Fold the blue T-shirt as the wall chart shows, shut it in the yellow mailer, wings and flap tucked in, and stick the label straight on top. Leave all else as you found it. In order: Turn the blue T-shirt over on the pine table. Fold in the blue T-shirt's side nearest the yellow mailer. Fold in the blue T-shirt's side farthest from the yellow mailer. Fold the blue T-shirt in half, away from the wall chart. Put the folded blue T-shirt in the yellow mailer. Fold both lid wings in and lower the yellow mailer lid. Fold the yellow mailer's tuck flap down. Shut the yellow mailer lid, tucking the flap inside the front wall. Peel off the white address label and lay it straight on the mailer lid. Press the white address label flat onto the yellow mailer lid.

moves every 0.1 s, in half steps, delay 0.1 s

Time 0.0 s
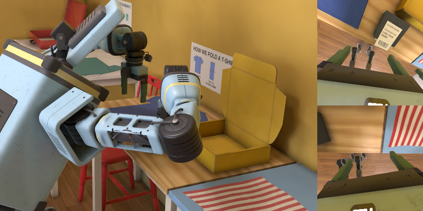C519 R517640577501600500564500423110e517604502 L480627646500600500564500423110e424584699

hold
B501501500
B502504498
B504508496
B506512494
B508516493
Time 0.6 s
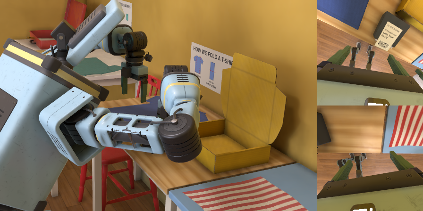C519 R517640578501600500563500423110e516604503 L480627647500600500563500422110e425584700

B509520492
B511523490
B513527488
B515529487
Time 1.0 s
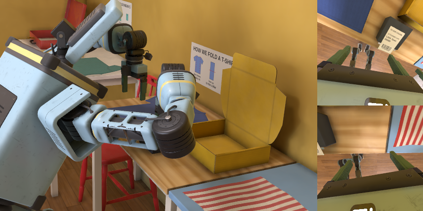C519 R514640584501600500561500421110e512605509 L480627653500600500561500421110e425584708

B516532486
B517533485
B518535484
B518537483
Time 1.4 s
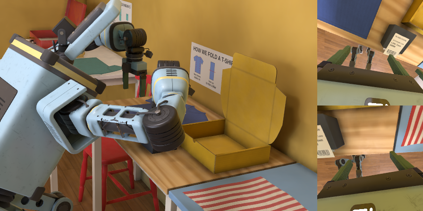C519 R511640593501600500558500419110e506605518 L479627665500600500558500418110e427584722

B518538483
B519538483
B520538483
B519537483
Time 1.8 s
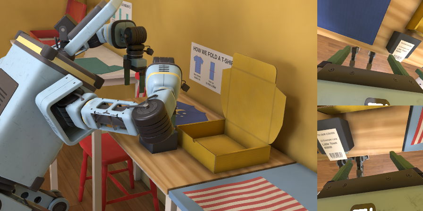C519 R507640605501600500554500416110e498604531 L479627678500600500554500416110e430584737

B519537483
B518536484
B517535485
B516532486
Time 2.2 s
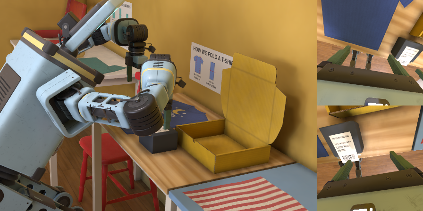C519 R505640617501600500549500413110e492604543 L480627691500600500549500413110e434584753

B515530487
B514527488
B512524489
B510521491
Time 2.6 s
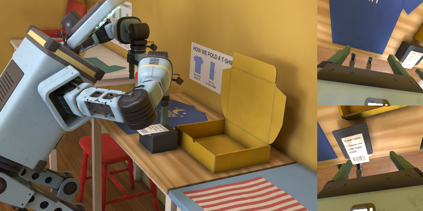C519 R503640627501600500546500411110e487604553 L481627702500600500546500411110e438584765

B508517492
B506513494
B505509496
B503505498
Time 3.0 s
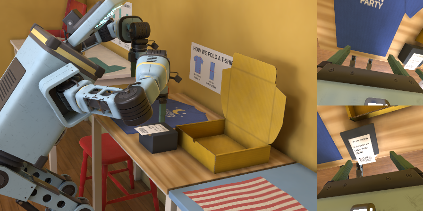C519 R502640632501600500544499410110e484604559 L482627708500600500544500410110e440584772

hold
hold
R504500522500502498496 L509500517500498498496
R507498551500506498490 L518502542502494498490
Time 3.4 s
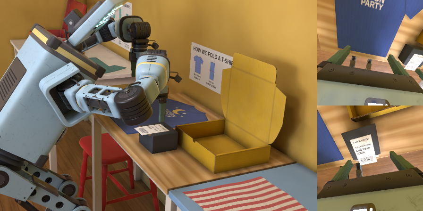C519 R502640633501600500543500410110e484604560 L482627709500600500543500410110e441584774

R513498579500508496500 L530504565502492496500
R518498594503510494494 L536506573502492496494
R521498596503510494500 L539508578502490496500
R525496597503510494493e545464582 L539510576505490494493
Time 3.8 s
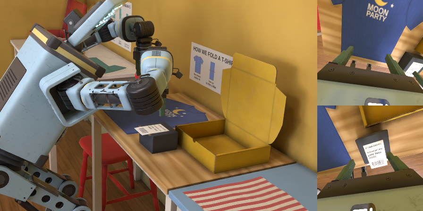C519 R504640648504600500538499408094e494599572 L488628721503600502548500412094e438586779

R528498593503510494500 L538514572505490494500
R530498589503510494494 L538514568503490494494
R533500583503510494500 L538516566503488494500
R535498579505510494494 L538518564505488494494e491506513
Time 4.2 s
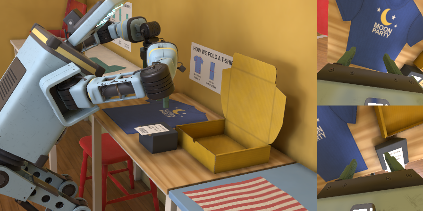C519 R510639669507600501531499405081e503593591 L497630736506600504554500416081e436589785

R539498576505510494500 L539520558505490494500
R542500570503510494494 L541518554505490494494
R546500564503510494500e508488563 L542522550502490496500
R549500559503510494496 L542524546502492496496
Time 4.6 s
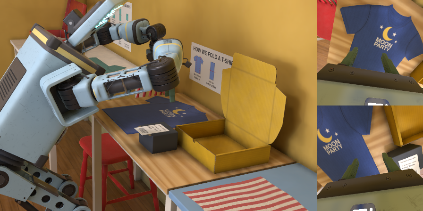C519 R518639685511599502524500403069e507591607 L505634749509599507561500421069e435591786

R553506555503508494500 L540528542504492496500
R553516553500506496497 L541532540504492496497
R555528553500506496500 L539538540502492496500
R558536551503508494496 L539544540502494496496
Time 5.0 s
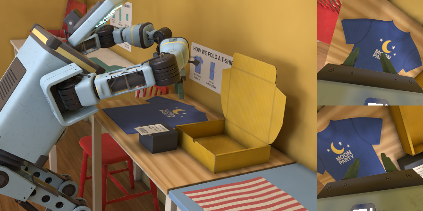C519 R529641698515599502518500402062e508591620 L514640759511599510566501425062e438595785

R560546552503508494500e503522558 L539548538502494496500
R562550550500506496496e498524562 L539554534502494496496
R564558548500506496500 L537558533504492496500
R564562544502506496497 L536560529502492496497
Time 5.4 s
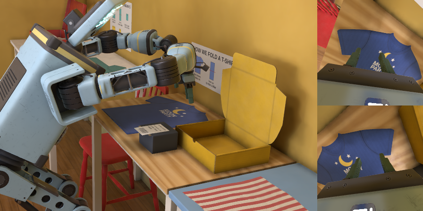C519 R542650709518598502512500401054e509596634 L522651767513598512570500428054e441601783

R561558538502506496500 L534556525502494496500
R553552531500506496500 L530552519502496498500
R542540524500504496500 L523538514502496498500
R531528515 L515526509
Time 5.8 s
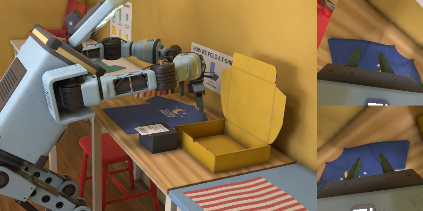C519 R554663717519598501507500400051e507606647 L530663773514598514573500432051e446609778

R515514507 L508512505
hold
L500500500
R500500500500502498500
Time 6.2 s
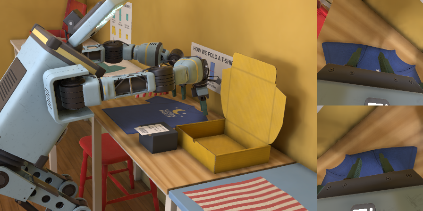C519 R558667719520598501507500400051e506609652 L532667774514598515574500432051e447611775

hold
R500500500500500500500
hold
hold
hold
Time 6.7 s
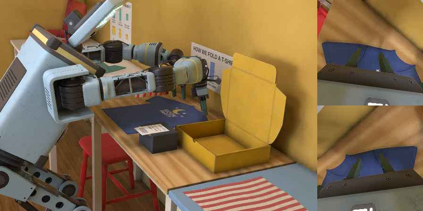C519 R558667719521598501506500400051e506609652 L532667774514598515574500432051e447611775

R500504500 L500504500
R500510502 L502510500
R502512502 L502514500
R502510504 L502512498
R502510504 L502510498
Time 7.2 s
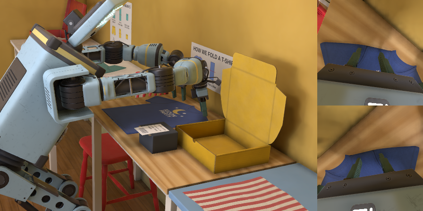C519 R558668719521598501506500400051e506610653 L532668774514598515574500432051e447612775

R500512502 L502510500
R500512502 L502512500
R500510502 L502512498
R500508502 L502510500
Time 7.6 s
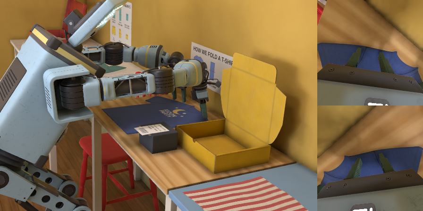C519 R558671720521598501506500400051e506611654 L532671774514598515574500432051e448613774

hold
R500502500 L500502500
hold
hold
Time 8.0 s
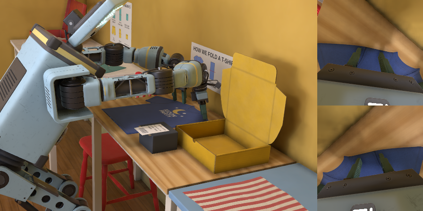C519 R558672720521598501506500400051e506612654 L533672774514598515574500432051e448614774

R502500500
R502504500 L500502500
R502506500 L500504502
R502506500 L502506502502498500497
R502506500 L502506502502498500496
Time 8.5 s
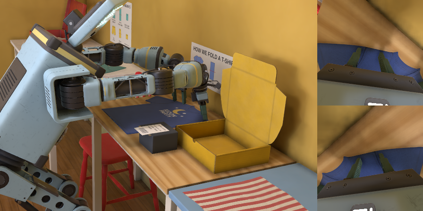C519 R559673720521598501506500400051e505612654 L533672774514598515574500432051e448614774

R500508500 L500508500500500500490
R500508502 L500508500500500500503
R502506502
R502506500500500500497
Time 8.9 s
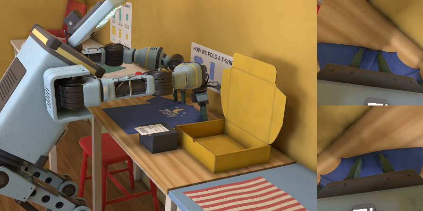C519 R559674720521598501506500400051e505613655 L533673774514598516574500433047e448615774

R502508500500500500509
R502508500
hold
hold
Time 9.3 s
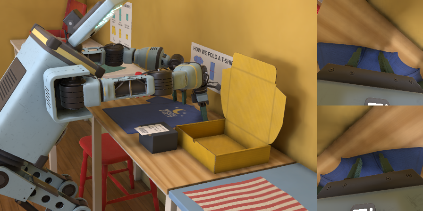C519 R559674720521598501506500400050e505614655 L533673774514598516574500433050e448615774

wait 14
R502508500500500502494 L500506500500500502493
hold
L500508502
hold
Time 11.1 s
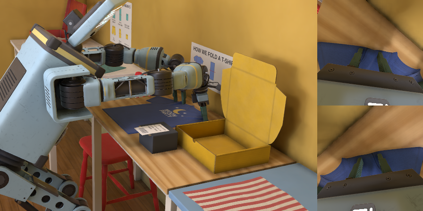C519 R559674720520598501506500400044e505614655 L533673774514598516574500433043e449615773

R502510500500500500495 L500508502500500500496
hold
R500508500500500500494 L500508502500500500494
hold
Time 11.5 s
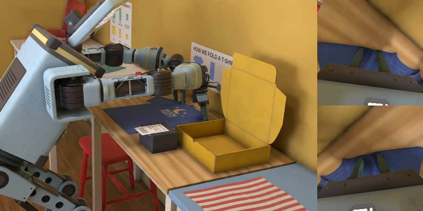C519 R559674720521598501506500400039e505614656 L533673774515598516574500433039e448615774

R502510500500500500495 L500508502500500502495
hold
R500508500500500500495 L500508502500500502495
hold
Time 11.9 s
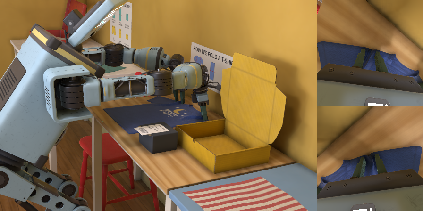C519 R559674720521598501506500400029e505614655 L533673774514598516574500433029e448615773

R502508500500500500494 L500508502500500500494
hold
R502510500500500502495 L500508502500500500495
hold
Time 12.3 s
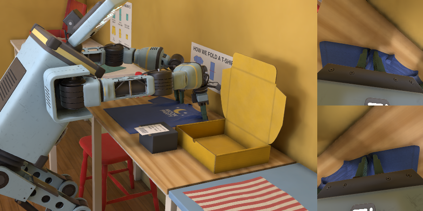C519 R559674720521598501506500400019e505614655 L533673774515598516574500433019e448615774

R500508498500500500495 L500508502500500502495
hold
R502510498500500500497 L498508502500500502497
hold
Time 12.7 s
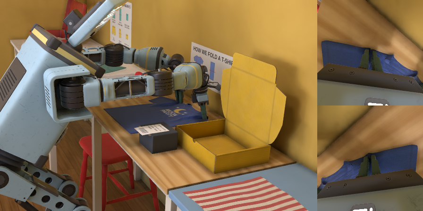C519 R559674720521598502506501400009e505614655 L533673774514598515574500433010e448615773

R502508498 L500508504
hold
hold
hold
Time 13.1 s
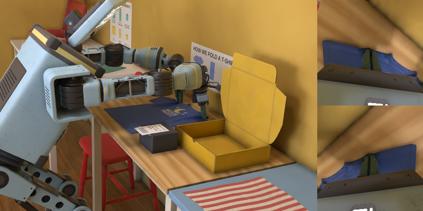C519 R559674720521598502506501400004e505614655 L533673774514598515574500433005e448615773

hold
R502510498
hold
hold
R502508498
hold
hold
hold
R502510498
hold
hold
R502508498
hold
hold
hold
R502510498
hold
R502508498
hold
hold
hold
R502510498
hold
hold
R502508498
hold
hold
hold
R502510498
hold
R502508498
hold
hold
hold
R502510498
hold
R502508498
hold
hold
hold
R502510498
hold
R502508498
hold
hold
hold
R502510498
hold
R502508498
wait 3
R500496498500500498500 L500496504502500496500
R500482500501500494500 L500482504505500494500
R498462502503500490500 L498464504507500491500
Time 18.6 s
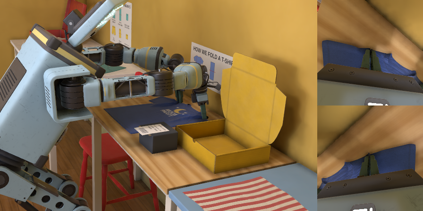C519 R559673720522598502506501400004e506614654 L533672774516597516574499433005e448614774

R496448502505500486500 L498448502507500489500
R498442502506500482500 L500444504510500483500
R500444502508500479500e507458468 L502444502510500479500
R502444502510500477500 L502444504510500477500
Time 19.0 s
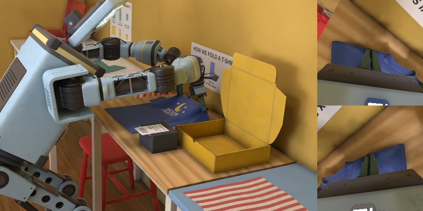C519 R558663721532594506507504400004e507608649 L533661774526594522573495432005e444608780

R502442502512500475500 L502440504512498475500
R500444502512502475500 L500442504512498475500
R502442502512500475500 L502440504512500475500
R502442502512500475500 L502442504512500475500
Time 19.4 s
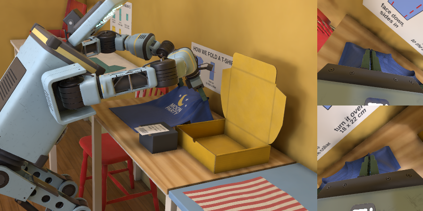C519 R559650722549586515508512401004e508600641 L533649774543585529572487432005e438601786

R502440502512500475500e498470476 L502442504512500475500
R502442502510500475500e496470480 L502440504512500475500
R504440504510500475500e494470479 L501440506512500475500
R504442502510500477500e495474488 L502442504512500477500
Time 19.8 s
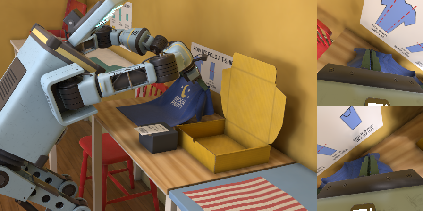C519 R559637723564573522511519402004e508594635 L534636775558573536569480430005e433595790

R504442502510500481500e495476490 L504440504510500481500
R502444502508500483500 L504442504508500483500
R502440502508500483500 L502440502508500483500
R500442502508500483500 L500442502509498485500
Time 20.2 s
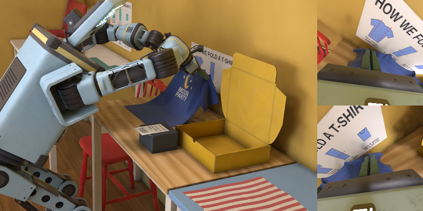C519 R560624724574561527515524404004e507589633 L534623776568561541565475428005e430591792

R502442500507502485500 L502440504509498485500
R502442500507502485500e491476493 L502442502508500483500
R502442502508500483500e491476493 L502442504508500483500
R502446502507500485500e493482493 L502446504507500487500
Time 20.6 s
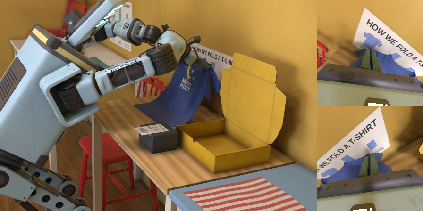C519 R560612724581550529517528405004e505585631 L535610776575550545562472427004e428587792

R502454500507500487500e495486493 L502452502507500489500
R502466500505500490500 L502466500505500490500
R500476500503500494500 L500478500503500492500
R500488500500500496500 L500488502
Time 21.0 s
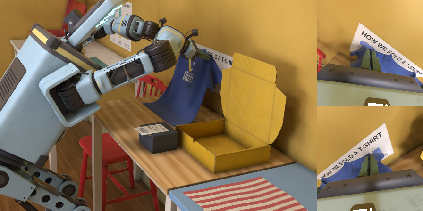C519 R560603724585542532520530407004e504581630 L535601777578541546560470426004e426584792

hold
R502500500
hold
hold
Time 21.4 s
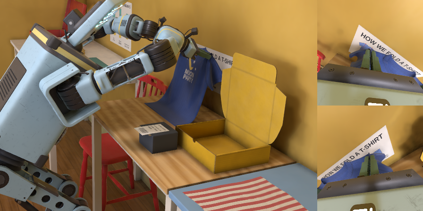C519 R560601724586541532520530407004e504581630 L535600777579540546560469426004e426584792

R500498498 L500498500
R498488500e512520499 L498490500e500492498
R498474500500500498500e518534502 L498474500e500486500
R500462498e518528506 L498462500502500498500e500480500
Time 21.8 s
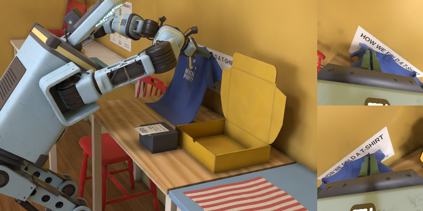C519 R560599724586541532520530407004e505583630 L535598777579540547560469426004e426583792

R500452500e511518509 L500456500e500472498
R500442500e507510513 L500442500e501464494
R500448500e503504512 L498448500e501466494
R500452500502500498500e501496510 L498454500e498468496
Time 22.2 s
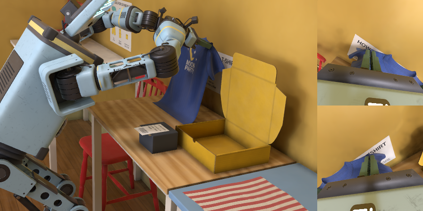C519 R560589724586541532520530407004e507587632 L535587777579539547559469425004e426577792

R500460500e499492508 L500462502e500470496
R500460500e497488510 L500460502e498468496
R500464500e497488510 L500464500e498470496
R500466500e497488510 L500468500e500470496
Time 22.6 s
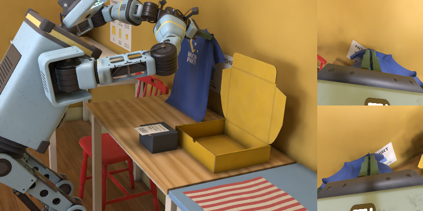C519 R560580724586540532521531407004e507585634 L534578777579539547559469425004e425570791

R500458500e495486512 L500460502e498464496
R500456500e493484511 L500458500e496462496
R500458500e493484513 L498456500e499462494
R500460500e491486513 L500460500e499464494
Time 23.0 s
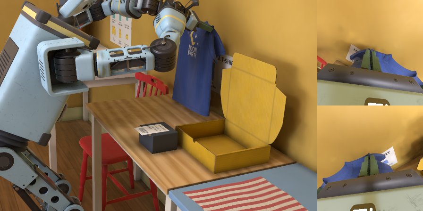C519 R560571724586540532521531407004e506582636 L534570776579539547559470425004e425562790

R500462500e488490517 L500462502e497462494
R502468500e486494517 L502470502e497464494
R504482500e486504517 L502484502e499474494
R504498502e490520519 L504500500e504492498
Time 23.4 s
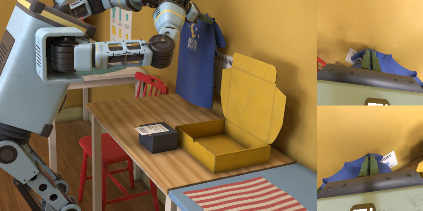C519 R560563724586540532520531407004e504579640 L535562777579539547559469426004e424554789

R502506500e495522514 L502508500500500502500
hold
R498490498500500500500
hold
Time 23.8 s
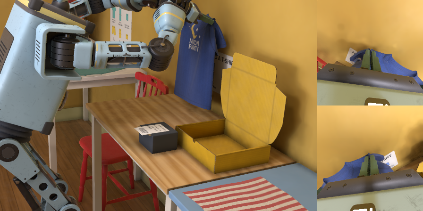C519 R560564724586541532520531407004e502583642 L535563777579540547560470425004e424554788

R500498500 L500496502
hold
hold
hold
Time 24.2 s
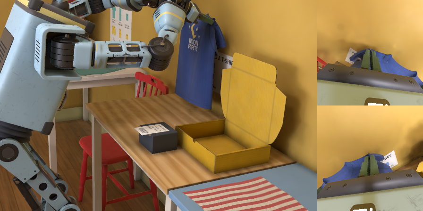C519 R560564724585541532520530407004e502582642 L535563777579540547560470426004e424553788

hold
hold
hold
hold
hold
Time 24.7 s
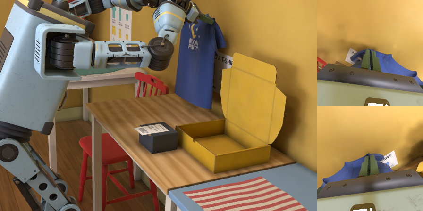C519 R560564724585541532520530407004e502582642 L535563777579540547559470425004e424553788

hold
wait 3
R505510507 L506510503
R511524513500500498500 L513524507498498500500
R509536513 L512536505
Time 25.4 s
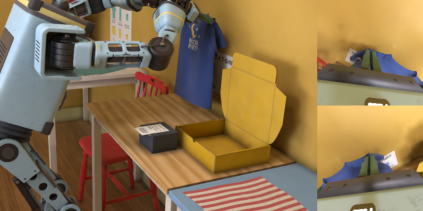C519 R560565725585541532520530407004e502583643 L535563777579540547559470425004e425554788

R499540506 L502538500
R480538494 L483538492
R465536485 L465536485
R456534478 L454534478
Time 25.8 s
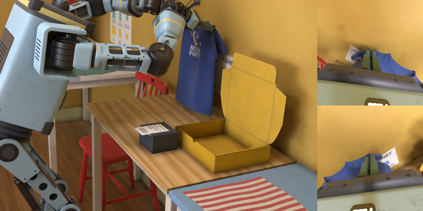C519 R560573726586540532521530407004e502588642 L536572777578541547560469426004e425558789

R452534476 L452534478
R452536476e503528470 L452534478
R456538480 L456536480
R460538480500500502500 L458536480
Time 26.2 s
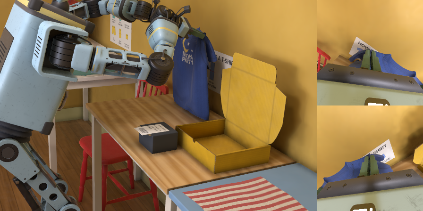C519 R550580721586540532521531407004e502596636 L525579772579540547560469426004e421560794

R462538480 L462536480
R464538481498500502500 L463538483500500502500
R463540483 L463540483
R463540483 L461540482
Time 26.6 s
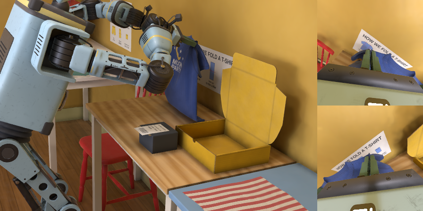C519 R541589717585541532521530407004e502602631 L517587768578541547560469426004e418563797

R463540483500500502500e494522481 L463540483498500502500
R463538483 L463538483
R463540483 L463538483500500502500
R466542481498500502500 L463542483
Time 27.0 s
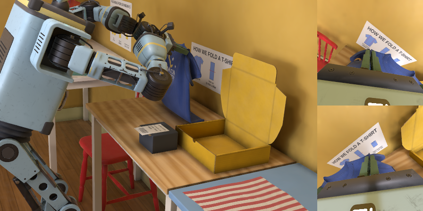C519 R533597713585542532521530407004e500607627 L509595764578542546560469426004e417567799

R465540483 L463540483
R463540483 L465540483500500502500
R465540483500502502500e491522485 L465542485
R465542483e491520485 L465540485
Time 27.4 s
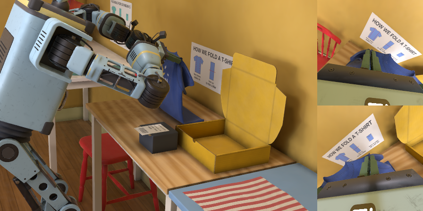C519 R525606709585543532520530407004e498614624 L501605760578543546560470426004e416571800

R465544483498500502500 L465542483
R465542485 L465542483498498502500
R467542483500500502500 L465542483
R467544483 L465542483500500502500
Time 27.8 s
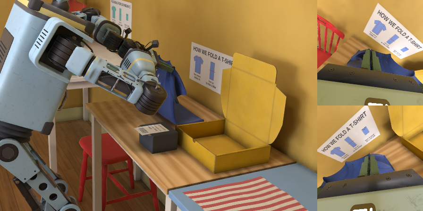C519 R518615706584544532520529406004e496619621 L493614757577543546561469427004e417576800

R467542483 L467542485e509506495
R469540485498500502500 L469540485500500502500e513490491
R475534488 L475532488e515486487
R483526492 L481526490e513490489
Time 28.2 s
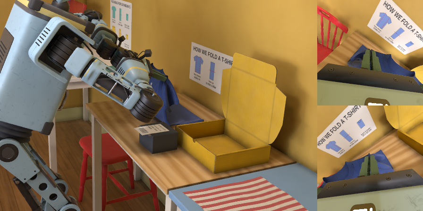C519 R510624702584545532520529406004e492625617 L486623753577544546561470427004e418578799

R486518495 L486518495e509492493
R492508497 L492508497
R498504498
hold
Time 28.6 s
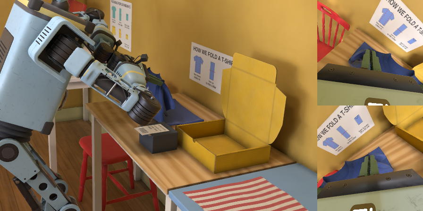C519 R507628701584545531520529406004e491627616 L483627752577545546561470427004e420576797

hold
hold
hold
hold
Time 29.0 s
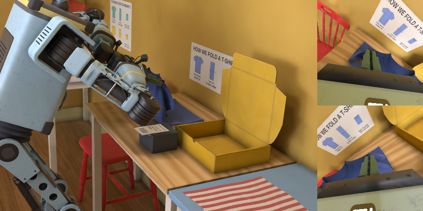C519 R507628701584545531520529406004e491627616 L483627752577545546561470427004e421576797

L502500502
hold
hold
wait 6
R490508495 L490506495e506490497
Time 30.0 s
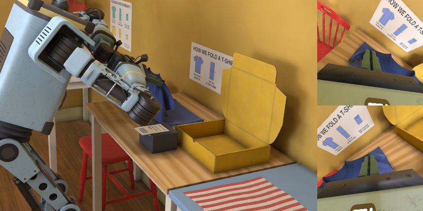C519 R507628701584545531520529406004e491627616 L483627752577545546561470427004e420576797

R481516490500500502500 L479516490500500502500e513484491
R471524485 L469524485e517494486
R463528483500500502500e489514493 L464528481498500502500e520500484
R462532480500502504500e487516493 L462532480498500504500e522502480
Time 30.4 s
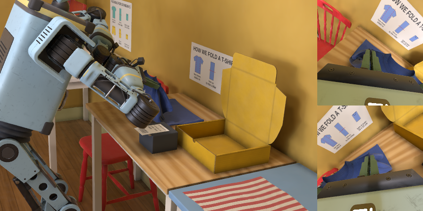C519 R503632698583546531519529406004e489629615 L478630750577546545561470427004e423574795

R462532480e485518493 L462532480e522508480
R461532482498500502500 L461534482500500502500e524510476
R461534482498500504500 L461534482500500504500e527508472
R463534483 L462532480e531504467
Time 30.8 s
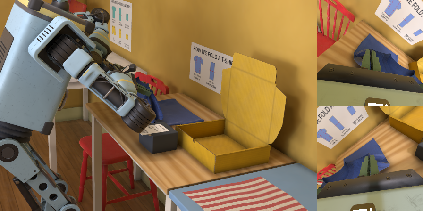C519 R494639694582548531518529406004e486632613 L470638746576547545561471427004e427576791

R464534481498500502500 L462534480498498504500e531508465
R464534481498500502500 L462534480e534506461
R461534482500500504500e467530485 L461536482500500504500e532512457
R461534482e456538480 L461534482e530516457
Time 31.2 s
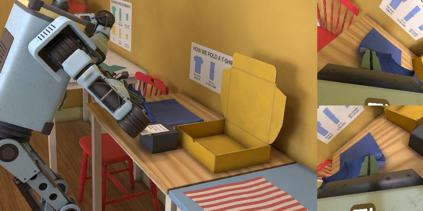C519 R486646690581550530518528406004e482637611 L461645741575550544562471427004e434577783

R463534483500500502500e452540478 L463534483500500504500e528520454
R463536483498500504500e450538477 L463534483498500504500e528520454
R463536483497500506500e446536477 L461536482497500506500e524520454
R463536483497500508500e446530475 L461536482497500508500e522520456
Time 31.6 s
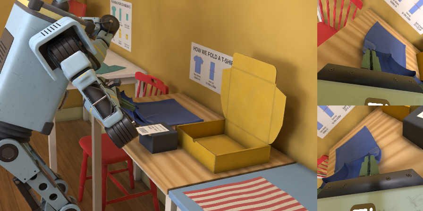C519 R478654687580552530517528405004e472645606 L453653738574552544563472427004e441581773

R463538483495500508500e446528475 L461538482495500510500e520520456
R463538483495500510500e444526475 L463538483495498510500e518520455
R463538483495500510500e444522473 L463538483495498510500e516520455
R467534483497500508500e446518475 L467534483495500510500e514518459
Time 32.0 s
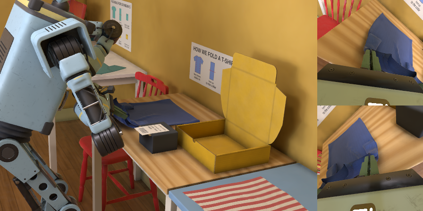C519 R470662683576558528515526405004e460651601 L445661734570558542565474428004e445586763

R471530485497500506500e448514475 L471530487497500508500
R479522490497500506500e459510482 L479522490497500506500
R486514495e471506489 L485516493e496524502
R492508497498500502500
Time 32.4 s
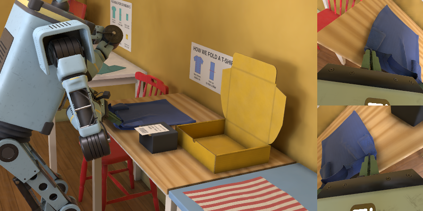C519 R464668680574562527514525404004e450654596 L440666731567562540566475429004e447590757

R498502498 L498502500500500502500
L500500500
hold
hold
hold
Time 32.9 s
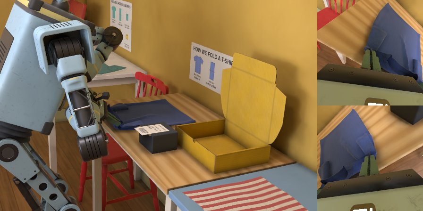C519 R463668680573563526514524404004e448655595 L439667731566563540566476429004e446592758

R500500500500500500508 L500500500500500500508
hold
hold
hold
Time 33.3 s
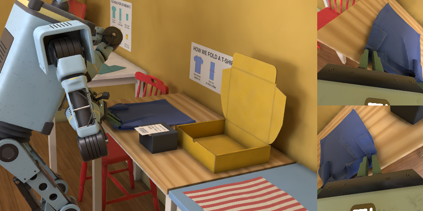C519 R463668680573563526514524404012e448655595 L439667731567563540566476429012e446592758

hold
hold
hold
hold
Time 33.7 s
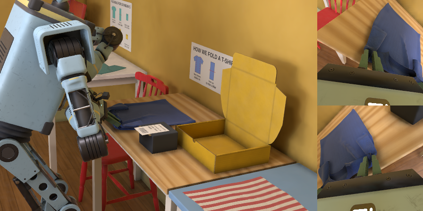C519 R463668680573563526514524404012e448655595 L439667731566563540566476429012e446592758

hold
hold
hold
hold
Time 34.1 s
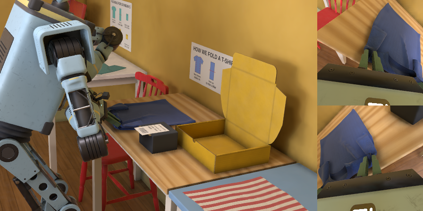C519 R463668680573563526514524404012e448655595 L439667731566563540566476429012e446592758

hold
hold
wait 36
R500500500500500500510 L500500500500500500510
hold
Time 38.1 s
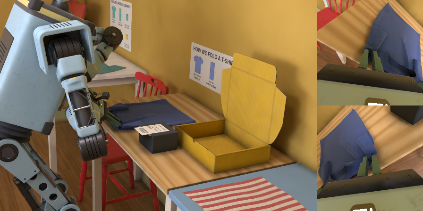C519 R463668680573563526514524404012e448655595 L439667731566563540566476429012e446592758

hold
hold
hold
hold
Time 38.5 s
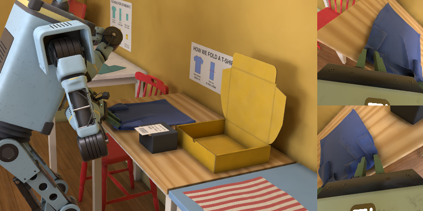C519 R463668680573563526514524404022e448655595 L439667731566563540566476429022e446592758

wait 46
R494500495500500502503e488502495 L494498497
R487498493500500504510e474506494 L487494493500500502509e505498484
R479490490497500506500e462510497 L481488490497500506500e508484479
R479482490495500508500e460510502 L485484491497500506500e507482487
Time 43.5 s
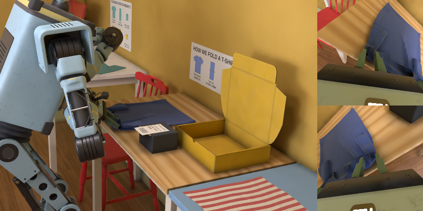C519 R462668679572564526513524404032e445656594 L437666730566564540566477429030e447592756

R486486495497500506500e472506503 L490490495e502490496
Re490502501
hold
hold
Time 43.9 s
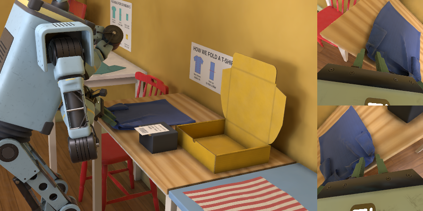C519 R459666678570567525513523403032e440657594 L435665729564566539567477429031e447590754

hold
hold
hold
hold
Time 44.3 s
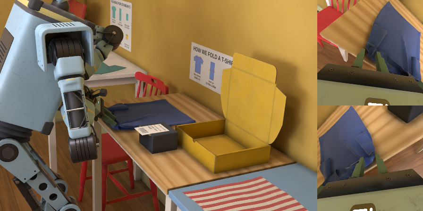C519 R459666678570567525513523403032e440657594 L435665729564566539567477429031e448590754

hold
hold
R517490512502498502508e495504506 L520494498498504504509
R536478523504494502509e497506512 L543488494495510510500
R547472530506492505500 L557482493495516514500
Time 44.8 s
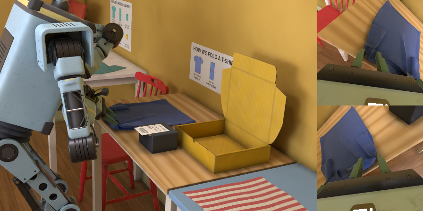C519 R462664679569567526514524404041e439657595 L438664728564567537566478428040e448588755

R553468531508492505505 L559478491494518518505
R552470527 L553478491496518522500
R546476520504500500504 L543482492496518524505
R541480514 L533486495498516526500
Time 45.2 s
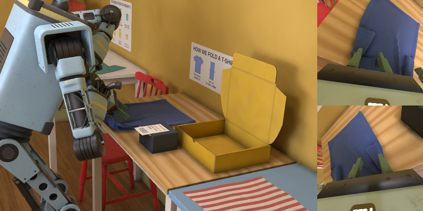C519 R473658685566568532517528405050e444657600 L450660727558577528558484420050e445569763

R537480509502502500505e527494514 L529486495498516526505
R535482507e527492510 L525486494498516526500
R534484505502502498505e523494508 L521486494498516526505
R534484503 L515486493497516528500
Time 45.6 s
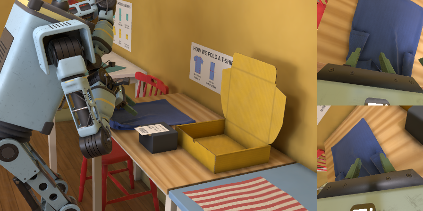C519 R481654687566568532516529406060e450656603 L456656726545587520551494414060e439555768

R534480501502500498504 L509484489498516526503
R532478501502500498500 L505482486498518522500
R534478501502502498504 L503482484496522522504e483474507
R534478499502502498500 L503482484496522522500e485482513
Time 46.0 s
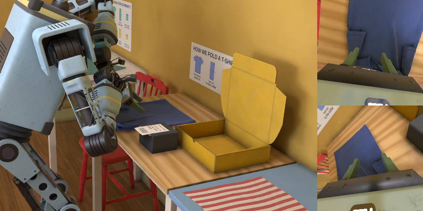C519 R488650688567566532515531406068e454655605 L458653723531594514539501408067e435546768

R534480497502502498504 L503480486496522520504e486492519
R535478493504502496500 L503478486496524520500
R535478491504500496504 L501478486494524520504
R533476489502500496500 L501478486494522520500
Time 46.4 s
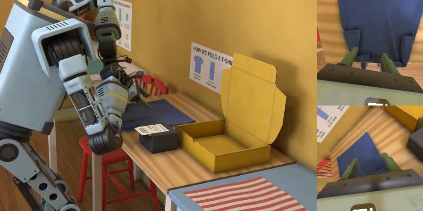C519 R496646687569564533515532407076e458653605 L458648720518598507523503403075e432543771

R533476489502502496500 L501476486494522520503
R529478489 L501478488496520518500
R525482488502500498504 L501482490497518516500
R519486490502500498500 L501486492497514512500
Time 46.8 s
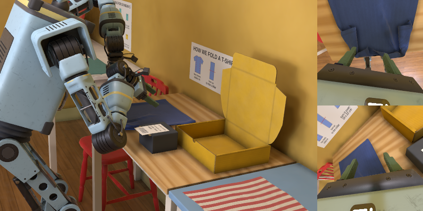C519 R503641684571562534515534407080e461651603 L459643717505600502507501400078e431543774

R513490493 L498490496497510508500
R506494497 L498494498
hold
hold
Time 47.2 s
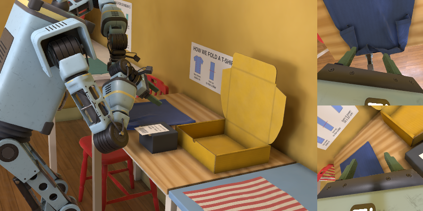C519 R505639683571562534515534407080e463650602 L458642716500600500501500400078e431544775

hold
R500502502e506496497
R499502508500498502500e512494499
R498502518500494502500e518492504
R495506528500490504500e523488508
R493508535497486506500e531482511
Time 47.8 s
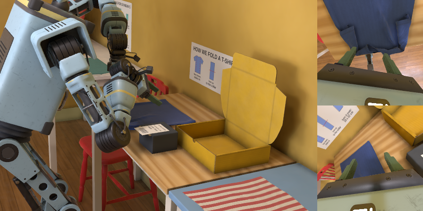C519 R505639685570562535516534408080e465649602 L459642716500600500501500400078e431544775

R492510539497484510500e537476511
R492512541495484510500e543470514
R492514543493482511500e547464514
R492516541491482513500e551458517
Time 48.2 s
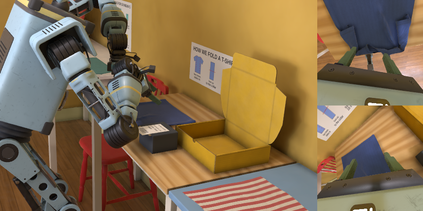C519 R503641693562567541524533409080e473644605 L459642716500600500501500400078e431544775

R493516537491484515500e555452515
R495518532488486517500e557446515
R500518524484488519500e555440515
R505518514484490519500e553434513
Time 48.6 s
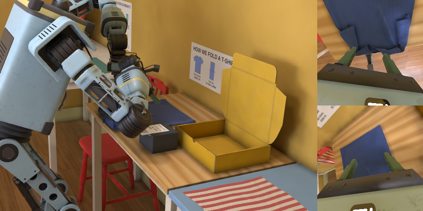C519 R502645702549576542532530410080e485634608 L459642716500600500501500400078e431544775

R509516507484496519500e551428509
R514514497482500518500e545426508
R519506490482504518500e539424508
R524502482482508520500e536424505
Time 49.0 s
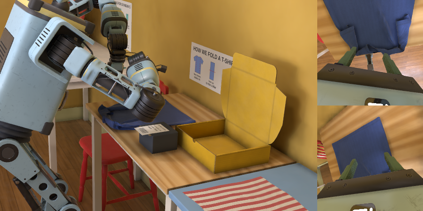C519 R504648704537586534531523408080e495619611 L459641716500600500501500400078e431544775

R528496478484514519500e532424503
R532490475486516517500e526426500
R532484475488518517500e520430498
R530480475491520515500e514434497
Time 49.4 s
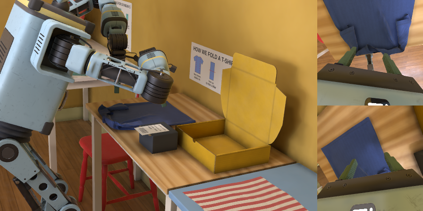C519 R510648699527594520520515403080e502603611 L459642716500600500501500400078e431544775

R530478475491520513500e511440493
R528478476493518511500e509444495
R524480478495518510500e507452495
R520480482497516508500e503462492
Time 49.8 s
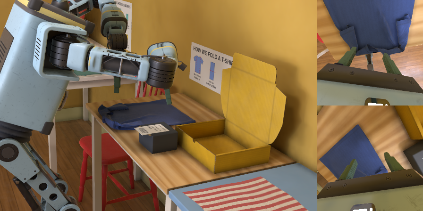C519 R517643694520597511505510401080e505589610 L458642716500600500502500400078e431544775

R517482486497512506500e501470492
R513486491500510504500e500476496
R507494495500506502500e500486496
hold
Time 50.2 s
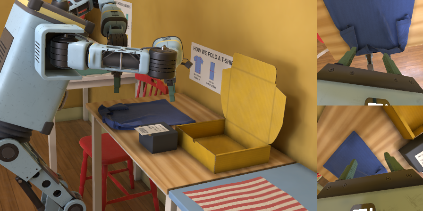C519 R520640691516598508494509401080e505583609 L458642716500600500501500400078e431544775

hold
R500498500
B501498505
R500500500 B503493516
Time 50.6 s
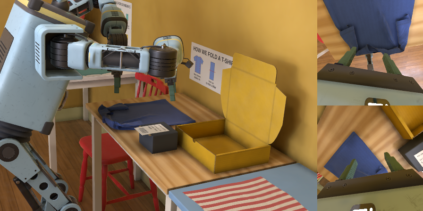C519 R521639690516598508493509401080e505582609 L458642716500600500502500400078e431544775

B506486531
B510480545
B513475557
B514471565
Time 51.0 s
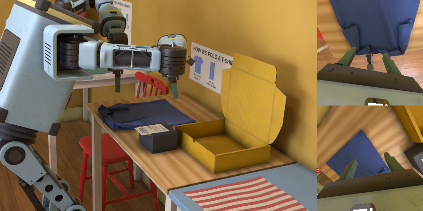C519 R523639700515598509504509400080e514582616 L459641719500600500512500401078e426544775

B515469570
B516468573
B515469572
B514471567
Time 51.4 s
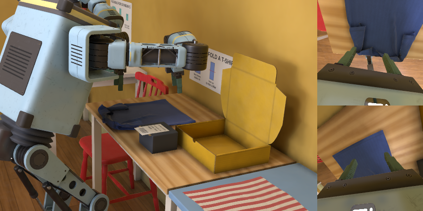C519 R526639721513598512525509404080e534582636 L459642726500600500533500406078e415544773

B513474559
B511478549
B508484538
B504490523
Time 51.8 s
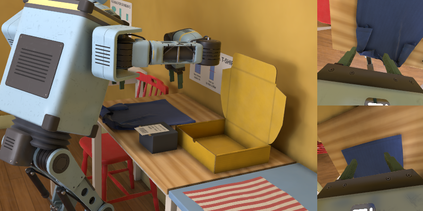C519 R525639737510598514541509409080e548582656 L458642731500600500548500412078e406544770

B501496509
hold
hold
hold
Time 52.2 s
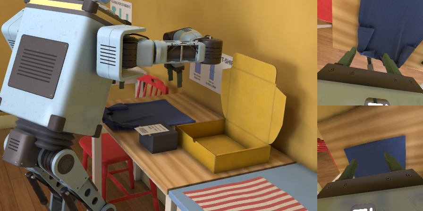C519 R524639740510598515543509410080e551582661 L457642732500600500551500414078e404544769

hold
hold
hold
R500514502498500500503 L506500497500502500504
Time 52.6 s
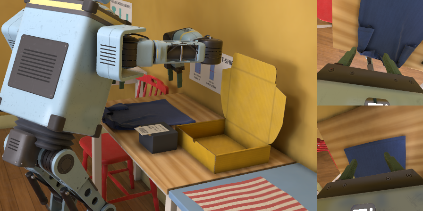C519 R524639740510598515543509410080e551582661 L457642732500600500551500414078e404544769

R501530506498500498508 L515502493500504500508
R501546508496500496500 L523506488500504500500
R501552508496500496506 L530508485500506500504
R501556508494500497500 L534512483500506500500
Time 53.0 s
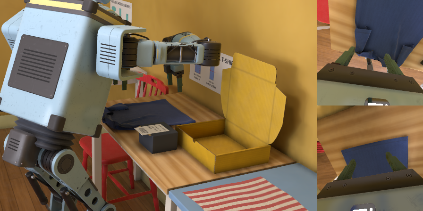C519 R524646741512598512544506410094e550584663 L461642730500600500548500412090e407545768

R501556506494502497505 L534514483500506500504
R502556504496502496500 L536516483500506500500
R500554502496500496500e489518515 L536518481500506500503
R502554502e491516513 L538522481
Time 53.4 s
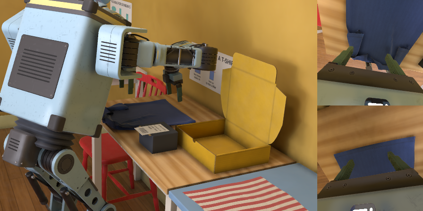C519 R525659742515599509543501410099e547590667 L468646726500600500544500410097e414549765

R500550502 L538526481
R500546500 L536528481e540522476
R500536500 L534526483
R500528500 L525522488
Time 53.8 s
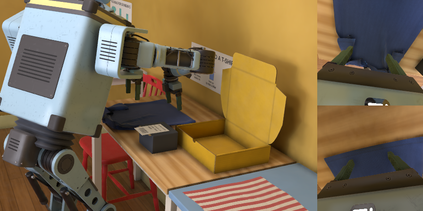C519 R525669742515599508543501410099e546594669 L477651722500600500543500410097e423554761

R500520500 L517518493500500498503
R500508502 L508508497
hold
hold
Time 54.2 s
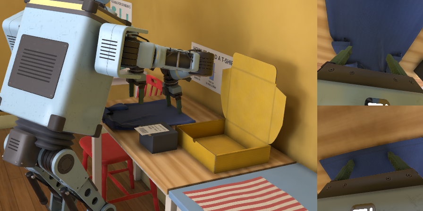C519 R525673742515599508543501410099e545597669 L480654720500600500543500410100e427557759

L500500500
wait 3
R500502500
R500504500
R502506500
R502506500
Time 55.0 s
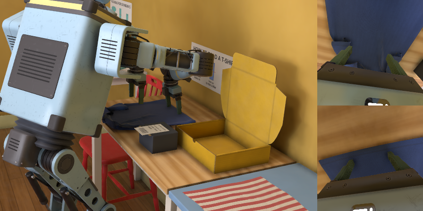C519 R525673742515599508543501410099e545597669 L480654720500600500543500410100e427557759

R500506500
R500504500
R500504500
R504504502
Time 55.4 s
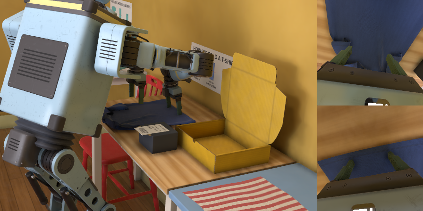C519 R525674742515598508543501410099e545598669 L480654720501600500543500410100e427557759

R508504505
R513504507
R519502510
R523502510
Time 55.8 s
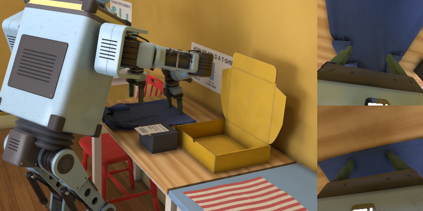C519 R526674743515599507543500410099e544598670 L479654720501600500543500410100e427557759

R525502512
R527500512
R527500512
R527500512
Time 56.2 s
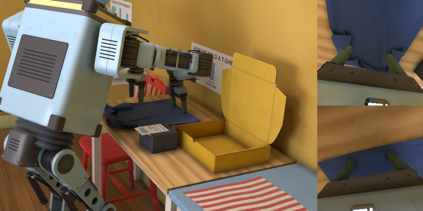C519 R532674746515599507543500410099e544598670 L480654720501600500543500410100e427557759

R525500512
R525500512
R523500512
R521500512
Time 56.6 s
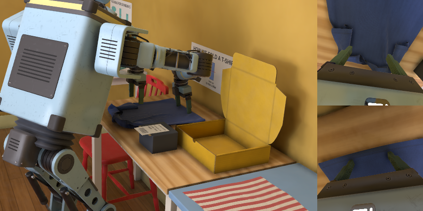C519 R537674748515599508543500410099e544598671 L480654720501600500543500410100e427557759

R519500510
R514500505
R506500503
hold
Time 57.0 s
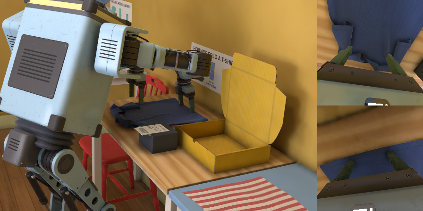C519 R540674750515599508543500410099e543598672 L480654720501600500543500410100e427557759

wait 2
R502502500
R502504500
L500506500500500502500
L500514498498500504503
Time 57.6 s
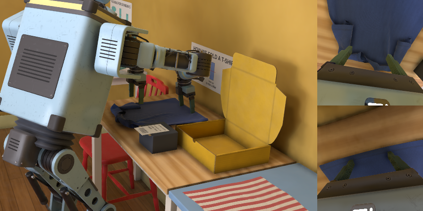C519 R541674750515599508543500410099e543598672 L480654720500600500543500410100e427557759

R500504500 L500522498497500508500
L500528496497502510500
R500506500 L500530496495502510500
L500530496495500510503
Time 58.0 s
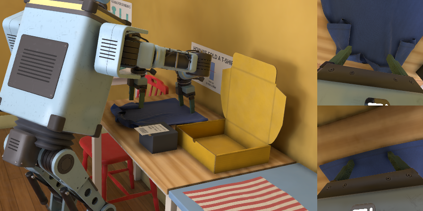C519 R541674750515599507543500410099e543598672 L480659720495600498543500410103e429561758

R500504500 L498528498495500510500
L498526498495500510500
L498524498495500510500
L498522498495500510504
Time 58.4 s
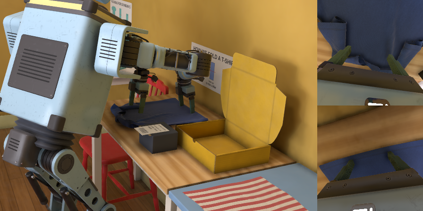C519 R541674750516599507543500410099e543598672 L479665719487599494543500410106e431568758

L498520500497500510500
L496520498497500510500
L492518495497500508500
L483518492497500506500
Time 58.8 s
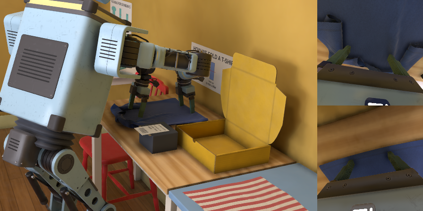C519 R541674750516599507543500410099e543598672 L479669718480598491543500410110e432574757

L477512490
L477504488e496490504
L479500490500500498500e496482504
L479500490502500496500
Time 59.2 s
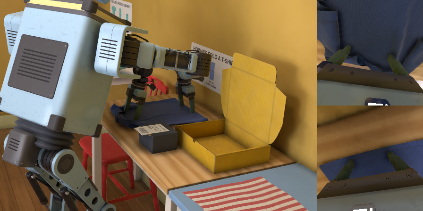C519 R541674750516599507543500410099e543598672 L474671716479597490543500410110e432575757

L479500490503500494500
L479500490503500494500
L477500490503500494500
R500506500 L477500490502500496500
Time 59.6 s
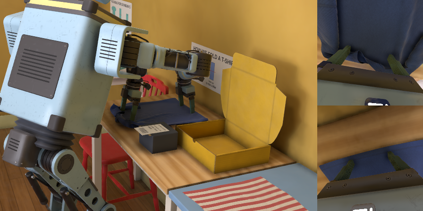C519 R541674750516599507543500410099e543598672 L469671714483598492543500410110e431571758

L477500490502500496500
L479500490503500494500
R500504500 L477500488503500494500
L477500488503500494500
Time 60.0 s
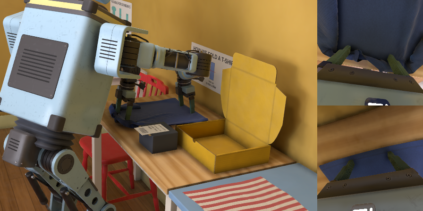C519 R541674750516599507543500410099e543598672 L464671712487599494543500410110e430568758

L477500490503500494500
L479500490503500494500e498492500
L479500490503500494500e496496504
R500506500 L479500490503500492500e493502507
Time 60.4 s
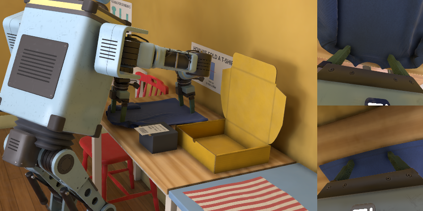C519 R541674750516599507543500410099e543598672 L459671709491600496543500410110e430565758

L479500490505500492500e495502506
L479500490505500492500e498496502
L479500490503500494500e500492498
R500504500 L479500488503500494500
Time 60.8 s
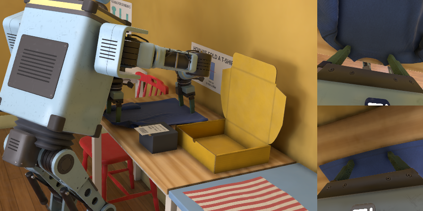C519 R541674750516599507543500410099e543598672 L454671707497600499543501410110e429565759

L477500488
R500506500 L477500490500500498500
L477500490
R500504500 L475500490
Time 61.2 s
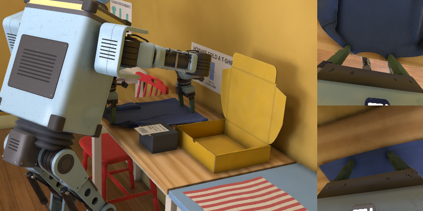C519 R541674750516599507543500410099e543598672 L449671704500600500543500410110e429564758

L477500490
L481500490
L485500493
L488500495
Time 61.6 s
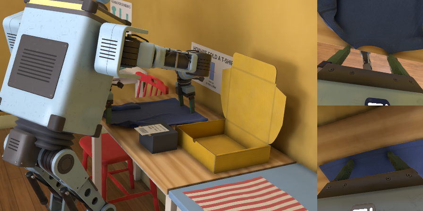C519 R541674750516599507543500410099e543598672 L445671702500600500543500410110e429565759

L494500497
hold
hold
L500502500
hold
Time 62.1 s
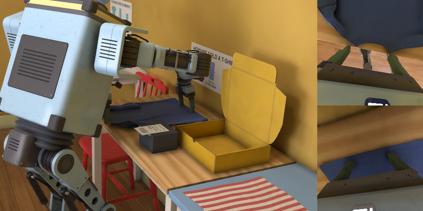C519 R541674750516599507543500410099e543598672 L443671702500600500543500410110e429566759

R500502500500500500496 L500496500500500500496
R500490498 L502478500496500498500
R503474494502500500490 L506462503492500495492e477464514
R505462488502500500490 L510454505489500493500
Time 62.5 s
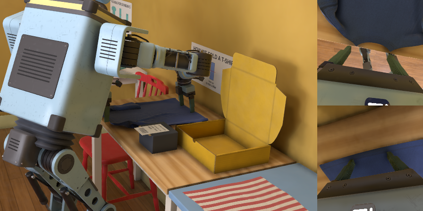C519 R541673750516599507543500410088e543598672 L444668702501600498543498410100e428564759

R508462481500500500495 L518456504485500493488
R513470471 L532468507479500490500
R517478463500500500491 L547478512473500488489
R522484456 L559484517473500488500
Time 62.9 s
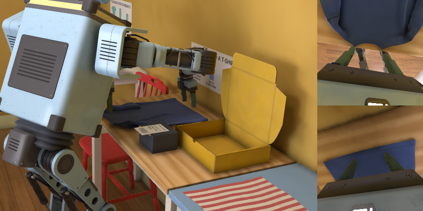C519 R543665745516598508543500410073e547594667 L449660703507599485542483411079e419558765

R525486450500500500492e525482450 L568486520473500488489
R525490444 L574490523473500488500
R525494446500500500490 L574492521473500486489
R522498452 L569498518475500488500
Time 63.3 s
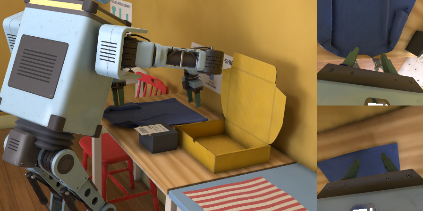C519 R548662734516598508543500410056e552591656 L464657708516592465540462417057e410563773

R522502454500500502489 L567502516475500488489
R522510458 L563510512477500488500
R520514460500500500492 L562518508479500488492
R517516463 L554522503481500490500
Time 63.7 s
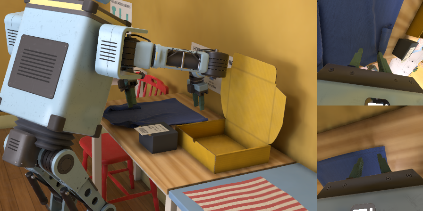C519 R553664724515598508543501410035e555591646 L478658711524583449536444425036e406578777

R517518469498500500496 L546524502485500493496
R512516477 L534520501489500493500
R509512485 L524514500492500495500
L512506501496500498500
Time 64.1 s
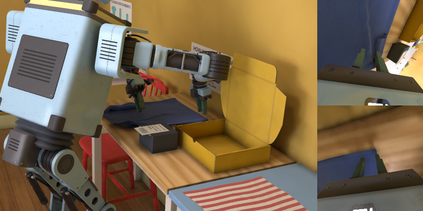C519 R556667718516598508543500410030e556592640 L487663711528575441532434432030e406592775

L504502500
hold
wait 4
L500500498
hold
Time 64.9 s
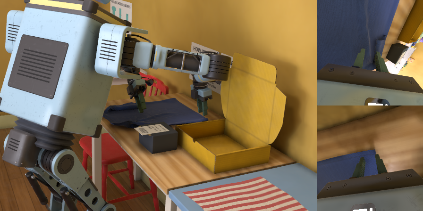C519 R557667718516598508543500410030e556592639 L488663711528575440532434432030e406594775

R500500498
hold
R500500500
L502500498
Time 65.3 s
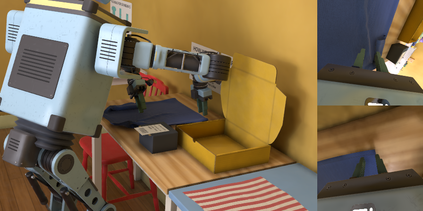C519 R557667717516598508543500410030e556592639 L488663711528575440532434432030e407594775

R502500500 L507502493498500500500
R504502500 L509504487e511502493
R504504498500502500500 L514506483496500498500e515504491
R504506498 L516506481e513508491
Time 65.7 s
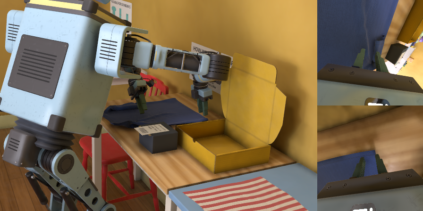C519 R557667718516598508543500410030e556592639 L490663709529574439532433433030e408595774

R504508498 L512510481496500498500e513514491
R504506500 L514508481e511512489
R502508500 L514510481498498500500
R504510500 L514508481496498498500
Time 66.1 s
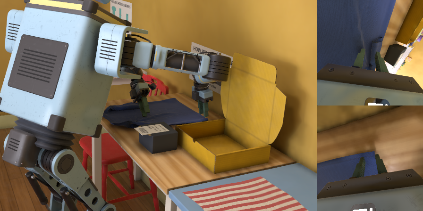C519 R558669717516598507543500410030e556593639 L493665705530572437531431435030e411597772

R502514498 L512512481
R502510500 L512510483
R502510500 L510510483
R502512498 L510510483
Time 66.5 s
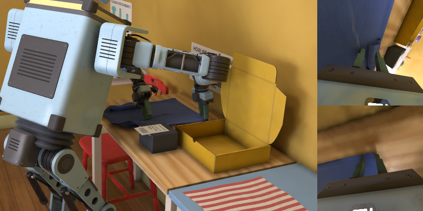C519 R558671717516598507543500410030e555593639 L495667701531571436530429436030e413600769

R502508500 L509506485
R500504500 L507502487
R500502500 L505502488
L503502492
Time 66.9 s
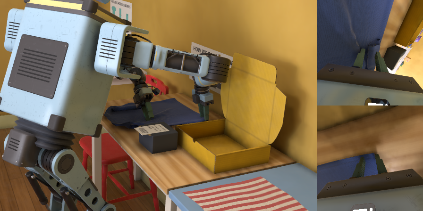C519 R559673717516598507543500410030e555594640 L497668698531571436531429436030e416601767

hold
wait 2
L500500498
L500498496498502502500
L503498492
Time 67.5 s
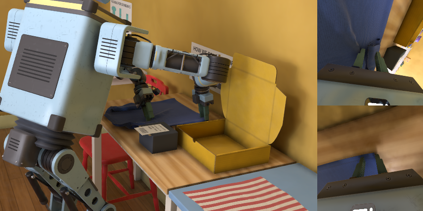C519 R559673717516598507543500410030e555594640 L497668697531571436531429436030e417601767

L505500490
L505500490
L503500492
L503500494
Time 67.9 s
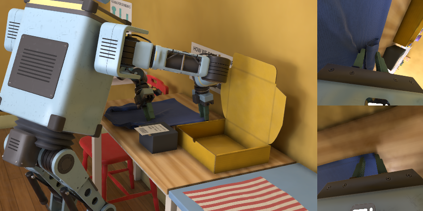C519 R559673717516598507543500410030e555594639 L498668695530570436531429437030e418602765

L502500496
L502500498
hold
hold
L500500500500500500485
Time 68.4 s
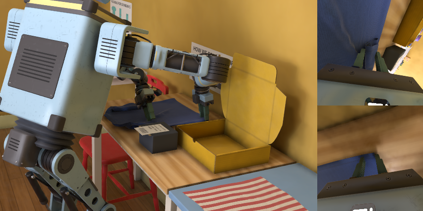C519 R559673717516598507543500410030e555594639 L498668694530570436531429437030e419601765

hold
hold
hold
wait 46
L500500500500500500492
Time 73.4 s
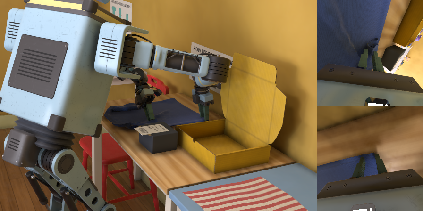C519 R559673717516598507543500410030e555594639 L498668694530570436531429437015e419601765

L500500500500500500492
hold
L500500500500500500495
hold
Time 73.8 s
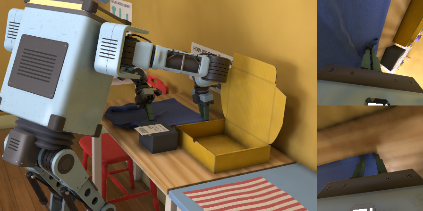C519 R559673717516598507543500410030e555594639 L498668694530570436531429437004e419601765

hold
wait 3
R500504498
R502506498
R502506498
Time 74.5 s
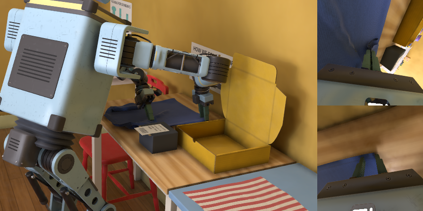C519 R559673717516598507543500410030e555594639 L498668694530570436531429437002e419601765

R502504500
R500504500
R500506500
R500506500
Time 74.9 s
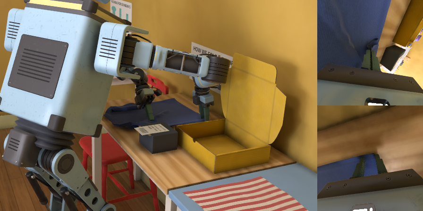C519 R559674717516598507543500410030e555595639 L498668694530570436531429437002e419601765

R502506500
R502506500500500500500
R500506500500500500493
R500506502
R500506504500500500490
R497506506
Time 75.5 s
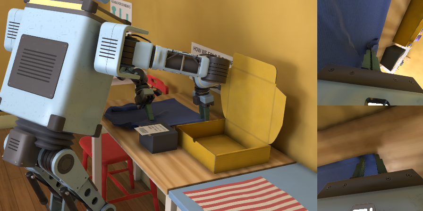C519 R559674717516598508543500410030e555595639 L498668694530570436531429437002e419602765

R497504506500500500490
R498504504498500500490
R498506504498500500490
R498506504
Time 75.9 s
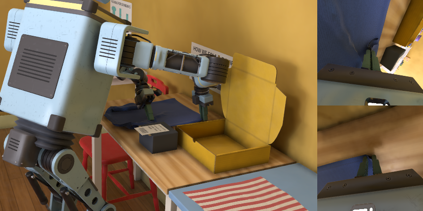C519 R558674718516598508543500410010e555595641 L498668694530570436531429437002e419602765

R498506504500500500496
R497506506
R497506506
hold
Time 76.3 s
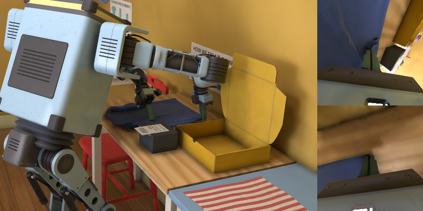C519 R558674719516598508543500410004e555595642 L498668694530570436531429437002e419602765

hold
R500504500
hold
hold
hold
R500506500
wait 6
R500504500
hold
hold
R500506500
hold
hold
hold
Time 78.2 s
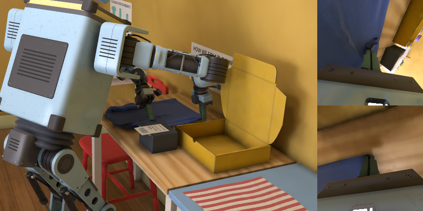C519 R558674720516598508543500410004e555595642 L498668694530570436531429437002e419601765

hold
hold
hold
R500504500
hold
hold
R500506500
hold
hold
hold
hold
hold
hold
hold
R500504500
hold
R500506500
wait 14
R500500502498500500500 L498492504502498500500
R498496502496500498500 L495484508502496500500
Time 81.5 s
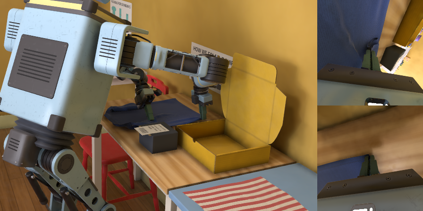C519 R558674720516598508543500410004e555596642 L498668694530570436531429437002e419601765

R498488502494500497500 L493476511500494498500
R498484502494500497500 L491472513500494500500
R498482504494500497500 L489470515500494500500e488464519
R498484504492500497500 L487474515500492500500
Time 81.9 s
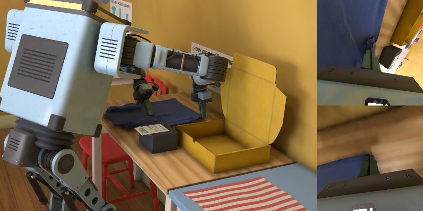C519 R557672720518598504543496410004e554595644 L497663697533571438533429437002e417596768

R497484506492500495500 L486476517500492500500
R497484508490500495500 L486476519500490500500
R497488508488500495500 L484478521500488500500
R497486510487500493500 L482480520500486500500
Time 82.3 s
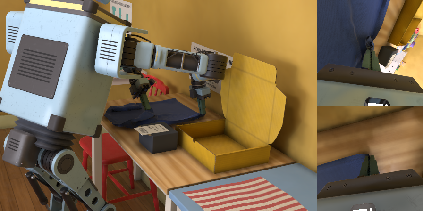C519 R557668721520598497543489410004e554594648 L494657701538571440537429440002e413589772

R495486510485500493500 L480482522500484500500
R493486511485500493500 L480482522500484500500
R495488514487500493500 L478482524500484500500
R495488516487500493500 L478484524500484500500
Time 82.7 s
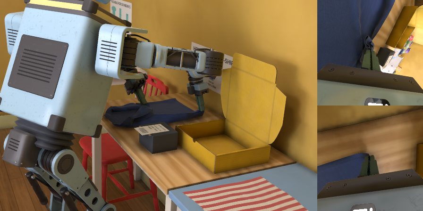C519 R556665724526596487542477412004e552592656 L489653705544571445544429445002e409579775

R493492513485500493500 L478490524500484502500e490446501
R493494513485500493500 L478494522500484502500e488458501
R495498514486500495500 L476498522500484500500e475484510
R495498516488500495500 L476502522500484500500e456524522
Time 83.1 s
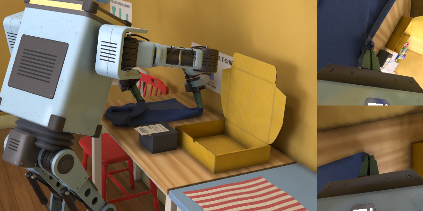C519 R554663727530592477540466415004e548592665 L484651711550571451550430450002e406568776

R493502515487500493500 L476506524500482502500e441554529
R492500519487500493500 L478506526500482500500
R492504517487500493500 L476510526500482500500
R493504515487500493500 L476512526500482500500
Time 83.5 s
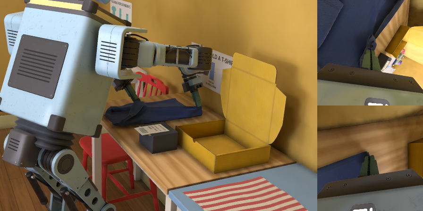C519 R553664731534588468538456419004e543592673 L479652716556571458556430457002e395576781

R492502517487500493500 L476512526500482500500
R492504517486500495500 L476514524500482500500
R492506517486500495500 L476514522500482500500
R493506515487500493500 L478516520500482500500
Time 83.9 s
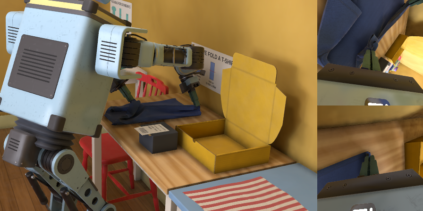C519 R551664734538583459536446424004e537594682 L474655721561571466562430465002e383587783

R493508515489500493500 L478518518500484500500
R495510516489500493500 L478520518500486500500
R495514516489498493500 L480522516500486500500
R495516514489498493500 L481526514500486500500
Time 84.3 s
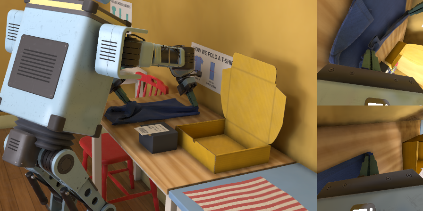C519 R549666737542577452533437429004e528597690 L469659725565571473565429472002e374595783

R495516512488500495500 L483526513500488500500
R495516512490500495500 L485524511500490500500
R497514510492500495500 L489518509500492500500
R499508506 L491512505500494500500
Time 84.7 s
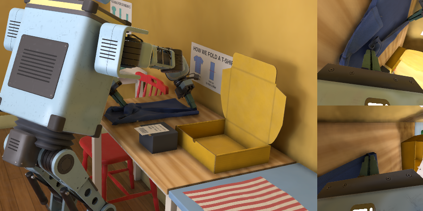C519 R548670740545571446531431435003e516602697 L466664728567571479567429478002e368602781

R500504504498498498500 L496506502500496502500
hold
hold
R502500500500500500500
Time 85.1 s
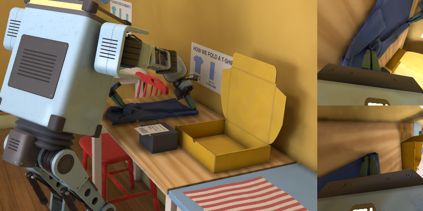C519 R548670740546570445530429436003e511604700 L465665728568571480568430480002e366604780

hold
hold
R500496500502500500500 L500492496502504502500
R500492500506500503500 L501480492504506504500e517470510
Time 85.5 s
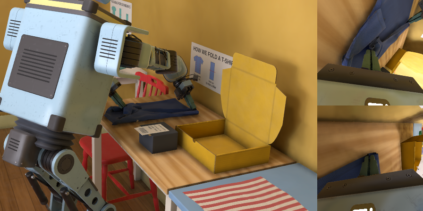C519 R548670740546570445530429436003e511604700 L465665728567571480568430479002e366604780

R502488500508500505500 L501468486505510507500e527458512
R502486496510500505500 L502464482505512507500e533452511
R502486496510500505500 L502462480505514509500e535450509
R502484496510500505500 L504460478507514509500e537450507
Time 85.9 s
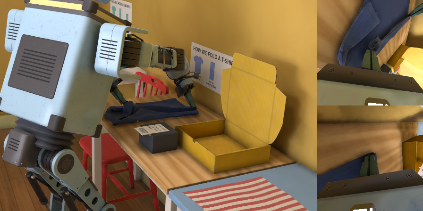C519 R548668740544574449532434432003e518600696 L466659725563575478569433471002e371596783

R500486496510500505500 L504464478507514509500e540450506
R503484494512500505500 L504464478507514509500
R505484494512500505500e536478477 L504464476507514509500
R505486494510500505500 L504466474505514509500
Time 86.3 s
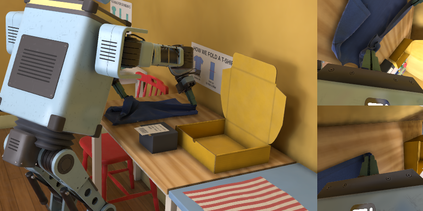C519 R548665739541580455535441427003e527597691 L467650721556580476569440461002e380586784

R505488494510500505500 L504468476505514509500
R505490492510500505500 L506468476507514509500
R505488490512500505500 L506468474507514509500
R505488492512500505500 L507468472507514509500
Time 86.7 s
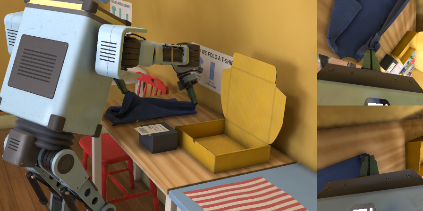C519 R549662738538584461537448423003e533593686 L468643715549584475568446451002e388576782

R505488492511500507500 L507470472507514509500
R505490492513500509500 L507470472509516507500e542450480
R505488490517502512500 L507470472511518507500
R507488489517502512500 L507468470513518509500
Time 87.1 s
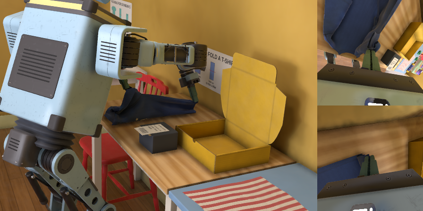C519 R549660737532590470540458418003e539591680 L470637710541588476565453440002e397566779

R509490487517502512500 L507468466511516509500
R509490487517502514500 L509468467511516507500
R509490487519500514500 L509472467513518507500
R509492485519500512500 L509474467513518509500
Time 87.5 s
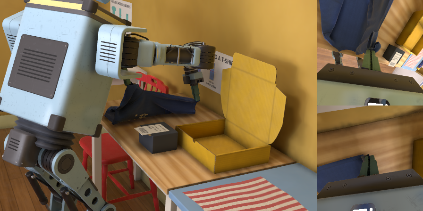C519 R551657734523595481542473413003e546590670 L472630703534592480559463428002e406557773

R510494483517502512500 L509480465511518509500
R509496485517502514500 L511486465511518509500
R509500487517500512500 L513492467509516507500
R509502485517500510500 L513496467505512507500
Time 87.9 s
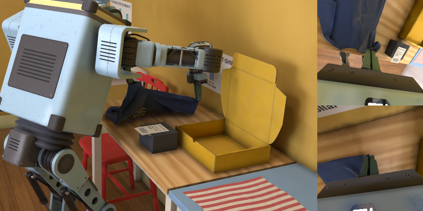C519 R552656730513599493543488411003e551590659 L474627696525596485551474418002e416552765

R509506485517500508500 L513502467504508504500
R511510485515500507500e514498455 L515508465502506504500
R511514485515500507500e512502457 L517512465500506504500e533506473
R511516485515502507500 L517518465498506504500
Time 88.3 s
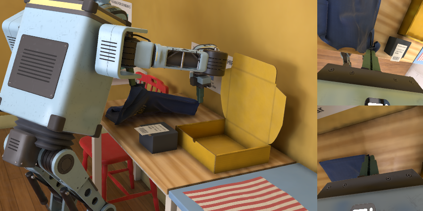C519 R554657727507600505544501410003e554590649 L477628688521597486547478415002e424552759

R509518485518502506500 L517522465500506504500
R509522485518500506500 L517526467500506504500
R509524487516500505500 L517528469500506504500
R509522487512500505500 L514528473498506502500
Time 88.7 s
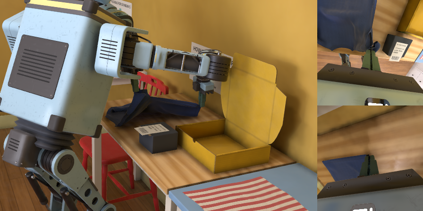C519 R555661724502599516543514411003e556592640 L481633682518597486544479413002e431555753

R509518491510500505500 L512522481498504502500
R507512495508500503500 L509516487e513524493
Le506518499
R502504500 L500502496
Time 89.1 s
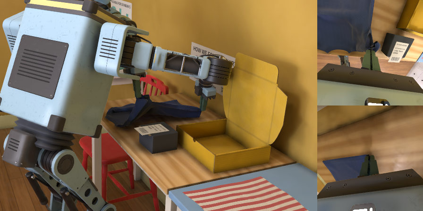C519 R556664722498597522543521412003e556594634 L484637678517597485542479412002e436559749

L500500500
hold
hold
hold
hold
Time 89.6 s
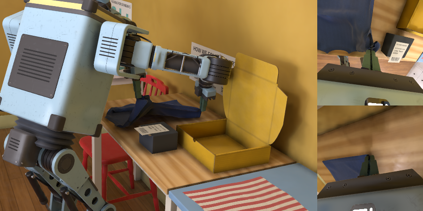C519 R556665722499597522543521412003e556594634 L484637678517597485542479412002e436560749

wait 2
R502500504494500495500 L497498506498498500500
R499498508487500491500 L497498516494496497500
R497498512481502486500 L494496524490492495500
R497498514475502484500 L493496530488490495500
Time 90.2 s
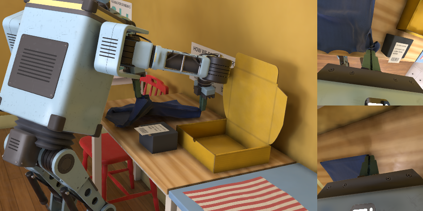C519 R556664722502599516543514411003e556594637 L483637680518597483543477413002e434560751

R497498514474500482500 L491498531488490495500
R497498512474500482500 L491498529487490493500
R497498510474500482500 L489498529487490493500
R495498510474500482500 L489500529488490495500
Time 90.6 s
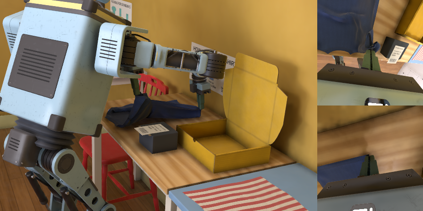C519 R555664725515599497543491410003e553593649 L482636686525594476548467419002e427562760

R495500512479500484500 L488502527488488495500
R497500512483500488500 L488504527488488495500
R497500510485500491500 L488506527488486495500
R495502510487500491500 L486512527488486495500
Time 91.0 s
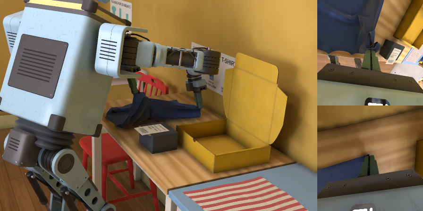C519 R554663727524595482541473413003e550593661 L479637692531591471554458427002e419565767

R495502510487498491500 L486516527488488495500
R497504510487498491500 L486518527488488497500
R497504510487500491500 L484522525488486497500
R495504508487500491500 L486524525488486495500
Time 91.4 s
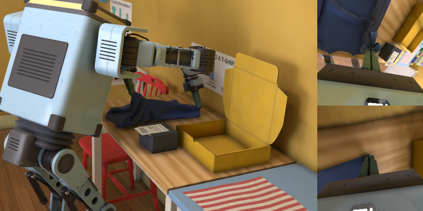C519 R553664729531591473540462416003e546593669 L476640698537587467559451436002e410570774

R495504508487498491500 L486524525488488495500
R497504508487498491500 L486522523488488495500
R497506508487500493500 L488522521490486495500
R497506508487500493500 L490522521492484495500
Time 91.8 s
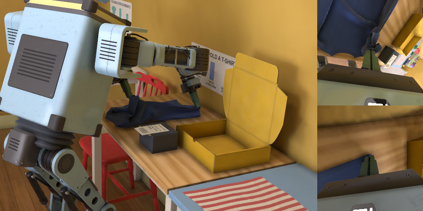C519 R552665731536586464537451421003e541594676 L473645703544582464562443446002e401577778

R497506508489500493500 L490524521497484494500
R497506508491500493500 L488524521497484494500
R497506506490500495500 L488526521497484494500
R497506506488500495500 L490526521497484494500e461542507
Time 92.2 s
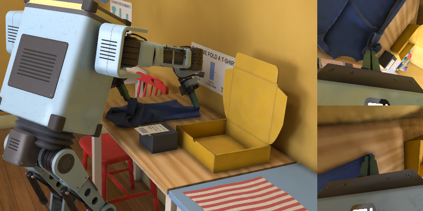C519 R551666732540581457535443425003e536596682 L471650708551579466566439456002e393586781

R497508506488500495500e473504530 L490528519497484494500e462544503
R497508506490500495500e473504528 L490528517495484493500e460548500
R499506508491500493500 L490528517495484491500e458548496
R497512506489500493500 L490532517497484492500
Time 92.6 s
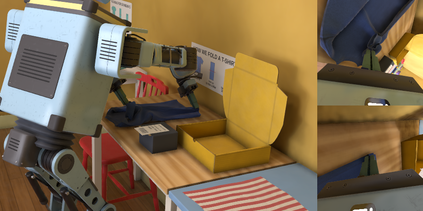C519 R550667734543576451533436430003e530597688 L469657712559575470567434466002e384596781

R500508504490498495500 L491528515497486494500
R500506504492498495500 L493524511496488496500
R500506502494500497500 L495520508498490496500
R498506502496500498500 L495516506498492498500
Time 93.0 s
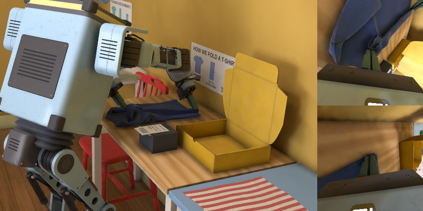C519 R550669735546571446530430435003e524600692 L468662715565571475567430474002e376605780

hold
hold
hold
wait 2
L500488498502504502500
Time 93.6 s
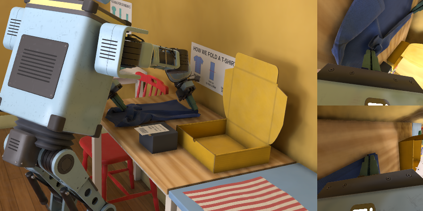C519 R549670735546570445530429436003e522601694 L467664715566571476567429476002e374608779

L501476494502506504500
R502500500 L501466488503510506500
L500462482503514508500
L502460480503514510500e543440510
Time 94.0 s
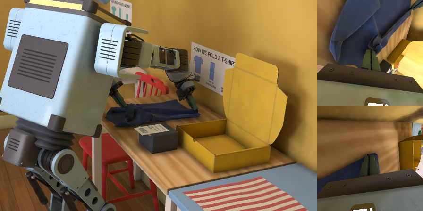C519 R550670735546570445530429436003e522601694 L468659714564573474567432472002e377603780

L504464478505514510500e548440506
L504468476507516511500e548444502
L506472474507518509500e551448497
L510474473509518509500
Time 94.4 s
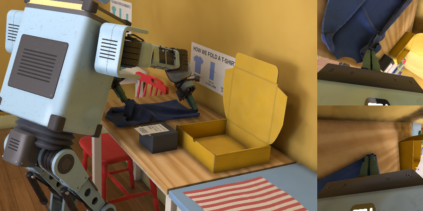C519 R550670735546570445530429436003e522601694 L468652710555578471568438462002e387591782

L513474469511520509500
L515476465513522509500
L517480463515522511500
L519482464515522511500
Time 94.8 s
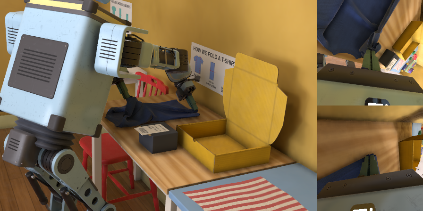C519 R549670735546570445530429436003e522601694 L471646703546584471566446447002e400581779

L520486462513522509500
L520492462511520507500
L520500462509516507500
L520508460509512507500e556488461
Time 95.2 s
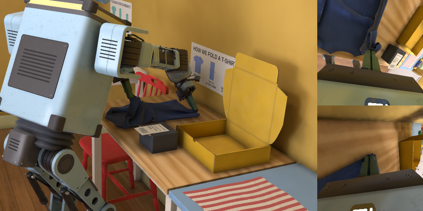C519 R550670735546570445530429436003e522601694 L475644695535590474560457432002e414573772

L522514456507510507500e556494457
R502500500500500500500 L524518454507510507500
L524522454508510505500
L522524456508510505500
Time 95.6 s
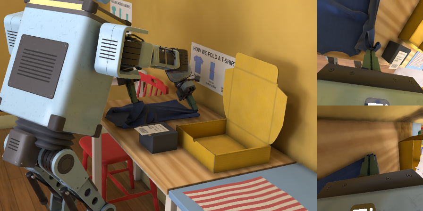C519 R550670734546570445530429436003e522601694 L480646686529593477556464425002e426571762

L520524460505510507500
L517522467505510507500
L512520475506508505500
L505514486500502502500
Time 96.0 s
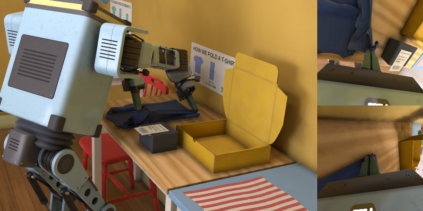C519 R550670734546570445530429436003e522601694 L485651678523595480552471419002e435574753

L498510500494494499500
L489506515488486495500
L480504526483480492500
L471502536481478492500
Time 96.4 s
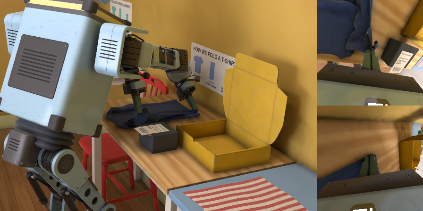C519 R550670734546570445530429436003e522601694 L485653678525595479554469422002e435576754

L468502539481478492500
L468504541481478492500
L468506539481478492500
L473508536485478491500
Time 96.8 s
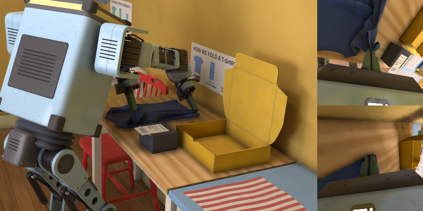C519 R550670734546570445530429436003e522601694 L479654686534589471563455437002e423581766

L477512532487476489500e438540537
L479516528489476487500
L479522528489476485500
L481528528491476483500
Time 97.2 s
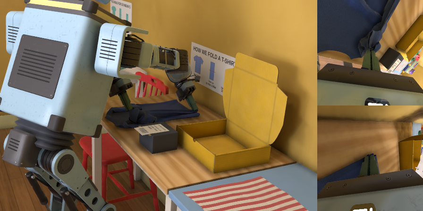C519 R550670734546570445530429436003e522601694 L474656693547583469568444453002e409590774

L482532526491476483500
L484532521491478485500
L486530519493480489500
L489524515495484491500
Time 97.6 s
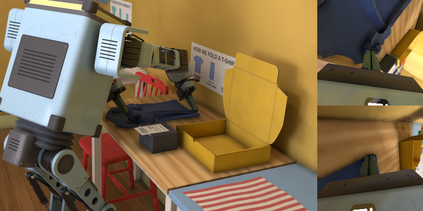C519 R549670735546570445530429436003e522601694 L470662699561575473568434468002e394606776

L491516509497490494500
L494510503
L498504502498498500500
L498502500
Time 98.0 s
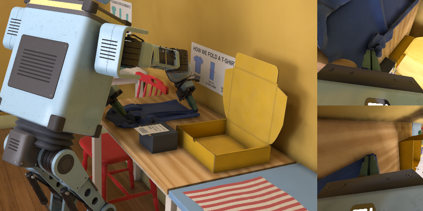C519 R549670735546570445530429436003e522601694 L469666701566571477567430475002e387613775

hold
L498502498500500500500
L500502500
L501500510
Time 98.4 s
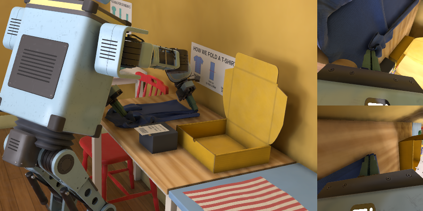C519 R550670735546570445530429436003e522601694 L469666701567571477567429476002e387613775

L504500518
L506502523498500500500
L506502521e493484507
L505500514
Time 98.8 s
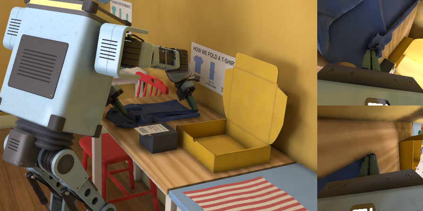C519 R550670735546570445530429436003e522601694 L470666704567571476567429476002e385612776

L502500504
R500500500
hold
hold
R500500500500500500509
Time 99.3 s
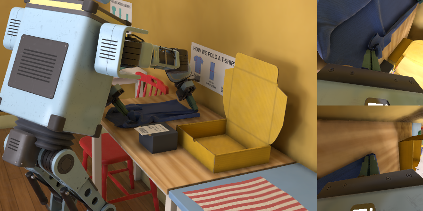C519 R550670735546570445530429436003e522601694 L470666706567571476566429477002e385610777

R500496500
R498490504500500502512
R490478517503502506500
R483466531509504509503
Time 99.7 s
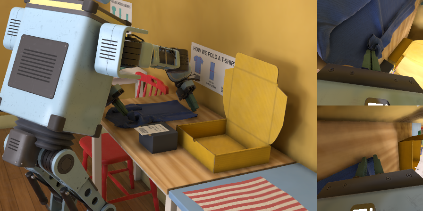C519 R550669735545570445530430436022e522600694 L470666706567571476567429477002e385610777

R484460527513504513500
R485464515514506517500
R482474500514508521500
R475478490514508523500
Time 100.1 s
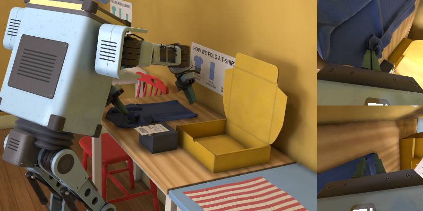C519 R546661740536578450534438429025e524595693 L470666706567571476567429477002e385610777

R468480481514508523500
R462480474516508526503e555486447
R457484470514508525500
R455486468514508525500
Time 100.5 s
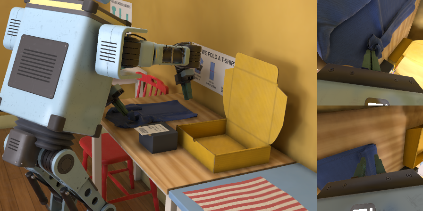C519 R539657736519588457540453421027e535592684 L470666706567571476567429477002e385610777

R453490468514508525500
R453492470514508523500
R453498470512506523500
R455500468508506525500
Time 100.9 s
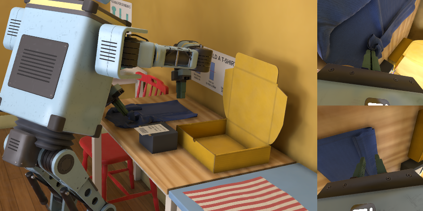C519 R530654730500594467542470414028e544593672 L470666706567571476567429477002e385610777

R453504468506504525500
R451506467506502523500e516512461
R449510465504502522500
R447512463504502522500
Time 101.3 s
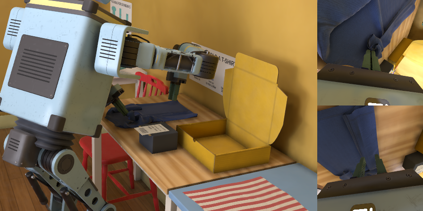C519 R519655723483595473543482412028e548597663 L470666706567571476567429477002e385610777

R443518463504502522500
R445518463504502520500
R447518463504502520500
R453518468504502518500
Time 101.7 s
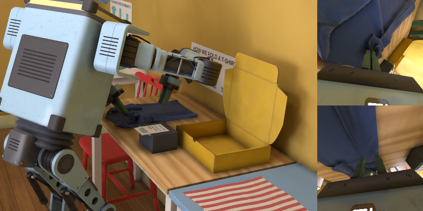C519 R507658715468592476544492411028e550602655 L470666706567571476567429477002e385610777

R464516477503502514500
R475510484503502508500
R487506491502502504500
R496502498500500502500
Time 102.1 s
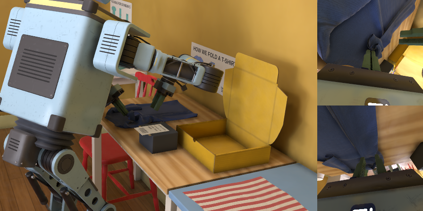C519 R499661710458589480543499410028e550606649 L470666706567571476567429477002e385610777

hold
hold
R494508499
R488514497
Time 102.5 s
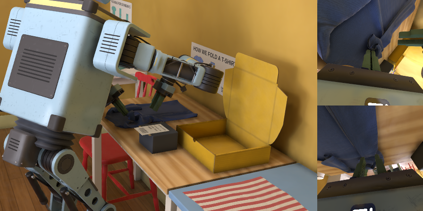C519 R499661709457588480543500410028e550606649 L470666706567571476567429477002e385610777

R482522496
R478526498
R478526498e495508506
R482522496
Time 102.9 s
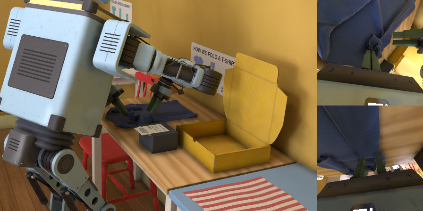C519 R495666709457588479543500410028e549609649 L470666706567571476567429477002e385610777

R486516499
R488512499
R494506499
hold
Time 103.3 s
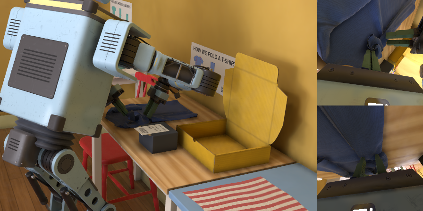C519 R492670708458588479543500410028e548610650 L470666706567571476567429476002e385610777

hold
hold
R500502500
R500504500
R500506500
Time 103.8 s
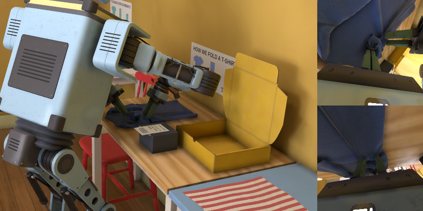C519 R492670708458588479543500410028e548610650 L470666706567571476567429477002e385610777

R500506500
R500508500
R500508500
R500506500
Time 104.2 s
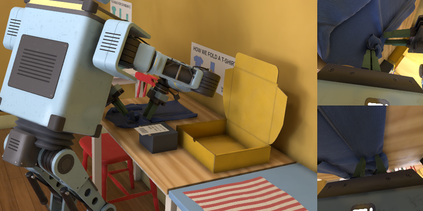C519 R492672708458588479543500410028e548611650 L470666706567571476567429477002e385610777

R500506498
R500508498
R502508500
R500500500
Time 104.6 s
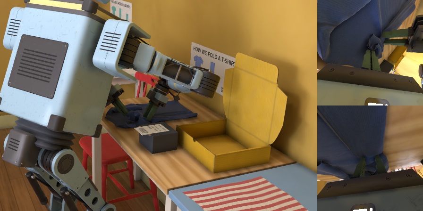C519 R492673708458588480543500410028e548611650 L470666706567571476567429476002e385610777

hold
hold
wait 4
L500500502500502500500
L499498508500504500500e492496503
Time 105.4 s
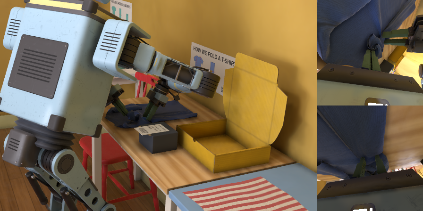C519 R492672708458588479543500410028e548611650 L470666706567571476567429477002e385610777

L497496510500504500500e486496505
L497498510500506500500e488492505
L499498510500506500500e489488507
L499500512500506500500e491488505
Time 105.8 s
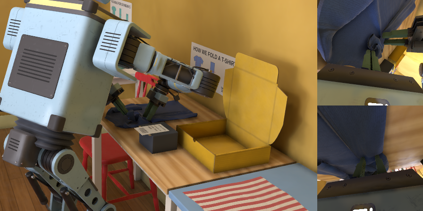C519 R492672708458588479543500410028e548611650 L470666707566571474566429474002e383609778

R500502500502500500500 L497500512500506500500e491490505
L497500510500506500500
L497500510500506500500
L499498510500506500500
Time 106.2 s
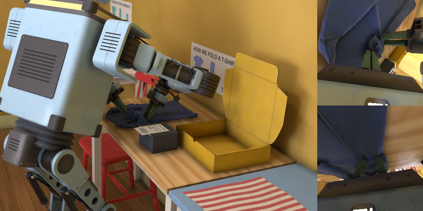C519 R492673708457588480543501410028e548612650 L469666710565571471564429471002e381606779

L499498510500506500500
L499498510500506500500
L499500510500506500500
L499500510500506500500
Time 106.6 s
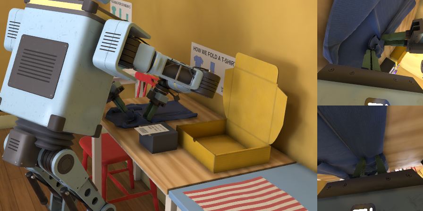C519 R492672708457588480543501410028e548611650 L469665712563571468563429468002e381602780

L499500512500506500500
L499500512500506500500
L497502510500508500500
L497502510500508500500
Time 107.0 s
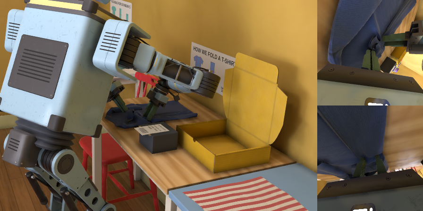C519 R492672708457588480543501410028e548611650 L469665714562571465561429465002e381598781

L499502510500506500500
L501502510500506500500e502484502
L499504510500508502500e504484502
L499504510500508500500e506482503
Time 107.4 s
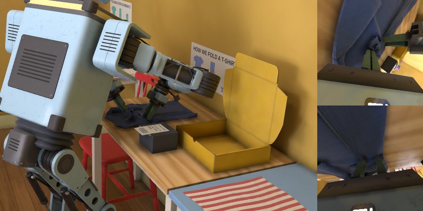C519 R492672708457588480543501410028e548611650 L468666716560571462560429462002e382594782

L499504508500506500500e508482503
L501502510500506500500e508480501
L501504510500506500500
L499506510500506500500
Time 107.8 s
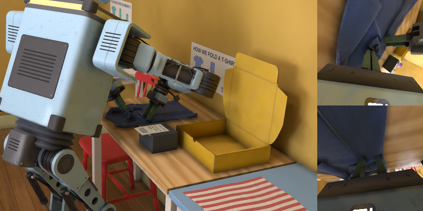C519 R492672708457588480543501410028e548611650 L468667719558571459558429459002e383590783

L499506510500506500500
L501504510500506500500
L499504508500506500500
L499504508500506500500
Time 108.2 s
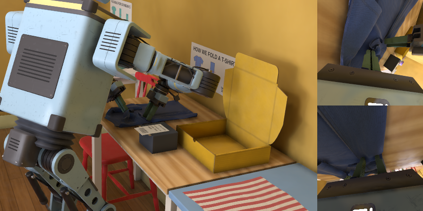C519 R492672708457588480543501410028e548611650 L469668721556571457556429456002e386585783

hold
hold
hold
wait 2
L500500500500500500514
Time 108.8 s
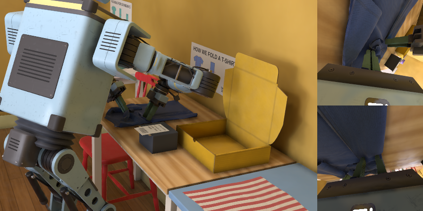C519 R492672708457588480543501410028e548611650 L469668722555571455554429455002e389582782

hold
hold
hold
hold
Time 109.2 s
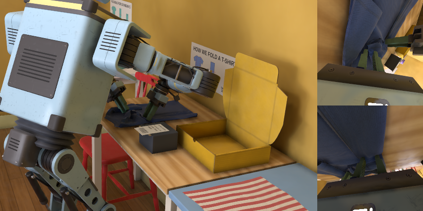C519 R492672708458588480543501410028e548611650 L468668722555571455554429455016e389582782

hold
R504486502500502498500 L495494506500500502503
R512470505500502496500 L489486509502502502510
R523456514503500490500 L485474511504504504500
R530452521505500486500 L481470512505506509500
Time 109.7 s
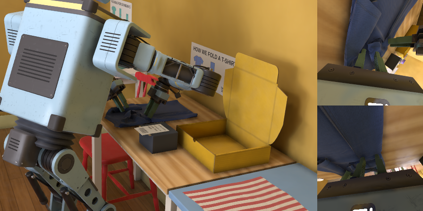C519 R494668709459589481542500409028e548610650 L467666723553572455555430454026e389578782

R523466516505500488500 L487478511505504507500
Le494492501
Le481520508
Le479524508
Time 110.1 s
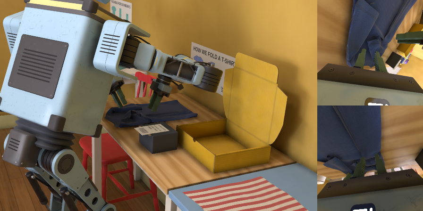C519 R497663711465592483542500409028e550606651 L465663725550575456557434451026e391568781

Le471532509
Le463546511
Le461552509
Le459556506
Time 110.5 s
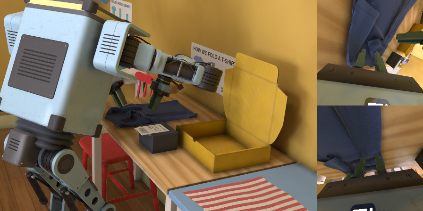C519 R497663712465592483542500409028e550606651 L465663725550575456556434451026e385575783

Le460560502
Le462560499
Le464558497
Le466560493
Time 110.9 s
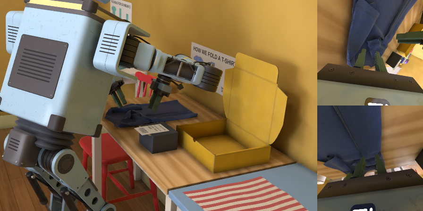C519 R497663712465592483542500409028e550606651 L465663725550575456556434451026e377587784

Le469560489
L500500500e471558487
Le475558484
R502500502 L500500500500502500504e478556482
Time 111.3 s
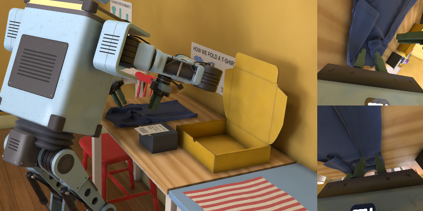C519 R497663712465592483542500409028e550606651 L465663725550575456556433451026e370600782

R515490513503500494500 L498490504506504503500e491528491
R532482525505500486500 L493482505511506507500
R541480538510500483500 L498476504517508512500
R544486546510500481500 L504478502523508514500
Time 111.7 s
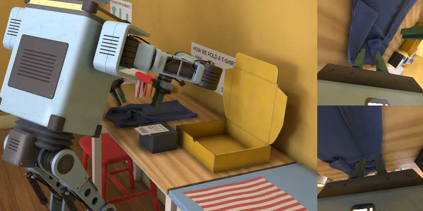C519 R502660715471595486542500409028e550604652 L464660726546579459557438446030e368606780

R545492552508500481500 L508482503525508514500
R543492558510500481500e493478535 L512484505527508514500
R540492564510500481500 L514484503527508514500
R540492566510500481500 L516486503525508514500
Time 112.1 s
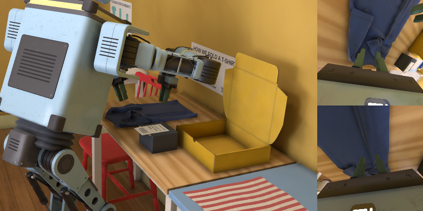C519 R511658727485599493542500409028e549600658 L466656726535590473559456432030e379599781

R538496566510500483500 L518488504525508514500
R536496566510500483500 L520488504527510514500
R530496563510500481500 L520492502527510514500
R527496561510500481500 L518494504525508514500
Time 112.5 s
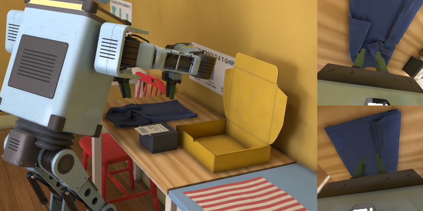C519 R519657741498600499542500409028e546598667 L470653727523597489558477422030e393592780

R519498554508500483500 L516496503525508512500
R516500550507500487500e481488534 L514498503527508512500
R512502545505500490500 L514502503529508511500
R512504543505500492500 L516504505529506511500
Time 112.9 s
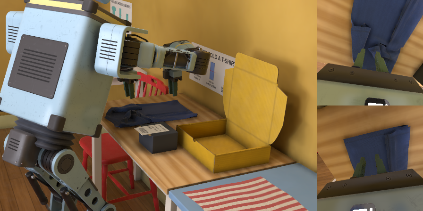C519 R523657753509599504542500409028e541596676 L473653727514599507554498416030e407587776

R508506543505500492500 L516506505527506510500
R508508541505500494500 L516506503527506510500
R506508541503500494500 L516508503527508510500
R506512541503500494500 L516508503527508510500
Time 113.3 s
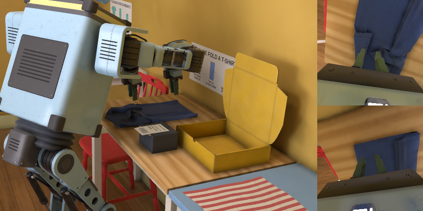C519 R525658762514599506542500409028e536596682 L476654728507596527549520415030e419583769

R504514541505500492500 L516510503527506510500
R505516539505500492500 L516514503529506509500
R501516536505500494500 L516516503529506509500
R499518536503500494500 L514516503527506510500
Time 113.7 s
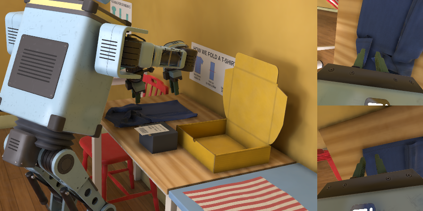C519 R526661770519598509542500409028e529597689 L480657729502589546543541420030e429582760

R495518532503500494500 L514518501525506510500
R493516528503500494500 L512518501521506508500
R496514520 L510514501518506506500e521520470
R497510514502500496500 L508510501514504505500
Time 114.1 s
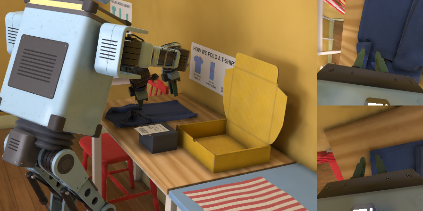C519 R525665777522597510543500410028e522598695 L483661730498579561536558427030e438584750

R497506508 L504506500
hold
hold
R502500498 L499502506494500497500
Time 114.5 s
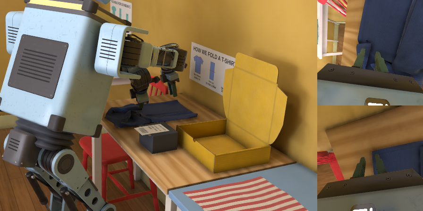C519 R525666778524597511542500409028e519599696 L483662730498576565534562429030e439586747

R504502498 L499502510488500495500
R506504499 L499504516481498492500
R504506496 L500508518475498492497
R504508496 L500510518475498492500
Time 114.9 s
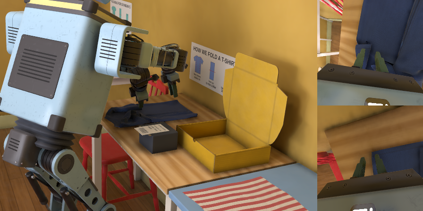C519 R525667777524597511543500409028e520599696 L483662732501583556537552423030e436586752

R504510496 L499510516475500492500
R504510496 L499510516475498492500
R504510498 L501510516473498492500
R502512498 L501512516475500490500
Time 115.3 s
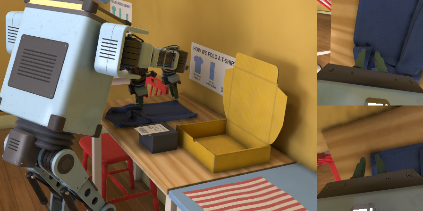C519 R526669777524596511543500409028e520600695 L483664736505592540541534415027e427586762

R502512498 L501516514475500490500
R502512498 L501518510477500490500
R502512500 L501518510481500490500
R500510500 L501516508487500493497
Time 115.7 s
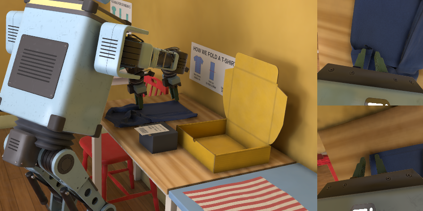C519 R527671776524597511542500409028e520601695 L484668739512597523542515411027e418590769

R500506500 L500512504490500495497
L500506502
hold
hold
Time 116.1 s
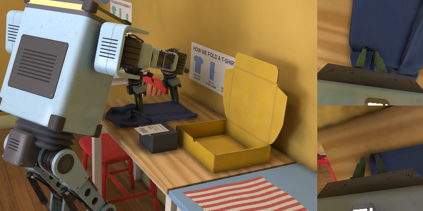C519 R527673776524597511543500409028e519602695 L484670740515597517543509410024e414592771

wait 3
R500502500 L500502500
R502504500 L500504500
R502506500 L500504500
L502504502
R500504500 L502504502
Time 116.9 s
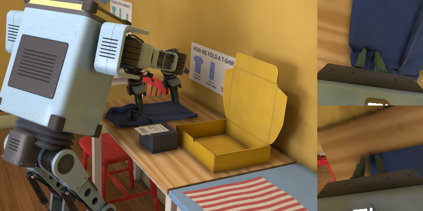C519 R527673776524597511542500409028e519603695 L484670740515597517543509410024e414592771

R502506502 L500504500
R502506502 L500504500
R500504500
R500504500 L502504500
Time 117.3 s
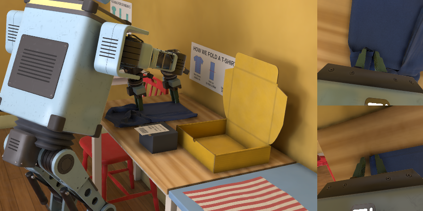C519 R528674777524597511543500410028e518603696 L484671740515597517543509410024e414593771

hold
R500506500 L500502502
L500500502
hold
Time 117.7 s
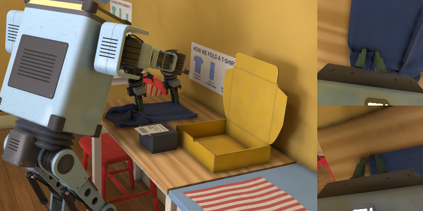C519 R527674777524596511543500410028e518603696 L484672740515597517543509410024e414593771

hold
R502504498500498502494 L500500502500500500494
R502504496502498502488 L500500504500500500490
R503506494502500500500 L497500506
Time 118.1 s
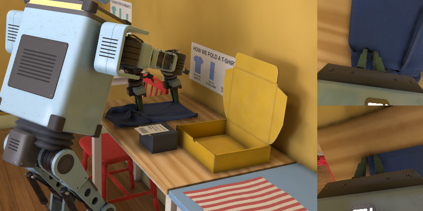C519 R528674776523597511543500410017e518603695 L484672740515597517543509410014e414593771

R503506494500500500493 L497500506500500500495
R505506494 L497502506
R502506496500500500497 L499502506498500500497
R503504494 L499502506
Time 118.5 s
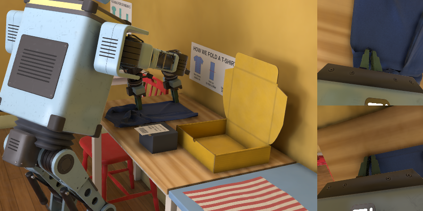C519 R528674775523597511543500410003e520603694 L483672741515597517543509410004e413593771

R503504494 L500500504500500500500
R505506492 L498500504
R505506492 L497502506
L500502504500500500490
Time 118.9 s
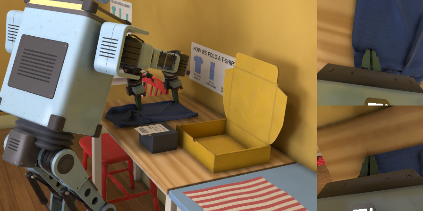C519 R529674774523597512543500410003e522603693 L483672742515597517543509410004e412593772

hold
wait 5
R502502498 L498492500
R502498496 L494482499
R502492496502500502500 L492472499502500498500
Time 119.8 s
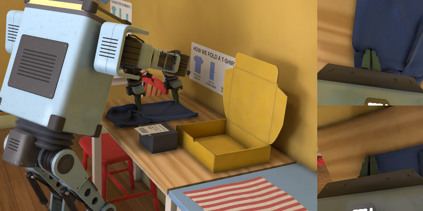C519 R529674774523597512543500410003e522603693 L483671742515597517543509410004e412592772

R502488496502502502495 L490466497
R502486496 L488462497502500498500
R500486496502500500500 L486464497500500498500
R500488496504500502500 L486464497500500496500
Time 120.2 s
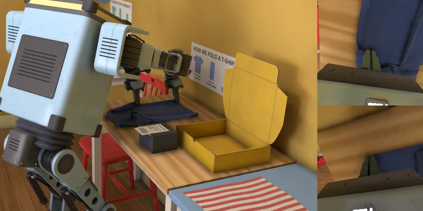C519 R529672773523597512542501409002e524603691 L480664742517597518543509410004e410588774

R503488494504500502500 L486466495
R503490494 L485468493
R503490494504500502500 L481468492502500498500
R503492494504500502500 L479468492
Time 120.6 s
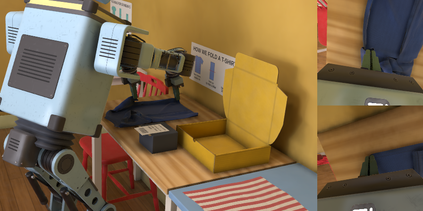C519 R530669772522597514543504410002e527602689 L477657741519597518543508410004e407584776

R503492494504500502500 L479470490
R505492494504500502500 L479470490500500500500
R505492492504500502500 L477470490500500498500
R503494492504500502500 L477470490
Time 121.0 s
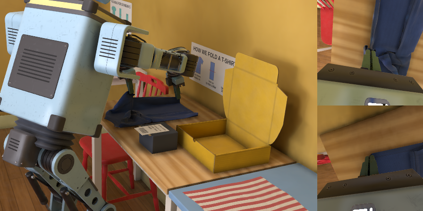C519 R530668771520596517542507410002e531602686 L473650739520596519543509410004e404580777

R503494492504500500500 L477472490502500498500
R503494492506500503500 L477472490
R505494490506500503500 L477470488
R507494489506500503500 L479470484
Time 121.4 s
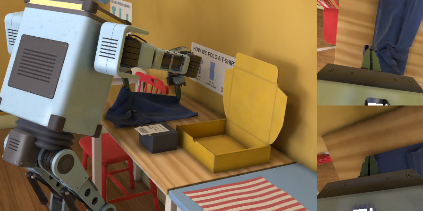C519 R531666769519596520542511410002e534601683 L468644737522596520543509410004e401576779

R505494488506500503500 L479472484
R505496490504500502500 L481476484
R507498491504500502500 L483480486
R505498494 L485484489
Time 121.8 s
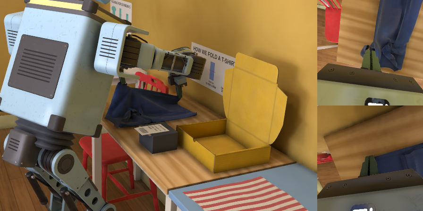C519 R532665767517596524542515411002e537602678 L463638733522596520543509410004e399573779

R506498497504500500500 L489488491
hold
hold
R504502500
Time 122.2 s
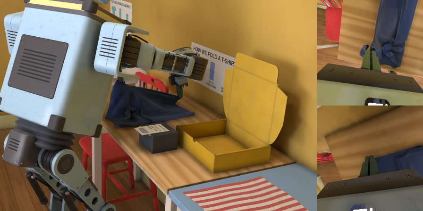C519 R532664766515595526542517411002e539602676 L462635732522595520543509410004e399571779

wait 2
R504500502498500498500 L502502500
R506502505496500496500 L507506507
R505502509494500495500 L513512513498500502500
R503502512494500495500 L518516520
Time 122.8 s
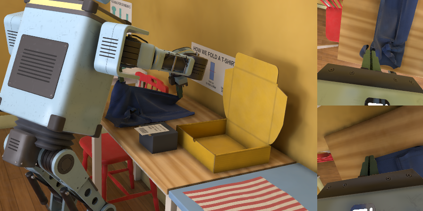C519 R532664766516596525542516411002e538602677 L462636732522596520543509410004e399572779

R503502512493502493500 L518520524
R501504512493500493500 L514522523500500502500
R501504512493500493500e482488526 L512522523496500500500
R499504510490500495500 L510522525492500497500
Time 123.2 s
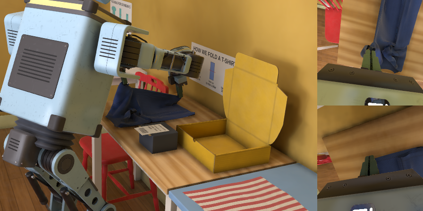C519 R533665768519596519543510410002e535601682 L466639737521596519543509410004e399574779

R499504510490500495500 L506522525492500497500
R497506508492500495500 L502520522492500497500
R499504506494500495500 L500516518494500495500
R500504504496500498500 L499512512494500497500
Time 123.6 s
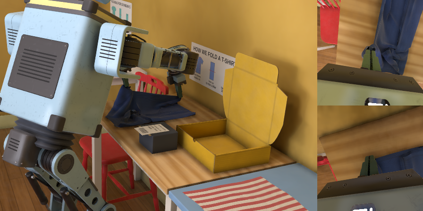C519 R532666770523596513543502410002e530599687 L467644742523596514543503410004e394578781

R500502502 L499508506
hold
hold
L500500500500500498500
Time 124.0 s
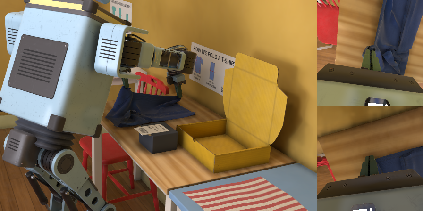C519 R532666771524596511543500410002e528599689 L467646744524597511543500410004e392580782

hold
hold
R500500500498500500500
hold
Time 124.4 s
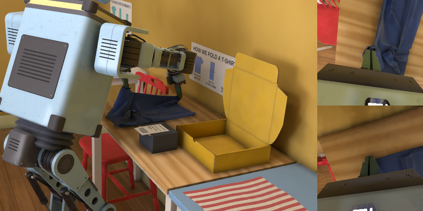C519 R532666771524596511543500410002e528599689 L467646744525596511543500410004e391580782

Le498518500
Le494534499
R502500500502500500500 L500500498e496536498
R502498500504500502500 L503500494504500502500e510518497
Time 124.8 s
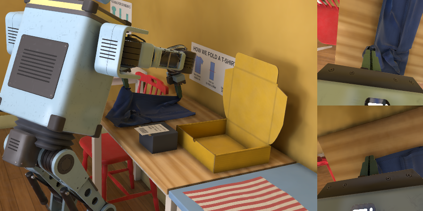C519 R532666771524596511543499410002e528599689 L467646744524596511543499410004e390583782

R502498496508500505500 L507502487506500505500
R504496496512500505500 L512500477508500505500
R506494497515500507500 L514498473510500505500
R504496496515500509500 L515500471509500507500
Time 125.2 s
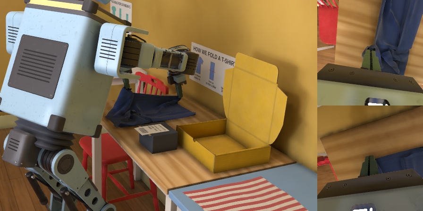C519 R533665770522596516543505410002e531600686 L469646741522596515543504410004e395585780

R505496494515500509500 L514500473509500507500
R505496494515500507500 L514500473509500507500
R507498495515500507500 L514500473509500507500
R507500495515500507500 L512500473511502507500e548480476
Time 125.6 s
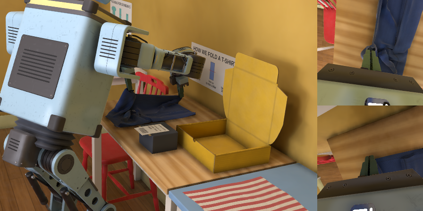C519 R534665769516595527542518411002e537601679 L472646735518596521543512410004e406584776

R507500495515500507500 L512502473512502505500e547478474
R505500494517500508500 L512506473510504505500
R505502492515498507500 L512510473507504507500
R505504492515498507500 L512516475509506507500
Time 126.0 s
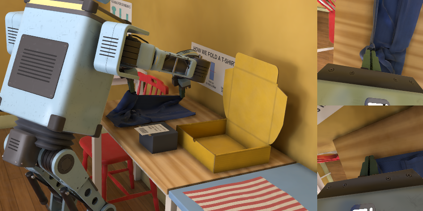C519 R535664768511592538541531414002e541603672 L475646729514595529540521411004e416581771

R507502493515500507500 L512518475509506507500
R507506493515500507500 L510518475509504507500
R505504494515500507500 L510518475509504507500
R505504492515500507500 L510520477509506507500
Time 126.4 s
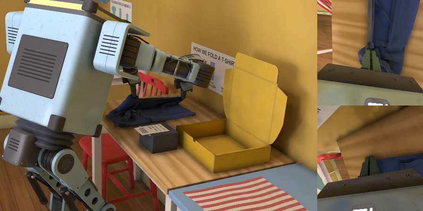C519 R536665766506588548539542418002e544606664 L477650724510593534536529411004e424583764

R503504494515500507500 L510520479510506505500
R503506494513500507500 L510522479508504505500
R503506494512500505500 L510522479508504505500
R505506494512500505500 L510524481508506505500
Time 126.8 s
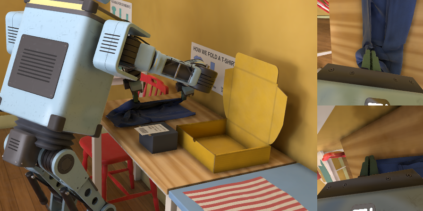C519 R537666765501582557537553423002e546609658 L480654719508591540532536412003e431585758

R503506494512500505500 L510524483508506505500
R503508494512500505500e506506480 L508526483508504505500
R502508496512500505500 L508528483508504505500
R502508496512500505500 L507524485506504503500e514522475
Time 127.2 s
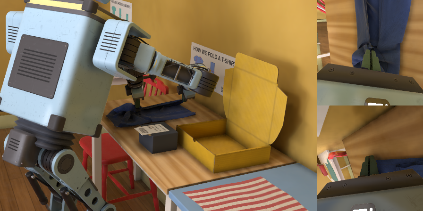C519 R538668764498577563535560428002e547611653 L482660715506589545527542413003e436588751

R502506498510500505500 L505520488506504503500e508524481
R500506500506500505500 L503518492504502502500e505520486
R500504500504502502500 L503512494502502502500
R502504498 L500506496
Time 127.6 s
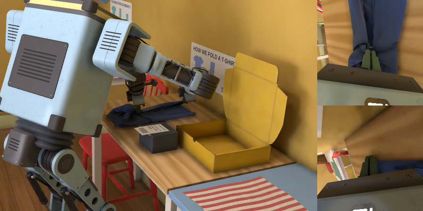C519 R538669763495573568533566432002e547612650 L483665712505587549524546415003e439592747

R502500500502500500500
hold
hold
R500500500 L497490506498498500500
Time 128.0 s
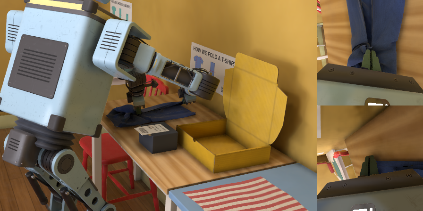C519 R538670763495572569532567433002e547613650 L483665712505587549523546415003e439593746

L495478510496498498500
L493468515494496497500
L492464519492494495500
L492464523490494495500
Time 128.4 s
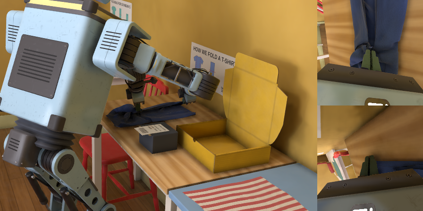C519 R538670763495572569532567433002e547613650 L482661714506588546526544414003e437590750

L490466525490496495500
L490468527490496495500
L488472527490494495500
L488476527488494495500
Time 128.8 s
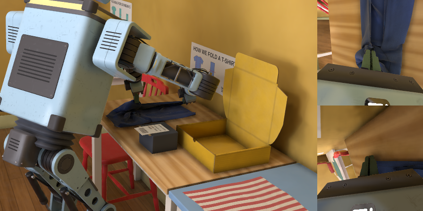C519 R538670763495572569532567433002e547613650 L480654719508591540530536412003e431586758

L487478529488494495500
L487480533488496495500
L485482535489496493500
L485482535489494493500
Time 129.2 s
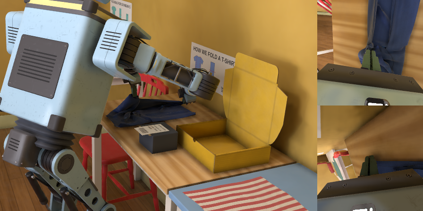C519 R538670763495572569532567433002e547613650 L477649726510594533535527410003e422584766

L483484537489494493500
L482486539489496493500
L482490539487496493500
L485492537487494493500
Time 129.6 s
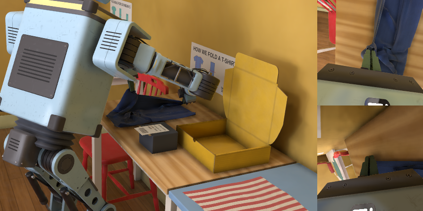C519 R538670763495572569532567433002e547613650 L474645734514596525540518410003e411583774

L485496537489494493500
L482504539489498493500
L480510540487500493500
L480518542486500495500
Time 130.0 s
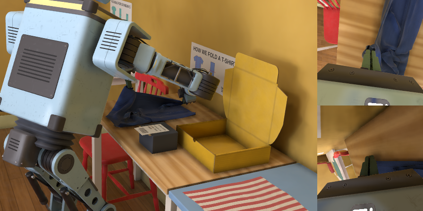C519 R538670763495572569532567433002e547613650 L470645742519597517543507410003e398584779

L480524544486500495500
L480528542487500493500
L482528541487498493500
L485526535486498495500
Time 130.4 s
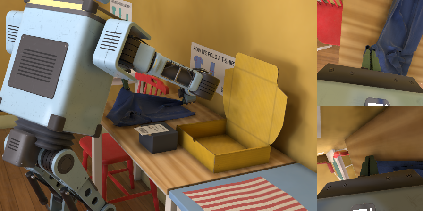C519 R538670763495572569532567433002e547613650 L466649751523597507543496410003e384588783

L487522529488500495500
L490516517490500495500
L495508508492500497500
L501500494502500502500
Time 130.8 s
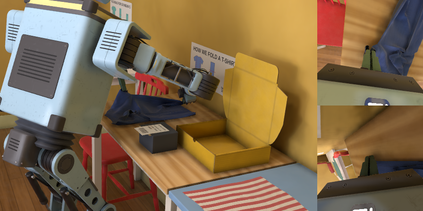C519 R538670763495572569532567433002e547613650 L463654758527596499543486411003e375591783

L507494485512500505500
L513486471515500507500
L516484461515500507500
L518484453517500508500
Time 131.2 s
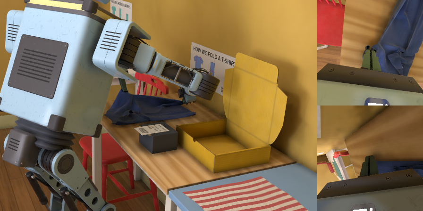C519 R538670763495572569532567433002e547613650 L465653754525597504543492410003e380590783

L518486451517500510500
L518488455515502509500
L518494459515502507500
L516502461515504507500
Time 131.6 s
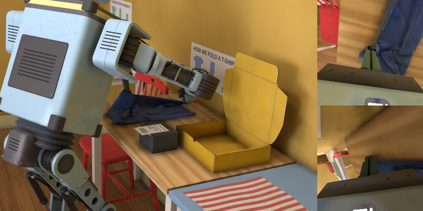C519 R538670763495572569532567433002e547613650 L469650744519597516543506410003e395588780

L516506461515506509500
L516510461515506511500
L515514463517506510500
L515518465517506510500
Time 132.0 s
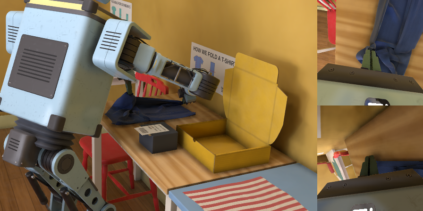C519 R538670763495572569532567433002e547613650 L472651736513596526539519410003e409587775

L513520469515506509500
L513520469515508509500
L513524471513508507500
L510528473513506507500
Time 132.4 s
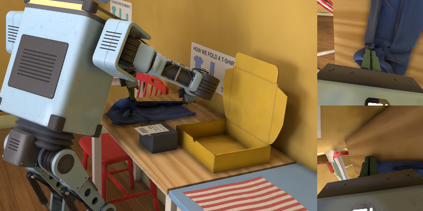C519 R538670763495572569532567433002e547613650 L475655729508593537533533411003e421588766

L508532475513506507500
L508530479511506507500
L508528483510506505500
L503522486508504505500
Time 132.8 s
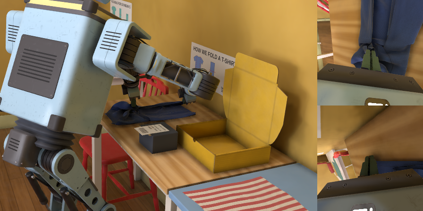C519 R538670763495572569532567433002e547613650 L477662724505589545527543414003e429591759

L501516490506502505500
L500508496504502502500
hold
hold
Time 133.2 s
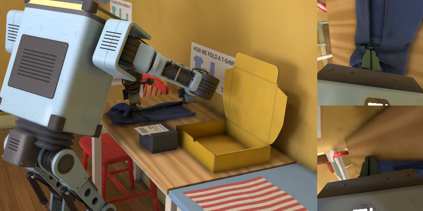C519 R538670763495572569532567433002e547613650 L478665721504587549524547415003e433593754

hold
R500500500500500500512
hold
hold
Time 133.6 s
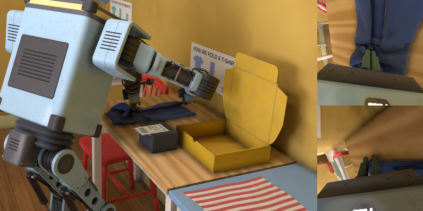C519 R538670763495572569532567433014e547613650 L478665721504587549523547415003e433593755

hold
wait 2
R501488490496498500506
R502474478492498499511
R503464470486496499500
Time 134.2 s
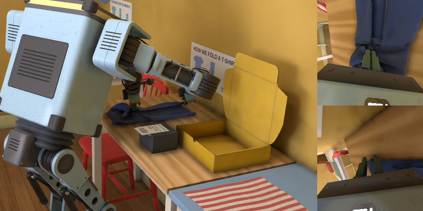C519 R538668762495573568533565432024e548612649 L478665722504587549523547415003e433593755

R499464470478494500500
R492468477474492504500
R479480486473490510500
R473486490473490512500
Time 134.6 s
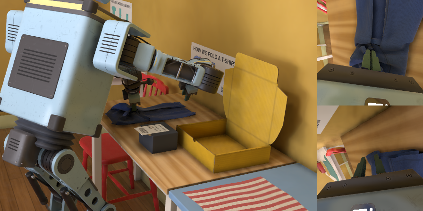C519 R537661756491583555535554424025e550606649 L478665721504587549523547415003e433593755

R469488489473490510500
R465488489473490510500
R463490489473490510503
R459492490473490510500e488482543
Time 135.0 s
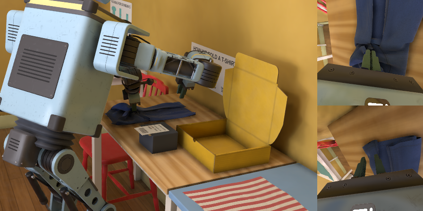C519 R530658754481591537537541417025e549603656 L478665721504587549523547415003e433593755

R457494488473490510500
R457494486473490512500
R455498484473490512500
R453498486473492512500
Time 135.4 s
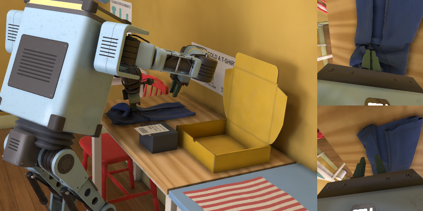C519 R521657751471594516540527413028e546600664 L478665721504587549523547415003e433593754

R449502483473494514500
R443508481474496516500
R440514476474496516500
R436518476474498516500
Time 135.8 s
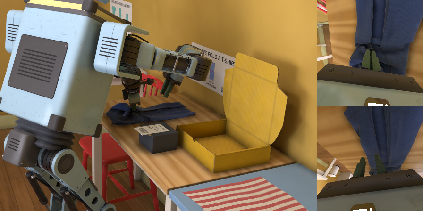C519 R509658747461592496542514410028e542601672 L478665721504587549523547415003e433593754

R434522474476498518500
R438524474476496518500
R444526475476496516500e476520520
R456530480485498511500
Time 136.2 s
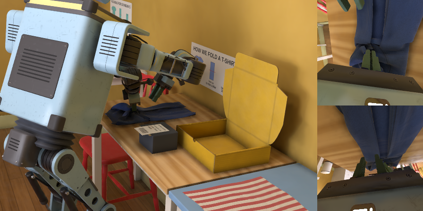C519 R496662742450584479543503410028e537606677 L478665721504587549523547415003e433593755

R467530485493500505500
R479528488
R487522493
R494512497
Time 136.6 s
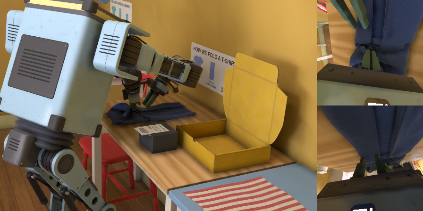C519 R489669738447581475543500410028e534610678 L478665721504587549523547415003e433593755

R496504500
hold
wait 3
R500502500
R502504500
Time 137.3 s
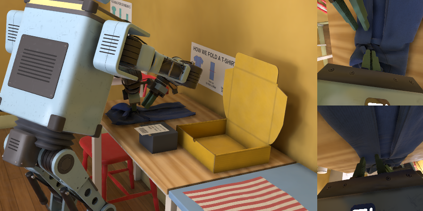C519 R488670738447581475543500410028e533611678 L478665721504587549523547415003e433593755

R502506500
R500506500
R500506500
R500506500
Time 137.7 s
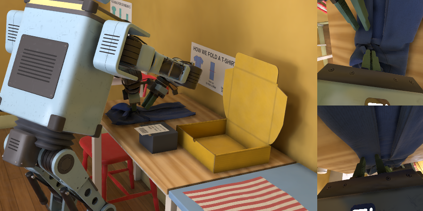C519 R489671738447581475543500410028e533612678 L478665721504587549523547415003e433593755

R500508500
R500508500
R500506502
R500506502
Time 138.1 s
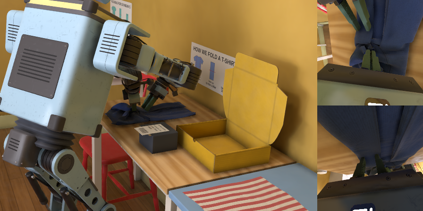C519 R489672738447581475543500410028e533612678 L478665721504587549523547415003e433593755

R500506500
R502506498
R502506500
R500500500
hold
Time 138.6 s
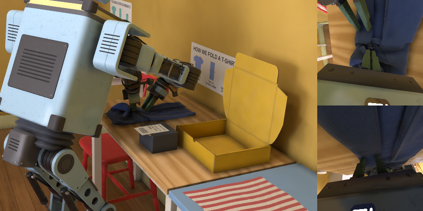C519 R489673738447581475543500410028e532613678 L478665721504587549523547415003e433593755

hold
hold
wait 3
L502500496
L505500492
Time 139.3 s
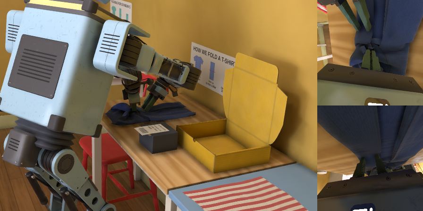C519 R489673738447581475543500410028e532613678 L478665721504587549523547415003e433593755

L505502490
L505502490
L507502491
L507502489
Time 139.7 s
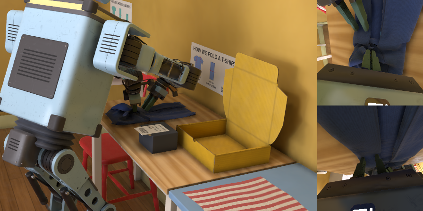C519 R489673738447581475543500410028e532613678 L479666720504587549523547415003e434594753

L505502488
L505500490
L507500491
L507502491
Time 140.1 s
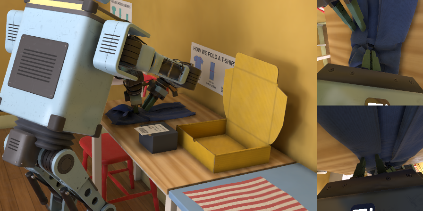C519 R489673738447581475543500410028e532613678 L480666717504587549523547415003e435594751

L505502490
L505502490
L505502488
L505502488
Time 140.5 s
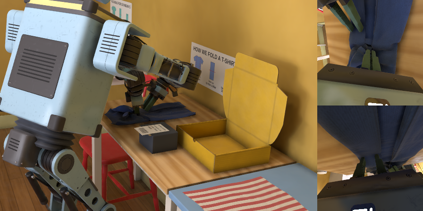C519 R489673738447581475543500410028e532613678 L481666715504587549523547415003e437595749

L507500491
L507500491
L505502490
L505502492
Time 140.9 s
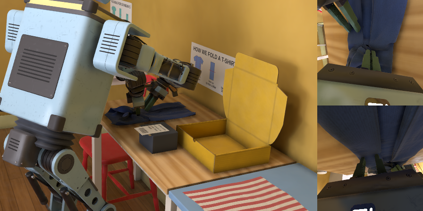C519 R489673738447581475543500410028e532613678 L482666713504587549523547415003e438595747

L503500494
hold
hold
hold
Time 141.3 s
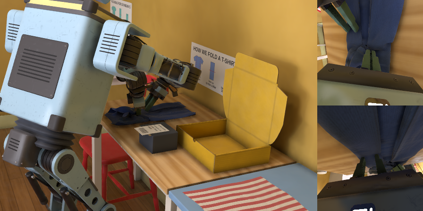C519 R489673738447581475543500410028e532613678 L483667712504587550523547415003e439595746

L500500500500500500513
hold
hold
hold
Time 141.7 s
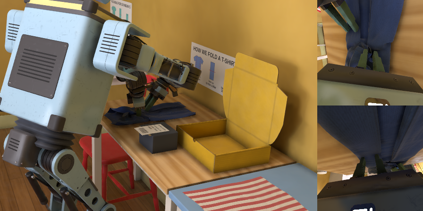C519 R489673738447581475543500410028e532613678 L483667712504587550523547415016e439595746

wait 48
R506490503 L501486492496500500504
R510480503500500498504 L502472482494500497513
R517470508503502494500 L496462482492498497500
R523464508505500490511 L489462483488496499511
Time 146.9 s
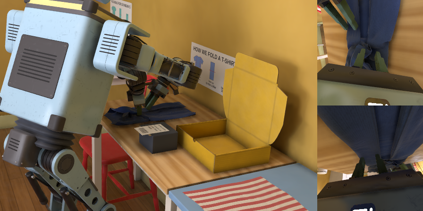C519 R490670739448581475543500410032e533611678 L483663710505588547524545414029e439594746

R531462509508500483500 L483464492484492499500
R535464507510500477510 L476468500482490500510
R541466508510500475500 L472472503482490500500
R543468508512500475509 L469474505482490500511
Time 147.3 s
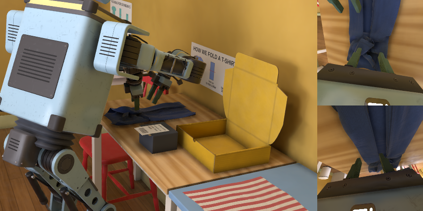C519 R497662741460589481543500410053e537605677 L479655708503593536529534411050e435592752

R548472506512500475500 L467480507482490500500e466492539
R550476506512500475510 L467484509482492500510
R552484507512500475500 L467488507482492500500
R551492509512500475509 L468496503482492502506
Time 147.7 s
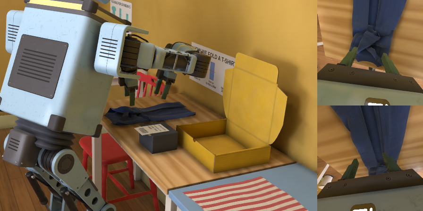C519 R508656742477597489543500410072e541599674 L472651710501597524535522409071e428590760

R553498509512500475500 L468500499484492501500
R553502509512500473509e511480489 L468504497484494501506
R556506507510500475500e511482489 L468506497484494501500
R558508507512500475507 L468508497486496501504
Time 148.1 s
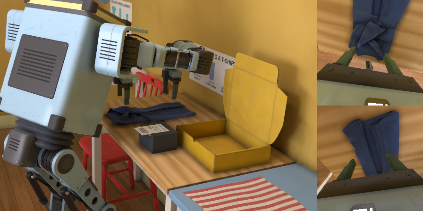C519 R519656744496600498543500410090e544595672 L465651710500599511540510409083e420593766

R554512507510500477500 L470512495488496499500
R548512506510502481503 L474512496488496499500
R536512503507502485500 L478512496490496501500
R524510502505500488500 L486508497494498499500
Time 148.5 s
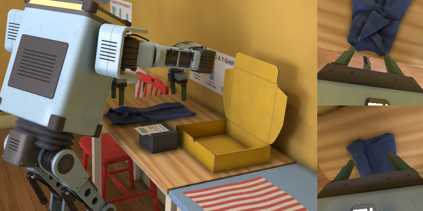C519 R530658746512599506542500409100e546593669 L459653709500600502543501410087e413597770

R514506501 L492504497
L496502500500500500503
R500500500
hold
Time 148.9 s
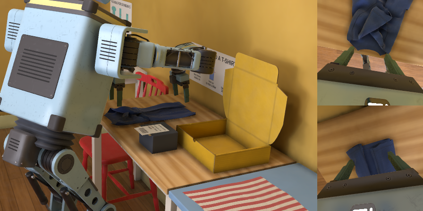C519 R533659746515599507543500410100e546594668 L457654709501600500543500410090e411598771

hold
hold
R502508500 L500510498
R502516502 L500522498
R502524502 L498534496
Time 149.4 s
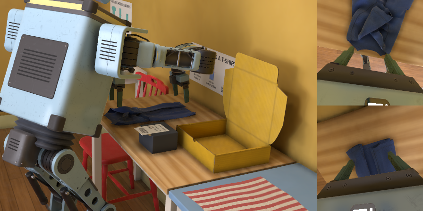C519 R533660746515599507543500410100e546594668 L457656709501600500543500410090e411599771

R502528504 L499540494
R502532504 L497544494
R504532504 L497542494
R504528504 L498538496498500502500
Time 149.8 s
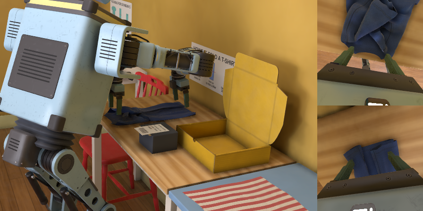C519 R533667747515599507543500410100e545597669 L457664708500600500543500410090e410603770

R502524504e496504504 L498532496
R502520502 L498526496
R502512500 L498518496
R500506500
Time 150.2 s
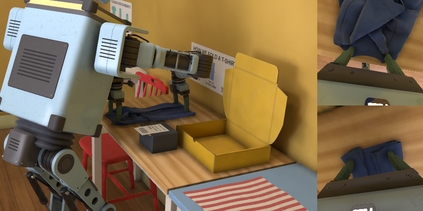C519 R534671747515599507543500410100e544599670 L456671707500600499543499410090e410607769

L500502500
L500500500500502500497
hold
hold
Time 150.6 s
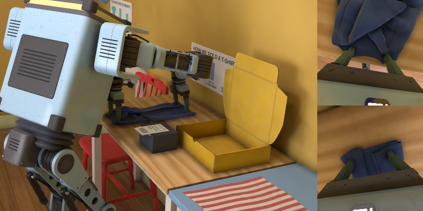C519 R534672747515599507543500410100e544599670 L456671706500600499543499410087e410608768

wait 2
R500502500
L500502500500498500503
R500504500 L500504500
R502504500 L500504500
R502506500 L500504500500500500497
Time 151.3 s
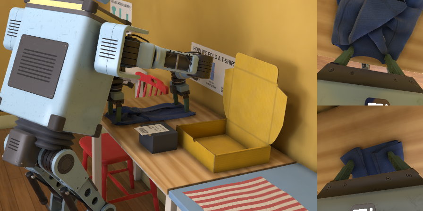C519 R534672747515599507543500410100e543599670 L456672706500600499543499410090e410608768

R500506502 L500504500
R500504502 L500504500
R500504500 L500504500
R502504500 L500504500
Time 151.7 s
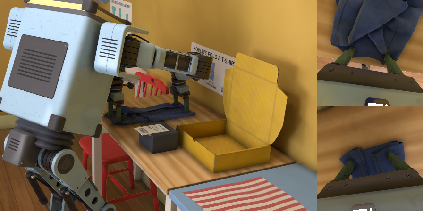C519 R534673747515599507543500410100e543600670 L456673706500600499543499410088e410609768

R502504500 L500506500
L500504502502500500503
R500504500
R502504500 L500504500
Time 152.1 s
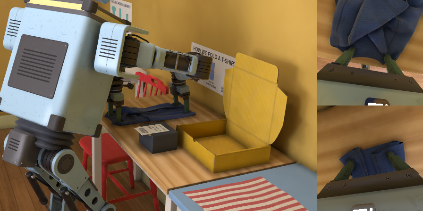C519 R534674747515599507543500410100e543600670 L456673706500600499543499410090e410609768

R504504502 L498504498
R506504503 L494504497
R508504503 L490504495
R510504505502500498500 L488504495500500502497
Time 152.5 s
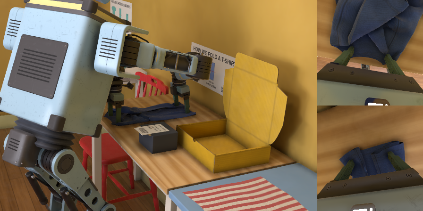C519 R534674748515599507543500410100e543600671 L456673706500600500543500410090e409609768

R510504505 L488504495
R510502503 L488504497
R510502505 L488504497
R510504505 L488504497
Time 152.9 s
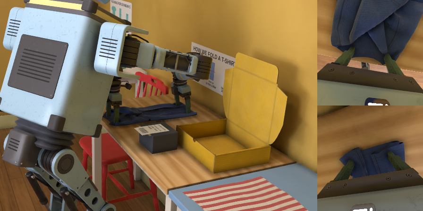C519 R536674748516598508543500410100e543600671 L454673705500600499544499410088e409609768

R508504505 L490504497
R508502503500500500500 L490504497502502500503
R508502503 L490504497
R508504503 L492504497500500502500
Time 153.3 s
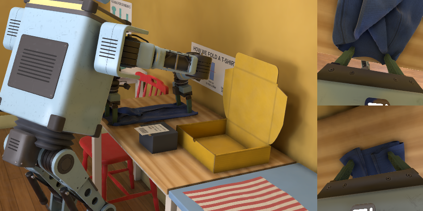C519 R537674749516598508543500410100e543600671 L452673704501600499543499410088e408610768

L494506497500500502497
L496504500
hold
hold
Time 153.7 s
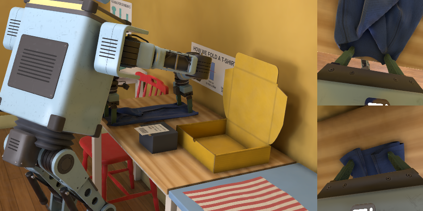C519 R538674749516598507543500410100e542600671 L452673704501600499543499410088e408610769

hold
hold
L498504500502500502503
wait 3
R502480498500496500500 L498480502500498504497
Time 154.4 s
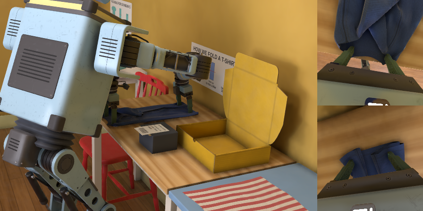C519 R538674749516598507543500410100e542600672 L452673704501600500543499410090e408610768

R500456498500494500497 L500456504502494504500
R496444498500488500496 L503442506502488502497
R492448497500482500500 L503446508500482502497
R492458497500476500500 L503460510500476502500
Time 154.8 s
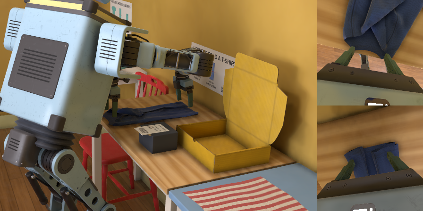C519 R537665749515598508549500413096e544597670 L452664705499600500549500413084e409606769

R490472497500472500496 L505474512498472502497
R488480497500470500500 L505480512498470502500
R488480499500468500497e507484493 L505482514498468500500
R486482497500468500500e507484493 L505482516498468500500
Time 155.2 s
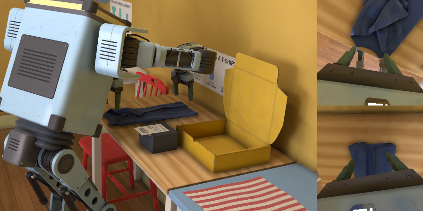C519 R535659749513598512566500425089e546594668 L453658708498600498566500425081e408604771

R486484497500470500496e507488493 L504484518496470502495
R486486497500470500500e505492494 L506486521496470502500
R484484497500468500497 L504486520498470500500
R482484498500468500500 L504486522498468500500
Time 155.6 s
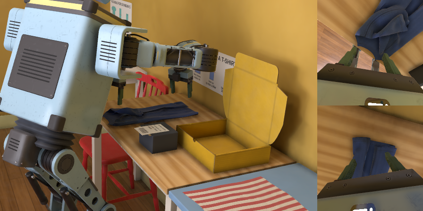C519 R532655748510598514582500443082e548591666 L454654712498600495582499442076e405603773

R482488496500470500496 L504488524498470502495
R482488498500470500500 L506490527498470502500
R482488498500470500497 L505490529498470500497
R478490498500470500500 L505490531498468500500
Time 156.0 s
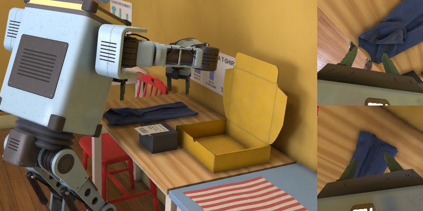C519 R528652748507598516593500463075e548590665 L455652717499600493593498463068e401602775

R478490496500470500496 L505490531498468500500
R478490496500468500500 L505492533496470500500
R478490496500468500497e502490500 L505492535496470502495
R476492498500470500500e500492504 L505494539498470502500
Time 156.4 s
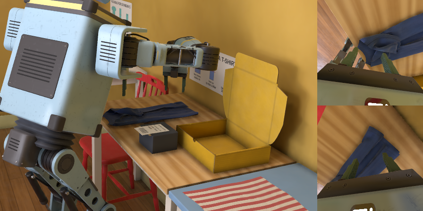C519 R524650747503598518599500486068e549589665 L456650724501600491599498485063e395602777

R474494498500470502496e500494504 L505494539498470500497
R472494495500470500500 L504494541498470500500
R472496495500470500497 L504496543498468502500
R472496495500468500500 L506494545498468500500
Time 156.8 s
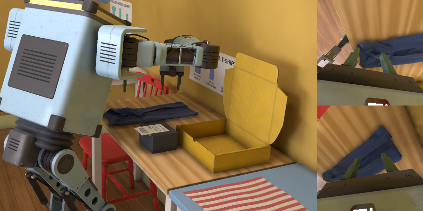C519 R518648746499598518600500509061e549587665 L457648733503599489600498508060e390601779

R472496495498468500496 L506496545498470500495
R470496495498470500500 L504498549498470502500
R468496497500470500497 L504498549498470502500
R468500497500470500500 L505498551498468500500
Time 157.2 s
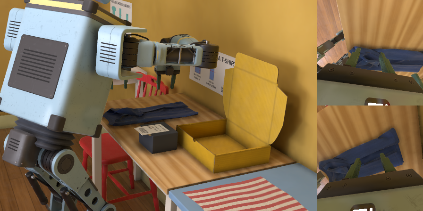C519 R512647745495599516595500532054e548587666 L458648743504599488595500531055e385601780

R468500495500470500500 L505498551498470500496
R470500495500472500500 L505500551498472500500
R472498497500476500496 L504500545498476500500
R478498498500482502500 L503500532498482500500
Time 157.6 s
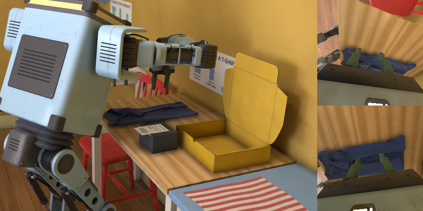C519 R505647745492599515586500551050e547588668 L459647754507599487586500551051e381600781

R486500497500488502500 L502500522498488500500
R494500497500494500500 L503500512500494500500
R498500500
hold
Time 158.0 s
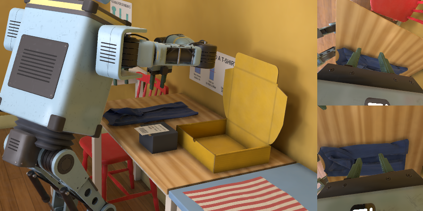C519 R502647744490598514582500558050e547588669 L460647758508599487582501558051e379600781

hold
B500502497
B502506486
B504512472
B505518458
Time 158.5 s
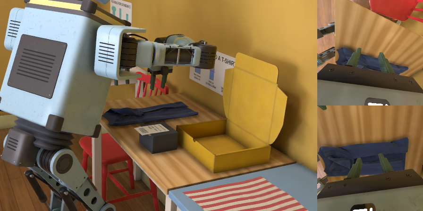C519 R504647743490598515583500555050e546588668 L462647758508599487583501555051e381600782

B507524446
B508528436
B509531429
B510532427
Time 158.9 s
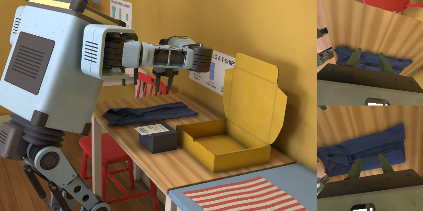C519 R511647735493598516591500541050e541588655 L472647757505599486591501541051e395600794

B510531428
L500500500 B510530431
B509527438
B507522448
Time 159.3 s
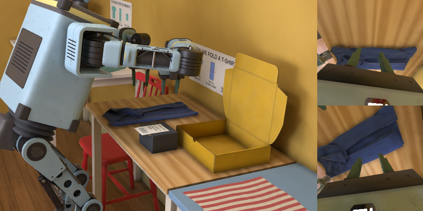C519 R518647725496598517598500520050e530588640 L484647754502599485598501520051e418600806

B505517460
B503511474
B501505488
hold
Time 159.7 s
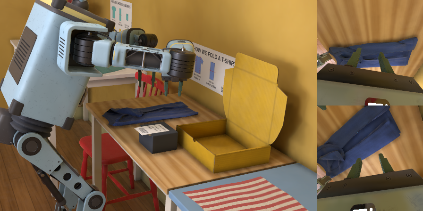C519 R521647719498598517600500510050e523588632 L491647752501599485600501510051e432600811

hold
hold
hold
R509500507500498500500 L518500506500498500497
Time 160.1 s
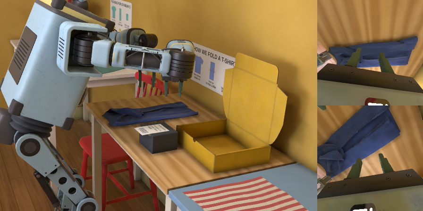C519 R521647718498598517600500510050e522588631 L491647751501599485600501510051e432600811

R519502512500494502497 L535502509500494502496
R528506519502490504500 L553506513498490502500
R534510523502488504497 L563510516498488502500
R536514525502488504500 L567512518498488502500
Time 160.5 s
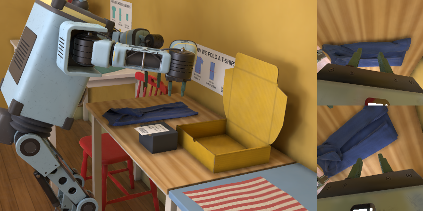C519 R525648721495598518599502515046e522589634 L499648753500599484599502515047e436600809

R536518525500488504500 L565516518498486504497
R536522523500488504500 L561520516498486504500
R534522525502486502496 L559522515500488502500
R534526525502486502500 L555524515500488502500
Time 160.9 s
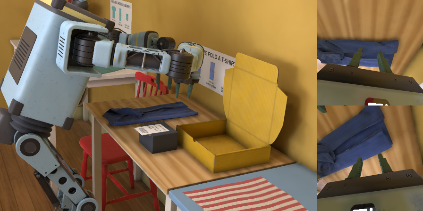C519 R533652726490598517597505524042e521591641 L513652757499598482597506525044e443600802

R534528525502488504500 L553528513498486502496
R534530525502488504500 L551530513498486502500
R534532525502488502500 L549532512500488502500
R532536525502488502500 L547532512500488500500
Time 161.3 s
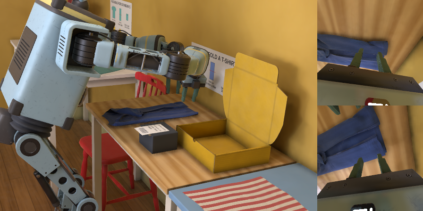C519 R540658732486598516594508534042e519595650 L524658760498598481594508534040e450601794

R532538525502490500497 L543536512500488500500
R528538523502490500500 L537540511500490500500
R524538520502492500500 L531540509500492500497
R519532516502494500500 L524532506500494498497
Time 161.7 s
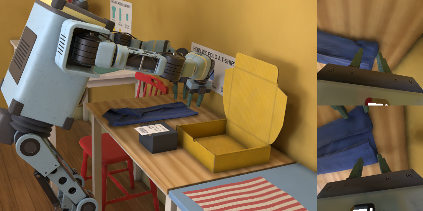C519 R546667736482597516590510542042e514599663 L533666762499598480591510541040e456602782

R513524511 L516522503502496498500
R508512505 L508510503
R502504500500500498500 L502502500500498500500
hold
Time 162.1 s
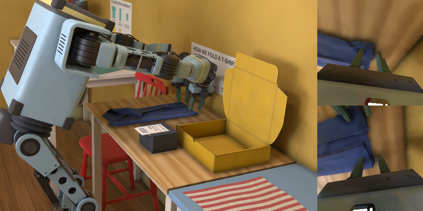C519 R548671738482597516590509543039e509600672 L536670763500598481590509543037e460602775

R500500500
hold
hold
R498502500 L500504500
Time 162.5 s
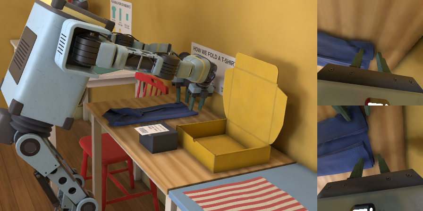C519 R548671738483597516590509543039e510600671 L535670763500598480589509544037e459602775

R494508497 L498508498
R492514497 L498512498
R494514497 L500514500
R498510500 L500512498
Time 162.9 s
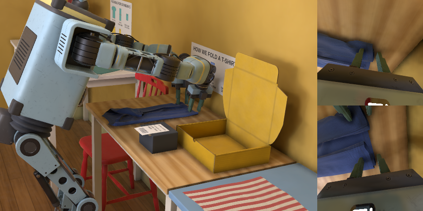C519 R547673738483597516590509543039e510601670 L535672763500598480589509544037e459603775

R500508500 L500510498
R498506502 L500508498
R500506502 L500508498
R500508502
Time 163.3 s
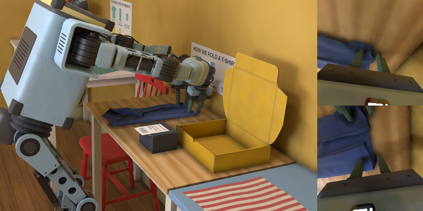C519 R547674738483597516590509543039e510602670 L535673763500598480589509544037e460604773

R500508502
hold
L500506498
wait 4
R498506500500500500494 L498506498500500500495
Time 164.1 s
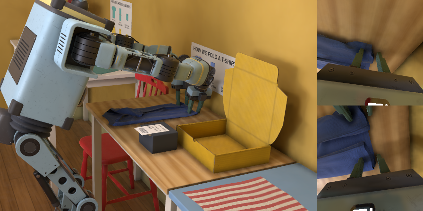C519 R547675738483597516590509543039e509603671 L535673763500598481589508544037e460604773

R496506500500500500489 L496506496500500500490
R494506497 L494506495
R494506497500500500492 L494506497498500502493
R494506497 L494506497
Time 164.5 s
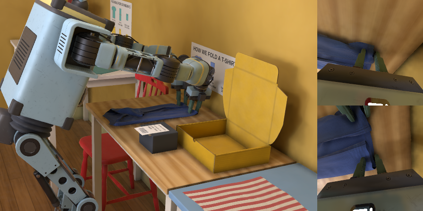C519 R546674738483597516590509543021e510603669 L535673762500598481589508544021e459604775

R496508498500500500496 L494506497500500500495
R494508495 L494506497
R494508495500500500494 L494506497500500500494
R494508495 L494506497
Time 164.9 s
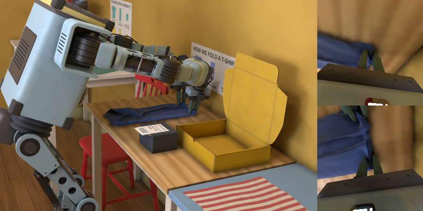C519 R545674737483597517590508543011e511603667 L534673762500598481589508544010e458605777

R496508498500500502496 L494506499498500500497
R494508495 L494506497
R494508495 L494506497
R494508495 L494506497
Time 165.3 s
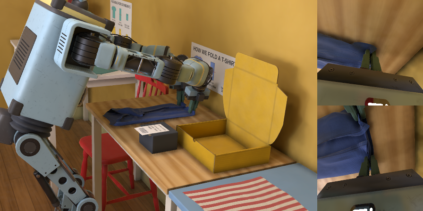C519 R544674737482597517590509543006e512603666 L533673761500598480590508544005e457605779

R494508495 L494506497
hold
L496506500
hold
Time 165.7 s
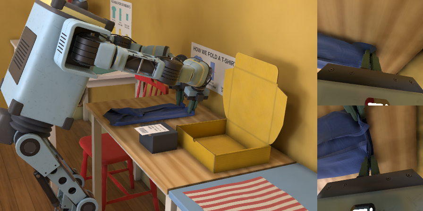C519 R544674737483597517590509543006e512604664 L532673761501598480590508544005e456606780

hold
hold
R496498498498498498500 L498496500502500500500
R496486496500498496500 L496484500502500498500
R494472495503500494500 L496470500502500496500
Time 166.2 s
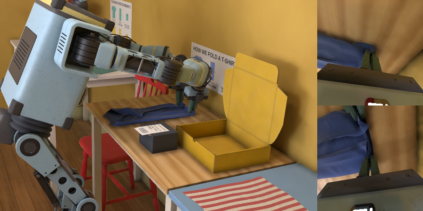C519 R543674737483597517590508544006e513603664 L532672761500598481590508544005e456606781

R493460493503500492500 L494462499505500494495
R490458495503500490500 L492458495505500490500
R489460493505500490500 L488460495505500488500
R487462493505500488500 L486462495505500488500
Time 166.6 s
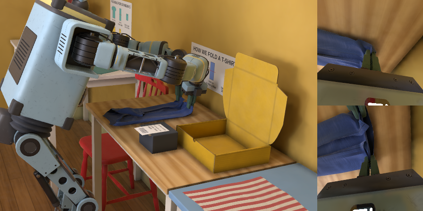C519 R542666736489598519590502544005e516600656 L531665760505599484590502544003e453603788

R483462490505500486500e516476459 L483462492507500489500
R479462490507500487500 L481462490507500487500
R479464488507500489500 L479464490507500487500
R477468488505500488500 L477466490505500486500
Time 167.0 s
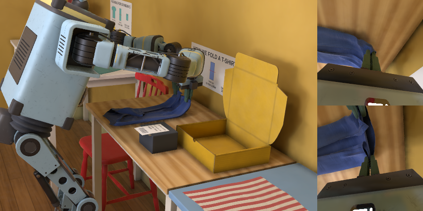C519 R539658734499597523590491544005e520596647 L527656759515598489590492544003e448601796

R477468490505500486500 L477468490505500486500
R475470488507500487500 L477470488507500487500
R473472486507500487500 L475472486507500487500
R473474486507500485495 L473474486507500485500
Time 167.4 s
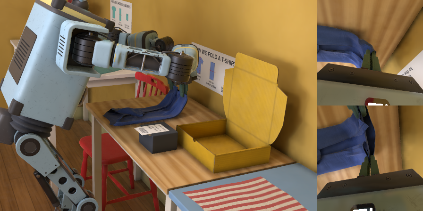C519 R534651732508596528588480543005e521593639 L522649756525597493588480543003e443599802

R471476485507500485500 L471476487507500485500
R471480487507500487500 L473478488507500487500
R475484488505498488500 L475482488507500489500
R483490490503500490500 L481488490505500490500
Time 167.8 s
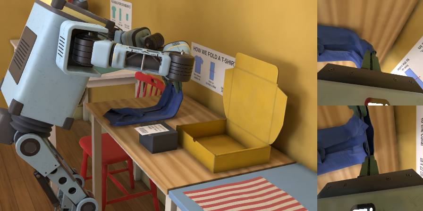C519 R528645729519592534585468541003e522591633 L516643753536593498585468542003e439597806

R489492493503500494500 L486494495503500494500
R494496497 L494498497
R498498500500500498500
L500500500
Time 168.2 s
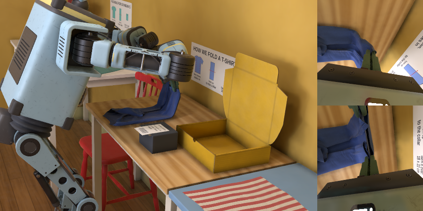C519 R525643727523591536583463541003e522591631 L513642752540592501583463541003e438597808

hold
hold
B496500500
B485499500
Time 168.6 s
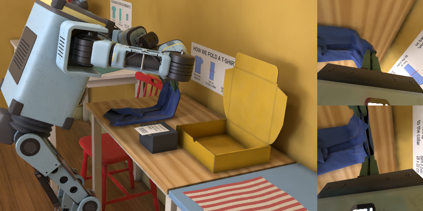C519 R525643727523591535583463541003e522591631 L513642752540592501583463541003e438597808

B470499500
R492496495 B456499500
L492494495502500496500 B446499499
B442499499
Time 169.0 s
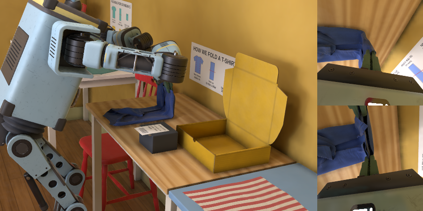C519 R515644722523591535583463541003e512591626 L504642747539592500584464541003e428597803

B441499499
B445499500
B452499500
B463499500
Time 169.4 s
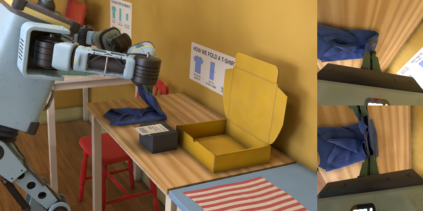C519 R492643710523591535583463541003e489591614 L481641735541591501583462541003e406597791

B477499500
hold
hold
hold
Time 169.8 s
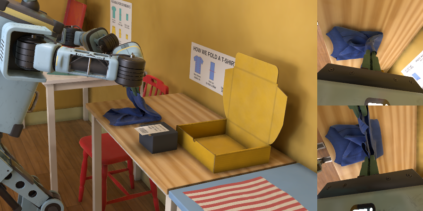C519 R481643705524590536583462541003e479591609 L470641730541591501583462541003e395597786

hold
L496498498500502500500
hold
hold
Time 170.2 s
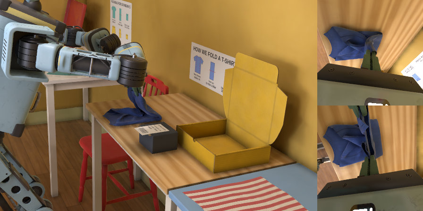C519 R483643706523591535583463541003e480591609 L471642730541591501584463540003e396597787

hold
hold
hold
R492504497502500498500 L492504495502500498500
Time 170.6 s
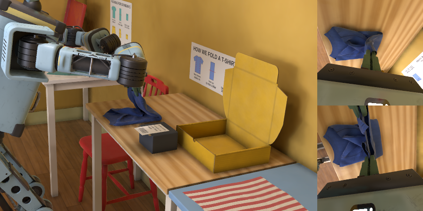C519 R483643706523591535583463541003e480591609 L471642730540592501584463540003e396597786

R487508493503500494500 L487508493503500494500
R479512488505500492500 L479512488503500490500
R475514488505500490500 L473514486505500490500
R473516488505500488500 L471516485505500490500
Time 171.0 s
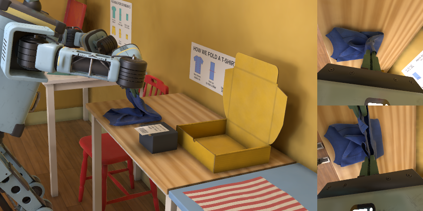C519 R480645704526589537582459540003e479592608 L469643729544590502582459540003e394599787

R475518486505500488500 L473518488505500488500
R475520486505500490500 L475520488505500488500
R475520486507500491500 L475520486505500488500
R477520488507500491500 L475520486505500490500
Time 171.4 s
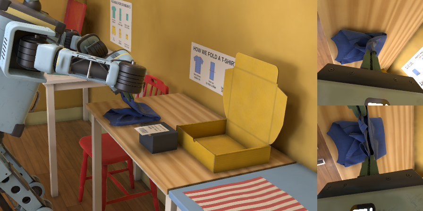C519 R474648701533585540579451538003e479596605 L463647726551586505579451538003e392602788

R477522488505500488500 L475522486505500490500
R477524488505500488500 L477522488505500488500
R477526486505500488500 L477524488505500488500
R479526486505500488500 L479524486505500488500
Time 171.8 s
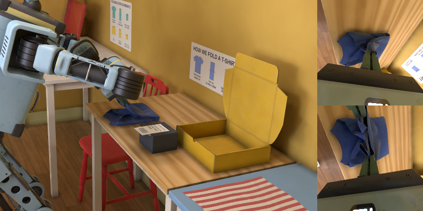C519 R469653699539581544574444536003e477601603 L457652723557581508574444536003e390607787

R481526488505500488500 L479526486507500489500
R481526488505500488500 L481528488507500489500
R481528488505500490500e492522497 L481528488505500490500e499516492
R483526490505500490500 L481526488505500490500e518482496
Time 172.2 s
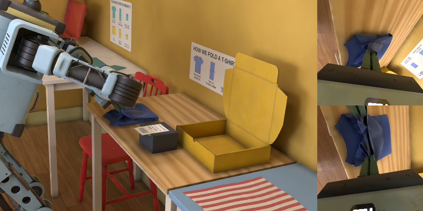C519 R465659696546575547569436534003e475607602 L453657720564576512569436534003e389613786

R485526493505500492500 L483524488503500492500e551430493
R485526493503500494500 L485524489503500494500e574402479
R487524493503500494500 L486524495502500496500e578396463
R490520495503500494500 L490522501502498496500e564416460
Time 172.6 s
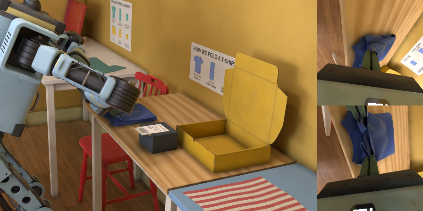C519 R461665694550571549565432532003e473612601 L449663717569571513565431532003e398601783

R492514497502500496500 L494516501e546440462
R494508497 L496510502502500500500e526468474
L498502500
hold
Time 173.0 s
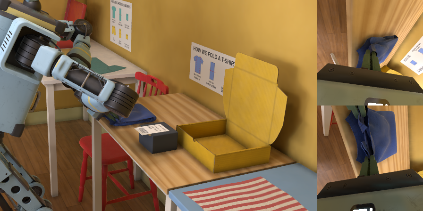C519 R459668693552569550564429531003e472615601 L448666717570570515564429531003e408588776

hold
hold
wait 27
R500500500500500500515 L500500500500500500515
hold
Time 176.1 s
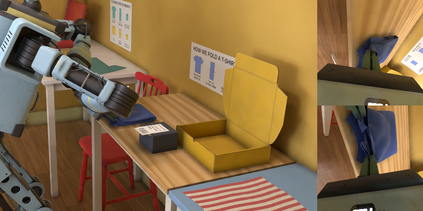C519 R459668693552569550564429531003e472615601 L447666717570570515564430531003e409588776

hold
R500500500500500500497
R500500500500500500491
hold
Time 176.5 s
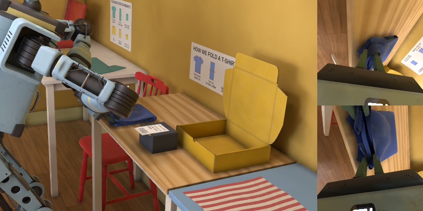C519 R459668693552569550564430531016e472615601 L447666717570570515564430531018e408588776

R500500500500500500509
hold
hold
hold
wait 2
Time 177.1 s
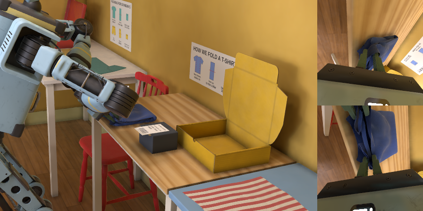C519 R459668693552569550564430531018e472615601 L447666717570570515564430531018e409588776

hold
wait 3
R492498495502500498500 L492496499502498498503
R483494490504498498509 L484492497506494499509
R471488485506496499500 L475488492508492499500
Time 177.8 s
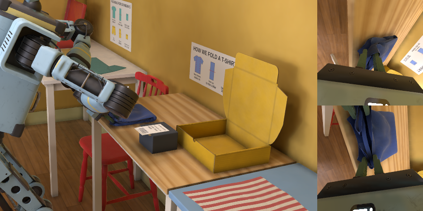C519 R458667692552568551563429531018e472615601 L446666717570569516563429530026e409588775

R466482481508494497514 L469482489510490497511
R466480479510492497500 L463480489512490497500
R470482479510492495522 L465480489512490497522e522514462
R477488484509494495500 L473488490510492495500e522508462
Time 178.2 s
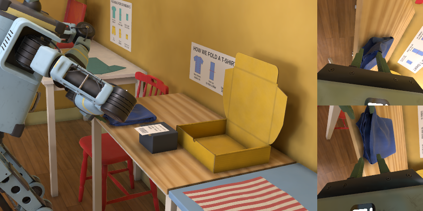C519 R451664688551564558560426529045e470617596 L439662715570567526560425529045e412591770

R485500491507496493532 L482500494509494493532e520506462
R491510493507496493500 L488512497507496493500e517510465
R493520493507496493528 L490520497507496495527e517512465
R496524496505498494500 L494522499505498494500e515506463
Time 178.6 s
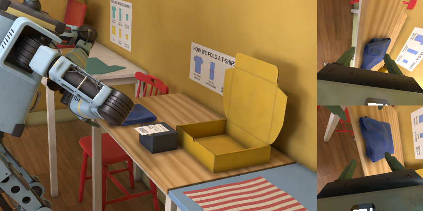C519 R448664686552558563555421527091e468619593 L435663714572561533555421527091e416593762

R498526498505498494512 L496524500505498494512e516502461
R498522500505498494500 L498522502503498494500e513502467
R498518498 L498518502502498496500e510502475
R500510500 L500510502
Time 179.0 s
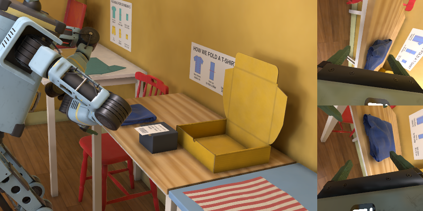C519 R447669685553554566552418525110e466622591 L435668714574557536551418526110e420594754

hold
hold
hold
R508504505 L510504501
R517508512 L520510502
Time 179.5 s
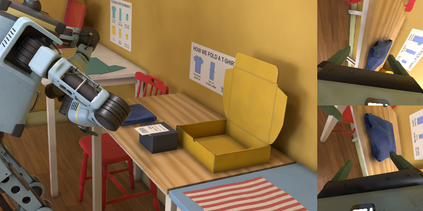C519 R447670686553554566552418525110e466622591 L435668714574557536551418525110e420594753

R523514516e507492511 L530516505
R525520516e507494513 L532522505500502502500
R523526516e503500510 L530528505
R519528514e499504508 L522530504
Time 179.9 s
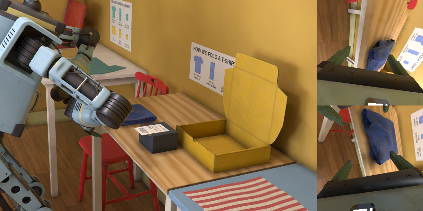C519 R452674689553553566551418525110e467621593 L441672715574557536552418525110e420593753

R513528511e497506508 L516530503
R509528509e497508508 L512530503
R506524505 L506524503
R504516502 L504516502
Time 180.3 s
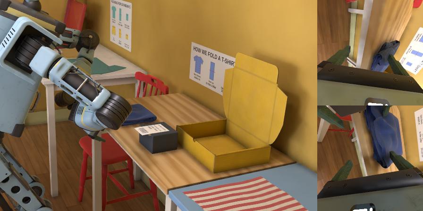C519 R455680691553554566551418525110e466623595 L444679716574558536552418525110e420596753

R502508500 L502508502
hold
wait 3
R500502500
R500504500 L500502500
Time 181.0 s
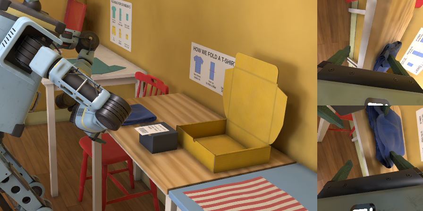C519 R455681691553554566551418525110e466623595 L445680716574558536552418525110e419598753

R500506500
hold
R500504500
R500504500
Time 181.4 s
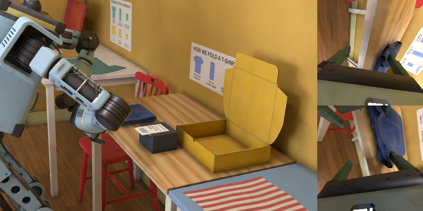C519 R455682691553553566551418525110e466624595 L445681716574557536552418525110e419598753

R500506500
L500502500
R500504500
R500504500
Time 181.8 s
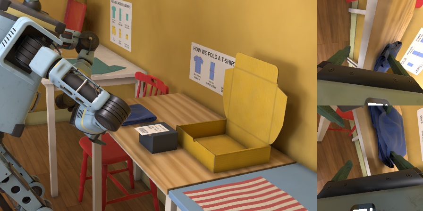C519 R455683691553553566551418525110e465624595 L445681716574557536552418525110e419598752

R500504500
hold
L500502500
R498504500 L498502498
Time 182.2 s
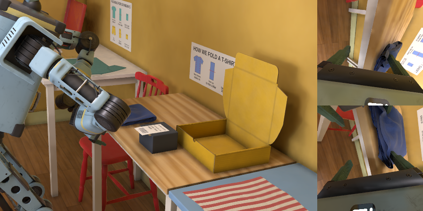C519 R455683691553553566551418525110e465625595 L445681716574557536552418525110e419598752

R492504497 L492500495
R486502495 L489500493
R483502492 L485502493
R483504490 L483502492
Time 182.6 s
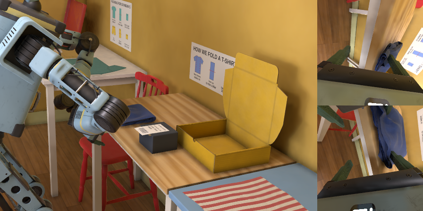C519 R454684691553553566551418525110e465625595 L443681715574558536552418525110e419599752

R481504488 L481500492
R477504488 L481500490
R477504488 L479500490
R479504488 L479500490
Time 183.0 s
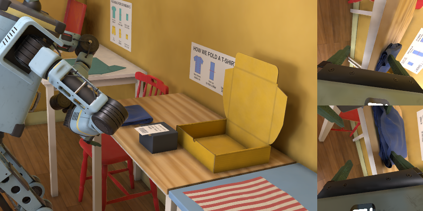C519 R449684689553553566551418525110e463627594 L439681713574558535552418525110e419601751

R479504490 L481502490
R479504490 L483502490
R481504490 L483500492
R483504490 L485500493
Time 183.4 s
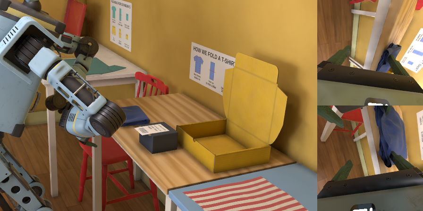C519 R445684687554553566551418525110e461629593 L435682711574558535552418525110e419604749

R485504491 L489502493
R489504493 L492502495
hold
L498500500
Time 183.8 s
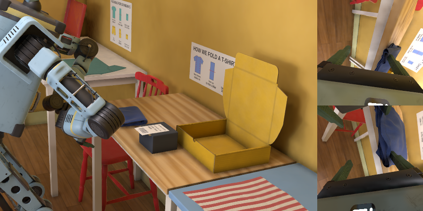C519 R443684686554553566551417525110e460630592 L432682710574558536552418525110e419606748

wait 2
L502492500
L504486502
L506484505
L510486505
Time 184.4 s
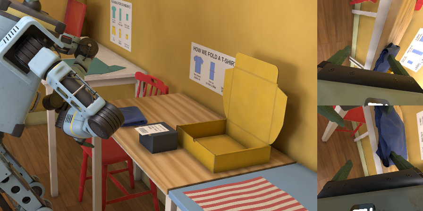C519 R443684686554553566551417525110e460630592 L432680710574558535552418525110e419605748

L516492505
L517498508
L519502510
L519504510
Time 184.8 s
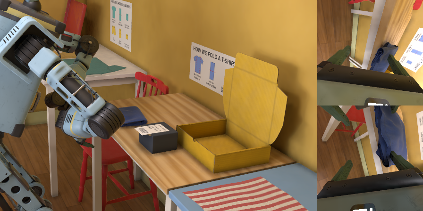C519 R443684686554553566551417525110e460630592 L435678711574558536552418525110e419602750

L515506507
L510510505
L504510502
L500510500
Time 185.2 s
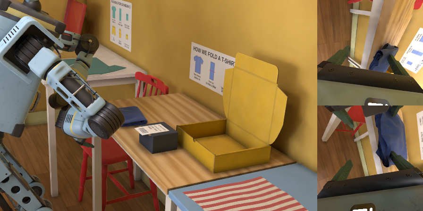C519 R443684686554553566551417525110e460630592 L439680713574557536552418525110e419601751

hold
hold
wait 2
L500502500
hold
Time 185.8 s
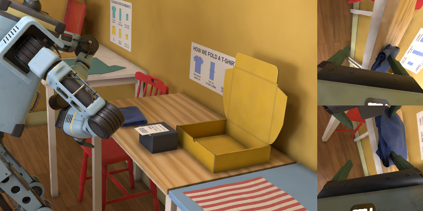C519 R443684686554553566551417525110e460630592 L439681713574558536552418525110e419602751

L500504500
L502504500
L502506500
L500506500
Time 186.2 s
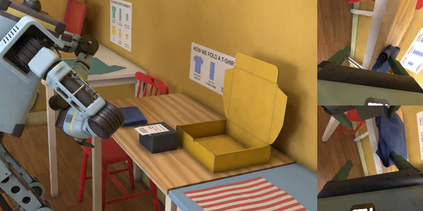C519 R443684686554553566551417525110e460630592 L439682713574558536552418525110e419602751

L498506500
L500504500
L500504500
L500506500
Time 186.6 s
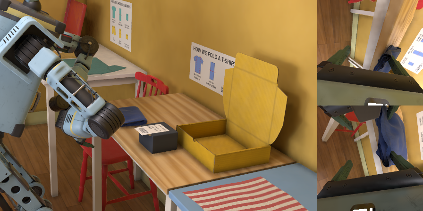C519 R443684686554553566551417525110e460630592 L439683713574557536552418525110e419603750

L500506500500498500500
L500506500
R500500500500500500500 L500500500500500500500
hold
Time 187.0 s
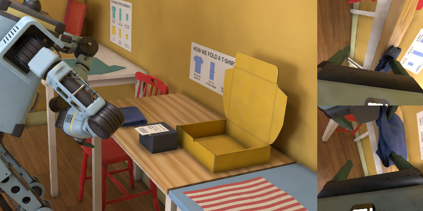C519 R443684686554553566551417525110e460630592 L439683713574557536551418525110e418604750

hold
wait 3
L496502500500500502500
L490502497
L486502495
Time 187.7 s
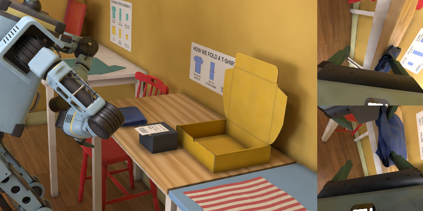C519 R443684686554552566550417525110e460630592 L439683713574557536551418525110e418604750

L487502493
L487500493
L485500493
L485502493
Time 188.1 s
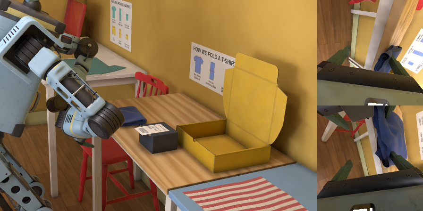C519 R443684686554552566550417525110e460630592 L436683711574557536551418525110e418605749

L488502495
L490500495
L490500495
hold
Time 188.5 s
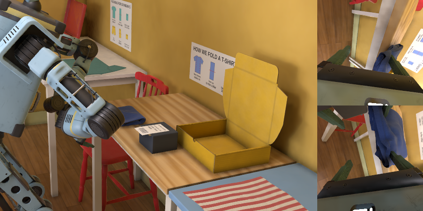C519 R443684686554552566550417525110e460630592 L433683710574557536551418525110e418607748

hold
hold
R500500500500500500489 L500500500500500500489
R502496502 L502496502
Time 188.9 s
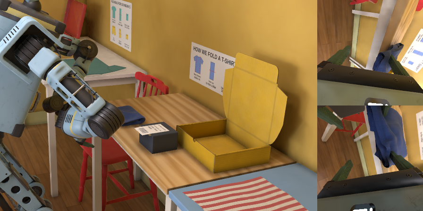C519 R443684686554552566550417525110e460630592 L432683710574557536551418525110e418607748

R506492503500500502471 L506492503500500500470
R508490503498500504500 L506488503
R508490503496500504473 L506488505498500504473
R510488503498500504500 L510486505
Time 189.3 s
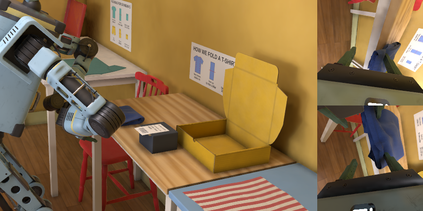C519 R444680686554552566550417524073e461629592 L434680710574556536550417525073e418605748

R510490503497500506474 L508486505498500504474
R514488505 L510484505
R514486505498500502475 L510484505500500504475
R515482507 L513482507
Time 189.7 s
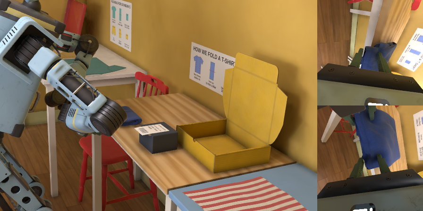C519 R446677687553553566552418525033e462627591 L435676711574557536551418525034e419602750

R514484505498500502490 L511482507500500502490
R514484505500500502490 L511484507500500500490
R513484507500500500492e512486505 L510486505500500500492
R512488505500502498494e509488507 L508490503500500500494
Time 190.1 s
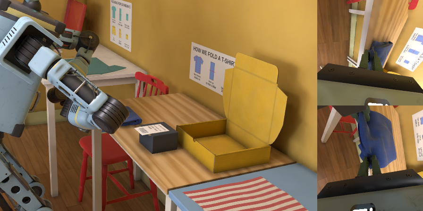C519 R448673688552554566552419525008e464625591 L438672712574557536551418525009e419597752

R510490505e506492505 L506492503500500500495
R506496503500500500500e502496500 L508492503
hold
R502500500
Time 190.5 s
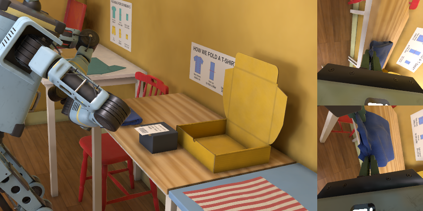C519 R449672688553554566552418525005e465623592 L437672712573559535553419526007e419596753

R502500500500500500490
hold
L500500500
hold
hold
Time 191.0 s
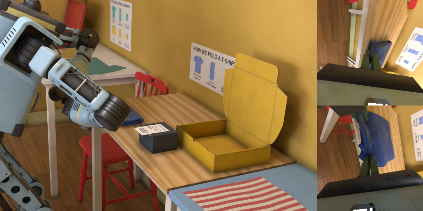C519 R449672688553554566552418525004e465623592 L439671713574557536552418525006e419596753

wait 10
R492500497 L492500497e505496488
R486500495 L486498495e508494481
R488500495 L490498495500500498500
L496500498
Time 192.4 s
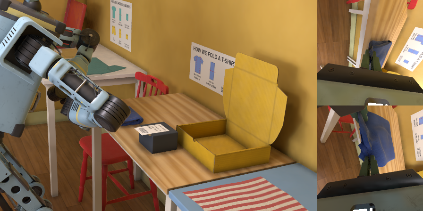C519 R448672688553554566552418525004e465624592 L437671712574557536552418525006e420595751

hold
hold
R496502498500500496510
R492502495503500494529
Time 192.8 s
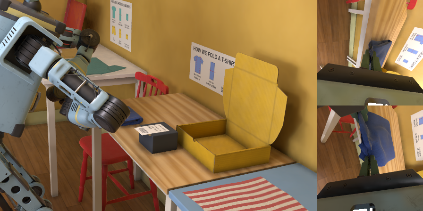C519 R447672688553554566552418525004e465624592 L437671712574557536551418525006e421595751

R488506495505500490500
R486508495507500487532
R485510493510498483500
R487508493512496481525
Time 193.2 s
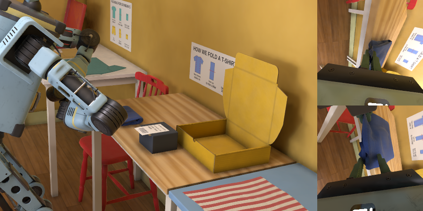C519 R445673686556548567546414522048e462628592 L437671712574557536551418525006e421595751

R490506495512496481500
R496504498512496481511e492510501
R502502500512496481500
R510498505512496479508
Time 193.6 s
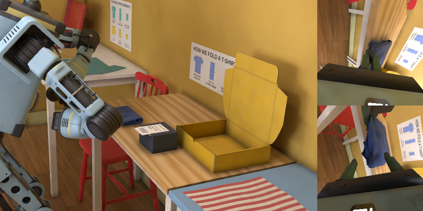C519 R443674685560533573533407516081e459631591 L437671712574557536551418525006e421595751

R512496505510496479500
R512496505510498481500
R508500505510498483500
R506504505507500485500
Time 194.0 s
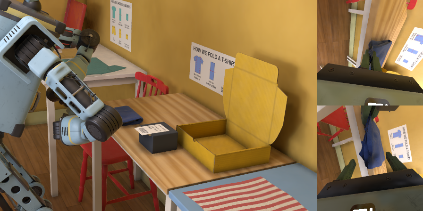C519 R445673686562518576518402509089e458632591 L437671712574557536551418525006e421595751

R504504502505500488500
R502502502505500490500
Re501500508
hold
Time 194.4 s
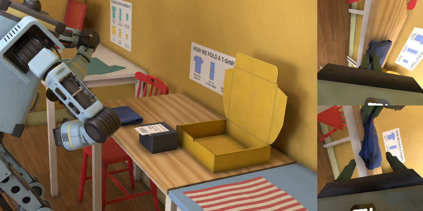C519 R445674687563508577508400504089e457634592 L437671712574557536551418525006e421595751

hold
hold
R508498505
R513496507
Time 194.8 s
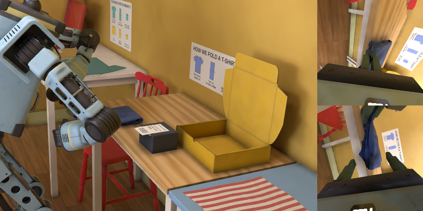C519 R445674687563508577507400504089e457634593 L437671712574557536551418525006e420595751

R517494508
R515492507500500502479
R510486505
R502482502500500500465
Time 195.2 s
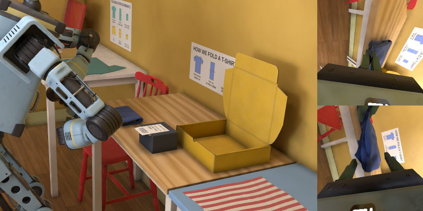C519 R449673689563508577508400504073e458633593 L437671712574557536551418525006e421595751

R494482497
R490486495500500500470
R492498495
R494510497500500500477
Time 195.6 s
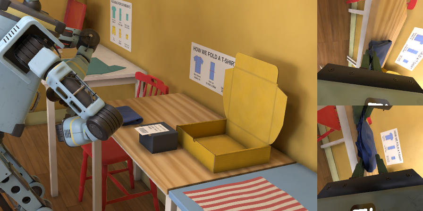C519 R448669688563508577508400504025e459632592 L437671712574557536551418525006e420595751

R496516500
R498516500500500500495e499504508
R498514500
R500510500
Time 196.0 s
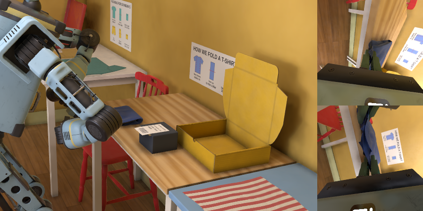C519 R447672688563508577508400504007e458633593 L437671712574557536551418525006e421595751

hold
hold
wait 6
R500494498497500506500 L500494500500500502500
R500486498495500512500 L502486500498500504500
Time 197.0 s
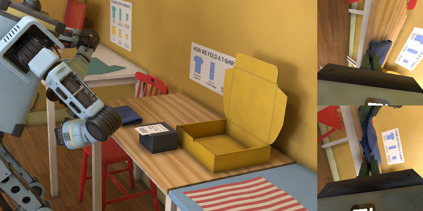C519 R447673688563508577508400504007e458633593 L437671712574557536551418525006e421595751

R504476500492498517500 L504476502498500504500
R506470503490498521500 L504472502497500506500
R506468503488500523500 L506470503497500508500
R506468503488500523500 L508468503497500506500
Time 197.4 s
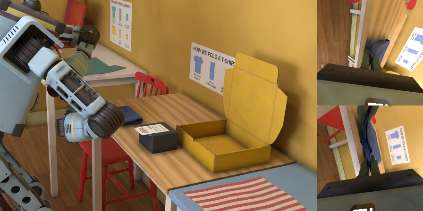C519 R448669688561520577520402509007e461629590 L437666712572560535554420526006e420591753

R506468503488500525500e524462496 L510468505497500506500
R508466503488500525500e526460500 L510470505495502508500
R510466505490500523500e526460500 L512468505495502510500
R509468507488498523500 L511468507495500512500
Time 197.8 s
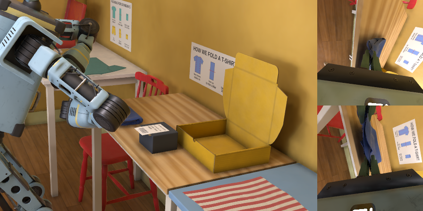C519 R450662689556537574537409518007e466621589 L439660713569564533558423528006e419583758

R513468507488498523500 L513468507493500513500
R517468508488500525500 L515470507493500513500
R519470510488500525500 L519470510493500513500
R521468510488500525500 L521468510495500514500
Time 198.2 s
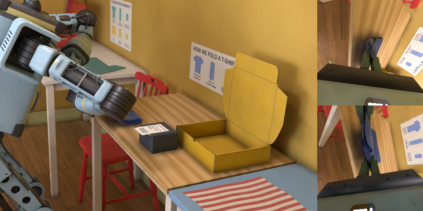C519 R453655690548552571552418525007e471612589 L442653715563572530565431531006e416575765

R521468510488500523500 L523468510495500514500
R523466510488500523500 L523466510493500513500e478458524
R523466510488500525500 L523464512493500513500
R523464512488500525500 L523462512493500513500
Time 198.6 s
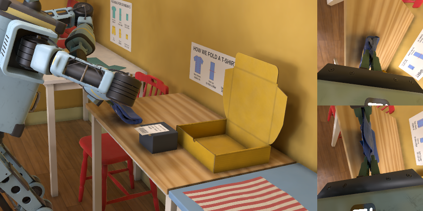C519 R458648693538566565565431532007e475600590 L447646717555579526571439534006e411566771

R521462510488500525500e511436507 L523462512493500513500
R519458510488500525500e509436507 L523460512493500515500
R519452512490502523500e507444507 L525452512495502516500
R519448514492504519500e505452510 L523448514495502516500
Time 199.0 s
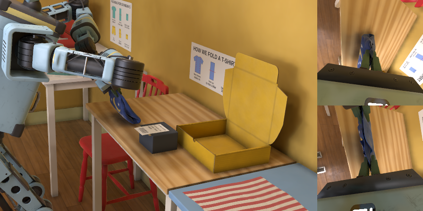C519 R463639695525577559576447537007e478587591 L452637719546586522577449537006e406559775

R521442516494504518500e503454512 L522442518494504518500
R520436520494504518500 L524434522496504518500
R516434522494504518500 L522434524496504518500
R512436521494506518500 L520434526496504518500
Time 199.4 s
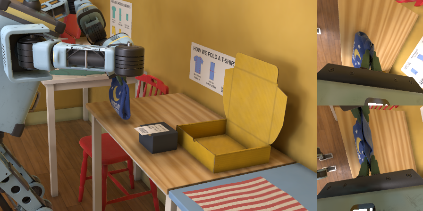C519 R467626699515582555584460537007e479577594 L457625723536592518584460537006e401552778

R508444521494506518500 L516442526496506518500
R502452520496506518500 L510452523496506518500
R494462520499512514500 L504462522499512514500
R488468519499520512500 L502468524501520510500
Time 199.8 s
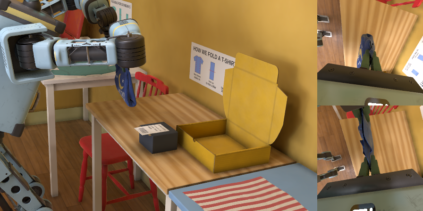C519 R469614703507585552590472534007e479571599 L460612728524596514590473534006e398548780

R480474524501524510500e499472532 L497472530503524510500
R473476528501524508500e499470538 L493476534503524510500
R467478529501524508500e500480540 L493478535501524508500
R465482531501526508500e498484546 L491482537503524508500e478498516
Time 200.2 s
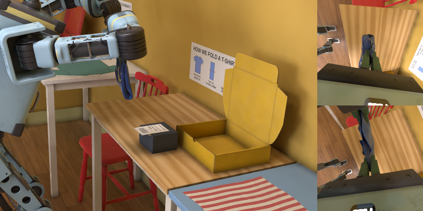C519 R465607709508586551596479519007e479565606 L460606735519597512596479519006e394547782

R463480535501524508500e495478552 L489480537503524508500
R461484535501524510500e493478554 L487484537503524510500
R461492533501526510500 L485492535503526510500
R465490531503526508500 L487490533503526508500
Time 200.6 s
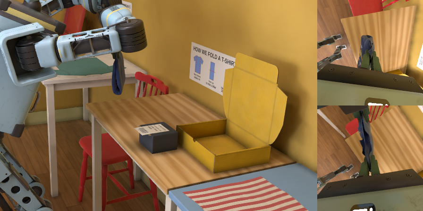C519 R457604716512586550599486501007e478561616 L457602742514598511599486501006e390548786

R467494529503526506500 L488494527503526508500
R467496529503526506500 L488496525503526506500
R467496529504526504500 L488496523504526504500
R467496529504526504500 L488498523502524504500
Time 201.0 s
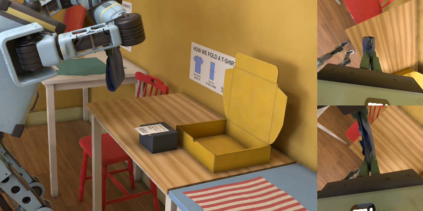C519 R449602722517586549598491482007e476558627 L455601749511599511598491482006e386549789

R469498529504526504500 L488498521501526506500
R467500529504526504500 L488498521503526506500
R467498527504526504500 L488498521504526504500
R467498527504524504500e476486548 L488498519504526504500
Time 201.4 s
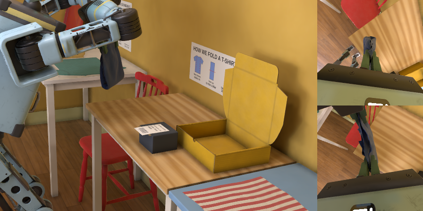C519 R442602729523585547593495463007e472555638 L452600754509599511593496463006e383550792

R470498525504522504500e476484544 L490498517502524504500e487500507
R474500522504520504500 L493500513502520504500e492496503
R480498516504516502500 L495500510502514504500
R487500511502510502500 L495500506502510502500
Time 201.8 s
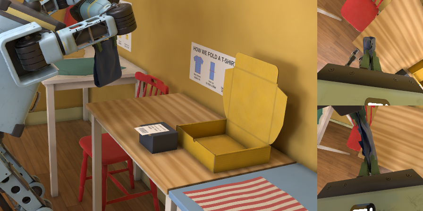C519 R435601734528585545586499448007e467553648 L450600757508599511585499448006e380550793

R493498505502506500500
hold
R500500500500500500500 L500500500
hold
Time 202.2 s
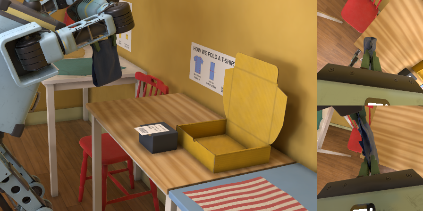C519 R434601736530584544583500444007e465552651 L449600758508599512583500444006e380550794

L500500500500502500500
hold
L500500500
hold
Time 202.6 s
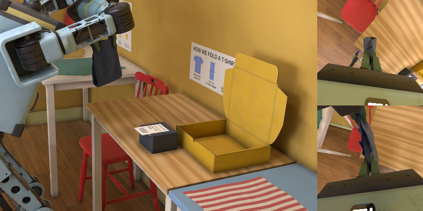C519 R434601736530585544583500444007e465552651 L449600758508599511583500444006e380550794

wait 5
B501499499
B504496496
B509491491
B514487487
B518482483
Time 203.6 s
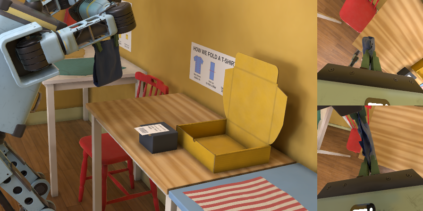C519 R438601734531585544582500443007e468552649 L454600756508599511582500442006e384550793

B521478479
B525475475
B528472472
B531468469
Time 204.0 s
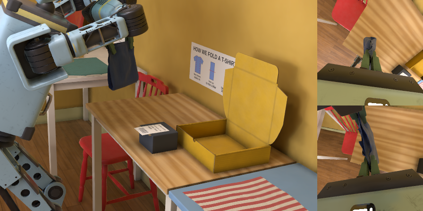C519 R455601723533585542578500437007e478552637 L473599744509599511578500437006e404550787

B533466466
B535464464
B536462463
B538461462
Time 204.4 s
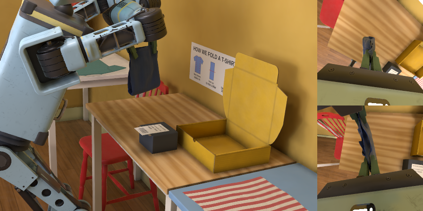C519 R481601705537585538571500430007e494552618 L501600724510599510571500429006e435550774

B538461462
B538460461
B538460461
B537462463
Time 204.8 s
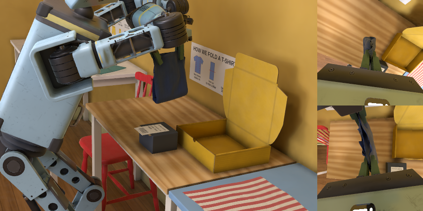C519 R508601681542585533562500422007e510552594 L529600698511599509562500421006e469550755

B535464465
B533466466
B531468468
B529470471
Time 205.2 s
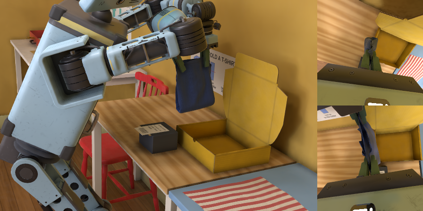C519 R529601657545585529554500416007e523552569 L552600671511599508553500415006e499550734

B525474475
B522478478
B518482482
B514486486
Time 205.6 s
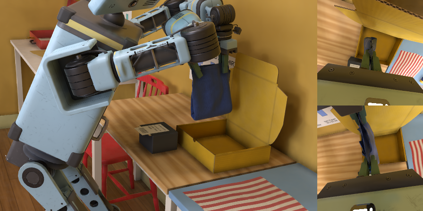C519 R542601639547585526547500412007e530552550 L566600651512599507547500412006e520550717

B510490490
B505495495
hold
hold
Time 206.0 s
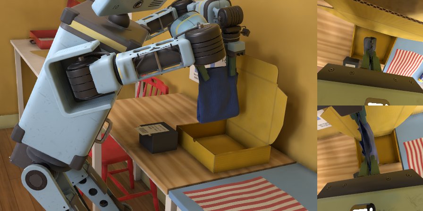C519 R547601632547585524545500411007e532552543 L571600644512599507545500411006e527550710

hold
hold
hold
hold
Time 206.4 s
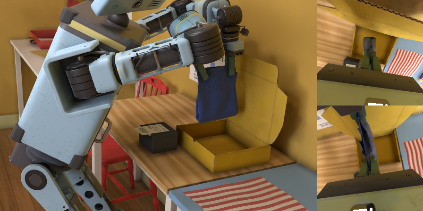C519 R546601633547585524545500411007e532552543 L570600645512599506545500411006e527550710

hold
hold
hold
hold
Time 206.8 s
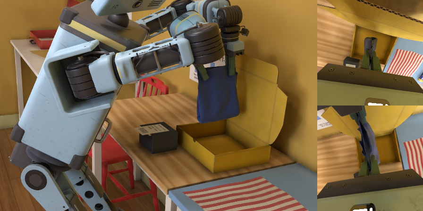C519 R546601633548585524545500411007e532552543 L570600645512599506545500411006e527550710

hold
hold
hold
hold
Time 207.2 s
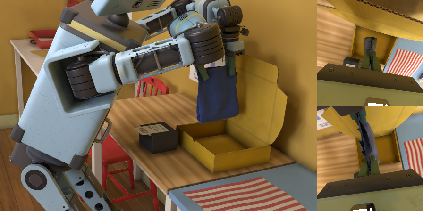C519 R546601633548585524545500411007e532552543 L570600645512599506545500411006e527550710

hold
hold
hold
hold
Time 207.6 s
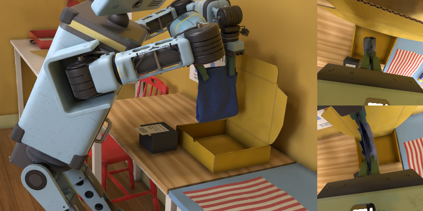C519 R546601633548585524545500411007e532552543 L570600645512599506545500411006e527550710

hold
hold
hold
hold
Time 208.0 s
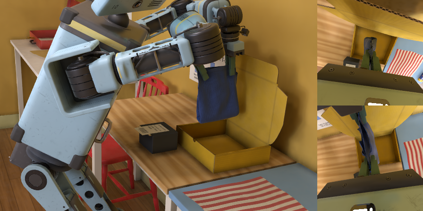C519 R546601633548585524545500411007e532552543 L570600645512599506545500411006e527550710

hold
hold
hold
hold
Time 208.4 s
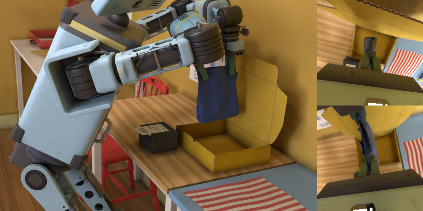C519 R546601633548585524545500411007e532552543 L570600645512599506545500411006e527550710

hold
hold
hold
hold
hold
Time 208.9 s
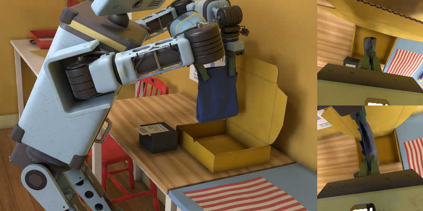C519 R546601633548585524545500411007e532552543 L570600645512599506545500411006e527550710

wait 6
R497506510 L497506510
R494512522500500502500 L494512522
R491520531498502504500 L491522533
R489526535498502504500 L491526537
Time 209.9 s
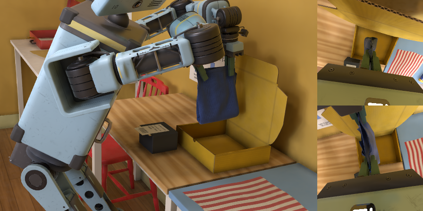C519 R545603635547585524545500411007e532553545 L570601647512599506545500411006e526551712

R489530535498502504500 L491530535
R489532531498500504500 L491532533
R492532527497500506500 L493534530
R494534524 L496534524
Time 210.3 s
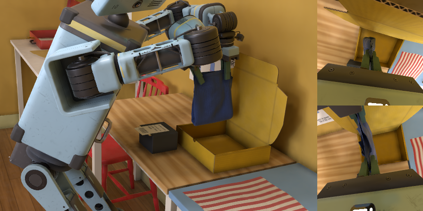C519 R543609642545587522545500411007e532556554 L568607654512599506545500411006e523555719

R494536518500502504500 L496536518502502500500
R497538514500502504500 L497538516
R497544512502500504500e503520512 L497544512502500502500e499512508
R497548512504500504500e503524506 L497550512504500502500
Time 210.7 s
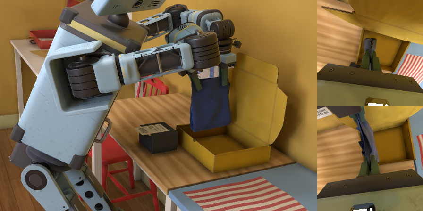C519 R542617647542588521544501410007e533561559 L567615659512599507544501410006e521560722

R497548508e503526506 L497548510
R497548506504500502500e504526502 L497546508504500502500
R500540504506500505500 L499540506508500505500
R502530500509500507500 L502530498510502505500
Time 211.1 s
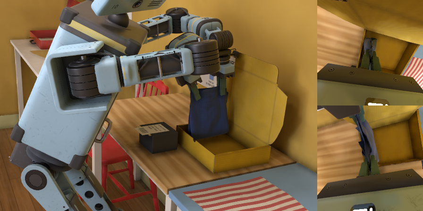C519 R541627649540589523544504410007e533566560 L566626661511599509545504411006e522563723

R507522487513502509500 L507522487514502505500
R512518473515502509500 L514516473517500508500
R520514462517500510500 L519514464519500510500
R522512460519500512500 L522514458517500510500
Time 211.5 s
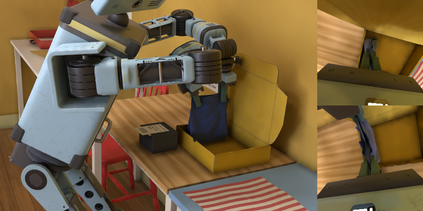C519 R543633646535589531543514411007e535572553 L568631659506598519544514411006e528564715

R520512462517500512500 L522514460517500508500
R517514465515500509500 L519514466515500507500
R517516467515500509500 L517516467515502507500
R517518469515500509500 L519518468516502505500
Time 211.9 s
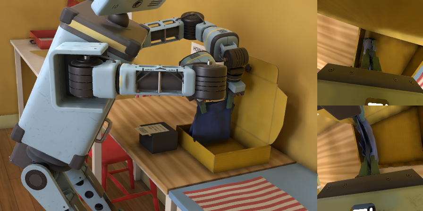C519 R547635638528587541542528414007e536578538 L572634650499595531543528414006e537565700

R517518469515498509500e493522445 L519520468516500505500
R517520469513498509500 L517520469514500505500
R517522469507500507500 L517522469508500505500
R517526469 L517526469
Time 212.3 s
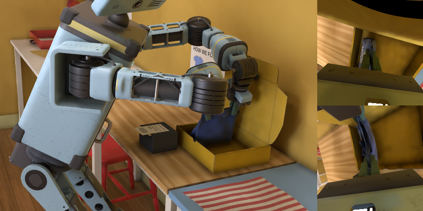C519 R551640631522583551541539418007e535584526 L576638643495591541541539418006e542568686

R515528469 L517530471
R515530469 L515532471
R515532471500500502500 L515532471
R514534473 L514534473
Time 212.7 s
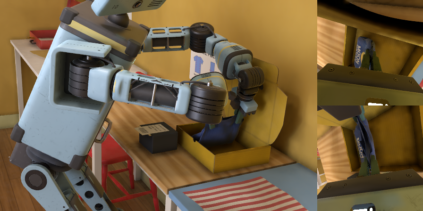C519 R555646624521583551540541418007e533588520 L580644637494591542540541418006e544573677

R514536475496498500500 L514536475496500498500
R512538475490498497500 L514538477492500495500
R512538477488500497500e502500504 L514538479488500495500
R512540479488500497500 L512540479486500497500
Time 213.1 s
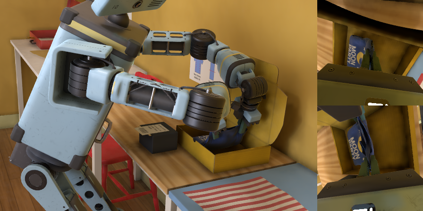C519 R558654618521585549541537417007e532591517 L583652631495592540541538417006e545578671

R509538485486500495500 L510538483486500495500e500516500
R505534488486500495500 L505534488488500495500
R505526492490500495500 L503526494490500495500
R502520496494500497500 L500520496492500495500
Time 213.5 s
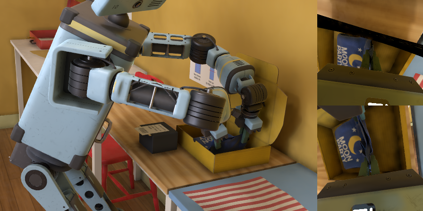C519 R560662615524588540543528414007e533592519 L585660627499595531542528414006e545582671

R500510498496500500500
L500502500498500500500
hold
hold
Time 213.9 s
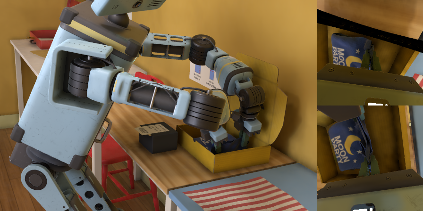C519 R560664614525589537543525413007e533593521 L585663627500596527543524413006e544583673

hold
hold
R498500502
hold
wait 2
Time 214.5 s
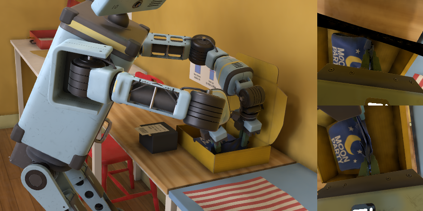C519 R560664615525589538543525413007e533593521 L585663627500596527543524413006e544583673

hold
hold
hold
R500500500500500500511 L500500500500500500512
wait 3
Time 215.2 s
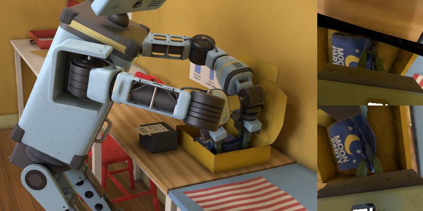C519 R560664615525589538543525413018e533593521 L585663627500596527543524413018e544583673

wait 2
R505502492494500495510 L505502494494500497510
R510504481489500493500 L509504485488500495500
R517502467483500490500 L515504469483500492500
R520498458479500490500 L520500458481500490500
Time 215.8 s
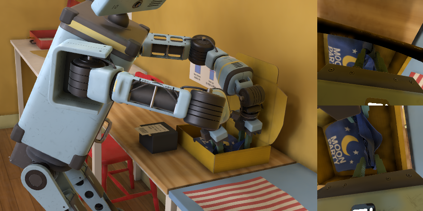C519 R561665612528590533544518412028e533592521 L586663625503598522544518412028e544584674

R515490465485500491500 L517490465485500491500
R508478481491500493500 L510478479491502493500
R503464492496502496500e502470496 L503462490496502496500
R500452496e501464492 L500452496
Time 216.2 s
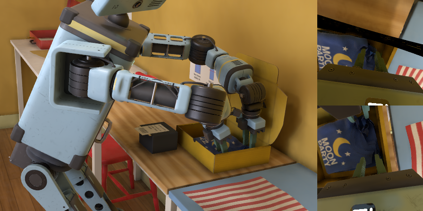C519 R564661606533591523544507411028e533588520 L589660618508599512544507410028e544583674

R496454498500500498500e499470490 L498452498500500498500
R496456498502500496500e499474492 L498456500
R494458499 L496458502
R492456499502500498500 L496456502
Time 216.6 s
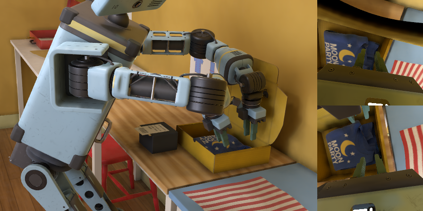C519 R563652605536590524544507410028e533581518 L589650618510599512544507410028e544578675

R490456501500500498500 L494456501502500498500
R488458501500500496500 L492458503
R488462503 L491462505
R488468503502500498500 L493468505
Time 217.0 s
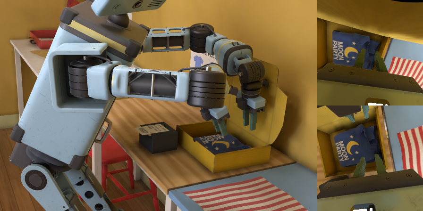C519 R561642605538589525544507410028e533576517 L587641618511599513544507410028e544572677

R492476503 L493476505
R494484503 L496482504
R496492502
L500498500
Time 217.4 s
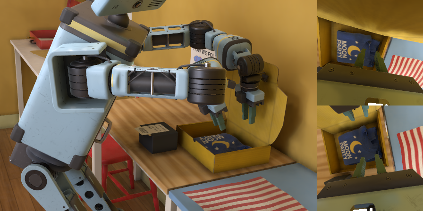C519 R559637606538589526544507410028e532574516 L586636619511599513544507410028e543569679

hold
hold
R499506508498500500497 L497506506500500500497
R496512520 L495512512500500500493
R495518530498500500500e509502533 L494518520
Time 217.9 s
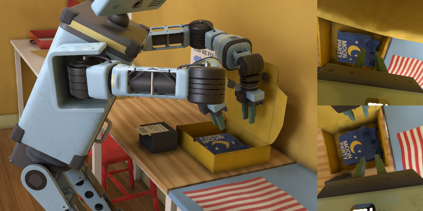C519 R559638607538589525544507410028e533574517 L586636620510599513544507410025e543569680

R495522534496500500492 L496522522498500500496
R493524534496500500500 L494524522
R493528532496500502495 L494528522498500500495
R495526532 L494526518
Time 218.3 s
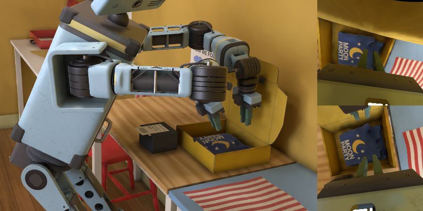C519 R558642613538590523544504410017e535575525 L585641624510599512544507410017e543571684

R495528530496500500497 L494526518500498500497
R494530526496500500500 L495526516
R494530524496500500500 L495528514498500500500
R496532522 L497530512
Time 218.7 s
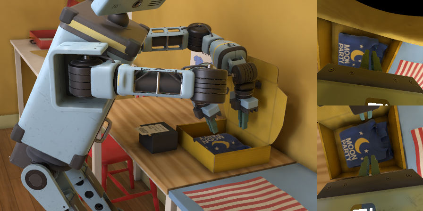C519 R556648620538590521544502410007e536579533 L584647628511599512544506411008e542574688

R498532522496500502492 L497528510500500500492
R496532520e501514530 L497528508500500500500e500508504
R496532518498500500500e500514526 L495530508e500508504
R497536516e498522520 L495532506
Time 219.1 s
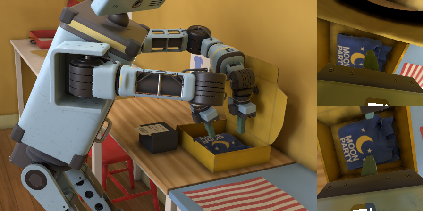C519 R555655625537591518544500410000e536583540 L583653630511599511544505410000e542577690

R497538516e498524520 L498532504
R497542514 L498534504
R499540512 L500534504
R499538508 L502532500
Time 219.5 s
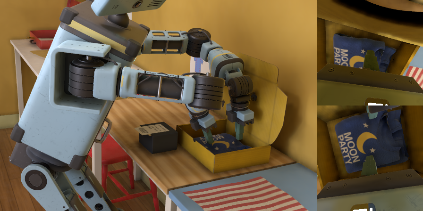C519 R555664628537591518544499410000e536588545 L582660631511599511544505411000e542580690

R500534504 L503530492
R498524502 L508524479
R500510500 L513516469
L517508463
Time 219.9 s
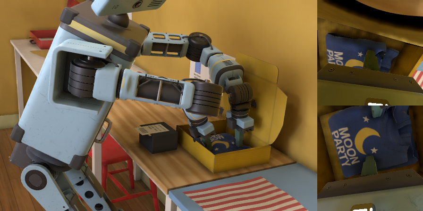C519 R555671629537591518544499410000e535593546 L583666629510599511544505410000e542584687

L518506461
L516506459
L518506459
L515504463
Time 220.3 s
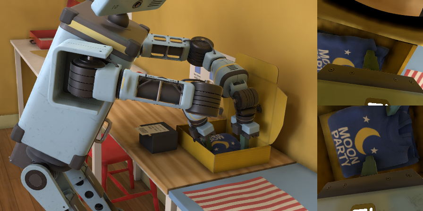C519 R555671629537591518544500410000e535593546 L587668621510599511544505411000e544587678

L511498471
L508482481
R500500500 L503466490
R500498498 L498458496
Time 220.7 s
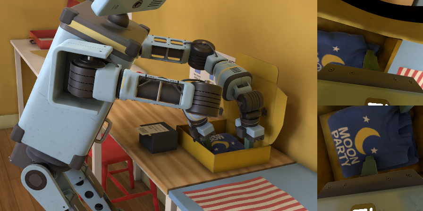C519 R555671629537591518544500410000e535593546 L589667615510599511544505411000e544587671

R498492498 L496458500
R496478496 L494462503
R495464493e505470492 L489464507
R495454491 L489466511
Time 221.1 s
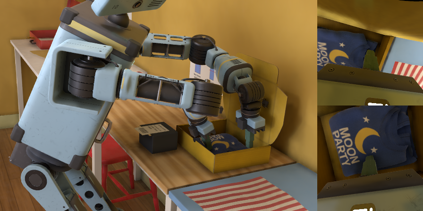C519 R554669628537591518544500410000e535592545 L588658614511599511544505410000e544582673

R495450491 L487468511
R495454490 L489468511
R495460490 L489470511
R497462488 L489470513e496474518
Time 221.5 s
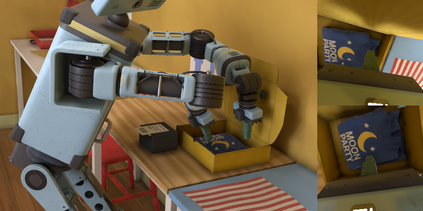C519 R553659627537591518544500410000e536585543 L586651617511599511544505410000e544578677

R497462488 L487470511
R497462486 L489470511
R495464484 L489474513
R498464482 L489472513
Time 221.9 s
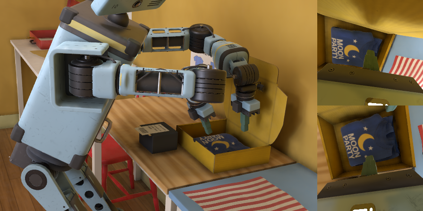C519 R552650624537591518544500410000e536580539 L583645619511599511544505410000e543573681

R498464482e498470480 L489472513
R500466482 L489476511
R499472484 L491480509
R499480486 L493486509
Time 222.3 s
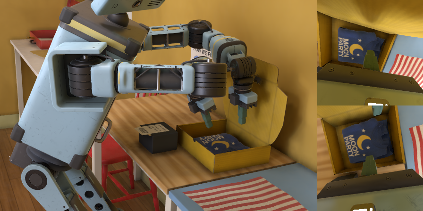C519 R552642620537591518544500410000e536575535 L581639622511599511544505411000e542569685

R501486492 L495490506
R500492498
hold
L500500502
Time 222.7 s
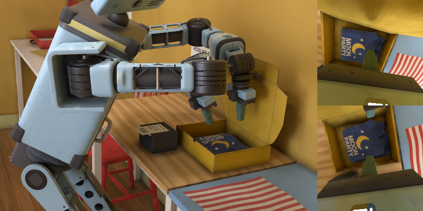C519 R552639618537591518544500410000e536573532 L580637623511599511544505410000e542568687

hold
R500500496500500500510 L500498500500500500510
R502494480500502500506 L496494502500504498506
R501484462500506498509 L490486501501508494500
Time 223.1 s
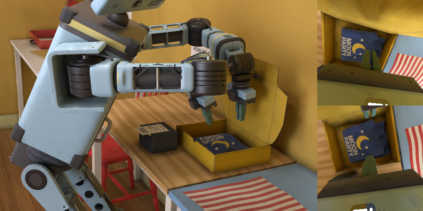C519 R552639617537591518544500410006e536573532 L580636623511599511544505410009e542568687

R501474442500512498500 L486476503499512490506
R503468426500516498510e484472434 L482470504499514490510
R503466422500516498500 L481468506501516490500
R503466420500516496504 L481468506501516488504
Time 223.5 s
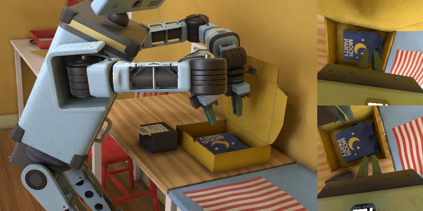C519 R553633604540590515535500406012e534569521 L576631624518598509536502407012e540565691

R503466420500516496500 L482468504501516488500
R505466420500516498505 L480470504501516488505
R503466422500516498500e464478434 L480468504501516488500
R503466422500516498505e460476436 L480468504501516488505
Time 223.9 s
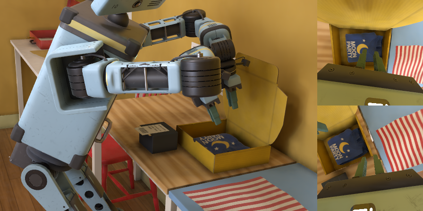C519 R554626586544589510524499403021e527565506 L572624625529596507524500403021e538561695

R503466420500516498500 L482468504501516488500
R503466420500516498504 L482468504501516490504
R503466422500516496500 L480468504501516490500
R505466422500516496505 L479468506501516488505e482474518
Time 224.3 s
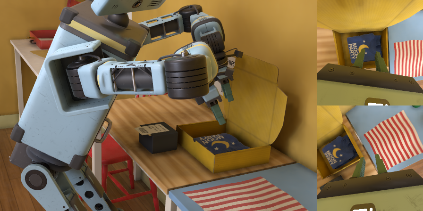C519 R554618569546588505512500401030e518562492 L568617626537593504512499401030e535557700

R503466420500516498500e443488447 L479468506501516488500
R503466422498516498503 L480470504501516490503
R504468430500514498500 L484470503501514490500
R503476440500512498500 L486478503501512492500
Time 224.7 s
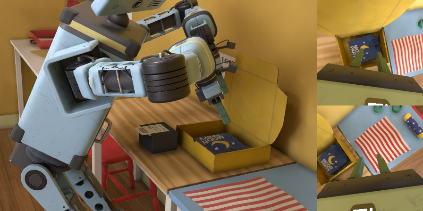C519 R555611552549587500501500400038e506560480 L563610627545589499500499400038e531552704

R502480452500510498500 L488480501501510492500
R501486468500508498500 L492486501
R501494484 L496494502500502498500
R500498496498500500503 L500500500500502500503
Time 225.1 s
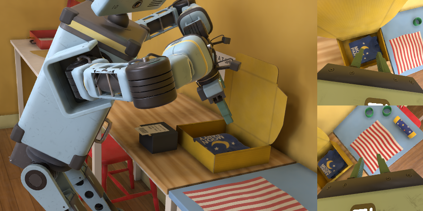C519 R555607543550587497494500400038e498561473 L561607628550587497494500400038e529550706

hold
R500500500500500500500 L500500500
hold
hold
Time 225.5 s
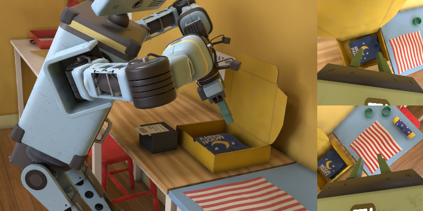C519 R555607543550587497494500400041e498561473 L561607628549587497493500400041e529550707

hold
B500500501
B499498508
B498494521
B496489537
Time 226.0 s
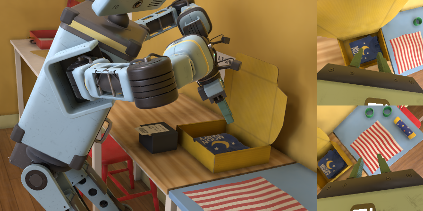C519 R556607544550587498496500400041e498561473 L560607629549587497495500400041e528550707

B495485550
B495482560
R500500500 L500500500 B495480568
B495479572
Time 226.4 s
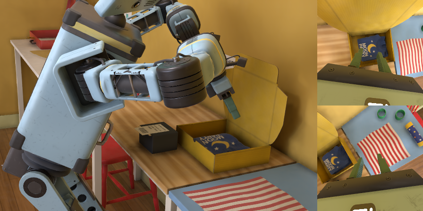C519 R562607556550587505511500401041e514561477 L553607641549587505511500401041e511550712

B494479572
B494480569
B495481563
B496484552
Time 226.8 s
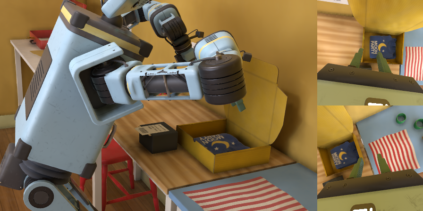C519 R567607573547587516532500405041e537561486 L540607654547587515531500405041e484550715

B497489539
B498493525
B499497511
hold
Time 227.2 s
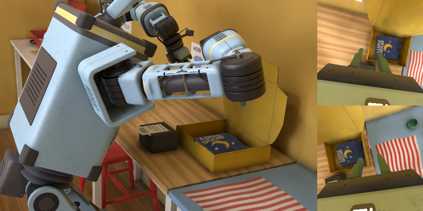C519 R569607582545587521542500409041e550561494 L533607660545587520541500409041e468550714

hold
hold
hold
hold
R500494500498492500500 L498494504498492502500
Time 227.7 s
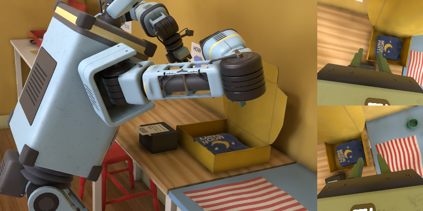C519 R569607582545587521542500409041e550561494 L533607660545587520541500409041e468550714

R500488500498484502500 L495488510494484501500
R502484498496478502500 L495484514492478503500
R504482498494472501500 L495482516490472505500
R508482501494468503500 L496482518490470505500
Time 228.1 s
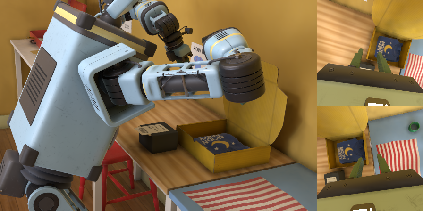C519 R569605582542587523551498414041e549561492 L532605662542588522550497414041e467549715

R510484503494468503500 L500482518490468505500
R512486503494470503500 L502484518490468505500
R512486505494470503500 L505486516488470505500
R514486505494468503500 L509488517488470505500
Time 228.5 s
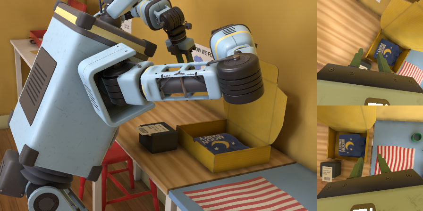C519 R571601582534590528570496428041e548561490 L532601666533592523569493428041e466548714

R515488507494468501500e502496504 L511490517490470505500
R517490508494468501500e503494506 L513490517490470505500e505492492
R519492510494468503500e505496509 L515490515490470503500
R521492510494468503500 L517490516490468503500
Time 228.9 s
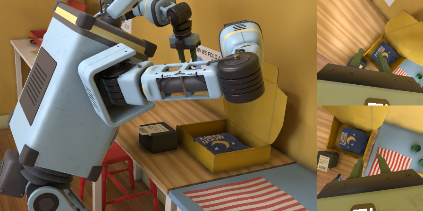C519 R574599584525592531585494447041e549561491 L534598669525595521584490446041e467548714

R523494510494470501500 L519494516490468505500
R525492512494470501500 L523496516490470505500
R527494512494468503500 L523496516488470505500
R527496512494468503500 L525496516488470505500
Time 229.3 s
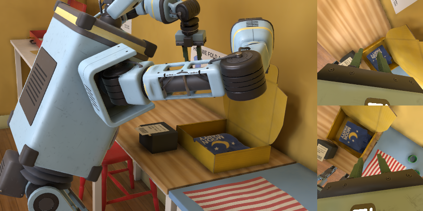C519 R579597586516594531595494468041e551560495 L538597672517597518594490468041e469548712

R529496515496470502500 L527496516490470505500
R531496515494470501500 L529498517490468503500
R533498515494468503500 L531498517490468503500
R533498517494468503500e513494539 L533498517490470505500
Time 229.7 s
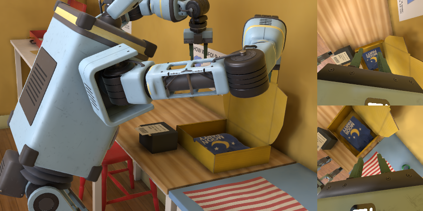C519 R585596589507595529600496491041e554561502 L544596676510599513599491492041e473549710

R535498517494470501500 L535500517490470505500
R537498517494470501500 L535500515490470503500
R537502517494468501500 L535502515490470505500
R541500518494468501500 L539498518490470505500
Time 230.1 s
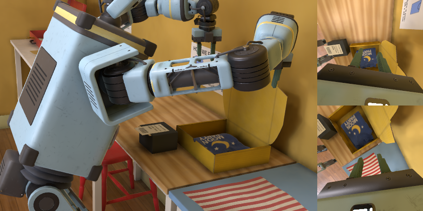C519 R592596593497597525599499515041e557560512 L551596680504600506599495515041e478550707

R543498518494470501500 L541500518490470503500
R542500520494474501500 L543500518490472503500
R544502524496476500500 L547502518492476503500
R549506533498486500500 L557506517496486502500
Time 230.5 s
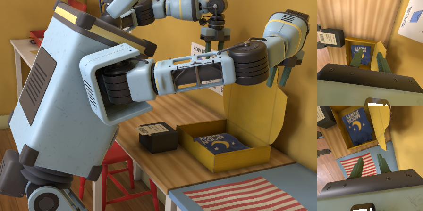C519 R601596596490598519593502537041e560560526 L560596683500600498593501537041e485553701

R551510539 L561514514
R543512534 L553514509
R532510525 L539510508
R517504514 L520504506
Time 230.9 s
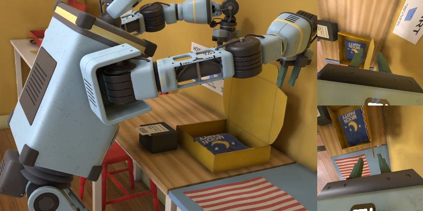C519 R611598604488598518590503543041e559561545 L572598686499600496590503543041e496556688

R506500505500500498500
hold
hold
hold
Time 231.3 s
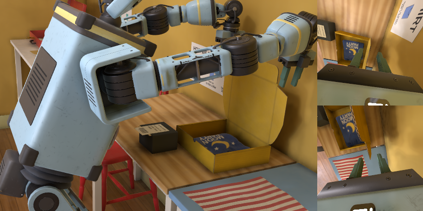C519 R613599605489598518590503543041e559561550 L574598687499600496590502543041e499558684

hold
hold
R502500500
hold
hold
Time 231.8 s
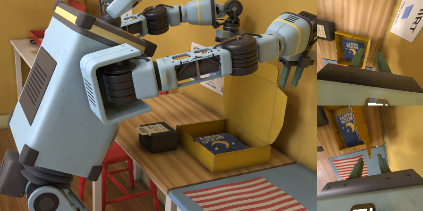C519 R613599605489598518590502542041e559561550 L574598687499600496590502543041e499558684

hold
R498508500500500500497 L502506496500500500497
R494516501500500500492 L503516494500500500492
R494524503 L503526492
R493528505500500500493e503508484 L503528494500500500493
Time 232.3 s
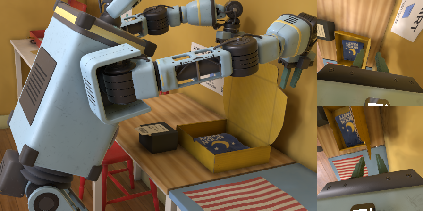C519 R613600605489598518590502543033e559562548 L575600686499600496590502543033e499558684

R494532503e504508482 L503530494
R496530504502500500493 L500530496498500498493
R498530504 L500528496
R498524502500500500497 L500522498500500500497
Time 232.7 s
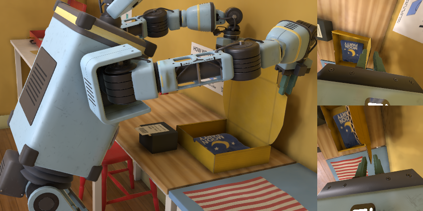C519 R611607606489598518590502543019e560564545 L575607685500600496591502542019e498561687

R498520502 L500518498
R500514500 L500512498
R500506500
hold
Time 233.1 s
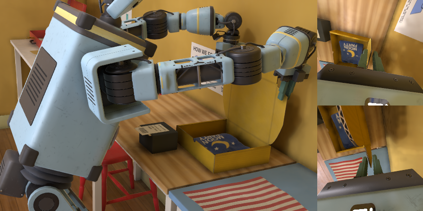C519 R611611607489598518590502543016e561566544 L575610684500600496591502542016e498563688

hold
R500500500500500500484 L500500500500500500484
hold
hold
hold
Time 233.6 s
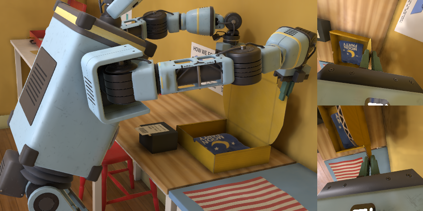C519 R611611607489598518590502543003e561566544 L575610684500600496591502542003e498563688

hold
hold
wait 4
R498500500500506498508 L498500500500494500508
R494500499500512498500 L496500498500488500500
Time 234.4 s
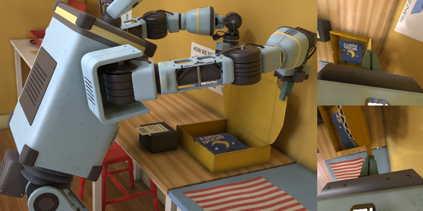C519 R611611606489598518590502542002e561566544 L575610684500600496591502542002e498563688

R492502497500518498500 L492502497500482498500
R490502497500524498500 L490502495500476498500
R488502497500526498500 L488502495500474498500e488488519
R488502497500526498500 L488502495500474500500
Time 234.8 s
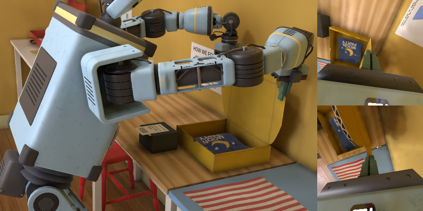C519 R609611606493598519595501531002e561566539 L574610684501600497585500553003e496562691

R488502497502526498500 L489502493500474500500
R486504497502526498500 L489502493500474498500
R486504497502526498500 L489502491502472498500
R486504499502526498500 L491502491500472498500
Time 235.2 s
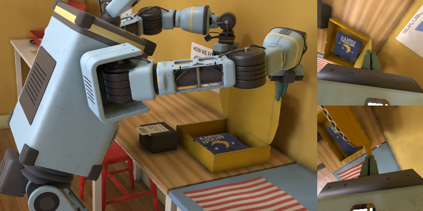C519 R607611605499598521599498512002e561565532 L571610682504600498573499568003e492560695

R486504499502526498500 L491502491500474498508
R484504499502526500500 L489502489500474498500
R484504499502526498500e498490480 L489502489500474498500
R484506499502526498500 L489504489500474496500e489488511
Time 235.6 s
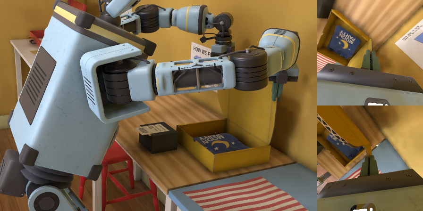C519 R604611605505597522600496493002e561565526 L569611681507600499559497581003e490558698

R482506498502526498500 L489504487500474496500
R484506499502526498500 L491504487500474496500
R484506501502526498500 L491504487500474496500
R484508501504526498500 L491504487500474496500
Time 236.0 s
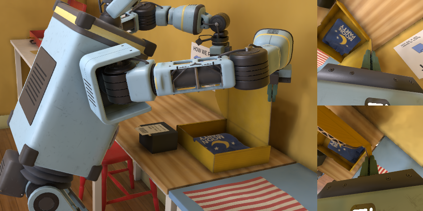C519 R601612604513596523596494474002e560563522 L566611678510599502542494591003e487556701

R484508501504524498500 L491504487498474496500
R486508501504524498500 L493504487498476496500
R486508501504526498500 L493504487498476496500
R486508503504526498500 L493504487499474494500
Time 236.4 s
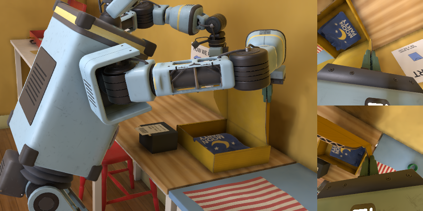C519 R597612604520595524590492456002e559563519 L564612676514599504524493597003e485555703

R484508503504524498500 L493504485499474494500
R484510503504524498500 L493504485499474494500
R484510503504524498500e498492498 L493504485499476494500
R484510503506524501500 L493504485499476494500
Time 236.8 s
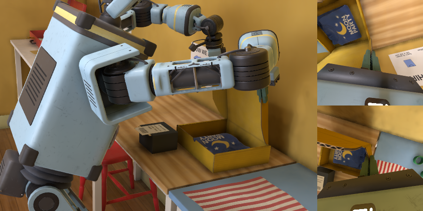C519 R594613604527594523579492440002e559562517 L562612673517598506505493600003e483553704

R484510503506524501500 L493506485499476494500
R486512503506524499500 L493506485499476492500
R486512503506524499500 L495506486499476492500e496488498
R486512503506524499500 L495506486497476494500e498488496
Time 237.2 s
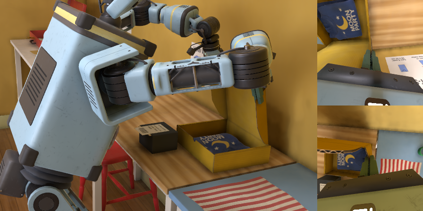C519 R591614605533592522567494426002e559561516 L560613670522597509486494599003e481552704

R488512503506524499500 L495504486497476494500
R488512505506522501500 L497504486497478492500
R488512503506520501500 L497504488497480492500
R490510503506518501500 L499504488499482494500
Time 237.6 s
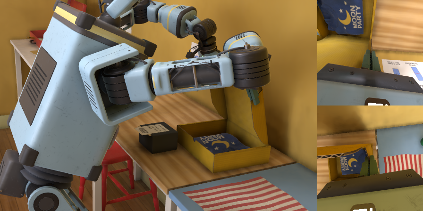C519 R588615605540589521553496415002e559561517 L559614668526596511469497595003e481550704

R494510503504514500500 L499502490498486496500
R496508504502510500500 L501502492498490498500
hold
L502500498500500500500
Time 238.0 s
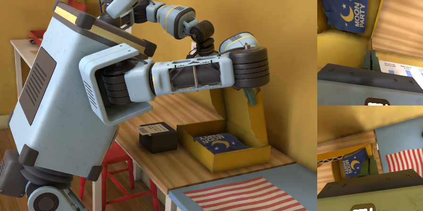C519 R586615606543588520543499410002e559561518 L558615666528595513458500591003e481549704

R500506502500500502500
hold
hold
R498508502502502500500 L500502496500498498500
R494512499504504498500 L499504494501494494500
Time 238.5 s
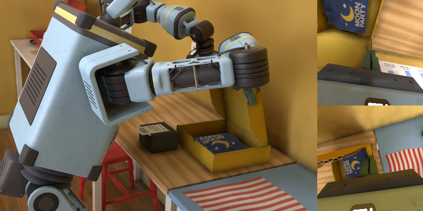C519 R586615606544588520541500409002e559561518 L558615666528595513457500590003e481549704

R490514499506508497500 L497506492503492490500
R490518499509510495500 L495506490503490490500
R488520499509512495500e500502496 L491508489501488488500
R486522497509510495500 L489510487501490486500
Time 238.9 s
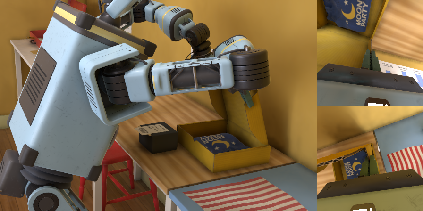C519 R583617605549584521535503406002e559562517 L556617664534593516451503587003e480548704

R484524497509508493500 L487512489503492486500
R484524497509506491500 L487514489503494486500
R484526495509506489500 L487516487503494484500
R482526494509506489500 L485516487505494484500e502496496
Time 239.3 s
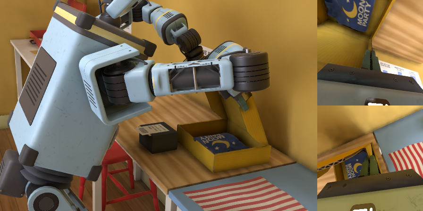C519 R579620604557579524530507405002e559563516 L553620662543588520446507584003e479548705

R482528494509504489500 L483518488505496484500e505496492
R484528495509502487500 L483518488505496484500
R485528493507502487500 L483520490505498484500
R485528493505500486500 L485520491507500487500
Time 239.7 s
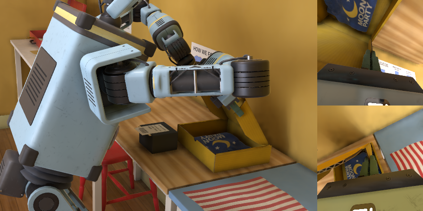C519 R575624603566570527528511405003e560568515 L549624659553581525444511582003e479548704

R487528493505500486500 L485522493509500487500
R487528493507500487500 L485524491509500485500
R487528493507500485500 L485524493507500485500
R487528493505498484500e503524510 L485524493509500485500
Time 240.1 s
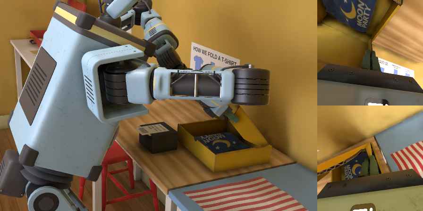C519 R571629601574560531529513405003e560573515 L545628658562573530446512583003e482551704

R489528493503498484500 L486524495509502487500
R489528493503498484500 L486524495509502487500e521518486
R488528495503498484500 L486526495509502487500
R490526495503498484500 L488526495511502487500
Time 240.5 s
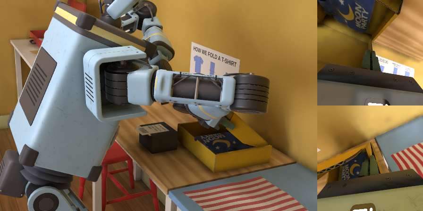C519 R568635599580549534533513406002e561579517 L542634656570563533448513585003e486556701

R493526493503498484500 L488524495511502487500
R493528493503498484500 L488524495511502487500
R493528493501496484500 L490526497511504487500
R494526495501496484500e492546499 L490526499511504489500
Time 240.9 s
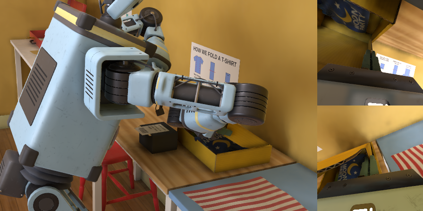C519 R566640598585538537536511407002e561587519 L539639655577552537451511587003e491562698

R496524496499498486500e491548493 L492524499511502491500
R497522494499498488500e491540493 L494520499511502493500
R498516496499498490500e493530493 L496514500509502495500
R498510498499498494500e493522493 L498508500506502497500
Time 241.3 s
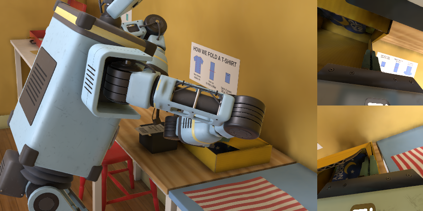C519 R565645597587528540539507408002e559596519 L538644655581544538454507589003e496569693

L498504500
R500502500
R500502500
hold
R500502500500500500510
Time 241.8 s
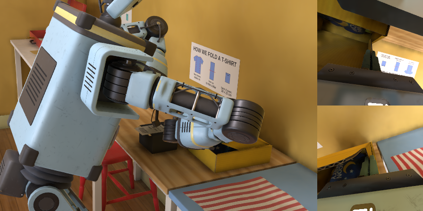C519 R565646597588527540540506409002e559598518 L537644655582542539455506589003e497570692

hold
hold
hold
hold
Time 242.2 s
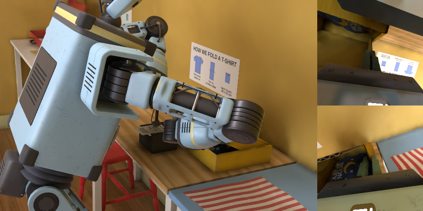C519 R565646597588527540540506409013e559598518 L537644655582543539455506589003e497570692

hold
R484492495e495514490
R469484487e490526481
R463478483500498498500e486528475
R467474483501494494503e485522467
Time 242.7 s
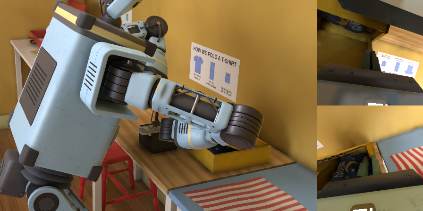C519 R561644595588527540540506409013e557601516 L537644655582543538455506589003e496570692

R482474478499486488500e481508444
R499478472500478482500e475492419
R509480465498476478500e467480401
R511482463498474478506e455476396
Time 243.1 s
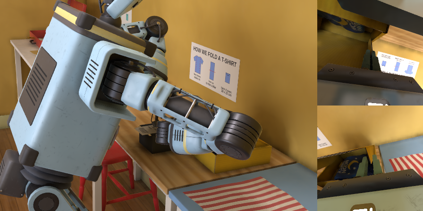C519 R558639589585519550551500414016e553603504 L537644655582542538455506589003e497570692

R511486469498474478500e451476403
R510490475498476478505e451480417
R510492483498476478500e454484434
R507494489498476480505e459486446
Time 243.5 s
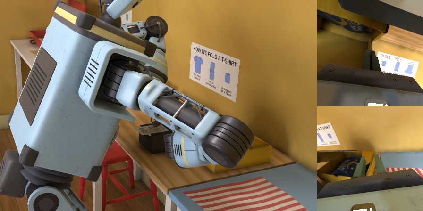C519 R560636583576506565565489425027e544598484 L537644655582542539455506589003e497570692

R507494491498474480500
R509494491498474478505
R509494493496476478500
R509494495496476480505
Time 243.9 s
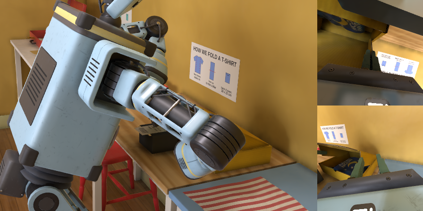C519 R562635581563497578575476439037e536594474 L537644655582542539455506589003e497570692

R508494497498476480500
R508496497498476478505
R508498499498474478500
R508496501498474478505
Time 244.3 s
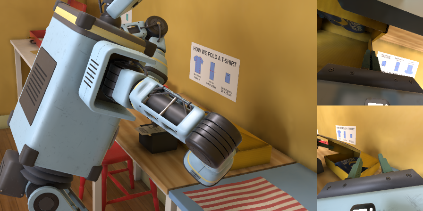C519 R563634580546490588580462454047e533592471 L537644655582542539455506589003e497570692

R506496503496476478500
R506498503496476478505
R506498505498476480500
R503500506498476480504
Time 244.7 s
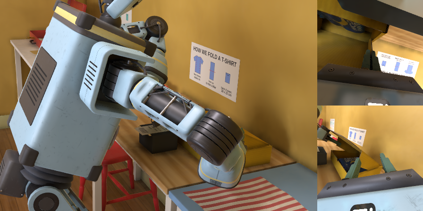C519 R565634580527487595580448470057e534590471 L537644655582542539455506589003e497570692

R501502508496474478500
R501504508496474478504
R503506508498476480500e528492527
R505508510498476480503
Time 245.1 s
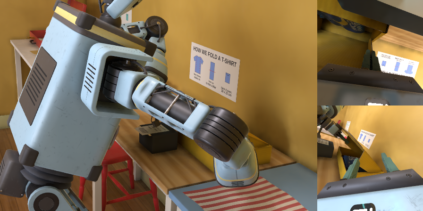C519 R565634581506486599575435486065e537589474 L537644655582542539455505589003e497570692

R505510512496476478500
R505512512496476478504
R505514514498476478500
R505516514498476480504
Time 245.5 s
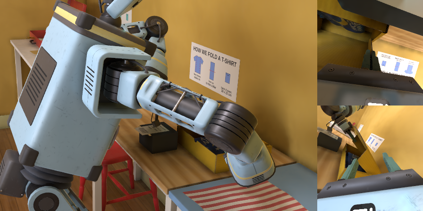C519 R567637584486489598564423501072e544588481 L537644655582542539455505589003e497570692

R505518516496476480500
R504518518496476478503
R505518516498478480500
R503516514497482484500
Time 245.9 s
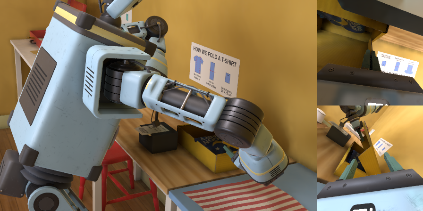C519 R567640587467495594550414513079e550589491 L537644655582542539455505589003e497570692

R501512512497486488500
R501508510499490492500
R502504504498494496500
hold
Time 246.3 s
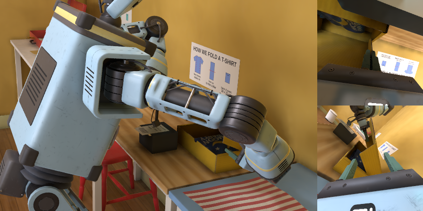C519 R568643590458499591541411519079e554589497 L537644655582542539455505589003e497570692

hold
hold
R499502508
R497502516500500500497
R492502521
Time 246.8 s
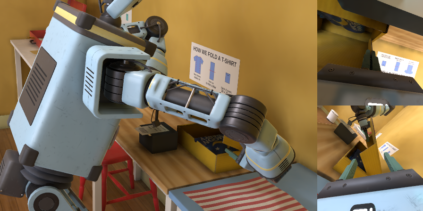C519 R568643590457500590541411519079e554589498 L537644655582542539455505589003e497570692

R488500525
R488500525
R490500521
R493500515
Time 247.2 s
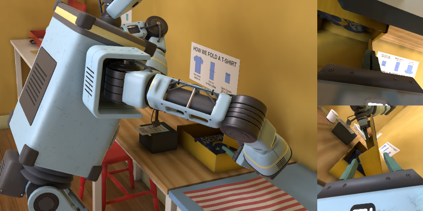C519 R566643595457500590541411519076e555590500 L537644655582542539455506589003e497570692

R495500512
hold
hold
hold
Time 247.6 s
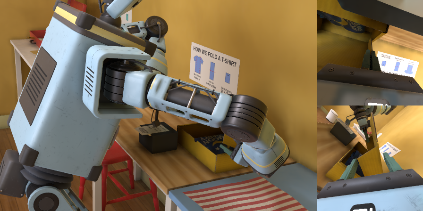C519 R564643598457500590541411519076e555590502 L537644655582542539455506589003e497570692

R500500500500500500497
hold
R500500500500500500497
hold
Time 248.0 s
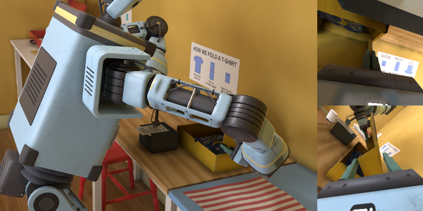C519 R564643598457500590541411519073e555590501 L537644655582542539455506589003e497570692

R500500500500500500497
hold
R500500500500500500497
hold
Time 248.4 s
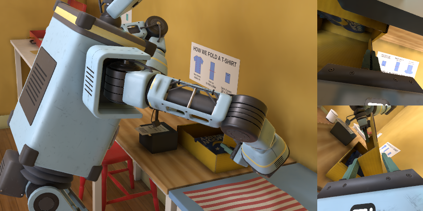C519 R564643598457500590541411519067e555590501 L537644655582542539455506589003e497570692

R500500500500500500497
hold
R500500500500500500497
hold
hold
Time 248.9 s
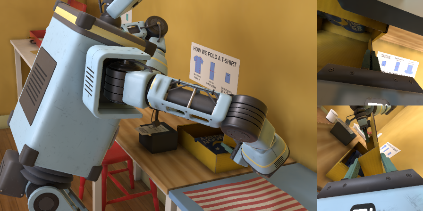C519 R564643598457500590541411519060e555590501 L537644655582542539455505589003e497570692

R500500500500500500496
R500500500500500500509
hold
hold
hold
hold
L500502500500500500510
L500502500500500500509
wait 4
L486492495
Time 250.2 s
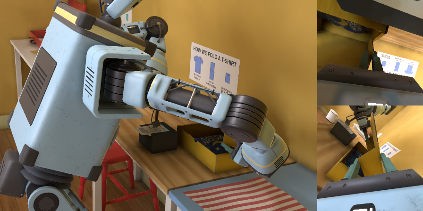C519 R564643598457500590541411519060e555590501 L537645655582542539455505589012e497570692

L473484488
L469480485e505494490
L471480489500502500500e503488492
L471484513504506504500e489472515
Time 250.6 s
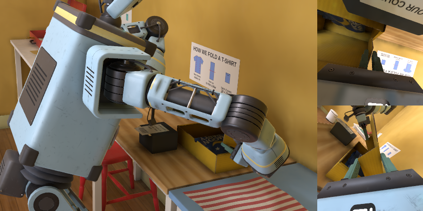C519 R564643598457500590541411519060e555590501 L533642653582542539455506589012e497570691

L472486540507510509500
L480488540509514513500
L492486525511518515500
L505486514513518517500
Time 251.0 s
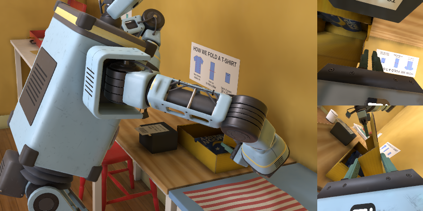C519 R564643598457500590541411519060e555590501 L527639659582545535462499592012e492562697

L507490507509512511500
Le491490509
L500500500
hold
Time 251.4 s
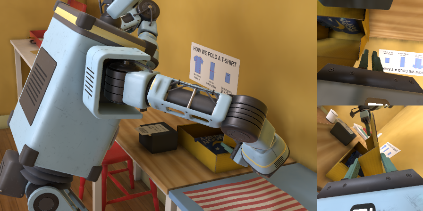C519 R564643598457500590541411519060e555590501 L528637661581550530471490595012e488555699

hold
L503498508504504504500
L507496517507510509500
L508492523509516513500e467452509
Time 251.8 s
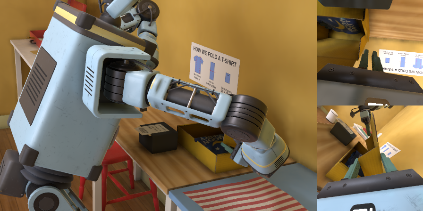C519 R564643598457500590541411519060e555590501 L528636661581550530472489595012e487554700

L510490525511520517500e457448514
L510486523514522519500e448458525
L508484519514522519500e447470527
L505482509513522517500e451474526
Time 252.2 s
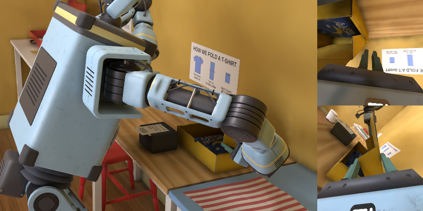C519 R564643598457500590541411519060e555590501 L530634666578557524487478597012e478544704

L504478502513522517503e459472512
L504472496514522517500e461466507
L507466495514522519503e464462497
L507462491514522519500e467458491
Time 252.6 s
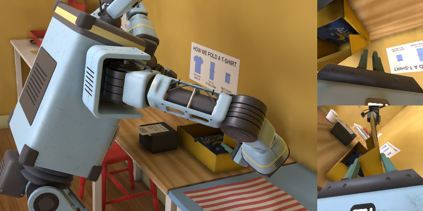C519 R564643598457500590541411519060e555590501 L531629667574565518506468594015e469538707

L507462489513520517503e473460488
L505464484513520517500e477464484
L508468481514522517504e486466479
L506478474514522517500e498474476
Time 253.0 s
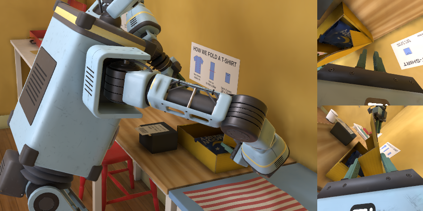C519 R564643598457500590541411519060e555590501 L533621665567573514525460588020e462529704

L509480467513520517505e510480475
L510484453513520517500e524490474
L513486441514520517505e537500473
L514490431514520517500e547512472
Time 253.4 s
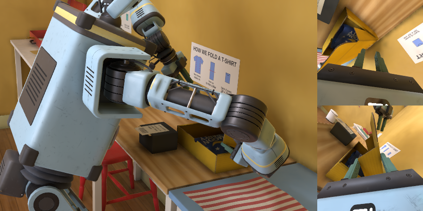C519 R564643598457500590541411519060e555590501 L534617658559580512543456579029e464525699

L519490425513520517506e553518471
L521492426513520517500e559526471
L523496428513520515504e561532469
L524500434511518513500e554524461
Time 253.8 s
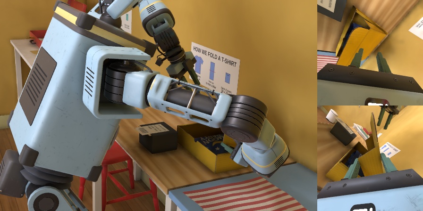C519 R564643598457500590541411519060e555590501 L538614642550586512560456566040e476529693

L528502438509516513504e547512450
L531500443509514511500
L531502443509514511504
L533504443509514511500
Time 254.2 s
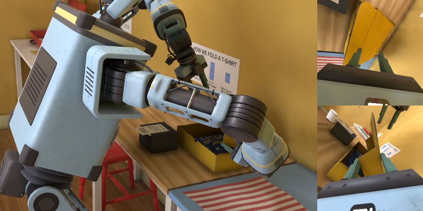C519 R564643598457500590541411519060e555590501 L544615628543589513572458555048e487532682

L535504445509514511500
L533504451507512511500
L528504458505510509504
L523504470505508507500
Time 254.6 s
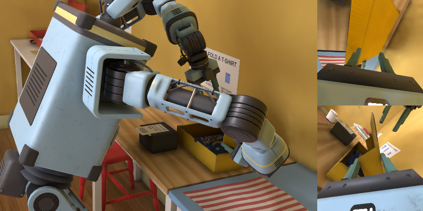C519 R564643598457500590541411519060e555590501 L551615616536592515581461545052e495536670

L516502477504506504500
L509502489
hold
hold
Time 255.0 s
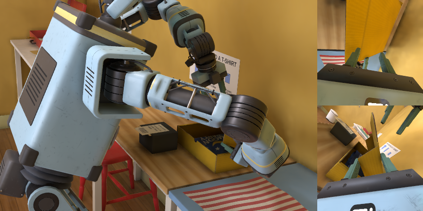C519 R564643598457500590541411519060e555590501 L555616611533593516584463540056e498539665

hold
L496504500
L494510499
L490516499500500498500e498496496
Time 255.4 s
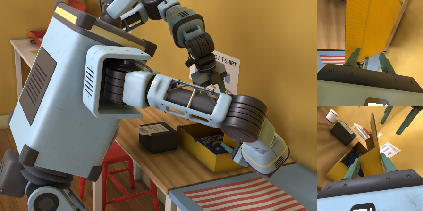C519 R564643598457500590541411519060e555590501 L554617611534593516584463540056e498539665

L488520497500500498503
L488522495
L488524495
L488524495
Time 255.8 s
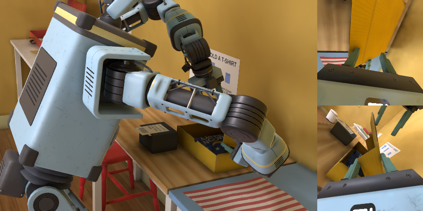C519 R564643598457500590541411519060e555590501 L552621610534592516583462540059e498539664

L488522495
L490526495
L492528497
R502496502 L496530500500500500500
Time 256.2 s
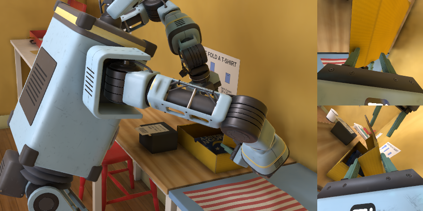C519 R564644597457501590540410519060e555590501 L550625609535592516583462540059e499541663

L500532500502500496500
L504532502
L506532503502500496500
L510532505503500494500
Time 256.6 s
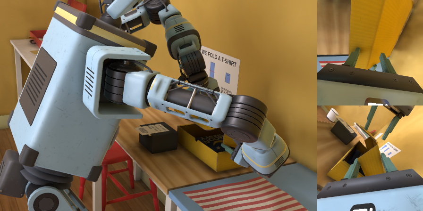C519 R565644598457501590539410519061e555590501 L550631609536592517583460540059e500543662

L513530507503500494500
L517528510503500494500
L521524512503500494500
L521520512
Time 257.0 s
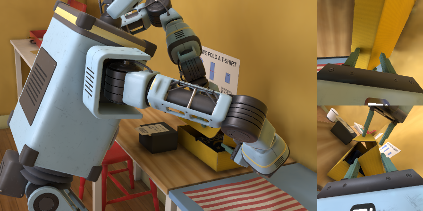C519 R564643598457501590539410519061e555590501 L552635611539590518581457539059e502545661

L519516510504500496500e505508492
L517512510e503502488
L515506507502500496500
hold
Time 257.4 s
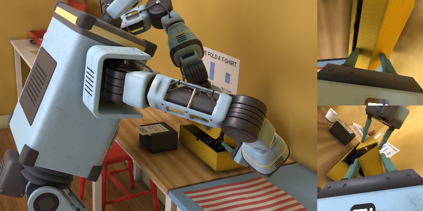C519 R565643598458499591541410518060e555590501 L555637612540590519581456538059e503547660

hold
hold
L506502505502498498497
hold
L506502505500500498497
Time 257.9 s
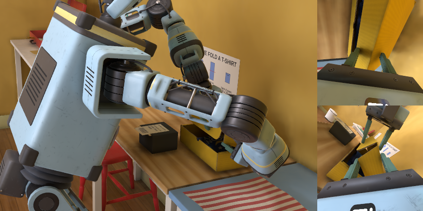C519 R565643598458499591541410518060e555590501 L556638612541589519581455538057e503547660

L506502503
L508504505500498498497
hold
L506506505500500498497
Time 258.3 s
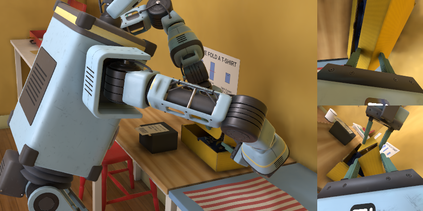C519 R565643598458499591541410518060e555590501 L556638612541589519581455538053e503547660

hold
L504506504500498500497
L504506504500498500500
L504506502500500500497
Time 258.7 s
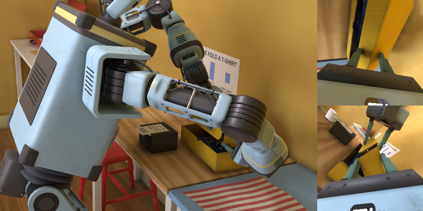C519 R565643598458500591541410518060e555590501 L556638612542589519580454538050e503547659

hold
L502506502500498500497
hold
L502506502
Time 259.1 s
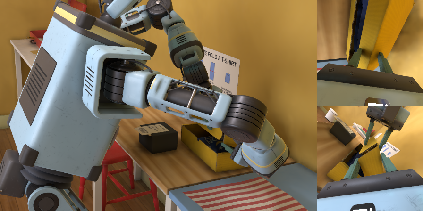C519 R565643598458500591540410518060e555590501 L557638612542588520580453538047e503547659

L502506502498500502500
hold
R498500500500498502512
hold
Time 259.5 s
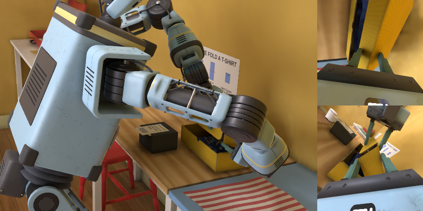C519 R565643598458500591540410519060e555590501 L557638612542589520580454538047e503547659

hold
hold
hold
hold
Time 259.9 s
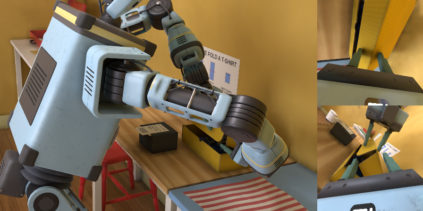C519 R564643598457499590541411519072e555590502 L556638612542589519580454538046e503547660

hold
hold
hold
hold
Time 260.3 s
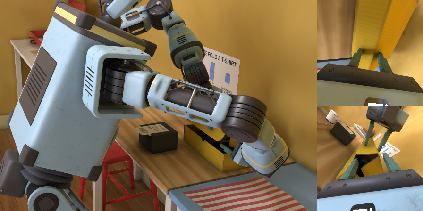C519 R564643598457499590541411519072e555590502 L557638613541589519580454538046e503548660

R510500481 L500500500
R520500462
R517500465500502498500
hold
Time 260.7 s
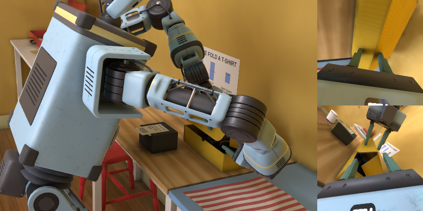C519 R566643594457500590541411519072e555590500 L557638613541589519580454538046e503547660

hold
hold
R504492496499504506497
R511482493497510512496 L500500500
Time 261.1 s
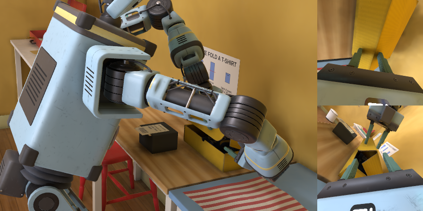C519 R567643592458500591540410519072e554589499 L557638613541589519580454538046e503547660

R515474489496516518500
R517468487496520524497
R519468488496520526500
R521468490496520526497
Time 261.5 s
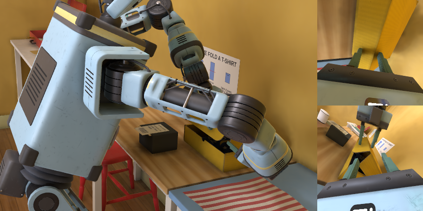C519 R570638590468497595553417516065e552587493 L556638613541589519580454538046e503547660

R521472492494520526500
R521478494494520526497
R518484496496520526500
R518488498496522526497
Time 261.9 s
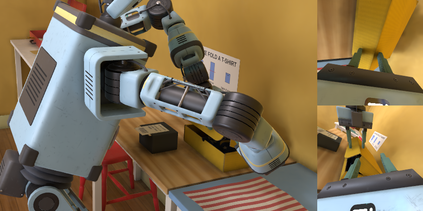C519 R574632588484497599570429509059e548584486 L556638613541589519580454538046e503547660

R518492502494522526500
R518494502494520524497
R518496504496520524500
R518496504496520526497
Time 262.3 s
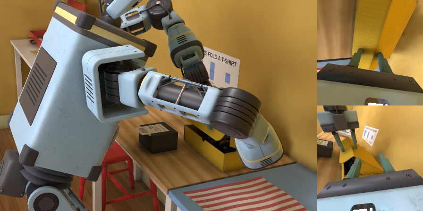C519 R578629588500499600583444500053e546580483 L556638613541589519580454538046e503547660

R520496502494520526500
R520496502494522526497
R518498504494522526500
R518496504496520526500
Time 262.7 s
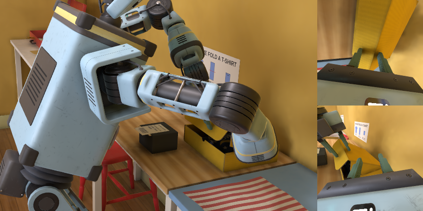C519 R582629589516505599591460488047e545577482 L556638613541589519580454538046e503547660

R520498504496520524500e489510487
R522498504494520524497e487516485
R520500502494520526496e489514487
R520500504494520526500e493512491
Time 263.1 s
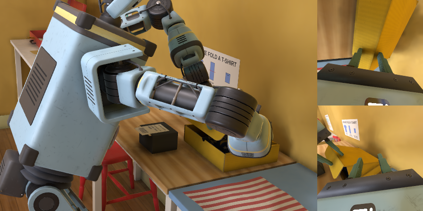C519 R587628590529513595594477474044e543579479 L556638613541589519580454538046e503547660

R520500504496520524497
R520500504496520524500
R520502506496520526497
R522502506494520526500
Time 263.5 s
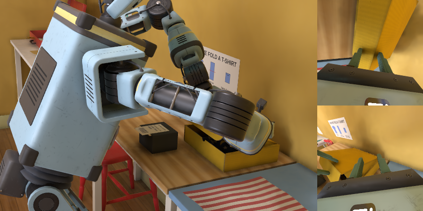C519 R591628590540522589592493461040e542580478 L556638613542589519580454538046e503547660

R524504504494522526497
R524504504494522526500e521454534
R524504506494522526500e519458532
R526506506494522526497e519458534
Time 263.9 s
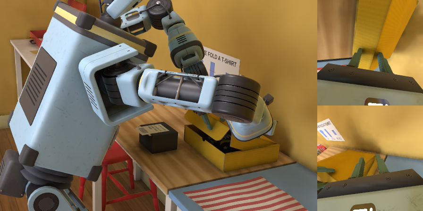C519 R596628592548534581585507447034e546571484 L556638613542589519580454538046e503547660

R526506506494522526500e516456540 Le500498496
R526504506495522528497e516454544
R525512510491516529500e517450554
R527508516488508527497e516444564
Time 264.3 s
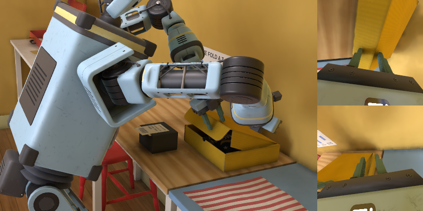C519 R601629593552547571572520434028e550562492 L556638612541589519580454538046e503547659

R524510520488504523500e515454562
R518510520490504519497e512472549
R516510518493504515500e510482543
R516510518493502513500e509486539
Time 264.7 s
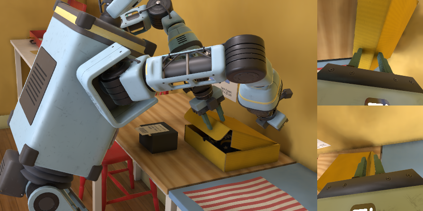C519 R606631597546561565565526429022e553553504 L557638613542589519580454538046e503547659

R516510518493502513497e509490539
R512508519495502512500e509494537
R512508519495502512497e507494535
R512510519495502512500e507496537
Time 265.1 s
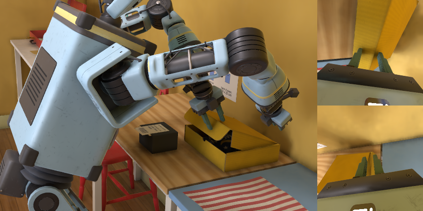C519 R609633601541568561562529427019e555550513 L556638613541589519580454538046e503547659

R514510519495502510500e507504529
R512508519495500510497e510516521
R517514530493500515500e516540520
R526526547488502523497e527572535
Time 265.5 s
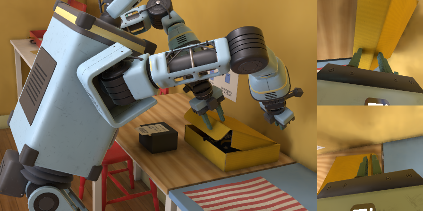C519 R612635605537573558558530425013e556551519 L557638613542589519580454538046e503547659

R529532555486504527500e527580561
R527536557485504529497
R521534556485504529500
R512542549485504529500
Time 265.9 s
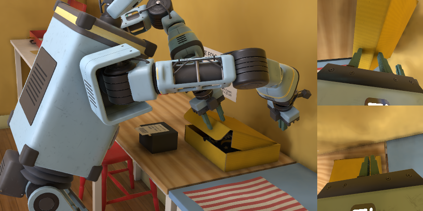C519 R618641616523584549550533420005e561567531 L557638613542589519580454538046e503547659

R504538545488504525497
R497544536488502521500
R491552529493502515500
R492558525
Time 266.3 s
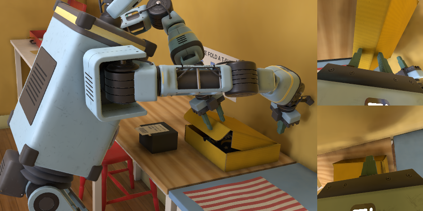C519 R618650626506591540542534416000e560580553 L557638613541589519580454538046e503547659

R494554520
R497544514
R499528508
R500512504
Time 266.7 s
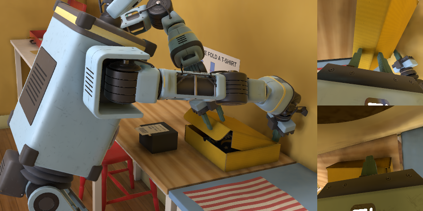C519 R616662630503592539540535415000e556590562 L557638613541589519580454538046e503547659

hold
hold
hold
R498500504
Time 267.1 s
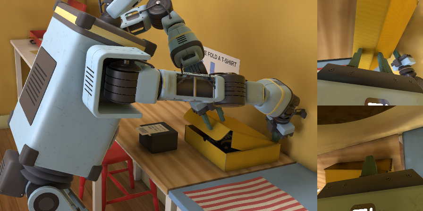C519 R616663631503592539540535415000e556591563 L557638613542589519580454538046e503547659

R495500508
R493500509
R489500509
R490500505
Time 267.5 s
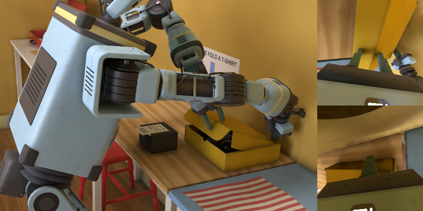C519 R615663632504592539540535415000e556591563 L557638613542589519580454538046e503547659

R492500499
R492500497
R488500497e509482487
R484502495498500502500
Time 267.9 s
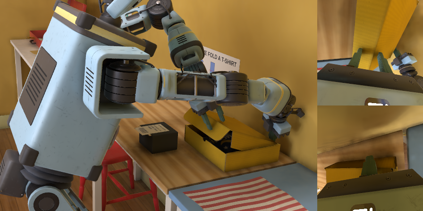C519 R613663632504592539540535415000e557589561 L556638612541589519580454538046e503547659

R483502492
R481504490
R481504492
R485506493
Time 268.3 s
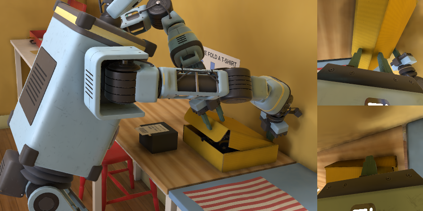C519 R610663631504592539540534415000e558585557 L556638612541589519580455538046e503547659

R486506497
R490506497
hold
hold
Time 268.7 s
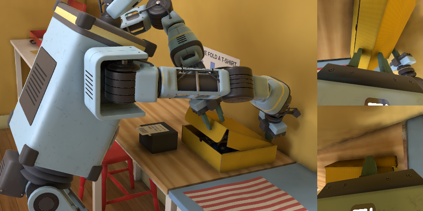C519 R609663630504592539540534415000e559584555 L556638612541589519581455538046e503547659

R486506495
R481506492
R477506490
R475506492
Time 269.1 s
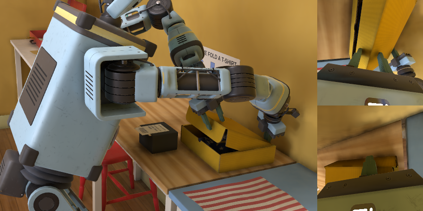C519 R608663629504592539540534415000e560583553 L556638612541589519581455538046e503547659

R480506494
hold
hold
hold
L506504505
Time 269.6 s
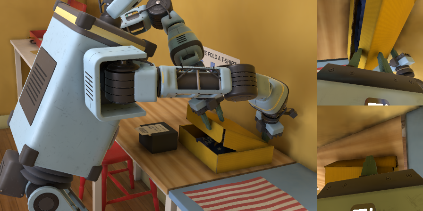C519 R606663628504592539540534415000e560581550 L556638612541589519581455538046e503547660

L504508502503500494500
L502514502505500490500e505508492
L502518502505498488500e508520499
L502518502505498490500e508520497
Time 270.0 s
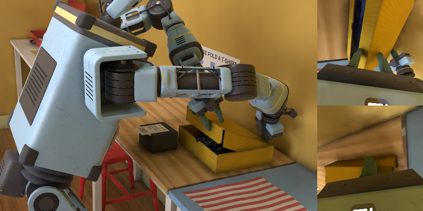C519 R606663628504592539540534415000e560581550 L555639612543588520580453537046e503548659

L502518502505500490500e508522497
L502518502505500488500e508522499
L502518502505498488500e508524501
L502518502505498488500e508524499
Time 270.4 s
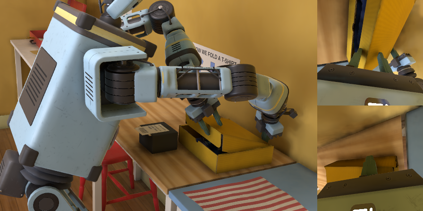C519 R606663628504592539540534415000e560581550 L554643612548585522577447536046e505552659

L502520502505500490500e508524497
L502518502505500490500e508522497
L504518502505498488500e508530497
L504518502505498490500e508532499
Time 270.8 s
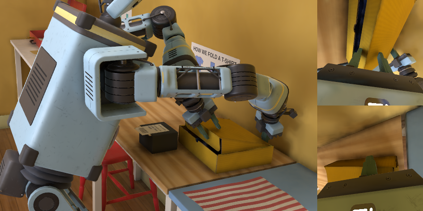C519 R606663628504592539540534415000e560581550 L554646611554581524573441535046e506557659

L504514502503500492500e506526499
L504510502503500492500e504520504
L506508503e504522504
L506504505502498496500e502512504
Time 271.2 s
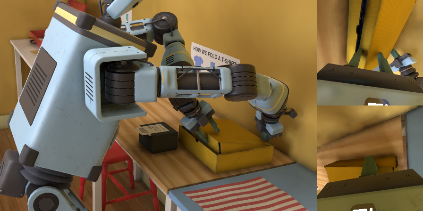C519 R606663628504592539540534415000e560581550 L553649611558578526570437533046e508562659

hold
hold
L504502502500500502500
L502502502497500508503
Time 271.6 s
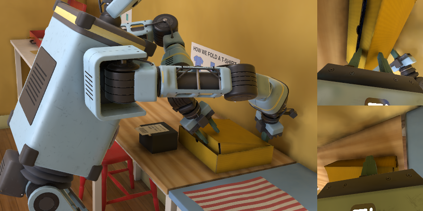C519 R606663628504592539540534415000e560581550 L553650611558577526570436533046e508564659

L500502500495500514500
L498500500493502515500
L496500500492502517500
L498502500492502519500
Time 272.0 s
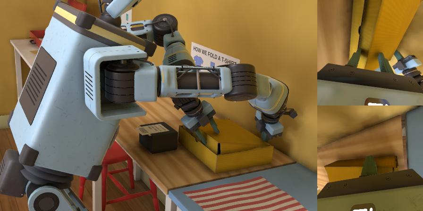C519 R605663628504592539540534415000e560581550 L552650611551583523576445535049e507564662

L498502498492502519500
L498504498490500519500
L496506498490500519503
L496508498490500519500
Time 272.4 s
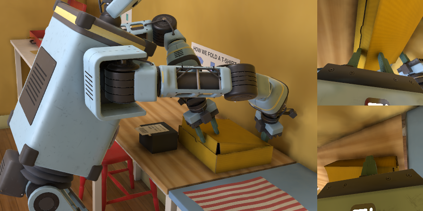C519 R605663628504592539540534415000e560581550 L551650610538591517583458537049e507565666

L496506500492500521500
L496508500492500521500
L496510498490500521500
L496512498490500519500
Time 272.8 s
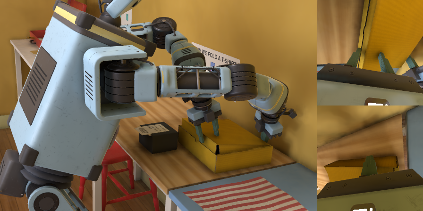C519 R605663628504592539540534415000e560581550 L551651610524596511588473539052e507568669

L496510500492500517500
L496512500493500515500
L498512500495500514500
L498510500497500510500
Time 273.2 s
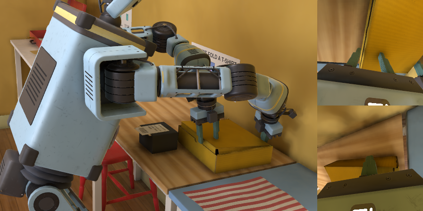C519 R605663628503592539540534415000e560581550 L550653610512599505591487540052e507572670

hold
L500504500
hold
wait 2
L500506500
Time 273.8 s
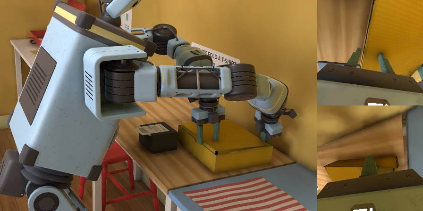C519 R605663628504592539540534415000e560581550 L550654610508600504591491540052e507574670

L498510500500500502500
L498512498
L498512498
L498510498
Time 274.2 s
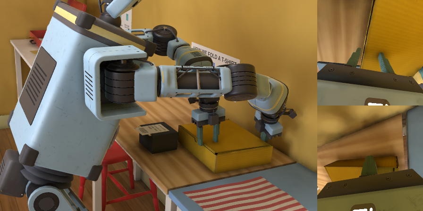C519 R605663628503592539540534415000e560581550 L550656610507600504591492540052e507575670

L496510498498500502500
L496512498
L498512498
L498510498
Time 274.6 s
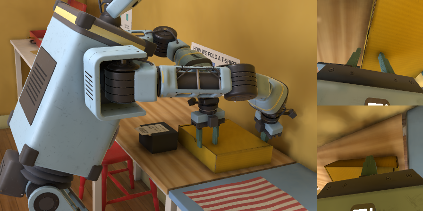C519 R605663628503592539540534415000e560581550 L549657609507600503591493541052e507576670

L498510498
hold
hold
R505482492 L498486500500500502497
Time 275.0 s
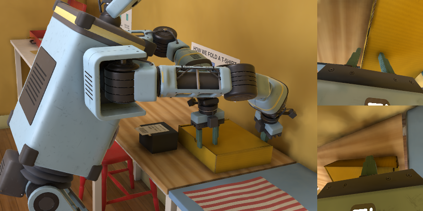C519 R605663628504592539540534415000e560581550 L549658609507600503591492541052e507576670

R511460487 L496462500
R516436483 L500434504500500502497
R509432485500498500500e502456478 L495426508500500502497e489452515
R501440488499490492500 L493434515498498498497
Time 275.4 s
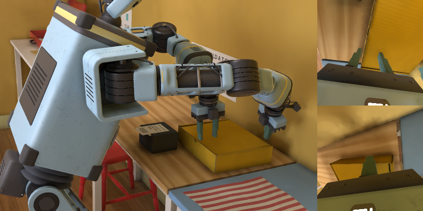C519 R607653626504592539540534415000e561577547 L549648610506600503591493541046e506572671

R490456495497480484507 L490450527498496496497
R478464498498476482500 L486460543498494496497
R466468497498474482504 L481466557500494496497
R454468498498474480500 L476470568500494496497
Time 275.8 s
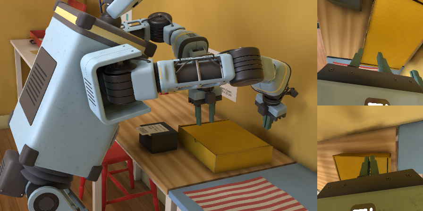C519 R604644624508592538555528421006e561567542 L546637617509600502590491544040e503564678

R446470497496474480503e495464467 L471472578498494496497
R440476497496474480500e495468469 L468474585498496496497
R438478498498474482503e495474471 L468476589500496496497
R434478498498474482500e492470477 L466478591500494496497
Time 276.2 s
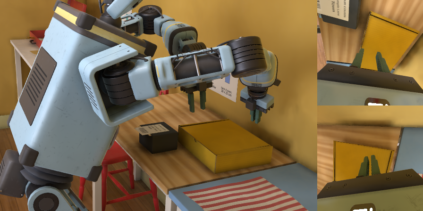C519 R592637624515591538573516434011e560559536 L540631634513599502587488547034e493559694

R432482498496476482500e491470487 L466482591498494496497
R432484500496476480500e493478487 L468484589498494496497
R436486500496474480504e495486486 L468484583500494496497
R442486501498474480500 L473484574500494496497
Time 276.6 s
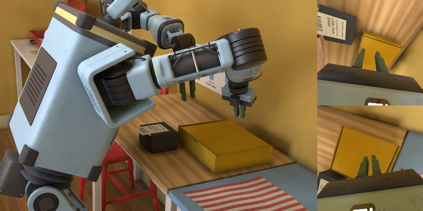C519 R578633624521589540586502449015e558553532 L533627654516599502585485551028e478557710

R446490501498474482500 L476488566500494498497
R447492503498474482500 L479488558500496498497e445498531
R451492506496474480504 L481486553500496496497e448494525
R453492506496474480500 L481486551500496496497
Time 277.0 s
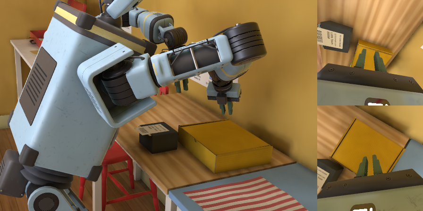C519 R566631625526586543593488466019e557549531 L528624668519598502583483554022e464557719

R453492506498474480500 L481488551500496498497
R453494506498474482500 L484490549498496498497
R453494506496474482504e492482519 L484488549498496498497
R453492508496476480500e492482523 L484488549500496496497
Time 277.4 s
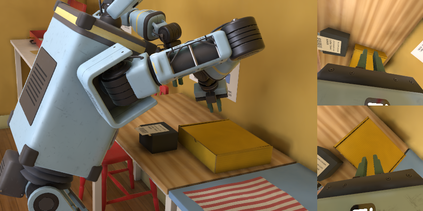C519 R556629626530583547595473485023e556546534 L524621678521598502580482557016e453558724

R453492508498476480500e492484523 L484488547500496496497
R453496508498474482500 L482490545500496498497
R457494510498474482504 L484490543500496498497
R455496510496474480500 L486492541500496498497
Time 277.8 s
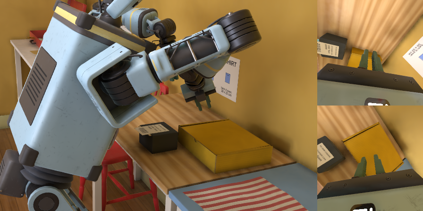C519 R546627628533579551591459504027e554543538 L520619688523597503578480559010e442559727

R455494512496474480500 L486490541500496496500
R455494512496474480500 L486492539
R455494510498474480504 L487494537498498496497
R457496512498474480500 L489494535498496496500
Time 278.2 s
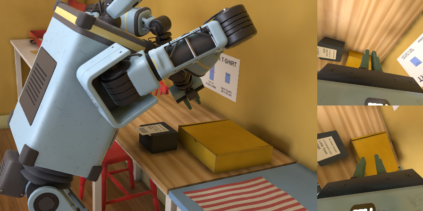C519 R536626630535575556581446522031e552541545 L517617697525597503576478561002e434562729

R457496512498476480500e482488543 L489494533
R457496514496474482500e478484542 L489494531500496498500
R457498514496474482503e480486540 L490496527500496496500
R461498513498478482500e482492539 L492498523500496496500
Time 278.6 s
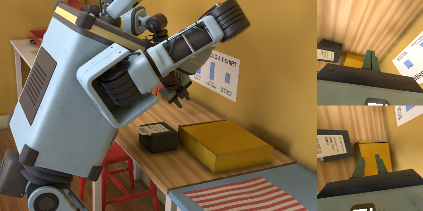C519 R526625633534572561567436538034e549538553 L515616704528596503574477563001e427564730

R467498511499480484500e483494533 L492500519
R475500510499484490500 L495500516500498498500
R483500507499490494500 L497498508
R492500503498496496500 L500500504500498500500
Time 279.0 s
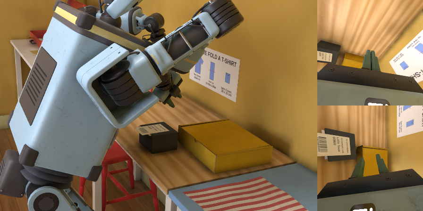C519 R519625636533569565554430547034e545536560 L513616708530595504572475564001e423566730

hold
L500500500
hold
B499500499
B493504490
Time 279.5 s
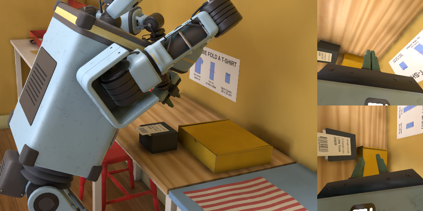C519 R519625636534569565553429547034e544536562 L513615708529596504572475565001e423566730

B481511474
B468518456
B458523443
B454526438
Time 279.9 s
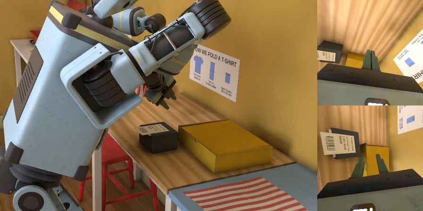C519 R513625629539569561557430542034e534536555 L514616702529596501578476558001e425566732

B455526438
B463522447
B473515461
B486508480
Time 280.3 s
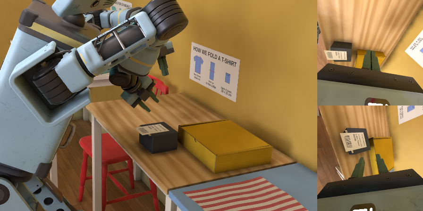C519 R498624619549568554563429532034e506536541 L511615690529595496586475544001e430566734

hold
hold
hold
hold
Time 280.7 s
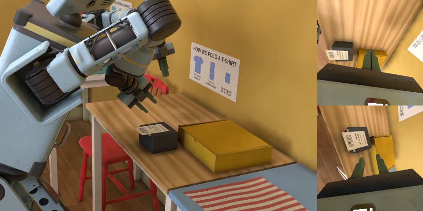C519 R497625618550569553564430531034e500536540 L512616689529596496587475542001e431566735

hold
hold
hold
hold
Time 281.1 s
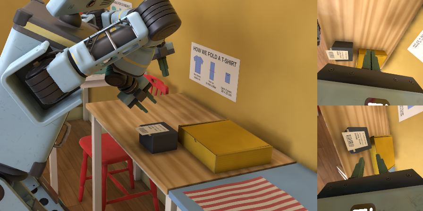C519 R497625618550569553564430531034e501536540 L512615689529596496587475542001e432566735

Re511518491
Re528546474
Re537566465
R500500500e535572467
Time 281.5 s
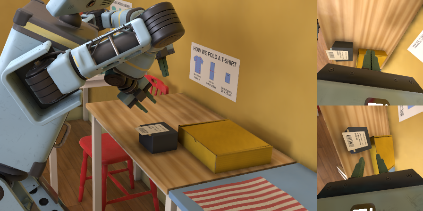C519 R497625618550569552564430531034e503540537 L512615689529596496587475542001e432566735

Re533578467
R498500502e527580472 Le500500500
R498500502500498500500e522584474
Re516582477
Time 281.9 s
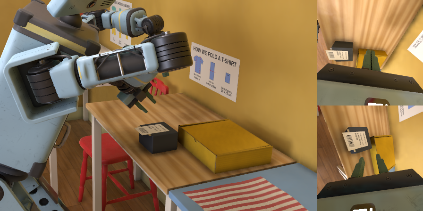C519 R497625618550569552564430531034e510557530 L512615689529596495587475542001e432567735

Re512584481
Re507588485
R500500502e505586484
Re499586492
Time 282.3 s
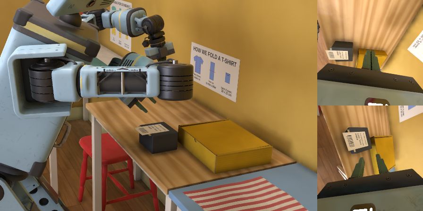C519 R497625618550569552564430531034e513575526 L512615689529596496587475542001e432566735

Re495586493
R500500502502500498500e490584495
Re486584499
Re480584502
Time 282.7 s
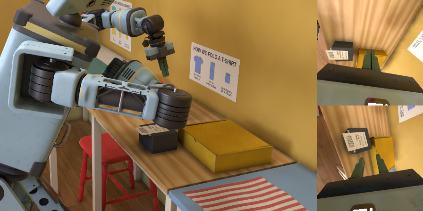C519 R497625618550569553564430531034e512593525 L512615689529596496587475542001e431566735

R500498502e477580506
Re473578508
Re469580511
R500498502500498498500e465576515
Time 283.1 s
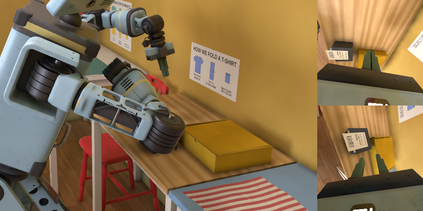C519 R497625618550569552564430530034e507610526 L512615689529596496587475542001e431566735

Re460574516
Re458570520
Re454566522
R500498502e451564526
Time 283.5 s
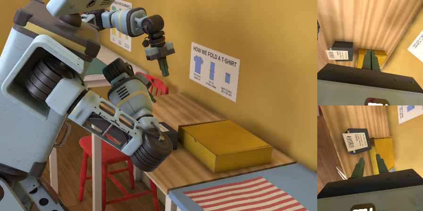C519 R497625618550569553564430531034e498626529 L512615689529596496587475542001e432566735

Re447560527
Re445556529
Re443552531
R500500500502500498500e441548535
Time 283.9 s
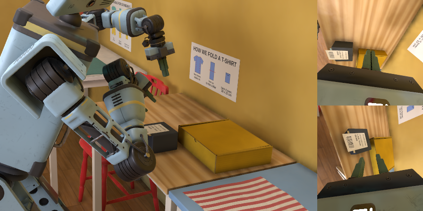C519 R497625618550569552564430531034e487639535 L512615689529596496587475542001e431566735

R502498500e438544537
Re436538538
R500498502e436532540
R494506503502502496500e446526523
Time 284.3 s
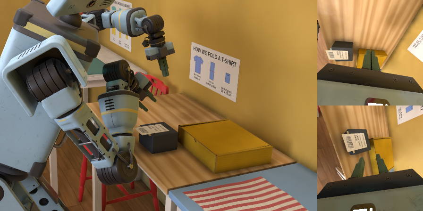C519 R497625618550569553564430531034e474649543 L512615689529596496587475542001e432566735

R487514509505500492500e464520497
R480524516507498487500e472518471
R474534520510498483500
R470538523510498479500
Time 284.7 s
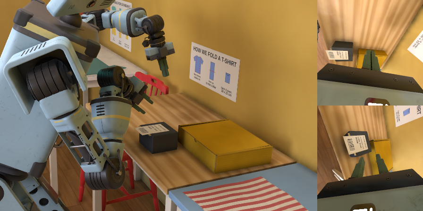C519 R494628620554563556558424529034e465654543 L512615689529596496587475542001e432566735

R472540524510498479500
R476542522512498479500
R478542520512498481500
R478544520512498479500
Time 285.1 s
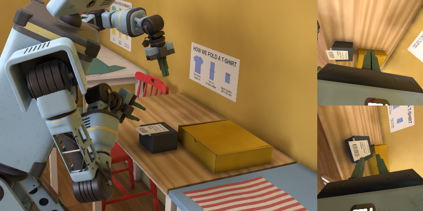C519 R488637625563549561545414523034e457658532 L512615689529596495587475542001e432566735

R480544520512498479500
R484548519512500479500
R486548519512500477500
R489546515512500479500e476502474
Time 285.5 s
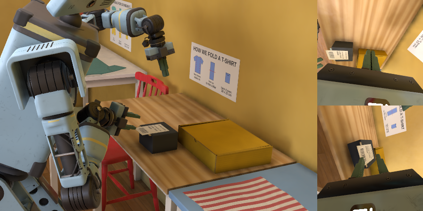C519 R484647629569533565530406515034e450660524 L512615689529596496587475542001e432566735

R493538509512500481500e484500478
R501526508509500485500
R509520507505500490500
R512510505503500494500
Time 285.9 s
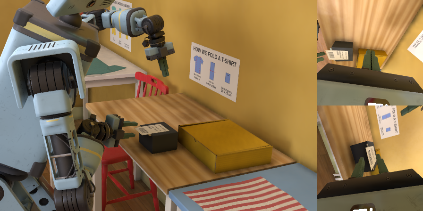C519 R483654632572518567517402509034e446660519 L512615689529596496587475542001e432566735

hold
hold
hold
R502500500500500500497
R512502505500500500496
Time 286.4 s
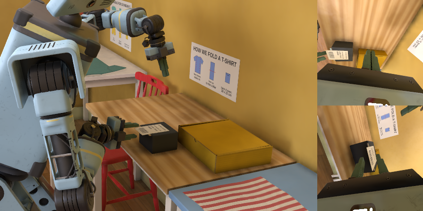C519 R484655632572517567515402508034e446660519 L512615689529596496587475542001e432566735

R521506508
R527506510500500500497
R525504510
R515502507500500500497
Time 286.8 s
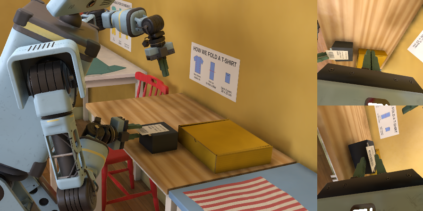C519 R488656634572517567515401508027e448660520 L512615689529596496587475542001e432566735

hold
R500500500500500500497
hold
R500500500500500500494
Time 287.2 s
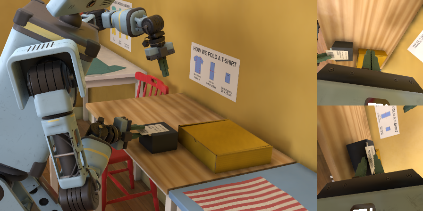C519 R490656635572517567515401508021e449660521 L512615689529596496587475542001e432566735

hold
R500500500500500500495
hold
R500500500500500500497
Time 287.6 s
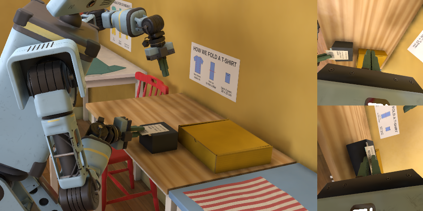C519 R490656635572517567515401508010e449660521 L512615689529596496587475542001e432566735

hold
R500500500500500500497
hold
hold
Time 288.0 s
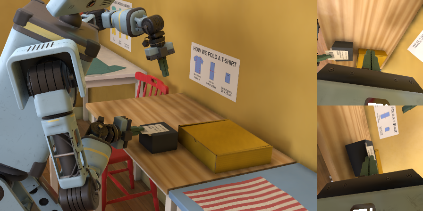C519 R490656635572516567515401508000e449660521 L512615689529596496587475542001e432566735

hold
R500502500495500508500
R500498500493500513500
R500492500490500519500
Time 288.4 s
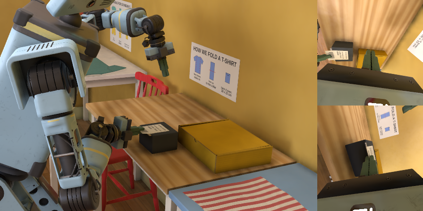C519 R490656635572517567516402509000e450660522 L512615689529596496587475542001e432566735

R500484500490500523500
R502478500488500523500
R504480502488500523500
R508478505488500523500
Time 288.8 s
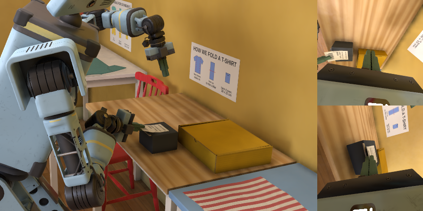C519 R490653635568534565531406517000e453659526 L512615689529596496587475542001e432566735

R509478507488500523500
R511476507488500523500
R511474507488500521500
R513472507490500519500
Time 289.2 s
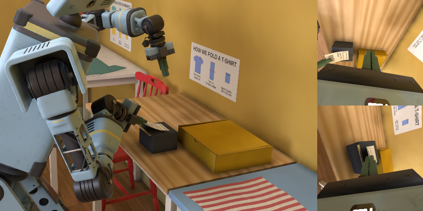C519 R492648636561551561547415524000e458657535 L512615689529596496587475542001e432566735

R515472507490500517500
R517470508490500517500
R517466510490500517500
R515464509493500513500
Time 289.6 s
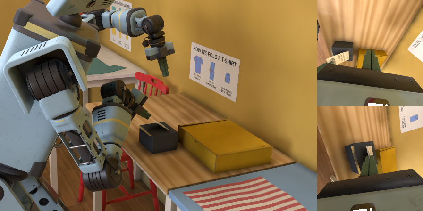C519 R495642637553563557558424530000e464654545 L512615689529596496587475542001e432566735

R513464507495500510500
R513464507500500500500
R515462507503500494500
R514464505505500490500
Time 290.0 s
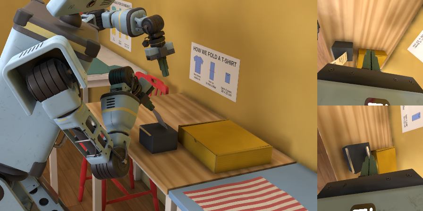C519 R499634639548568555563429533000e468649553 L512615689529596496587475542001e432566735

R510468505505500490500
R508476505
R504482502502500496500
hold
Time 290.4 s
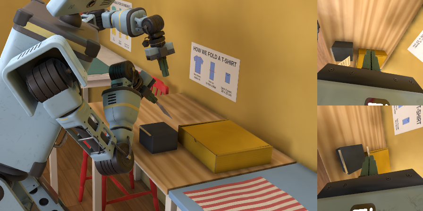C519 R501627640552564556559425531000e471647555 L512615689529596496587475542001e432566735

hold
R502500500
hold
hold
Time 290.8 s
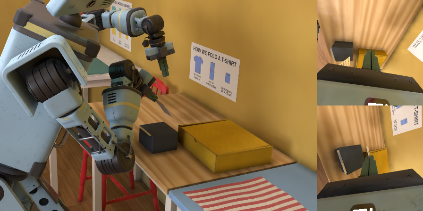C519 R501626640553563557558424530000e471647555 L512615689529596496587475542001e432566735

hold
R516498495502500498500 L509498495
R535498489502502496500 L519496490498502500500
R556498481503502494500 L532496483496502498500
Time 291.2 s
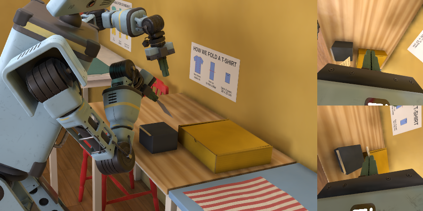C519 R502626640553563557558424530000e472647555 L512615689529596496587475542001e432566735

R568498478505502492500 L540496478494502497500
R572498480505502490500 L544496476494504497500
R570498482505502490500 L547498474496504498500
R570496484505502490500 L547500474496502498500
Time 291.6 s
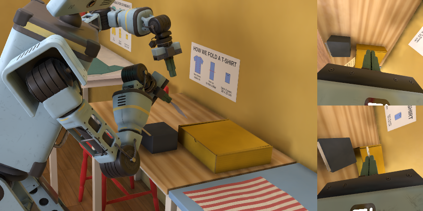C519 R516626636557558558554420527000e476646548 L521614684531595491588475541001e439564732

R572498486505502490500 L549498472494502497500
R573498491505502492500 L553500471494502499500
R575502493505502494500 L555506471494502499500
R579506495503502494500 L559512469494502499500e547494472
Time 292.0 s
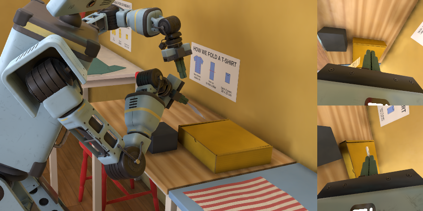C519 R532626633562552559549416524000e480644543 L531614678531594487588476540001e449563728

R583512495503502492500 L563516468492502497500
R581514497503502492500 L566520464492502497500
R574518499503502494500 L564526464494502499500
R566518502505502494500 L562526461494500499500
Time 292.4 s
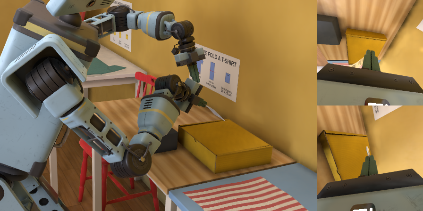C519 R549628632565548559545413521000e485641540 L544618671531593482589478540001e460563721

R554522501505502494500 L558528461494500497500
R536522499503502494500 L552530459494502497500
R520520498503500494500 L548532458494502499500
R510522497 L544536458494500501500
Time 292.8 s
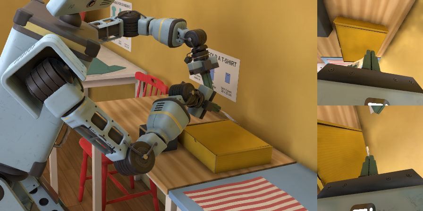C519 R561633632567544559542411519000e486639540 L557624662532592477589479540001e472567712

R508522497500500496500 L540538459496500502500
R506522499 L534538461496500500500
R504518500502500498500 L529536466496500500500
R502514502 L520530474
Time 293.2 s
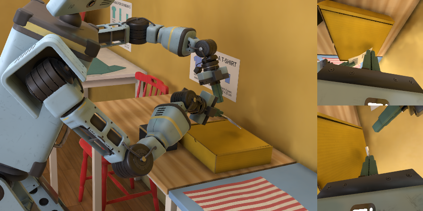C519 R563637632568542560539410518000e485641539 L566632653530592474590482541001e480573703

R500510500 L514520481
R500504500500500498500 L507510491
R500502500
hold
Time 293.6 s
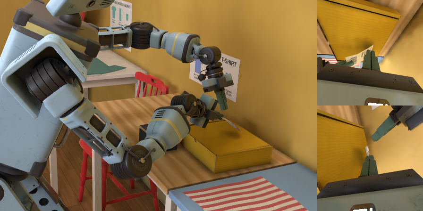C519 R563639632569541560538409518000e484641539 L569637649530591473590482541001e483576698

hold
hold
hold
R500504500 L503502494
R500512500 L507506487
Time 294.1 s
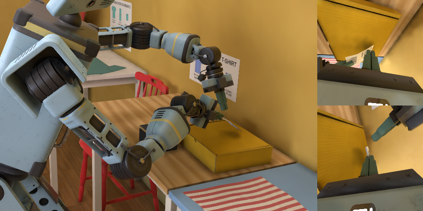C519 R563640632569541560538409518000e484642539 L569637649530591473590482541001e483576698

R500518500 L512510479
R500522500500502502500 L512514475e516502473
R498522500 L512516475498500502500
R496520500500500500500 L512516475
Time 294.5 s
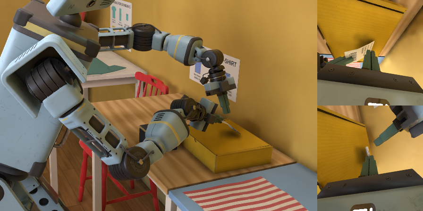C519 R563644632569541560539410517000e483643539 L571639644530591473590483541001e486577694

R496518498 L512520475
R492516495500500498500 L512522475
R490516495502500498500 L510524479
R488516497502500498500 L510524481
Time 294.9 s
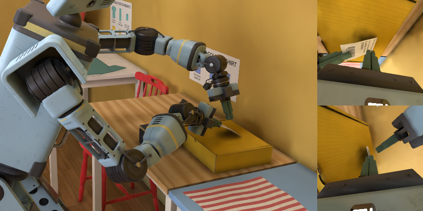C519 R561647631569540560538409517000e481644538 L574644639529591472590484541001e488579688

R490516497 L510526483
R492516497 L507528487
R494516495 L507528491
R496514498 L507522493
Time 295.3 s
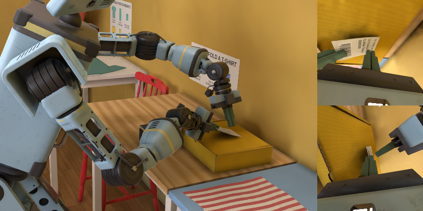C519 R560651631570539560537409517000e478647537 L576649636529591472590484541001e490583683

R496510498 L505518492
R498508500 L502512498
L500506500
L500504500
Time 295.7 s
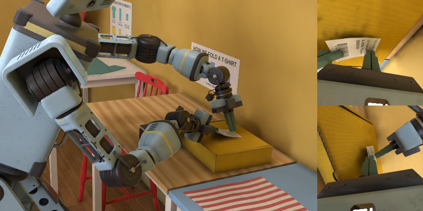C519 R559653630570539560537409517000e477647536 L577653635530591472590484541001e491586681

hold
hold
hold
L500504500
L500508500
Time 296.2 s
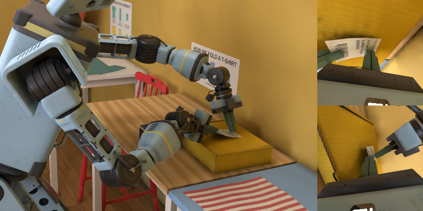C519 R559653630570539560537409517000e477647536 L577653635530591472590483541001e491586681

L500510500502502498500
L502510500
L500510498500500500500
L500512498500500500497
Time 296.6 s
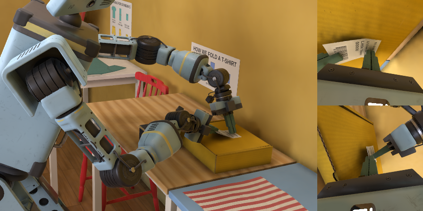C519 R559653630570539560537409517000e477647536 L577655635530591473590482540001e491587680

L500514498
L502500502
hold
R500500500
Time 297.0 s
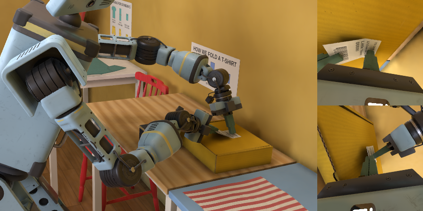C519 R559653630570540560537409517000e477647536 L577655635530591473590483540000e491587680

hold
hold
hold
L500502498
L500504498
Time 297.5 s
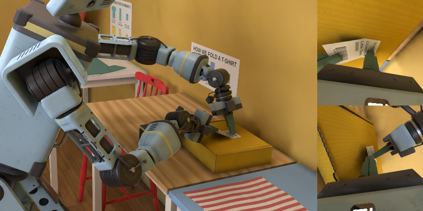C519 R559653630570540560537409517000e477647536 L577655635530591473590482540000e491587680

hold
L500506500
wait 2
R500500500500500500510
R500500500500500500508
hold
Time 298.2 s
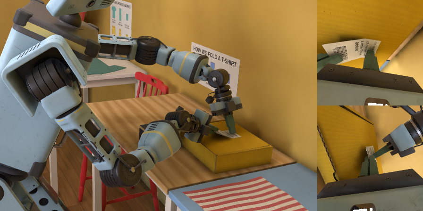C519 R559653630570540560537409517009e477647536 L577655635530591472590482540000e491587680

hold
hold
hold
R502494500500500500508
R502488500
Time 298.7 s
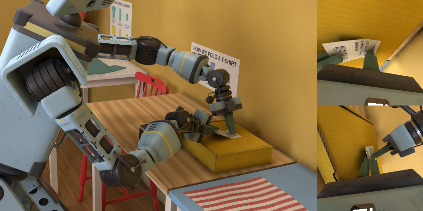C519 R559653630570540560537409517007e477647536 L577655635530591472590482540000e491587680

R492488495
R481494488
R471498485
R467498485
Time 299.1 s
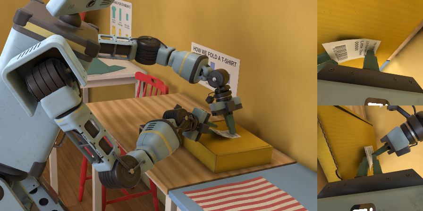C519 R556651629570539560537409517014e477648535 L577655635530591472590482540000e491587680

R469494485
R475488488
R479484490
R483484492
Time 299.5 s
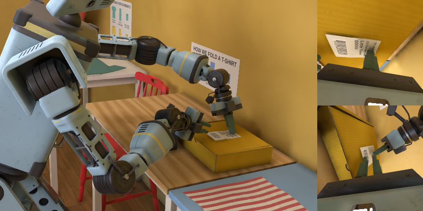C519 R550649626570539560537409517014e473650531 L577655635530591472590482540000e491587680

R488486495
R492488495
hold
hold
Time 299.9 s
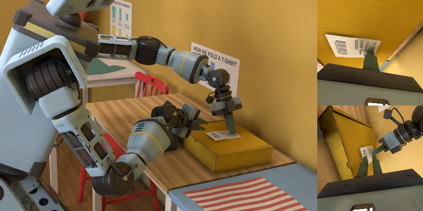C519 R547646625570539560537409517014e472651530 L577655635530591472590482540000e491587680

hold
hold
L500498498500498502500
L498492496498498504500
L493488493495500506500
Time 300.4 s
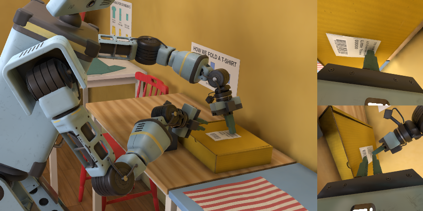C519 R548646625570539560537409517014e472651530 L577655635530592473590483541000e491587680

L487490493493500509500
L477496490491500513500
L471500485491500513500
L473500486491500513500
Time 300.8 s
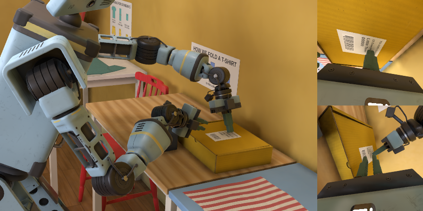C519 R548646625570539560537409517014e472651530 L573653633523592467591492541000e491587680

L479502488491500511500
L486510495
L492516497
L496518500500500502500
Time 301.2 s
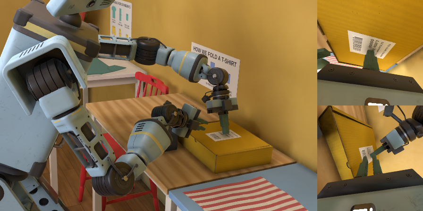C519 R548646625570539560537409517014e472651530 L569655630517591463591500542000e490588682

L500514498
L500512500
hold
hold
L502502500500500500500
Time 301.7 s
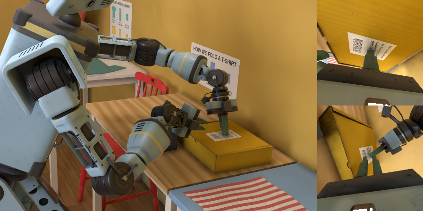C519 R547646625570539560537409517014e472651530 L569655630517591463591500542000e490589681

hold
hold
hold
L500500500
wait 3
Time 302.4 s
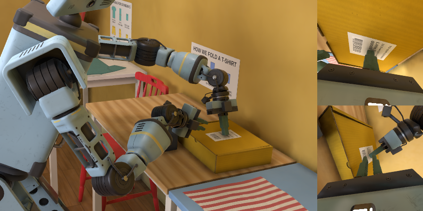C519 R548646625570539560537409517014e472651530 L569655630517591463591500542000e490589682

L500500500500500500530
hold
hold
hold
L500502500500500500531
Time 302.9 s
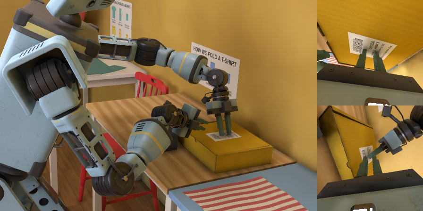C519 R548646625570539560537409517014e472651530 L569655630517591463591500542029e490589682

hold
hold
L502502502
L502502502500500500526
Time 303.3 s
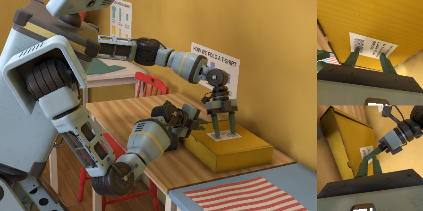C519 R548646625570539560537409517014e472651530 L569655630517591463591500542060e490589682

hold
L500502500
hold
hold
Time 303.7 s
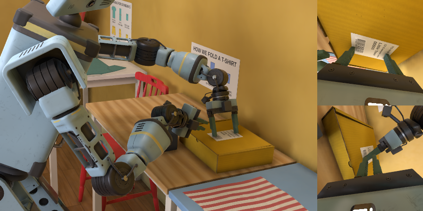C519 R548646625570539560537409517014e472651530 L569655630517591463591500542086e490589682

hold
L500500498
L502500496
L507498487502502500500
L512496479
L516496473
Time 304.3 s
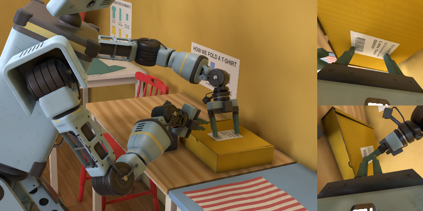C519 R548646625570539560537409517014e472651530 L570655629517592463591500541086e491589680

L514500477
L507510487
L502516496
L502518500
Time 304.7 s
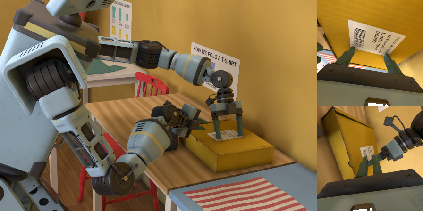C519 R548646625570539560537409517014e472651530 L572655625517591463591500541085e492590673

L500522502
L500524502
hold
hold
L500514502499500506500
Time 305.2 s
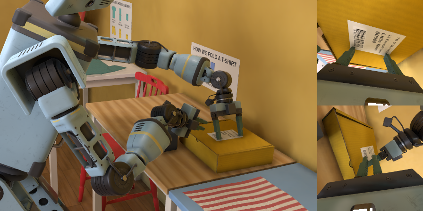C519 R547646625570539560537409517014e472651530 L572655625518591463591498541085e492590674

L500508504497500508500
L497504512
L492504519
L487504531
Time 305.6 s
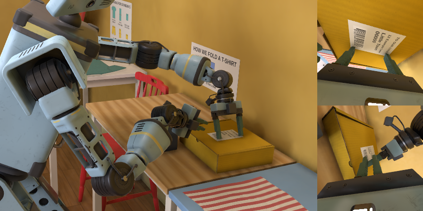C519 R548646624570539560537409517014e472651530 L572655625517591463591500541086e492590674

L483504537500498504500
L482504541
L483504537
L485504531
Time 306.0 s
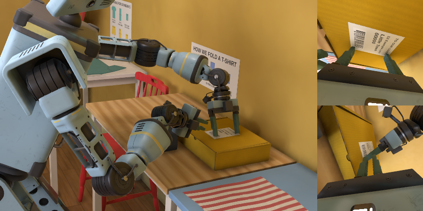C519 R548646625570539560537409517014e472651530 L569655632516591462591501541086e490590681

L488506523
L493512513
L497520506
L498526504
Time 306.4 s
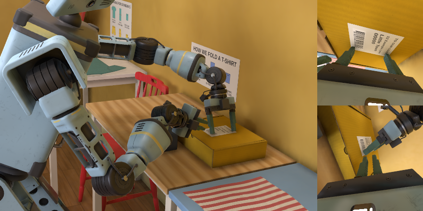C519 R547646625570539560537409517014e472651530 L568655636516591462591501541086e489589686

L498532504
hold
hold
L496528500
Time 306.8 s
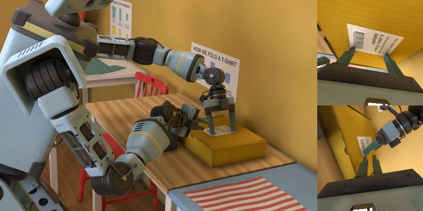C519 R547646625570539560537409517014e472651530 L568655636518591462591499541085e488590686

L498524496
L499524490
L499522484
L500522476
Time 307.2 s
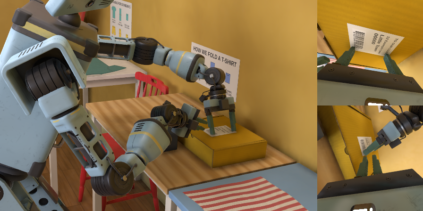C519 R547646625570539560537409517014e472651530 L568655636518591463591499542085e488589686

L499522470
L497522468
L497522468
L497522468
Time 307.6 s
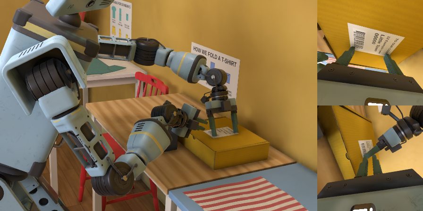C519 R547646625570539560537409517014e472651530 L569655632519591464590498543086e490589683

L495522469
L494522475
L494522481
L493520485
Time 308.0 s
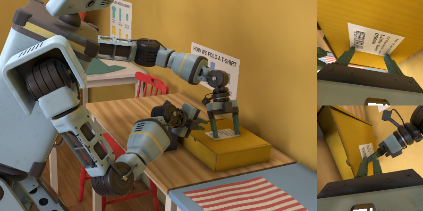C519 R547646625570539560537409517014e472651530 L570655628519591464590498543086e491590679

L493518489
L493508489
L493498489497504508500
L494488495
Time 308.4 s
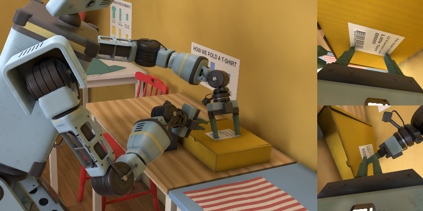C519 R547646625570539560537409517014e472651530 L570655627518591464591499542086e491589679

L494480503
L490480517
L486490527
L483498537
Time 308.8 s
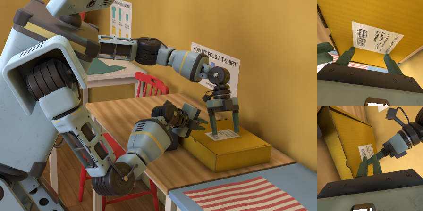C519 R548646625570539560537409517014e472651530 L568652627515592463591502541086e491588680

L480502542
L480506538
L485510529
L490514517
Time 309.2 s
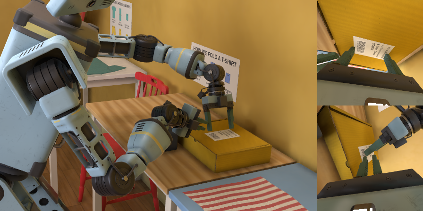C519 R548646625570539560537409517014e472651530 L564652636515592463591502541086e487587689

L495512508
L498508502
hold
L500502500
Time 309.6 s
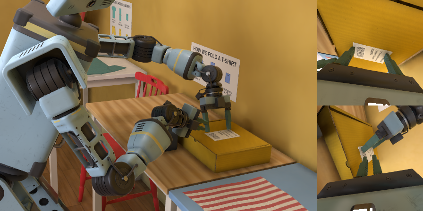C519 R548646625570539560537409517014e472651530 L563654638515592463591502541086e486588692

hold
hold
L504502496
L507504495
L505508494
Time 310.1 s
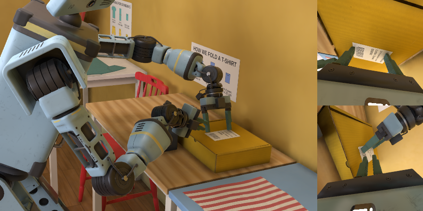C519 R548646625570539560537409517014e472651530 L564655637515592463591502541086e486588691

L502510498
hold
hold
L500508500
hold
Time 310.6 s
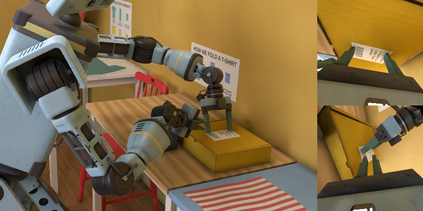C519 R547646625570539560537409517014e472651530 L564655637516591463591501541085e487589690

R500500500500500500507 L500504500500500502503
R498490498 L500488500
R493480493500500500519 L498464504500500502505e499472508
R485468485 L493442509502500498500
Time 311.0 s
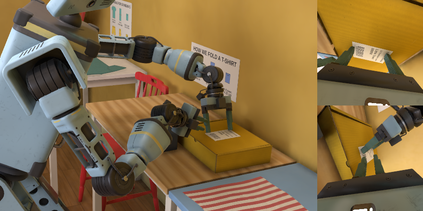C519 R547645624570539560537409517028e472651530 L564653637515592463591502541093e487588690

R478464476500498500514 L484434517506500497505
R477464468 L468438523510500497500
R475466462500500500515 L453442532512498495505
R474468457 L438446539512498495500
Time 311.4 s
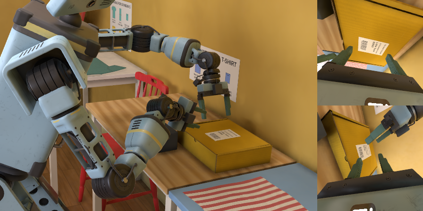C519 R543637618569539560537409517054e473650526 L559640641518593468591497542103e484579696

R472470453500500502514 L430450540512500495505
R472472453 L426456540514500495500
R474476453498500500510 L424460539514498495500
R478478454 L424462539512498495500e443462549
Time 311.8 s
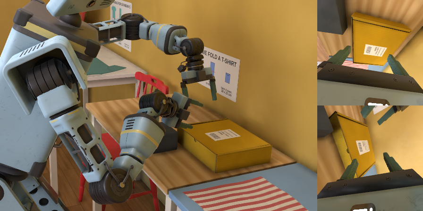C519 R537630608569540560538409517082e472650518 L544629650522595478590488542108e474569710

R478482456500500500508e487500465 L428466538510500497500
R478484458 L430466536510500497500
R478488458500500500508 L428472536510500497500
R482484458 L429468534508500497500
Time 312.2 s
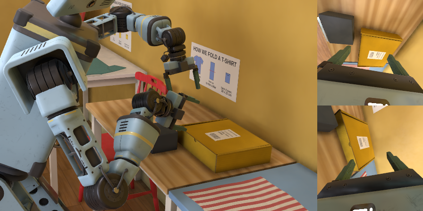C519 R532626599569540560538409517100e469650510 L528622658526595486589482541108e461563720

R482490458500500500506 L427474536508500497500
R483492462 L431478532508500497500e441494531
R485494467500500500503 L439484527508498499500e450492524
R490496475 L454490518506500501500
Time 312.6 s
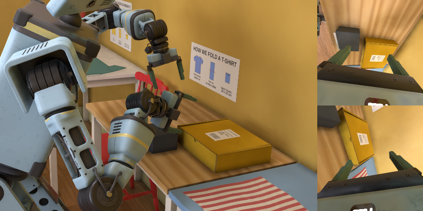C519 R528624590569539560537409517110e467648501 L513616665529595492588476540108e448562728

R495498484 L469494513504500500500
R499500492 L485496507
hold
L500500500
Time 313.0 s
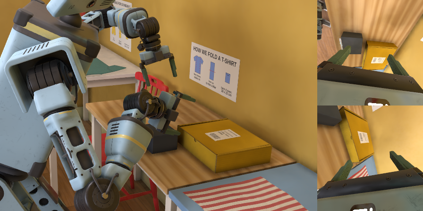C519 R527623587570539560537409517110e465647497 L507615668530595494588475540108e442561731

hold
hold
hold
hold
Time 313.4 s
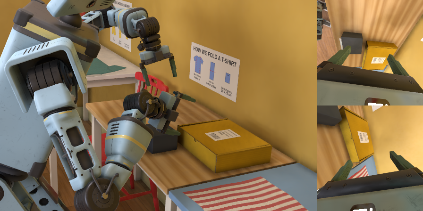C519 R527624587570539560537409517110e465647497 L507615668529595494588475540108e442561731

hold
hold
hold
hold
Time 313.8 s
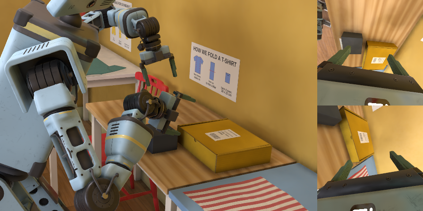C519 R527624587570539560537409517110e465647497 L507615668529595494588475540108e442561731

done
